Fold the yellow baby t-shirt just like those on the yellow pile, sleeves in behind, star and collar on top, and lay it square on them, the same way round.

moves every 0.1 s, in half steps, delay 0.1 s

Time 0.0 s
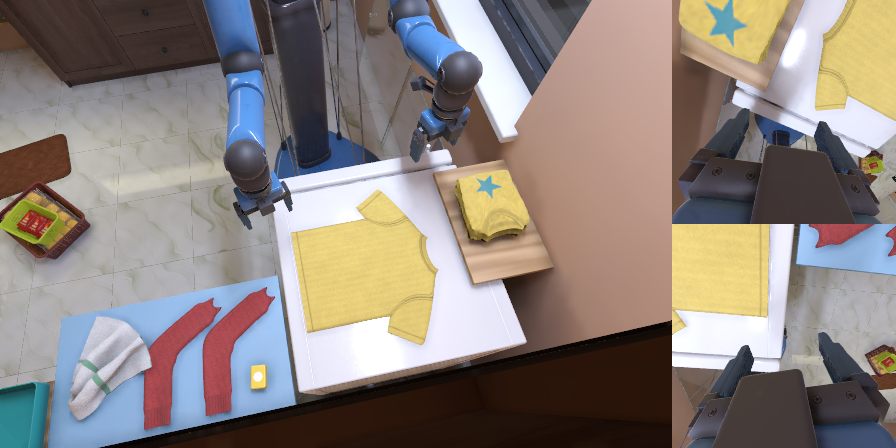C565 R457703345500600500411500455094e444660423 L557688380500600500411500455094e544655455

hold
L507498497
L518496493499500498500
L531492491497500500500
L540490489496500498500
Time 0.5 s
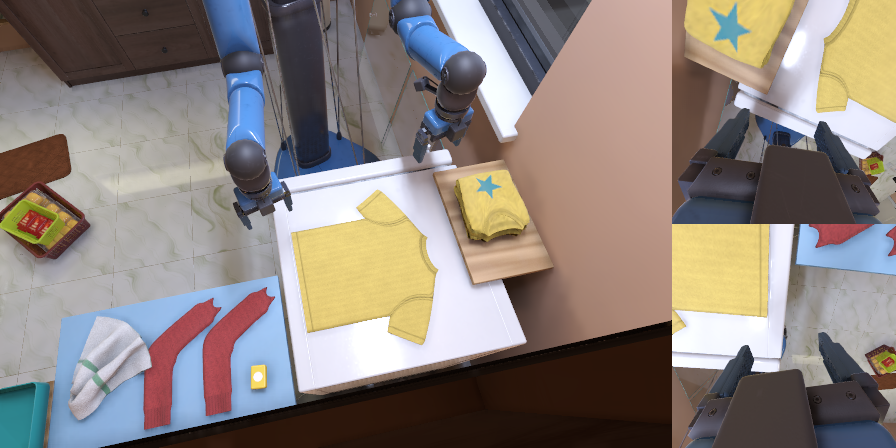C565 R457703345500600500411500455094e444660423 L559687379501600499411500455094e544654454

L546490484496500498500
L552490482496500498500
L555488482496500498500
L553488483496500498500
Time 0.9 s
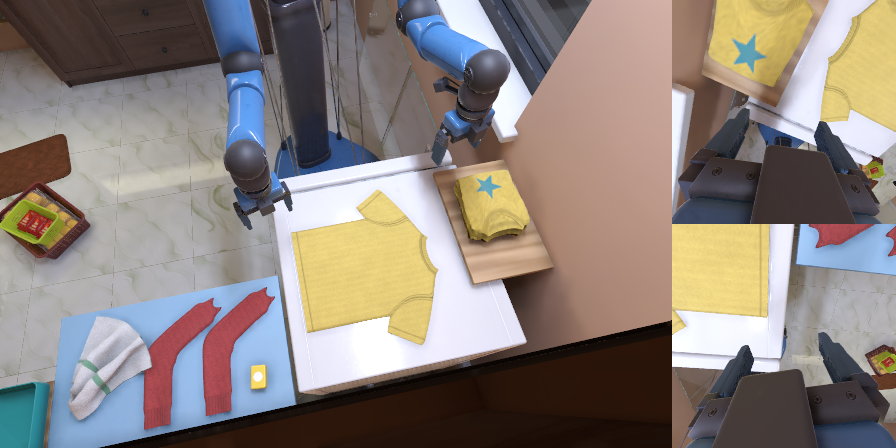C565 R457703345500600500411500455094e444660423 L570685376502600496411500455094e548652451

L550488483495500497500
L546490484
L540490486498500497500
L532492489498500497500
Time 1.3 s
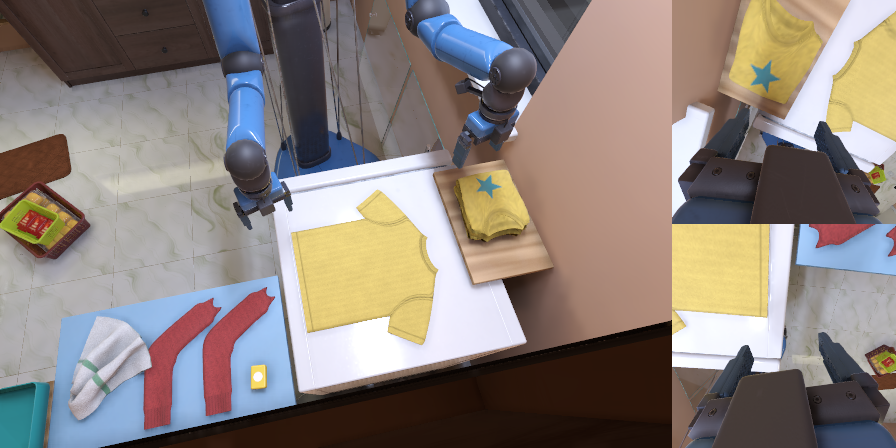C565 R457703345500600500411500455094e444660423 L581683372503600494411500455094e553649448

L521494494
L509498498
hold
hold
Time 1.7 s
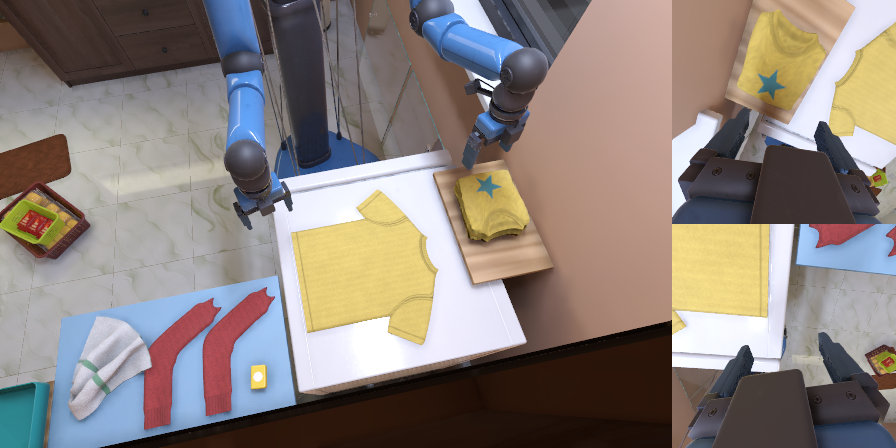C565 R457703345500600500411500455094e444660423 L585682371504600493411500455094e555648446

hold
R503498500 B500500499
R507498499500498500500 B500500497
R512500498 B500500495
R514500499500498500500 B500500493
R516500498500496500500 B500500491
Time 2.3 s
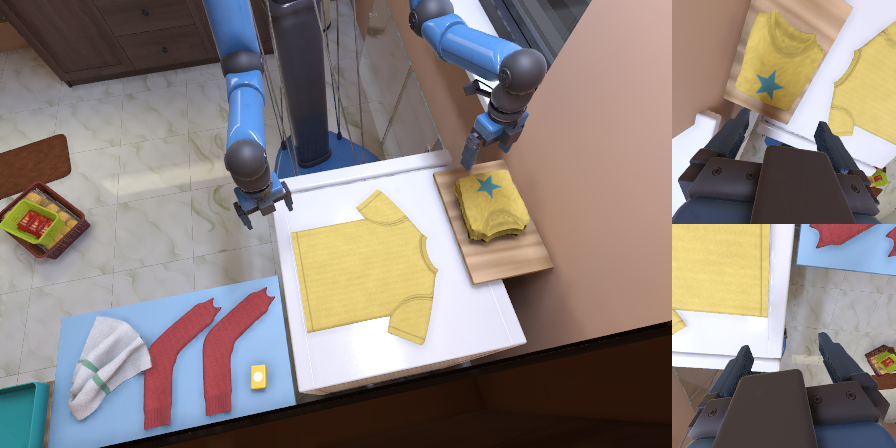C565 R457703345500600500411500455094e444660423 L584682370504600492410500456094e555648446

R520500497500494500500 B500500489
R526500497500494500500 B500500488
R529498498500494500500 B500500486
R530498496500494500500 B500500484
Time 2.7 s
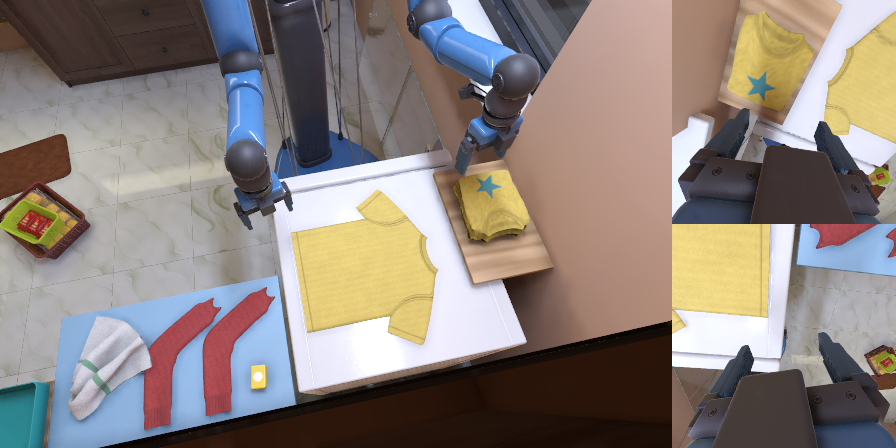C565 R457703345500600500411500454094e444660422 L580682367504600492409500459094e553648443

R535500495500494500500 B500500483
R537500496499494498500 B500500482
R539500494499492498500 B500500480
R539500494500492500500 B500500479
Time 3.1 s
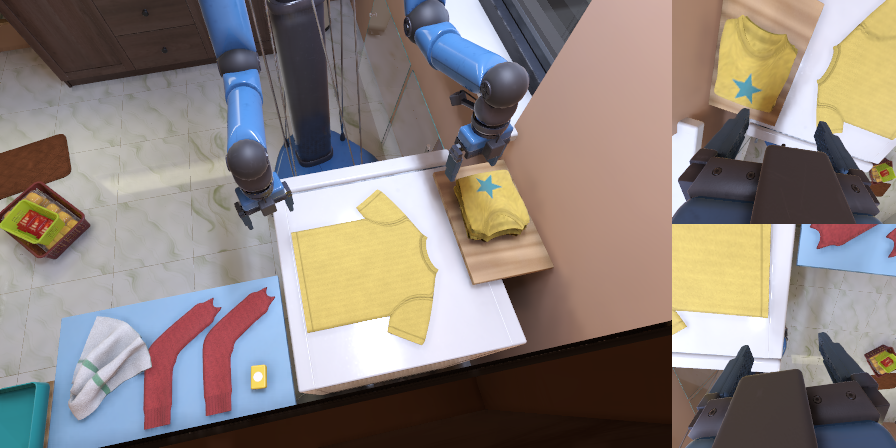C565 R458703345500600500411500455094e442659423 L573682361503600492407500464094e551648439

R542498495500490500500 B500500479
R545498495500490500500 B500500478
R546500494502492499500 B500500477
R546500494502492499500 B500500477
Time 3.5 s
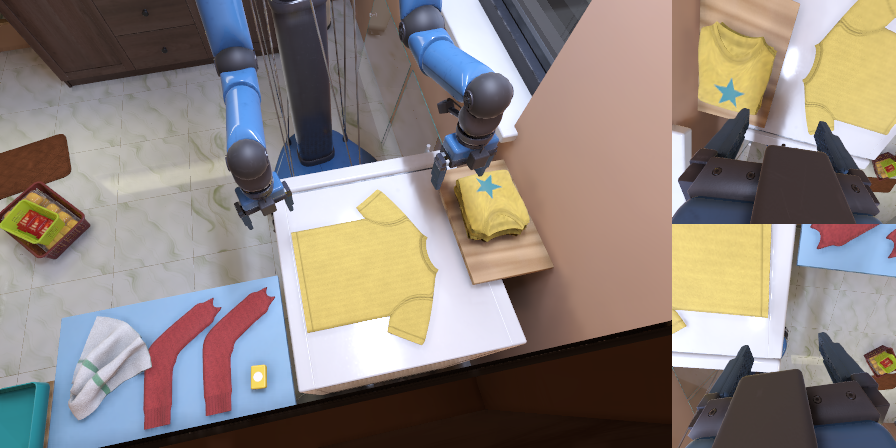C565 R458703345499600500411499454094e441658422 L565682356503600492405500470094e548648435

R546498494499490498500 B500500477
R547498495499490498500 B500500476
R547498495500490500500 B500500476
R546500494500490500500 B500500477
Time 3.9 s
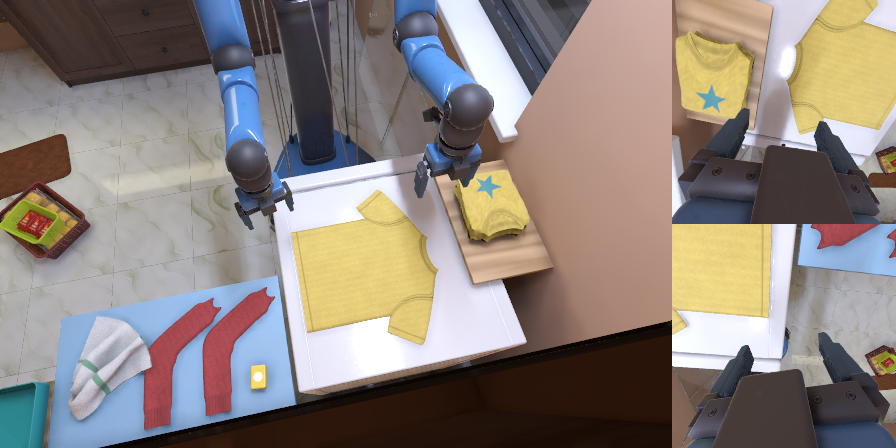C565 R458703345500600500411500455094e440657422 L555682350502600492403500477094e544648430

R545500495500490500500 B500500477
R543498493500492500500 B500500478
R542498495500492500500 B500500479
R540500496499492498500 B500500479
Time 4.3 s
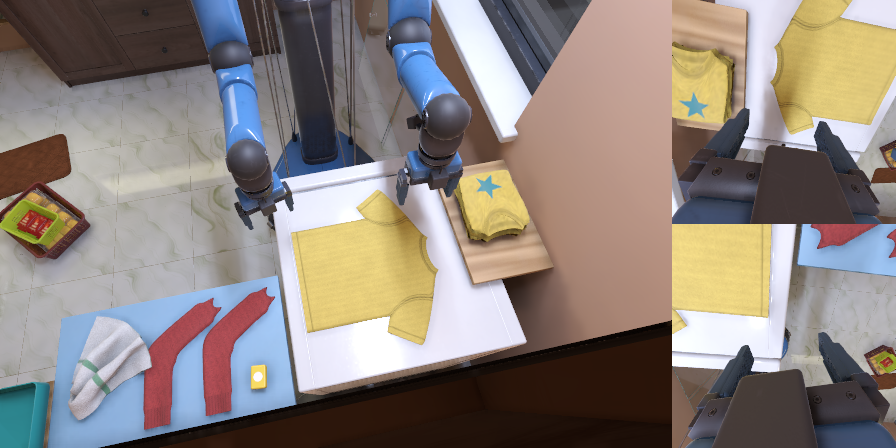C565 R458703345500600500411500455094e439655422 L545682345502600492401500484094e539648426

R539500494499492498500 B500500480
R536498494500492500500 B500500482
R533500497500494500500 B500500483
R530500496500494500500 B500500485
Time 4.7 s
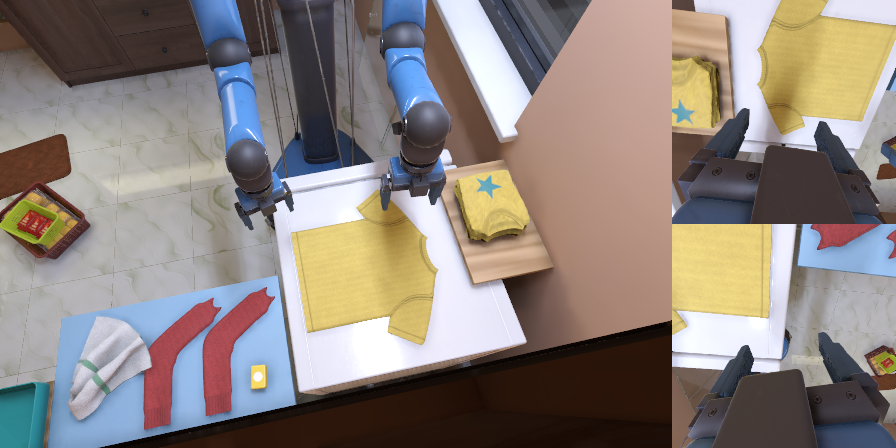C565 R458703345500600500411500454094e438654422 L536682341501600492401500490094e536648422

R529498498500494500500 B500500486
R524498498500496500500 B500500488
R520500499500496500500 B500500490
R516500498500496500500 B500500491
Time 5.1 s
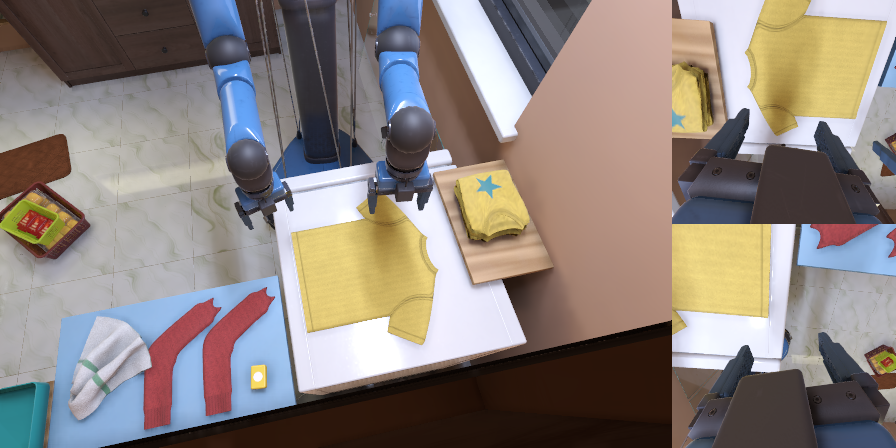C565 R458703345500600500411500455094e438652422 L530682339501600491400500494094e533648420

R513498497 B500500493
R509498498499498498500 B500500495
R506500501
hold
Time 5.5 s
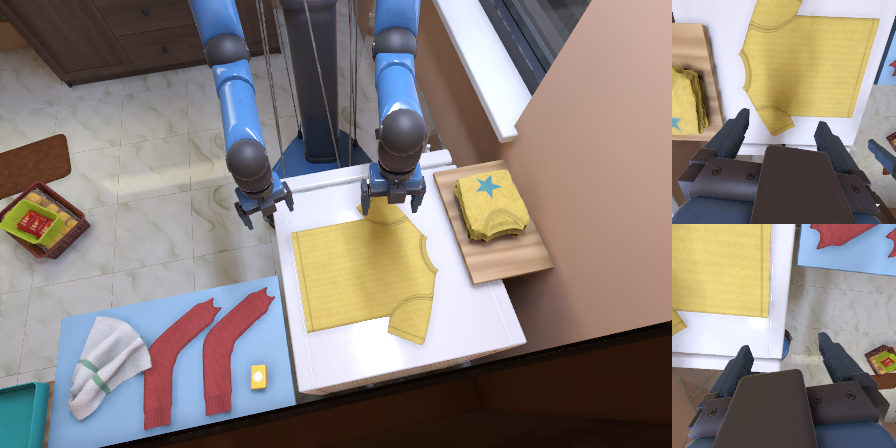C565 R458703345500600500411500455094e438652422 L527682338501600491400500497094e531648419

hold
R500498500
hold
hold
R502502499500496500500 L499504506500506500500
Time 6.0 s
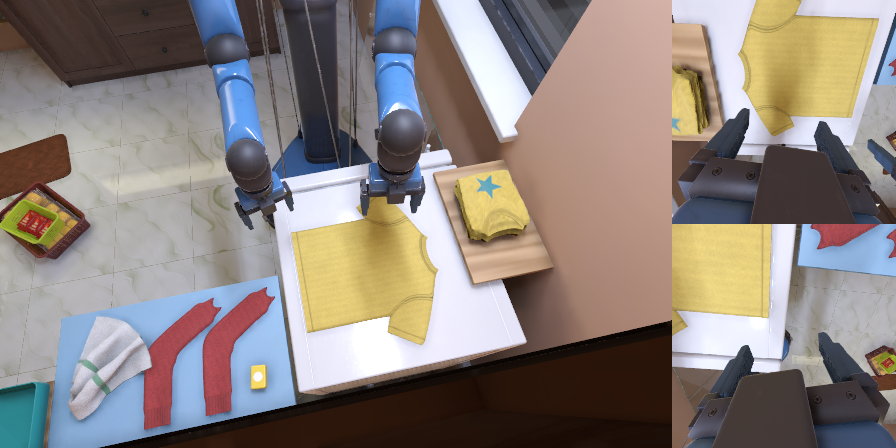C565 R458703345500600500411500455094e438652423 L527682338501600491400500497094e531648419

R504504499500490500496 L499510508500510500496
R506506501500486500500 L499514511502514499500
R506508501500484500492 L500516516502516499492
R506510498500484500500 L498518517500518500500
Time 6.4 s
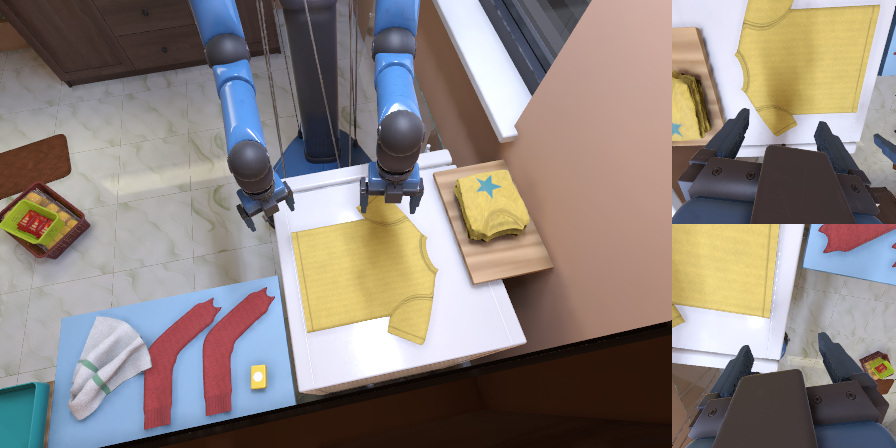C565 R459704345500600500415500448087e438652422 L526684339500600492400501505088e531649420

R507510497500482500496 L498520517500520500496
R507510499500478500500 L498524520502522499500
R507510499500478500496 L498524520502524499496
R509512498500476500500 L497526522502526499500
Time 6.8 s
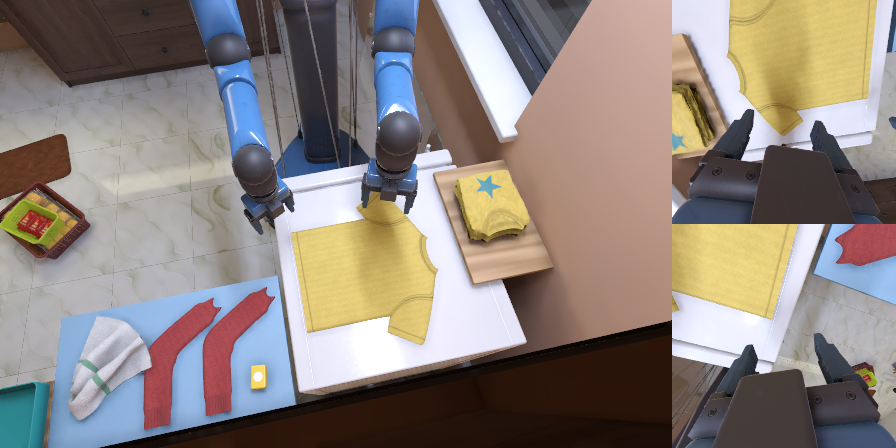C565 R460707344500600500424500435078e439651422 L526689343500600493402501521078e532651424

R510514497500474500495 L499526524502528499495
R510514497500474500500 L498530527502530499500
R510512497500472500496 L497530525502530499496
R510512497500470500500 L497532525502530499500
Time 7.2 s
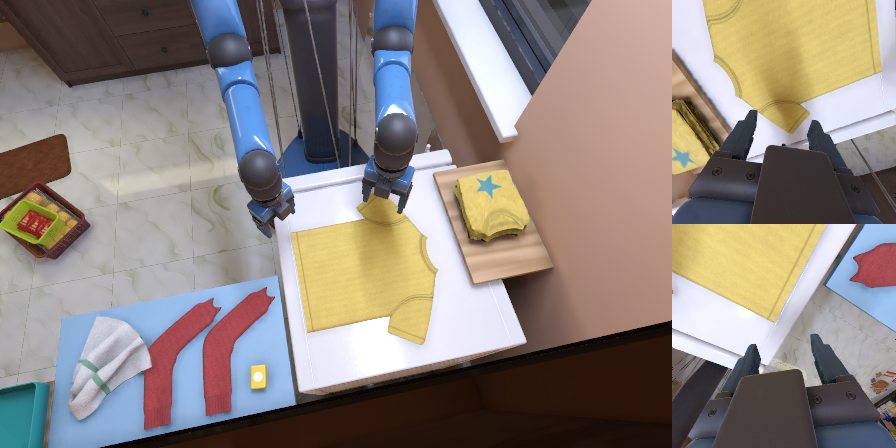C565 R462710344500600500438500421069e440651421 L526696349499600494409502542069e532654430

R510514497500470500495 L498530527502530499495
R510516497500472500500 L497532528502532499500
R512516498500472500495 L498532527502532499495
R512514496499470498500 L498532527502532499500
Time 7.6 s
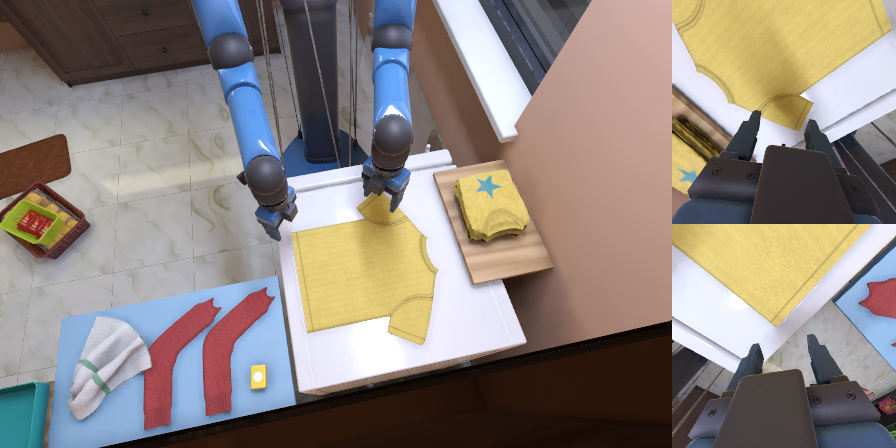C565 R465713343500600500457500410059e441650419 L525703355499600495422502563059e532657435

R512514496499470498495 L498532527502532499495
R510514497500472500500 L498532527502532499500
R510514497500472500495 L497530525502530499496
R510514497500472500500 L497528525502528499500
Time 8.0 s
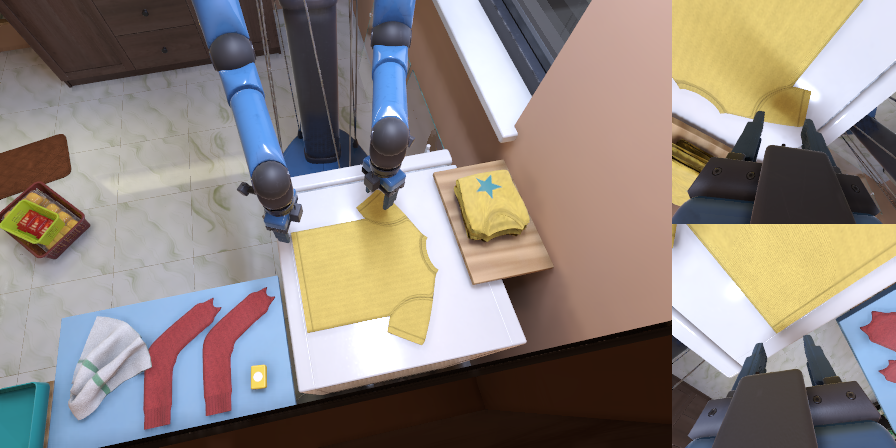C565 R467717342500600500479500402049e442648418 L525710361499600497440502580050e532659441

R509514498500474500497 L499528524502528499496
R509512498498476501500 L499526521502526499500
R509510498500476500496 L499524521502524499496
R509510498500478500500 L499524521502522499500
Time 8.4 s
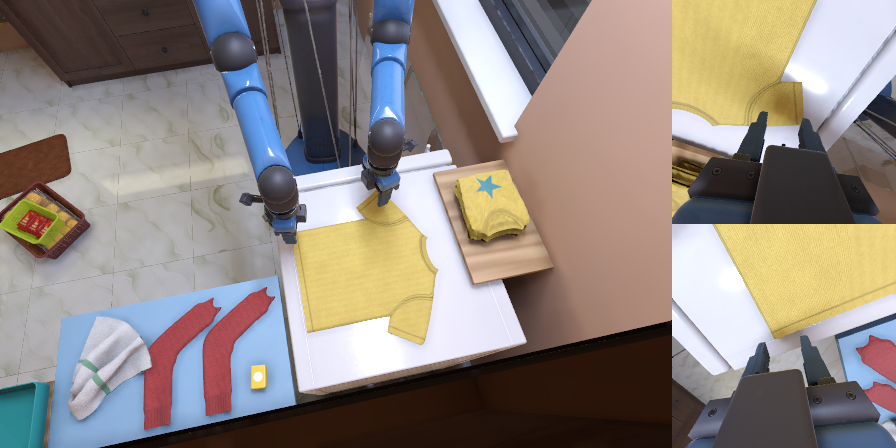C565 R469720342500600500499500400042e444647416 L525716365500600498458501591042e532660446

R507510497500482500500 L499522518502522499500
R506508498500484500500 L498520517503520500500
R506508498499484498496 L498516514501516502496
R506508501500486500500 L499514511500514500500
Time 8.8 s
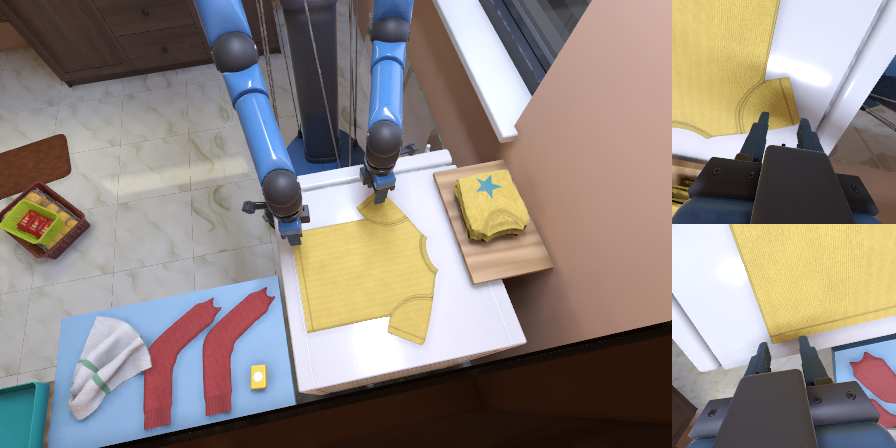C565 R471722341500600500513500401038e445646414 L524721369500600500473500596038e533661449

R504506502500488500500 L500510510499512498500
L501506507
R500500500 L500502503500502500500
hold
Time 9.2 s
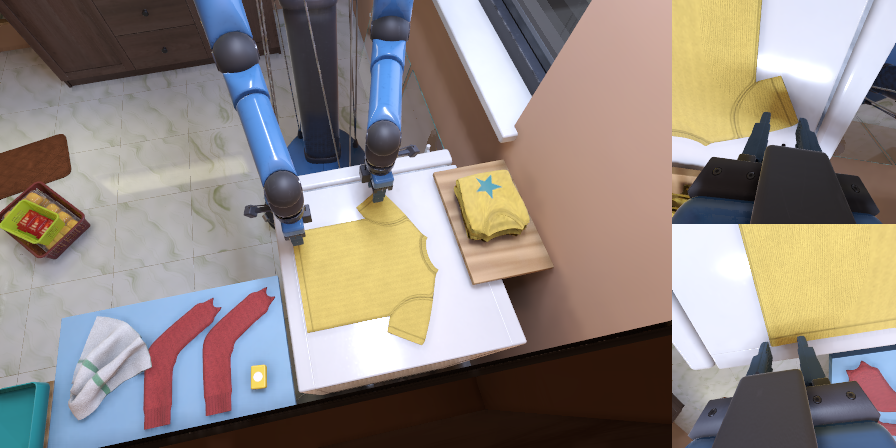C565 R472723341500600500520500402038e445645414 L524723371500600500480500598038e533661451

hold
R500504500 L500502500
R500508500 L503508500
R501512502 L503512500
R501514502 L504514502
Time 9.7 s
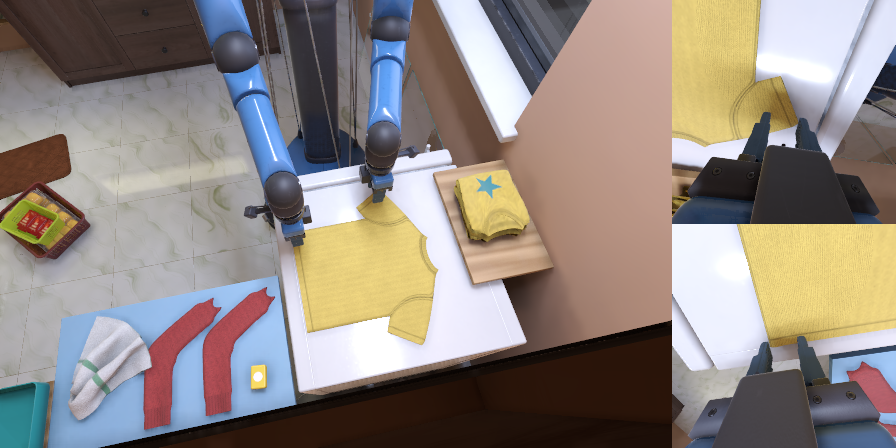C565 R472724341500600500520500402038e445645413 L524724371500600500480500598038e533661451

R500516500 L504516502
R500516500 L506518501
R500518500 L506520501
R500518500 L506520501
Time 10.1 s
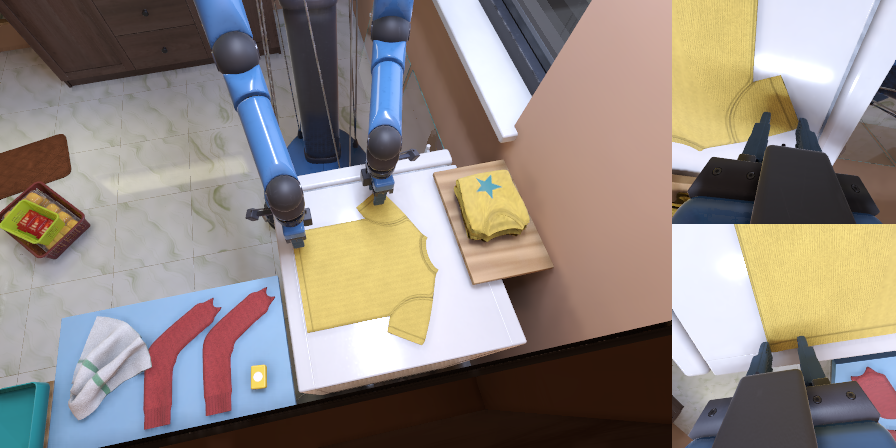C565 R472728341500600500520500402038e446644412 L525728371500600500480500598038e533661451

R500518500 L506516501
R500516500 L504514502
R501512502 L503512500
R501508502 L503510500
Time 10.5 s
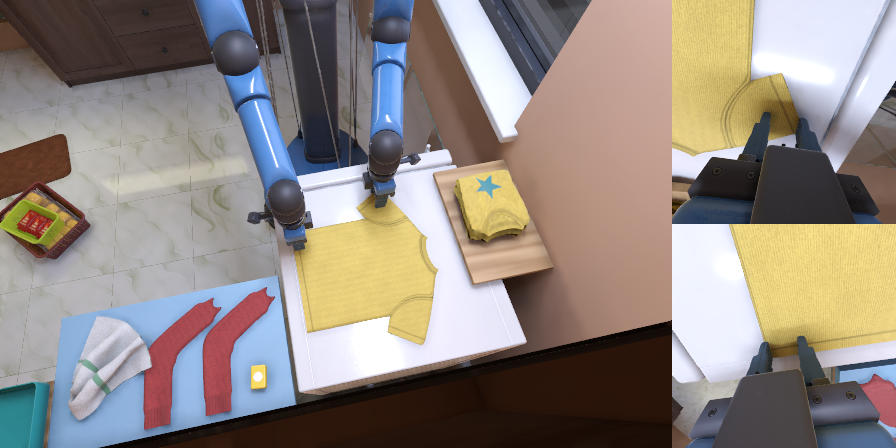C565 R472732341500600500520500402038e447642410 L527732371500600500480500598038e533661450

hold
hold
R500506500
L501506502
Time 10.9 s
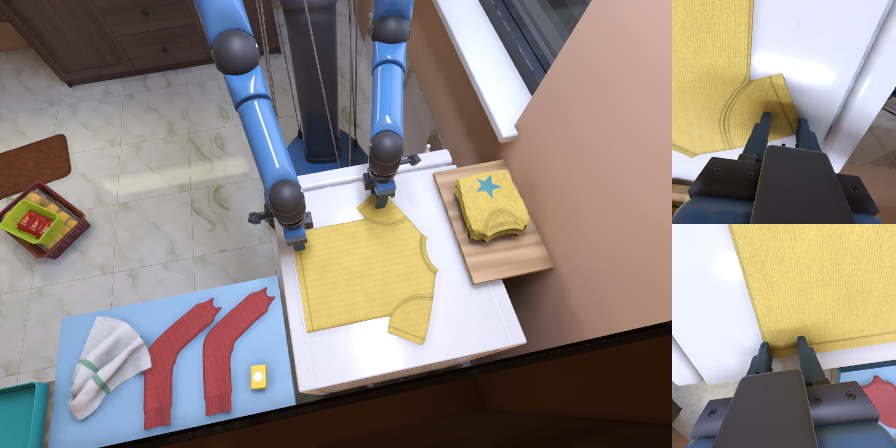C565 R472732341500600500520500402038e447641409 L527733371500600499480501598038e533661450

hold
R500504500500500500494 L501506502502500499494
hold
hold
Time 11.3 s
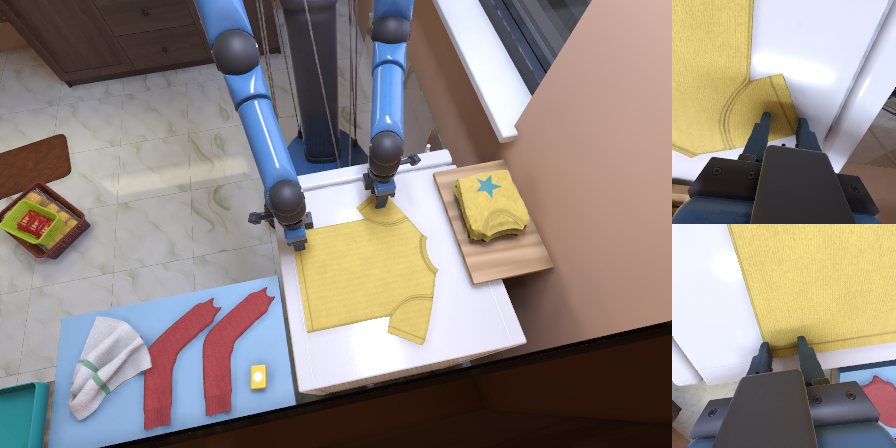C565 R472733341500600499520499402038e447641409 L527733371500600500480500598038e533661450

hold
hold
hold
hold
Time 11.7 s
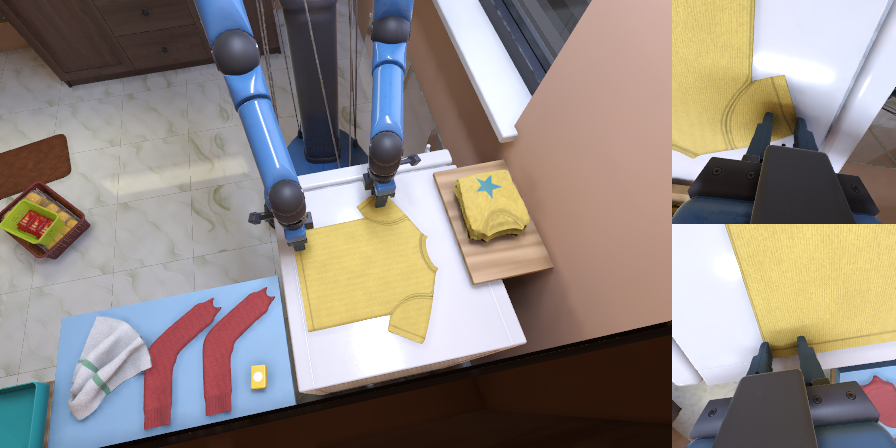C565 R472733341500600499520499402036e447641409 L527733371500600500480500598032e533661450

hold
R500504503503500500495 L501506502500500500495
hold
hold
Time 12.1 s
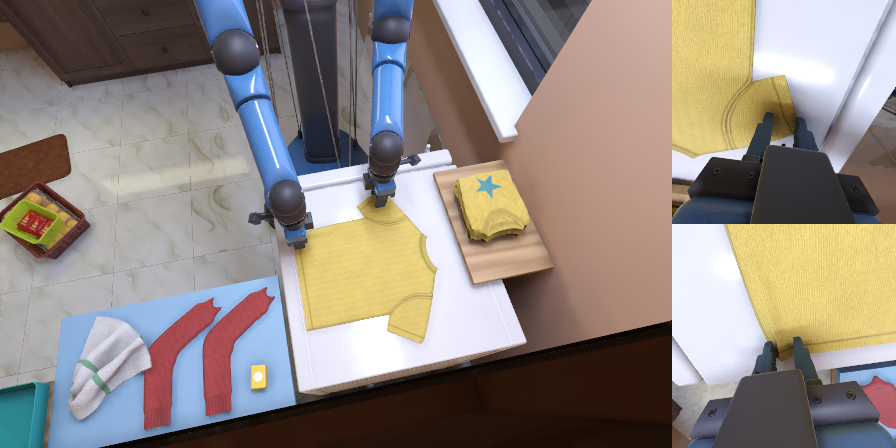C565 R472732341500600500520500402027e447641409 L527733371500600500480500598032e533661450

R498504501500500500500
R498506501500500500495 L501506502500500500494
hold
hold
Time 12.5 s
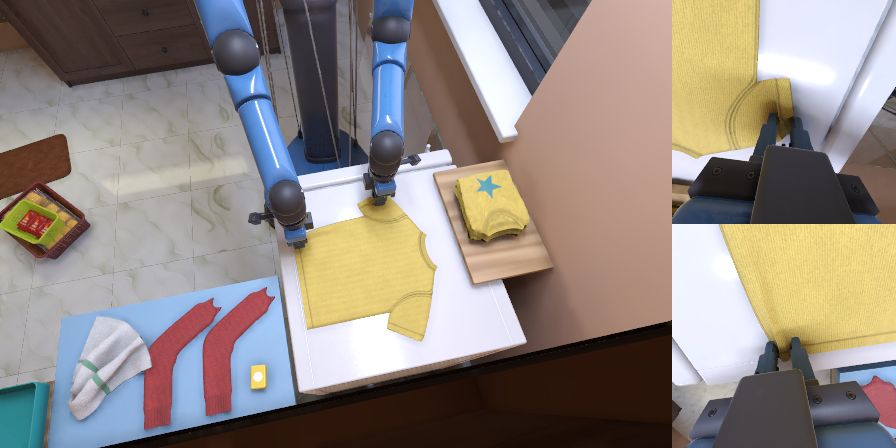C565 R472733341500600499520499402023e447641409 L527733371500600499480501598022e533661450

R500504503503500500494 L500506500502500499495
hold
R500506500500500500500
R498506501500500500496 L500506500500500500495
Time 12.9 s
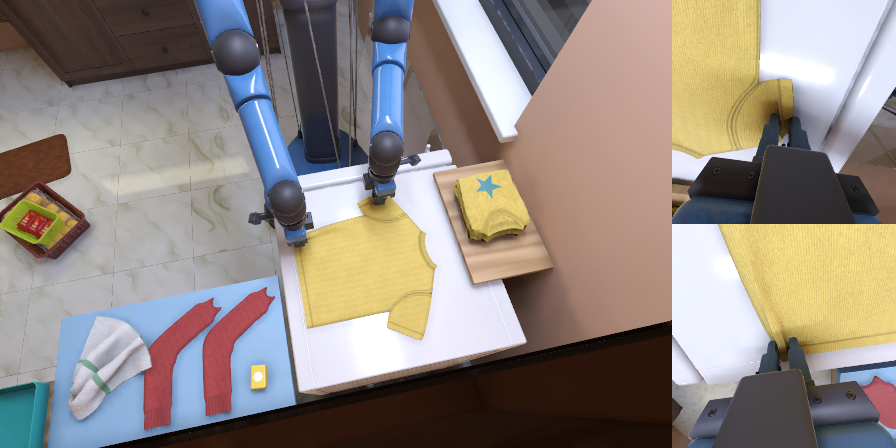C565 R472733341500600500520500402017e447641409 L527733371500600500480500598018e533661450

R498504501
hold
R498506501500500500495 L501506502500500500495
hold
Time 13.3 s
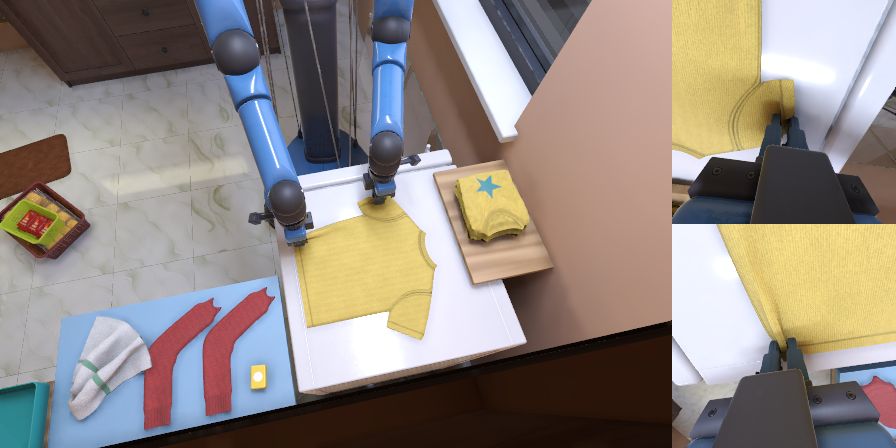C565 R472733341500600500520500402008e447641409 L527733371500600499480501598008e533661450

hold
hold
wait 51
R499502506 L499502506
R497498510 L499500508
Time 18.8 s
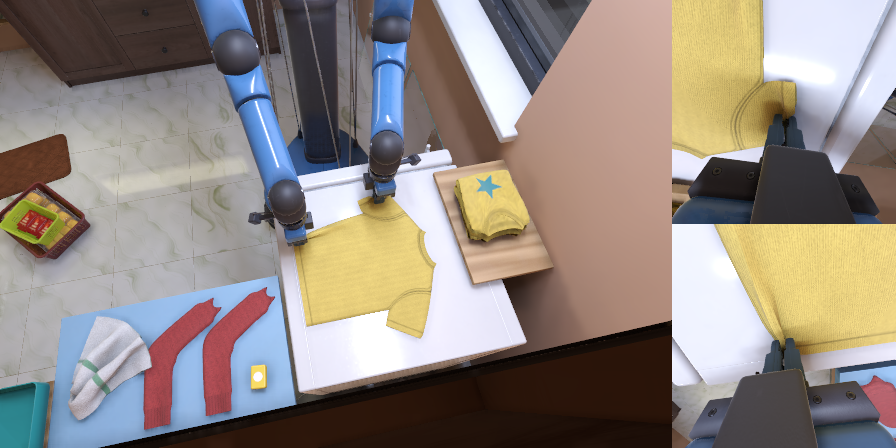C565 R472733341500600499520499402008e447642410 L527732371500600499480501598007e533661450

R496496511 L497496512503500500495
R497492512 L497492515
R497490515502500499495 L497490515
R497490518 L495490517
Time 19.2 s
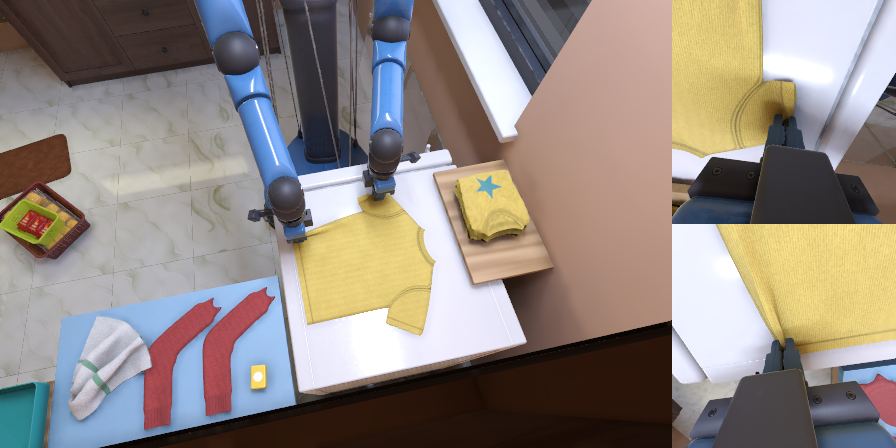C565 R472732343500600500520500402007e446645413 L527732373500600500480500598007e533662452

R495494519 L497492518
R495496519 L496496521
R496496521 L496498521
R496496524 L495498522
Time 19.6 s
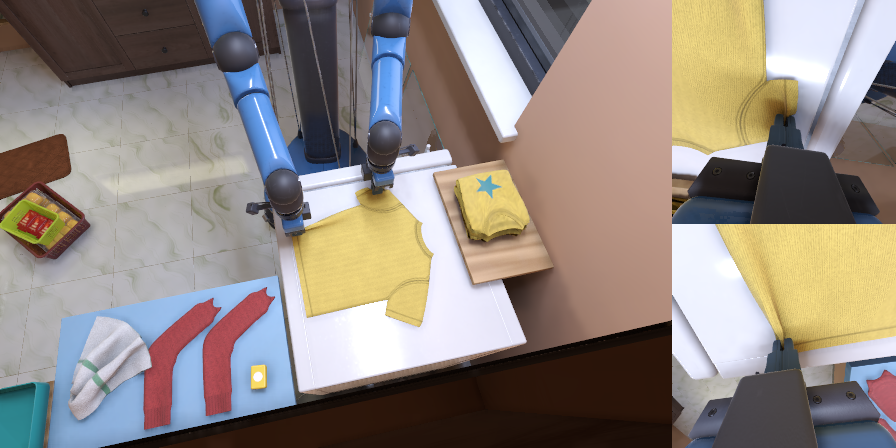C565 R471730347501600500520500402004e444649419 L526730377500600500480500598004e533662456

R494496525 L495496522
R493498526 L496498527
R494498525 L494498528
R494498525 L493498526
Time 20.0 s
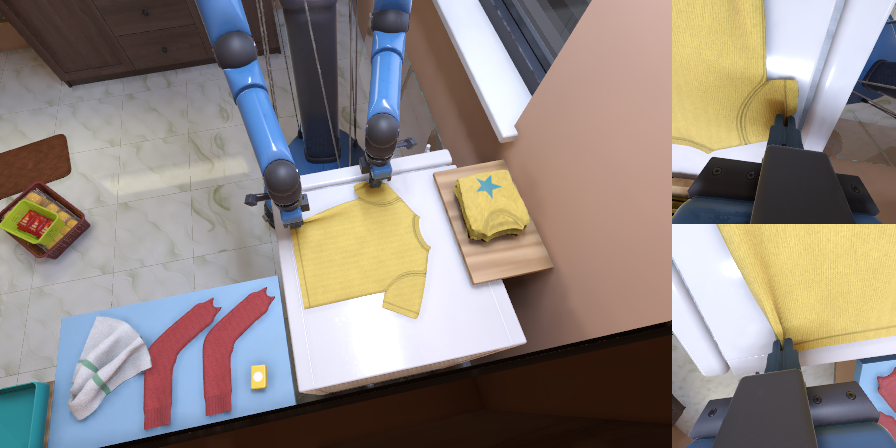C565 R470729352501600500520500402004e442653425 L525729383500600500480500598004e534663462

R494500525 L494498525500500500500
R496500527 L496498527
R496498527 L496500527
R494498528 L494498525
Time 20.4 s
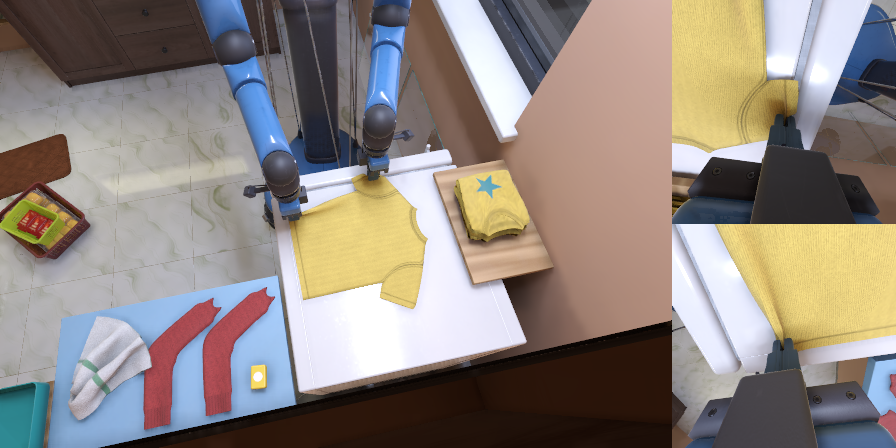C565 R469729358501600500520500402004e440656431 L523729388500600500480500598004e534663467

R494498525 L494498525
R495500522 L496500524
R495500522501500502500 L495500522
R496500521 L495498519
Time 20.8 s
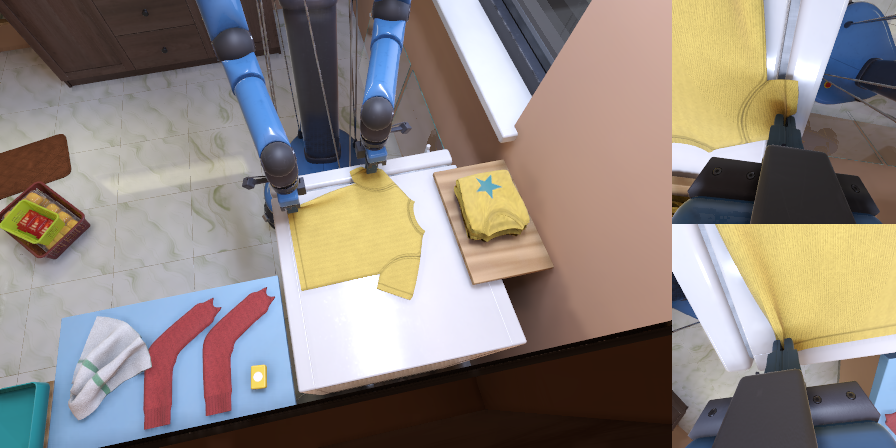C565 R467729363501600500520500402004e438658437 L522729394500600500480500598004e535663473

R497500518 L498500520
R497500515 L498500517
R498500514 L496500514
R497500512 L497500512
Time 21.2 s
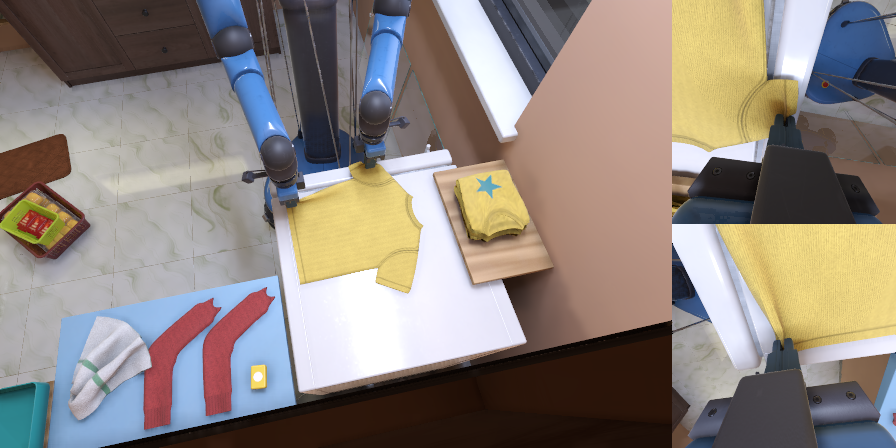C565 R467729367500600500520500402004e437659441 L522729398500600500480500598004e536663476

R498500507
hold
L500500500
hold
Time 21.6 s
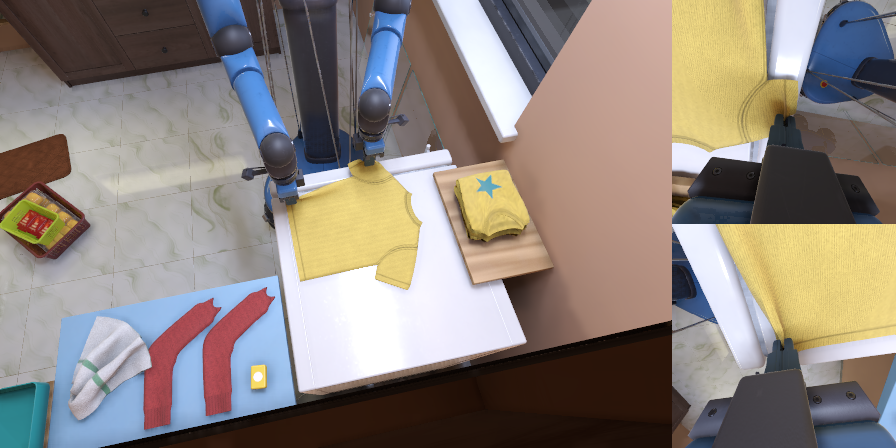C565 R466729369500600500520500402004e436660442 L521729400500600500480500598004e536663478

L500498500
R498498501 L500492500
L500486500
R498496501 L500482500
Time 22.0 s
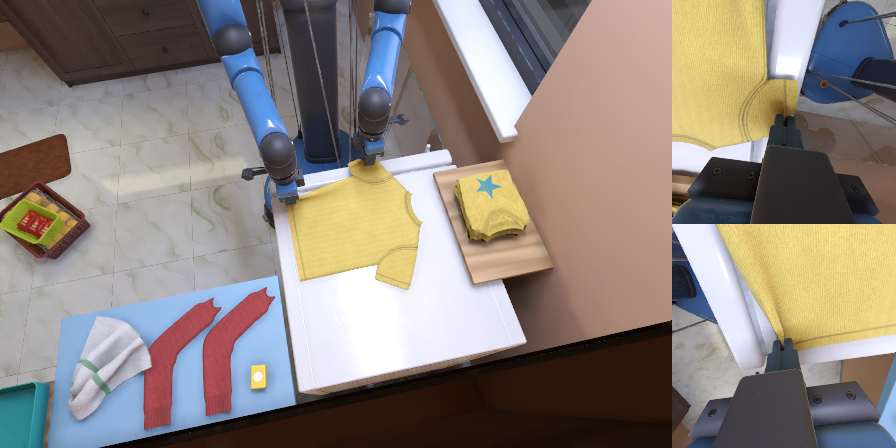C565 R466728369500600500520500402004e436660442 L521728399500600500480500598004e536663478

R501496502 L500480497
R501496502 L502478496
R500496500 L501476494
R500494500 L501474494
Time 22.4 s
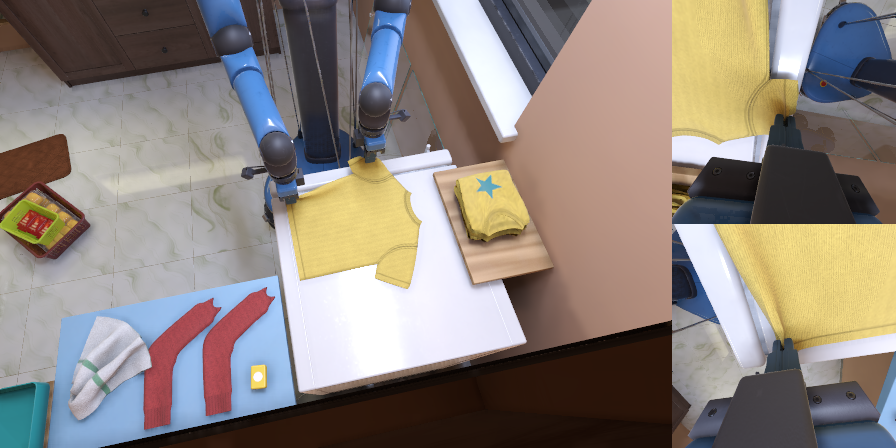C565 R466728369500600500520500402004e436660442 L521723399500600500480500598004e536663478

R500494500 L501474492
R498494501 L503474490
R498494501 L501472489
R502492499503500500500 L503472485503500500500
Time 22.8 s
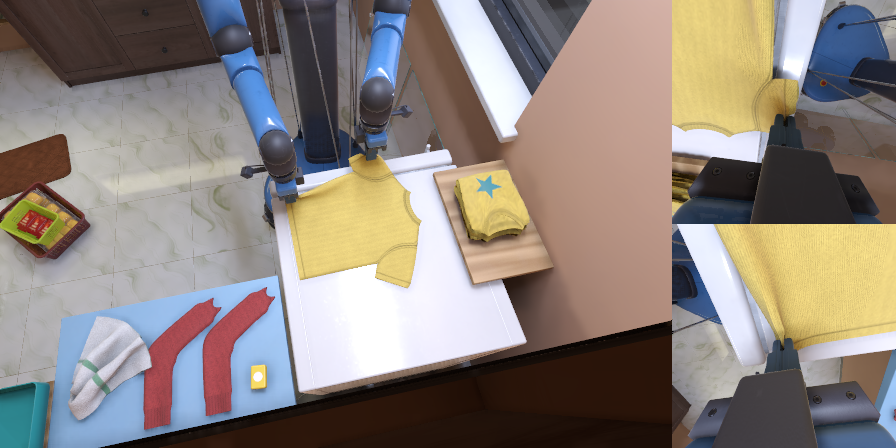C565 R466726369500600500520500402004e436660443 L522717397500600500480500598004e536663476

R500492497506500501500 L504470479506500501500
R501494494506500501500 L506472472506500501500
R501494492504500502500 L508474468506500501500
R501494492505500503500 L507478467506500501500
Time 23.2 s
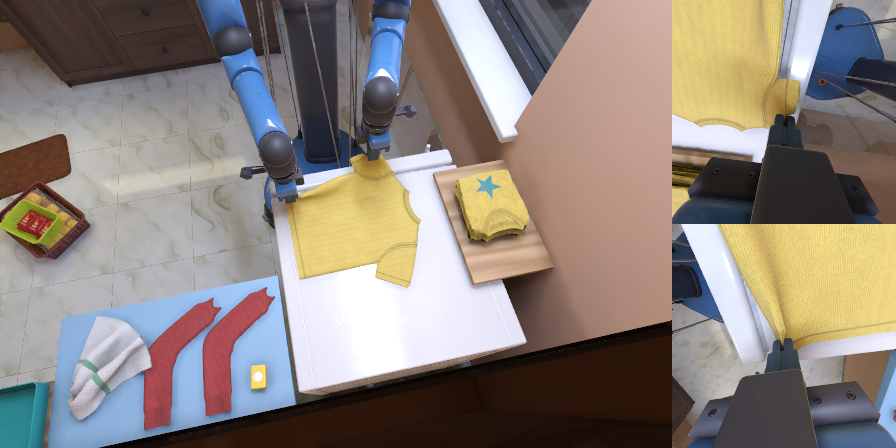C565 R466725368500600504520504402004e437659440 L523711392499600503480497598004e535663469

R503494490507500502500 L508482465507500502500
R503494490508500501500 L510484461507500502500
R503496490508500501500 L509486457508500501500
R503498488508500501500 L508490455508500501500
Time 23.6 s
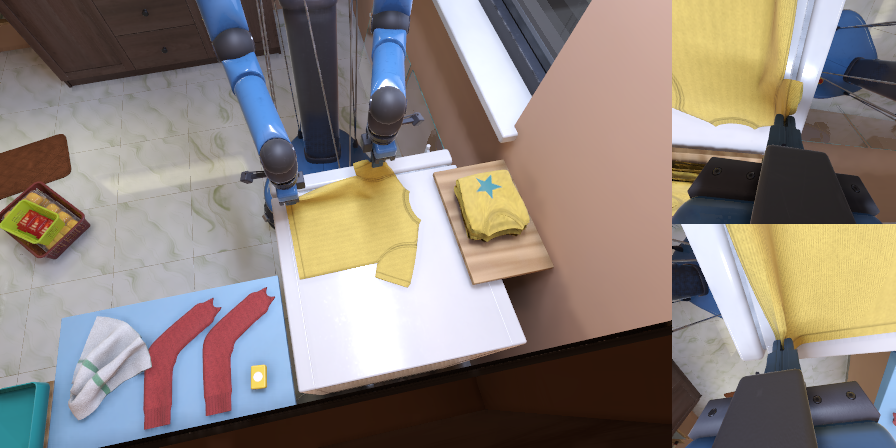C565 R467724366498600509520509402004e438657436 L525707383498600509480491598004e534662458

R503500485510500503500 L509494454508500501500
R503500488510500503500 L509498454510500503500
R503500488510500503500 L509504454510500503500
R503502488510500503500 L509510457510500503500
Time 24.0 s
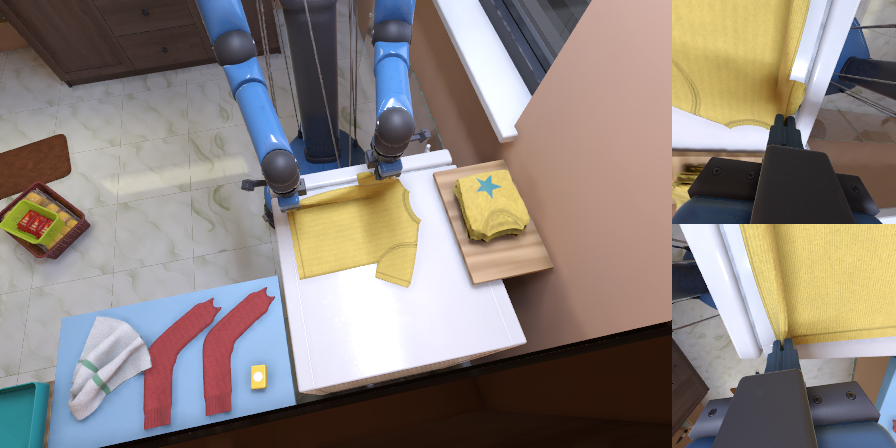C565 R467724363497599516520516403004e441654429 L527706373496599516480483597004e533660445

R503502490511500501500 L509514460510500503500
R502504493511500501500 L508516463510500503500
R501504494510500503500 L507516467508500501500
R501504494507500502500 L506520472508500501500
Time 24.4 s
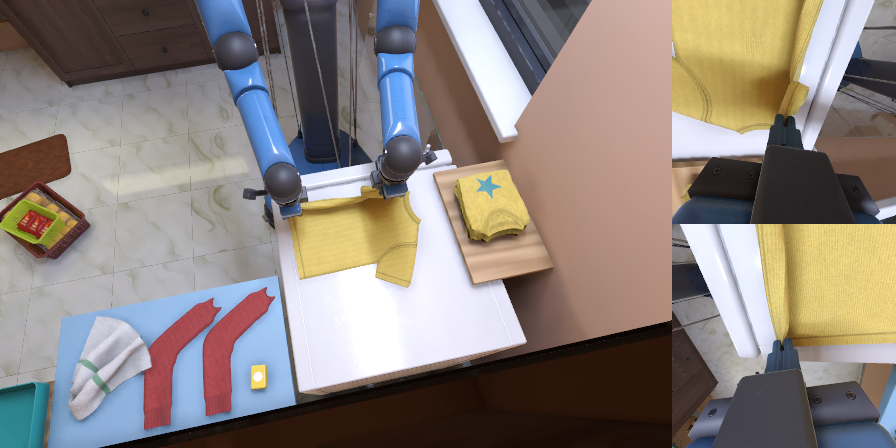C565 R468725361495597524520525405004e443650421 L528710364495597524481475595004e534655431

R501504494507500502500 L506524475507500502500
R500504497508500501500 L505526478507500502500
R500504497508500501500 L503526482506500501500
R500504500507500502500 L502526486506500501500
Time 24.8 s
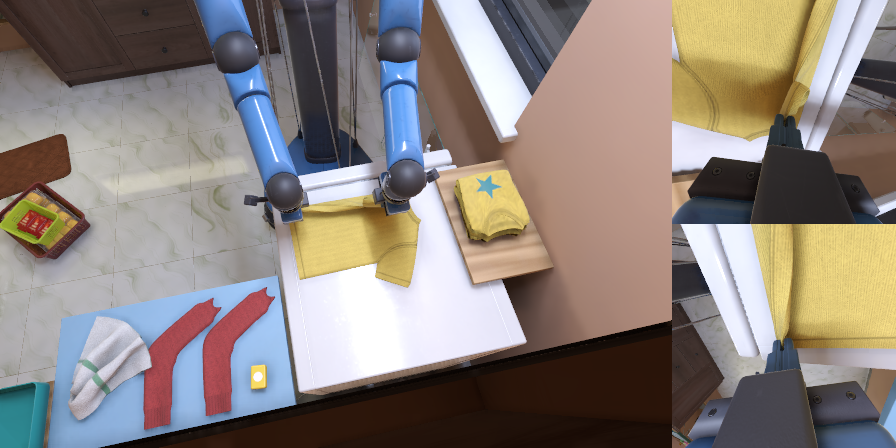C565 R468726360494595530519531407004e445646415 L530715359494595530481469593004e534650422

R500504503504500502500 L503526490506500501500
R500502503503500500500 L501526494
R500502503503500500500 L500524497503500500500
R498502501504500502500 L500522497
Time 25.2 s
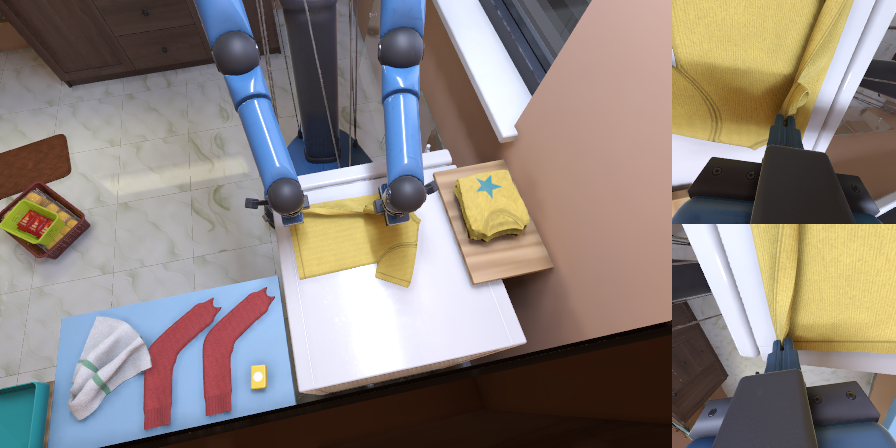C565 R468727360493594533519534408004e446643411 L530722357493594534481466592004e534646415

R500502500 L500522497503500500500
R500502500503500500500 L500520497
R500502503503500500500 L502518499501500502500
R500500500503500500500 L500518500501500502500
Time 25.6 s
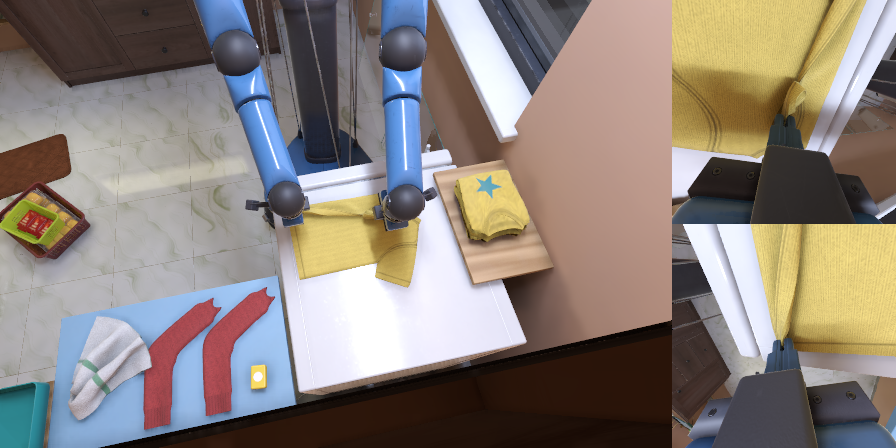C565 R468728360493593536519536409004e447641409 L530726356493593535481464591004e534642410

R500500503 L500514500503500500500
R500500503 L500506500
hold
R500500500
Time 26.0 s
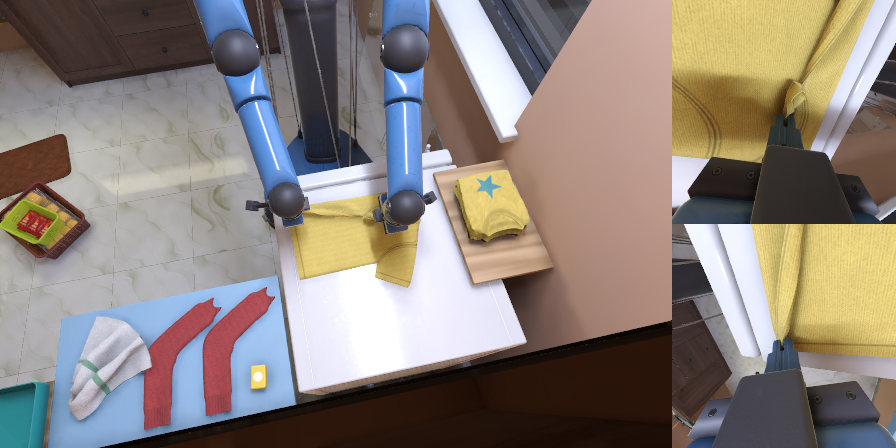C565 R468728361492593536519537409004e448640408 L530729356492593537481463591004e534638406

hold
hold
L500496503
R498498501 L501492504
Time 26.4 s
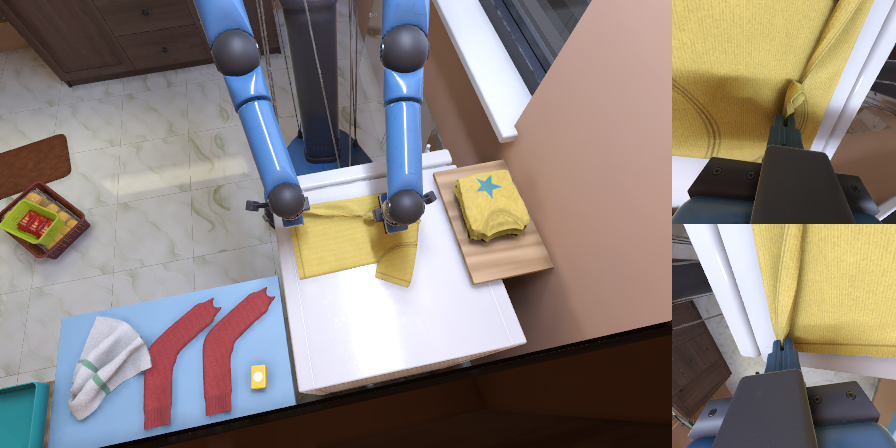C565 R468728361492593536519537409004e448640407 L530729356492593537481463591004e534638406

R500496503 L499488506
R500496503503500500500 L499486508
L497484510
R500496500 L497484512
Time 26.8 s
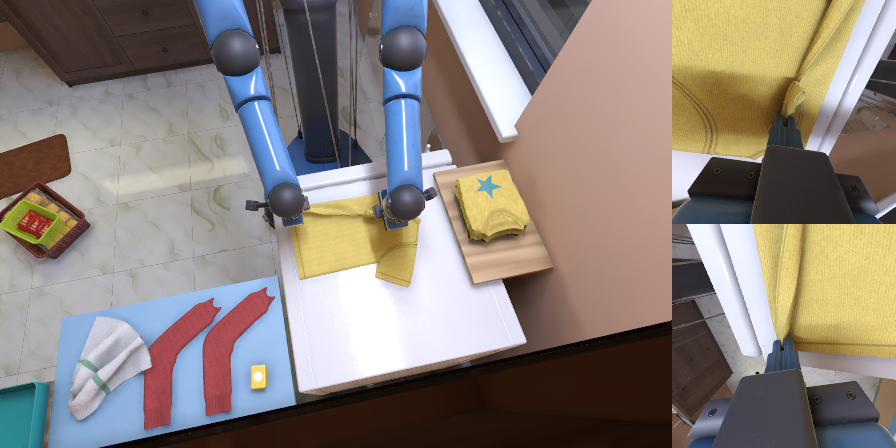C565 R468727361492592537519538409004e448640407 L530726358493593536481463591004e534642410

L497486512
L497488515
R500496503 L495488519
L495488522503500500500
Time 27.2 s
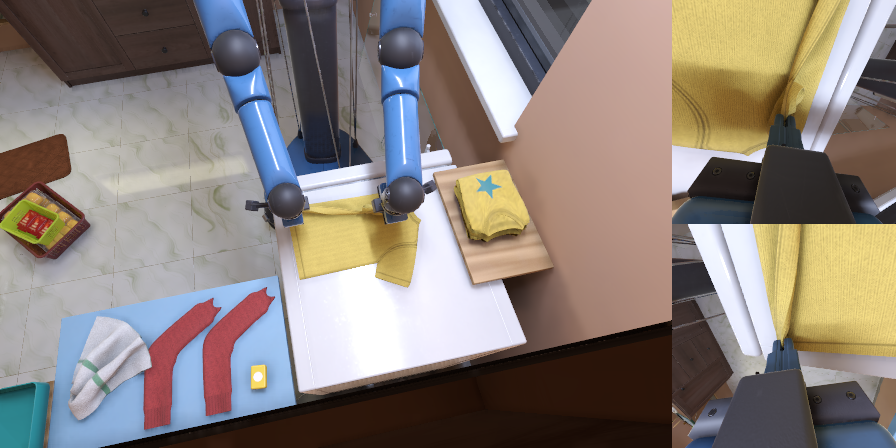C565 R468727361492592538519538410004e448640407 L529723361493593536481463591004e534646415

R500498503503500500500 L496492521506500501500
L497496518507500502500
L497502510
L500506503504500502500
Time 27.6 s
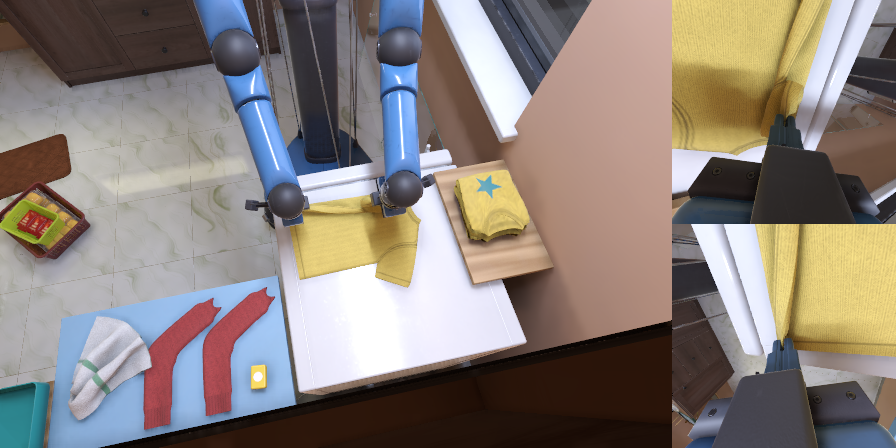C565 R468727361492592539519539410004e448639407 L528722365492591540482460590004e534648419

R500502500501500502500 L500512500
L500516497503500500500
L501518494
R500502500502500499500 L502518493503500500500
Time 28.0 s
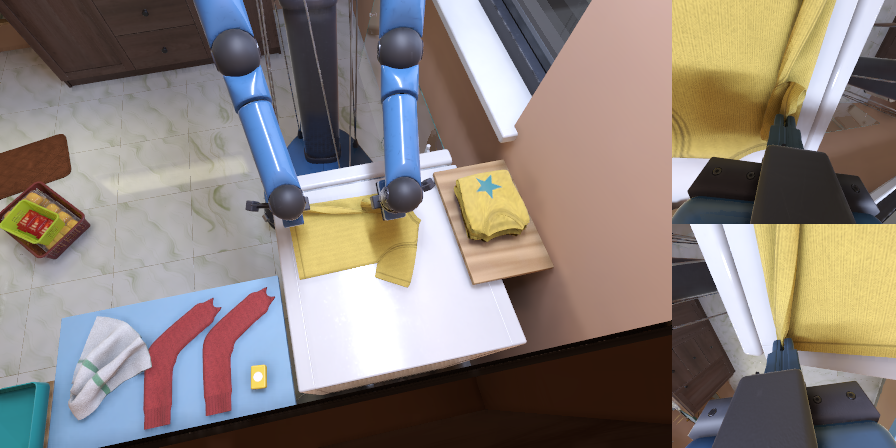C565 R468727361492592539518540410004e448638406 L528725364491590542482457589004e534647416

L501516492
L501514492
R500500500 L500508497
hold
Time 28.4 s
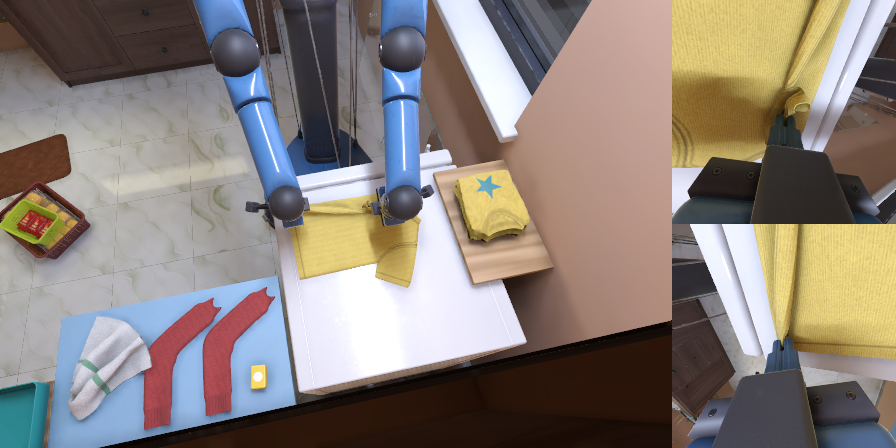C565 R468727361492591540518540410004e448637405 L529728363491590543482456588004e534642411

L501500502
hold
hold
R500498503 L498490504
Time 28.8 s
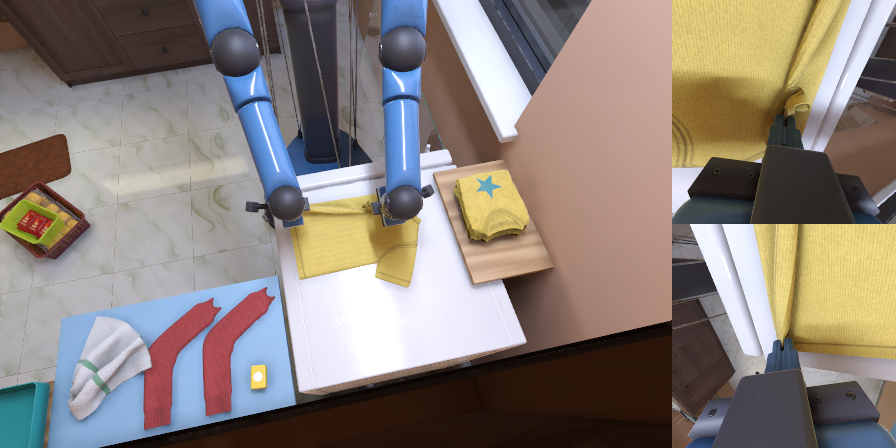C565 R468727361492591540519540410004e448637405 L529729363491590543482456588004e534642410

R498496504497500500500 L497480510497500500500
R499496506 L497474515496500498500
R499496508496500501500 L496470521496500498500
R499494508494500499500 L495468522494500499500
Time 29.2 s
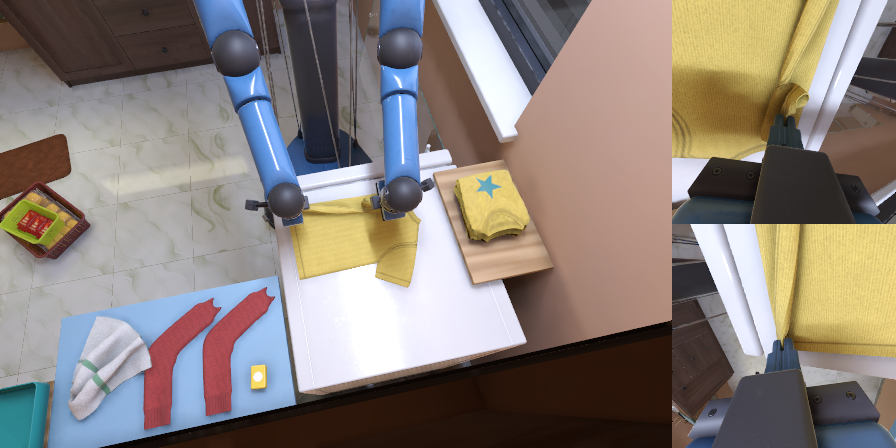C565 R468727362492592538519539410004e447640408 L528724365492591540482459589004e534647417

R498496507493500498500 L494468525494500499500
R498496507493500498500 L494470528493500498500
R497498510494500499500 L494472531493500498500
R497498510494500499500 L493478533493500498500
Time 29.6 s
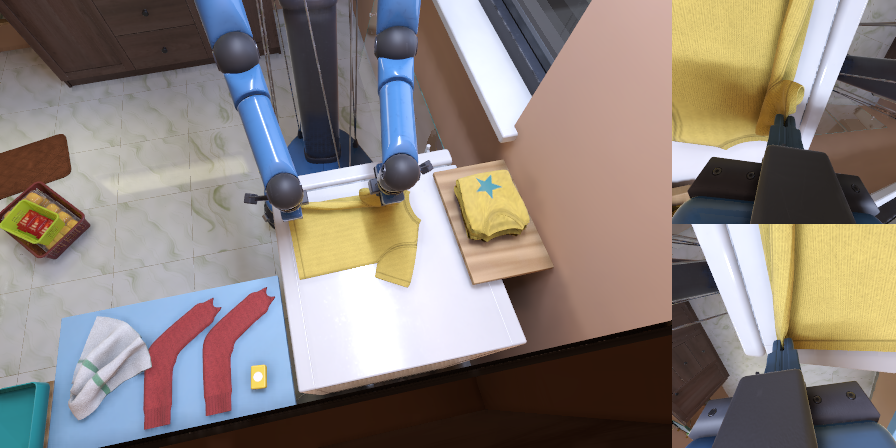C565 R467726363493594533519534408004e445646415 L527717370493594535481465592004e534654428

R497498510492500499500 L493484533492500499500
R499500511490500497500 L492492537490500497500
R497500512490500497500 L491500540490500497500
R497502512490500497500 L491504543490500497500
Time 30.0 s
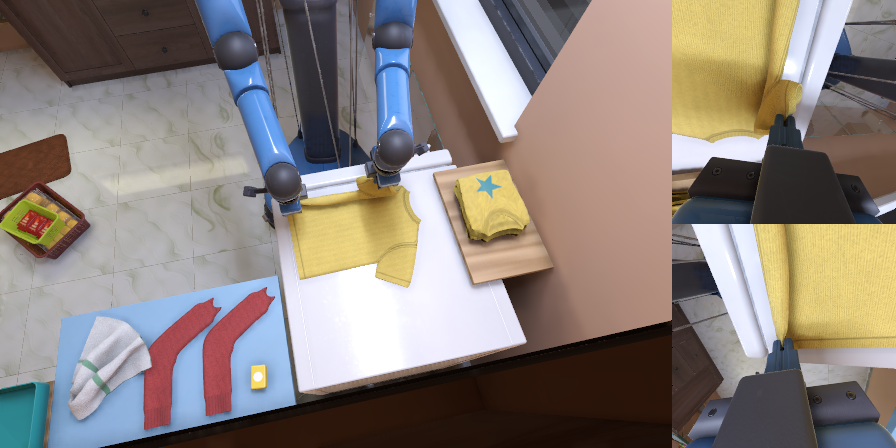C565 R467726366495596527519527406004e443651422 L526714378494596528481472594004e533658440

R497504512490500497500 L489506544489500499500
R496504511490500497500 L491508543489500499500
R497502510490500497500 L492510542489500499500
R499502511492500499500 L493512539490500497500
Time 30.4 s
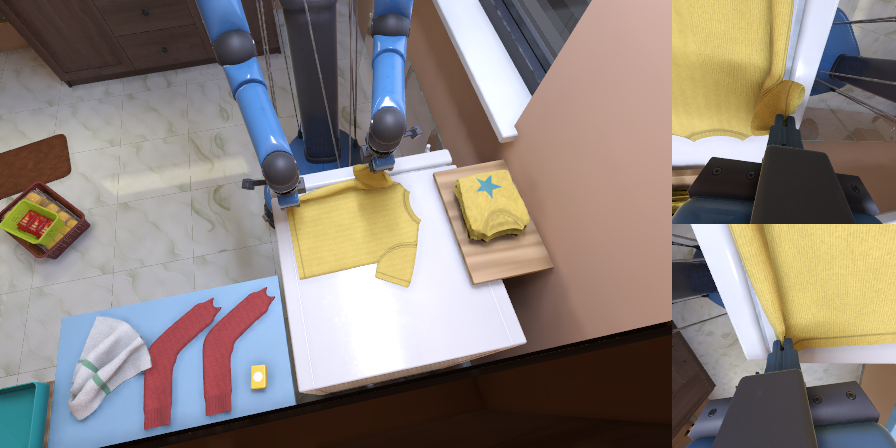C565 R466726368496598520520520404004e440655429 L524716388496598520480480596004e533662454

R499504511492500499500 L492516535490500497500
R499504508492500499500 L494520531493500498500
R498504507493500498500 L494524528494500499500
R499506506493500498500 L494526525494500499500
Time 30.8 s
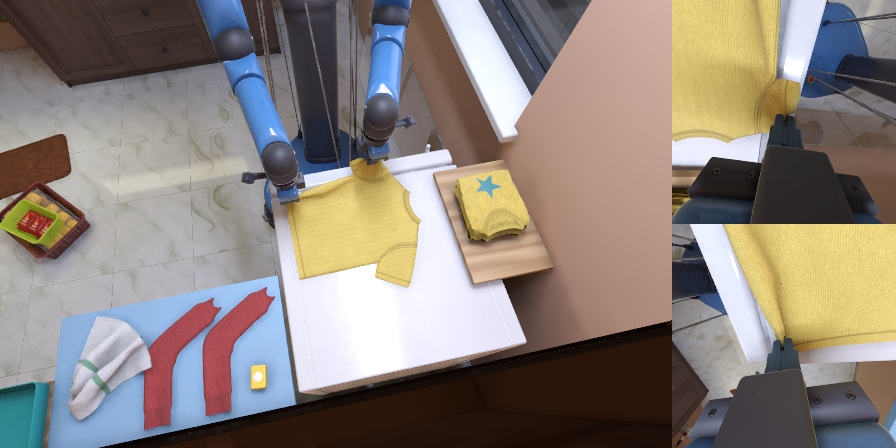C565 R466727370497599513520514403004e439657435 L522720395497599513480486597004e534663466

R499506506493500498500 L495526522493500498500
R498504504494500499500 L497526518493500498500
R498504504494500499500 L498524517494500499500
R500504503 L497520512496500501500
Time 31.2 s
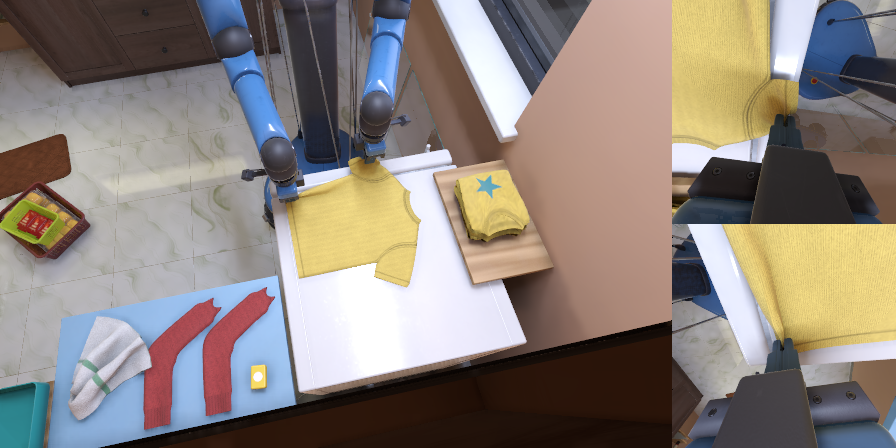C565 R466728371498600509520509402004e437659439 L521726400499600509480491598004e535663473

R500504503497500500500 L497516510497500500500
L500506503
R500500500 L501496494
R500498497 L501488489
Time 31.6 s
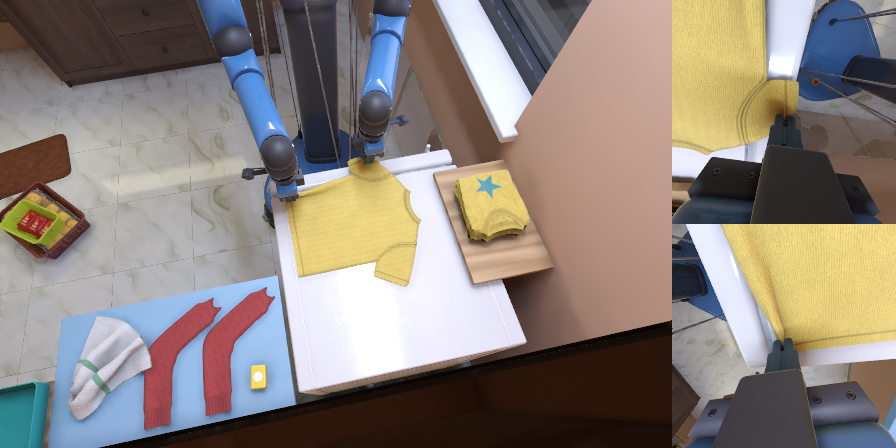C565 R466729372499600507520507402004e437659441 L521728401499600507480493598004e536663476

L503486488
R499496498503500500500 L504486486501500502500
R499496498 L503484485
R500496497 L503482482503500500500
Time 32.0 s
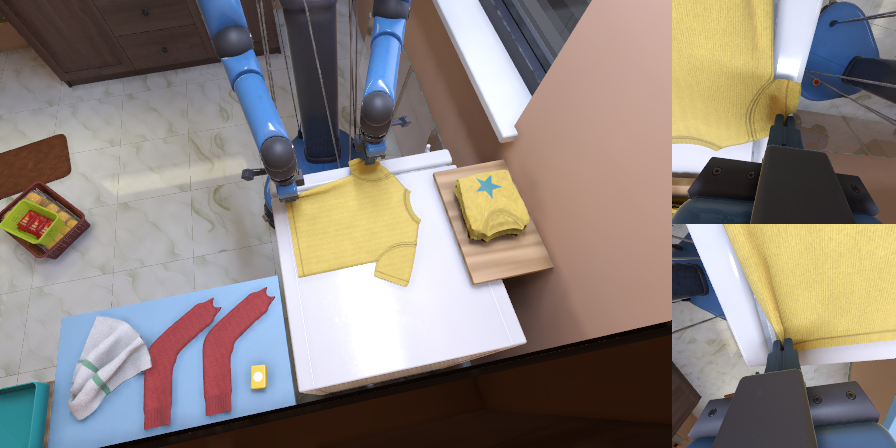C565 R466729371498600508520508402004e437659440 L521725398498600508480492598004e535663473

R502496496 L505482481
R502496496503500500500 L504482479
R502496496 L504480479503500500500
R501496494503500500500 L504478476
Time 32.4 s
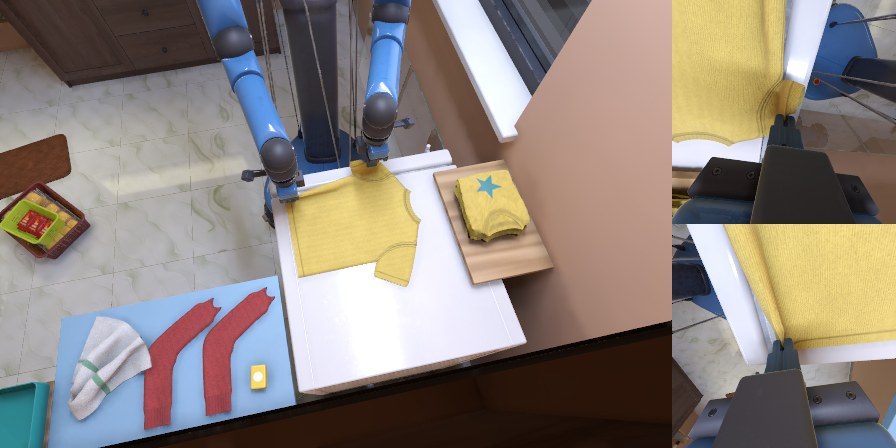C565 R466728370498600510520510403004e437659439 L522721394498600509480491598004e535663468

R501498494504500502500 L506478475504500499500
R501496494506500501500 L506474472506500501500
R502494493507500502500 L506472469507500502500
R502496493507500502500 L506474469507500502500
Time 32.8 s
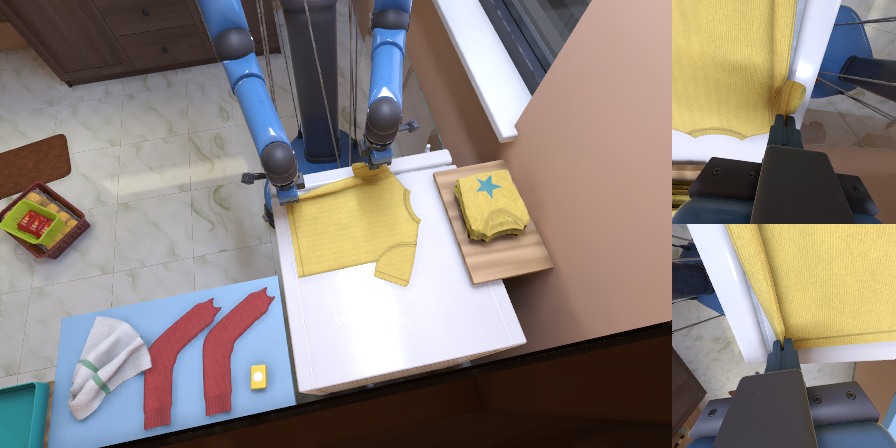C565 R466727369498599513520514403004e438657436 L524716388497599513480487597004e534663461

R502496493508500501500 L506476469508500501500
R503496490508500501500 L508480468508500501500
R503496490507500502500 L507486467508500501500
R503500490507500502500 L507496467508500501500
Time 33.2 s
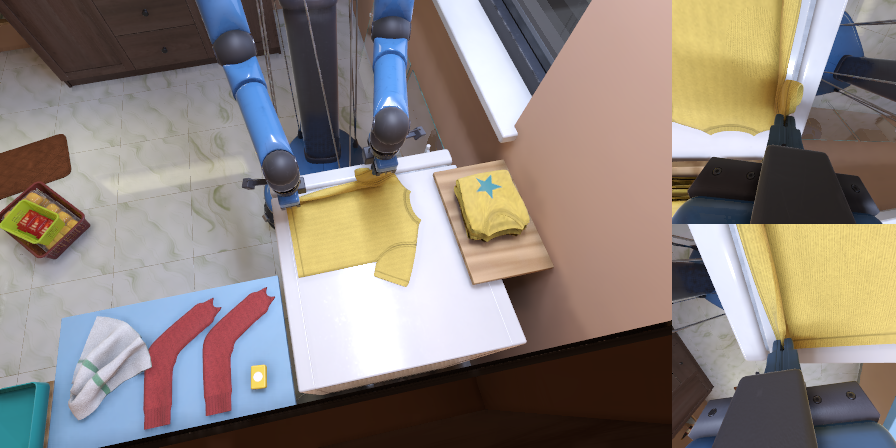C565 R467726367496598519520520404004e440655430 L525711381496598519480480596004e533661450

R501500489508500501500 L507504467507500502500
R501500489510500503500 L508512465508500504500
R501500489510500503500 L508518465510500503500
R503502490508500501500 L507520467508500501500
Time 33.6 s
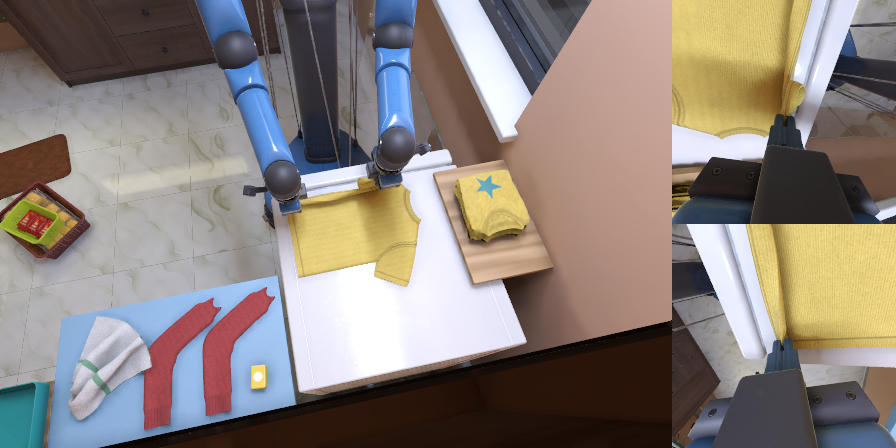C565 R467727365494596526519526406004e442652423 L527713373494596526481473594004e533658439

R503502490508500501500 L507520467507500502500
R501502492507500502500 L506520469506500501500
R501502492507500502500 L506520472506500501500
R501502494506500501500 L504520476506500501500
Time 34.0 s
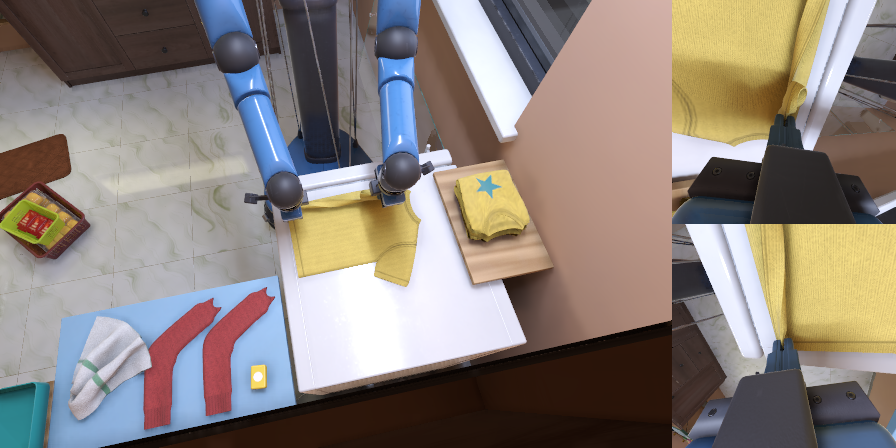C565 R467727363493595532519532407004e445647416 L528718366493595532481467593004e534654428

R501500494506500501500 L505520478506500501500
R502502496506500501500 L505522478504500502500
R503502495504500502500 L504520479504500502500
R502502496504500502500 L503520482
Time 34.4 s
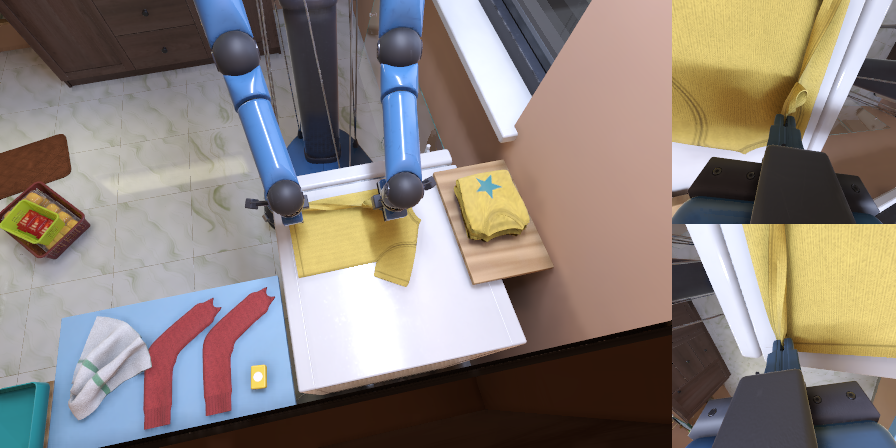C565 R468728361493593536519537409004e447642410 L529723361492593536481463591004e534648418

R500502497 L503518485503500500500
R500502497503500500500 L504518486503500500500
R500502497504500502500 L503516488503500500500
R500500497503500500500 L501514489503500500500
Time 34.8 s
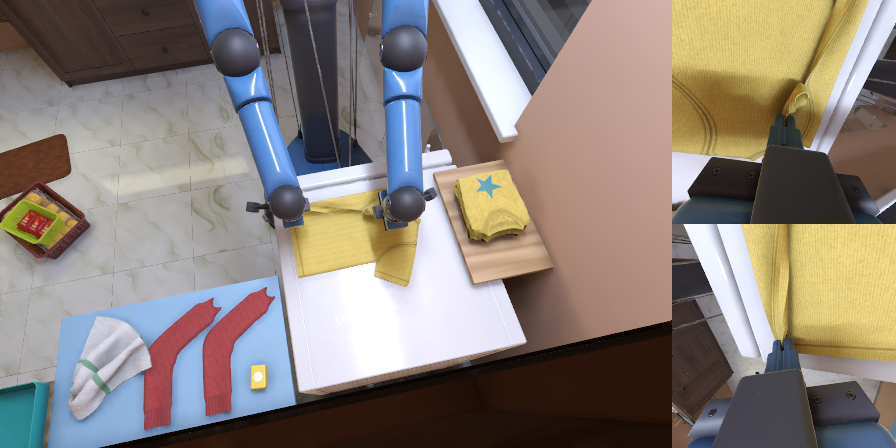C565 R468729361492592538518539410004e448638405 L530727358492592539482461590004e534641409

R500500500503500500500 L503510490
R500500500 L502504496
hold
hold
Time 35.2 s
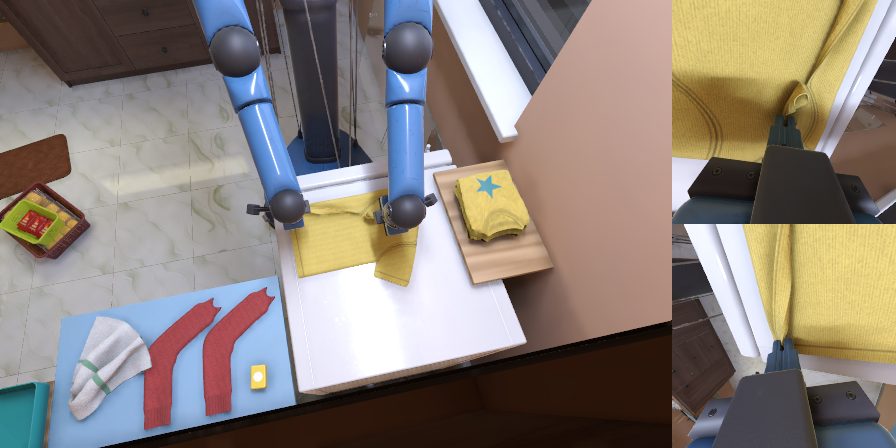C565 R468729360492591540518541411004e450632401 L530729356492592539482460590004e535633401

hold
hold
hold
R500500500500500500517 L500500500500500500516
hold
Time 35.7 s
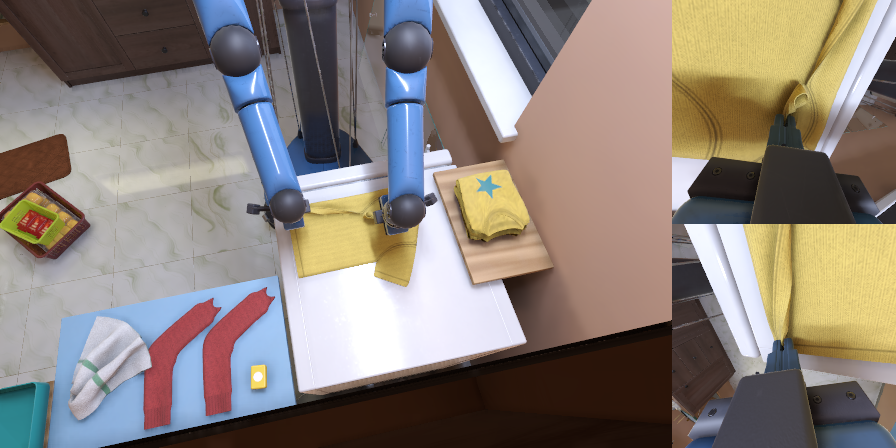C565 R468729360492591540518541410004e450632401 L530729356492592539482460590004e535633401

hold
hold
hold
hold
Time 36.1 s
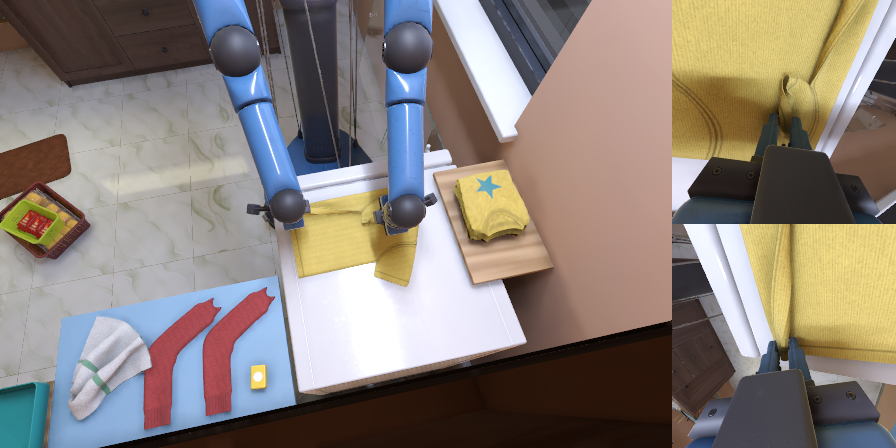C565 R468729360492591540518541410021e450632401 L530729356492592539482460590020e535633401

hold
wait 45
R500500497497500500500 L500500497
R500498497496500498503 L501498494496500498504
R501498494493500498500 L502496493493500498500
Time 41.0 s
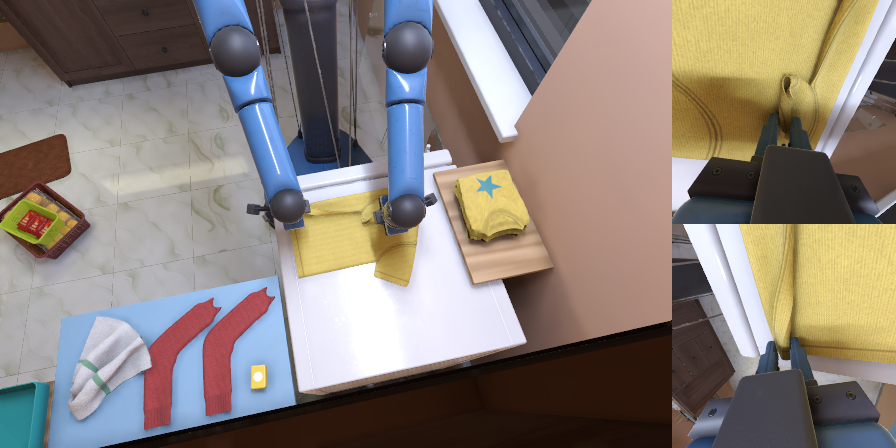C565 R468729360492592539518540410021e450633401 L530729356492592539482460590020e535632400

R501498494492500499505 L502498496492500499506
R502498493490500497500 L501496492489500499500
R503498490490500497503 L501498489489500499503
R502498486489500499500 L503498485488500497500
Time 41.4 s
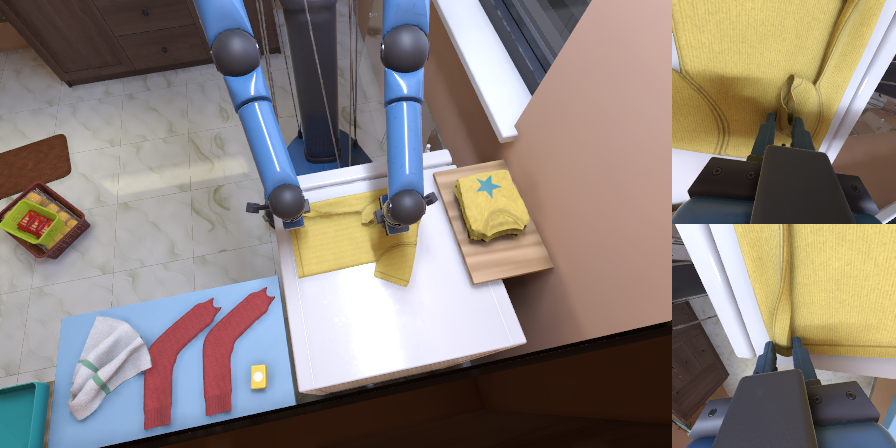C565 R468728358493594533519534408026e448639407 L531728354493594533481466592026e535639407

R503498485488500497503 L505500483488500497503
R505500483488500497500 L503500482488500497500
R503500482488500497500 L504500479486500496503
R505500478485500497500 L506500475485500497500
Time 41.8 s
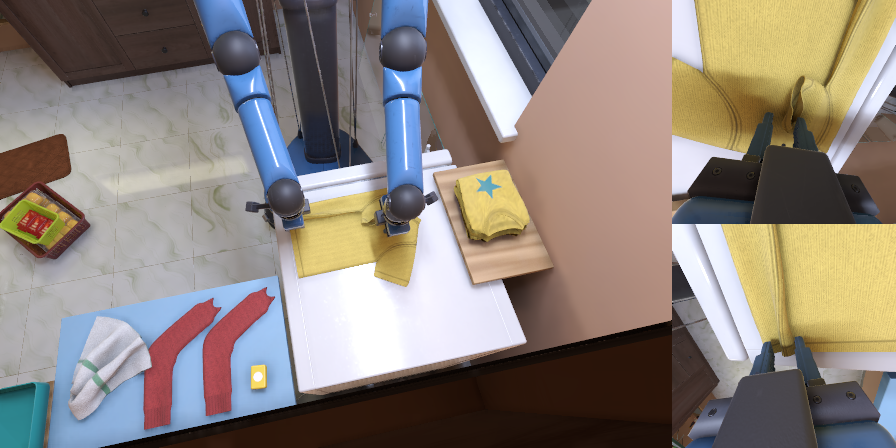C565 R469728355495597525519525405032e447643411 L531728350495597524481475595032e534642411

R506502475485500497505 L508500471485500497500
R506502475485500497500 L506502469485500497500
R506502472485500497500 L505502468485500497503
R506502472485500497500 L506500469485500497500
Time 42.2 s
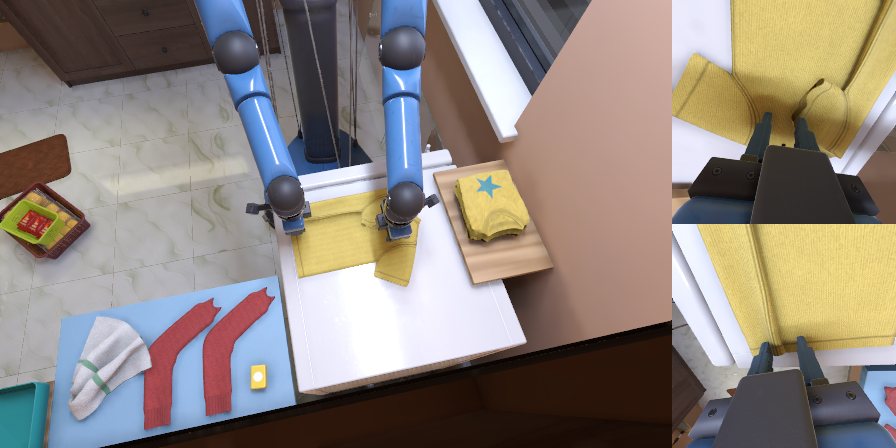C565 R470729350497599514520514403037e446644413 L533729344497599513480487597035e534643412

R505498471485500497500 L506496469488500497500
R504494473488500497500 L506494472489500499500
R506492475490500497500 L506492475490500497500
R505490478493500498500 L505492478493500498500
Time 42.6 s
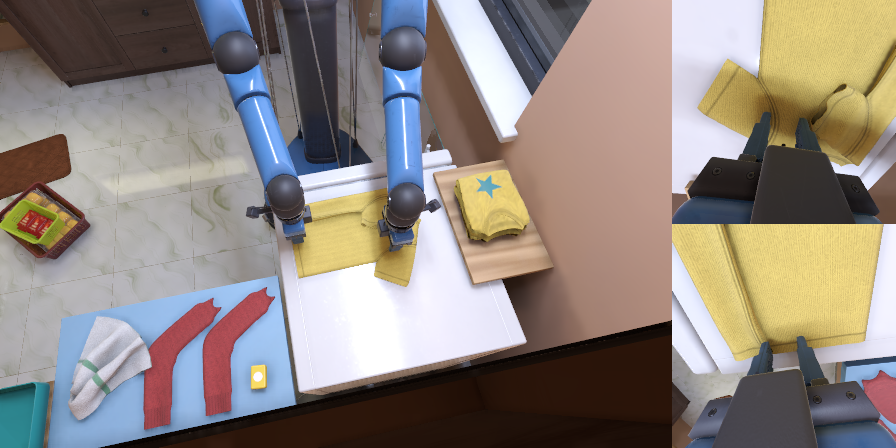C565 R471728344499600503520503402037e446645413 L534728337499600503480497598038e534642411

R505488481 L504490479
R503488482 L503488482
R503488485 L503488485
R503488488 L503488488
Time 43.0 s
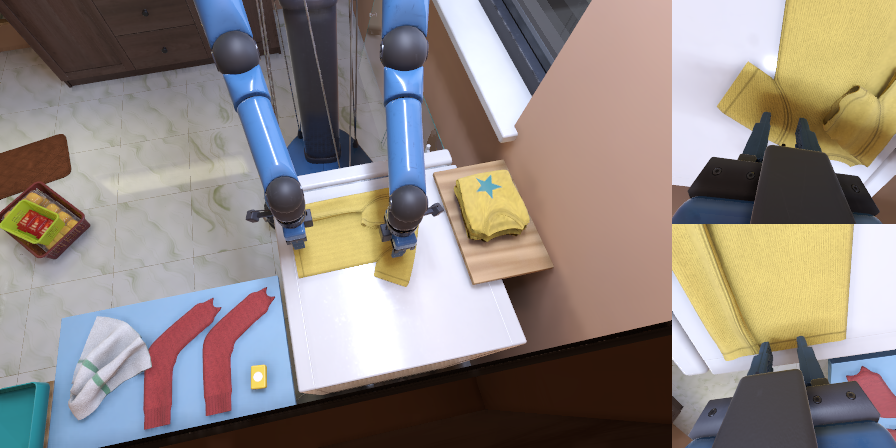C565 R472726339500600500520500402037e446642410 L535726333500600500480500598038e535640408

R502488493 L503488490
R502488493 L501488492
R502490493 L501490494
R500494497 L500494497
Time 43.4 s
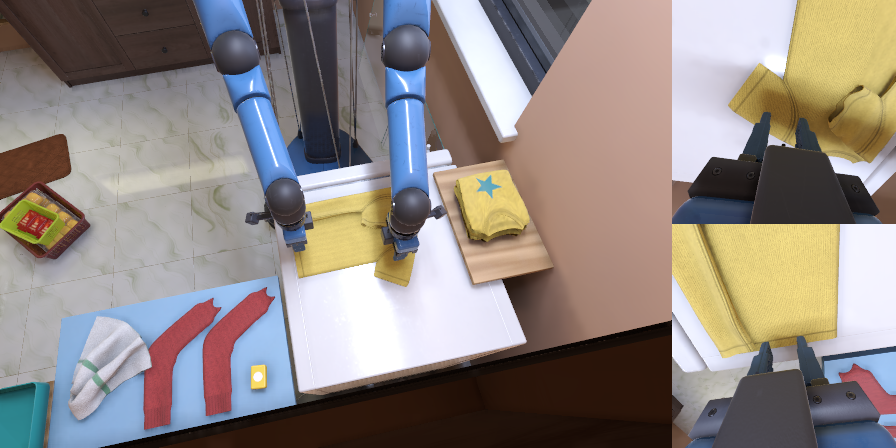C565 R473724337500600500520500402037e447640408 L535724330500600500480500598038e535637405

hold
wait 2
R500498500 L500498500
hold
Re499516506 Le501518507
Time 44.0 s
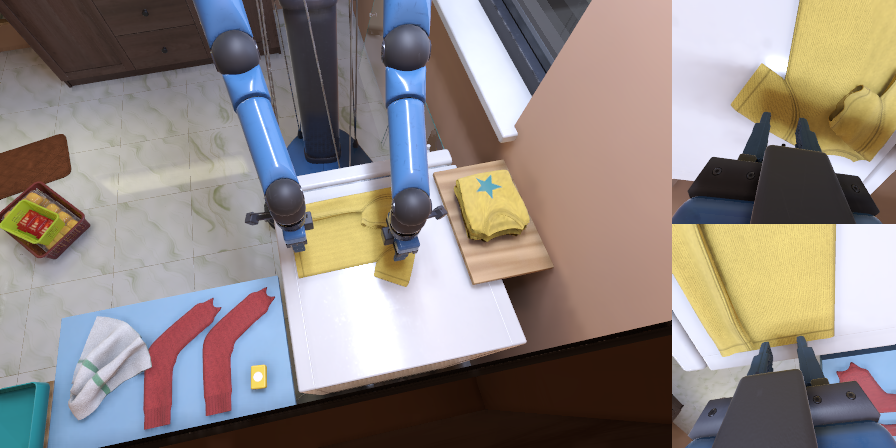C565 R473723336500600500520500402037e447640408 L536723330500600500480500598038e535637405

Re498526507 Le502530512
Re497530510 Le500534513
Re498532507 L500498500e500534510
Re498536507 Le500538510
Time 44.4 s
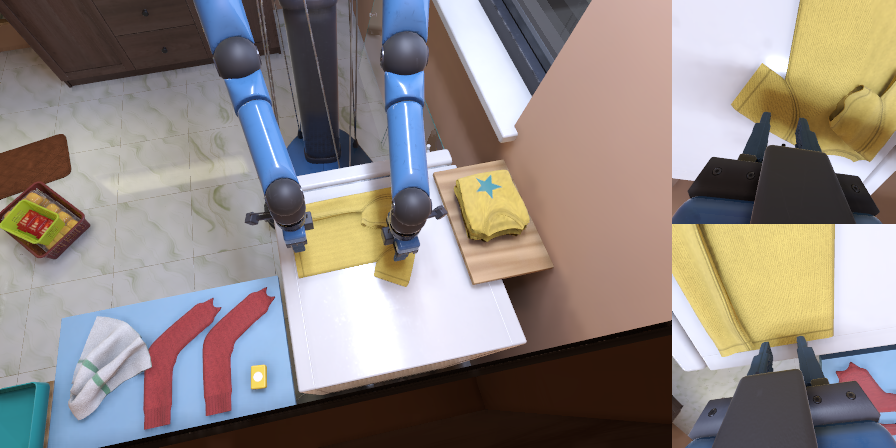C565 R473723336500600500520500402037e447645409 L536723330500600500480500598038e535642407

Re498540507 Le500542510
R500498500e498542507 Le499544508
Re499542506 L500498500e501544507
R500498500e500542503 Le499544506
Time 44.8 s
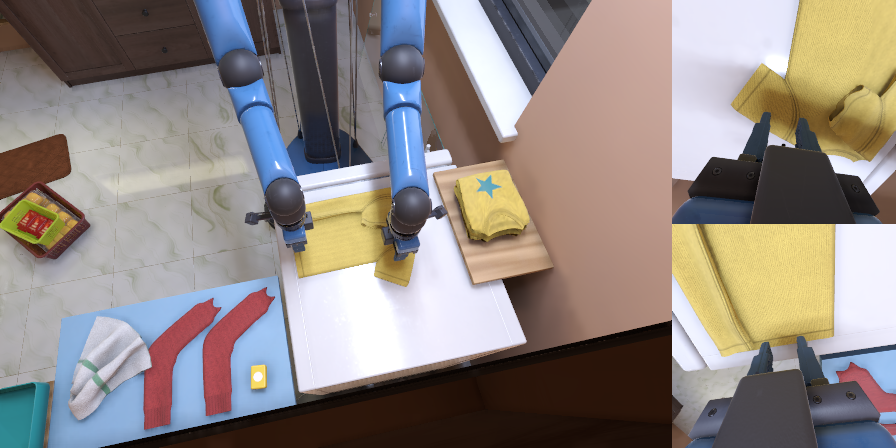C565 R473723336500600500520500402037e446654411 L536723330500600500480500598038e535652409

Re500542503 Le501544504
Re501542502 Le500544503
Re500542500 Le501542502
Re502540499 Le500542500
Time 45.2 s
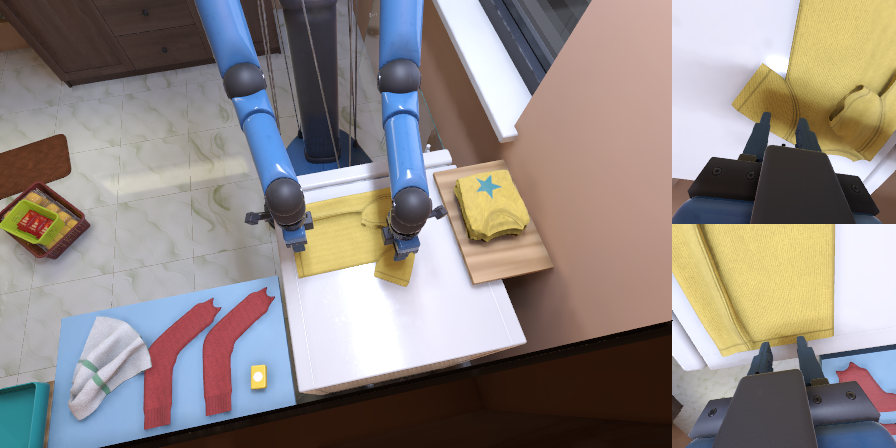C565 R473723336500600500520500402037e446663411 L536723330500600500480500598038e535661410

Re502540499 Le500540500
Re502536496 Le500538497
Re502532496 L500500500e500534497
R500500500e502528496 Le500528497
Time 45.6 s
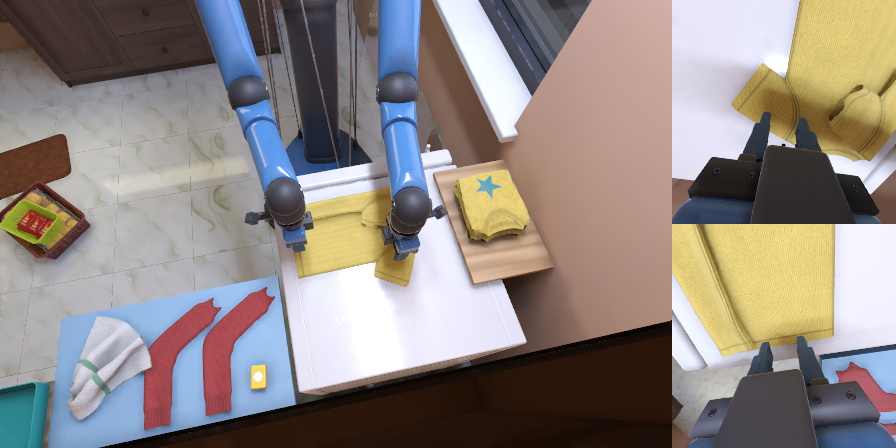C565 R473723336500600500520500402037e446672411 L536723330500600500480500598038e535670409

Re502524496 Le500524497
Re502520496 Le500520497
Re502516499 L500500500e500516497
Le500512500
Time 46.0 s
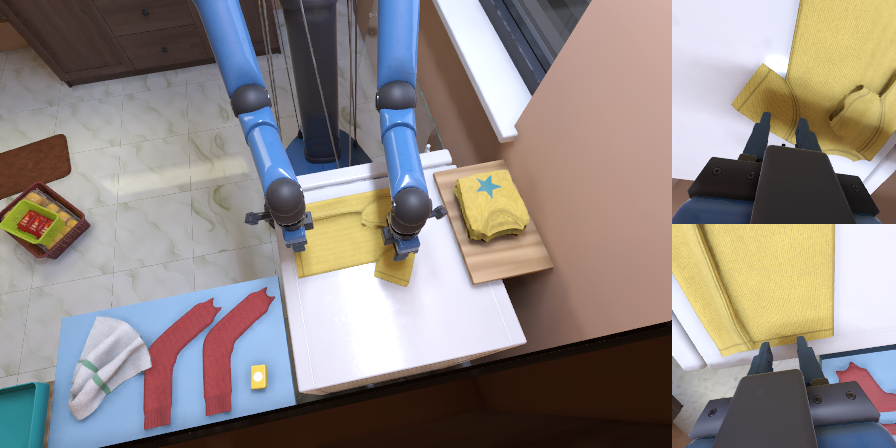C565 R473723336500600500520500402037e446678410 L536723330500600500480500598038e535676409

hold
hold
hold
hold
R502502496 L501502494
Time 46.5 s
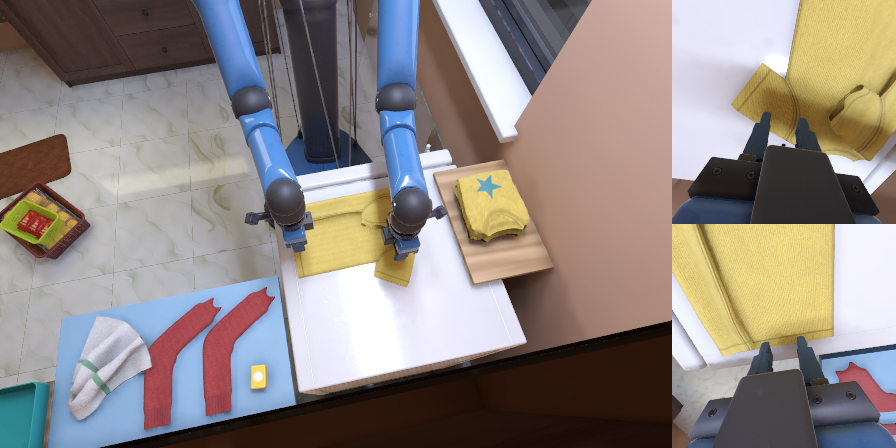C565 R473723336500600500520500402037e446679410 L536723330500600500480500598038e535678408

R503502490 L501502489
R502502486 L503500485
R502502483 L505502483
R505504481 L505504481
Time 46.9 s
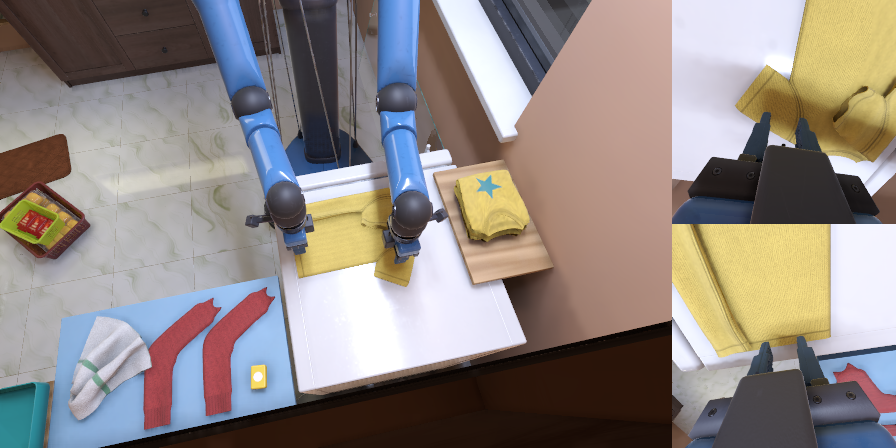C565 R473723334500600500520500402037e447678408 L536723327500600500480500598038e535676406

R505506481498500501500 L505504478
R504506479 L504506476
R505508478 L504508476
R505510478 L505508478
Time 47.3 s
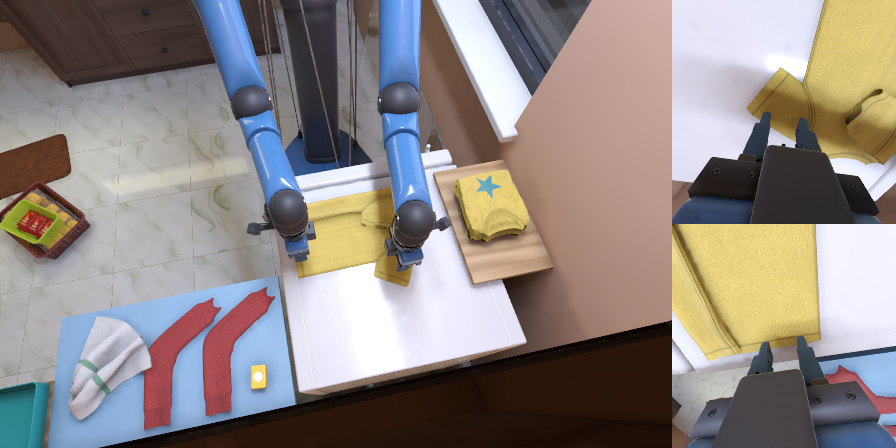C565 R474724330500600500520500402037e448674405 L537724323500600500480500598038e536671402

R504510479 L504510479
R502512480 L504512479
R503514482 L505514481
R503516485 L505516483
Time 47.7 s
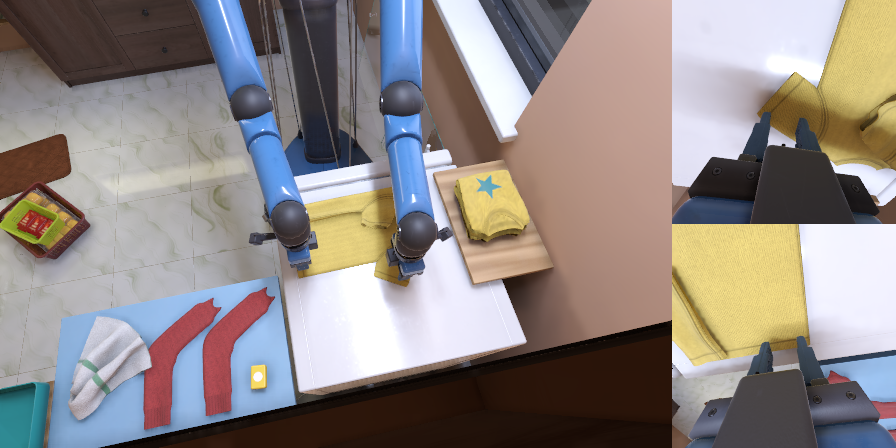C565 R475727325500600500520500402037e449670400 L538727318500600500480500598038e536666397

R503518490 L503516488
R501516494 L502518493
R500516500 L502516499
R498514501 L500514500
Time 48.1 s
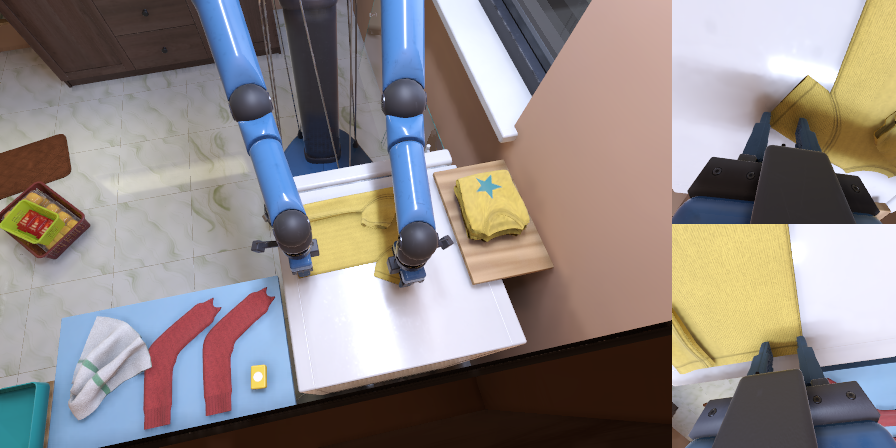C565 R476731322500600500520500402037e450667398 L539731315500600500480500598038e536661394

R500510500 L500510500
R500506500 L498506501
hold
hold
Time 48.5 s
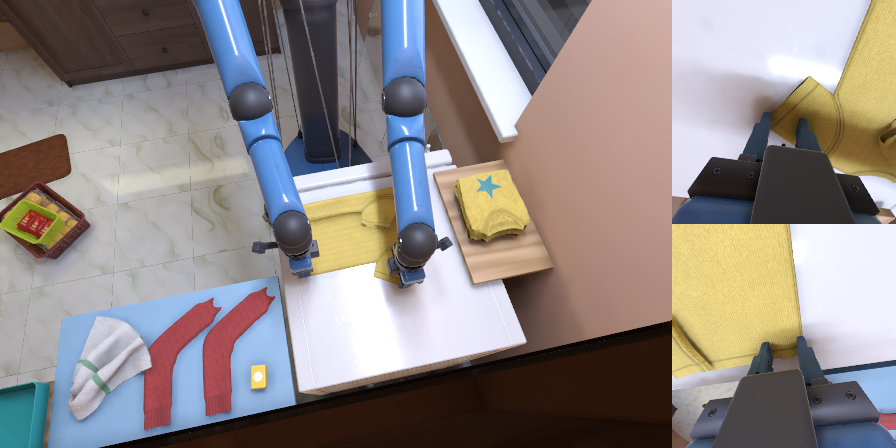C565 R476732322500600499520500402037e450666397 L539732315500600500480500598038e537660393

R500506500500500500496 L500506500500500500494
hold
R501506502
hold
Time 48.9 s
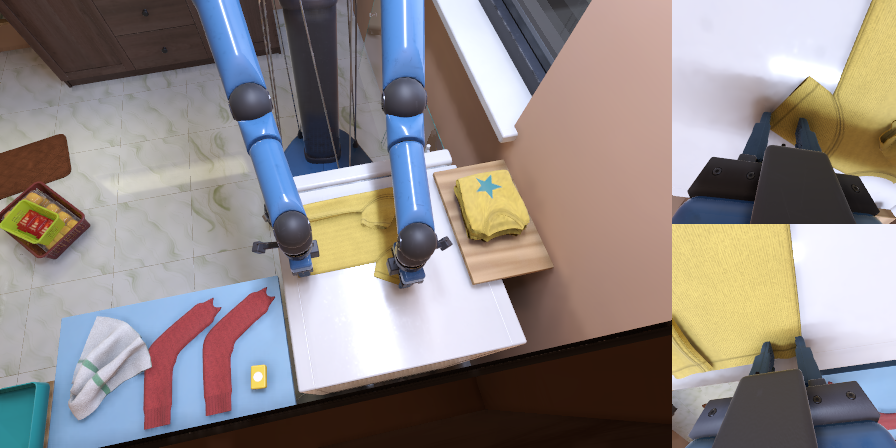C565 R476732322500600499520499402033e450666398 L539732315500600499480501598036e537661394

hold
hold
R498506501500500500496 L500506503500500500497
hold
hold
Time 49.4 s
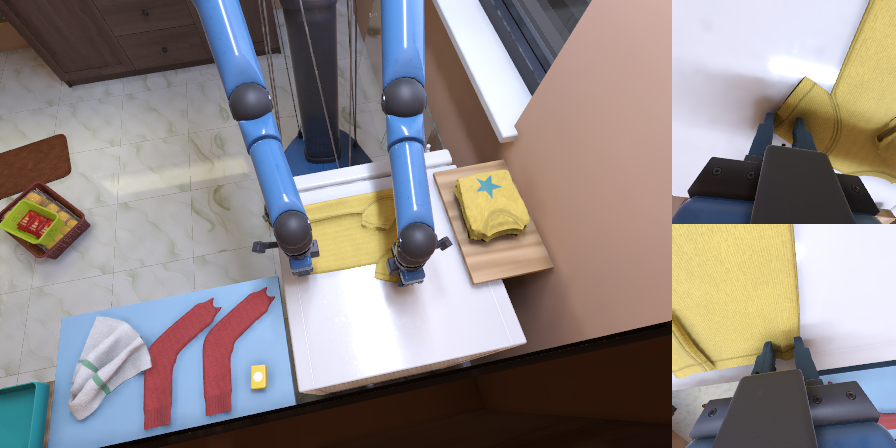C565 R476732322500600499520499402029e450667398 L539732315500600499480501598029e536661394

hold
R498506501502500499495 L500506503503500500495
hold
hold
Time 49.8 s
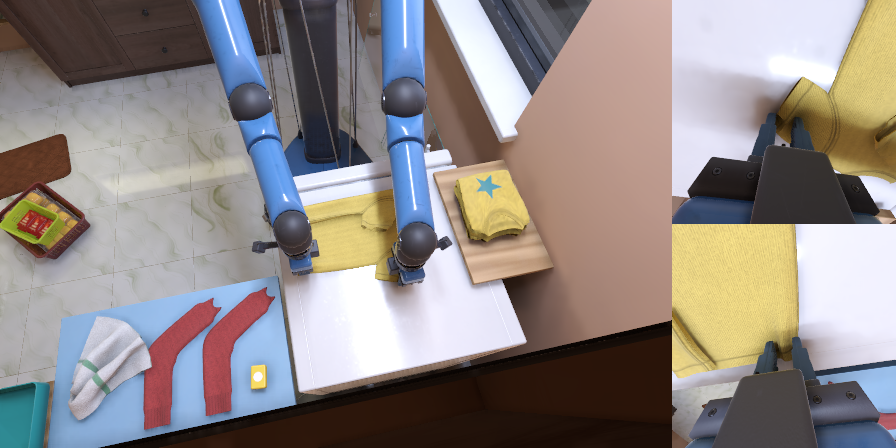C565 R476732322500600499520499402024e450667398 L539732315500600500480500598024e537661394

hold
R501506502501500502496 L500506500500500500496
hold
R498506501500500500500 L500506503
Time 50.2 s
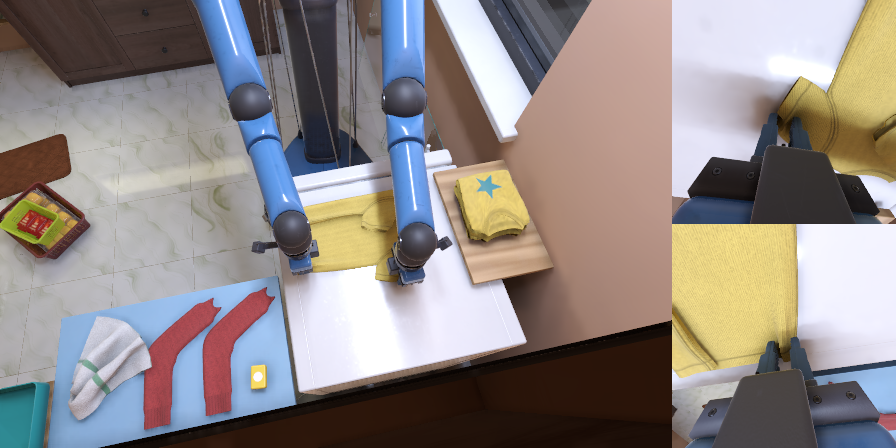C565 R476732322500600500520500402020e450666398 L539732315500600500480500598020e537661394

R498506501
R498506501500500500496 L500506503500500500496
hold
hold
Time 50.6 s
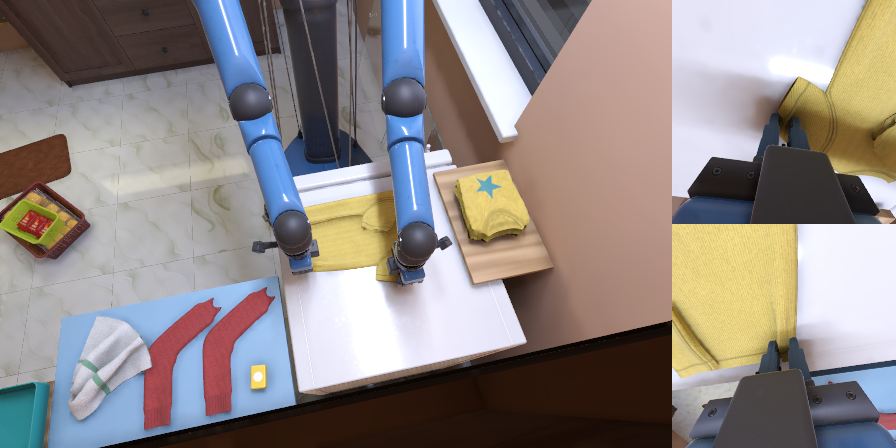C565 R476732323500600499520499402017e450667398 L539732315500600499480501598017e536662394

hold
R500506503501500502496 L501506502503500500496
hold
hold
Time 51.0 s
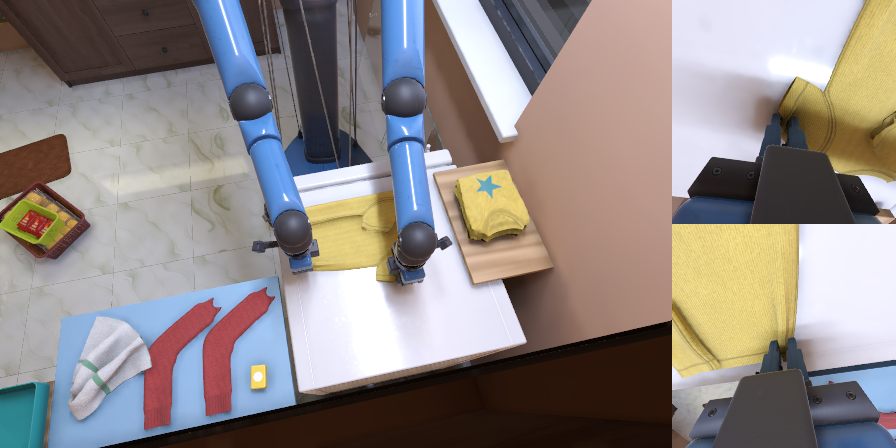C565 R476732323499600499520500402013e450667398 L539732315500600500480500598013e537662394

hold
R498506501502500499497 L500506503500500500496
R498506501502500499497
R500506503500500500497
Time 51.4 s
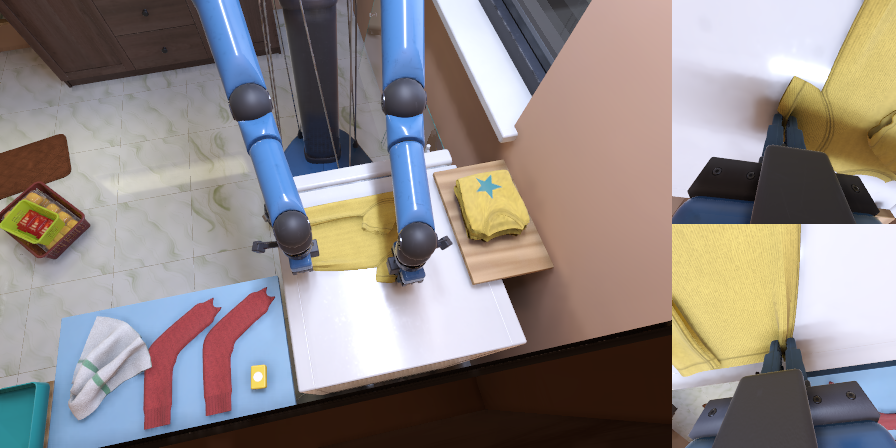C565 R476732323500600500520500402010e450667398 L539732315500600499480501598008e537662394

hold
L500506503502500499497
hold
L500506503500500500503
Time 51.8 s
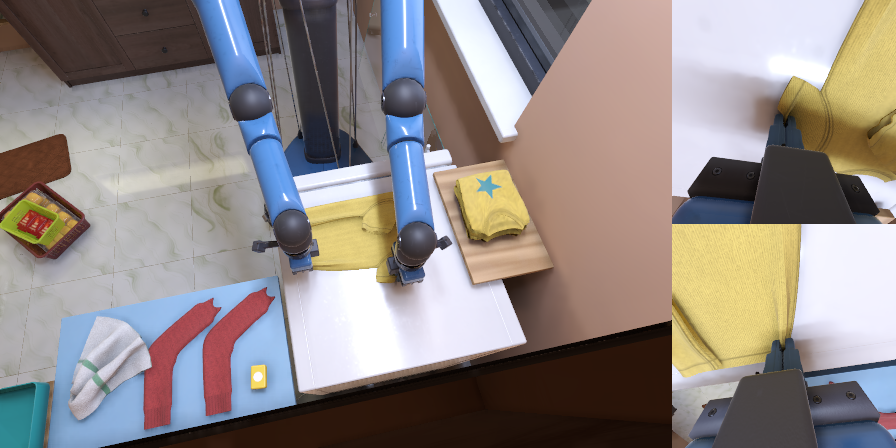C565 R476732323500600499520499402007e450667398 L539732315500600500480501598005e536662394

hold
L500506503501500502495
hold
hold
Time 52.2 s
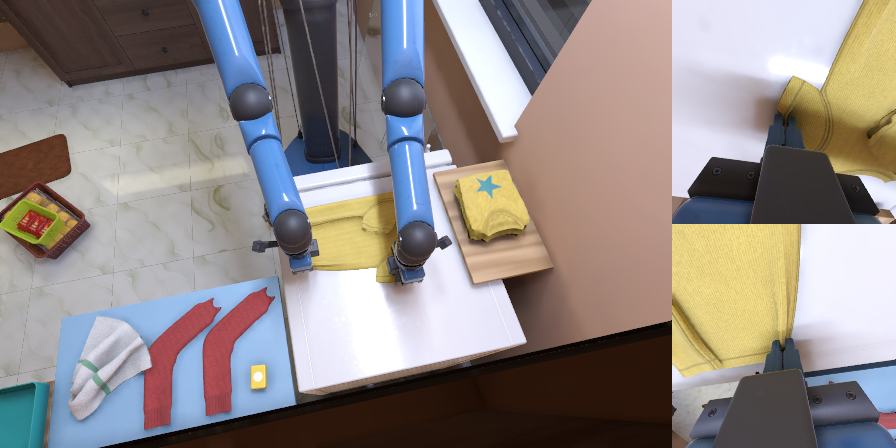C565 R476732323500600499520499402007e450667398 L539732315500600499480501598006e537662395

hold
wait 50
R500506503 L500506503
hold
hold
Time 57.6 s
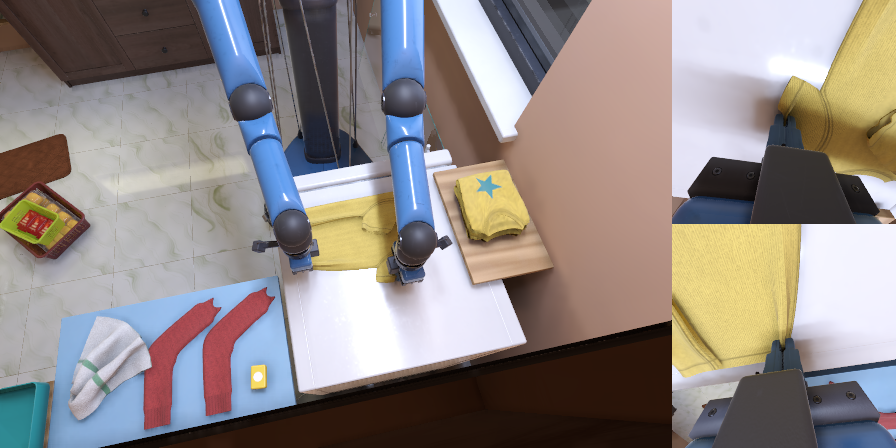C565 R476732323500600499520499402007e450667398 L539732315500600499480501598004e537662395

hold
R498504504 L500504503
R498500504500500500500 L498500504
R500498503 L498496504499500498500
R500494503499500498500 L499492506
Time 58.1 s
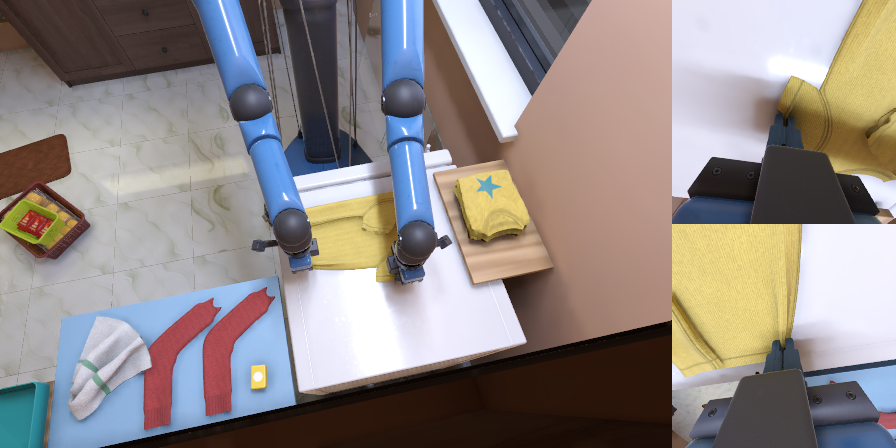C565 R476732323500600499520499402006e450668399 L538732316500600499480501598004e537663395

R500492503497500500500 L499490506497498500500
R500492503497500500495 L499488506
R500492503497500500500 L498486507497500500500
R500492500497500500500 L498486507496500498500
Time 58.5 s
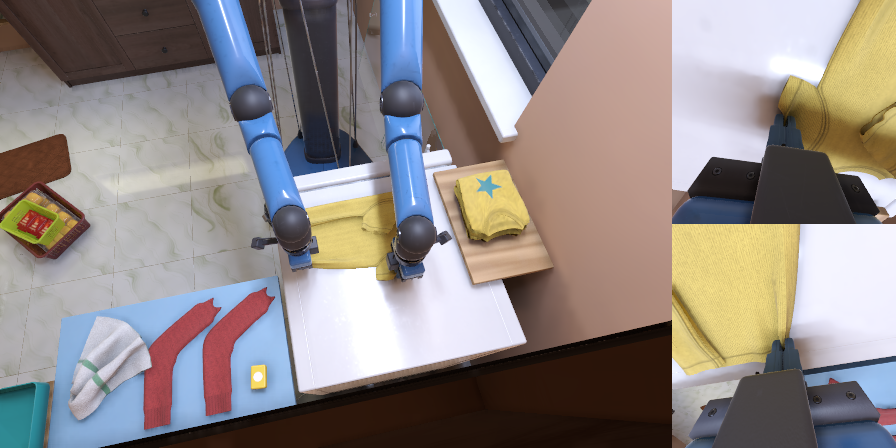C565 R476731324500600497520497402006e449670401 L538730317500600498479502598004e536666398

R500494500494500499500 L497484510496500498500
R500494503493500498500 L497482512494500499500
R500496503494500499500 L498480517494500499500
R498494501494500499500 L497478518493500498500
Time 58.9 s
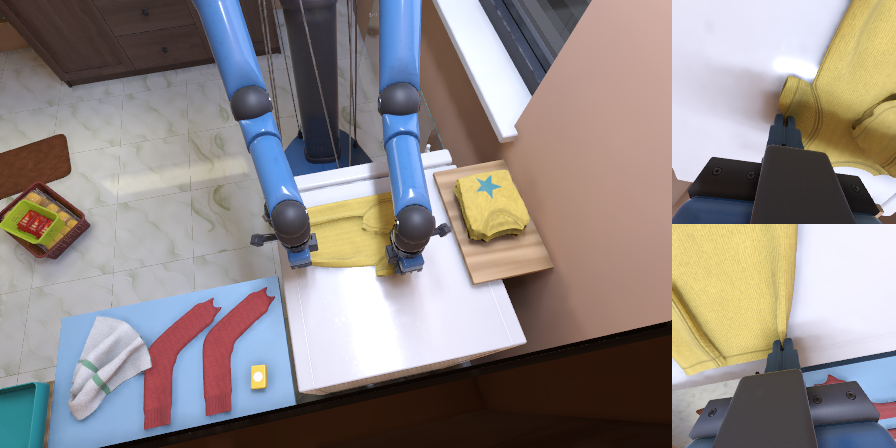C565 R475730324501600493520493402004e448673403 L538726319501600494479507598004e536671402

R500496503493500498500 L496478521493500498500
R500496503493500498500 L495478522493500498500
R500496503492500499500 L493478523493500498500
R500498503492500499500 L493478526493500498500
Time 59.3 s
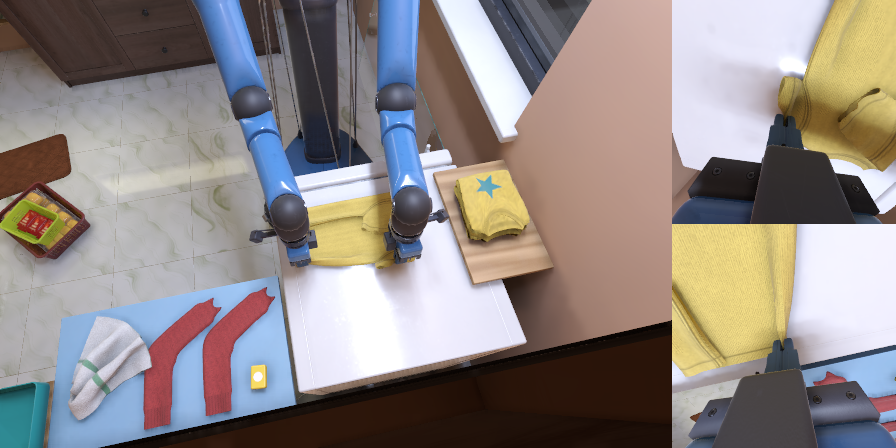C565 R475729324502599488520488403004e448675406 L537721324503599488480512597004e535678408

R500496503490500497500 L496476527492500499500
R499496506490500497500 L496474527492500499500
R499496508490500497500 L494474531492500499500
R499496508490500497500 L492476532490500497500
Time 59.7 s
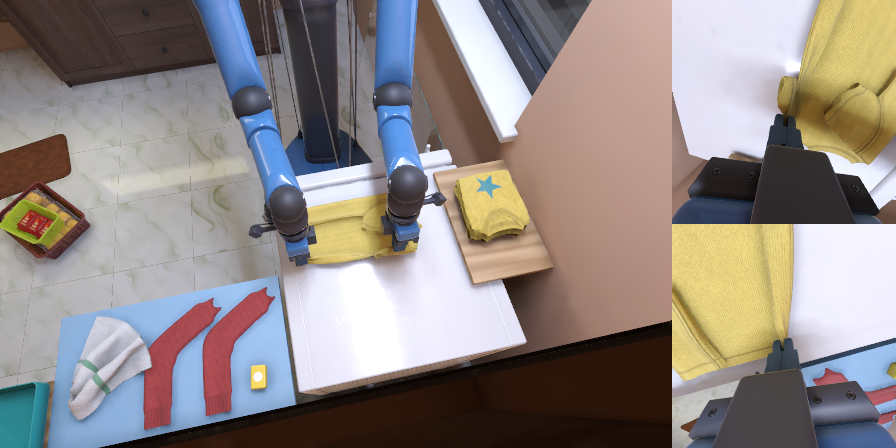C565 R475728325504598481520481404004e446679410 L536716330504598481480519596004e534683415

R498496507489500499500 L492480532490500497500
R498498507489500499500 L494484531490500497500
R499498508490500497500 L494492531490500497500
R499498508490500497500 L495500532490500497500
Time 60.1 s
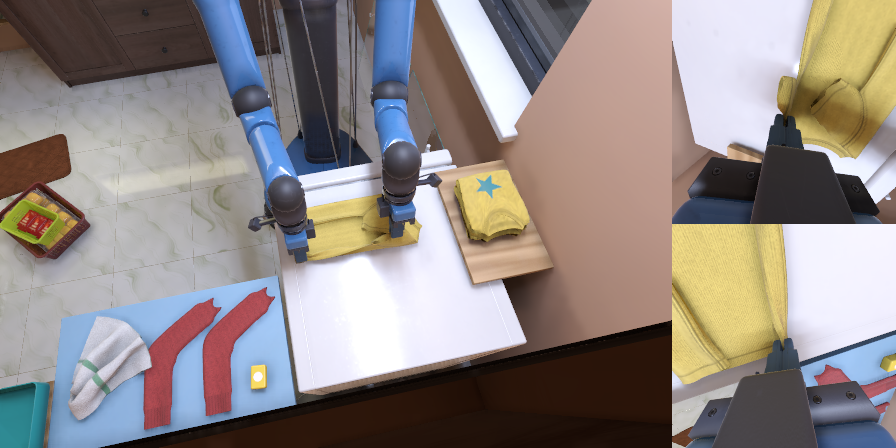C565 R475727327505596473520473406004e445684416 L534712337506596474480527594004e533688423

R498500507490500497500 L495506532490500497500
R498500507490500497500 L494512531490500497500
R497502510490500497500 L491516530492500499500
R497502510490500497500 L492518529492500499500
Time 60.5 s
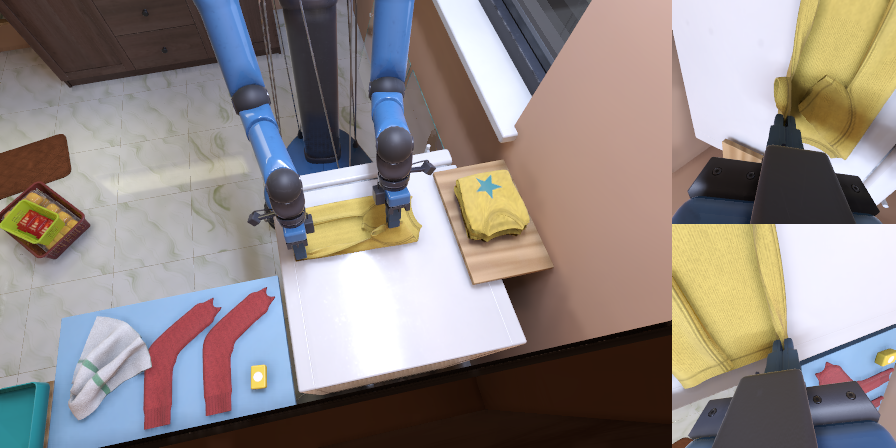C565 R475727328507594467519466408004e443687421 L533714344507594467481534592004e533693433

R498500507490500497500 L494518528490500497500
R499502506492500499500 L496518527490500497500
R499502506492500499500 L494518525492500499500
R499502506492500499500 L495518522494500499500
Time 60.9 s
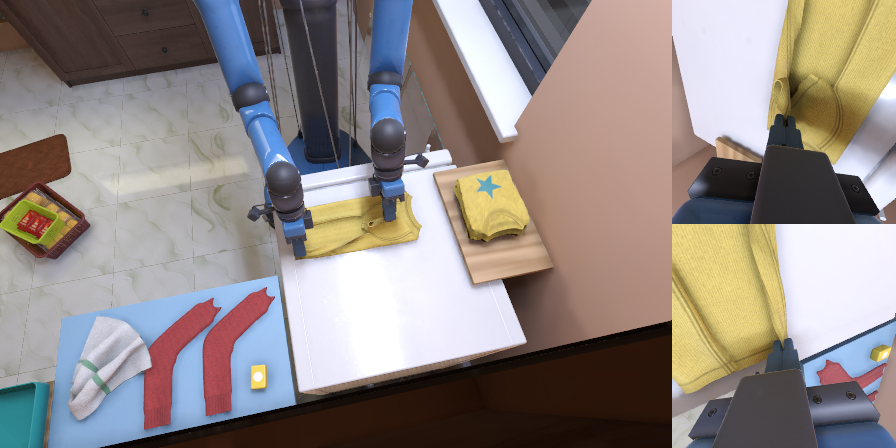C565 R474728330508591460519460410004e442690426 L531718350509591460481541589004e533697444

R498502504493500498500 L496518521494500499500
R498502504494500499500 L496516521494500499500
R498502504494500499500 L495516519494500499500
R501502504494500499500 L497516518494500499500
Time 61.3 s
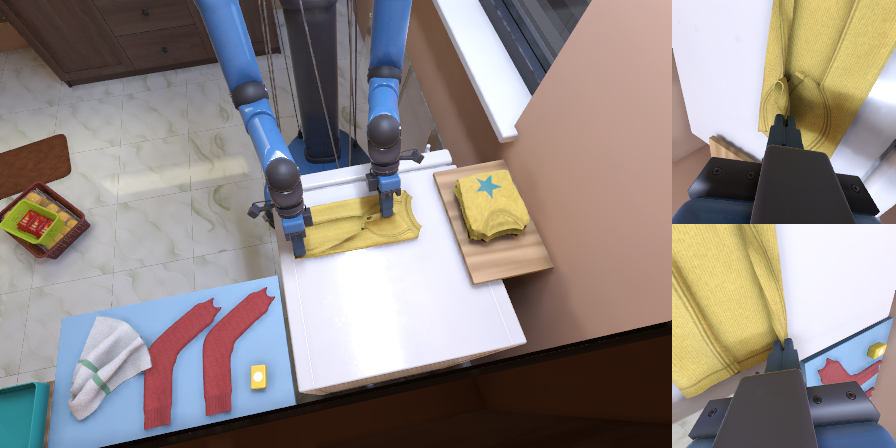C565 R474728331509589456518455413004e441692429 L530721354509590456482545588004e533699453

R501502504494500499500 L497516515496500498500
R500502503 L497516512496500498500
R498502501496500498500 L497516512496500498500
R498502501 L497514512497500500500
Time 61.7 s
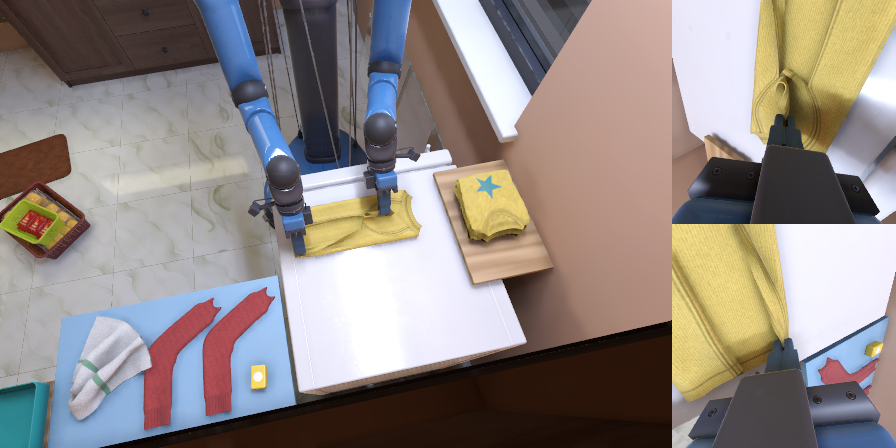C565 R474729332509588453518452414004e440693432 L530725358510588453482548586004e533700459

R500502503497500500500 L497512510496500501500
R500502503497500500500 L499510508
L499506506
L500502503499500498500
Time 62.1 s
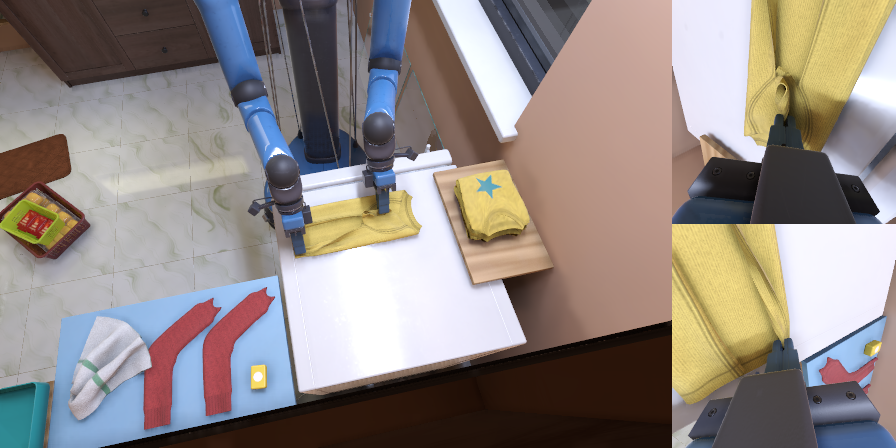C565 R474729332510587451518450415004e439694434 L529728360510587451482550585004e534700464

L500500500
hold
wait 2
R500498500500500500517 L500500500500500500516
hold
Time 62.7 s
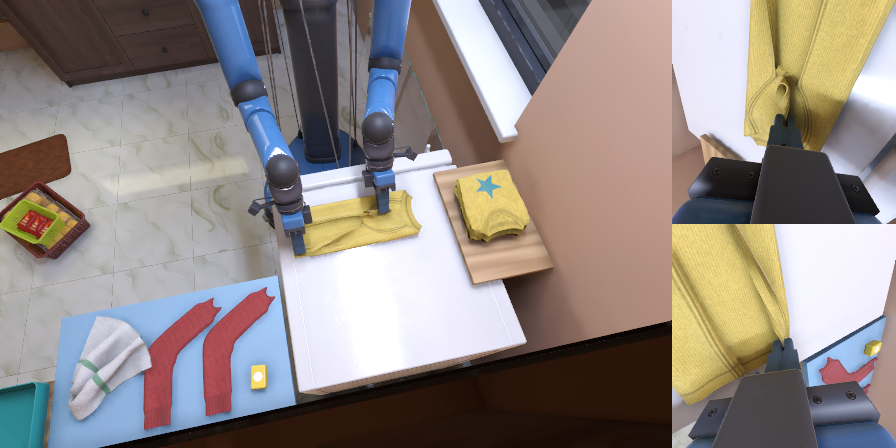C565 R474729332510587451518450415004e439694434 L529728360510586451482550585004e534700464

hold
hold
hold
hold
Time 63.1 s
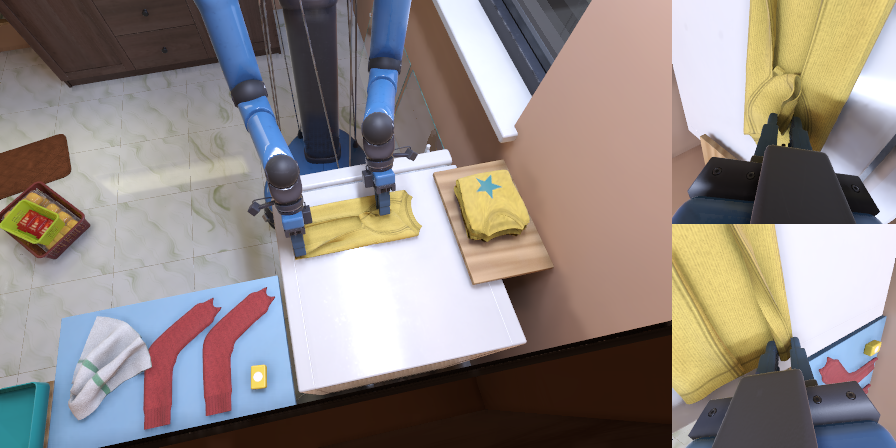C565 R474729332510587451517450415021e439694434 L529728360510586451482550585020e534700464

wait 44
L500498503503500500500
R500498503504500502500 L498496504504500502500
R499498506507500502500 L499496506507500502500
R499498506510500503500 L499496506508500501500
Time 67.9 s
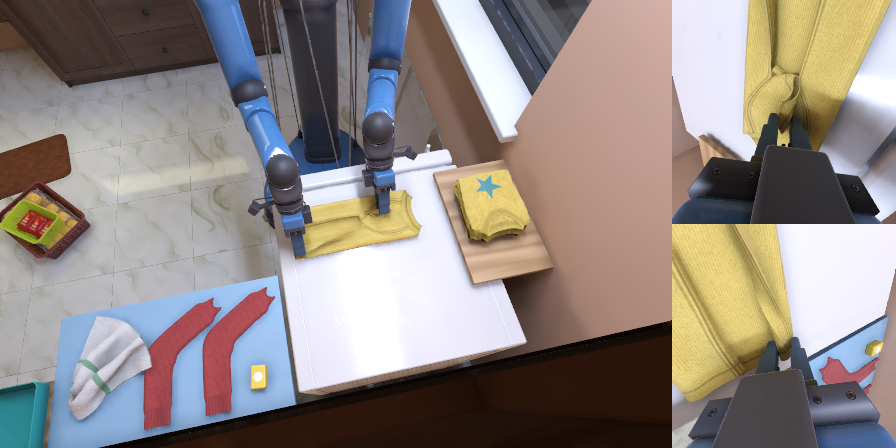C565 R474729332509588453518452414021e439694433 L529727360510588453482548586020e534700464

R498498507512500503500 L497496510510500503503
R498496507514500502500 L497496512510500503500
R497498510514500502500 L497496512512500503504
R499498511515500503500 L497496515514500502500
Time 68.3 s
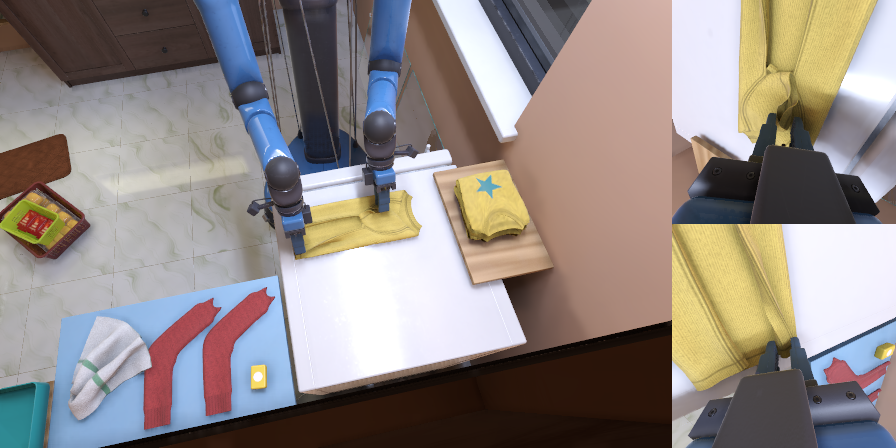C565 R473729334508592461518461410021e440692430 L529727362508591459481541589024e534700461

R499498511517500505500 L498498517514500502500
R497500512518500503500 L497500518514500504500
R497502512518500503500 L496502521514500504500
R496500514518500503500 L495502522514500502500
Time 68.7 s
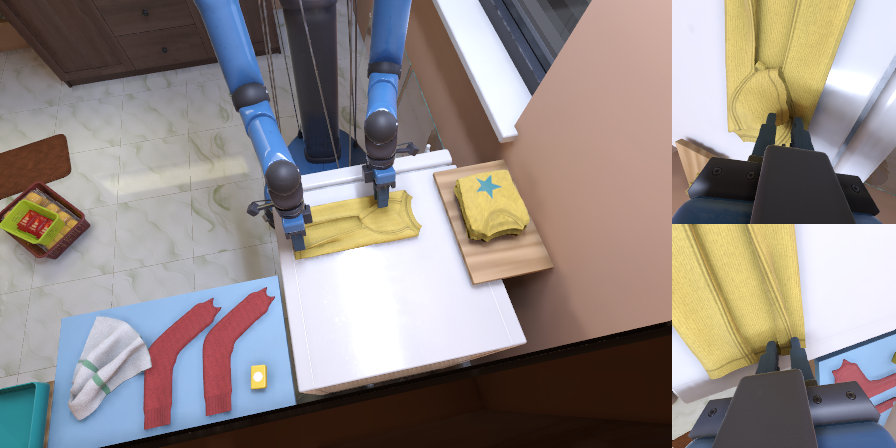C565 R473729337505596473519473406021e442690426 L528727366506595469480531593024e533700458

R495500517519500505500 L494502525514500502500
R495500517519500505500 L493502526514500504500
R498500517515500503500 L494500525511500504500
R498496514511500501500 L496498524506500501500
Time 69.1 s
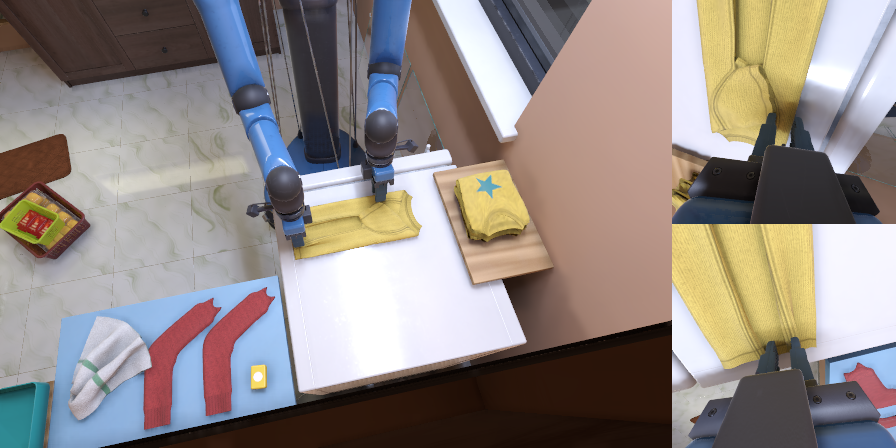C565 R472729340502599487520487403021e443688421 L527727372504598479480521596024e533700458

R497494512507500502500 L495498522503500500500
R496490511504500502500 L495496519
R499488511503500500500 L497492518500500500500
R497486510 L497490515497500500500
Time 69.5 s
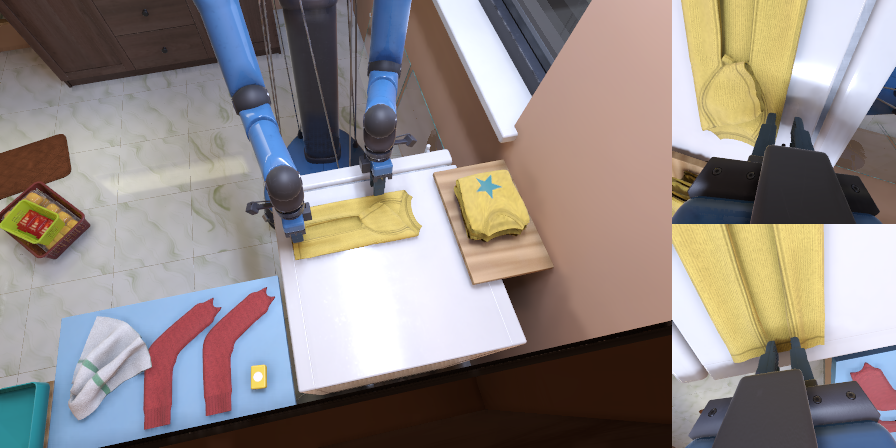C565 R472727343501600492520492402021e444687420 L526726376504598481480519596024e533700460

R495484509499500498500 L497488512496500498500
R493482508497500500500 L497486510496500498500
R493482508497500500500 L499484508494500499500
R495484507497500500500 L498486507
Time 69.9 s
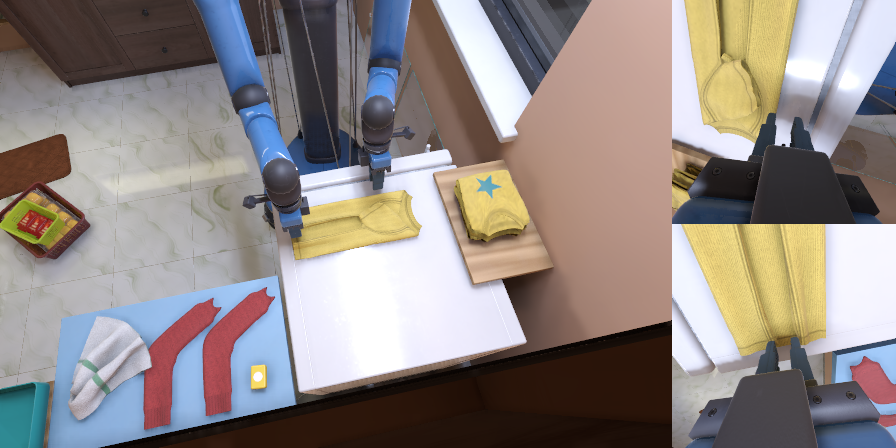C565 R471724345502600491520491403021e443688422 L525723379505597478480522595024e534700463

R495488504 L498490504497500500500
hold
L500498500
hold
hold
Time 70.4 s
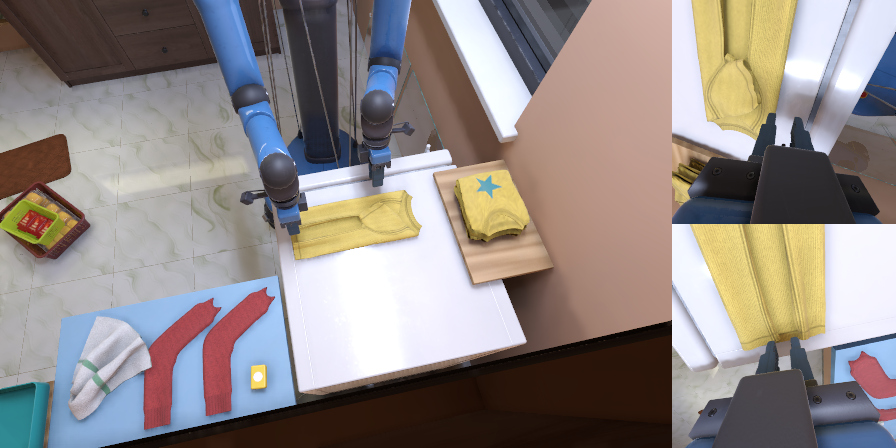C565 R470722345502599490520490403021e442688422 L525722380505597476480524595024e534700464

R493498501 L499498498500494500500
R487496500497500500500 L498498497498490501500
R483494498 L496498495500488503500
R482494499 L495496494500486503503
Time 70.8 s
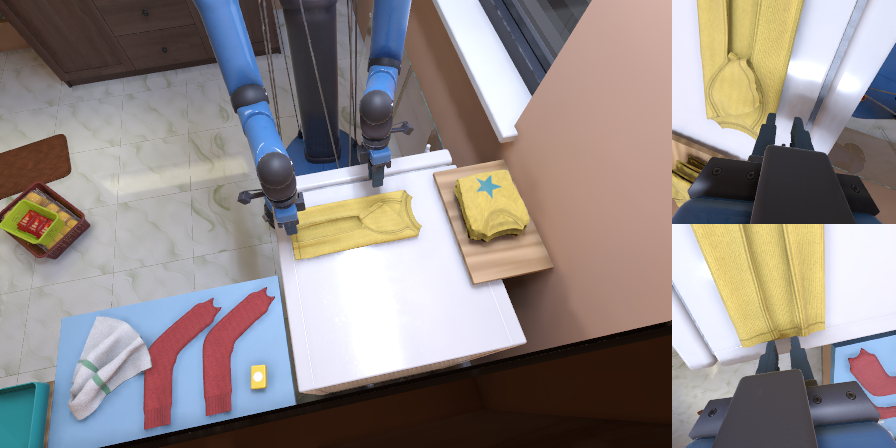C565 R468721345502599489520489403021e442689423 L525722379505597476475525594024e534700464

R479496499499502498500 L494496492498484504500
R477496500 L495498494498482504500
R476494499497502500500 L492496493498482504500
R476492499 L492496493498482504500
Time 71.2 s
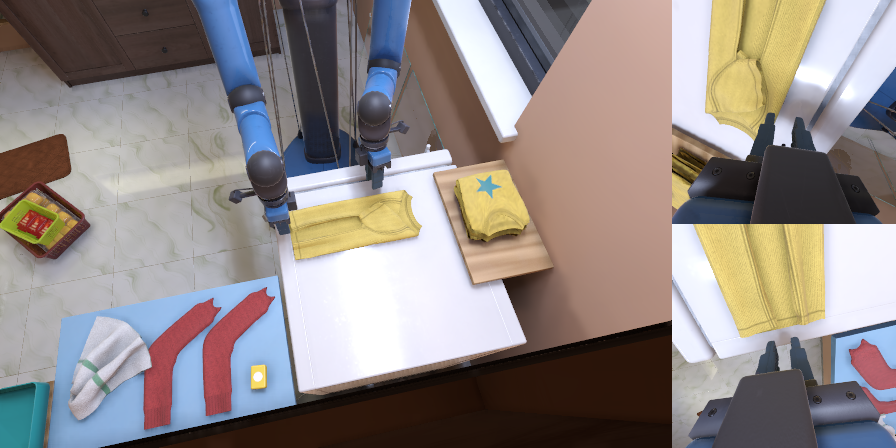C565 R463720345503599488519488403021e440689424 L523721378506597476463524589027e533700462

R473494498497500500500 L494496492498480504500
R473494498 L493496491498478504500
R472494500497502500500 L491496489498476504503
R470492501 L490496490498476504500
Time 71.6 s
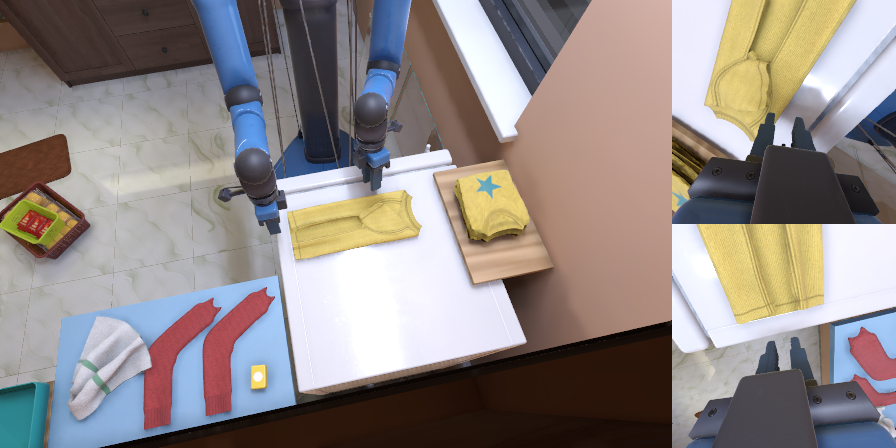C565 R457719345503599486519486403021e437690425 L522720376507597475448524582027e533700460

R470492501497500500500 L488496489498476504500
R469494499497500500500 L488494489497474505500
R469496499497502500500 L488494489498472507500
R467496501497502500500 L487496487498472507503
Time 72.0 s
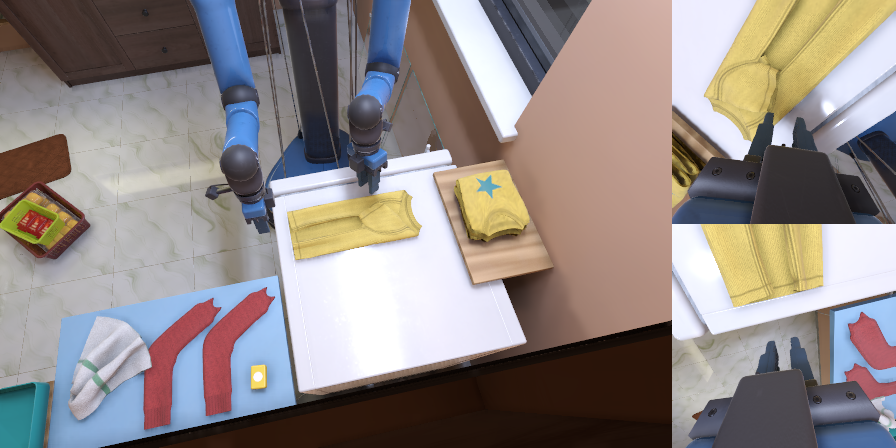C565 R450717345503599484518483403021e435691426 L519719373508596475432524569030e532699457

R467496503497502500500 L487498487497472505500
R467496503497502500500 L484496487497470505500
R467498503497502500500 L484496487498468507500
R466500502497502500500 L484498487498468507503
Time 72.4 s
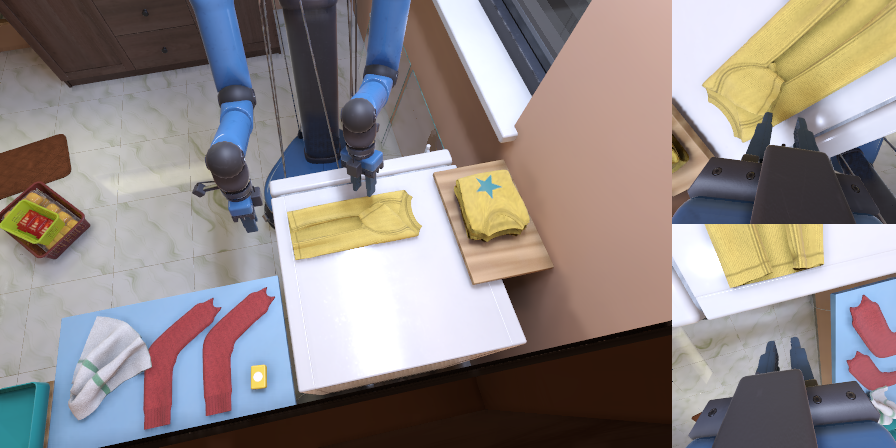C565 R443717345503598481516481403021e432692428 L516718370509596475417521551033e530699454

R467500503499502498500 L483498485498468507500
R465500505499502498500 L483498485498468507500
R464500506497504500500 L480498485497468505500
R462498507497504500500 L480498485498468504503
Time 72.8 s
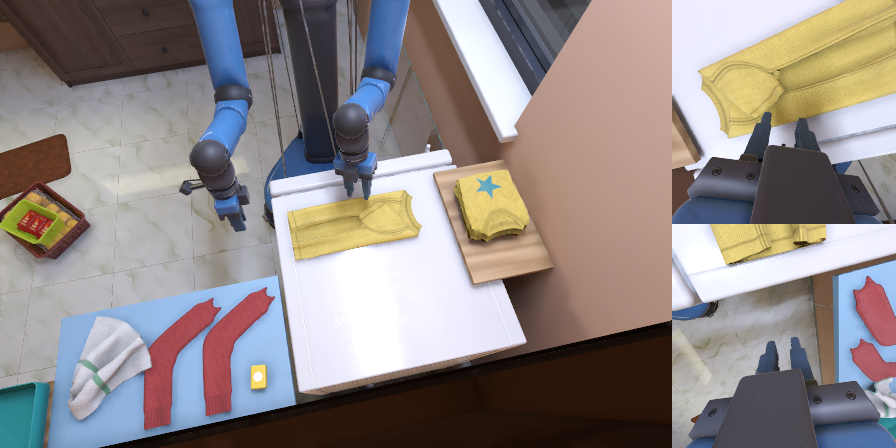C565 R435717346504598480514480403021e429693430 L512718367510596476406517529036e528698449

R463498509499504498500 L480500485498466504500
R463500509499504498500 L478500482495466504500
R464500506497502500500 L475498482495466504500
R465500507497502500500 L475498482498466504503
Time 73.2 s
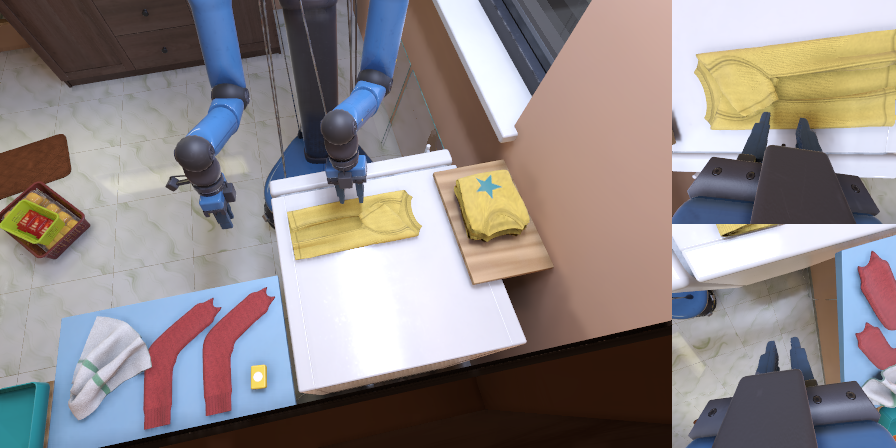C565 R427717348504598478511478403021e426694432 L508718363514596477401515503039e526697445

R465500507499504498500 L475500482498466504500
R468500508499504498500 L475500482498466504500
R471498508497504500500 L473498483498464504500
R472498507497504500500 L473498483495464504503
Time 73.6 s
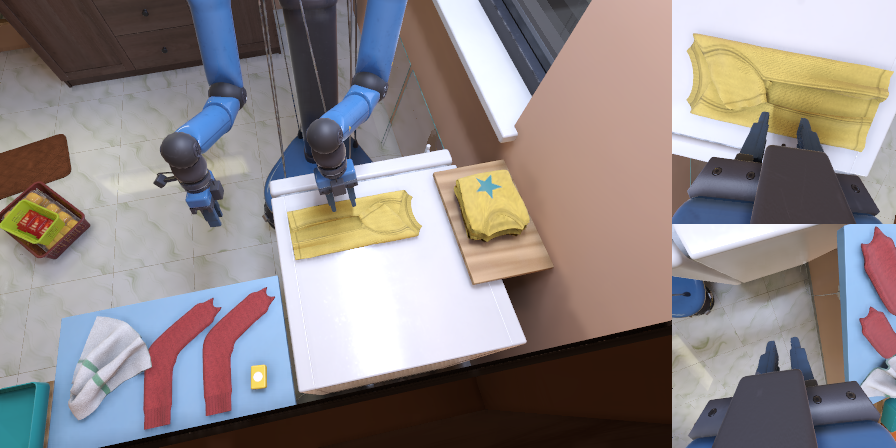C565 R420717349505597476509476403021e424695434 L502718359517596480404512476042e522694439

R474500506 L473498483495466504500
R475500504499502498500 L473500483498466504500
R478500505499504498500 L475500484498466504500
R480500503 L475500484497466505503
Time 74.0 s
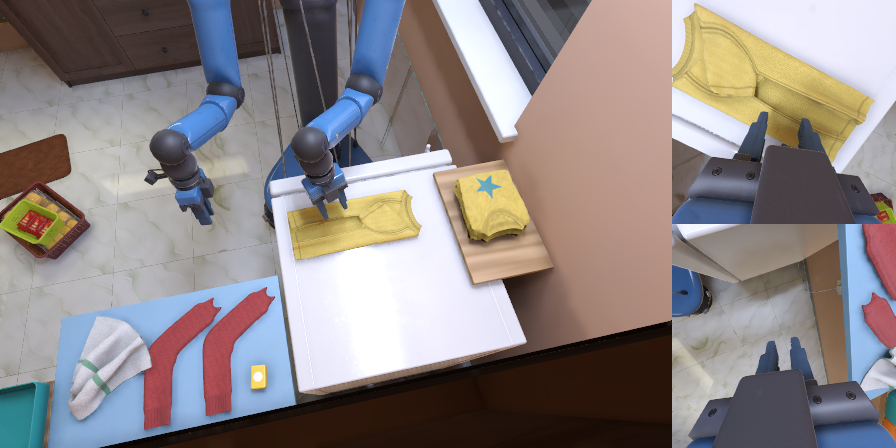C565 R414717350505597475506475403021e422695436 L496718355520596482414509450045e517691433

R483500504 L476498486495466504500
R483498504 L477498487497466502500
R483498504497502500500 L477500487498468501500
R484500502 L478502489497468500503
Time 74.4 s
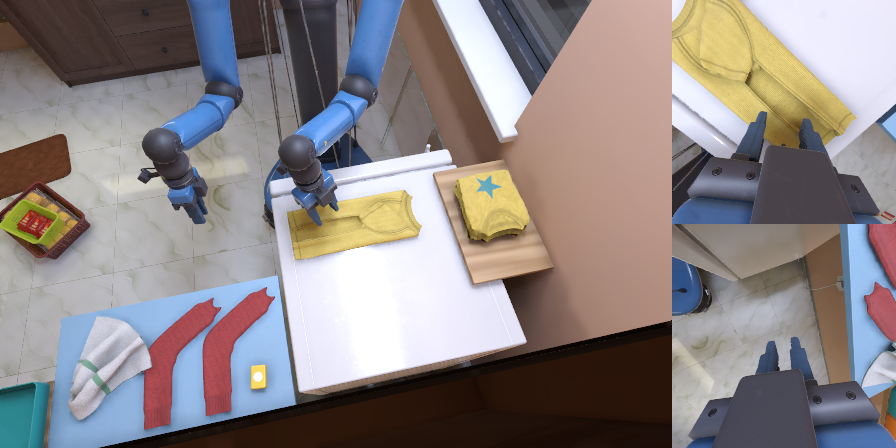C565 R410717351505597474505474404021e421696436 L491718352522597486429506429048e513688428

R485500504 L481500489496468498500
R485500504 L483500491498470497500
R485500504 L483504491498470497500
R487500503 L483504491496470498503
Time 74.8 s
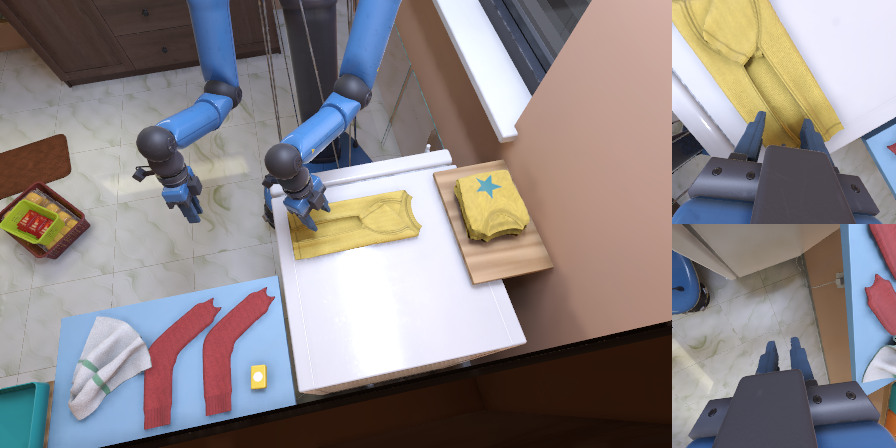C565 R406717352505596474505473404021e420696437 L486719350527596490449505414051e509684423

R488498502500502500500 L483504491497470500500
R488498502 L484506492499472498500
R490500503 L484504492498474497500
R491500502 L485504494496474498500
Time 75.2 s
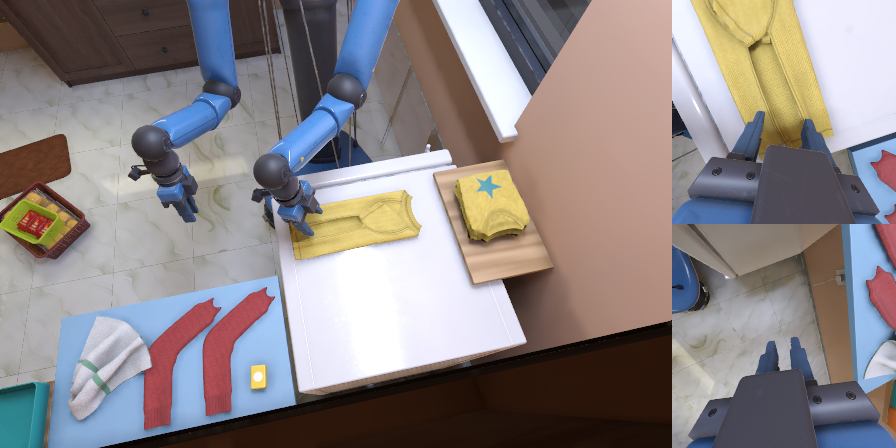C565 R404717352505596473504473404021e420696437 L483720348530595495469504405054e505680419

R491500502 L488506494497474500500
R493498501499502498500 L488506494499476498503
R494498502 L488506494499478498500
R494500502 L488504494497478500504
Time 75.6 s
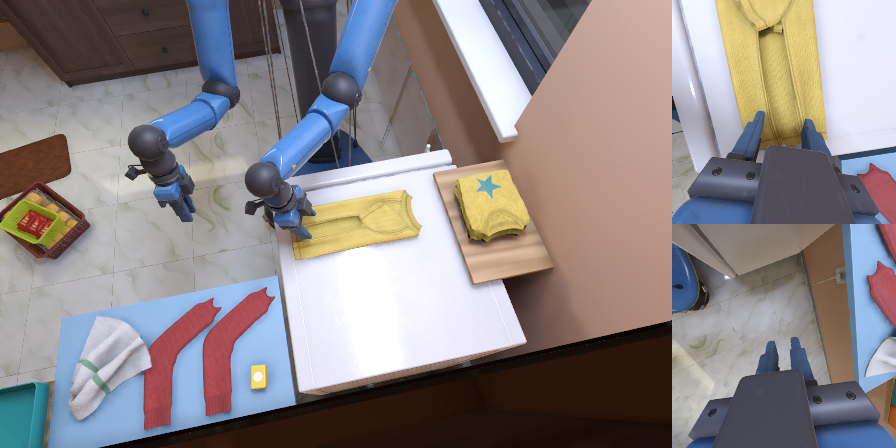C565 R402717353505596473503473404021e419696437 L480721346532595499488503401054e502676415

R496500501 L488504494497480500500
R496500501 L489504496499480498500
L490506497499482498500
R497500500 L490504497499484498500
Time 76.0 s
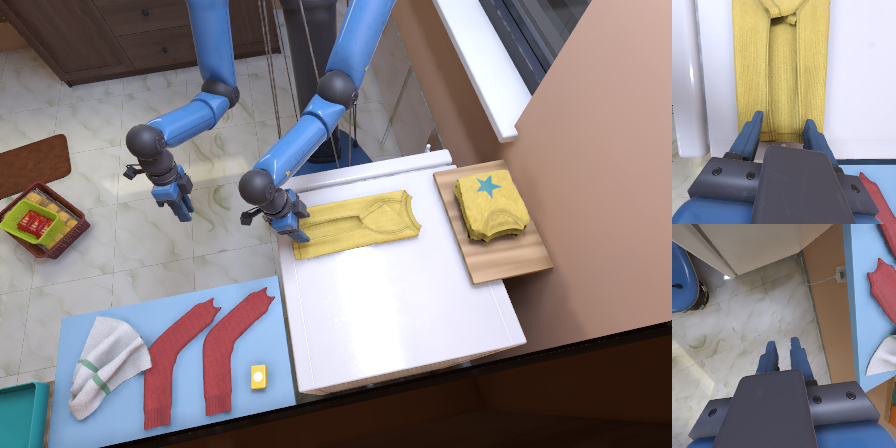C565 R401717353505596473503473404021e419696437 L477723345533594503504502400058e500671412

L490504497499484498500
R498498501 L492504496497484500503
R498498501 L493504498497486500500
L494502499500490500500
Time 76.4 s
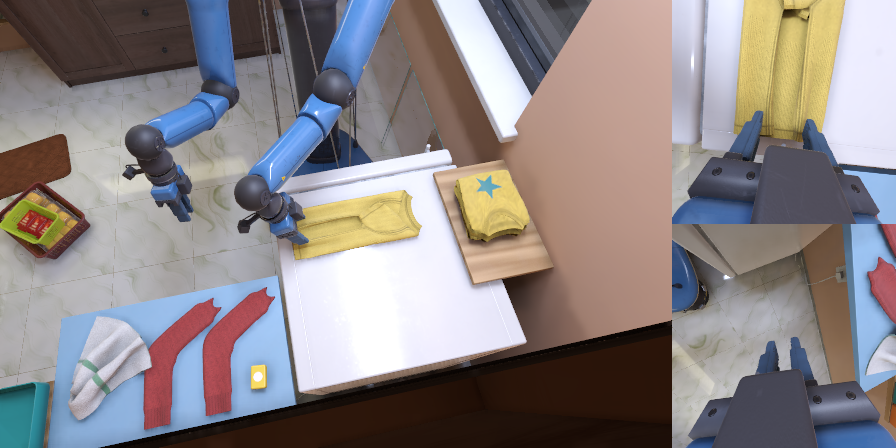C565 R400717353505596473503473404021e418696437 L475724344534594506517500401058e498668409

R498500501500502500500 L496500498500494500500
hold
hold
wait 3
L500504500
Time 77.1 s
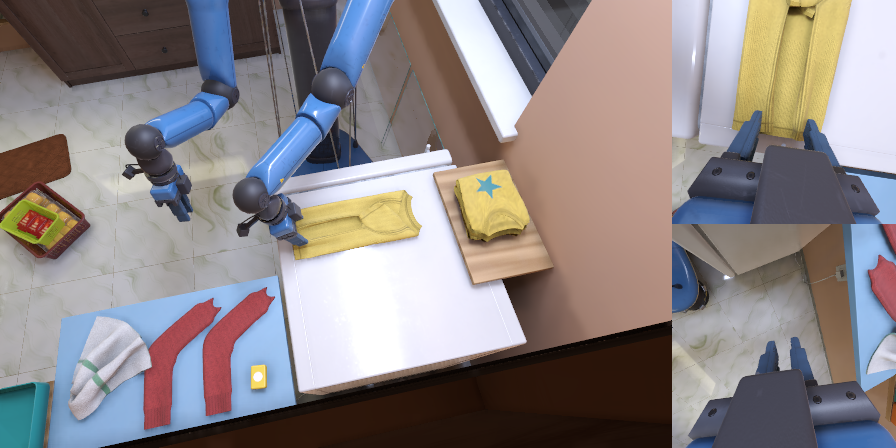C565 R400717353505596473502473404021e418696437 L474724344534594507520500402061e497666408

L500508500
L498512501
L498514501
L498516501
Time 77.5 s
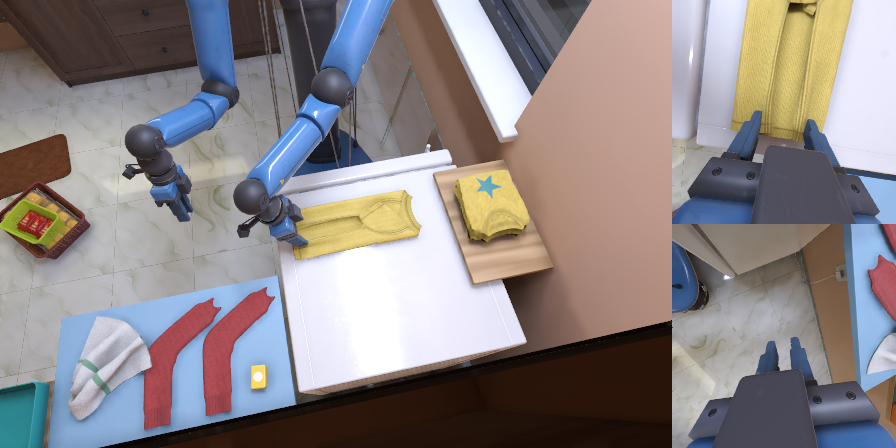C565 R400717353505596473502473404021e418696437 L474726344534594507520500402061e497666408

L499516498
L499516498
L498514501
L498512501500500500497
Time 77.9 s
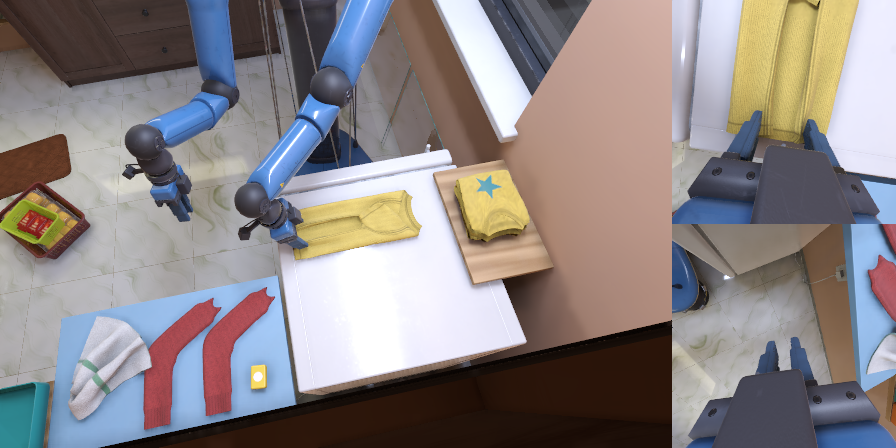C565 R400717353505596473502473404021e418696437 L474730344534594507520500402061e496665407

L500510500500500500509
L500506500
hold
hold
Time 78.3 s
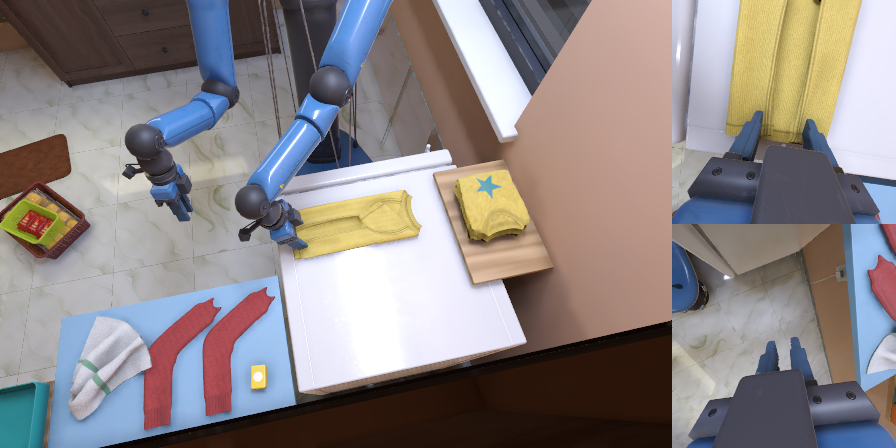C565 R400717353505596473502473404021e418696437 L474731344534594507520500402058e496664407

hold
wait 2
L501506502500500500490
hold
hold
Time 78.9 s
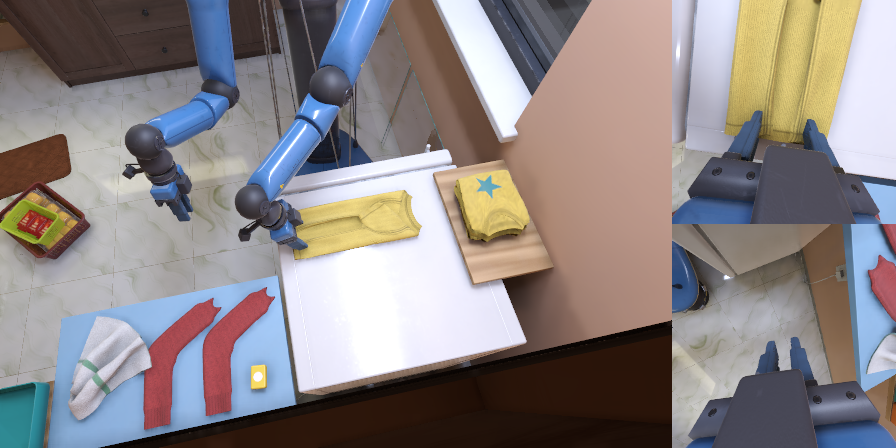C565 R400717353505596473502473404021e418696437 L474731344534594507520500402060e496664407

hold
hold
hold
L501506502500500500490
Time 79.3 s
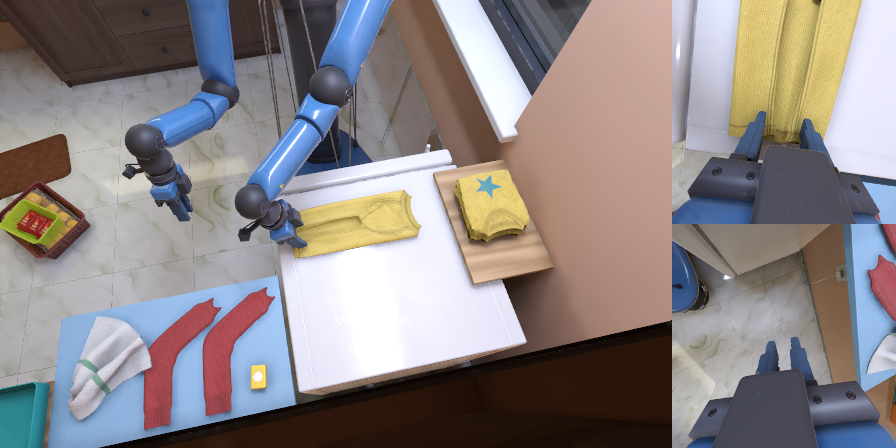C565 R400717353505596473502473404021e418696437 L474731344533594507520500402050e496664407

hold
hold
hold
L501506502500500500490
hold
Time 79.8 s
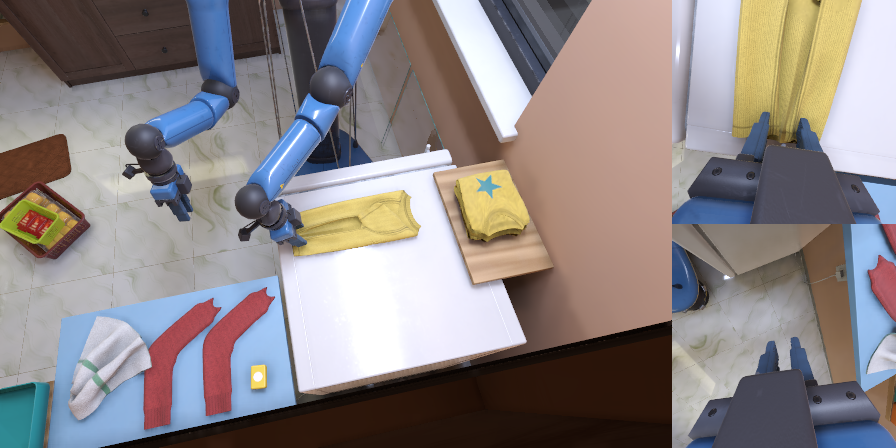C565 R400717353505596473502473404021e418696437 L474731344533594506520499402040e496664407

L502506503502500499497
hold
L501506502500500500490
L503506500500500500490
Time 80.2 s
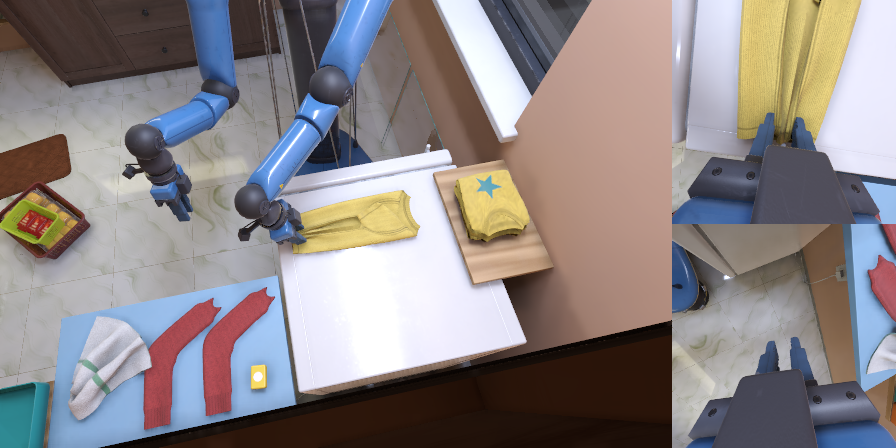C565 R400717353505596473502473404021e418696437 L474731344534594507520500402028e496664407

hold
hold
L502506503502500499492
hold
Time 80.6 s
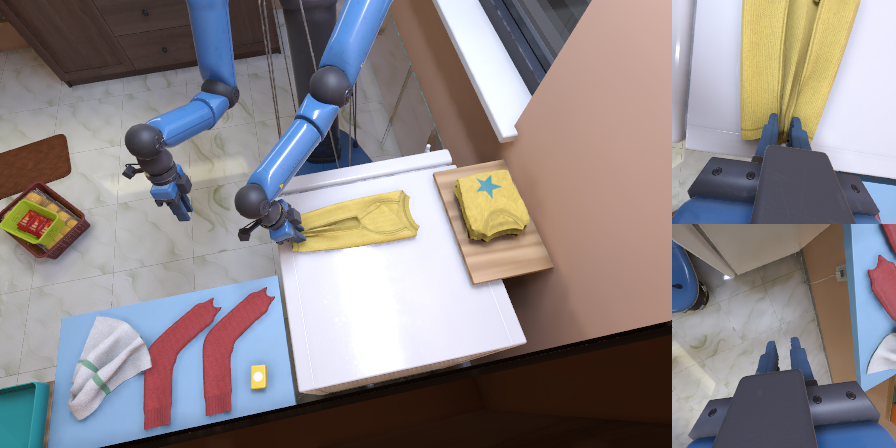C565 R400717353505596473502473404021e418696437 L474731344533594506520499402019e496664407

hold
L501506502500500500494
L501506502500500500494
hold
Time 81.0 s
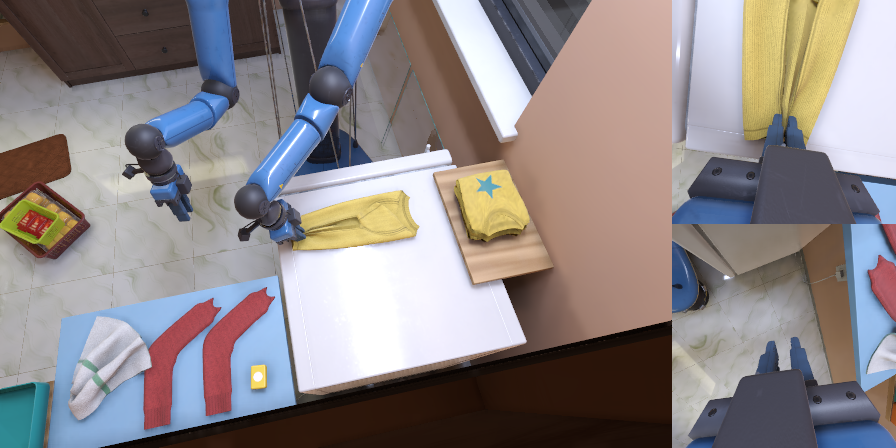C565 R400717353505596473502473404021e418696437 L473731344534594506520499402008e496664407

hold
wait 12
L504502502501500504500
L504496502499500508500
L506490501497498510500
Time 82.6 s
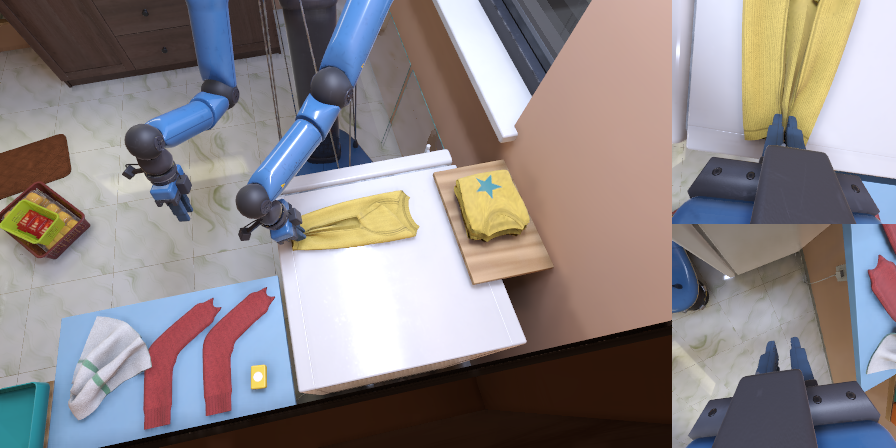C565 R400717353505596473502473404021e418696437 L474731344532595506520500402008e496665407

L507486502497498510500
L505484503499500511500
L505484503497500512500
L506482501497500512500
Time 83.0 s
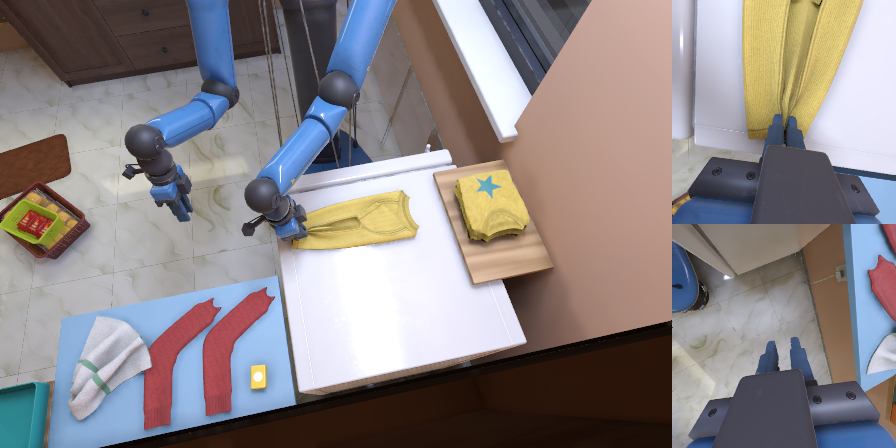C565 R400717353505596473502473404021e418696437 L475728344524597505520500402008e500671410

L506482501498500514500
L508482501497500515500
L510480503498500517500
L511478504497500518500
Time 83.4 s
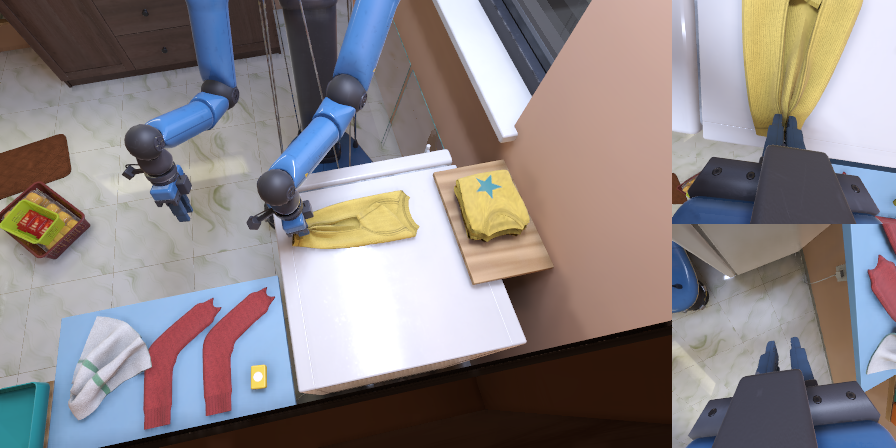C565 R400717353505596473502473404021e418696437 L476724344512599502520500402008e505675413

L511478504494500518500
L511478504494500518500
L511476501494500518500
L514476502492500519500
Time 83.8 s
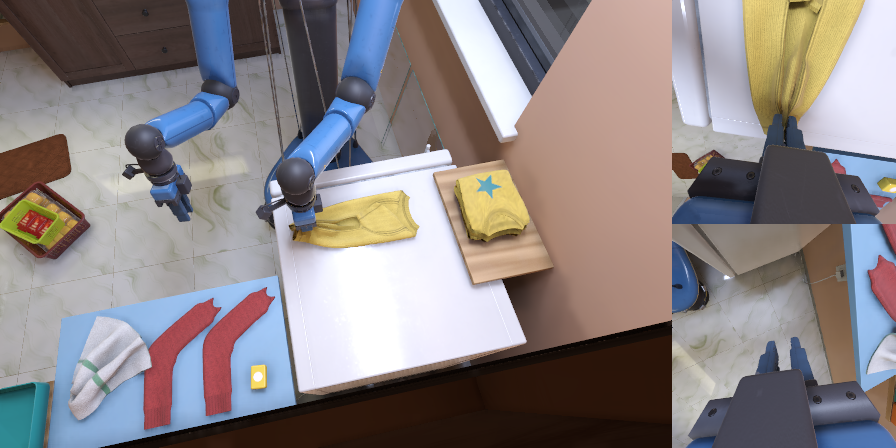C565 R400717353505596473502473404021e418696437 L479719345498600498520498402008e511680417

L515478503493502521500
L517476505493502521500
L519476505492500522500
L519476505492500522500
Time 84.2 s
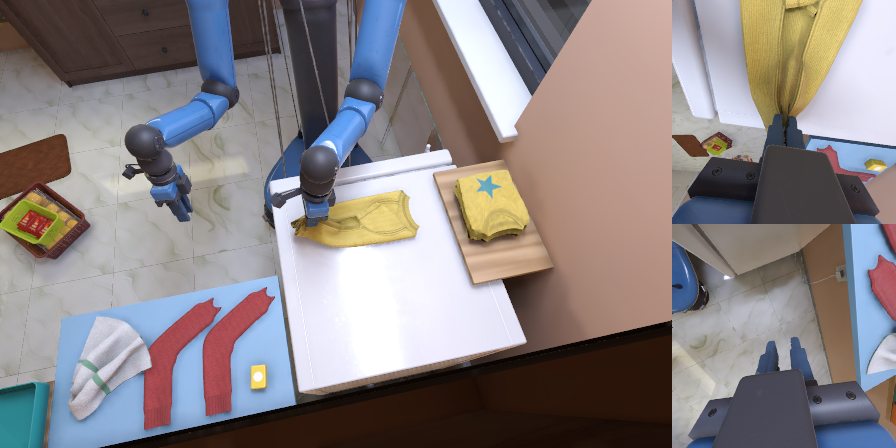C565 R400717353505596473502473404021e418696437 L482713346483598492520496402008e517684420

L519476505492500522500
L522476505492500522500
L525478506493502523500
L527478504493502523500
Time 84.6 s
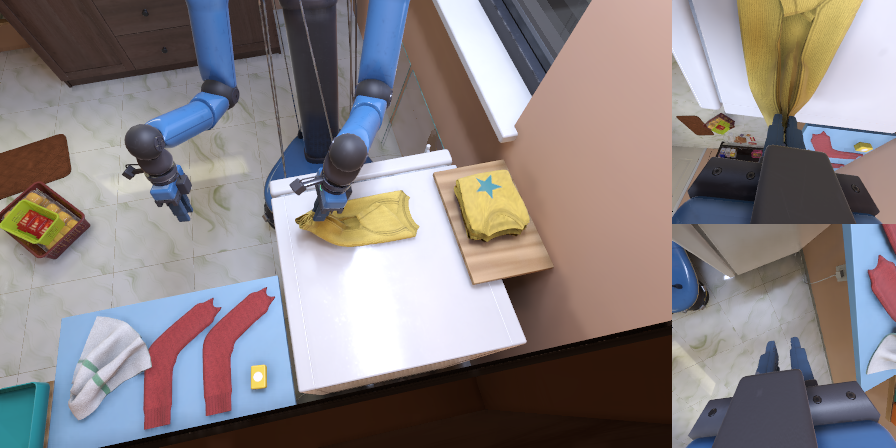C565 R400717353505596473502473404021e418696437 L487708347466593486520493402008e523688424

L528478506493502523500
L531478506494502525500
L532480508494502525500
L533482507494502525500
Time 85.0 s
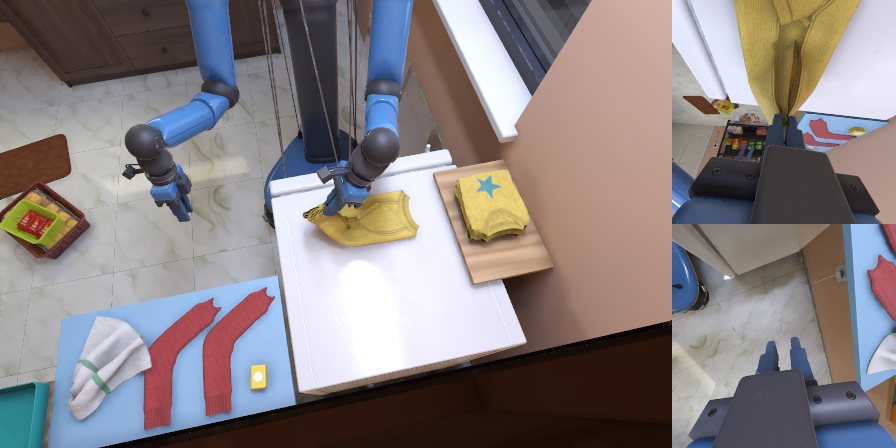C565 R400717353505596473502473404021e418696437 L494703348449584482520492402008e530691428

L535486508493502523500
L536490507495502522500
L537494508498502520500
L540494509498502517500
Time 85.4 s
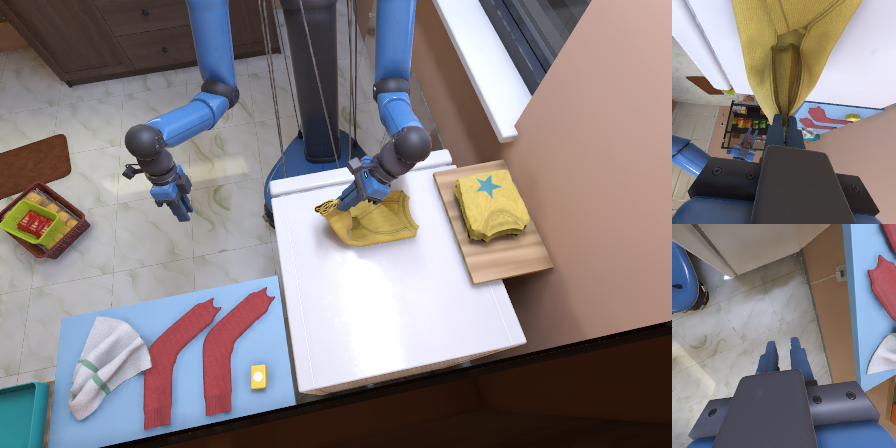C565 R400717353505596473502473404021e418696437 L501700350435573480520492402008e536693433

L540496509498502514500
L537498508500500513500
L537500508500500513500
L537502508500500510500
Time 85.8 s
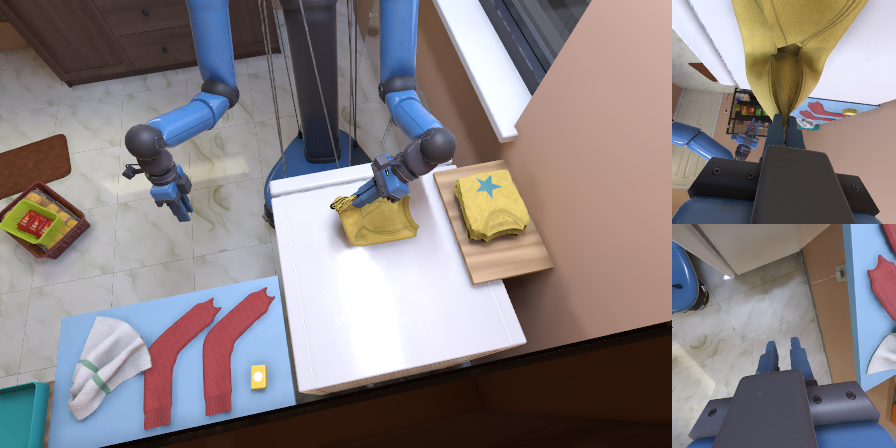C565 R400717353505596473502473404021e418696437 L510700352427565480521493402008e540694435

L537508508502500506500
L536512507502500503500
L535514508501500504500
L532516508501500504500
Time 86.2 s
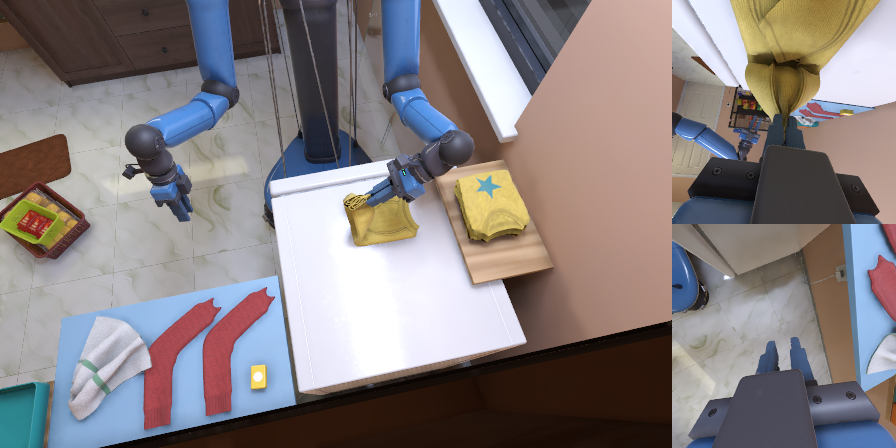C565 R400717353505596473502473404021e418696437 L518702353424562481521495402008e543694436

L531516506502500503500
L528516506
L527516504503500500500
L524516504
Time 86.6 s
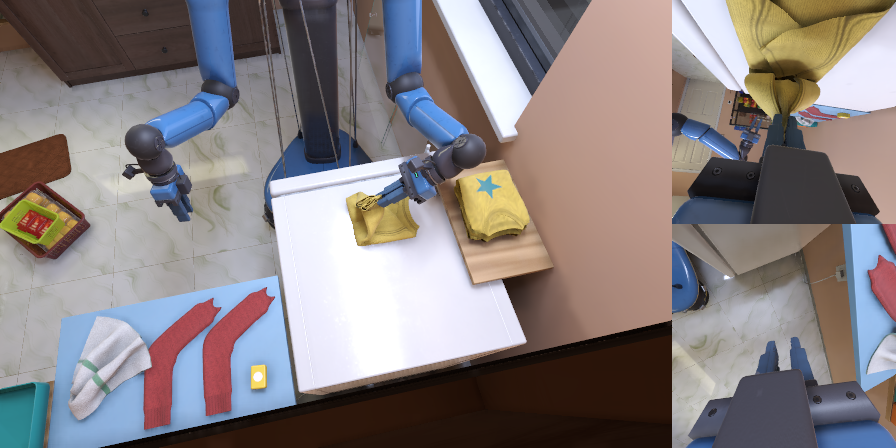C565 R400717353505596473502473404021e418696437 L525705355422560482521497402008e545694438

L522518505
L521518507503500500500
L519518505
L518516503
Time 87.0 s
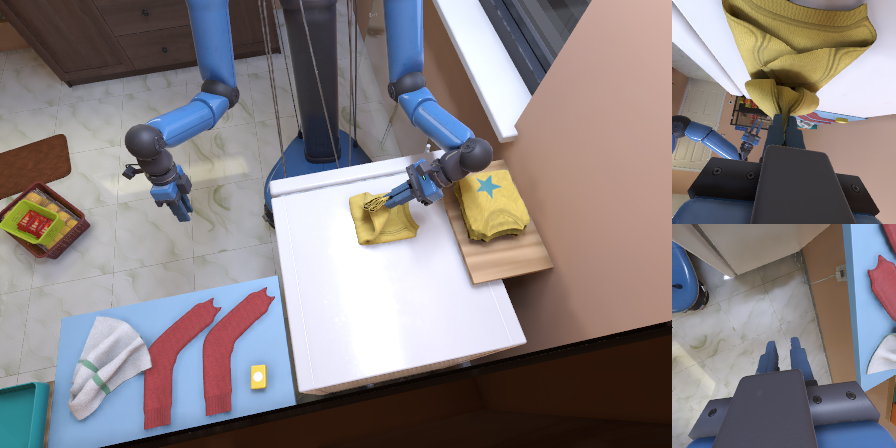C565 R400717353505596473502473404021e418696437 L530709356422560483520499402008e547694438

L515516503
L512516503
L512514503503500500500
L512514503
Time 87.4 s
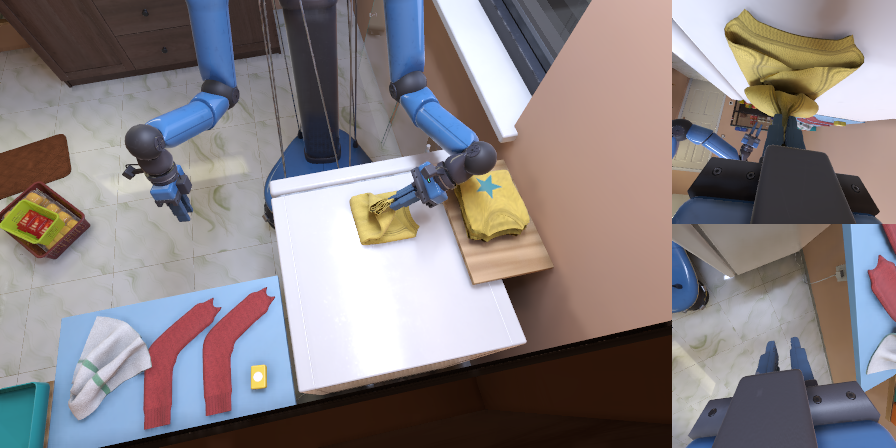C565 R400717353505596473502473404021e418696437 L533713356422560483520499402008e548694438

L510512503
hold
hold
L500500500
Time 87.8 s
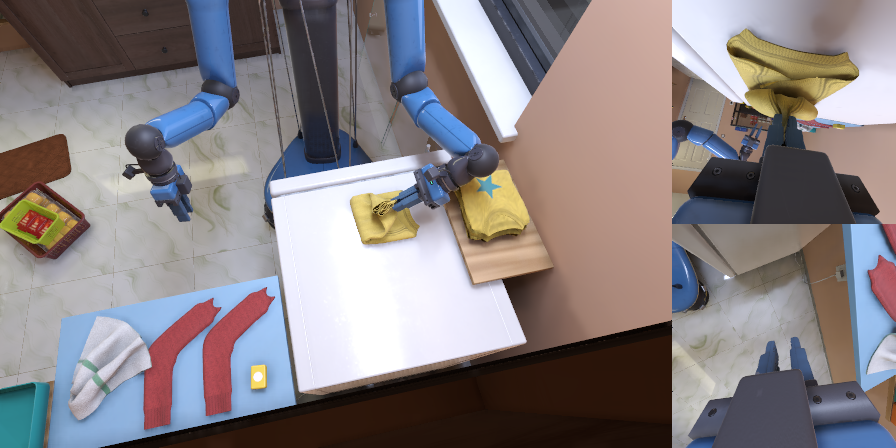C565 R400717353505596473502473404021e418696437 L535715357422560484520500402008e548694438

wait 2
L503502500
L506504501
L507506502498500501500
L508508504
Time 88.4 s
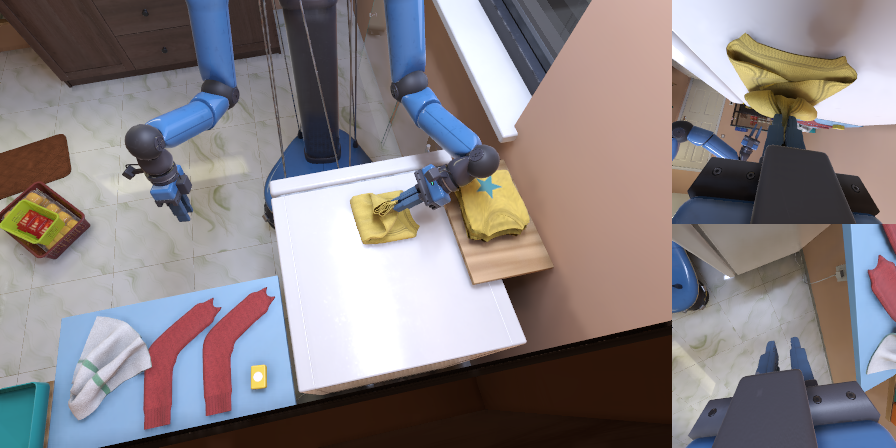C565 R400717353505596473502473404021e418696437 L536716357422560484520500402008e548694438

L510510503500500503500
L512512503
L512512503
L511512501500500503500
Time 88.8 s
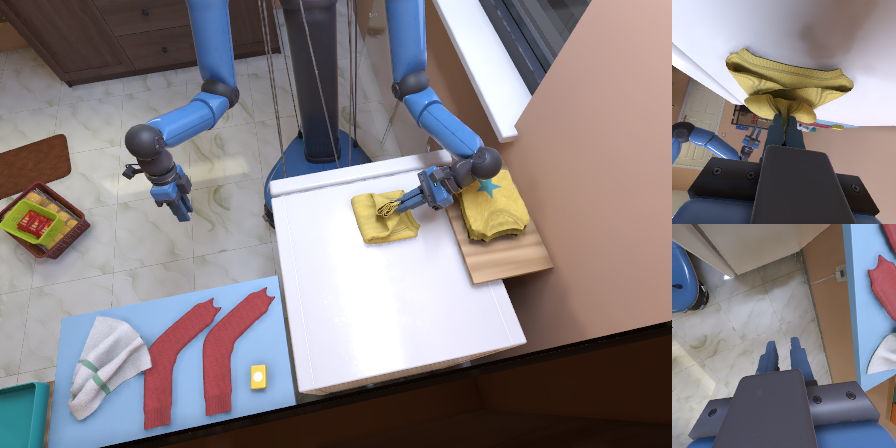C565 R400717353505596473502473404021e418696437 L538719357421559483520500402008e549694438

L510510503
L510508503
L508508504
L507506502
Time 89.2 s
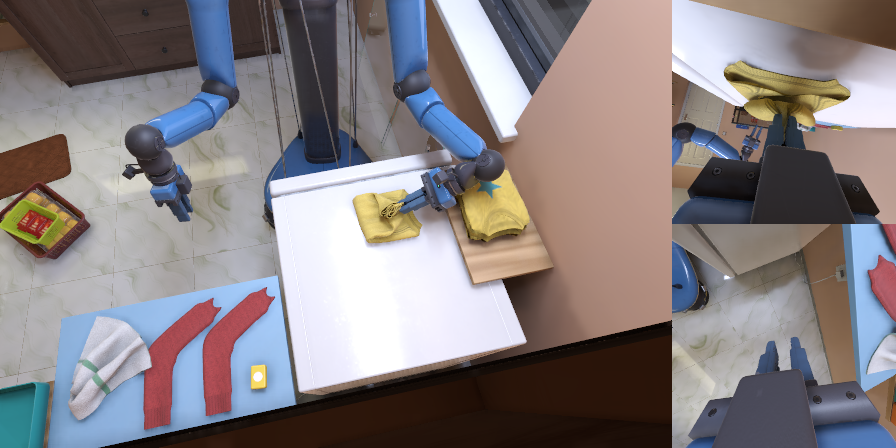C565 R400717353505596473502473404021e418696437 L540721358420558483520500402008e550694438

hold
hold
L500500500
hold
L500500500500500500537
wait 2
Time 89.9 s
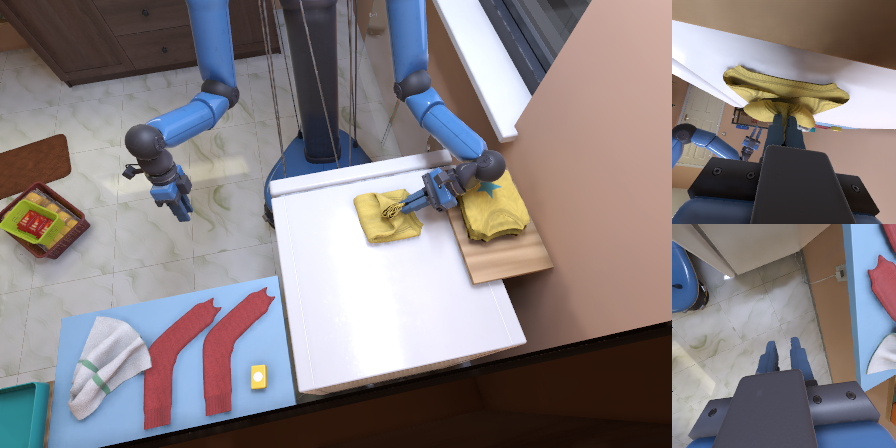C565 R400717353505596473502473404021e418696437 L541722358420558483520500402008e551694438

hold
hold
hold
hold
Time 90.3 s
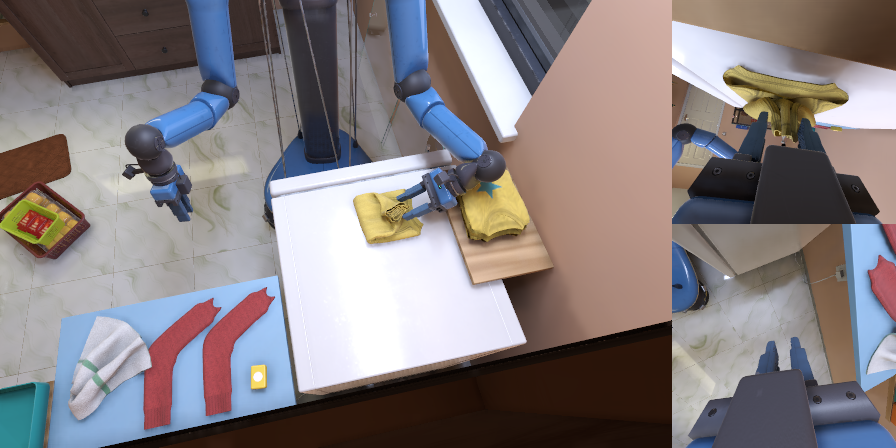C565 R400717353505596473502473404021e418696437 L541722358420558483520500402045e551694438

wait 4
R500498500
R500494500
R500490500e500492500 Le498492501
R500484500e500484500 L498500501e500484503
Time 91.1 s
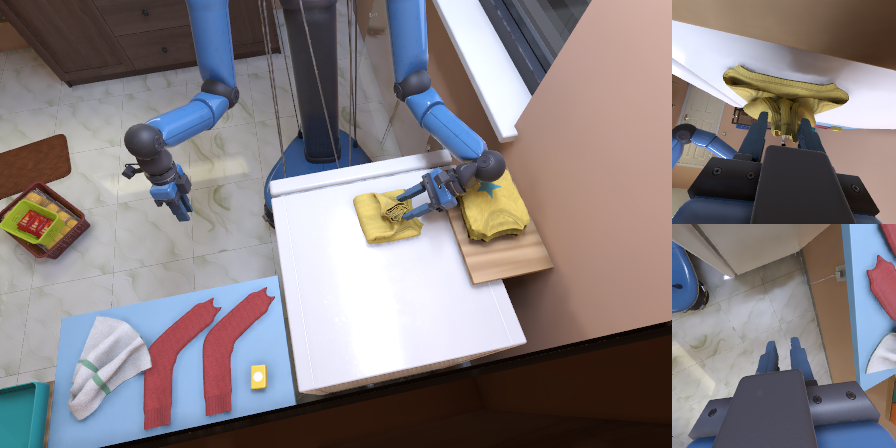C565 R400716353505596473502473404021e418696437 L541722358420558483520500402045e551694438

R501480502e501478502 L498502501e500480503
R501476502e501476502 Le500476500
R500472500e500470500 Le500470500
R500466500e500466500 Le500466500
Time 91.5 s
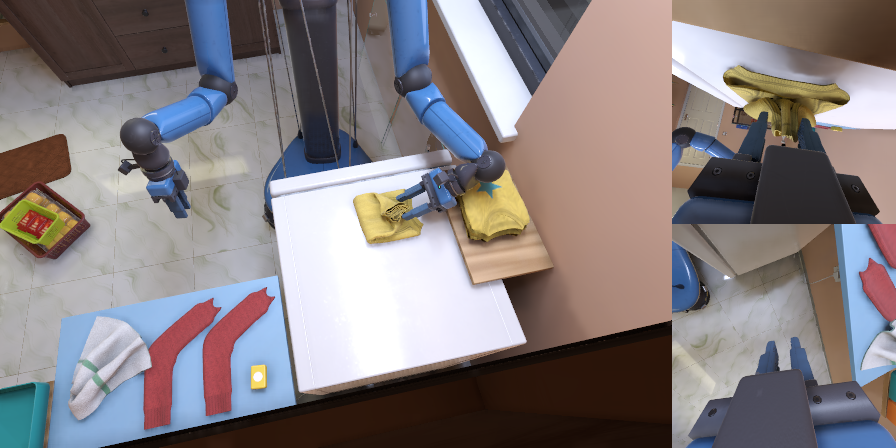C565 R400711353505596473502473404021e418691437 L540722358420558483520500402045e550689438

R500464500e500464500 Le502464499
R500462500e500462500 Le502460499
R500460500e500460500 Le503458498
R500458500e500460500 Le502458496
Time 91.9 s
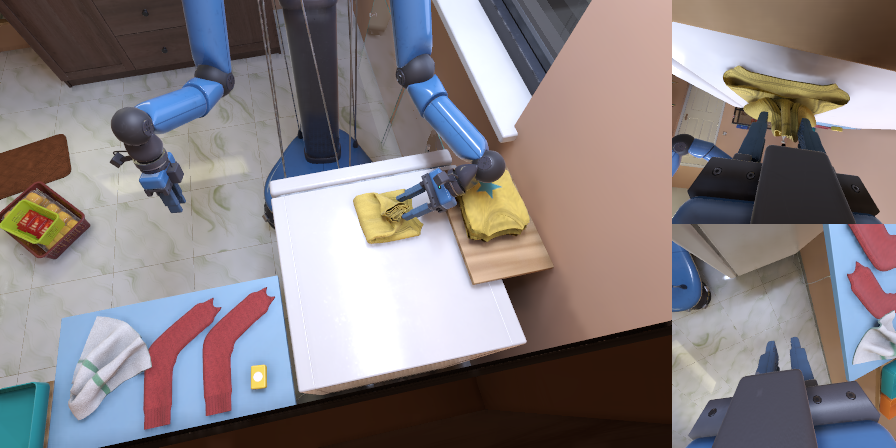C565 R400703353505596473502473404021e418683437 L541722358420558484520500402045e550681438

R500456500e500460500 Le503458495
R498456501e500460500 Le505456493
R498458501e500460500 Le505456491
R501462502e500460500 Le505456491
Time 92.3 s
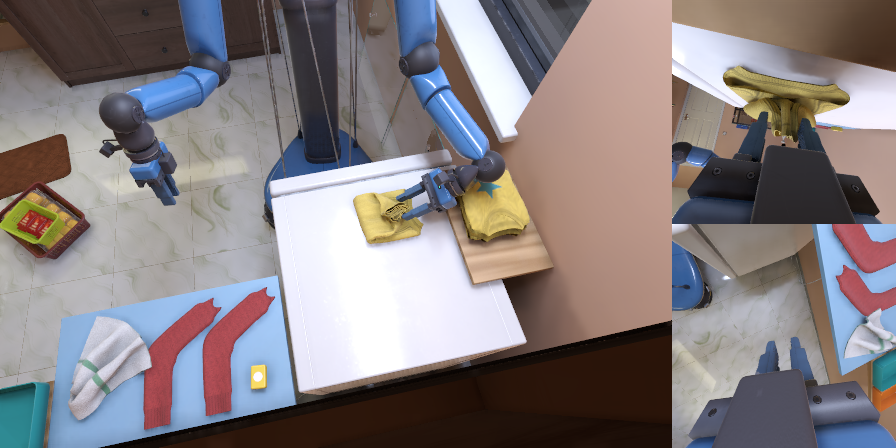C565 R400693353505596473502473404021e418674437 L540722358420558484520500402045e551672437

R500464500e501460502 Le507454489
R500466500e500462503 Le507456489
R500468500e501468502 Le507462489
R500474500e500474500 L502498499e507468489
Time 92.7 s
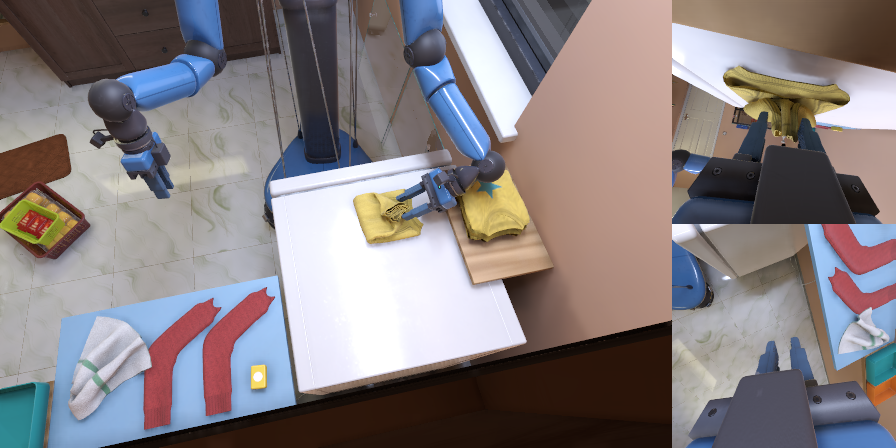C565 R400685353505596473502473404021e418665437 L540722358420558484520500402045e552661434

R500478500e500478500 L501498502500500500500e505474491
R500482500e500484500 L501498502e503480495
R500486500e500490500 Le502486496
hold
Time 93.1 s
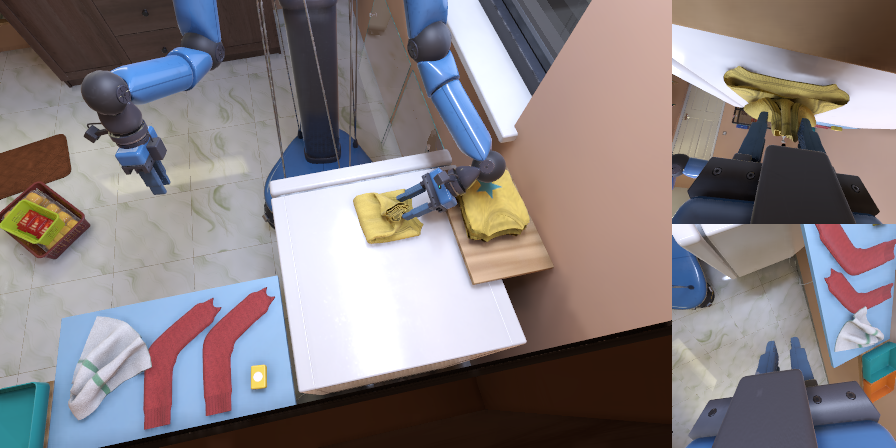C565 R400681353505596473502473404021e418660437 L541722358420557483520500402045e554655432

hold
hold
L500496500501500494503
L500496500503500490504
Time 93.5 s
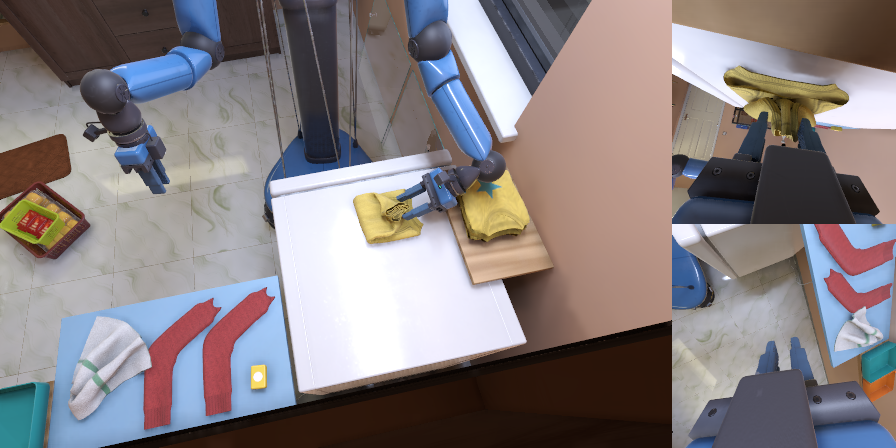C565 R400681353505596473502473404021e418660437 L541722358420558483520500402045e554655432

L500496500503500488500
L500496500503500485507
L502494499503500482500
L502494499504500479503
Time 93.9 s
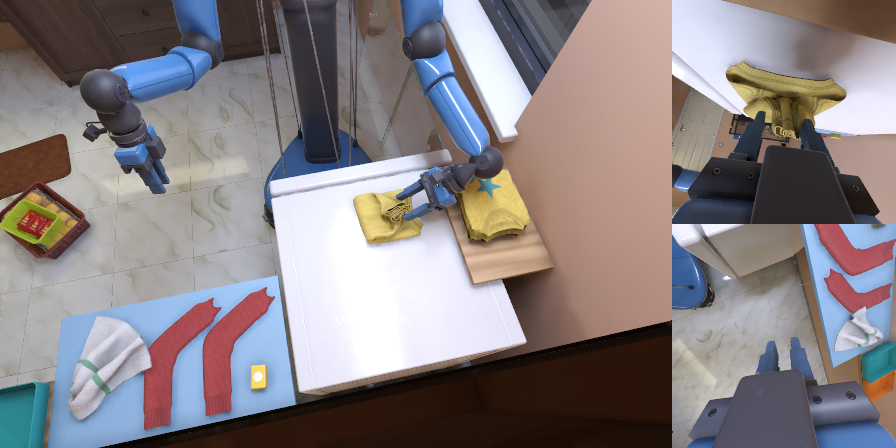C565 R400681353505596473502473404021e418660437 L541721358427567485520500402052e551656435

L503494500505500478500
L503494500505500478503
L502494499504500476500
L503496500504500473504
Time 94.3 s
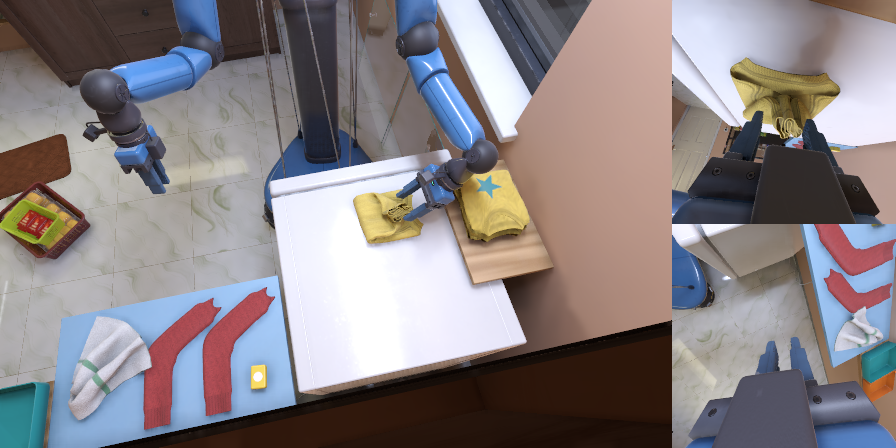C565 R400681353505596473502473404021e418660437 L542720358440579487520500402058e548658437

L504496499506500472500
L503496500508500471504
L503496500506500469500
L504498499506500469500
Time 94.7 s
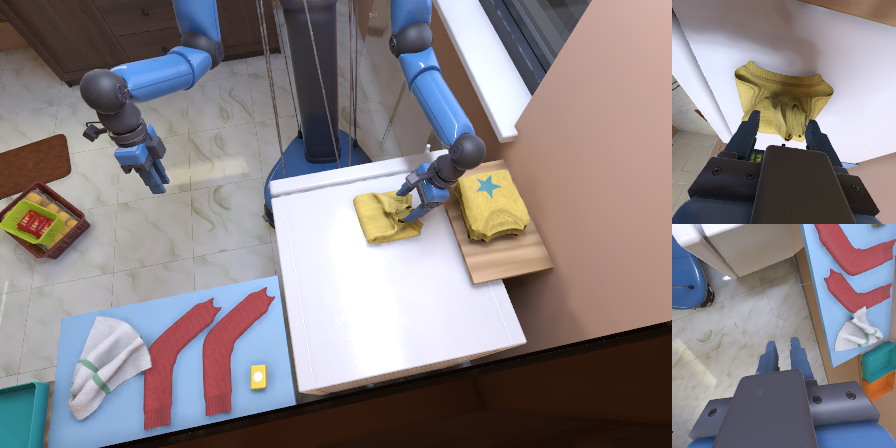C565 R400681353505596473502473404021e418660437 L542719358458591491520500402066e544659439

L503500498508500468500
L502500499507500467500
L503502500507500467500
L504502502508500468503
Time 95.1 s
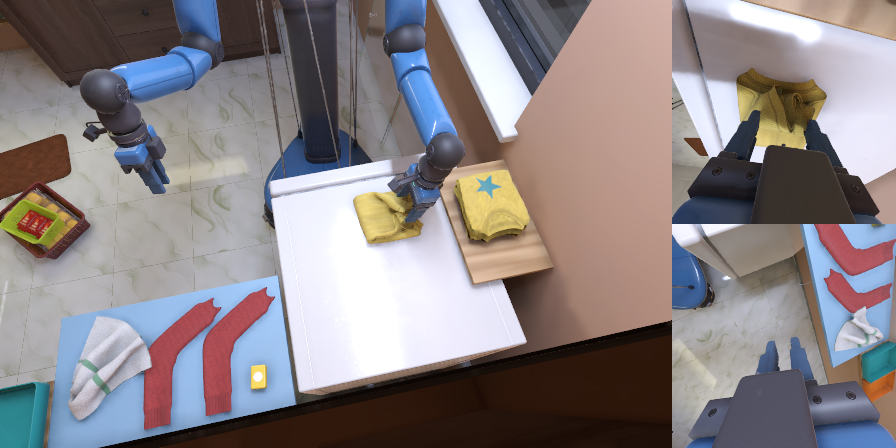C565 R400681353505596473502473404021e418660437 L543719357482598496521500402066e540659438

L503500500507500467500
L503500500507500467500
L503500500508500468500
L503500500506500469500
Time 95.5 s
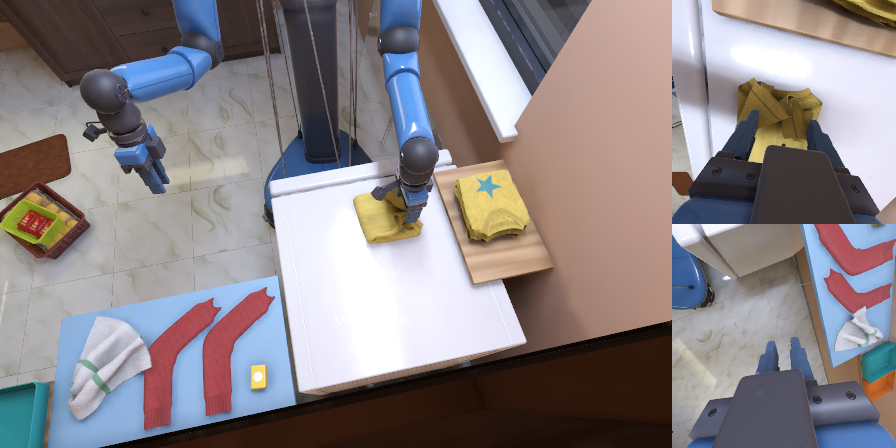C565 R400681353505596473502473404021e418660437 L544719357507600502521500402069e536659437

L502502499506500469500
L500502500506500469500
L501502502506500472500
L501502502504500473500
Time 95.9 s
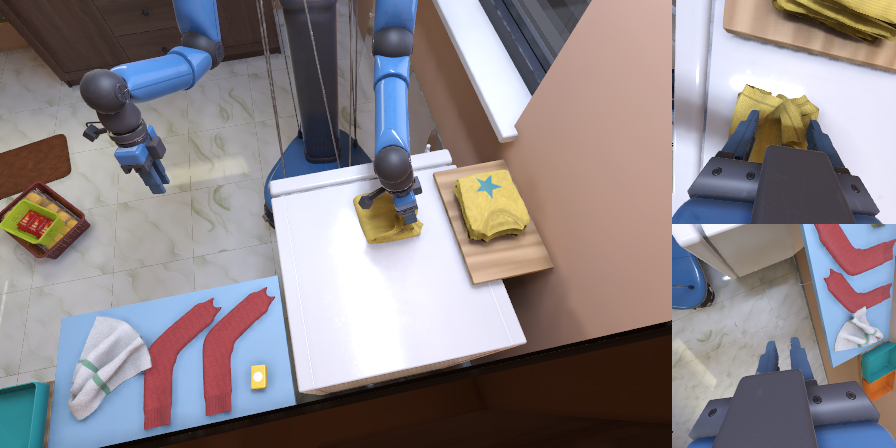C565 R400681353505596473502473404021e418660437 L544720357530595506521500402069e532657433

L500500500506500475500
L498502501506500475500
L498502501505500478500
L500502500504500479500
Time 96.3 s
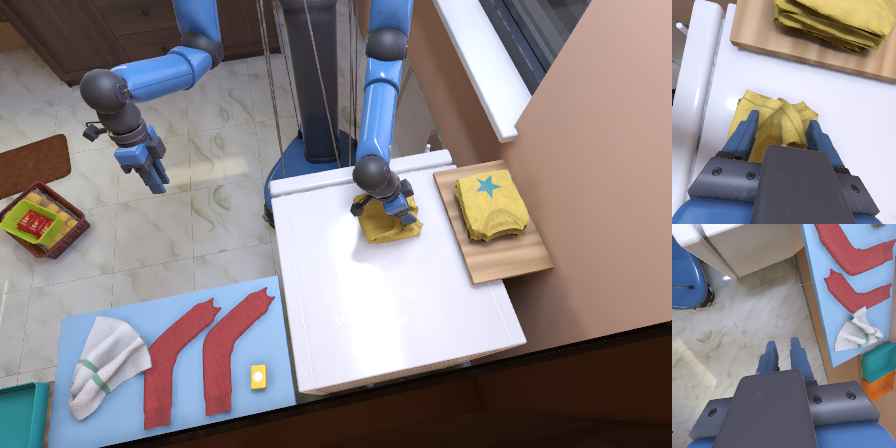C565 R400681353505596473502473404021e418660437 L544720357548587510521500402069e529656430

L501502502503500482500
L500502500503502485500
L500502500504500486500
L498502501503500488500
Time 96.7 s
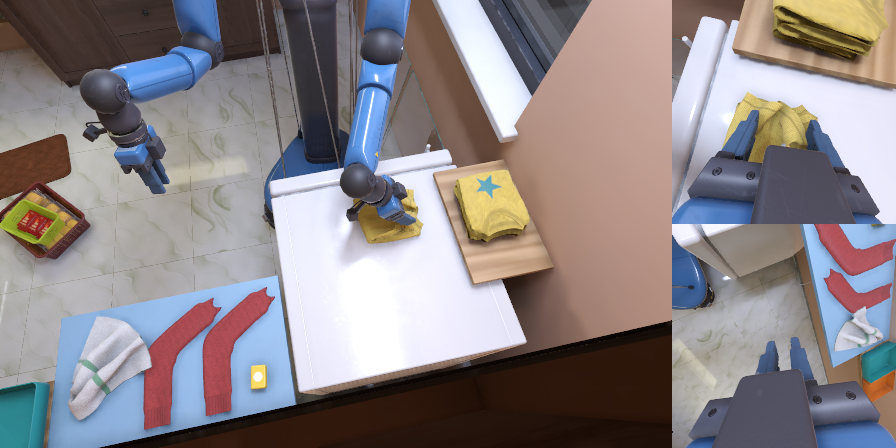C565 R400681353505596473502473404021e418660437 L544721358559580512520500402069e526654426

hold
hold
L501500502500500500500
L501500502
L500498500500500500503
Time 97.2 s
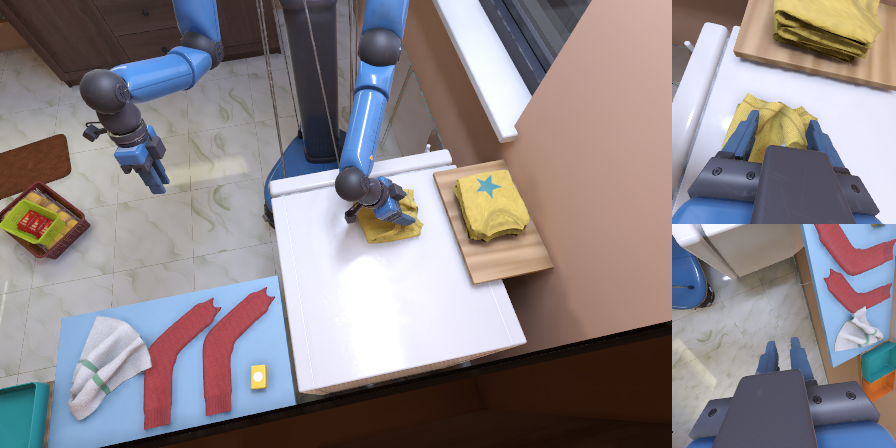C565 R400681353505596473502473404021e418660437 L544721358563577513520500402069e524652424

L500494497500500503500
L500490497499500506506
L499488496498500507500
L499486496497500510505
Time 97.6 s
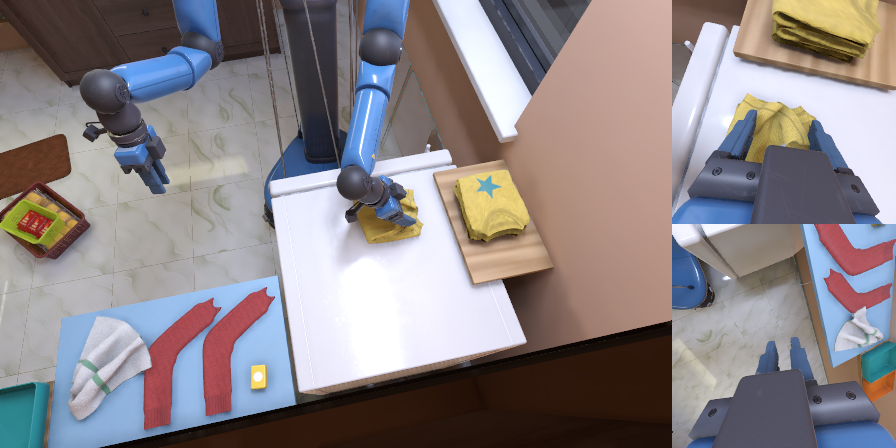C565 R400681353505596473502473404021e418660437 L544720357561579513520500402075e525653425

L496482495499500511500
L493480495499500511500
L492480496497500512500
L490482497497500512500
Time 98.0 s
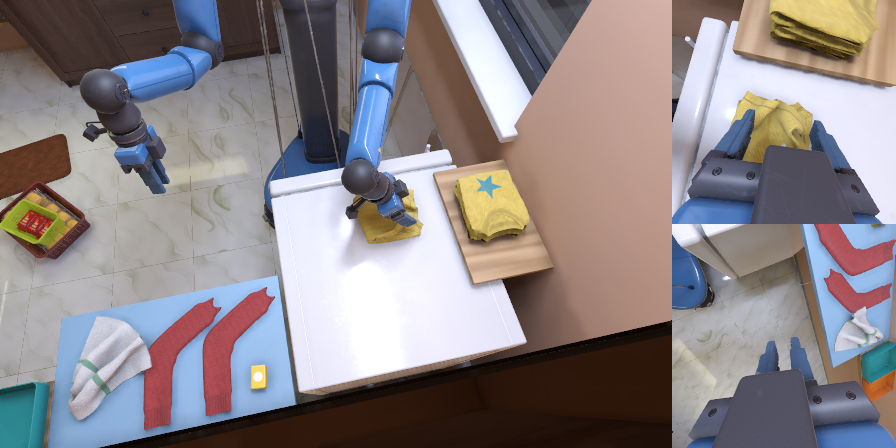C565 R400681353505596473502473404021e418660437 L543716356554584511520500402080e526654426

L486484496497500512500
L483482495497500512500
L480482498497500512500
L479486499499500511500
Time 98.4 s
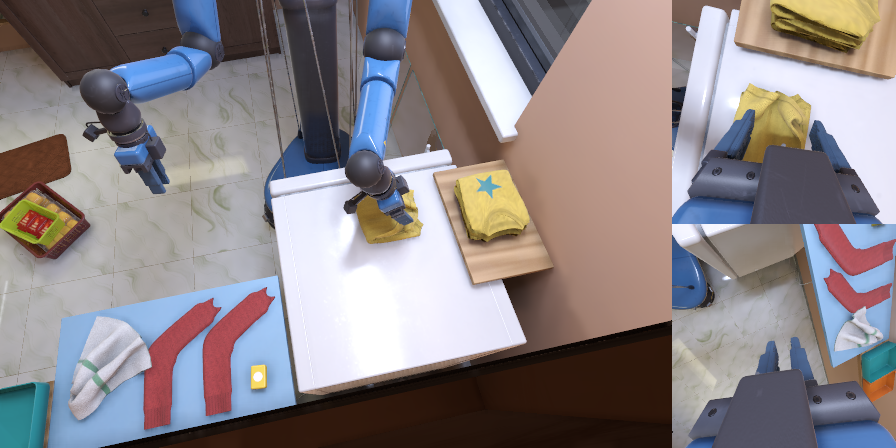C565 R400681353505596473502473404021e418660437 L540712355545589509520500402080e527655428

L480488498497500510500
L480488498497500510500
L483492501499498508500
L487494500499498506500
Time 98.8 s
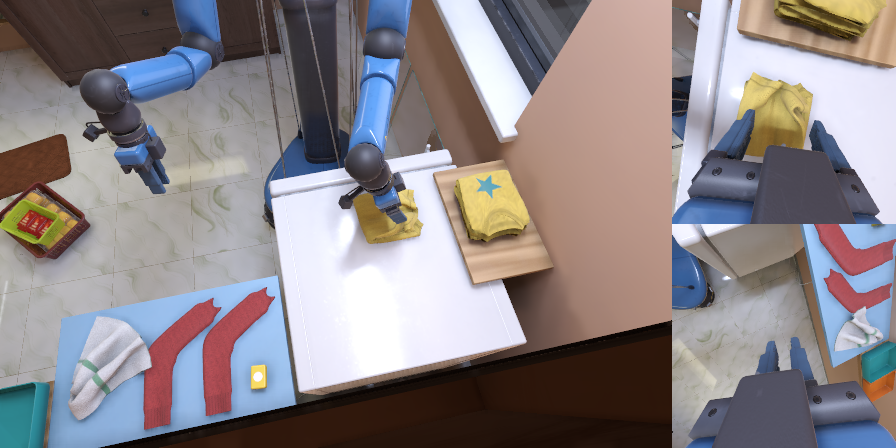C565 R400681353505596473502473404021e418660437 L535709355538592508520500402080e527655429

L492496499
hold
hold
hold
L497500500501506502500
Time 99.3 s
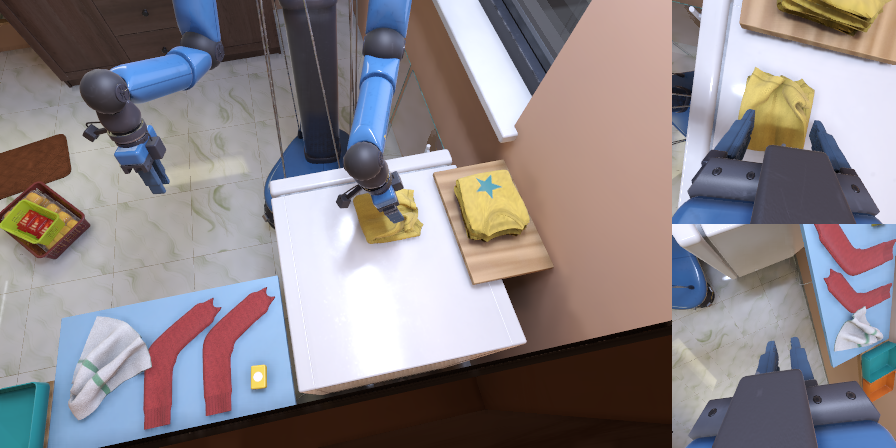C565 R400681353505596473502473404021e418660437 L534709355537593508521500402080e527655429

L494500499501512504497
L493500501502514506500
L490502500504516505500
L489504499504518505500
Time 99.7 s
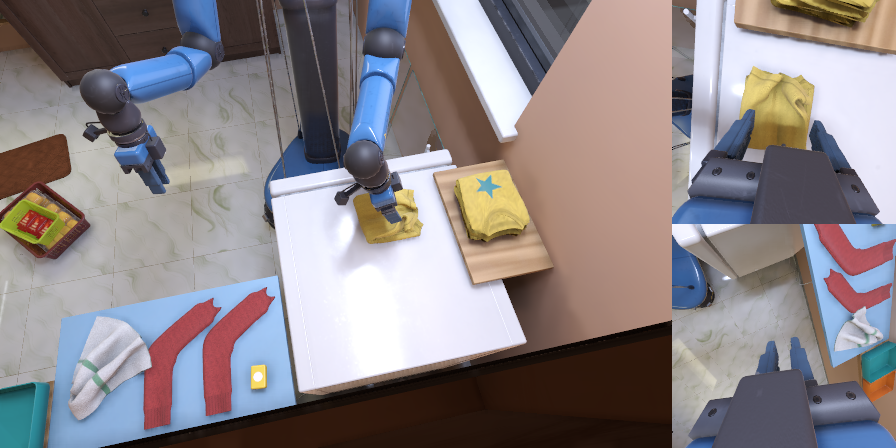C565 R400681353505596473502473404021e418660437 L533709355535594506514502401077e527655430

L487504500505520506497
L487502500505522506500
L486502498503524507497
L484504500505526509500
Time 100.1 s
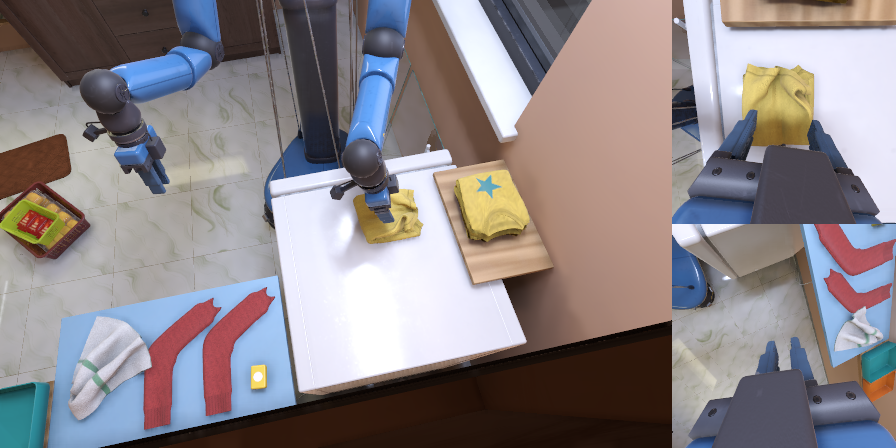C565 R400681353505596473502473404021e418660437 L530710354532595504498505400074e527656430

L484506500506526511500
L486506498506528511500
L486506498506530508495
L484506500506530508500
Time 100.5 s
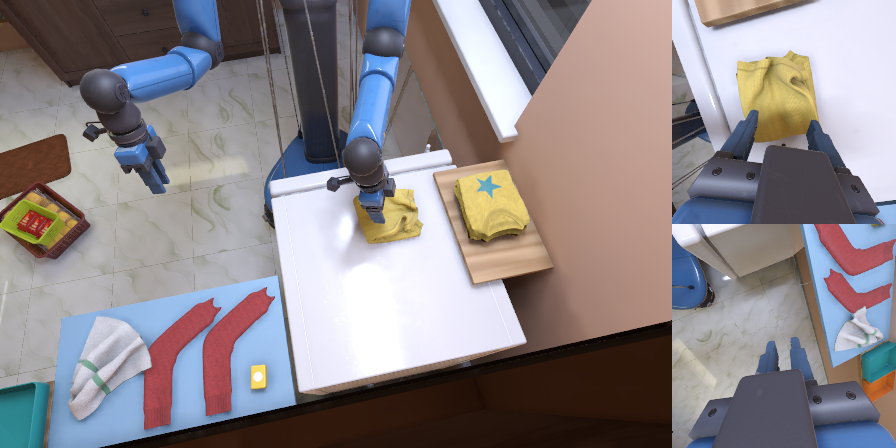C565 R400681353505596473502473404021e418660437 L527711354525597502477508403071e527656431

L484506500506530511497
L486506501506532511500
L486508501506532511497
L487508500506532511500
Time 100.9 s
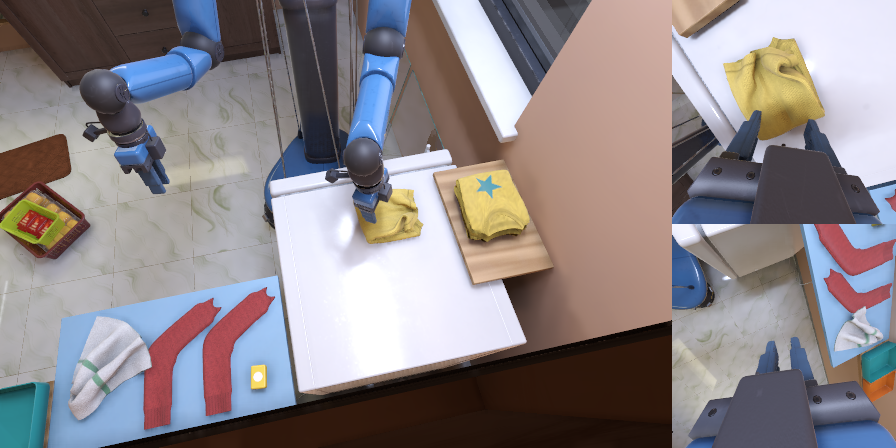C565 R400681353505596473502473404021e418660437 L523713354519598502454510412063e527656431

L490508500506532511500
L490508500503534507500
L490510500501534507496
L490510500501532507500
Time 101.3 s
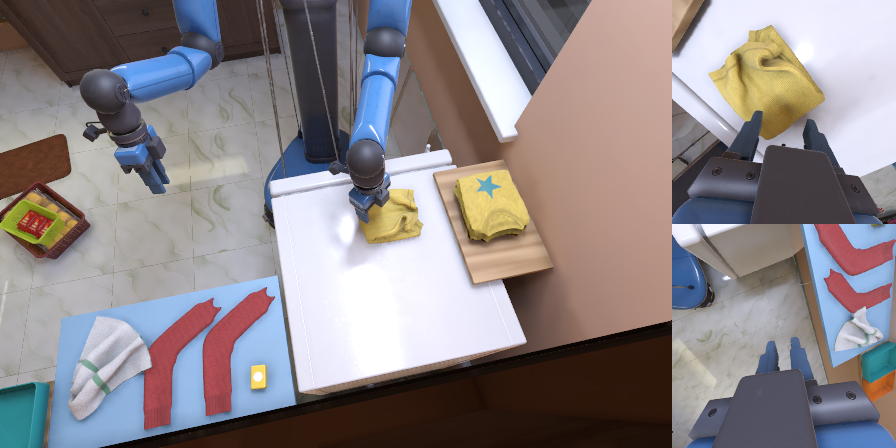C565 R400681353505596473502473404021e418660437 L521715354512599502432510427060e528656432

L491510502502530506500
L491510502501530507500
L493510501499528506497
L494510499501526504500
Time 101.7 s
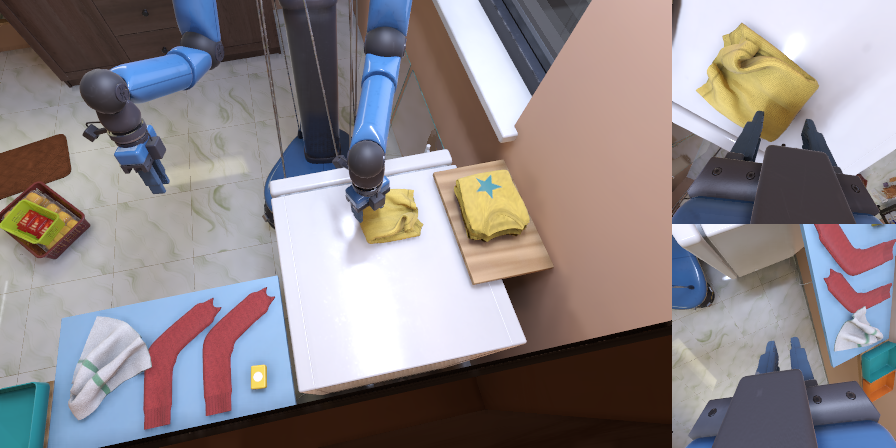C565 R400681353505596473502473404021e418660437 L518717354507600500416506446056e528657433

L494510499501526504500
L494510499499524506500
L496510501501522504500
L496508501501520504500
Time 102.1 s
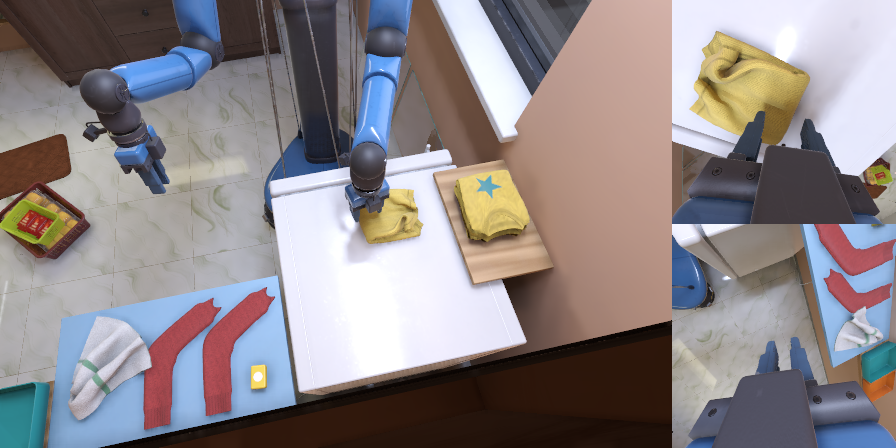C565 R400681353505596473502473404021e418660437 L517719354503600499407503463053e529657433

L497506500501518504497
L498506501500514503500
L498506501500512503500
hold
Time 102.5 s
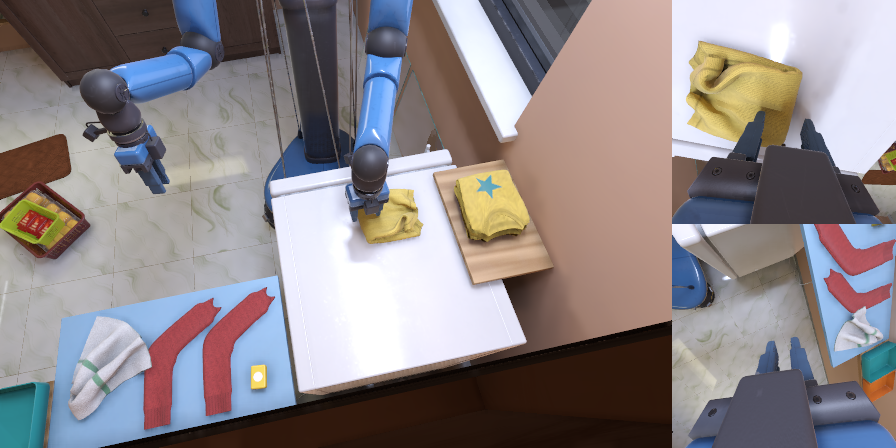C565 R400681353505596473502473404021e418660437 L516721354501600500403500476053e529657433

L500500500
hold
hold
hold
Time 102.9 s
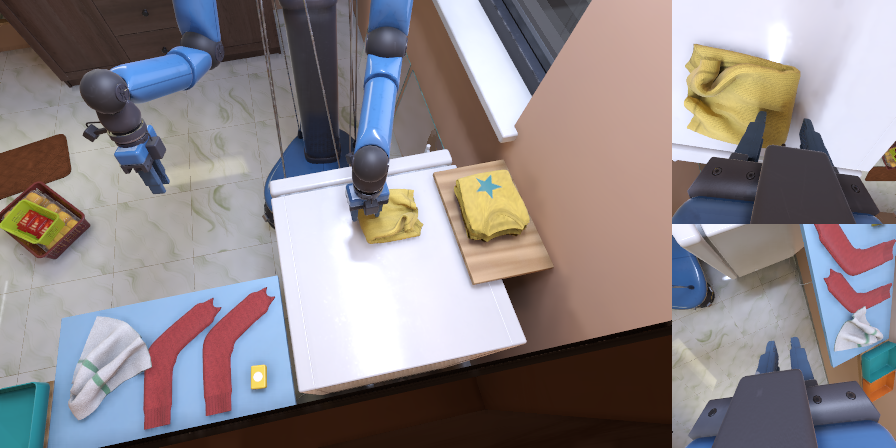C565 R400681353505596473502473404021e418660437 L516722354500600500402500479050e529657433

hold
L500504500
L500508500
L500510500
L500514500
L500518500
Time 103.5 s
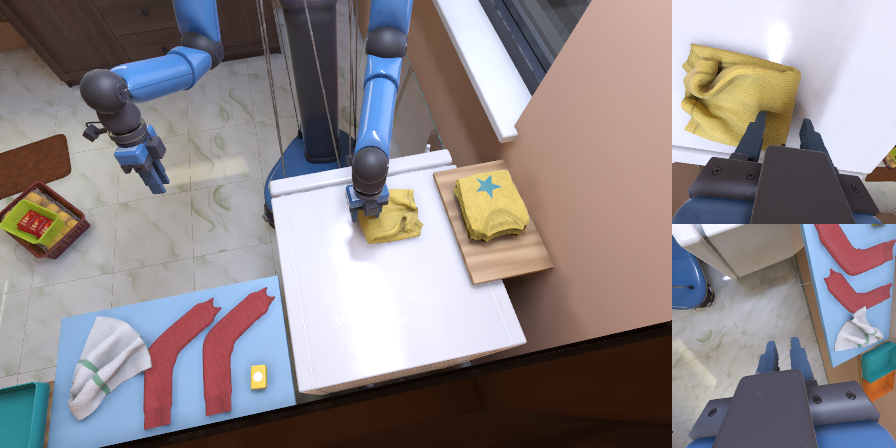C565 R400681353505596473502473404021e418660437 L516723354500600500402500479050e529657433

L500518500
L500518500
L500518500
L499518498
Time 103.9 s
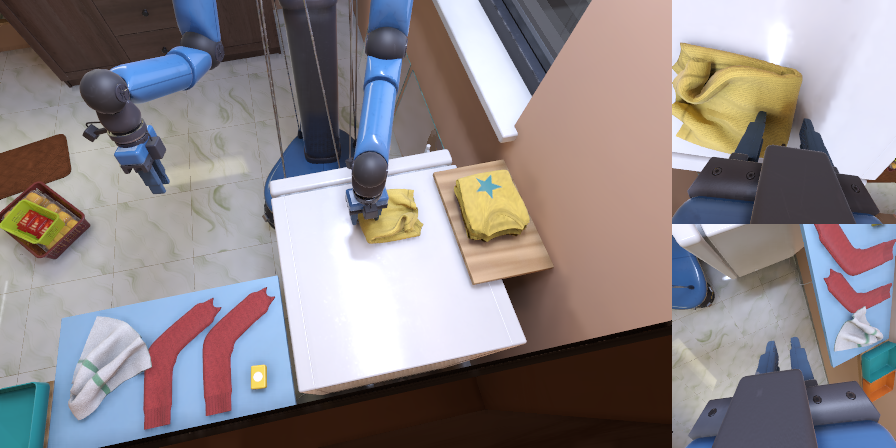C565 R400681353505596473502473404021e418660437 L516727354500600500402500479050e529657432

L500516500
L500512500
L500508500
L498506501
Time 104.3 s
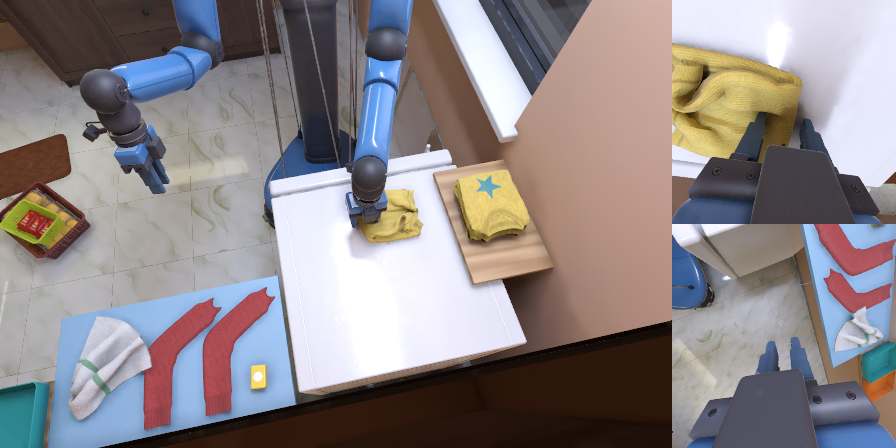C565 R400681353505596473502473404021e418660437 L516731354500600500402500479050e529656431

hold
hold
R500500500
L500504500500500500492
hold
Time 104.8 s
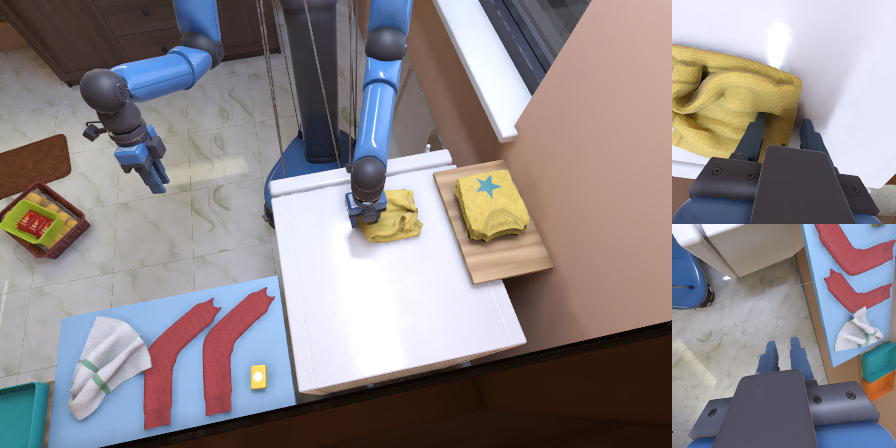C565 R400681353505596473502473404021e418660437 L516731354500600500402500479050e528656431

hold
hold
hold
hold
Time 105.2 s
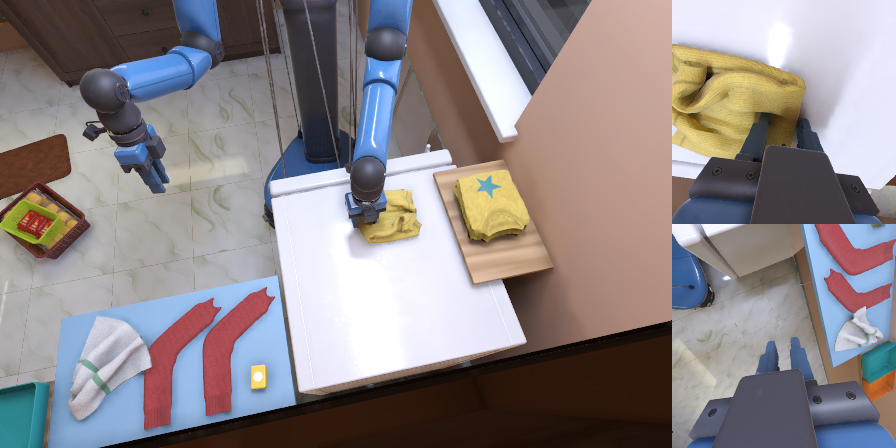C565 R400681353505596473502473404021e418660437 L516731354501600500402501479042e528656431

L500504500500500503492
hold
hold
L498504501500500500490
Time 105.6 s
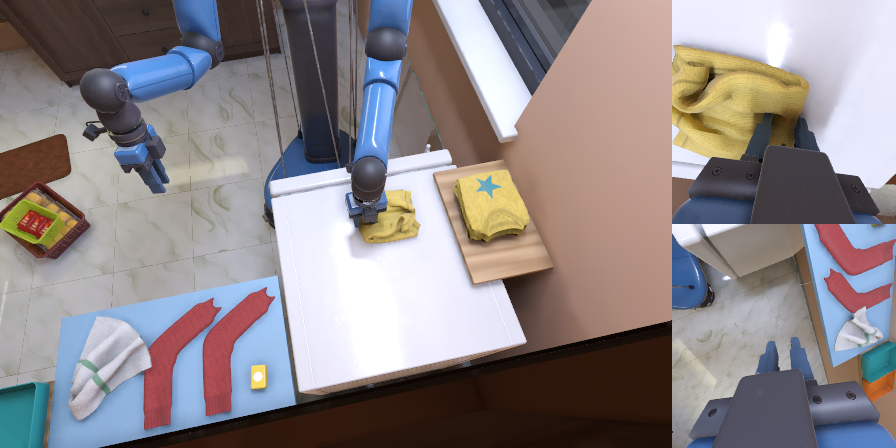C565 R400681353505596473502473404021e418660437 L516731354500600500402500479034e529656431

L498504501500500500490
hold
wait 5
L501504502501500502492
hold
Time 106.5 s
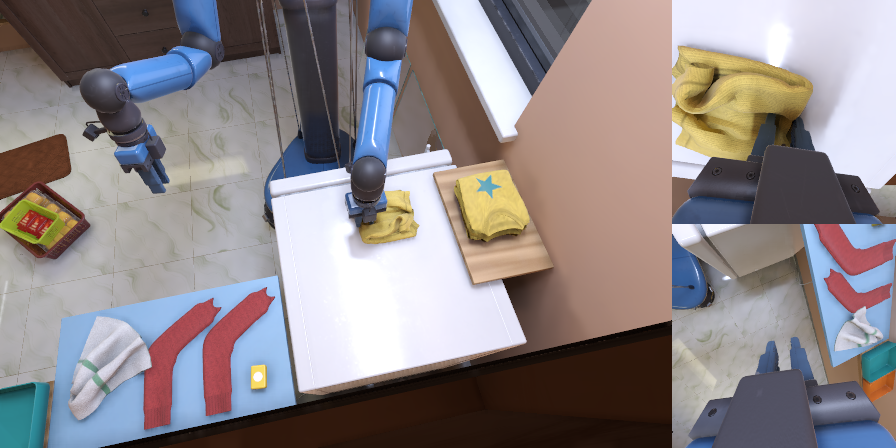C565 R400681353505596473502473404021e418660437 L516731354500600499402500479025e528656431

hold
hold
hold
hold
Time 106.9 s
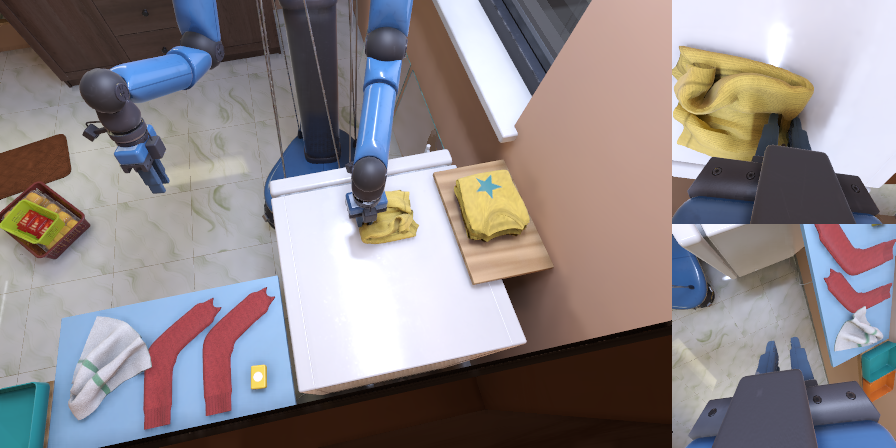C565 R400681353505596473502473404021e418660437 L516731354500600500402500479018e529656431

L498506501500500500492
hold
hold
hold
L500506503500500500494
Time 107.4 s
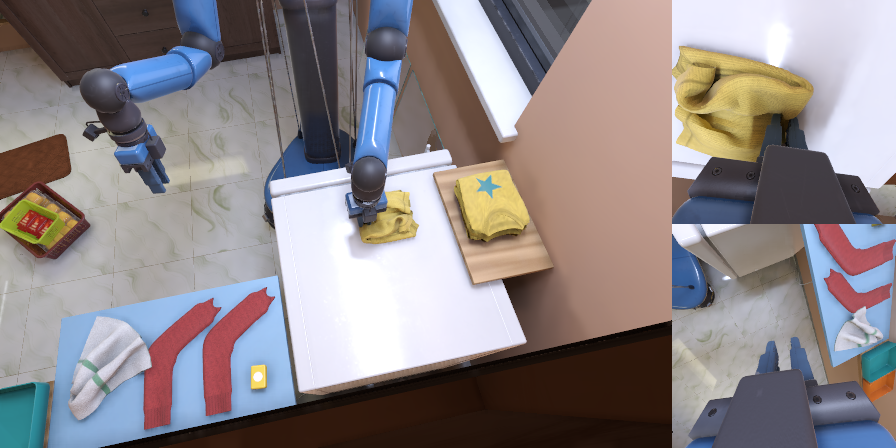C565 R400680353505596473502473404021e418660437 L516731353500600499402500479012e529656431

L500506503500500500494
hold
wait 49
L501500502
L501494502
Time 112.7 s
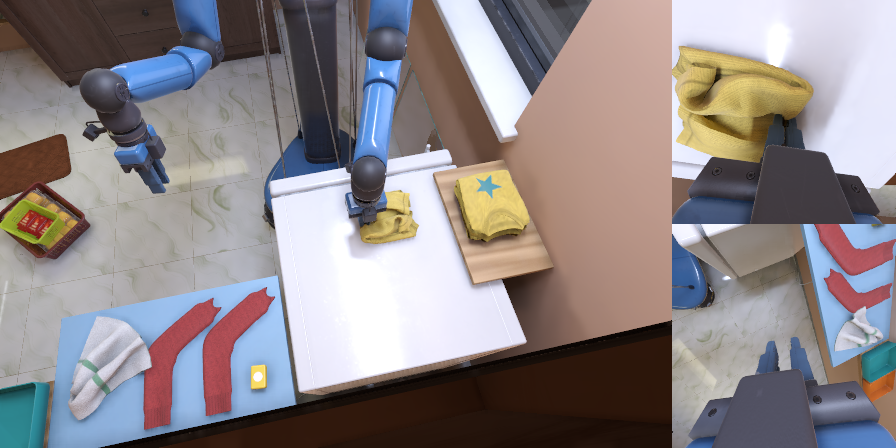C565 R400680353505596473502473404021e418660437 L516731353500600499402500479007e529656431

L502488503
L504484502
L504480502501500502490
L504478502
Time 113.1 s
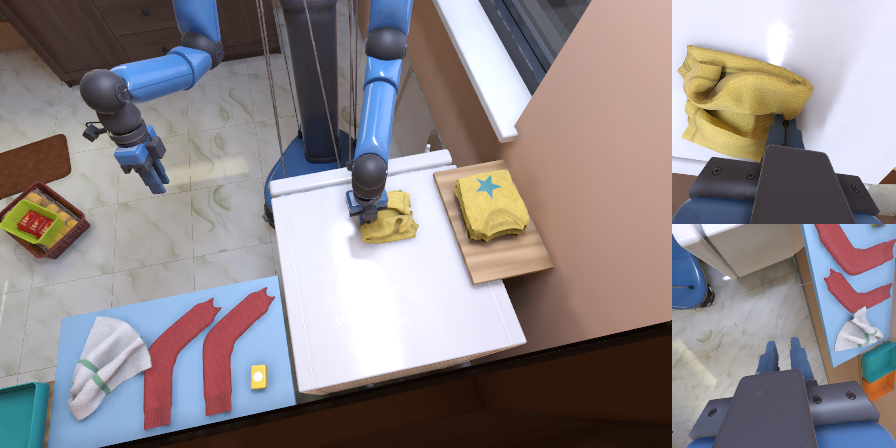C565 R400681353505596473502473404021e418660437 L517729354500600499402500479006e529657432

L505476503
L507474502
L508472501
L508472501
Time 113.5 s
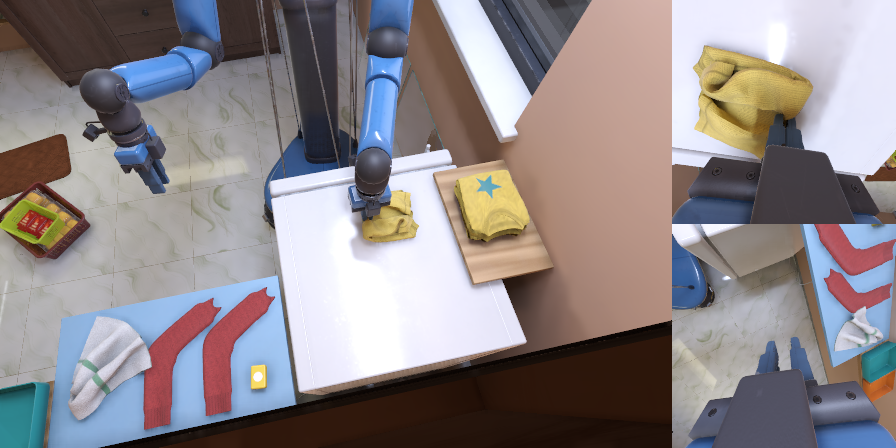C565 R400681353505596473502473404021e418660437 L518723354499600500402499479005e530657433

L510472503
L512472503498500501500
L515470503497500502500
L517470505
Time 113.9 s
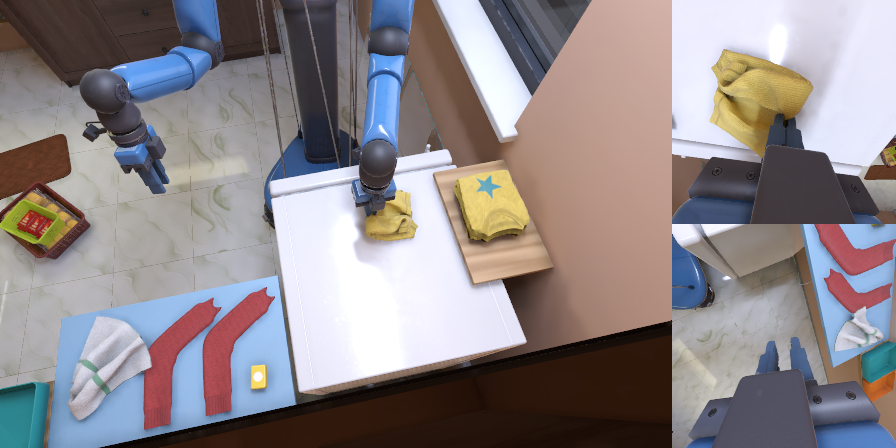C565 R400681353505596473502473404021e418660437 L520717355499600499402499479005e530658434

L517470505498500501500
L518470503497500502500
L521470504
L522470505498500501500
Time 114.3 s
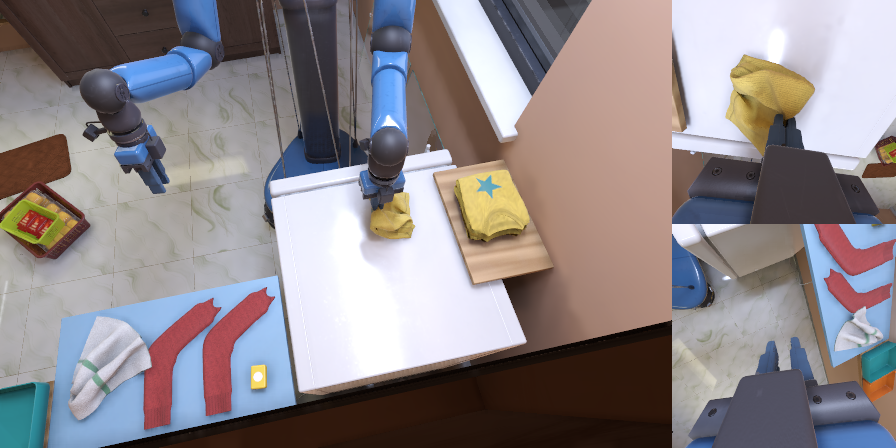C565 R400681353505596473502473404021e418660437 L524710355497600497402496479005e532659437

L519470505497500502500
L519472505
L519472505497500502500
L519470505497500502500
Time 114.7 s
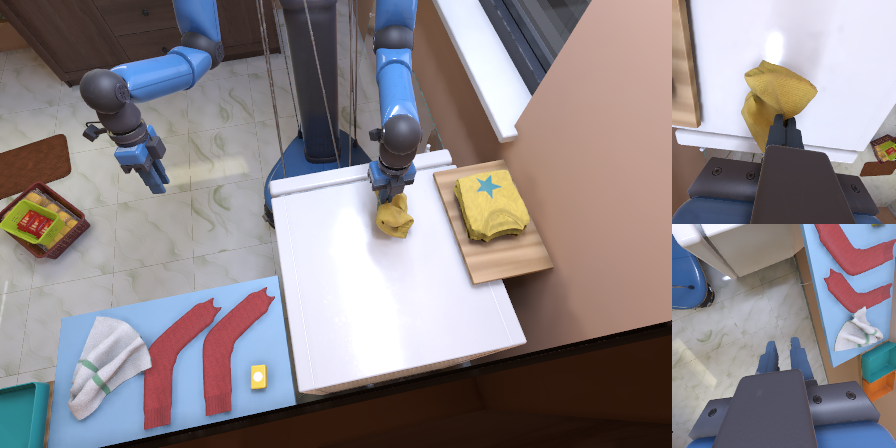C565 R400681353505596473502473404021e418660437 L529704356496600495402495479005e534659438

L519472505497500502500
L518474503496502501500
L518476503
L518476503498500501500
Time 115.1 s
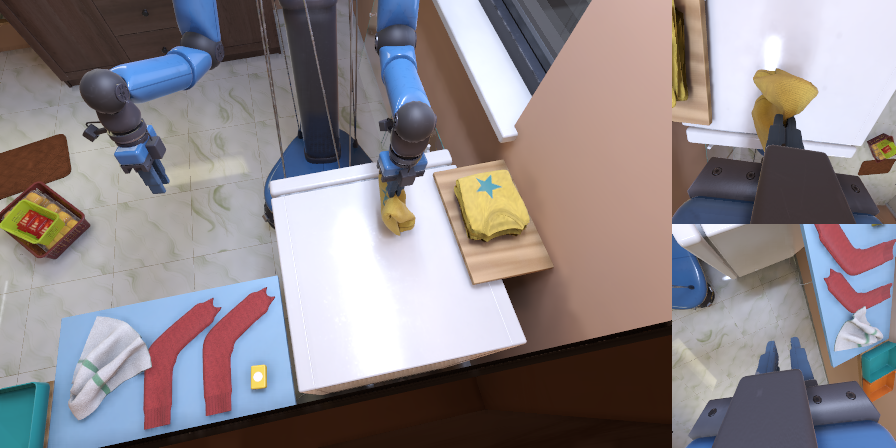C565 R400681353505596473502473404021e418660437 L533698357494599492402492480005e535660439

L518476503497500502500
L517480505
L514482504498500501500
L514482504496500501500
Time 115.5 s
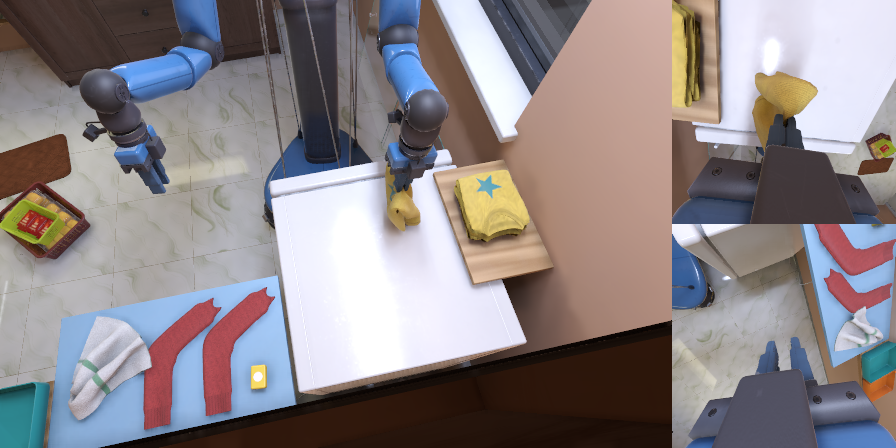C565 R400681353505596473502473404021e418660437 L537693358493599490402491481005e536660440

L512482503
L512486503
L511488501498500501500
L508490501
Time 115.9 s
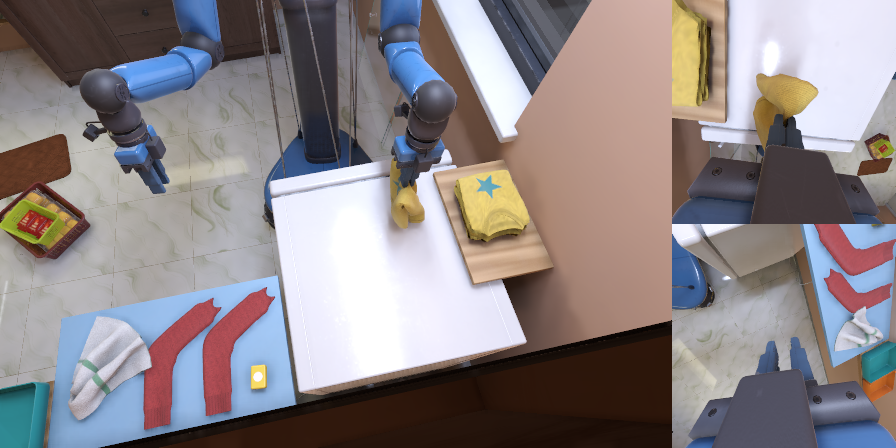C565 R400681353505596473502473404021e418660437 L540689359492599488402490481005e537660440

L504494502
hold
hold
hold
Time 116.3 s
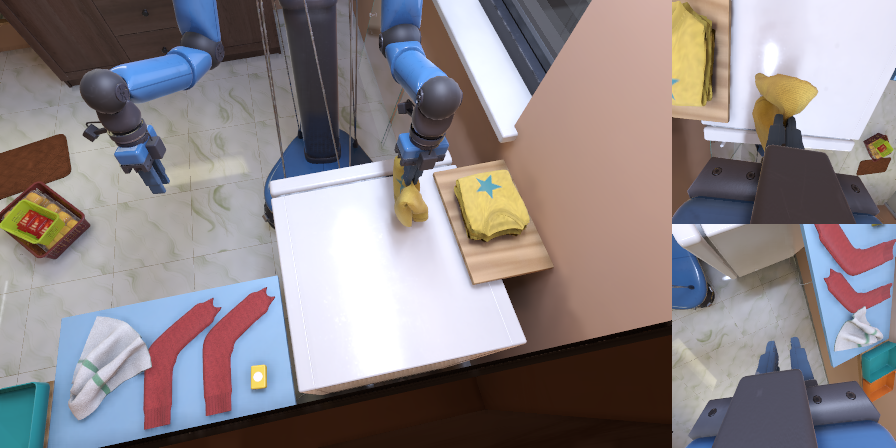C565 R400681353505596473502473404021e418660437 L541688359492599487402490481005e538660440

hold
hold
hold
hold
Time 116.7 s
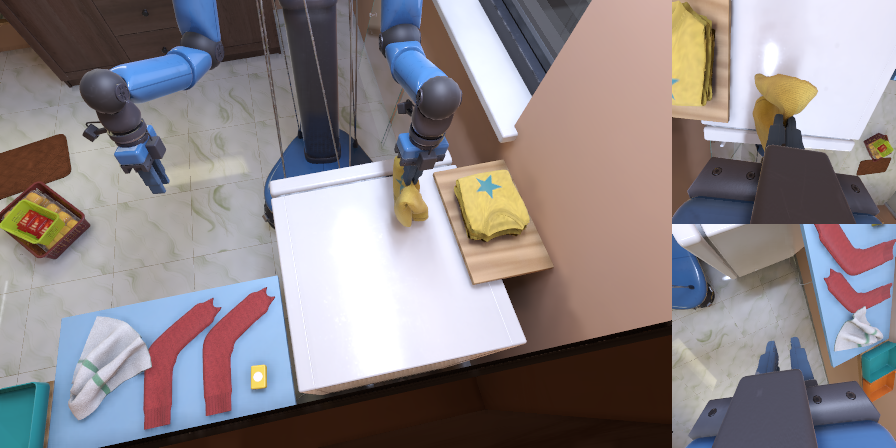C565 R400681353505596473502473404021e418660437 L541688359492599488402490481005e538660440

hold
hold
hold
hold
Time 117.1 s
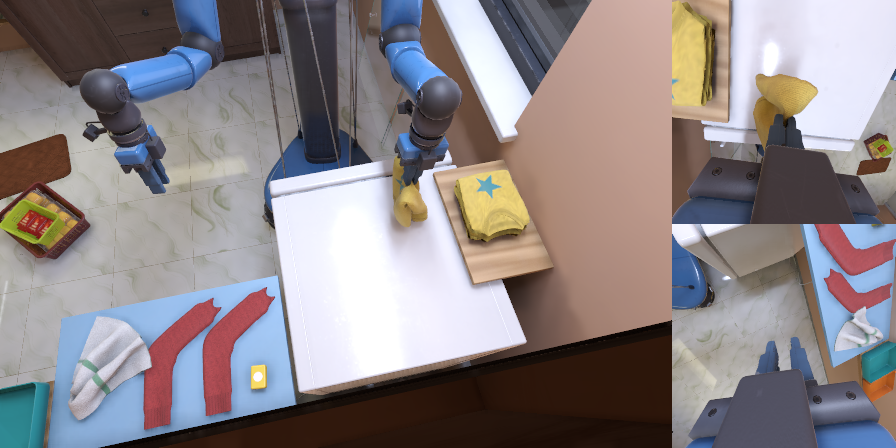C565 R400681353505596473502473404021e418660437 L541688359492599488402490481005e538660440

hold
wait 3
L502492499498498501500
L504486499497496502500
L504484499494494502500
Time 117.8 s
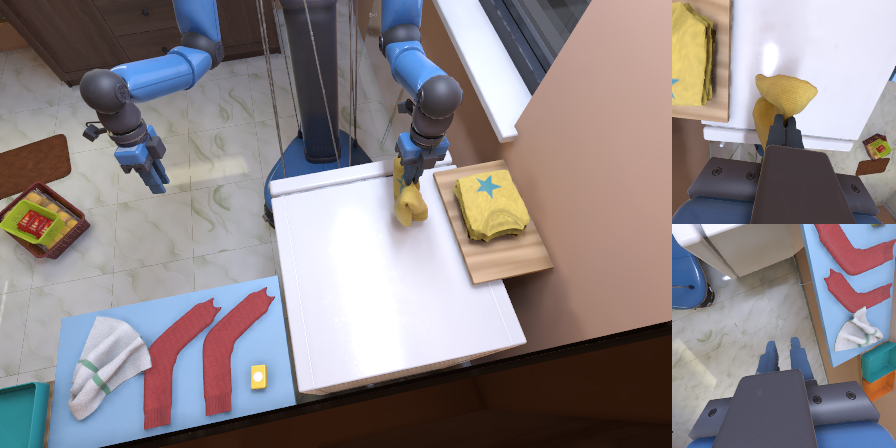C565 R400681353505596473502473404021e418660437 L541687359491599487403489480005e538660440

L506482498494492502500
L506480498493492503500
L507480497493494503500
L507480497493492503500
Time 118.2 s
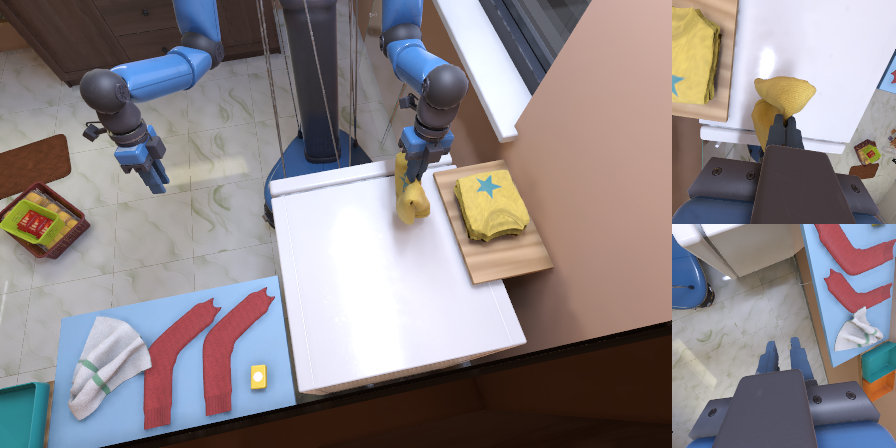C565 R400681353505596473502473404021e418660437 L542683358490598481404486475005e538660441

L509478495493492503500
L511478494493492503500
L511478494490490503500
L512480496488488504500
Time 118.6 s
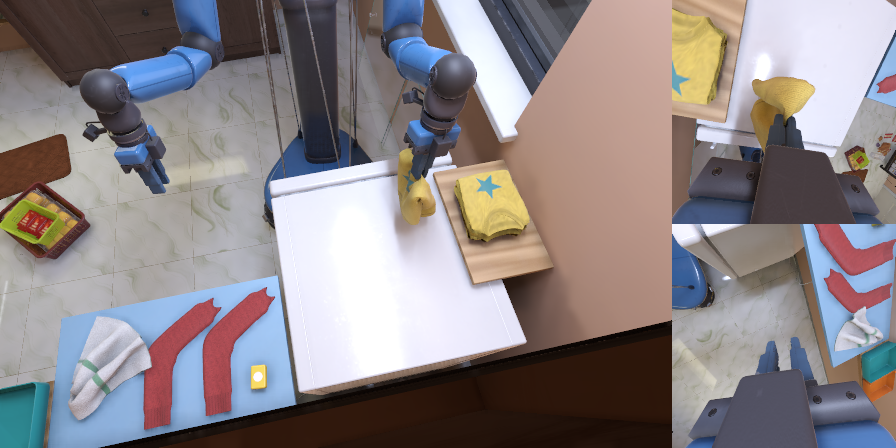C565 R400681353505596473502473404021e418660437 L544678357489596475406482470005e539660441

L513482494491488505500
L515484493493488503500
L517486492494486505500
L518486493495484507500
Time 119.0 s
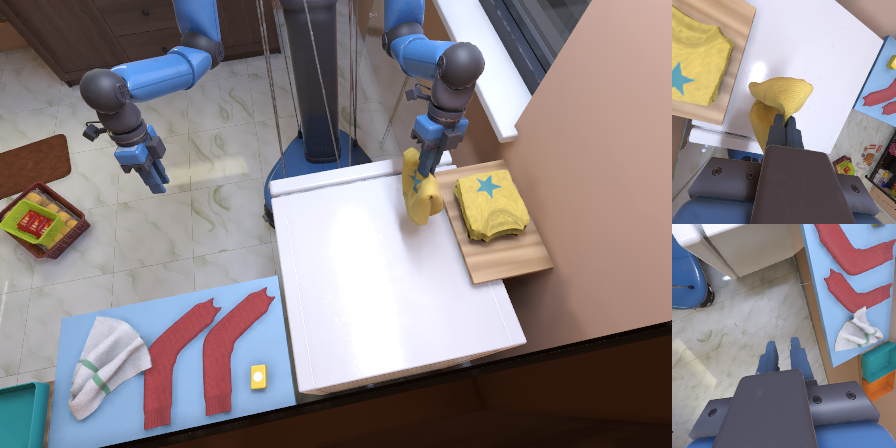C565 R400681353505596473502473404021e418660437 L547675356489594467410476463005e540660442

L519486492495484507500
L521486491495484507500
L522488490495484507500
L525488490492482506500
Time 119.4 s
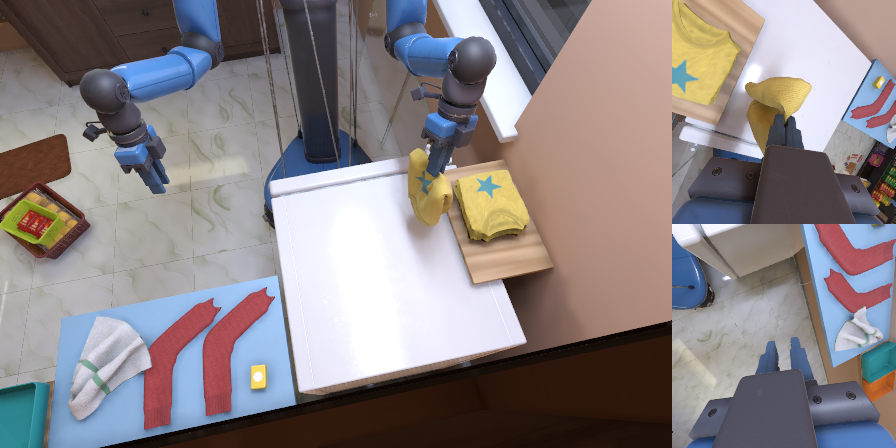C565 R400681353505596473502473404021e418660437 L552672354488592462417470453005e541660442

L527488489492482506500
L528488488495482507500
L529488485495482507500
L529490485493480508500
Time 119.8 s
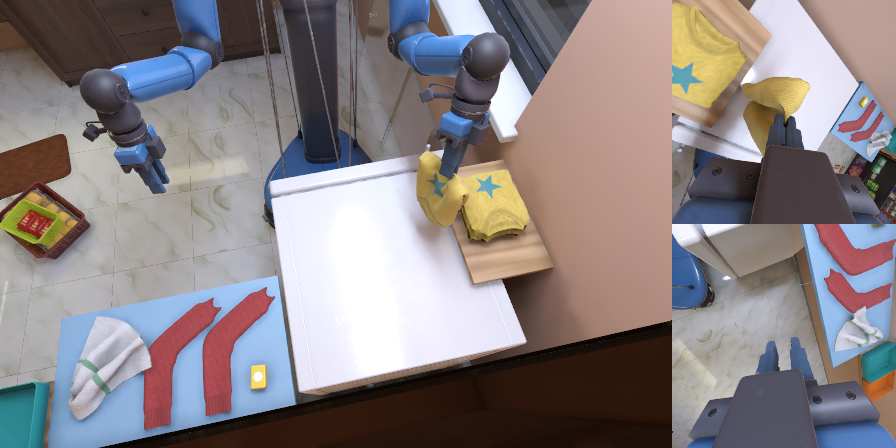C565 R400681353505596473502473404021e418660437 L558669351489589457425464444005e543660441

L530490486493480508500
L530490486493482508500
L532492485493480508500
L532494485493480508500
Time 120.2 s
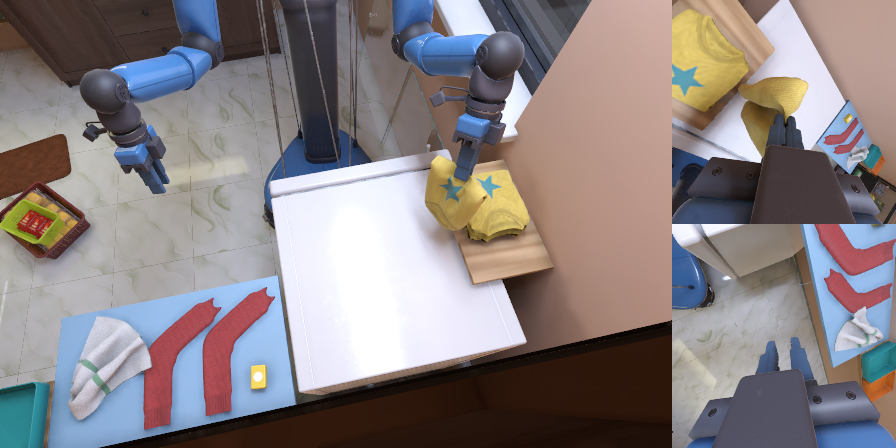C565 R400681353505596473502473404021e418660437 L565667347491587451437457436005e545659440

L533496487495480507500
L532498485493480508500
L532498485493482508500
L532498485492482506500
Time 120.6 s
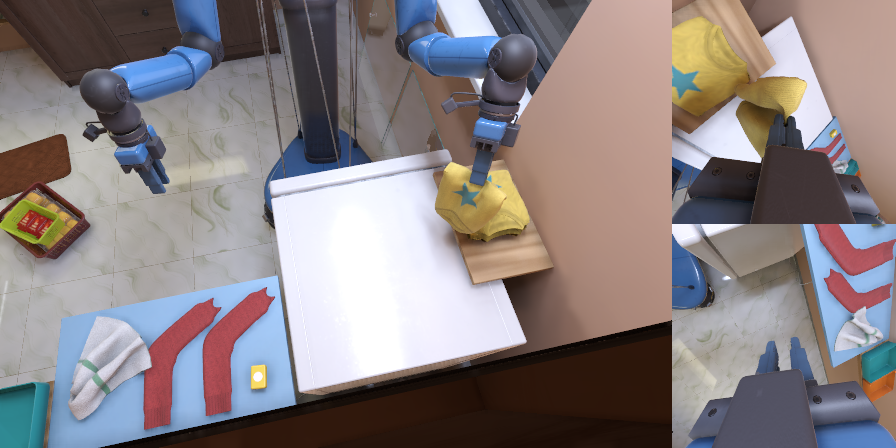C565 R400681353505596473502473404021e418660437 L572667344493584446450450429005e548658439

L530496486492482506500
L530498486493480508500
L530498486493480508500
L530498486492482506500
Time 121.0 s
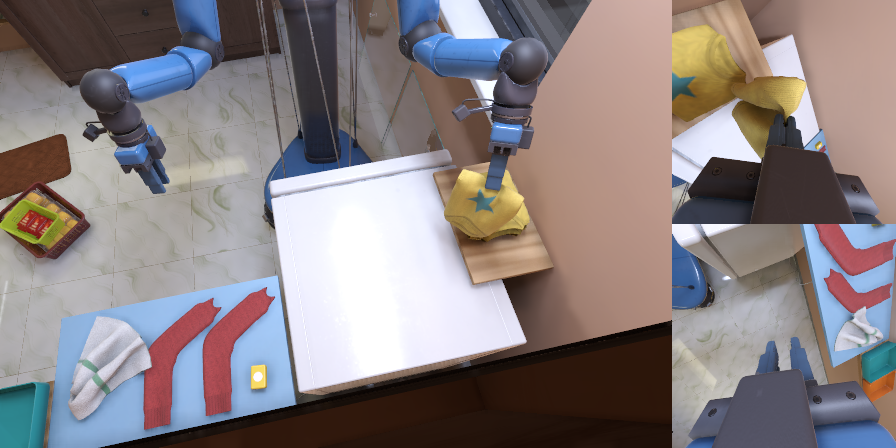C565 R400681353505596473502473404021e418660437 L579666341497581441463444426005e549658438

L530500486492482506500
L530500486493482508500
L530498486495484507500
L530498486495484507500
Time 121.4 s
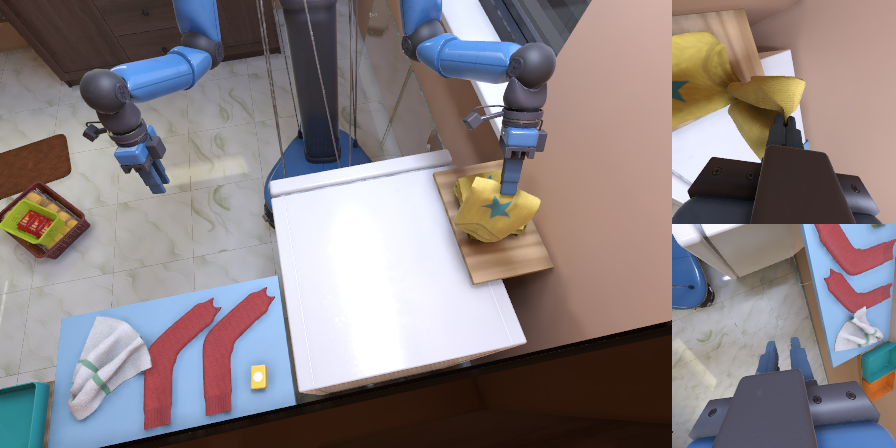C565 R400681353505596473502473404021e418660437 L585666337501578437477439425005e551657437

L528500488492484506500
L527500489492484506500
L526500487495484507500
L526500487497486505500
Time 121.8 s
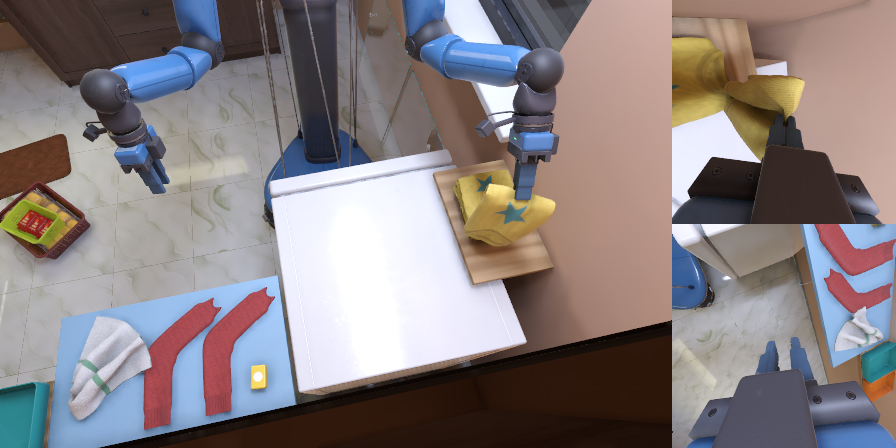C565 R400681353505596473502473404021e418660437 L592666334505575433489434426005e553657437

L524500488494486505500
L522500490494486505500
L522500490495488504500
L522500490495488504500
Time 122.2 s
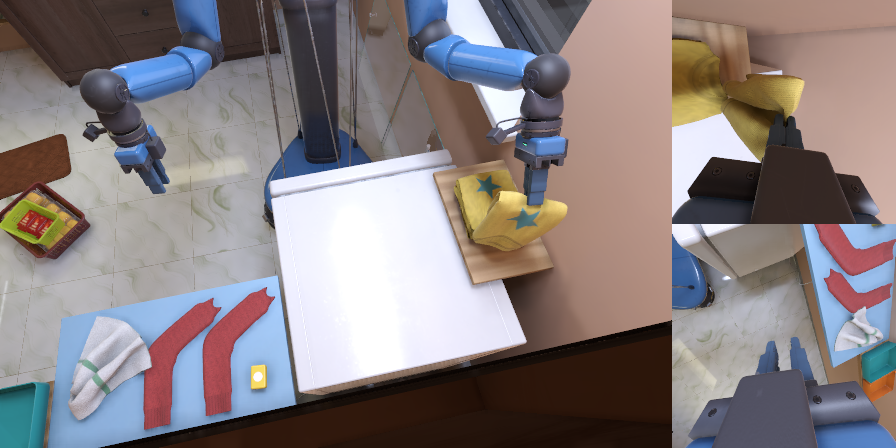C565 R400681353505596473502473404021e418660437 L597667332509572432499431427005e554656435

L521502491497488505500
L519502492497490505500
L518502493495490504500
L517500492495492504500
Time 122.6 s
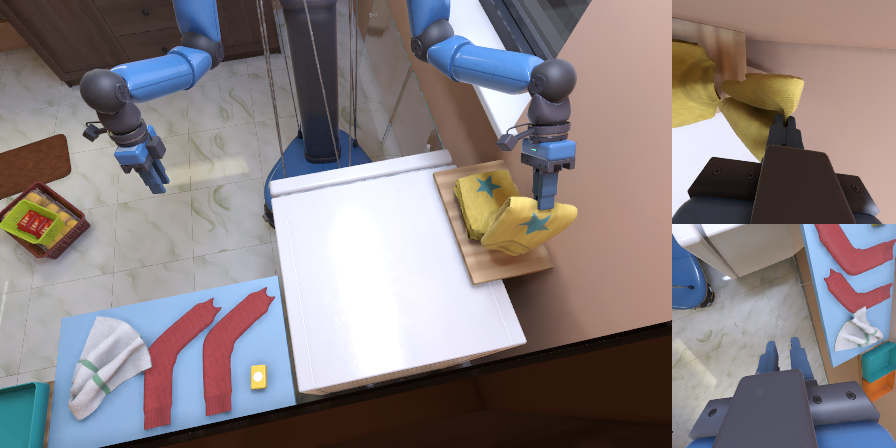C565 R400681353505596473502473404021e418660437 L602667329512571430508429430005e556655434

L515500493497492502500
L513500494497492502500
L512500496497494502500
L507500497498496501500
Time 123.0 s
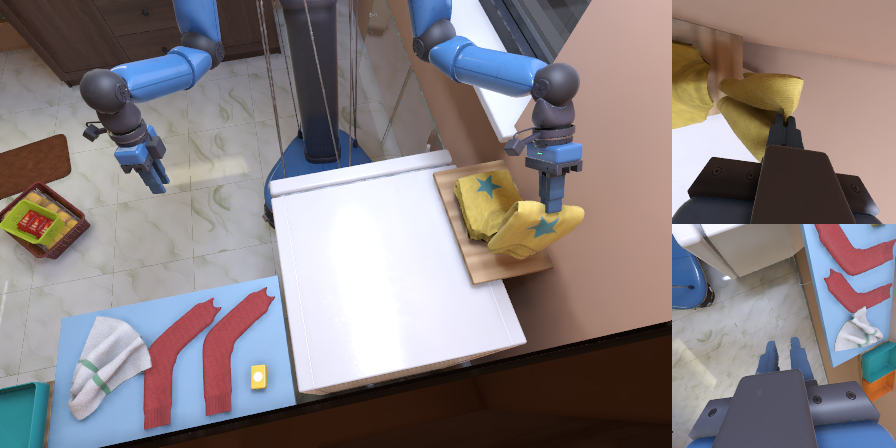C565 R400681353505596473502473404021e418660437 L605668328514569429513428432005e556654433

hold
hold
hold
hold
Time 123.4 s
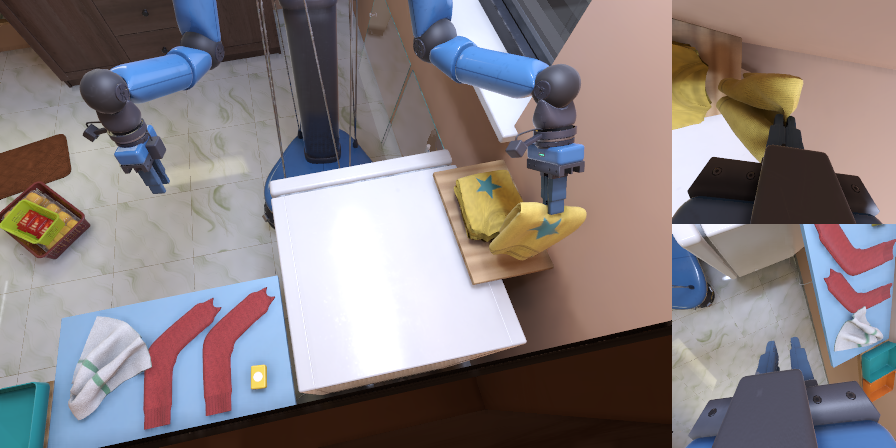C565 R400681353505596473502473404021e418660437 L605668327515569429514428432005e557654433

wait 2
L500504497
L502508493
L503508490
L501508489498500501500
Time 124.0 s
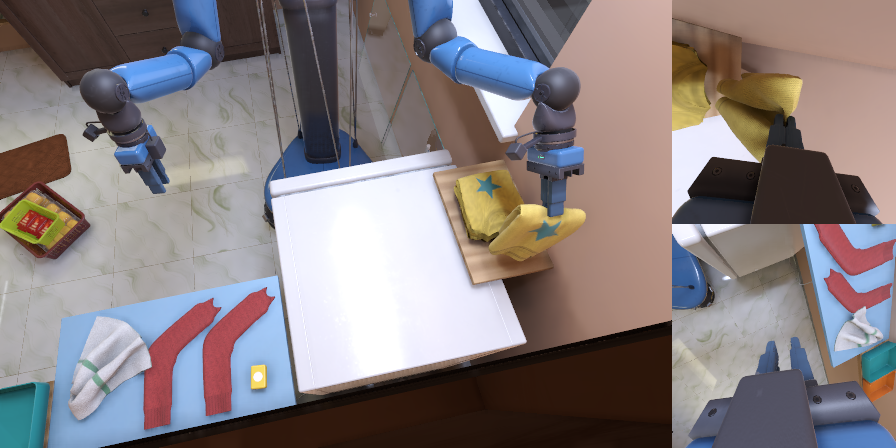C565 R400681353505596473502473404021e418660437 L606669326515569429514428432005e557654433

L501510489497500500500
L503510490
L502512493497500500500
L501512494
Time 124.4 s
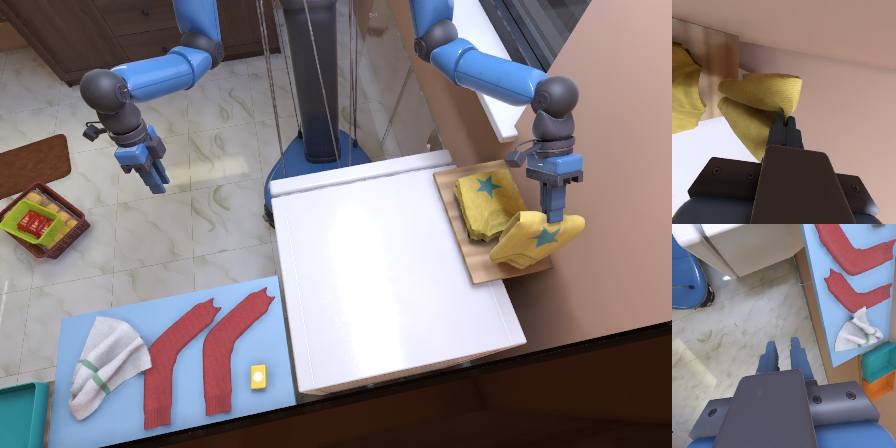C565 R400681353505596473502473404021e418660437 L606672324515568428514427433005e557654432

L500516497497500500500
L500516497496500498500
L500518503496500498500
L499522506496500501500
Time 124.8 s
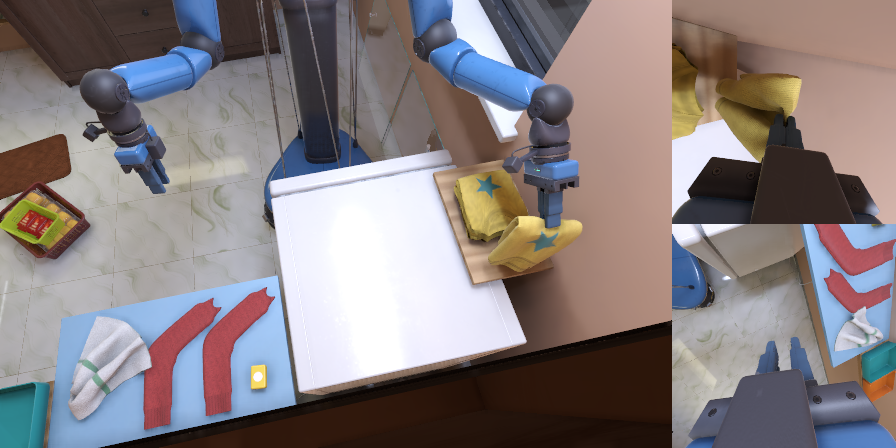C565 R400681353505596473502473404021e418660437 L606675323516566427513425435005e557654432

L498524507494500499500
L499520508494498499500
L499516511494498499500
L497512512494500499500
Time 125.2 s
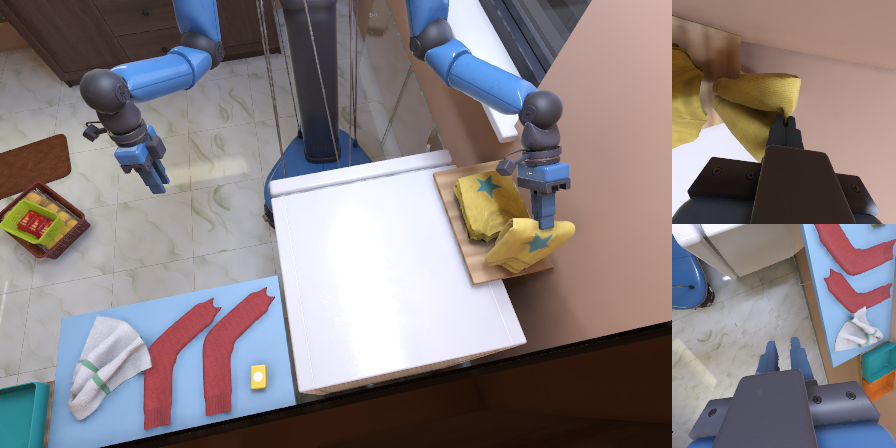C565 R400681353505596473502473404021e418660437 L606680325516563424514423438005e555656436

L495508517
L495506522496500498500
L494504528494500499500
L494504531494500499500
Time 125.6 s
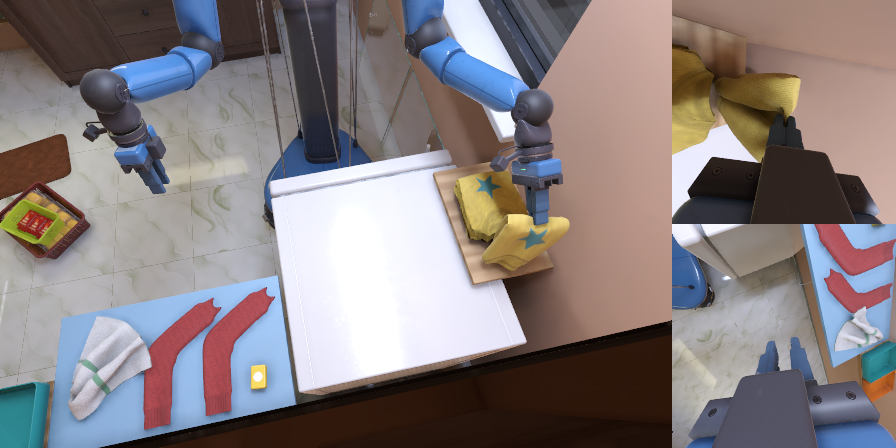C565 R400681353505596473502473404021e418660437 L605682329516561422513421441005e553658440

L494504531494500499500
L494504531494500499500
L494506531494500499500
L494510528496500498500
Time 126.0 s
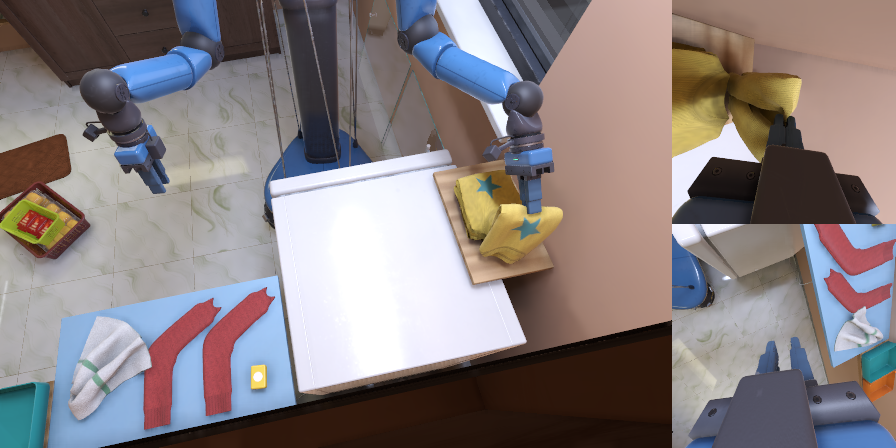C565 R400681353505596473502473404021e418660437 L604683336517557420512418444005e549661447

L493510526496500498500
L494512528494500499500
L494514528494500499500
L496514527
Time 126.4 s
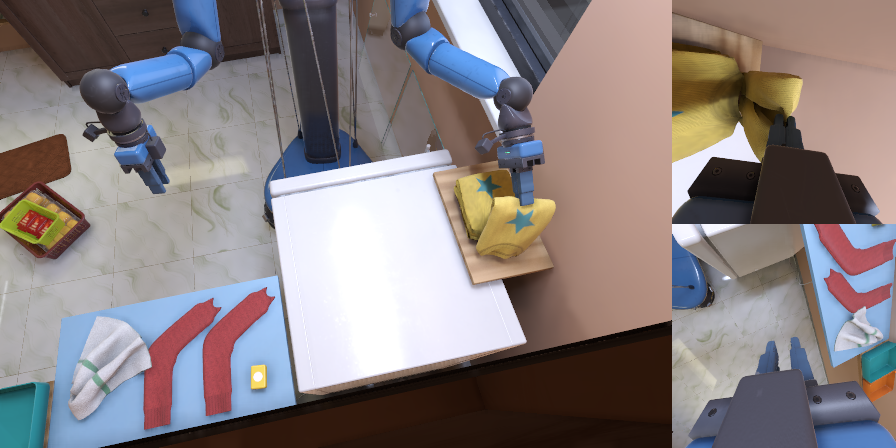C565 R400681353505596473502473404021e418660437 L602686342517554418511416447005e546662453

L494514525496500498500
L494514525494500499500
L496516527494500499500
L496516527
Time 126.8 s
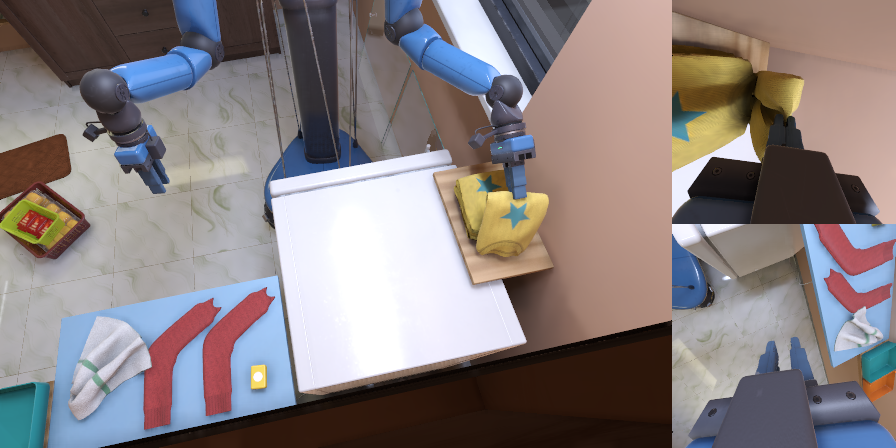C565 R400681353505596473502473404021e418660437 L601689347517552416511414450004e542664459

L494516525497500500500
L494516525496500501500
L494516525
L493516523497500500500
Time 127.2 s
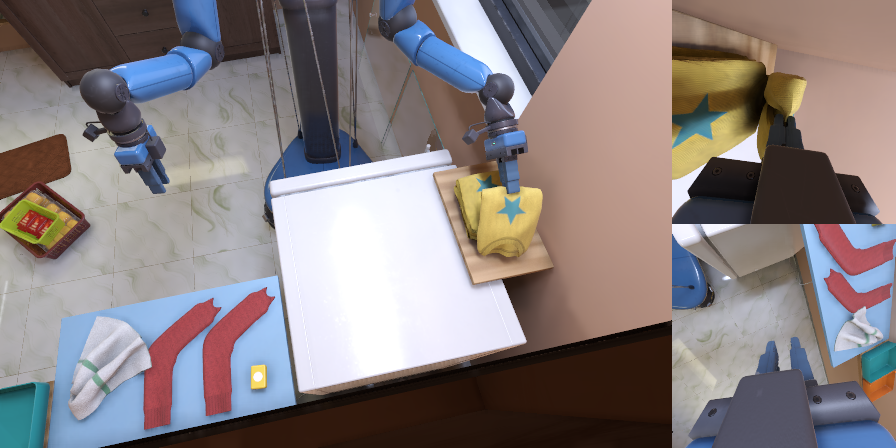C565 R400681353505596473502473404021e418660437 L600693353517549415511413452004e539664464

L495516522496500498500
L495518522
L495516522497500500500
L496516521
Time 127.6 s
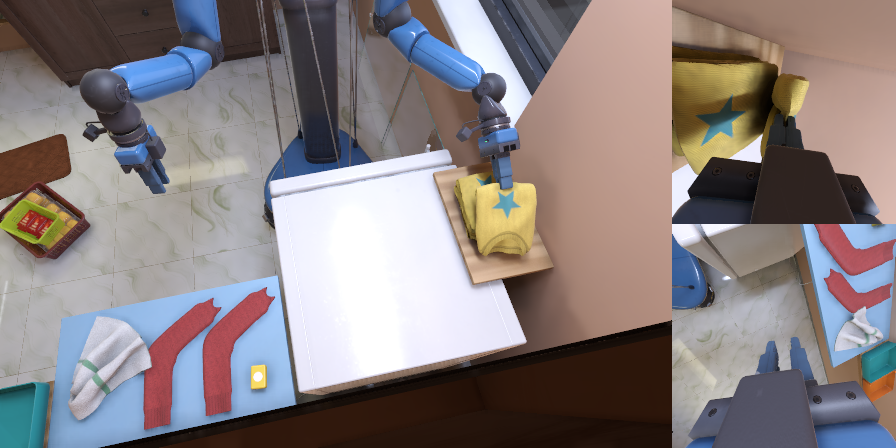C565 R400681353505596473502473404021e418660437 L599697358518547414510412454004e535664468

L496516521497500500500
L496514521
L496514521497500500500
L495512519
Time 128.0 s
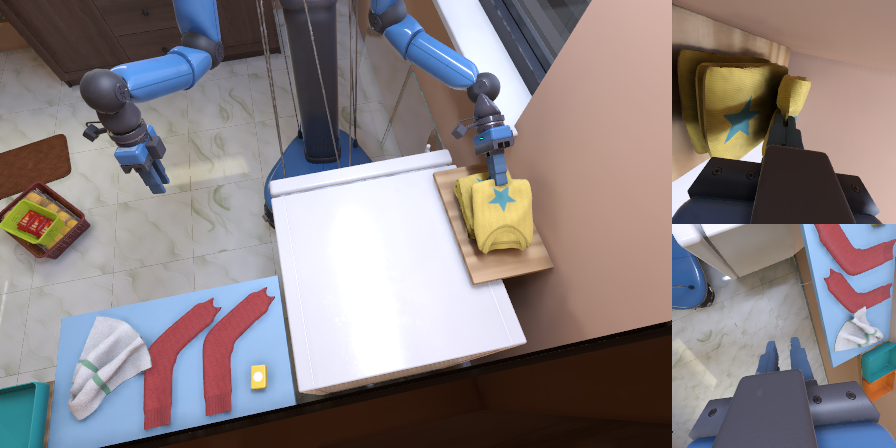C565 R400681353505596473502473404021e418660437 L598700363518546413510411455004e533664471

L495512519
L497510518499498498500
L497510518497498500500
L495510517497500500500
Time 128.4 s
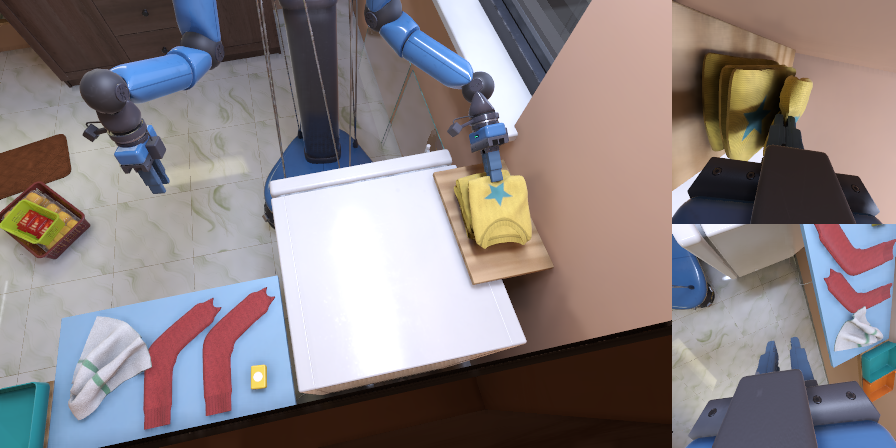C565 R400681353505596473502473404021e418660437 L597703367519545413510411456004e530664473

L495508517
L497508515
L498508514497500500500
L498508514
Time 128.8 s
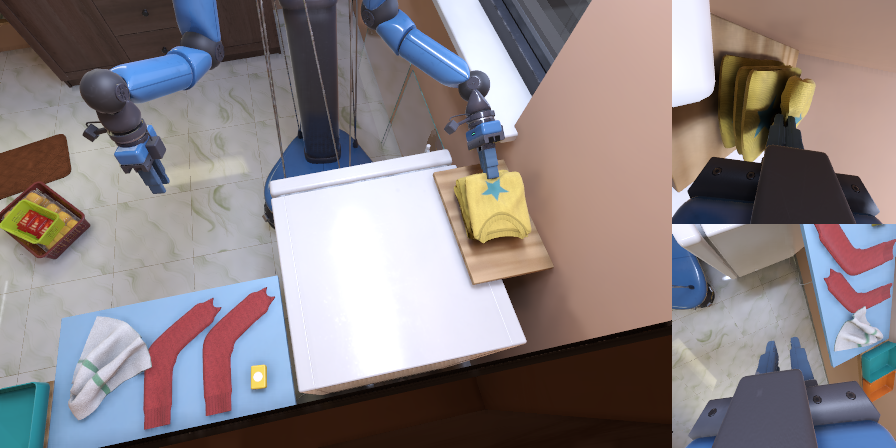C565 R400681353505596473502473404021e418660437 L596705370519544412509410457004e528664475

L497506512
L497506512
L497504512
L497504510497500500500
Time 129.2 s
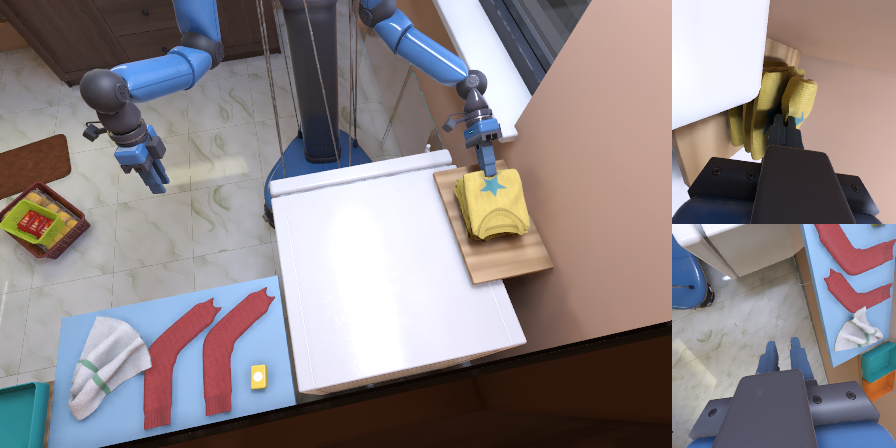C565 R400681353505596473502473404021e418660437 L596707373519543412509410458004e526664476

hold
L498500501500500500500
L500500500
hold
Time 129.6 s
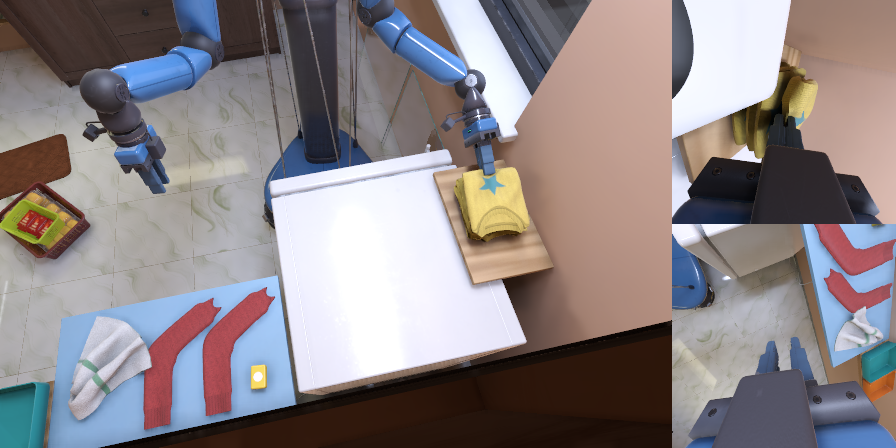C565 R400681353505596473502473404021e418660437 L595707374519542411509409459004e525664476

hold
R512498498499500498500
R525496496500500497504
R533496494500500497500
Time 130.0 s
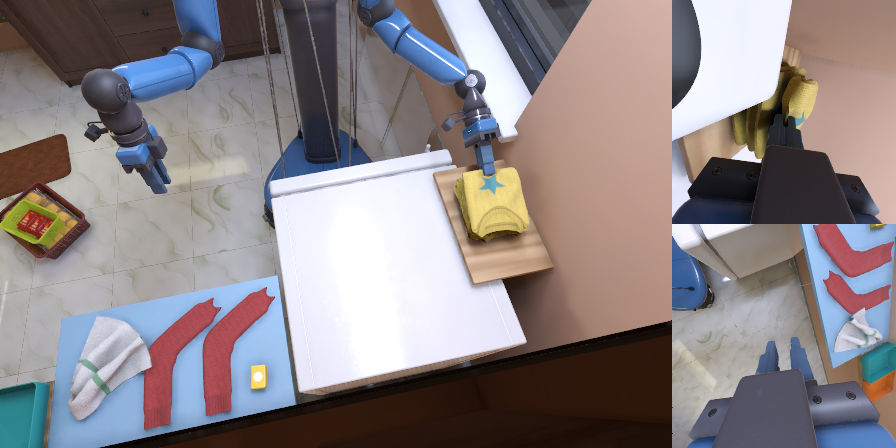C565 R402680353506596473502472404021e419660437 L595707374519542411509409459004e525664476

R536494494500500497507
R539494494501500494500
R542494492501498494503
R545494492
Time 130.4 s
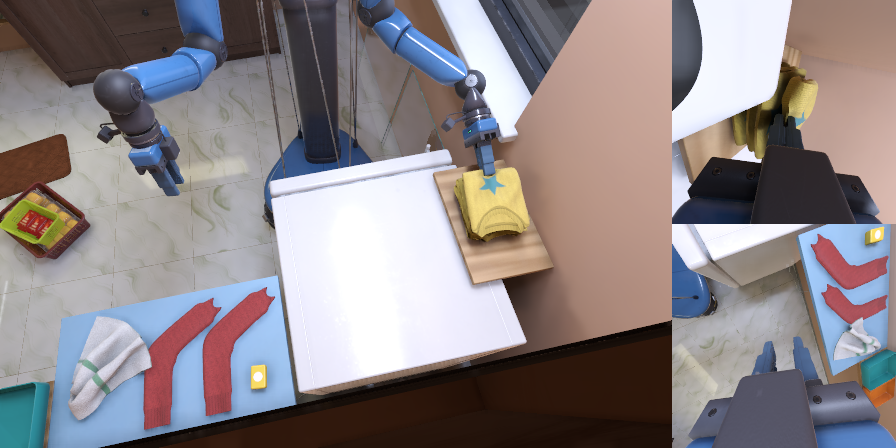C565 R410679351509596473501473404031e420660436 L596707374519542411509409459004e525664476

R551492493499500496504
R553490493499500493500
R555490492501500494504
R559490491501500494500
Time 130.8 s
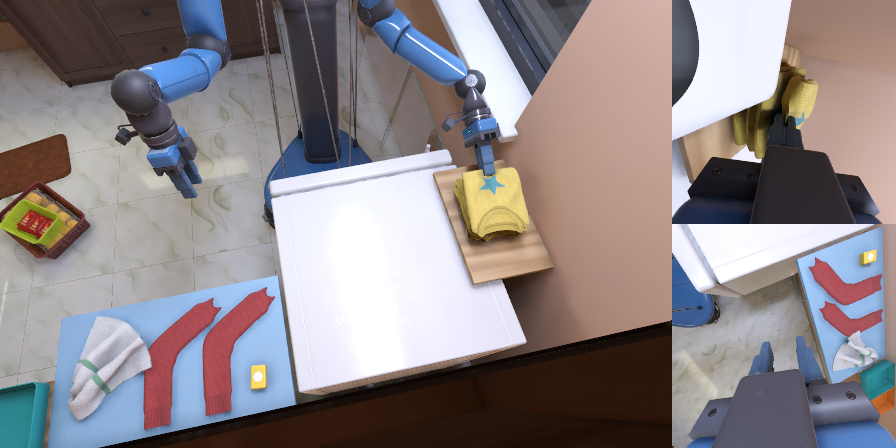C565 R421678349512596473500473404039e423659435 L596707374519542411509409459004e525664476

R562490491499500493504
R563490493501500492500
R566490493501500492505
R567488495499500493500
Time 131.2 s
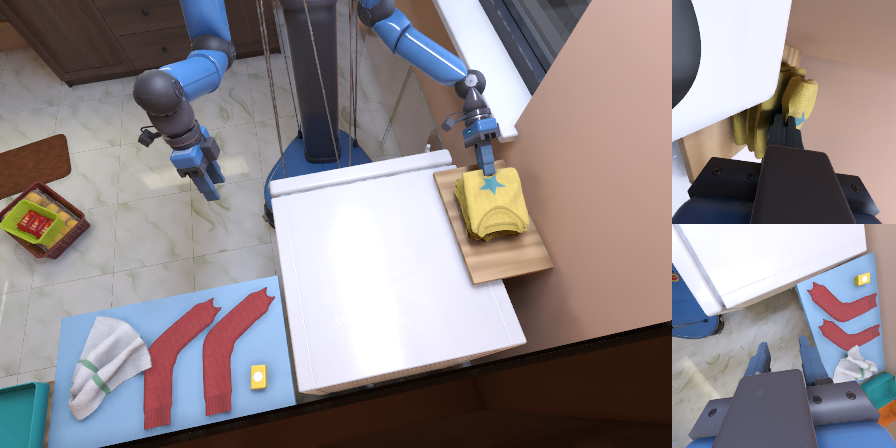C565 R435675347517595474499474404048e426659433 L596707374519542411509409459004e525664476

R572488497499500493505
R574486497501500492500
R574486497501498492505
R574486500501498492500
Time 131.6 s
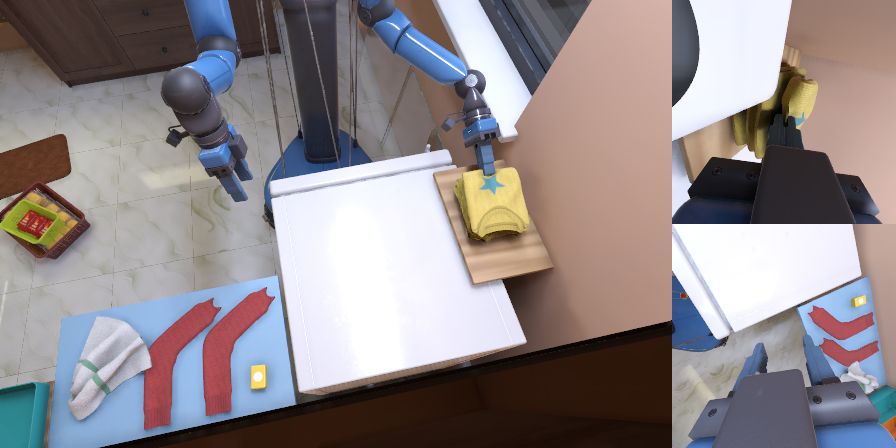C565 R452673346522594474497474404058e430658431 L596707374519542411509409459004e525664476

R575486501501500492504
R575484504502500493500
R576484506503500495504
R577484507505500496500
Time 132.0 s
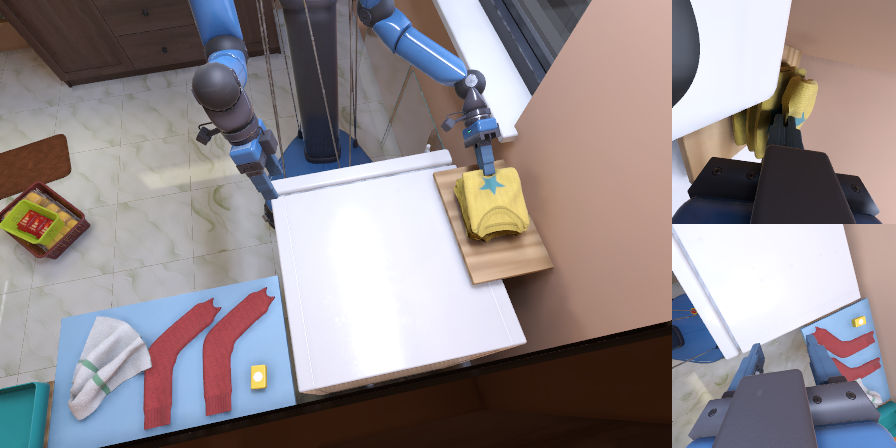C565 R468670347527593475496475403066e435656428 L595707374519542411509409459004e525664476

R576484508506500498503
R577484510506500498500
R577484510506500498503
R577482510506498498500
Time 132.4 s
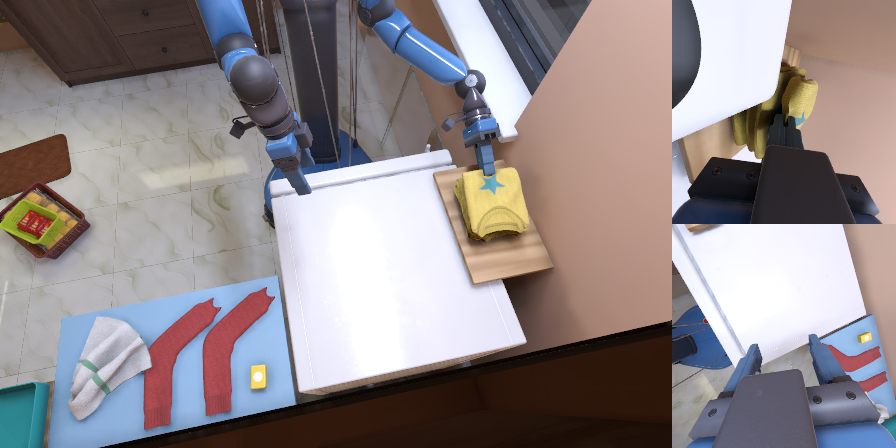C565 R486666348528594479496480402072e442654424 L596707374519542411509409459004e525664476

R576482511506498498503
R576482511506500498500
R573482511506500498503
R571482512506500498500
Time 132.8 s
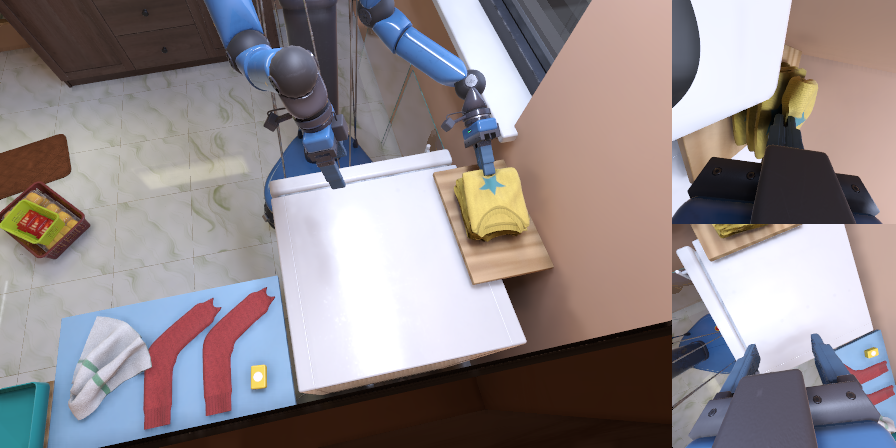C565 R503663351529594484496484401078e451649420 L596707374519542411509409459004e525664476

R572482514506500498503
R571482515506500498500
R568482515504498499503
R565482514504498499500
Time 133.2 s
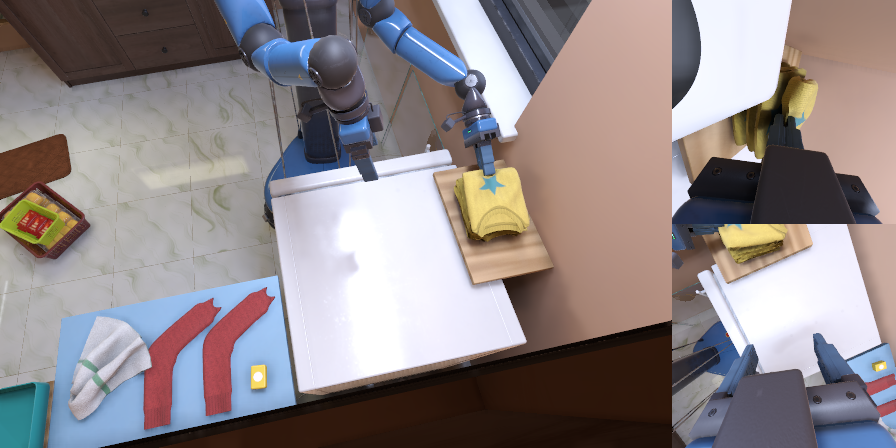C565 R518659354530595488496489401084e459644417 L596707374519542411509409459004e525664476

R565484514506500498500
R562484514506500498500
R558482515504500499504
R554484516504500499500
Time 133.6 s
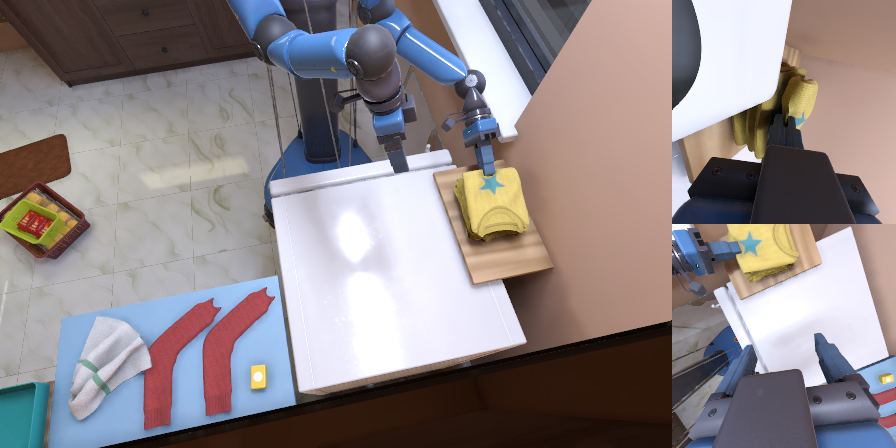C565 R533655357531595492496493400088e468638415 L596707374519542411509409459004e525664476

R552486514503500498500
R551486516503500498500
R547484514504500499504
R542486515
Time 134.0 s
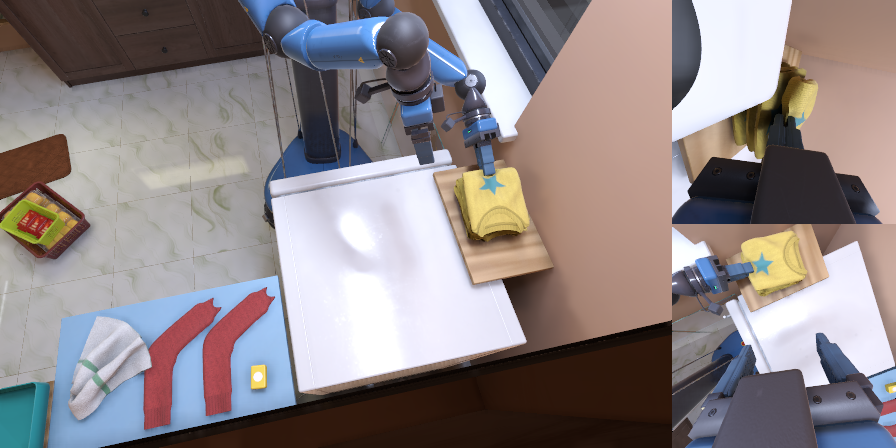C565 R544652360532595495496496400092e475632415 L596707374519542411509409459004e525664476

R540488514503500498500
R537488514503500498500
R532488511503500500503
R529490510
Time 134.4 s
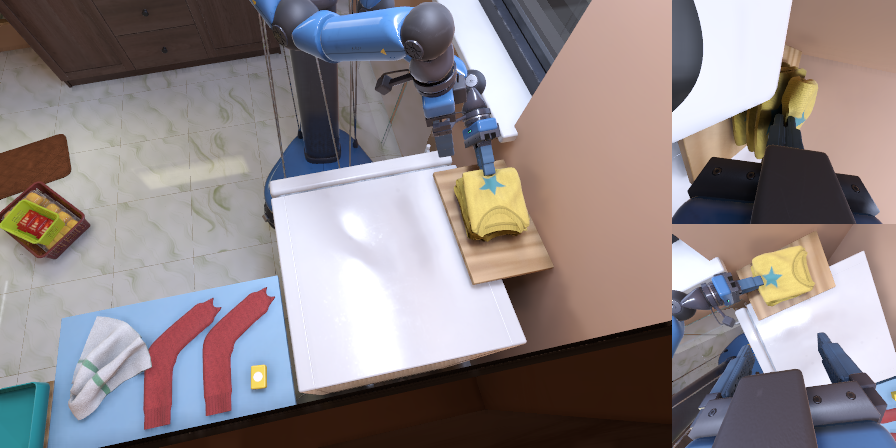C565 R553650363532595498496499400094e480627414 L596707374519542411509409459004e525664476

R526492510502500499500
R515494506
R504498502
hold
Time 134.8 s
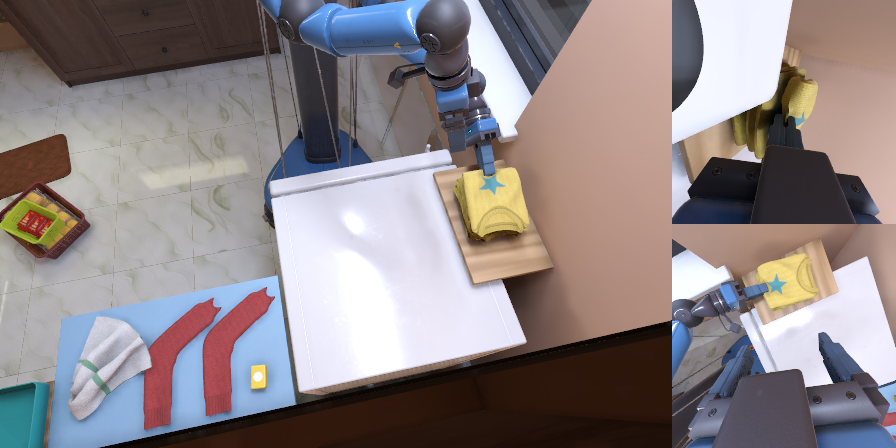C565 R557648364532595498496500400094e483624414 L596707374519542411509409459004e525664476

hold
hold
L500492500
L500486500503500500500
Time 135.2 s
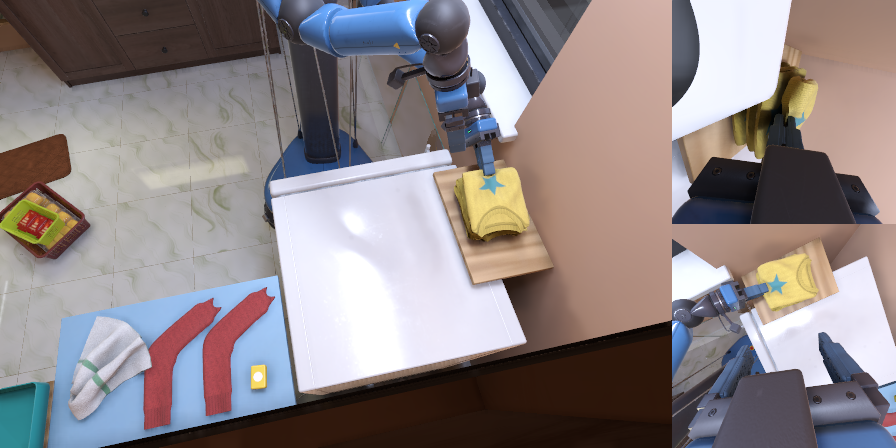C565 R557648364533595498496500400094e483624414 L596707374519542411509409459004e525664476

L500482497
L500478497503500500500
L502476496503500500500
L502476496503500500500
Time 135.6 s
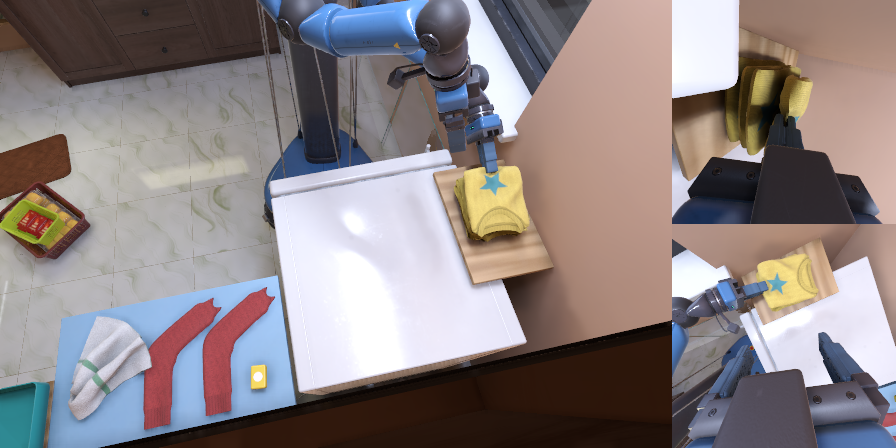C565 R557648364533595498496500400094e483624414 L596703373519544412509410457004e525664477

L502474493504500502500
L504472492504500502500
L504470492504500502500
L503468490504500502500
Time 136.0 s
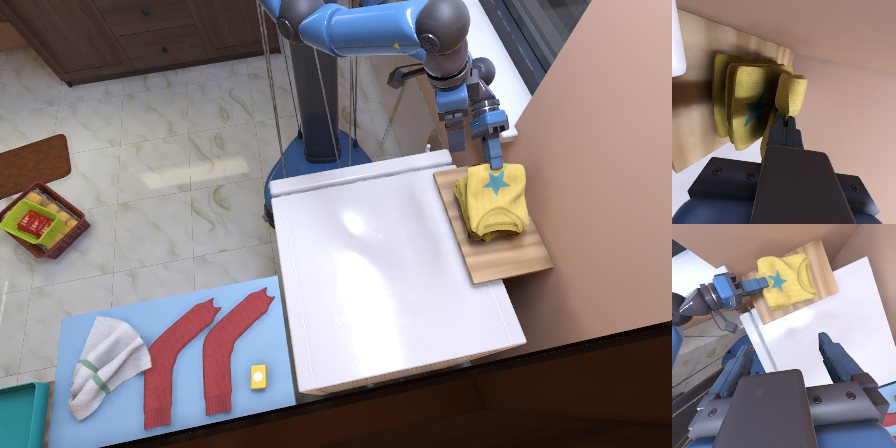C565 R557648364533595498496500400094e483624414 L596697372518547414510412454004e526664476

L504468489506500501500
L504468486506500501500
L506468485504500502500
L506468482504500502500
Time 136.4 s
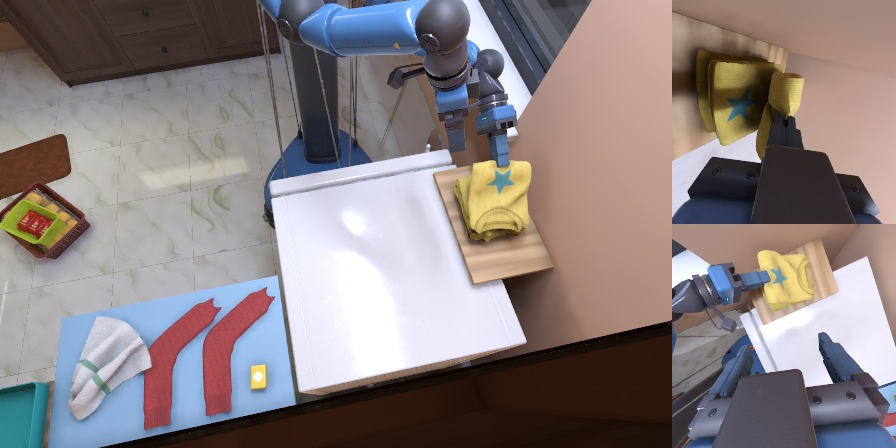C565 R557648364533595498496500400094e483624414 L597690369518551416511414450004e529664474

L507466479507500502500
L510464477507500502500
L511466476505500503500
L512468473505500503500
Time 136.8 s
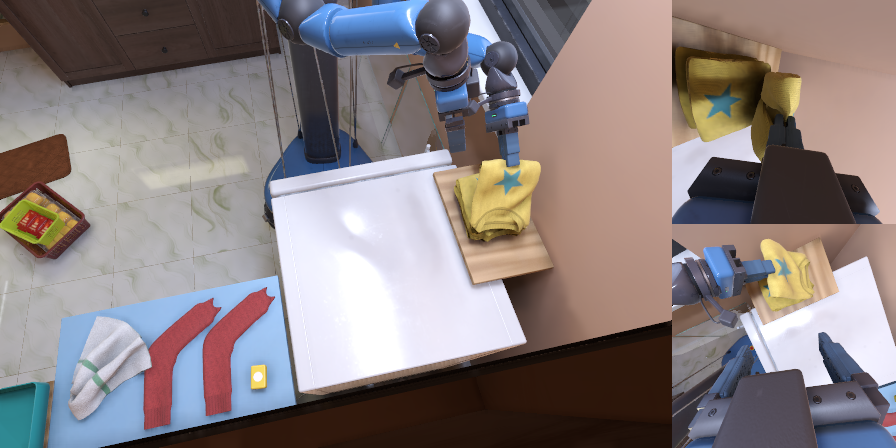C565 R557648364533595498496500400094e483624414 L599683364517555418512416446004e534664469

L510470471507500502500
L512472470507498502500
L513472469506498501500
L512474467506500501500
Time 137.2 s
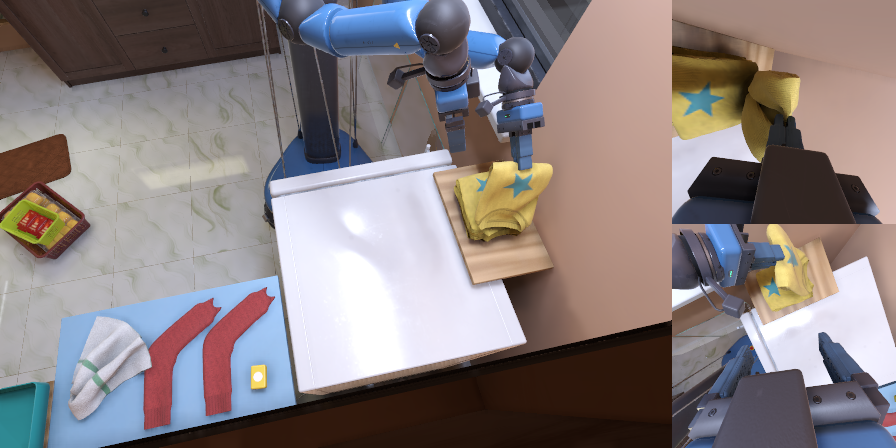C565 R557648364533595498496500400094e483624414 L602676358517559421515419443004e540664462

L512474467507500502500
L514474466507500502500
L514478466505500503500
L514482466505498503500
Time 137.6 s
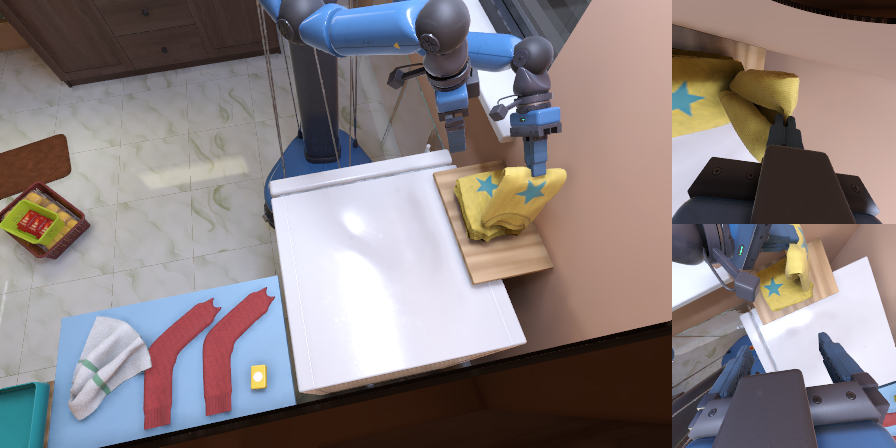C565 R557648364533595498496500400094e483624414 L605671350516563424516423439004e547662453

L514488466507498502500
L514490466506500501500
L512494467503500500500
L511498468501500502500
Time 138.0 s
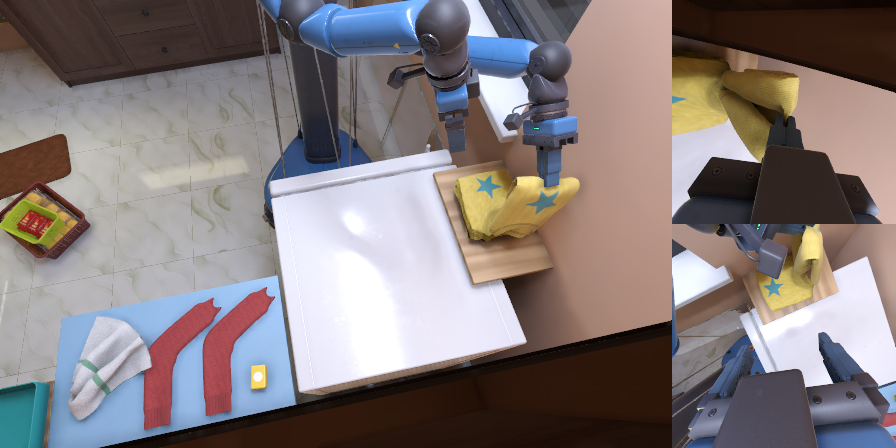C565 R557648364533595498496500400094e483624414 L608669342515567427517425436004e553659445

L511500468501498502500
L509500470
L508500471
L509500473501500502500
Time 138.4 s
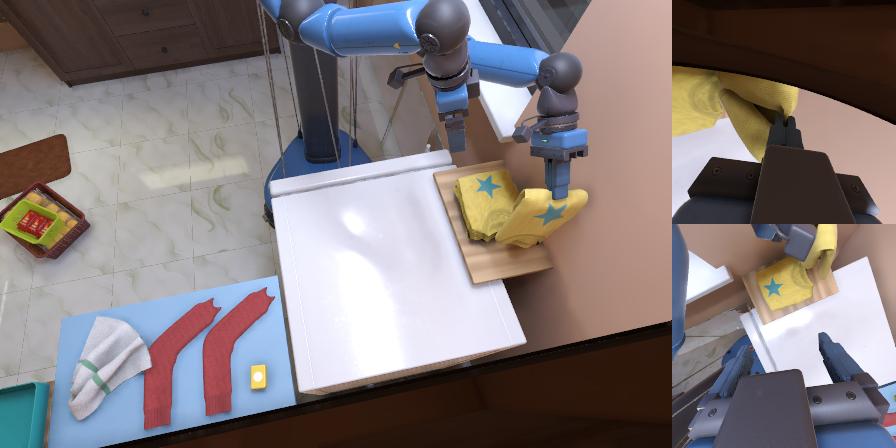C565 R557648364533595498496500400094e483624414 L610669335515567428518426435004e556657439

L508502475
L507502477
L505502478
L505504481
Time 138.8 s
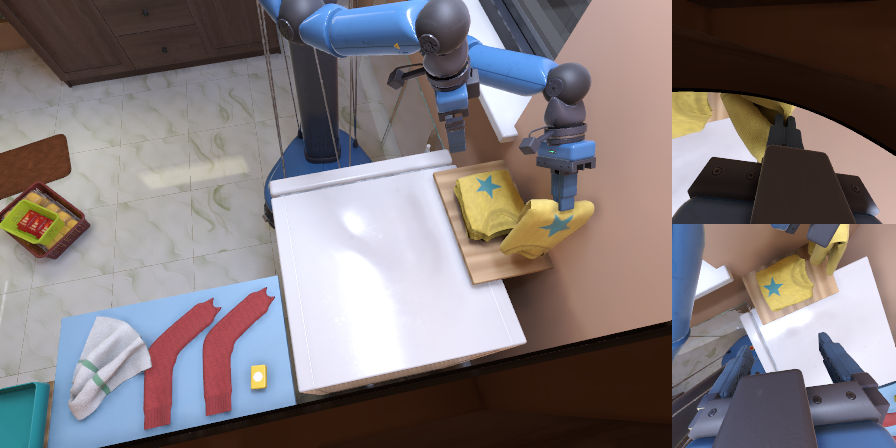C565 R557648364533595498496500400094e483624414 L612669329515568428519427435004e559654434

L505504483500498500500
L503502485
L501502492
hold
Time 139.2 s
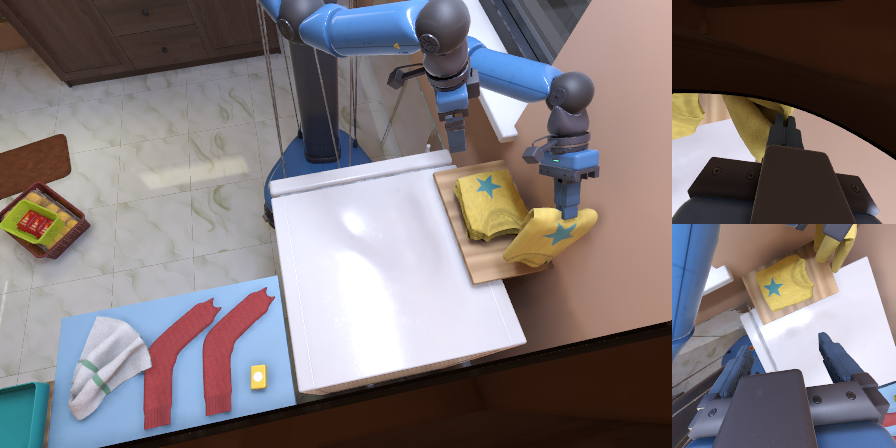C565 R557648364533595498496500400094e483624414 L613671325515568428519427435004e560652431

hold
hold
hold
hold
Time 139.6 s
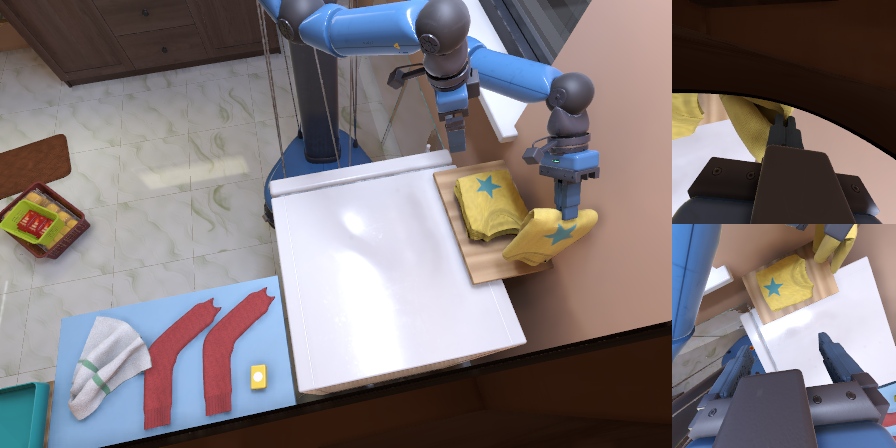C565 R557648364533595498496500400094e483624414 L613671325515568428519427435004e560652431

hold
hold
hold
hold
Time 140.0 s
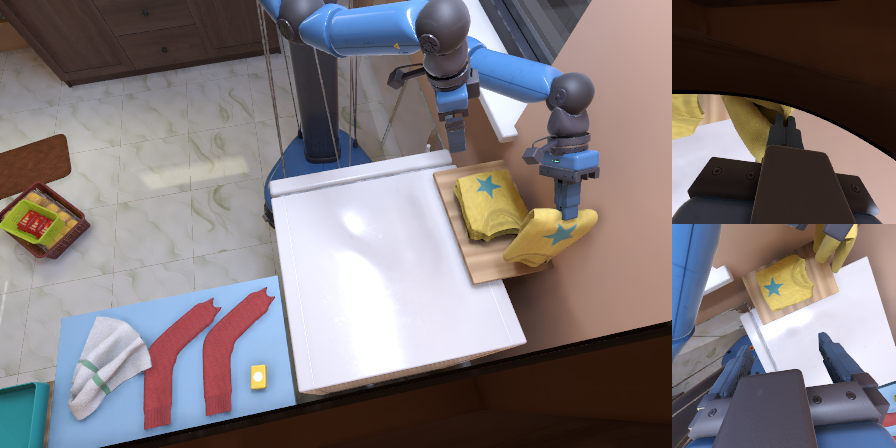C565 R557648364533595498496500400094e483624414 L613671325515568428519427435004e560652431

hold
hold
hold
hold
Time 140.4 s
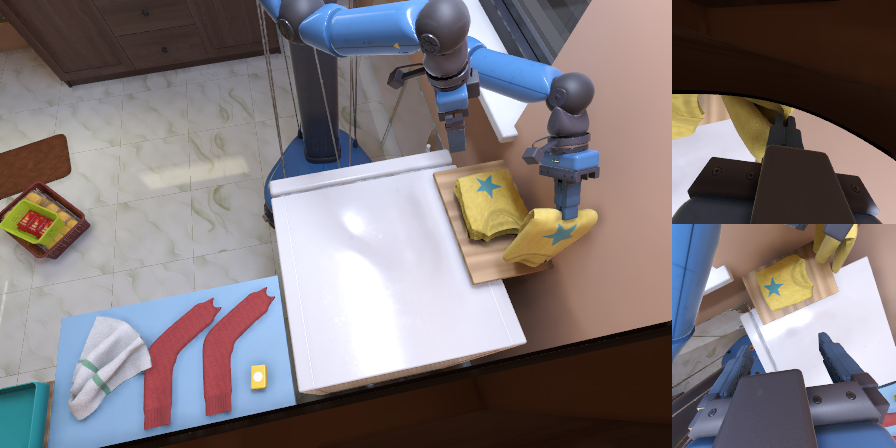C565 R557648364533595498496500400094e483624414 L613671325515568428519427435004e560652431

L498502501
L498506501
L500510500
L500514500498500501500
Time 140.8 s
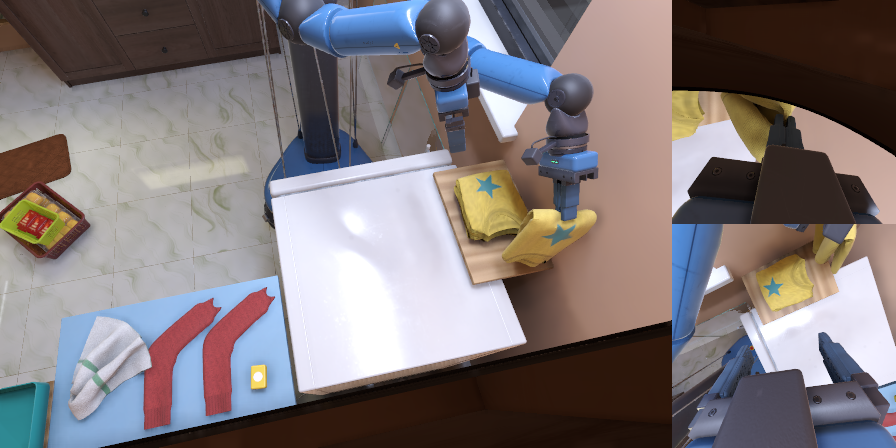C565 R557648364533595498496500400094e483624414 L613672325515568428519427435004e560652431

L501514502
L501514502497500500500
L498514501
L498516501
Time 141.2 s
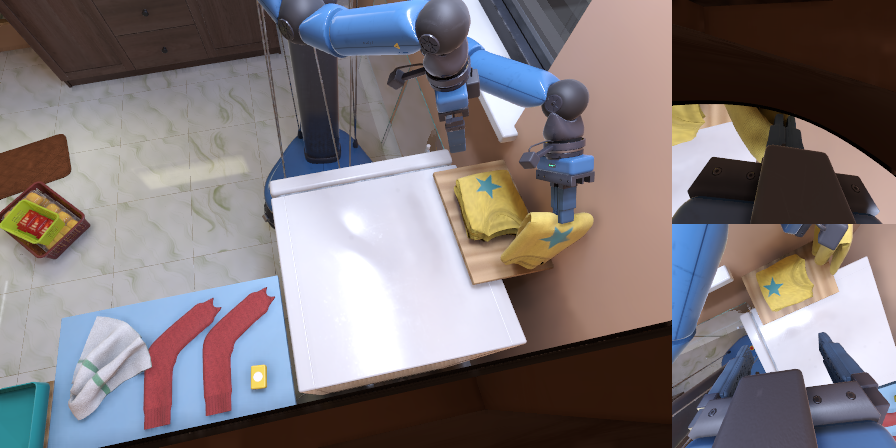C565 R557648364533595498496500400094e483624414 L613675325515567427519426436004e560653432

L500516500497500500500
L501518502
L500518503497500500500
L498518504496500498500
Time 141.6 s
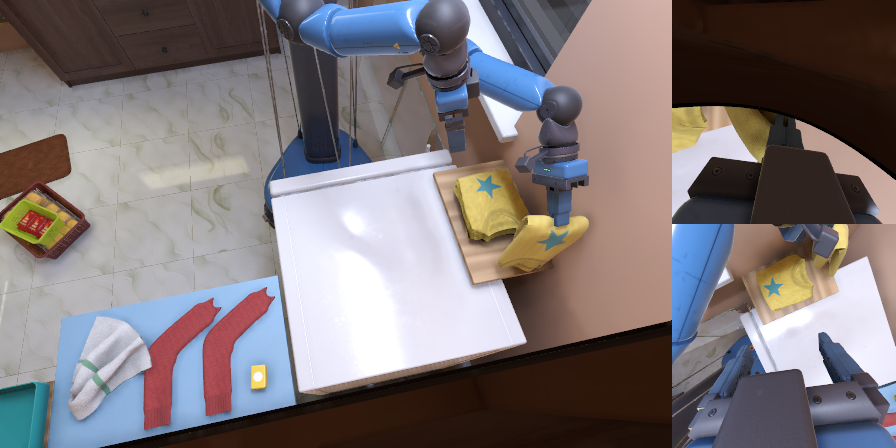C565 R557648364533595498496500400094e483624414 L613679326515566426519425437004e559654433

L498520507496500498500
L499520511496500498500
L498518514494500499500
L497518515494500499500
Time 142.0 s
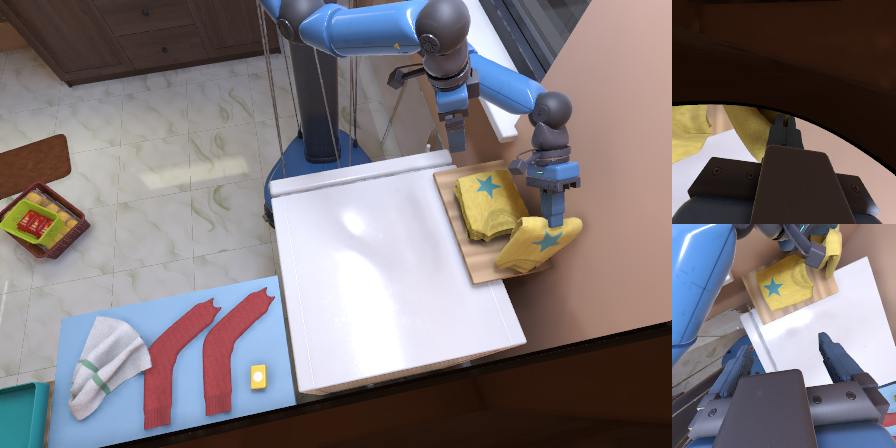C565 R557648364533595498496500400094e483624414 L613684327516563424518423439004e558655436

L495514517496498501500
L495510519496498501500
L495508522494500499500
L494504525494500499500
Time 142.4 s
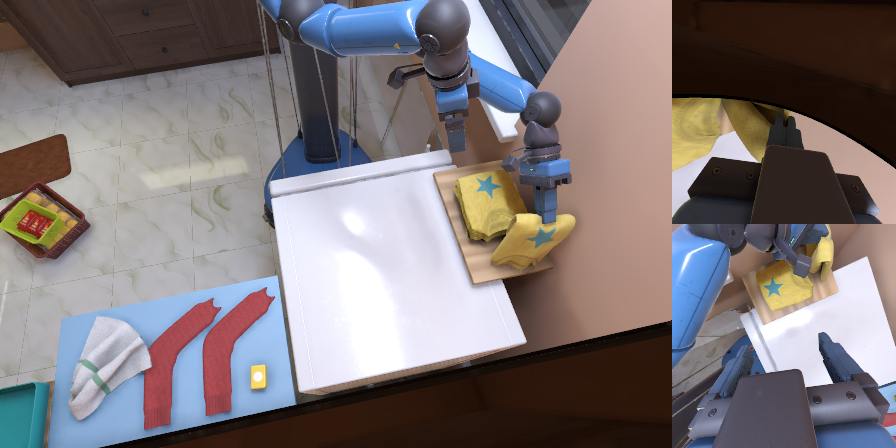C565 R557648364533595499496500400094e483624414 L612687331516560422519420442004e555657440

L492504529496500501500
L492504529494500499500
L492506529494498499500
L492506529496498501500
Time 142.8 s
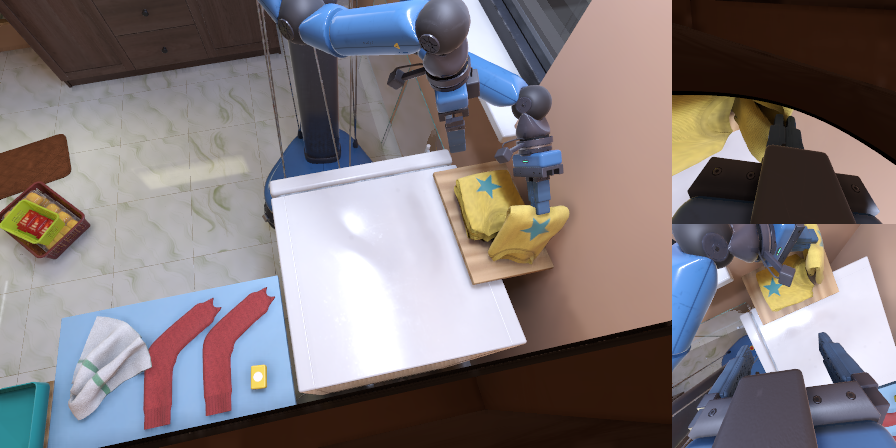C565 R557648364533595499496500400094e483624414 L611688337517557420518418446004e552660446

L491508527494500499500
L492510525494500499500
L493512526496500501500
L493512526494500499500
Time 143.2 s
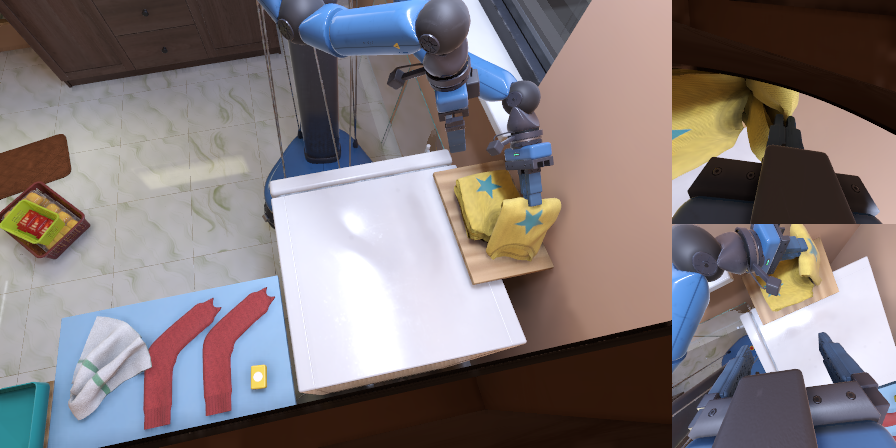C565 R557648364533595498496500400094e483624414 L609690343517554418519416449004e548662452

L490514526494498499500
L489514524496498501500
L492514525494500499500
L492514525494500499500
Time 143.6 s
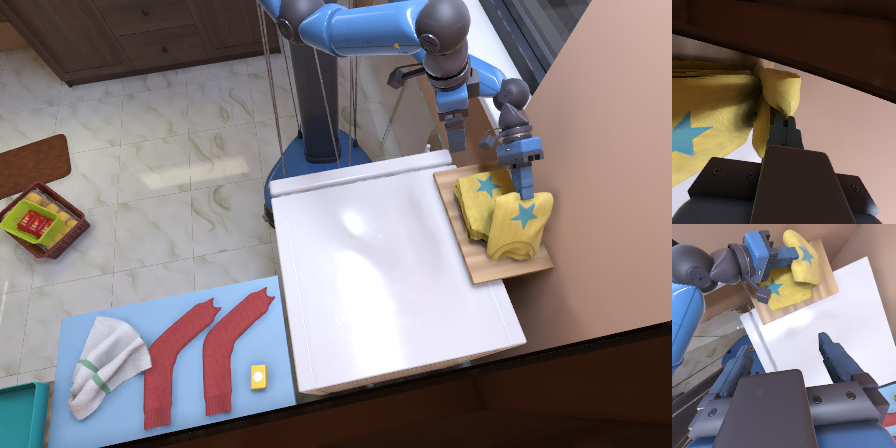C565 R557648364533595498496500400094e483624414 L607693349518551416519414452004e544663458

L490514523494500499500
L489514524496500501500
L490512523496498501500
L490512523
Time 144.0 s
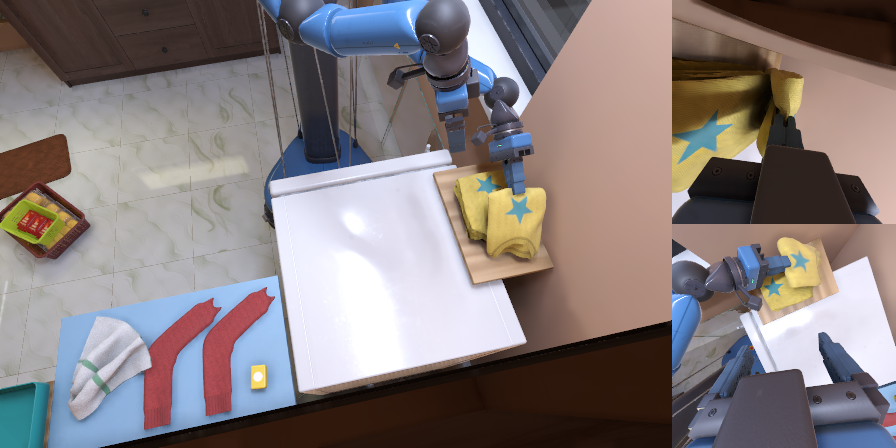C565 R557648364533595499496500400094e483624414 L605696354518548414519413455004e540664462

L490514523497500500500
L490514523494500499500
L489514522
L489514522496500501500
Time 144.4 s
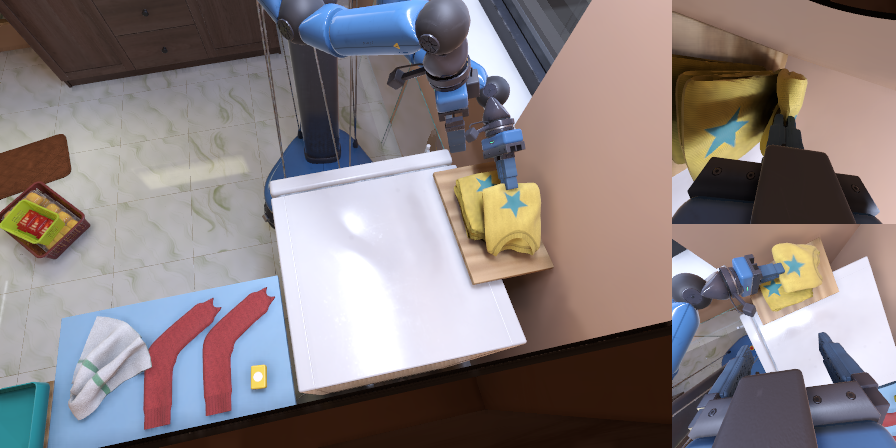C565 R557648364533595498496500400094e483624414 L603700359518545413519411458004e537664466

L491510520
L491512520497500500500
L492510519497500500500
L491510520496500501500
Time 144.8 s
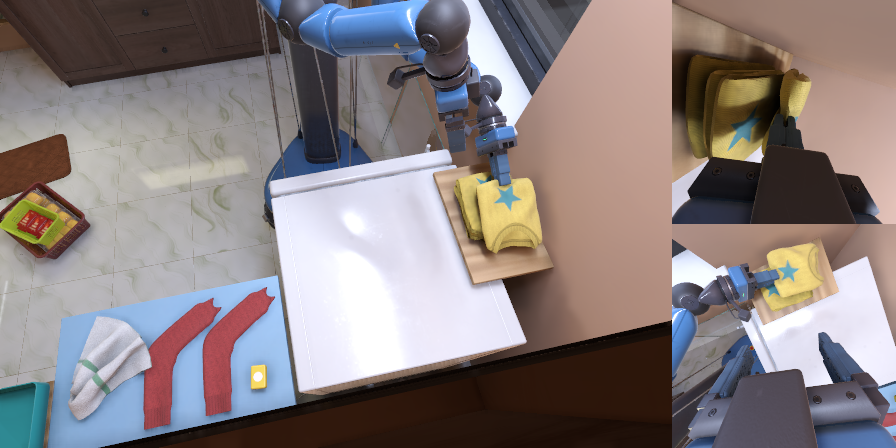C565 R557648364533595498496500400094e483624414 L601702364518543412519410460004e533664470

L491508517
L491508517497498500500
L491508517
L492508516497500500500
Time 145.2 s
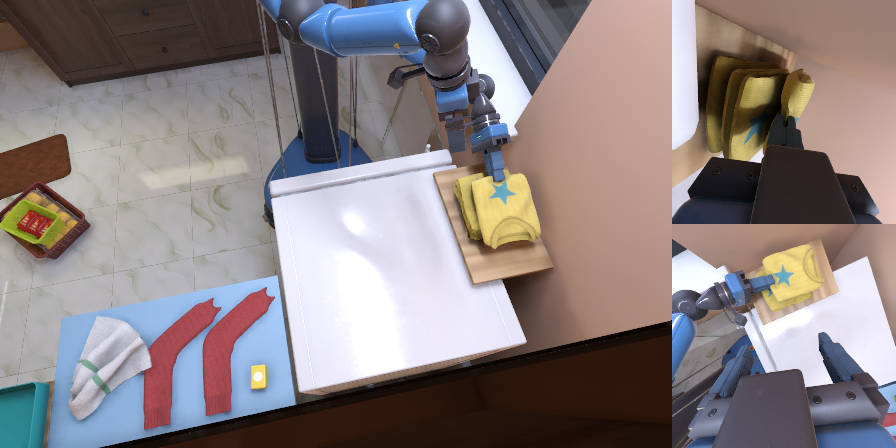C565 R557648364533595498496500400094e483624414 L599705368519541411519410462004e530664472

L494506515
L492506516498500501500
L494506515
L494506512498500501500
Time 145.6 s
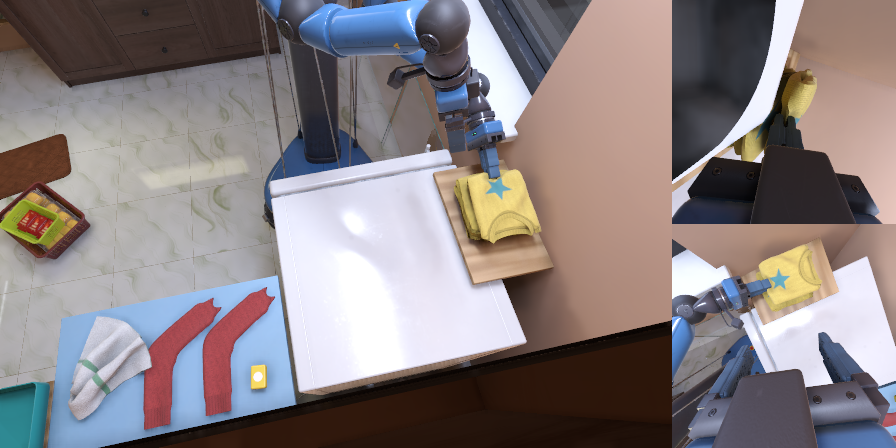C565 R557648364533595498496500400094e483624414 L597706371519540410520409463004e528664474

L494504512
L494504512497500500500
L495504509
L498502507
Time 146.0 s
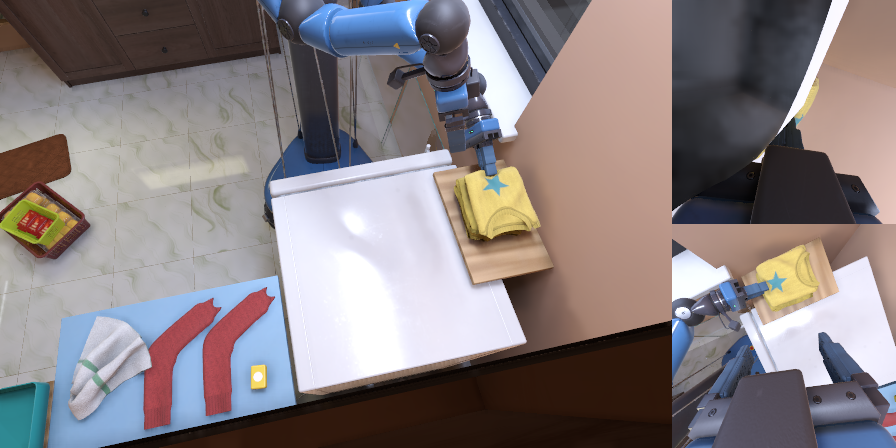C565 R557648364533595498496500400094e483624414 L596707374519539410520409465004e526664476

L498500504
hold
L500500500
hold
hold
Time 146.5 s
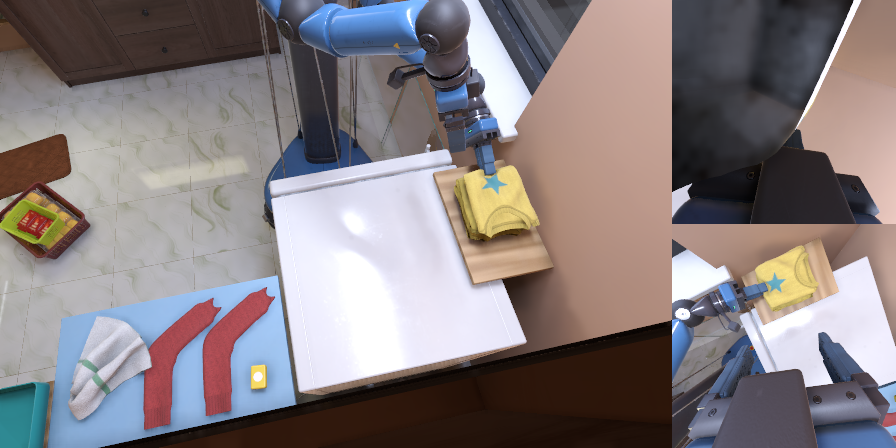C565 R557648364533595498496500400094e483624414 L596708374519539410520409465004e525664476

L500498503504498502500
L500498503507498502500
L500498503510500503500
L500498503512500506500
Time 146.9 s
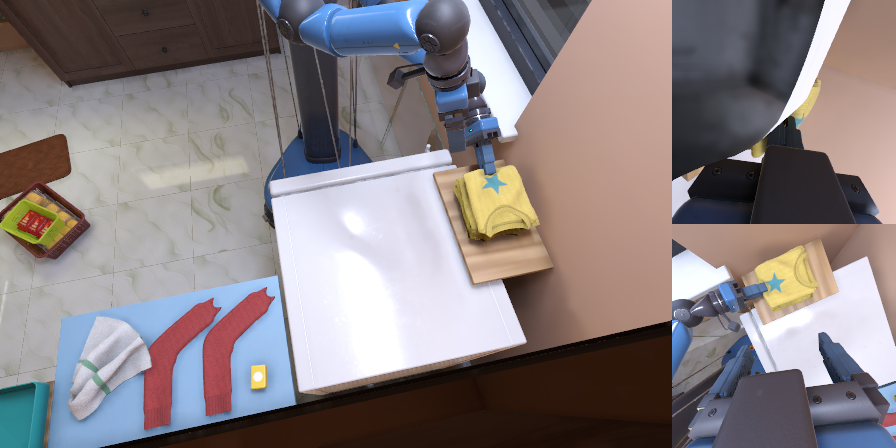C565 R557648364533595498496500400094e483624414 L596707375519542411521410461004e525664476

L500500503514500504500
L501500504514500504500
L501498504511498504500
L501498504510498503524
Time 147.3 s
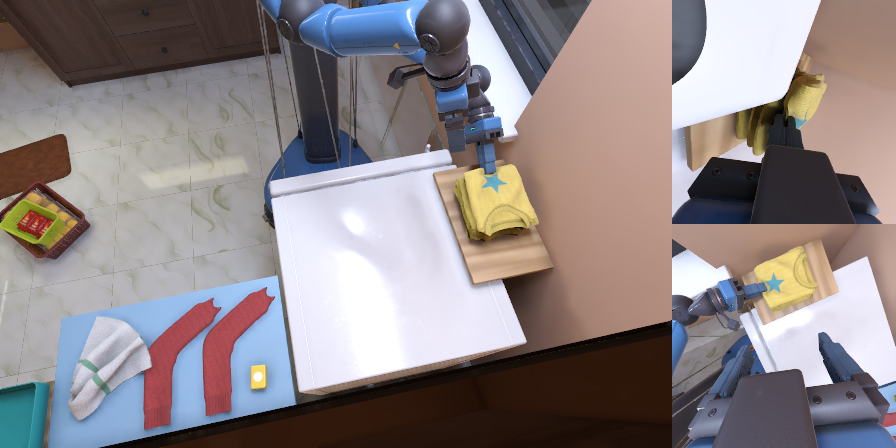C565 R557648364533595498496500400094e483624414 L596707375517552416524415453004e526664476

hold
hold
hold
hold
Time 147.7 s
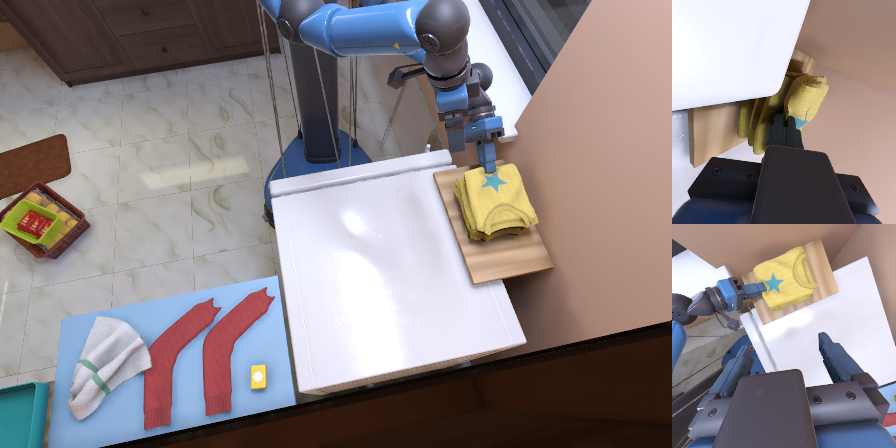C565 R557648364533595498496500400094e483624414 L596707376518554418525417450010e526664476

hold
hold
L501502502504500502500
L500502503508502501500
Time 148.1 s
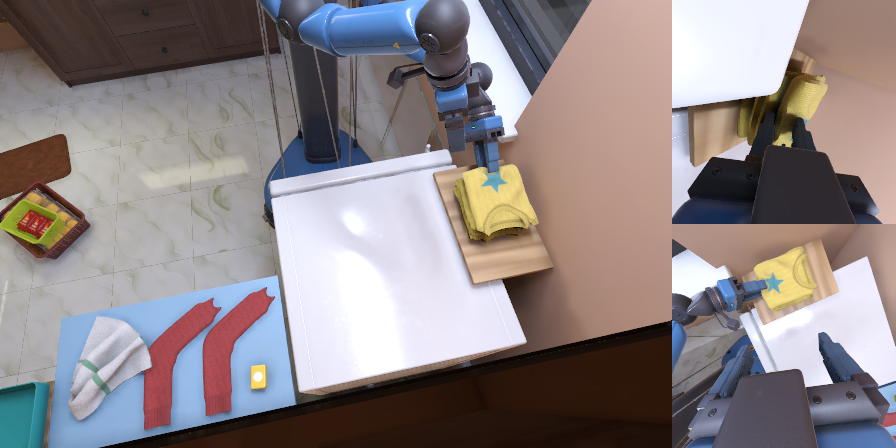C565 R557648364533595498496500400094e483624414 L596707376518555418525417450028e526664476

L498498504510502500500
L496498508514502502500
L496498511517502502500
L499496511517502502500
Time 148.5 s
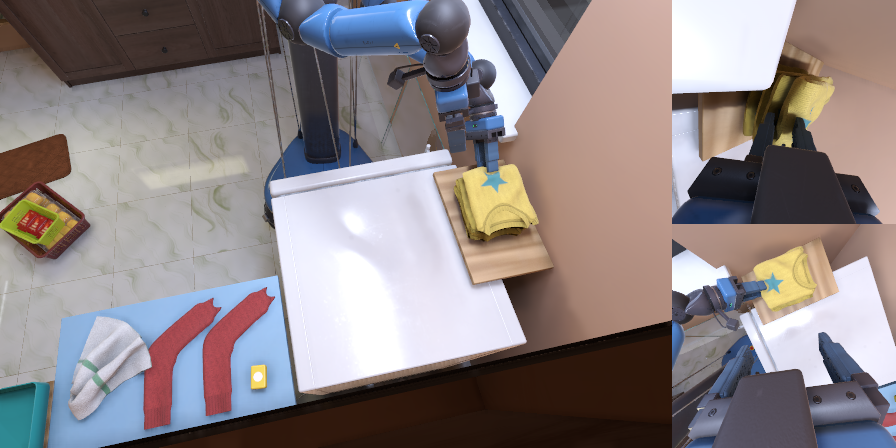C565 R557648364533595498496500400094e483624414 L596707377516562423525422442028e527664475

L499494511518502501500
L497494512521502501500
L497494512522504503500
L497492512522504503500
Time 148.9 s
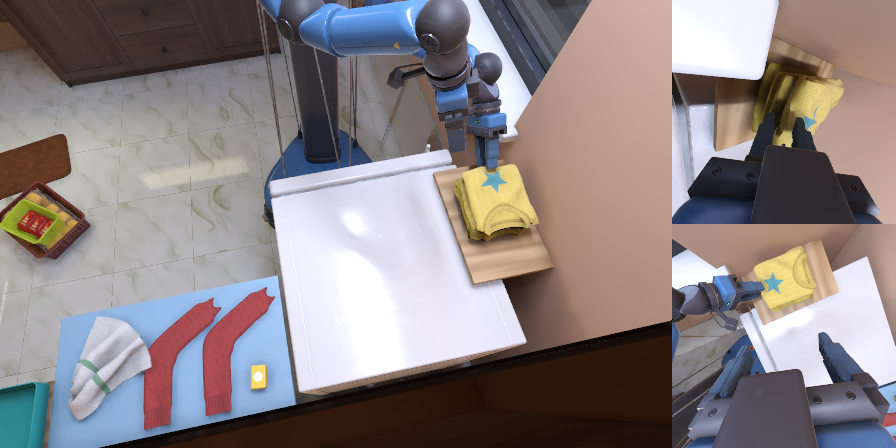C565 R557648364533595498496500400094e483624414 L595706380514573433525432431028e528664474

L497490512520502502500
L497490512520502502503
L497490512520504502500
L497490512520504502500
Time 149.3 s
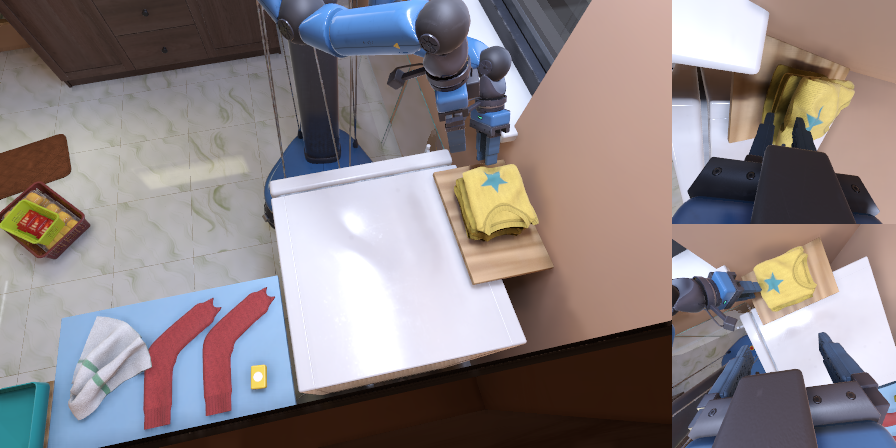C565 R557648364533595498496500400094e483624414 L595704383512583445524444420028e532664472

L499488511517504502500
L497488510514502502504
L498490507511502501500
L497494505508502501500
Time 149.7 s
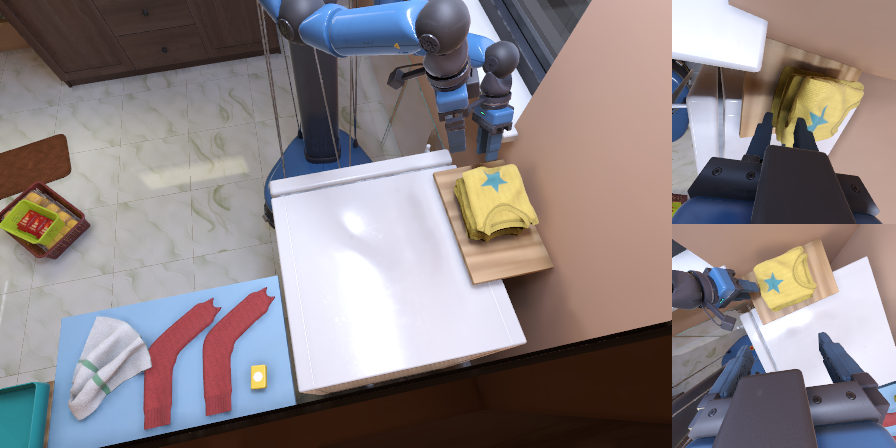C565 R557648364533595498496500400094e483624414 L594702385509589456523455414032e535664469

L498496504506502501500
hold
hold
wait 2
L502496499501500502503
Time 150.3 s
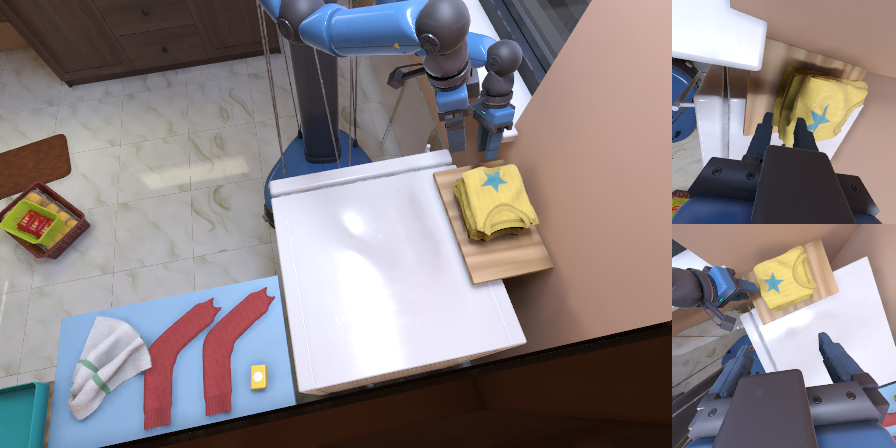C565 R557648364533595498496500400094e483624414 L594701386509591459522458412032e536664467

L500492497503500500505
L499488496506500501500
L501486494506500501509
L502486493506500501500
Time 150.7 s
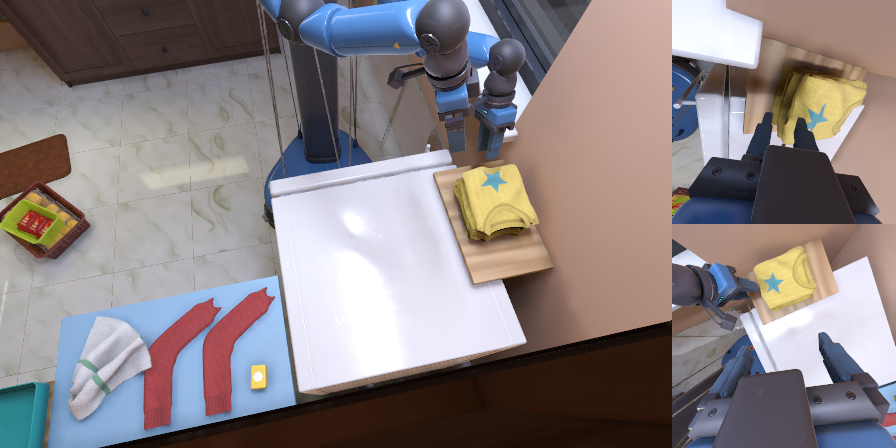C565 R557648364533595498496500400094e483624414 L594699385508592461522460411040e537664466

L501486492506500501504
L501486489507500502500
L502486486507500502505
L502490483508500501500
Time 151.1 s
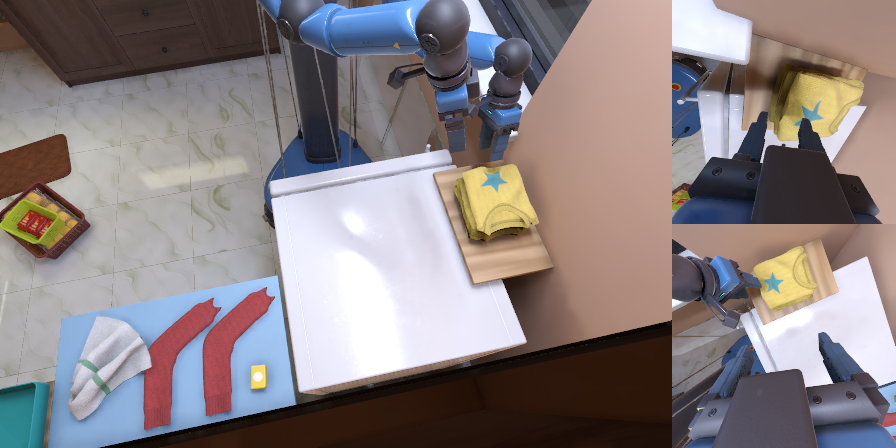C565 R557648364533595498496500400094e483624414 L595696383507594465523465409050e540664462

L501496482510500503500
L501496476512500503500
L503498472515500503505
L503502465517502505500
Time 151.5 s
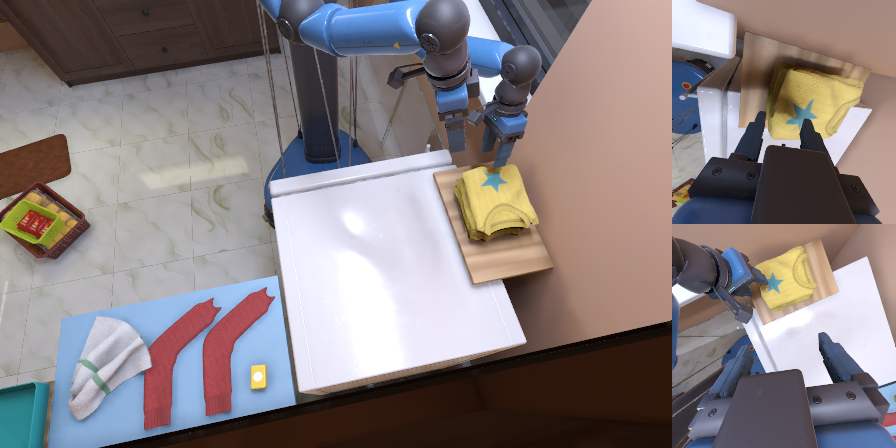C565 R557648364533595498496500400094e483624414 L595695378506596474523473406055e545663455

L503502459518502503500
L503500459518500503500
L503502462518500503505
L501502469518502503500
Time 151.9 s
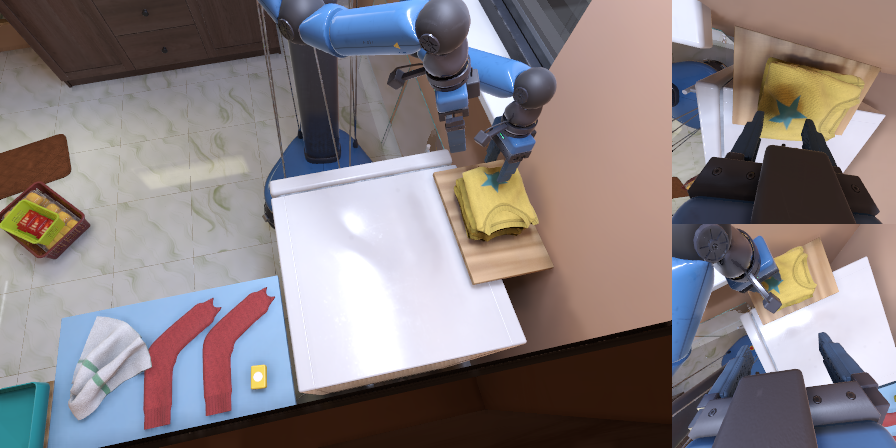C565 R557648364533595498496500400094e483624414 L596696369502599487523487404060e551659443

L500502477515502503500
L502508486510500503500
L502516493507500502500
L500520497
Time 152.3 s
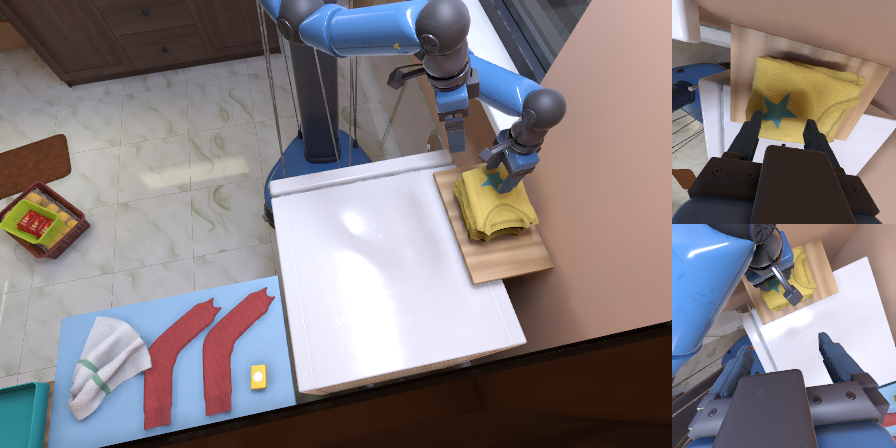C565 R557648364533595498496500400094e483624414 L596698364500600498523498403060e555655434

L500522497503500500500
L500520500
L500518500
L498516501
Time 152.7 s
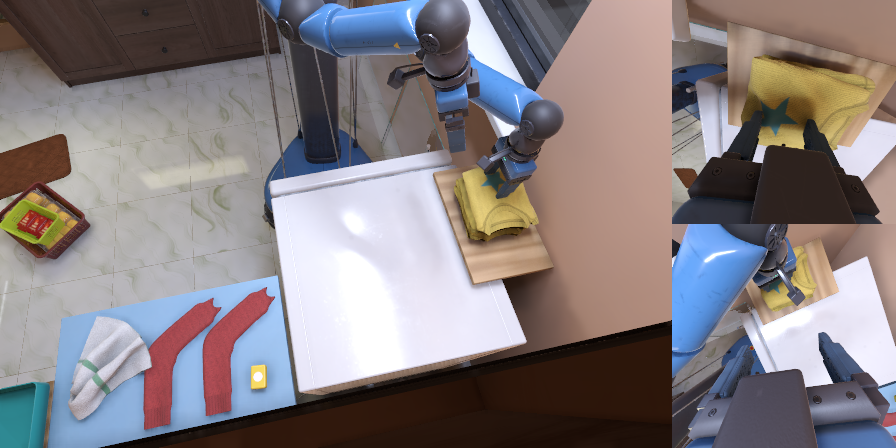C565 R557648364533595498496500400094e483624414 L596702364500600500523500403060e556654432

L498514501
L500512500
L501510502
L501510502
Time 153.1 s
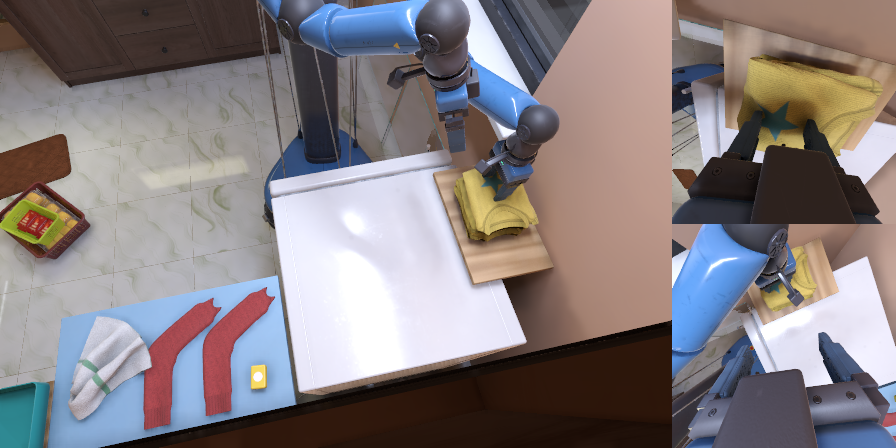C565 R557648364533595498496500400094e483624414 L596706364500600500523500403060e556654433

L498510501
L500506500
L500506500
hold
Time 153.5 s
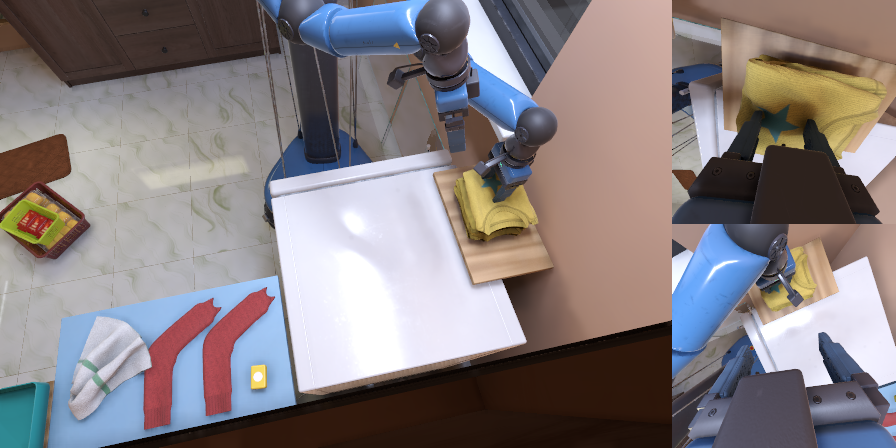C565 R557648364533595498496500400094e483624414 L596707364500600500523500403060e556654433

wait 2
L500504500
L500506500
L500508500
L500510503
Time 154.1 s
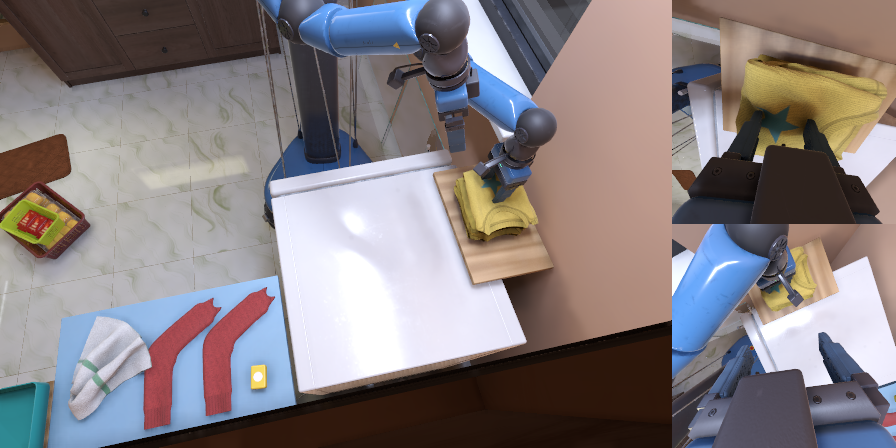C565 R557648364533595498496500400094e483624414 L596708364500600500523500403060e556654433

L500512503
hold
L500512500
hold
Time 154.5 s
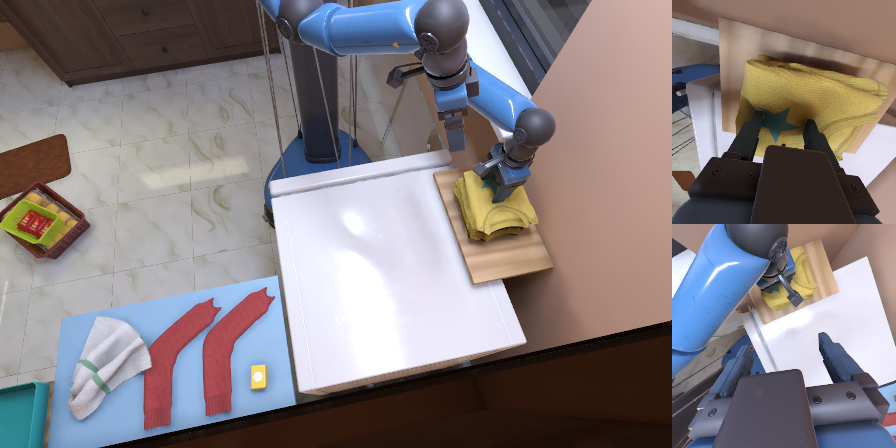C565 R557648365533594498496500400094e483624414 L596708364500600499523499403060e556654433

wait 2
L500508503
L500504503
L501498502
L500492500
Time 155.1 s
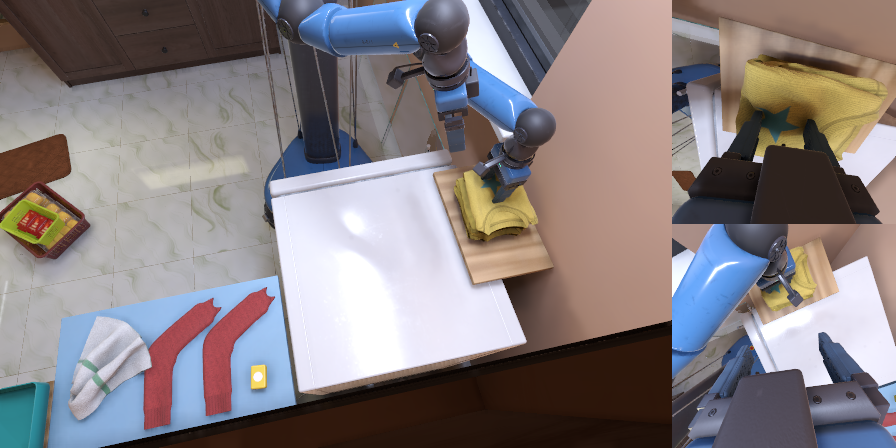C565 R557648364533595498496500400094e483624414 L596708364500600499523499403060e556655433

L498486501
L498482501
L500478503
L500474500
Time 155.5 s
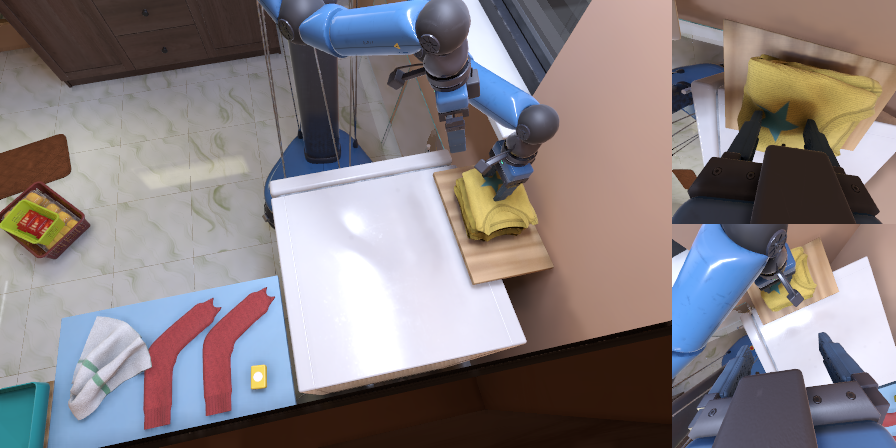C565 R557648364533595499496500400094e483624414 L596705364500600500523500403060e556654433

L502472499499500498500
L500472500497500500505
L500472503494500499500
L501472507492500499508
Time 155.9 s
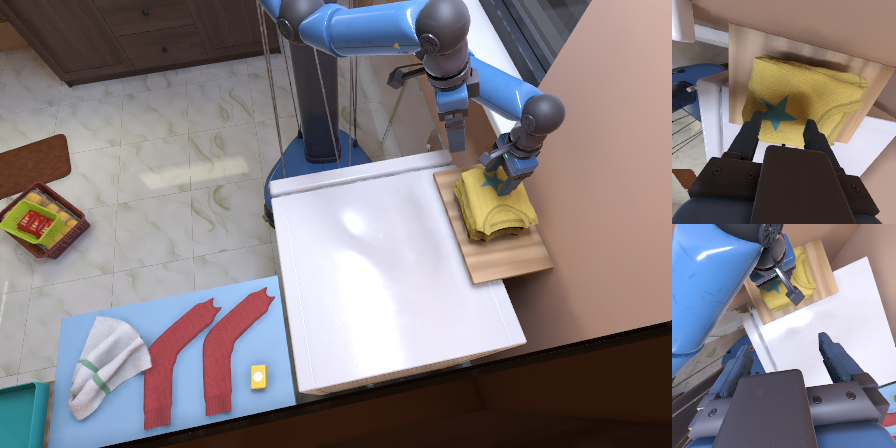C565 R557648364533595498496500400094e483624414 L596699364500600498523498403060e556654433

L499474508490500497500
L499476508493500498500
L499480508494500499500
L499484506494500499500
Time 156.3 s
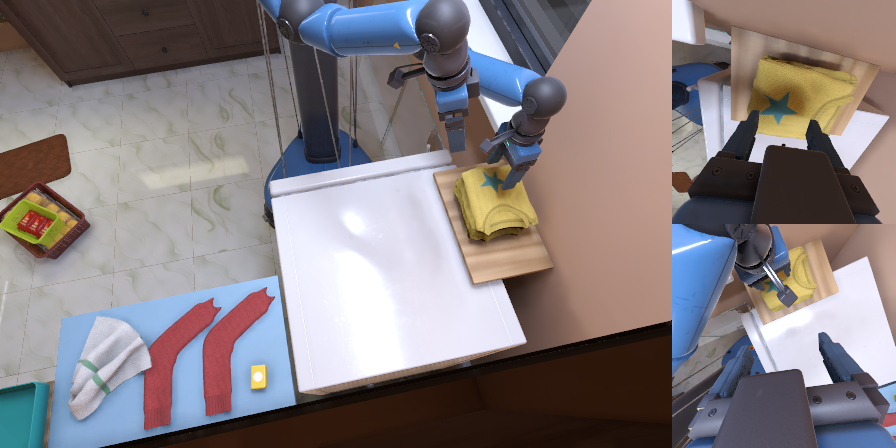C565 R557648364533595498496500400094e483624414 L596693366502600492523492403068e555656436

L500492503
hold
hold
hold
L501500502500506500500
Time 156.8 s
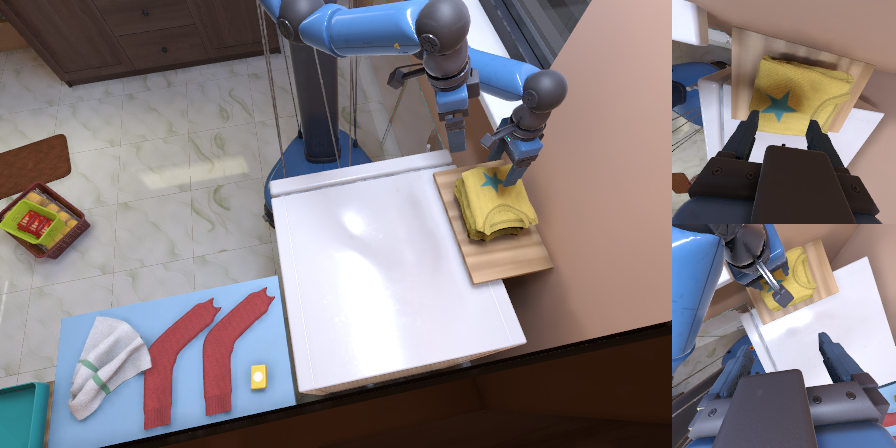C565 R557648364533595498496500400094e483624414 L596692366502599490522490403068e554656437

L500500503500512500500
L500500503500516497500
L500502503500518497500
L500502503502522499500
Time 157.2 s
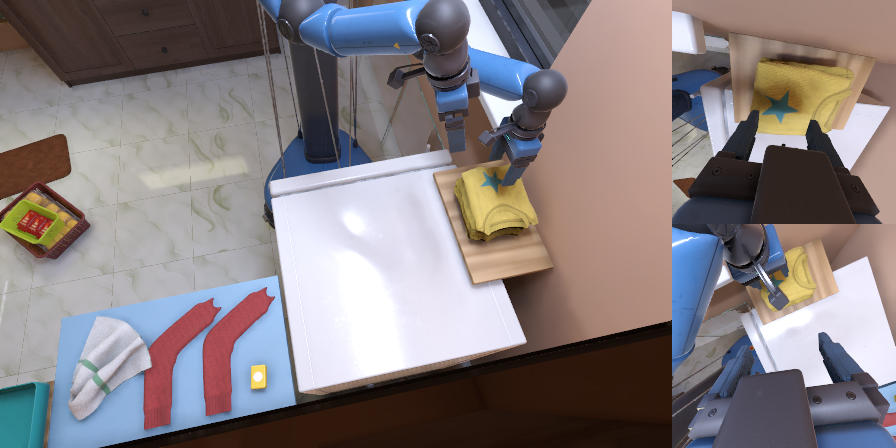C565 R557648364533595498496500400094e483624414 L596692367502599490513490401068e554657437

L500502503502524499500
L500502503502524499500
L498504504502528499503
L499504506502530499500
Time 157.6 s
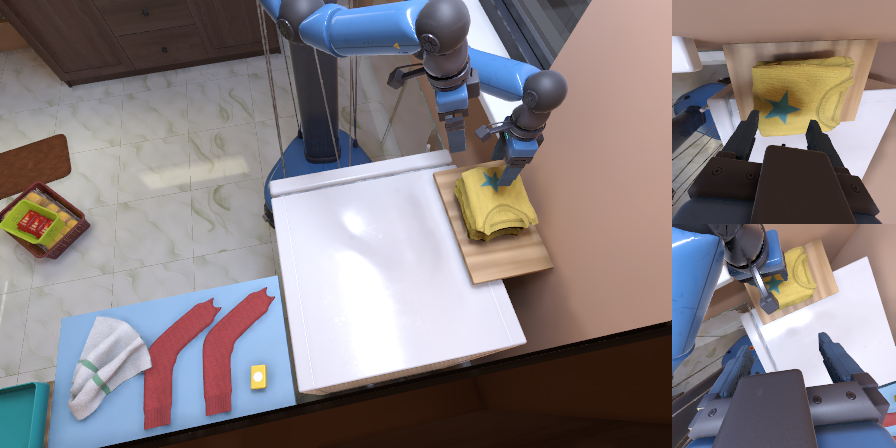C565 R557648364533595498496500400094e483624414 L596693367501600491494491401068e554657437

L499504506502530499500
L501502504500532497500
L501504504500534497500
L499504506502536499500
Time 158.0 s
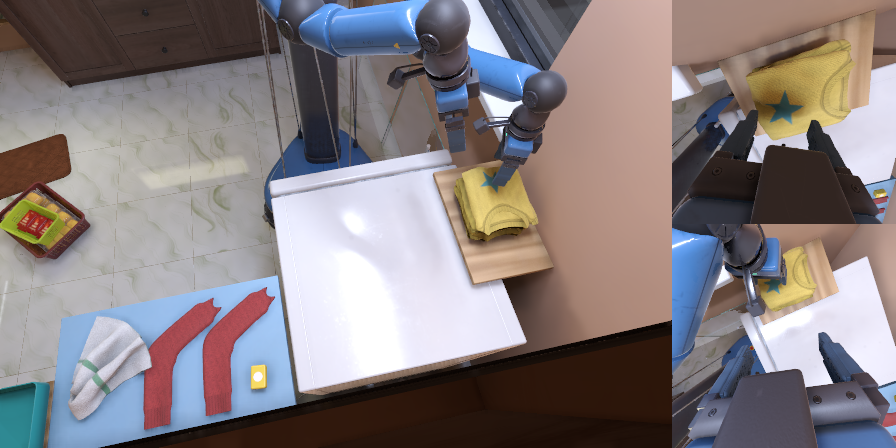C565 R557648364533595498496500400094e483624414 L596693368500600491470492405071e554657438

L498504504503536498500
L500504503502536496500
L501504504502536499500
L499502506502536499500
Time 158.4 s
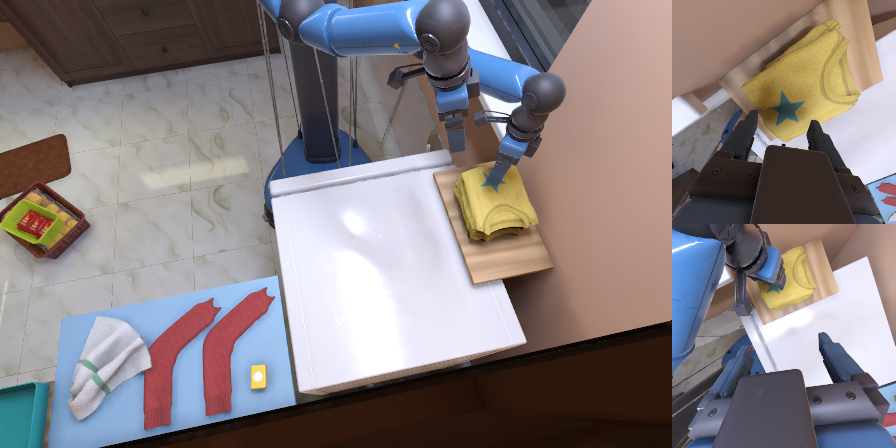C565 R557648364533595498496500400094e483624414 L596695369500600493445494417071e554657438

L499502506500536497500
L499504506502534496500
L501504504503534498500
L500504503502532499500
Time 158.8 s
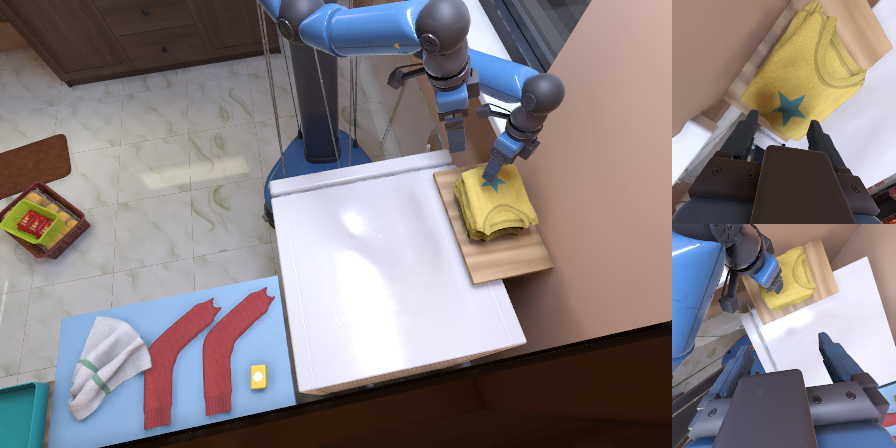C565 R557648364533595498496500400094e483624414 L596696370500600494424496435071e554657439

L501502504502532499500
L501502504502530499500
L500502503502528499500
L498504504500526497500
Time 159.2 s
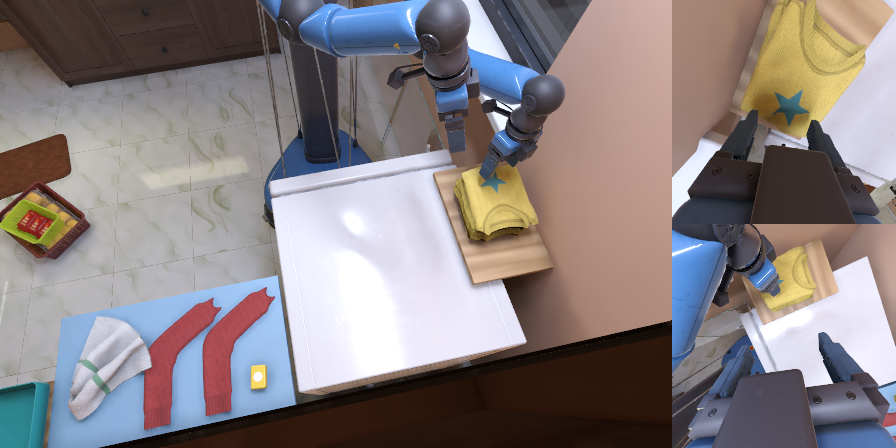C565 R557648364533595498496500400094e483624414 L597696371500600495411498455071e554657439

L498504504500524497500
L501502504502520499500
L501500502502518499500
L501500502502516499500
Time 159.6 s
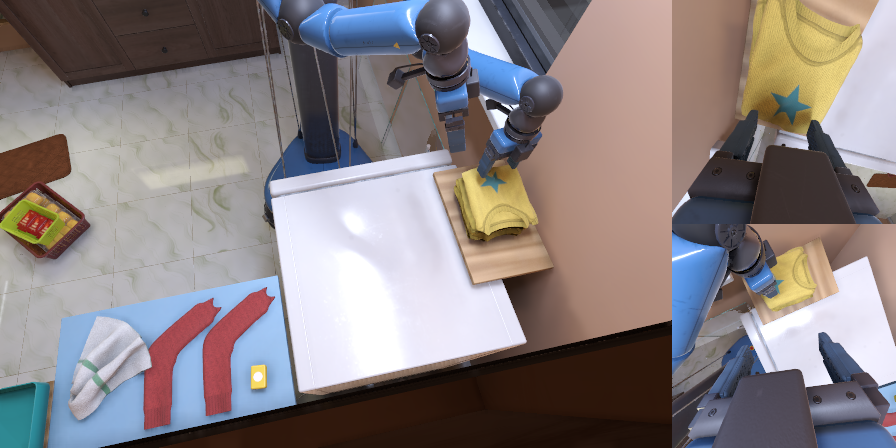C565 R557648364533595498496500400094e483624414 L597697372500600496404499471071e554657439

L500502503500514500500
L500502503500508500500
hold
hold
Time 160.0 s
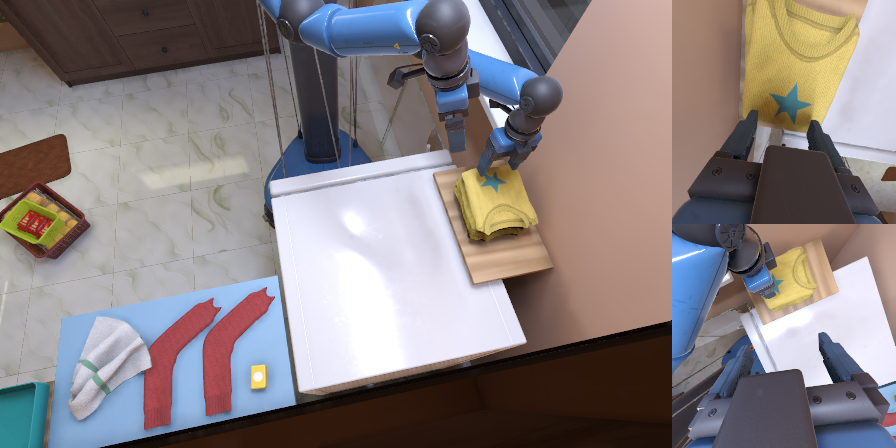C565 R557648364533595498496500400094e483624414 L597697372500600497402500479071e554657439

L499502498
L499506498500500500497
L499508498503500500500
L499510498
L500512497503500500500
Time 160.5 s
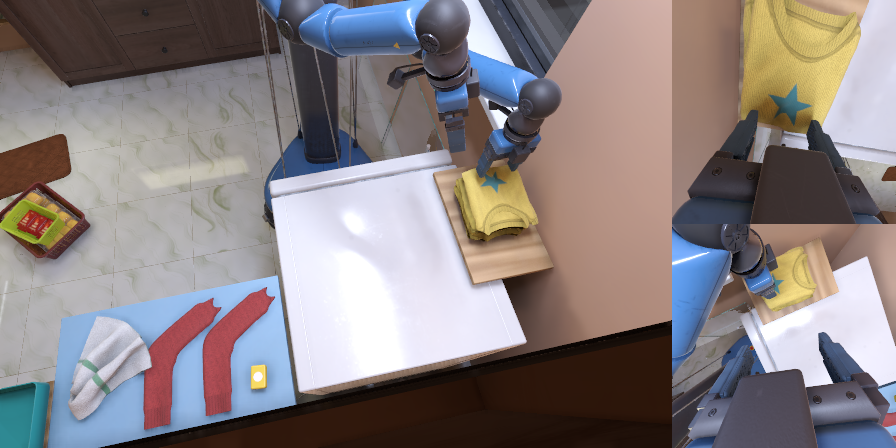C565 R557648364533595498496500400094e483624414 L596699372500600498402500479071e554657439

L500514500503500500500
L500514500503500500496
L500514500
L500514500
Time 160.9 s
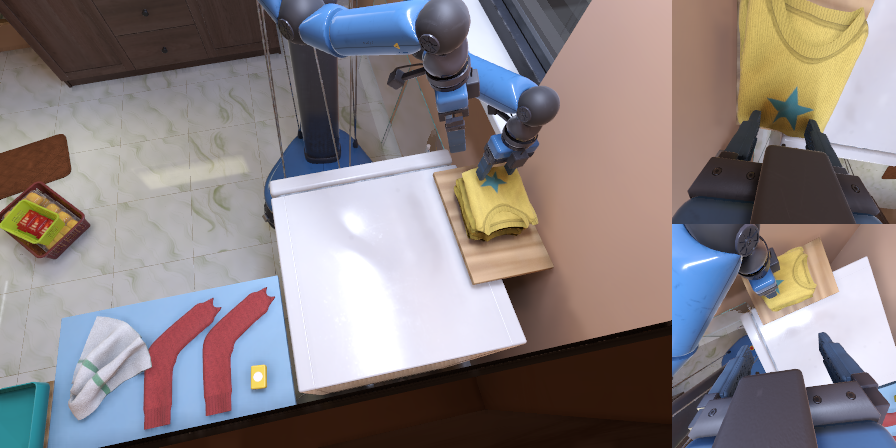C565 R557648364533595498496500400094e483624414 L596702372500600500402500479064e554657438

L498516501
L498516501
L500514500
L500510500
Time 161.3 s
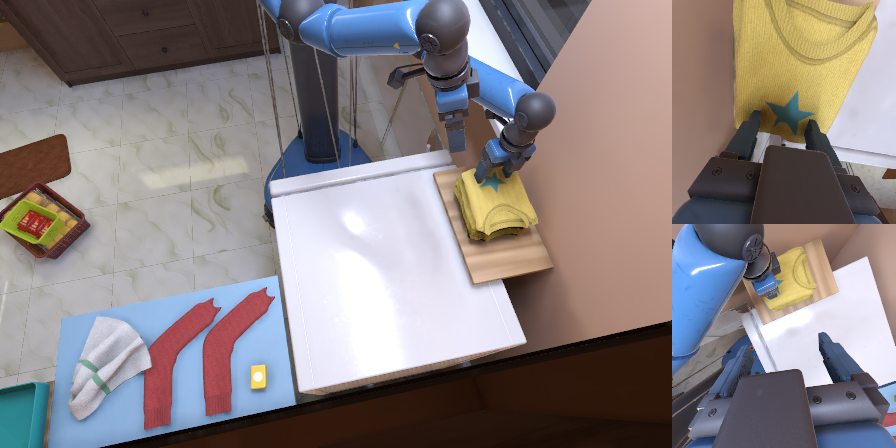C565 R557648364533595498496500400094e483624414 L596705372500600500402500479064e554657438

L500510500
L500510500
L500508500
hold
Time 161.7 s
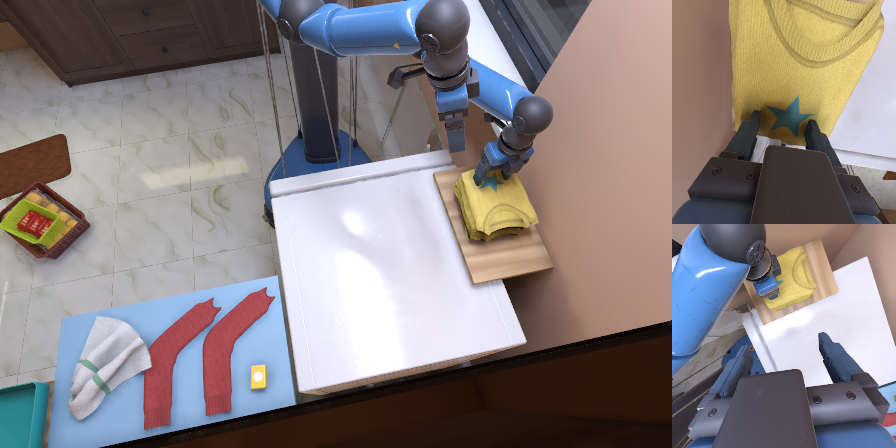C565 R557648364533595498496500400094e483624414 L596708371500600500402500479064e554657439

hold
L500502500500500500504
hold
L498504501500500500508
hold
L500502500
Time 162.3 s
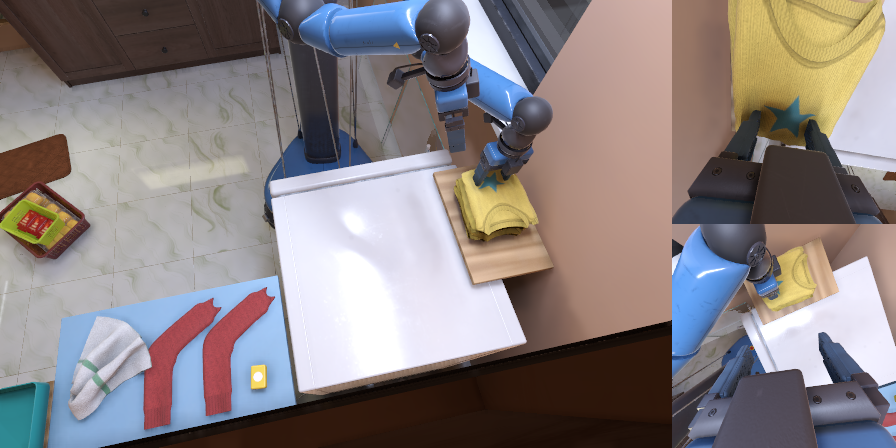C565 R557648364533595498496500400094e483624414 L596708371500600500402500480067e554657439

hold
L501502502500500500504
hold
hold
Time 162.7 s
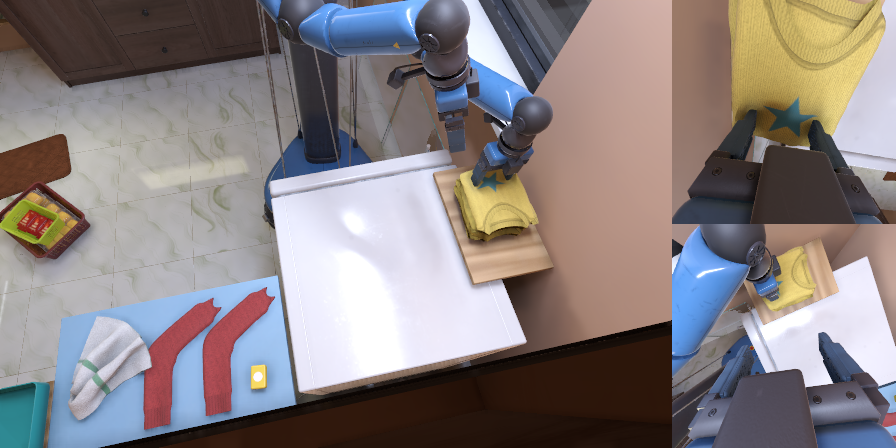C565 R557648364533595498496500400094e483624414 L597708371500600500402500479075e554657439

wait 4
L498498501
L498494501
L500488500
L500480500
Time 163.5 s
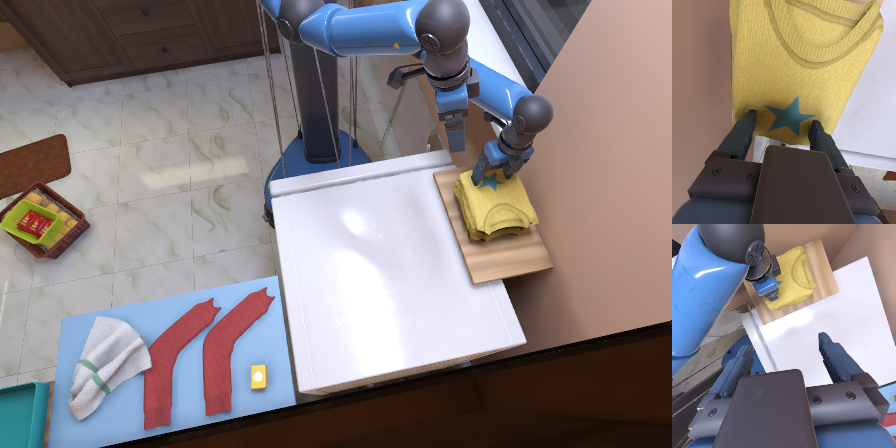C565 R557648364533595498496500400094e483624414 L596707372500600500402500479076e554657439

L500474500
L499472498500500500497
L499474493
L502476483500500500490
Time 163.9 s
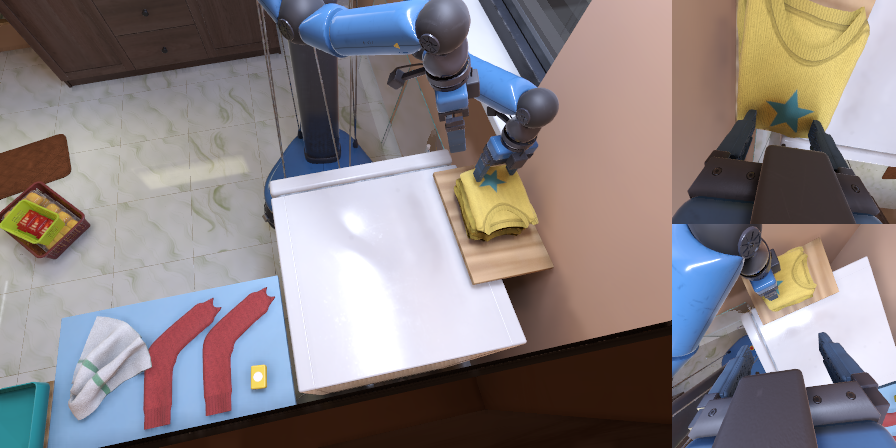C565 R557648364533595498496500400094e483624414 L596702371500600500402500480076e554657438

L503482475
L504486466501500502491
L504490461
L503494459500500500493
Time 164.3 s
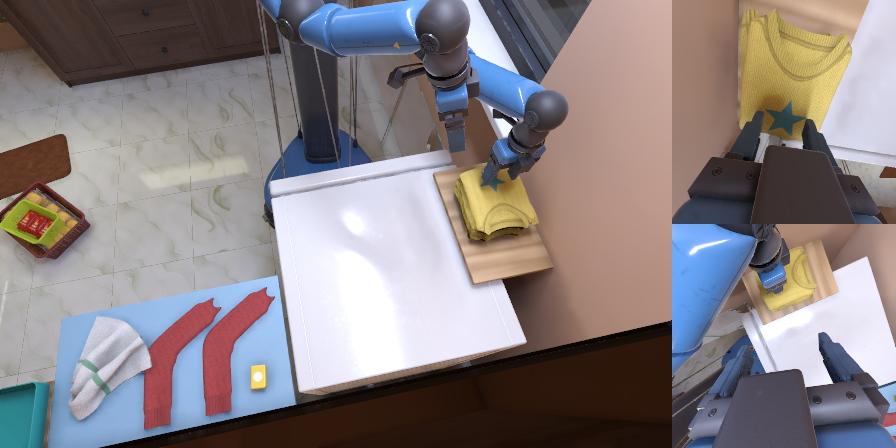C565 R557648364533595498496500400094e483624414 L597698365500600500402500479057e556654433

L501500463
L503502469
L503504478
L502504486
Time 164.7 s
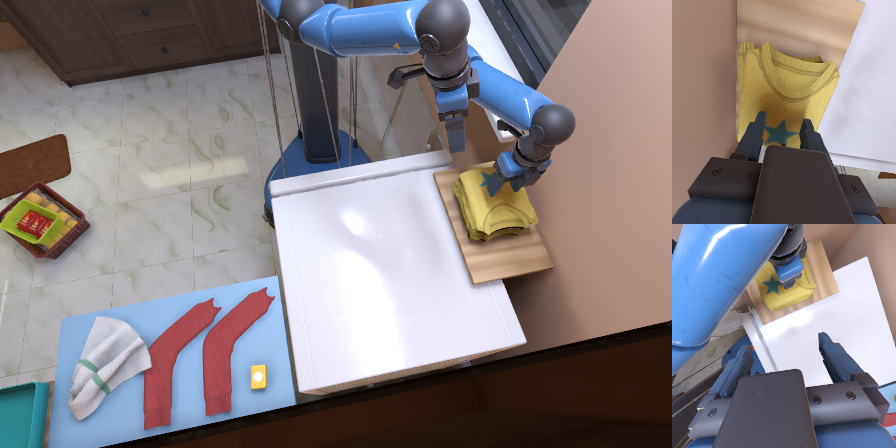C565 R557648364533595498496500400094e483624414 L598698357500600500402500479050e559650426

L499504493
hold
hold
hold
L501502502
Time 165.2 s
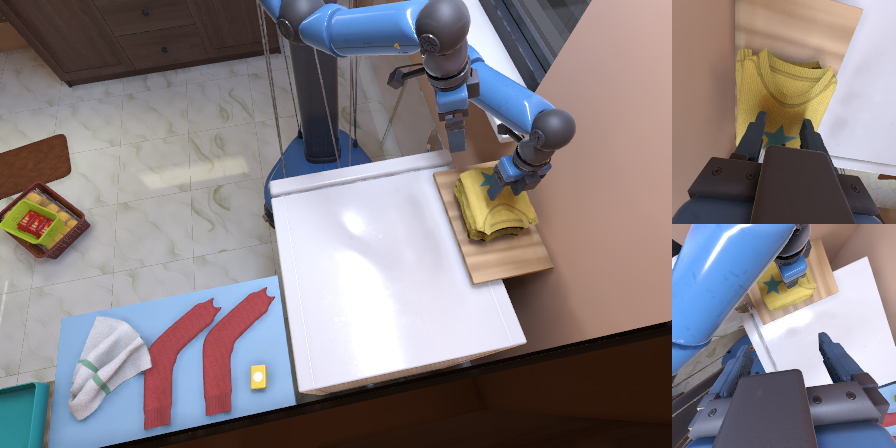C565 R557648364533595498496500400094e483624414 L598699356500600500402500479050e559649425

L500506500
L500510500
L500514500
L500516500
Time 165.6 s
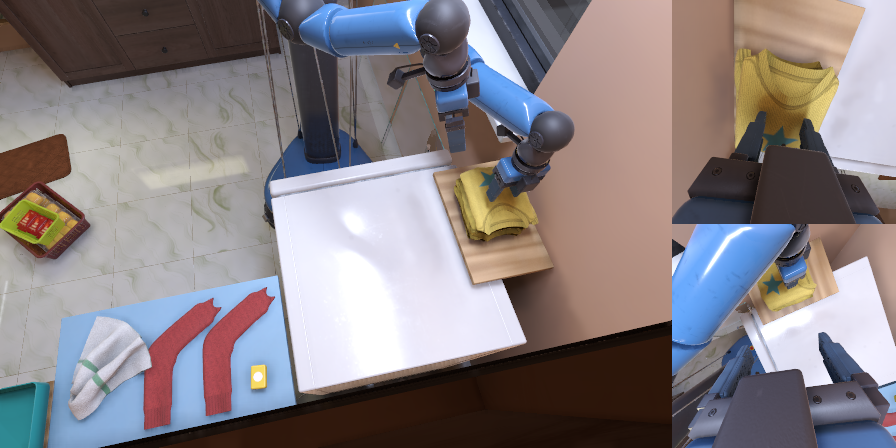C565 R557648364533595498496500400094e483624414 L598701356500600500402500479050e559649425

L500516500
L500516500
L500516500
L499516498
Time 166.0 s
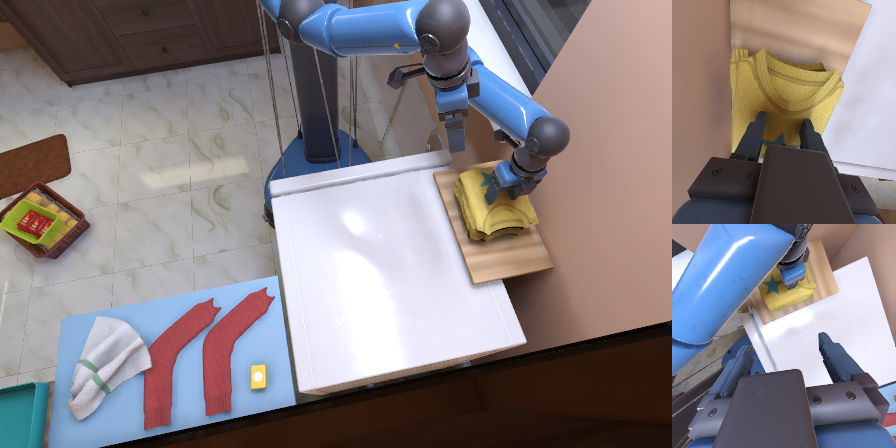C565 R557648364533595498496500400094e483624414 L598704356500600500402500479050e559650425

L499514498
L500510500
L500508500
hold
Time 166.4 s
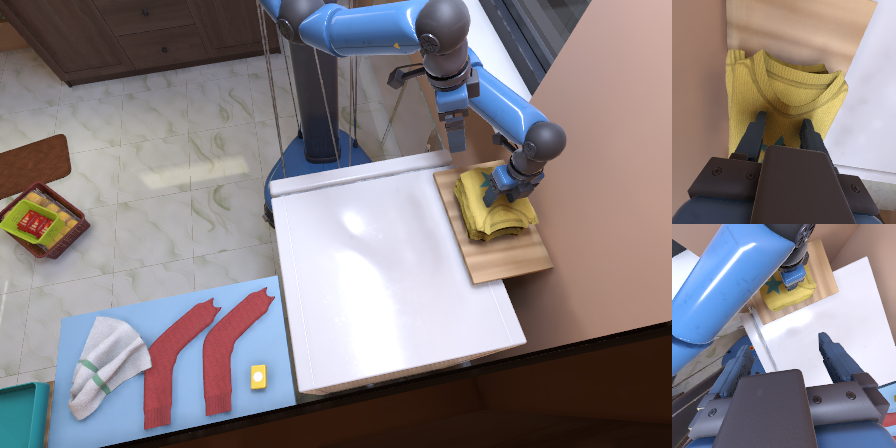C565 R557648364533595498496500400094e483624414 L598707355500600500402500479050e559649425

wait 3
L500502500500500500504
hold
L500500500
hold
hold
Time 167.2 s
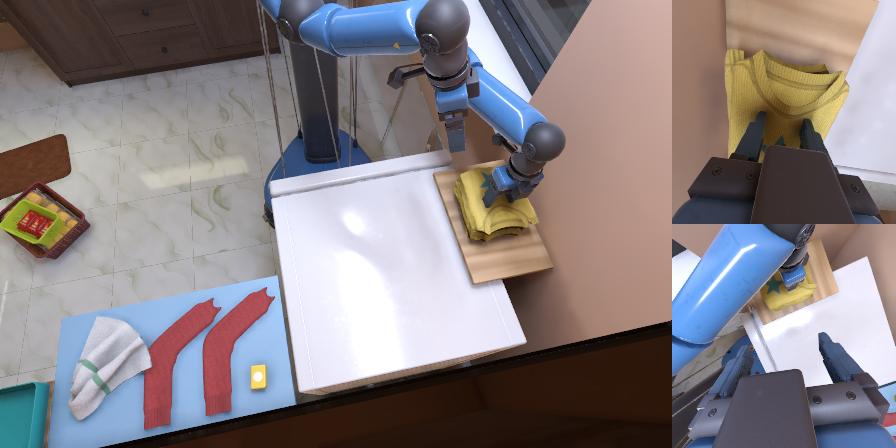C565 R557648364533595498496500400094e483624414 L598708355500600500402500479050e559649425

hold
L500500500500500500505
hold
L500500500500500500504
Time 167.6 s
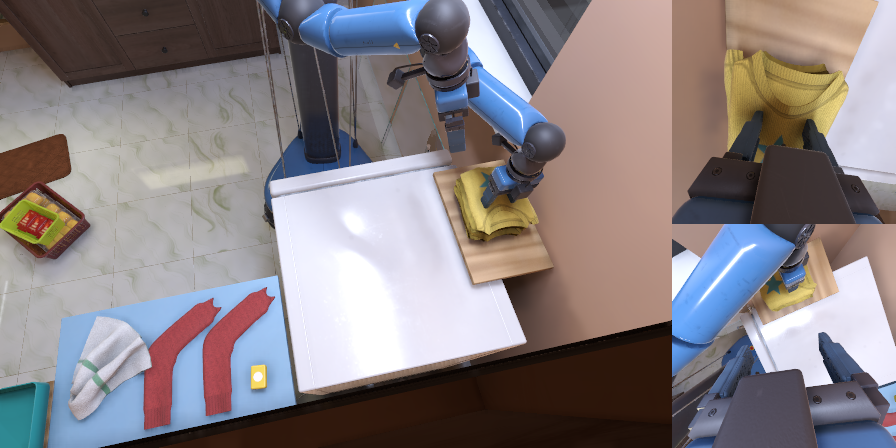C565 R557648364533595498496500400094e483624414 L598708355500600500402500479058e559649425

hold
L500502500500500500504
hold
hold
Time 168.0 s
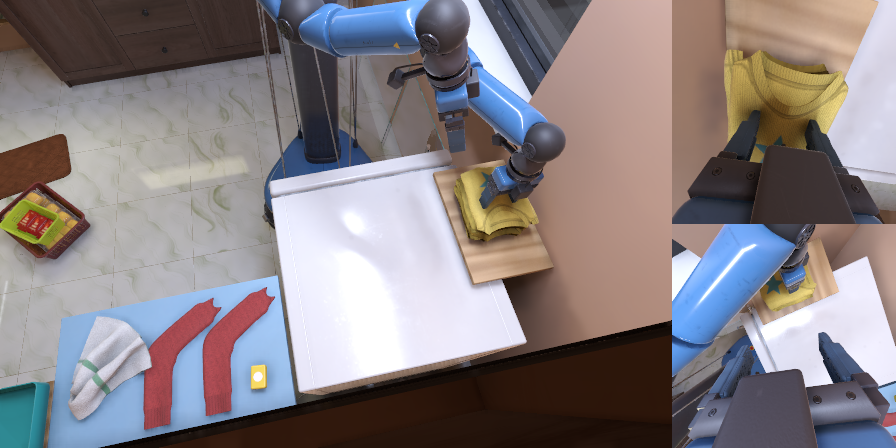C565 R557648364533595498496500400094e483624414 L598708355500600500402500479066e559649425

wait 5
L501496502
L501492502
L500490500
L500488500
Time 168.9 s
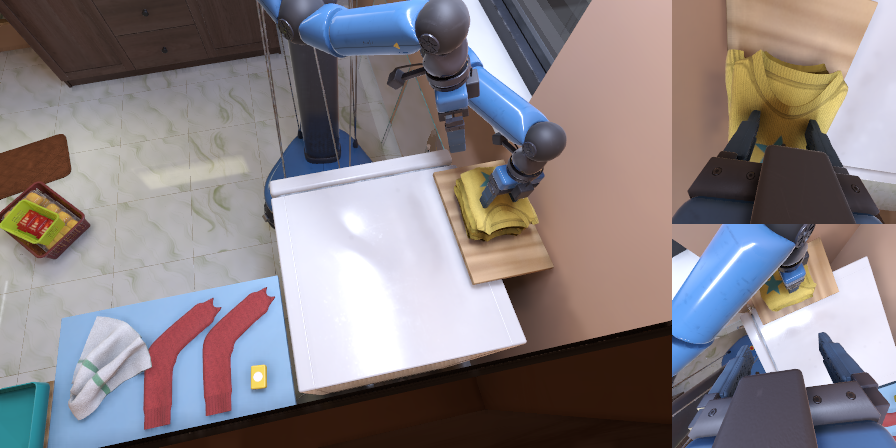C565 R557648364533595498496500400094e483624414 L598707355500600500402500479066e559649425

L500484500
L500482500
L500480500
L498478501500500500503
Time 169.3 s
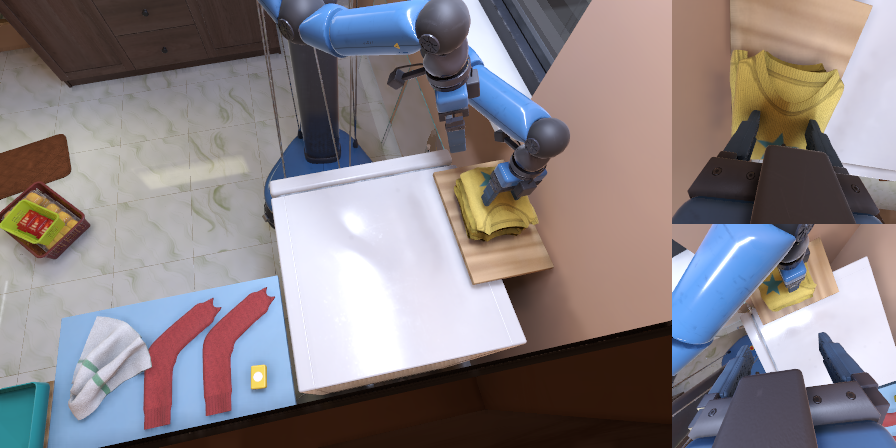C565 R557648364533595498496500400094e483624414 L598704355500600500402500479066e559649425

L498474501497500500500
L500474503496500498509
L499472508494500499500
L497470512494500499506
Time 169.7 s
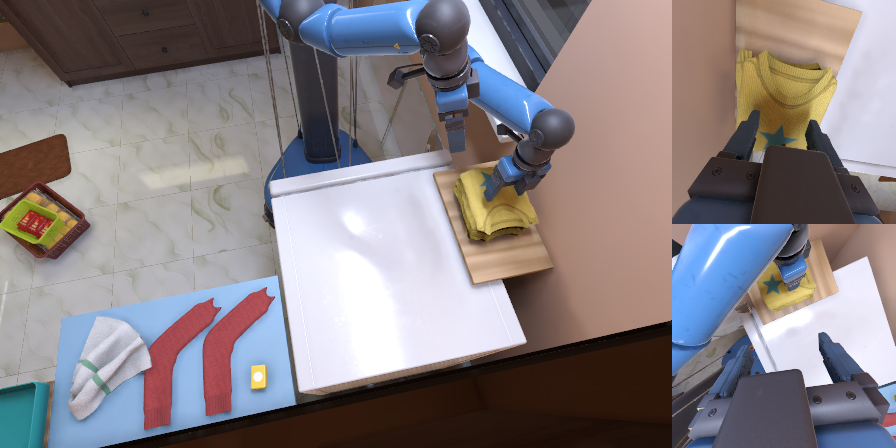C565 R557648364533595499496500400094e483624414 L598698355501600498402500479074e559650426

L498468517493500498500
L498468520493500498504
L496470521492500499500
L497472522489500499503
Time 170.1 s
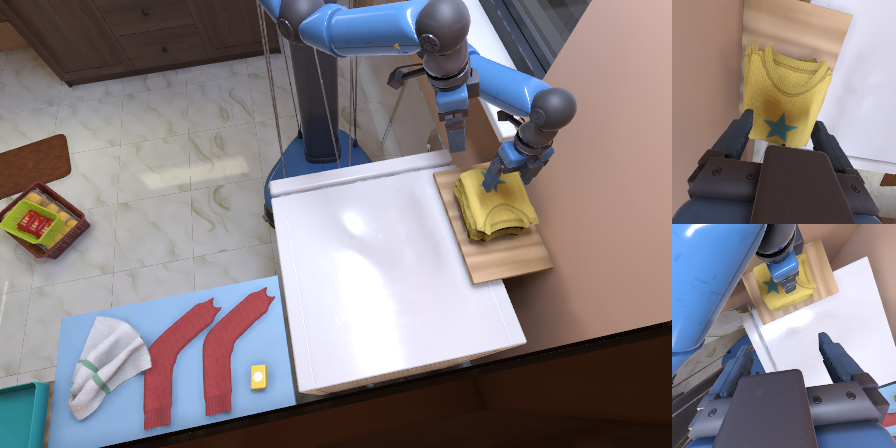C565 R557648364533595499496500400094e483624414 L597692359502600493402500479084e557653430

L497476525489500499500
L494476528490500497503
L494478528490500497500
L496480527490500497500
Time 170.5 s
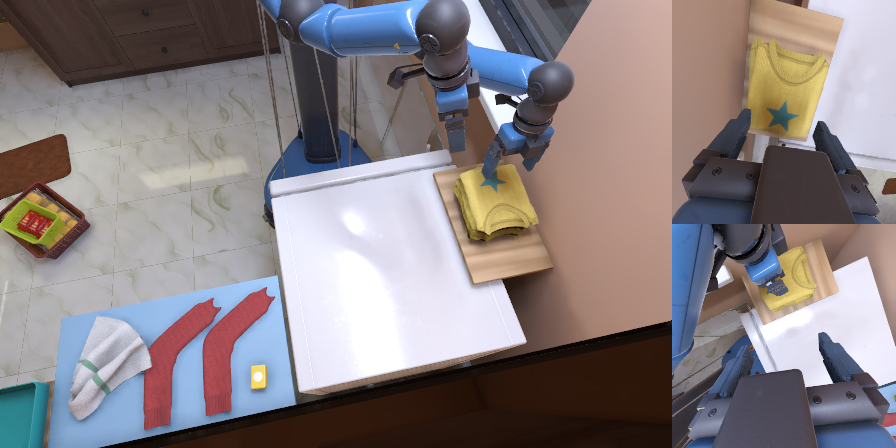C565 R557648364533595499496500400094e483624414 L597686364503599485402500479090e555656437

L496482527493500498500
L497484525494500499504
L497486522494500499500
L497490518494500499500
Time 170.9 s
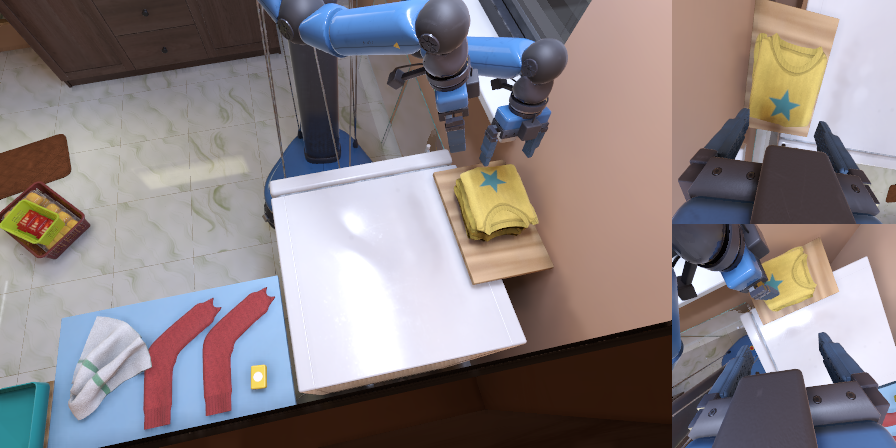C565 R557648364533595499496500400094e483624414 L596682370505598478402500480094e552659442

L497494510
hold
hold
hold
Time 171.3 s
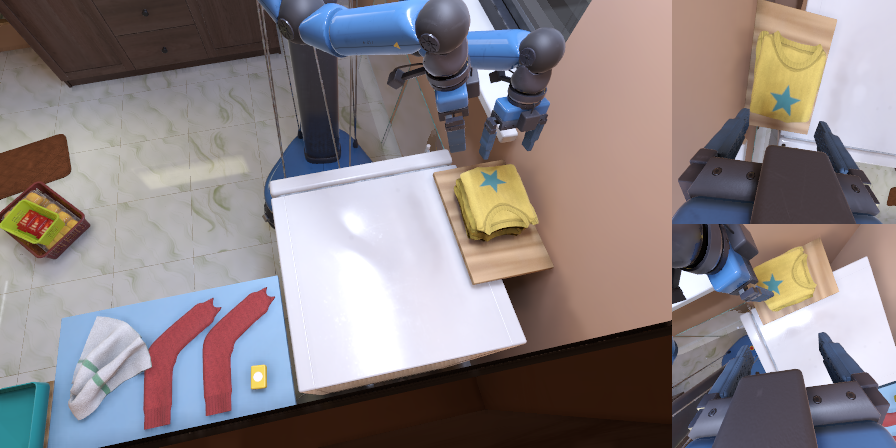C565 R557648364533595498496500400094e483624414 L595680373505597476402500480094e551660445

hold
L499494506499500498500
L499490511496500498500
L498488517494500499500
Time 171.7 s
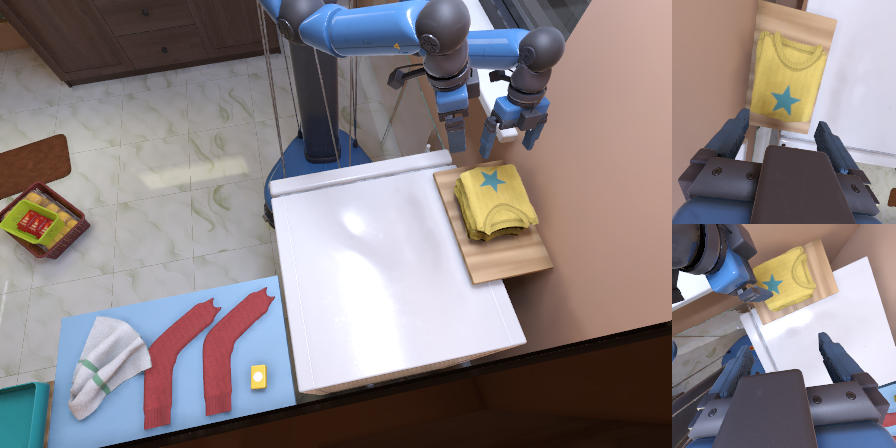C565 R557648364533595499496500400094e483624414 L595680373505597475402500480094e551660445

L499484518494500499500
L498482520492500499500
L497482522490500497500
L499480524490500497500
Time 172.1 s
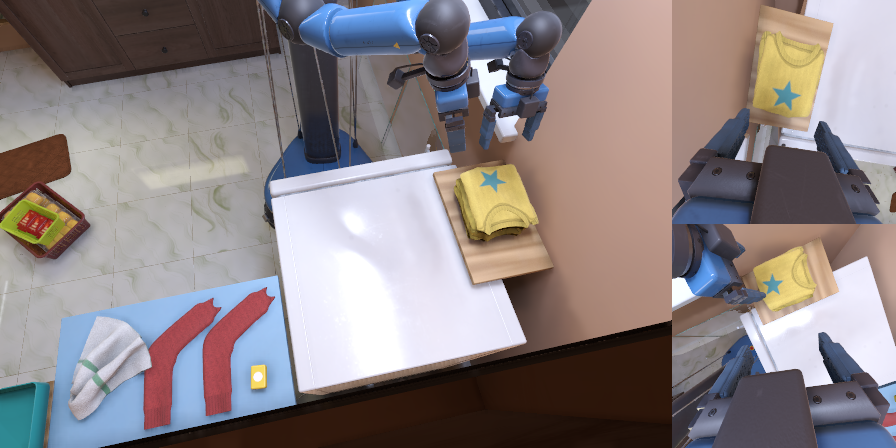C565 R557648364533595499496500400094e483624414 L595676377506595470402500480094e550661449

L498478527490500497500
L498476527490500497500
L498478527492500499500
L497478525492500499500
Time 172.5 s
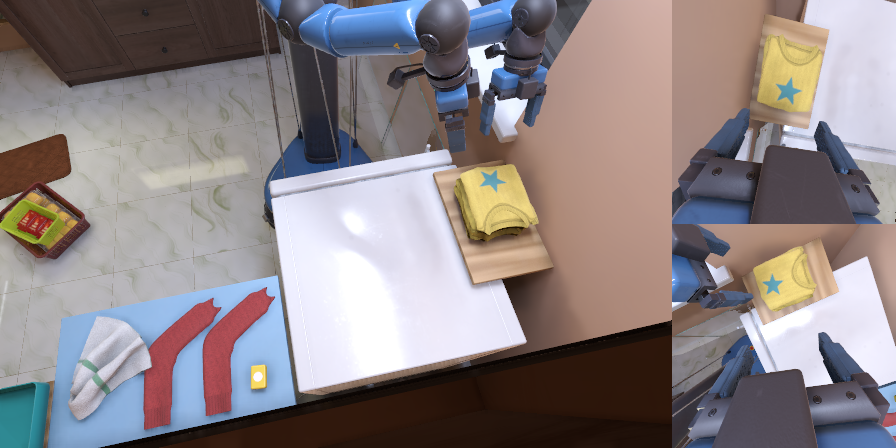C565 R557648364533595499496500400094e483624414 L595671383508592463402500480094e547662454

L497480522490500497500
L498482520492500499500
L498484520493500498500
L498488517494500499500
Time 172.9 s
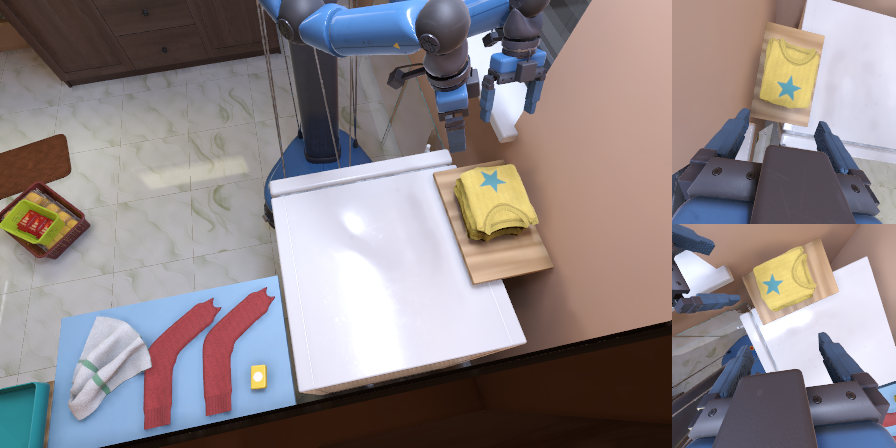C565 R557648364533595498496500400094e483624414 L594667388509590457402500480094e545663458

L500490513494500499500
L499494506
hold
hold
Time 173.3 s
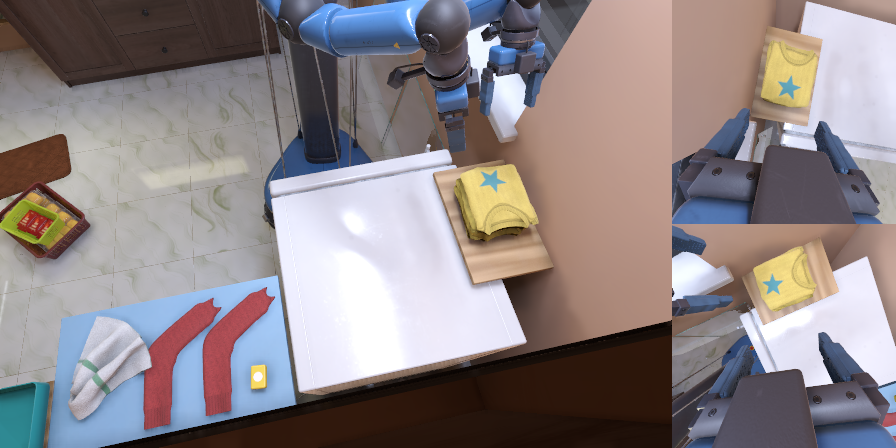C565 R557648364533595498496500400094e483624414 L594665390510588454402500480094e543664460

hold
hold
hold
hold
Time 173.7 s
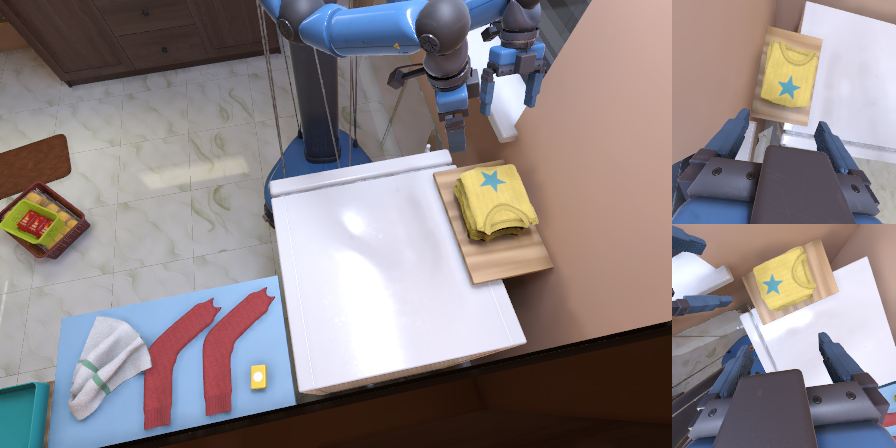C565 R557648364533595498496500400094e483624414 L594665390510588454402500480094e543664460

hold
hold
hold
hold
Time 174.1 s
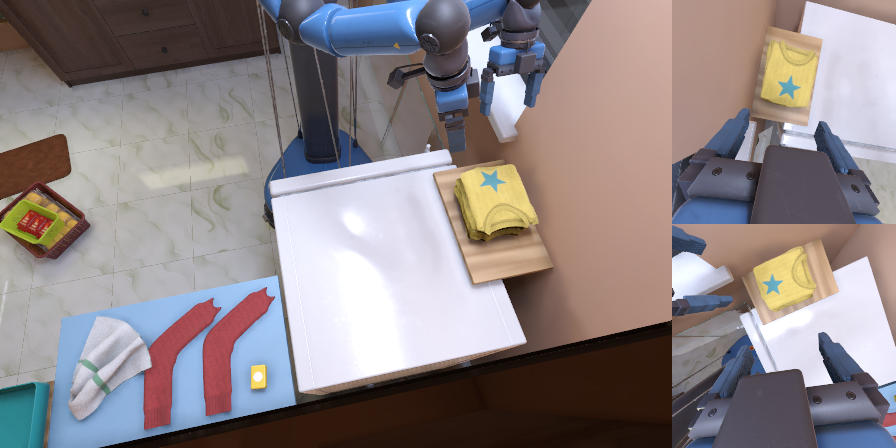C565 R557648364533595498496500400094e483624414 L594665390510588454402500480094e543664460

done
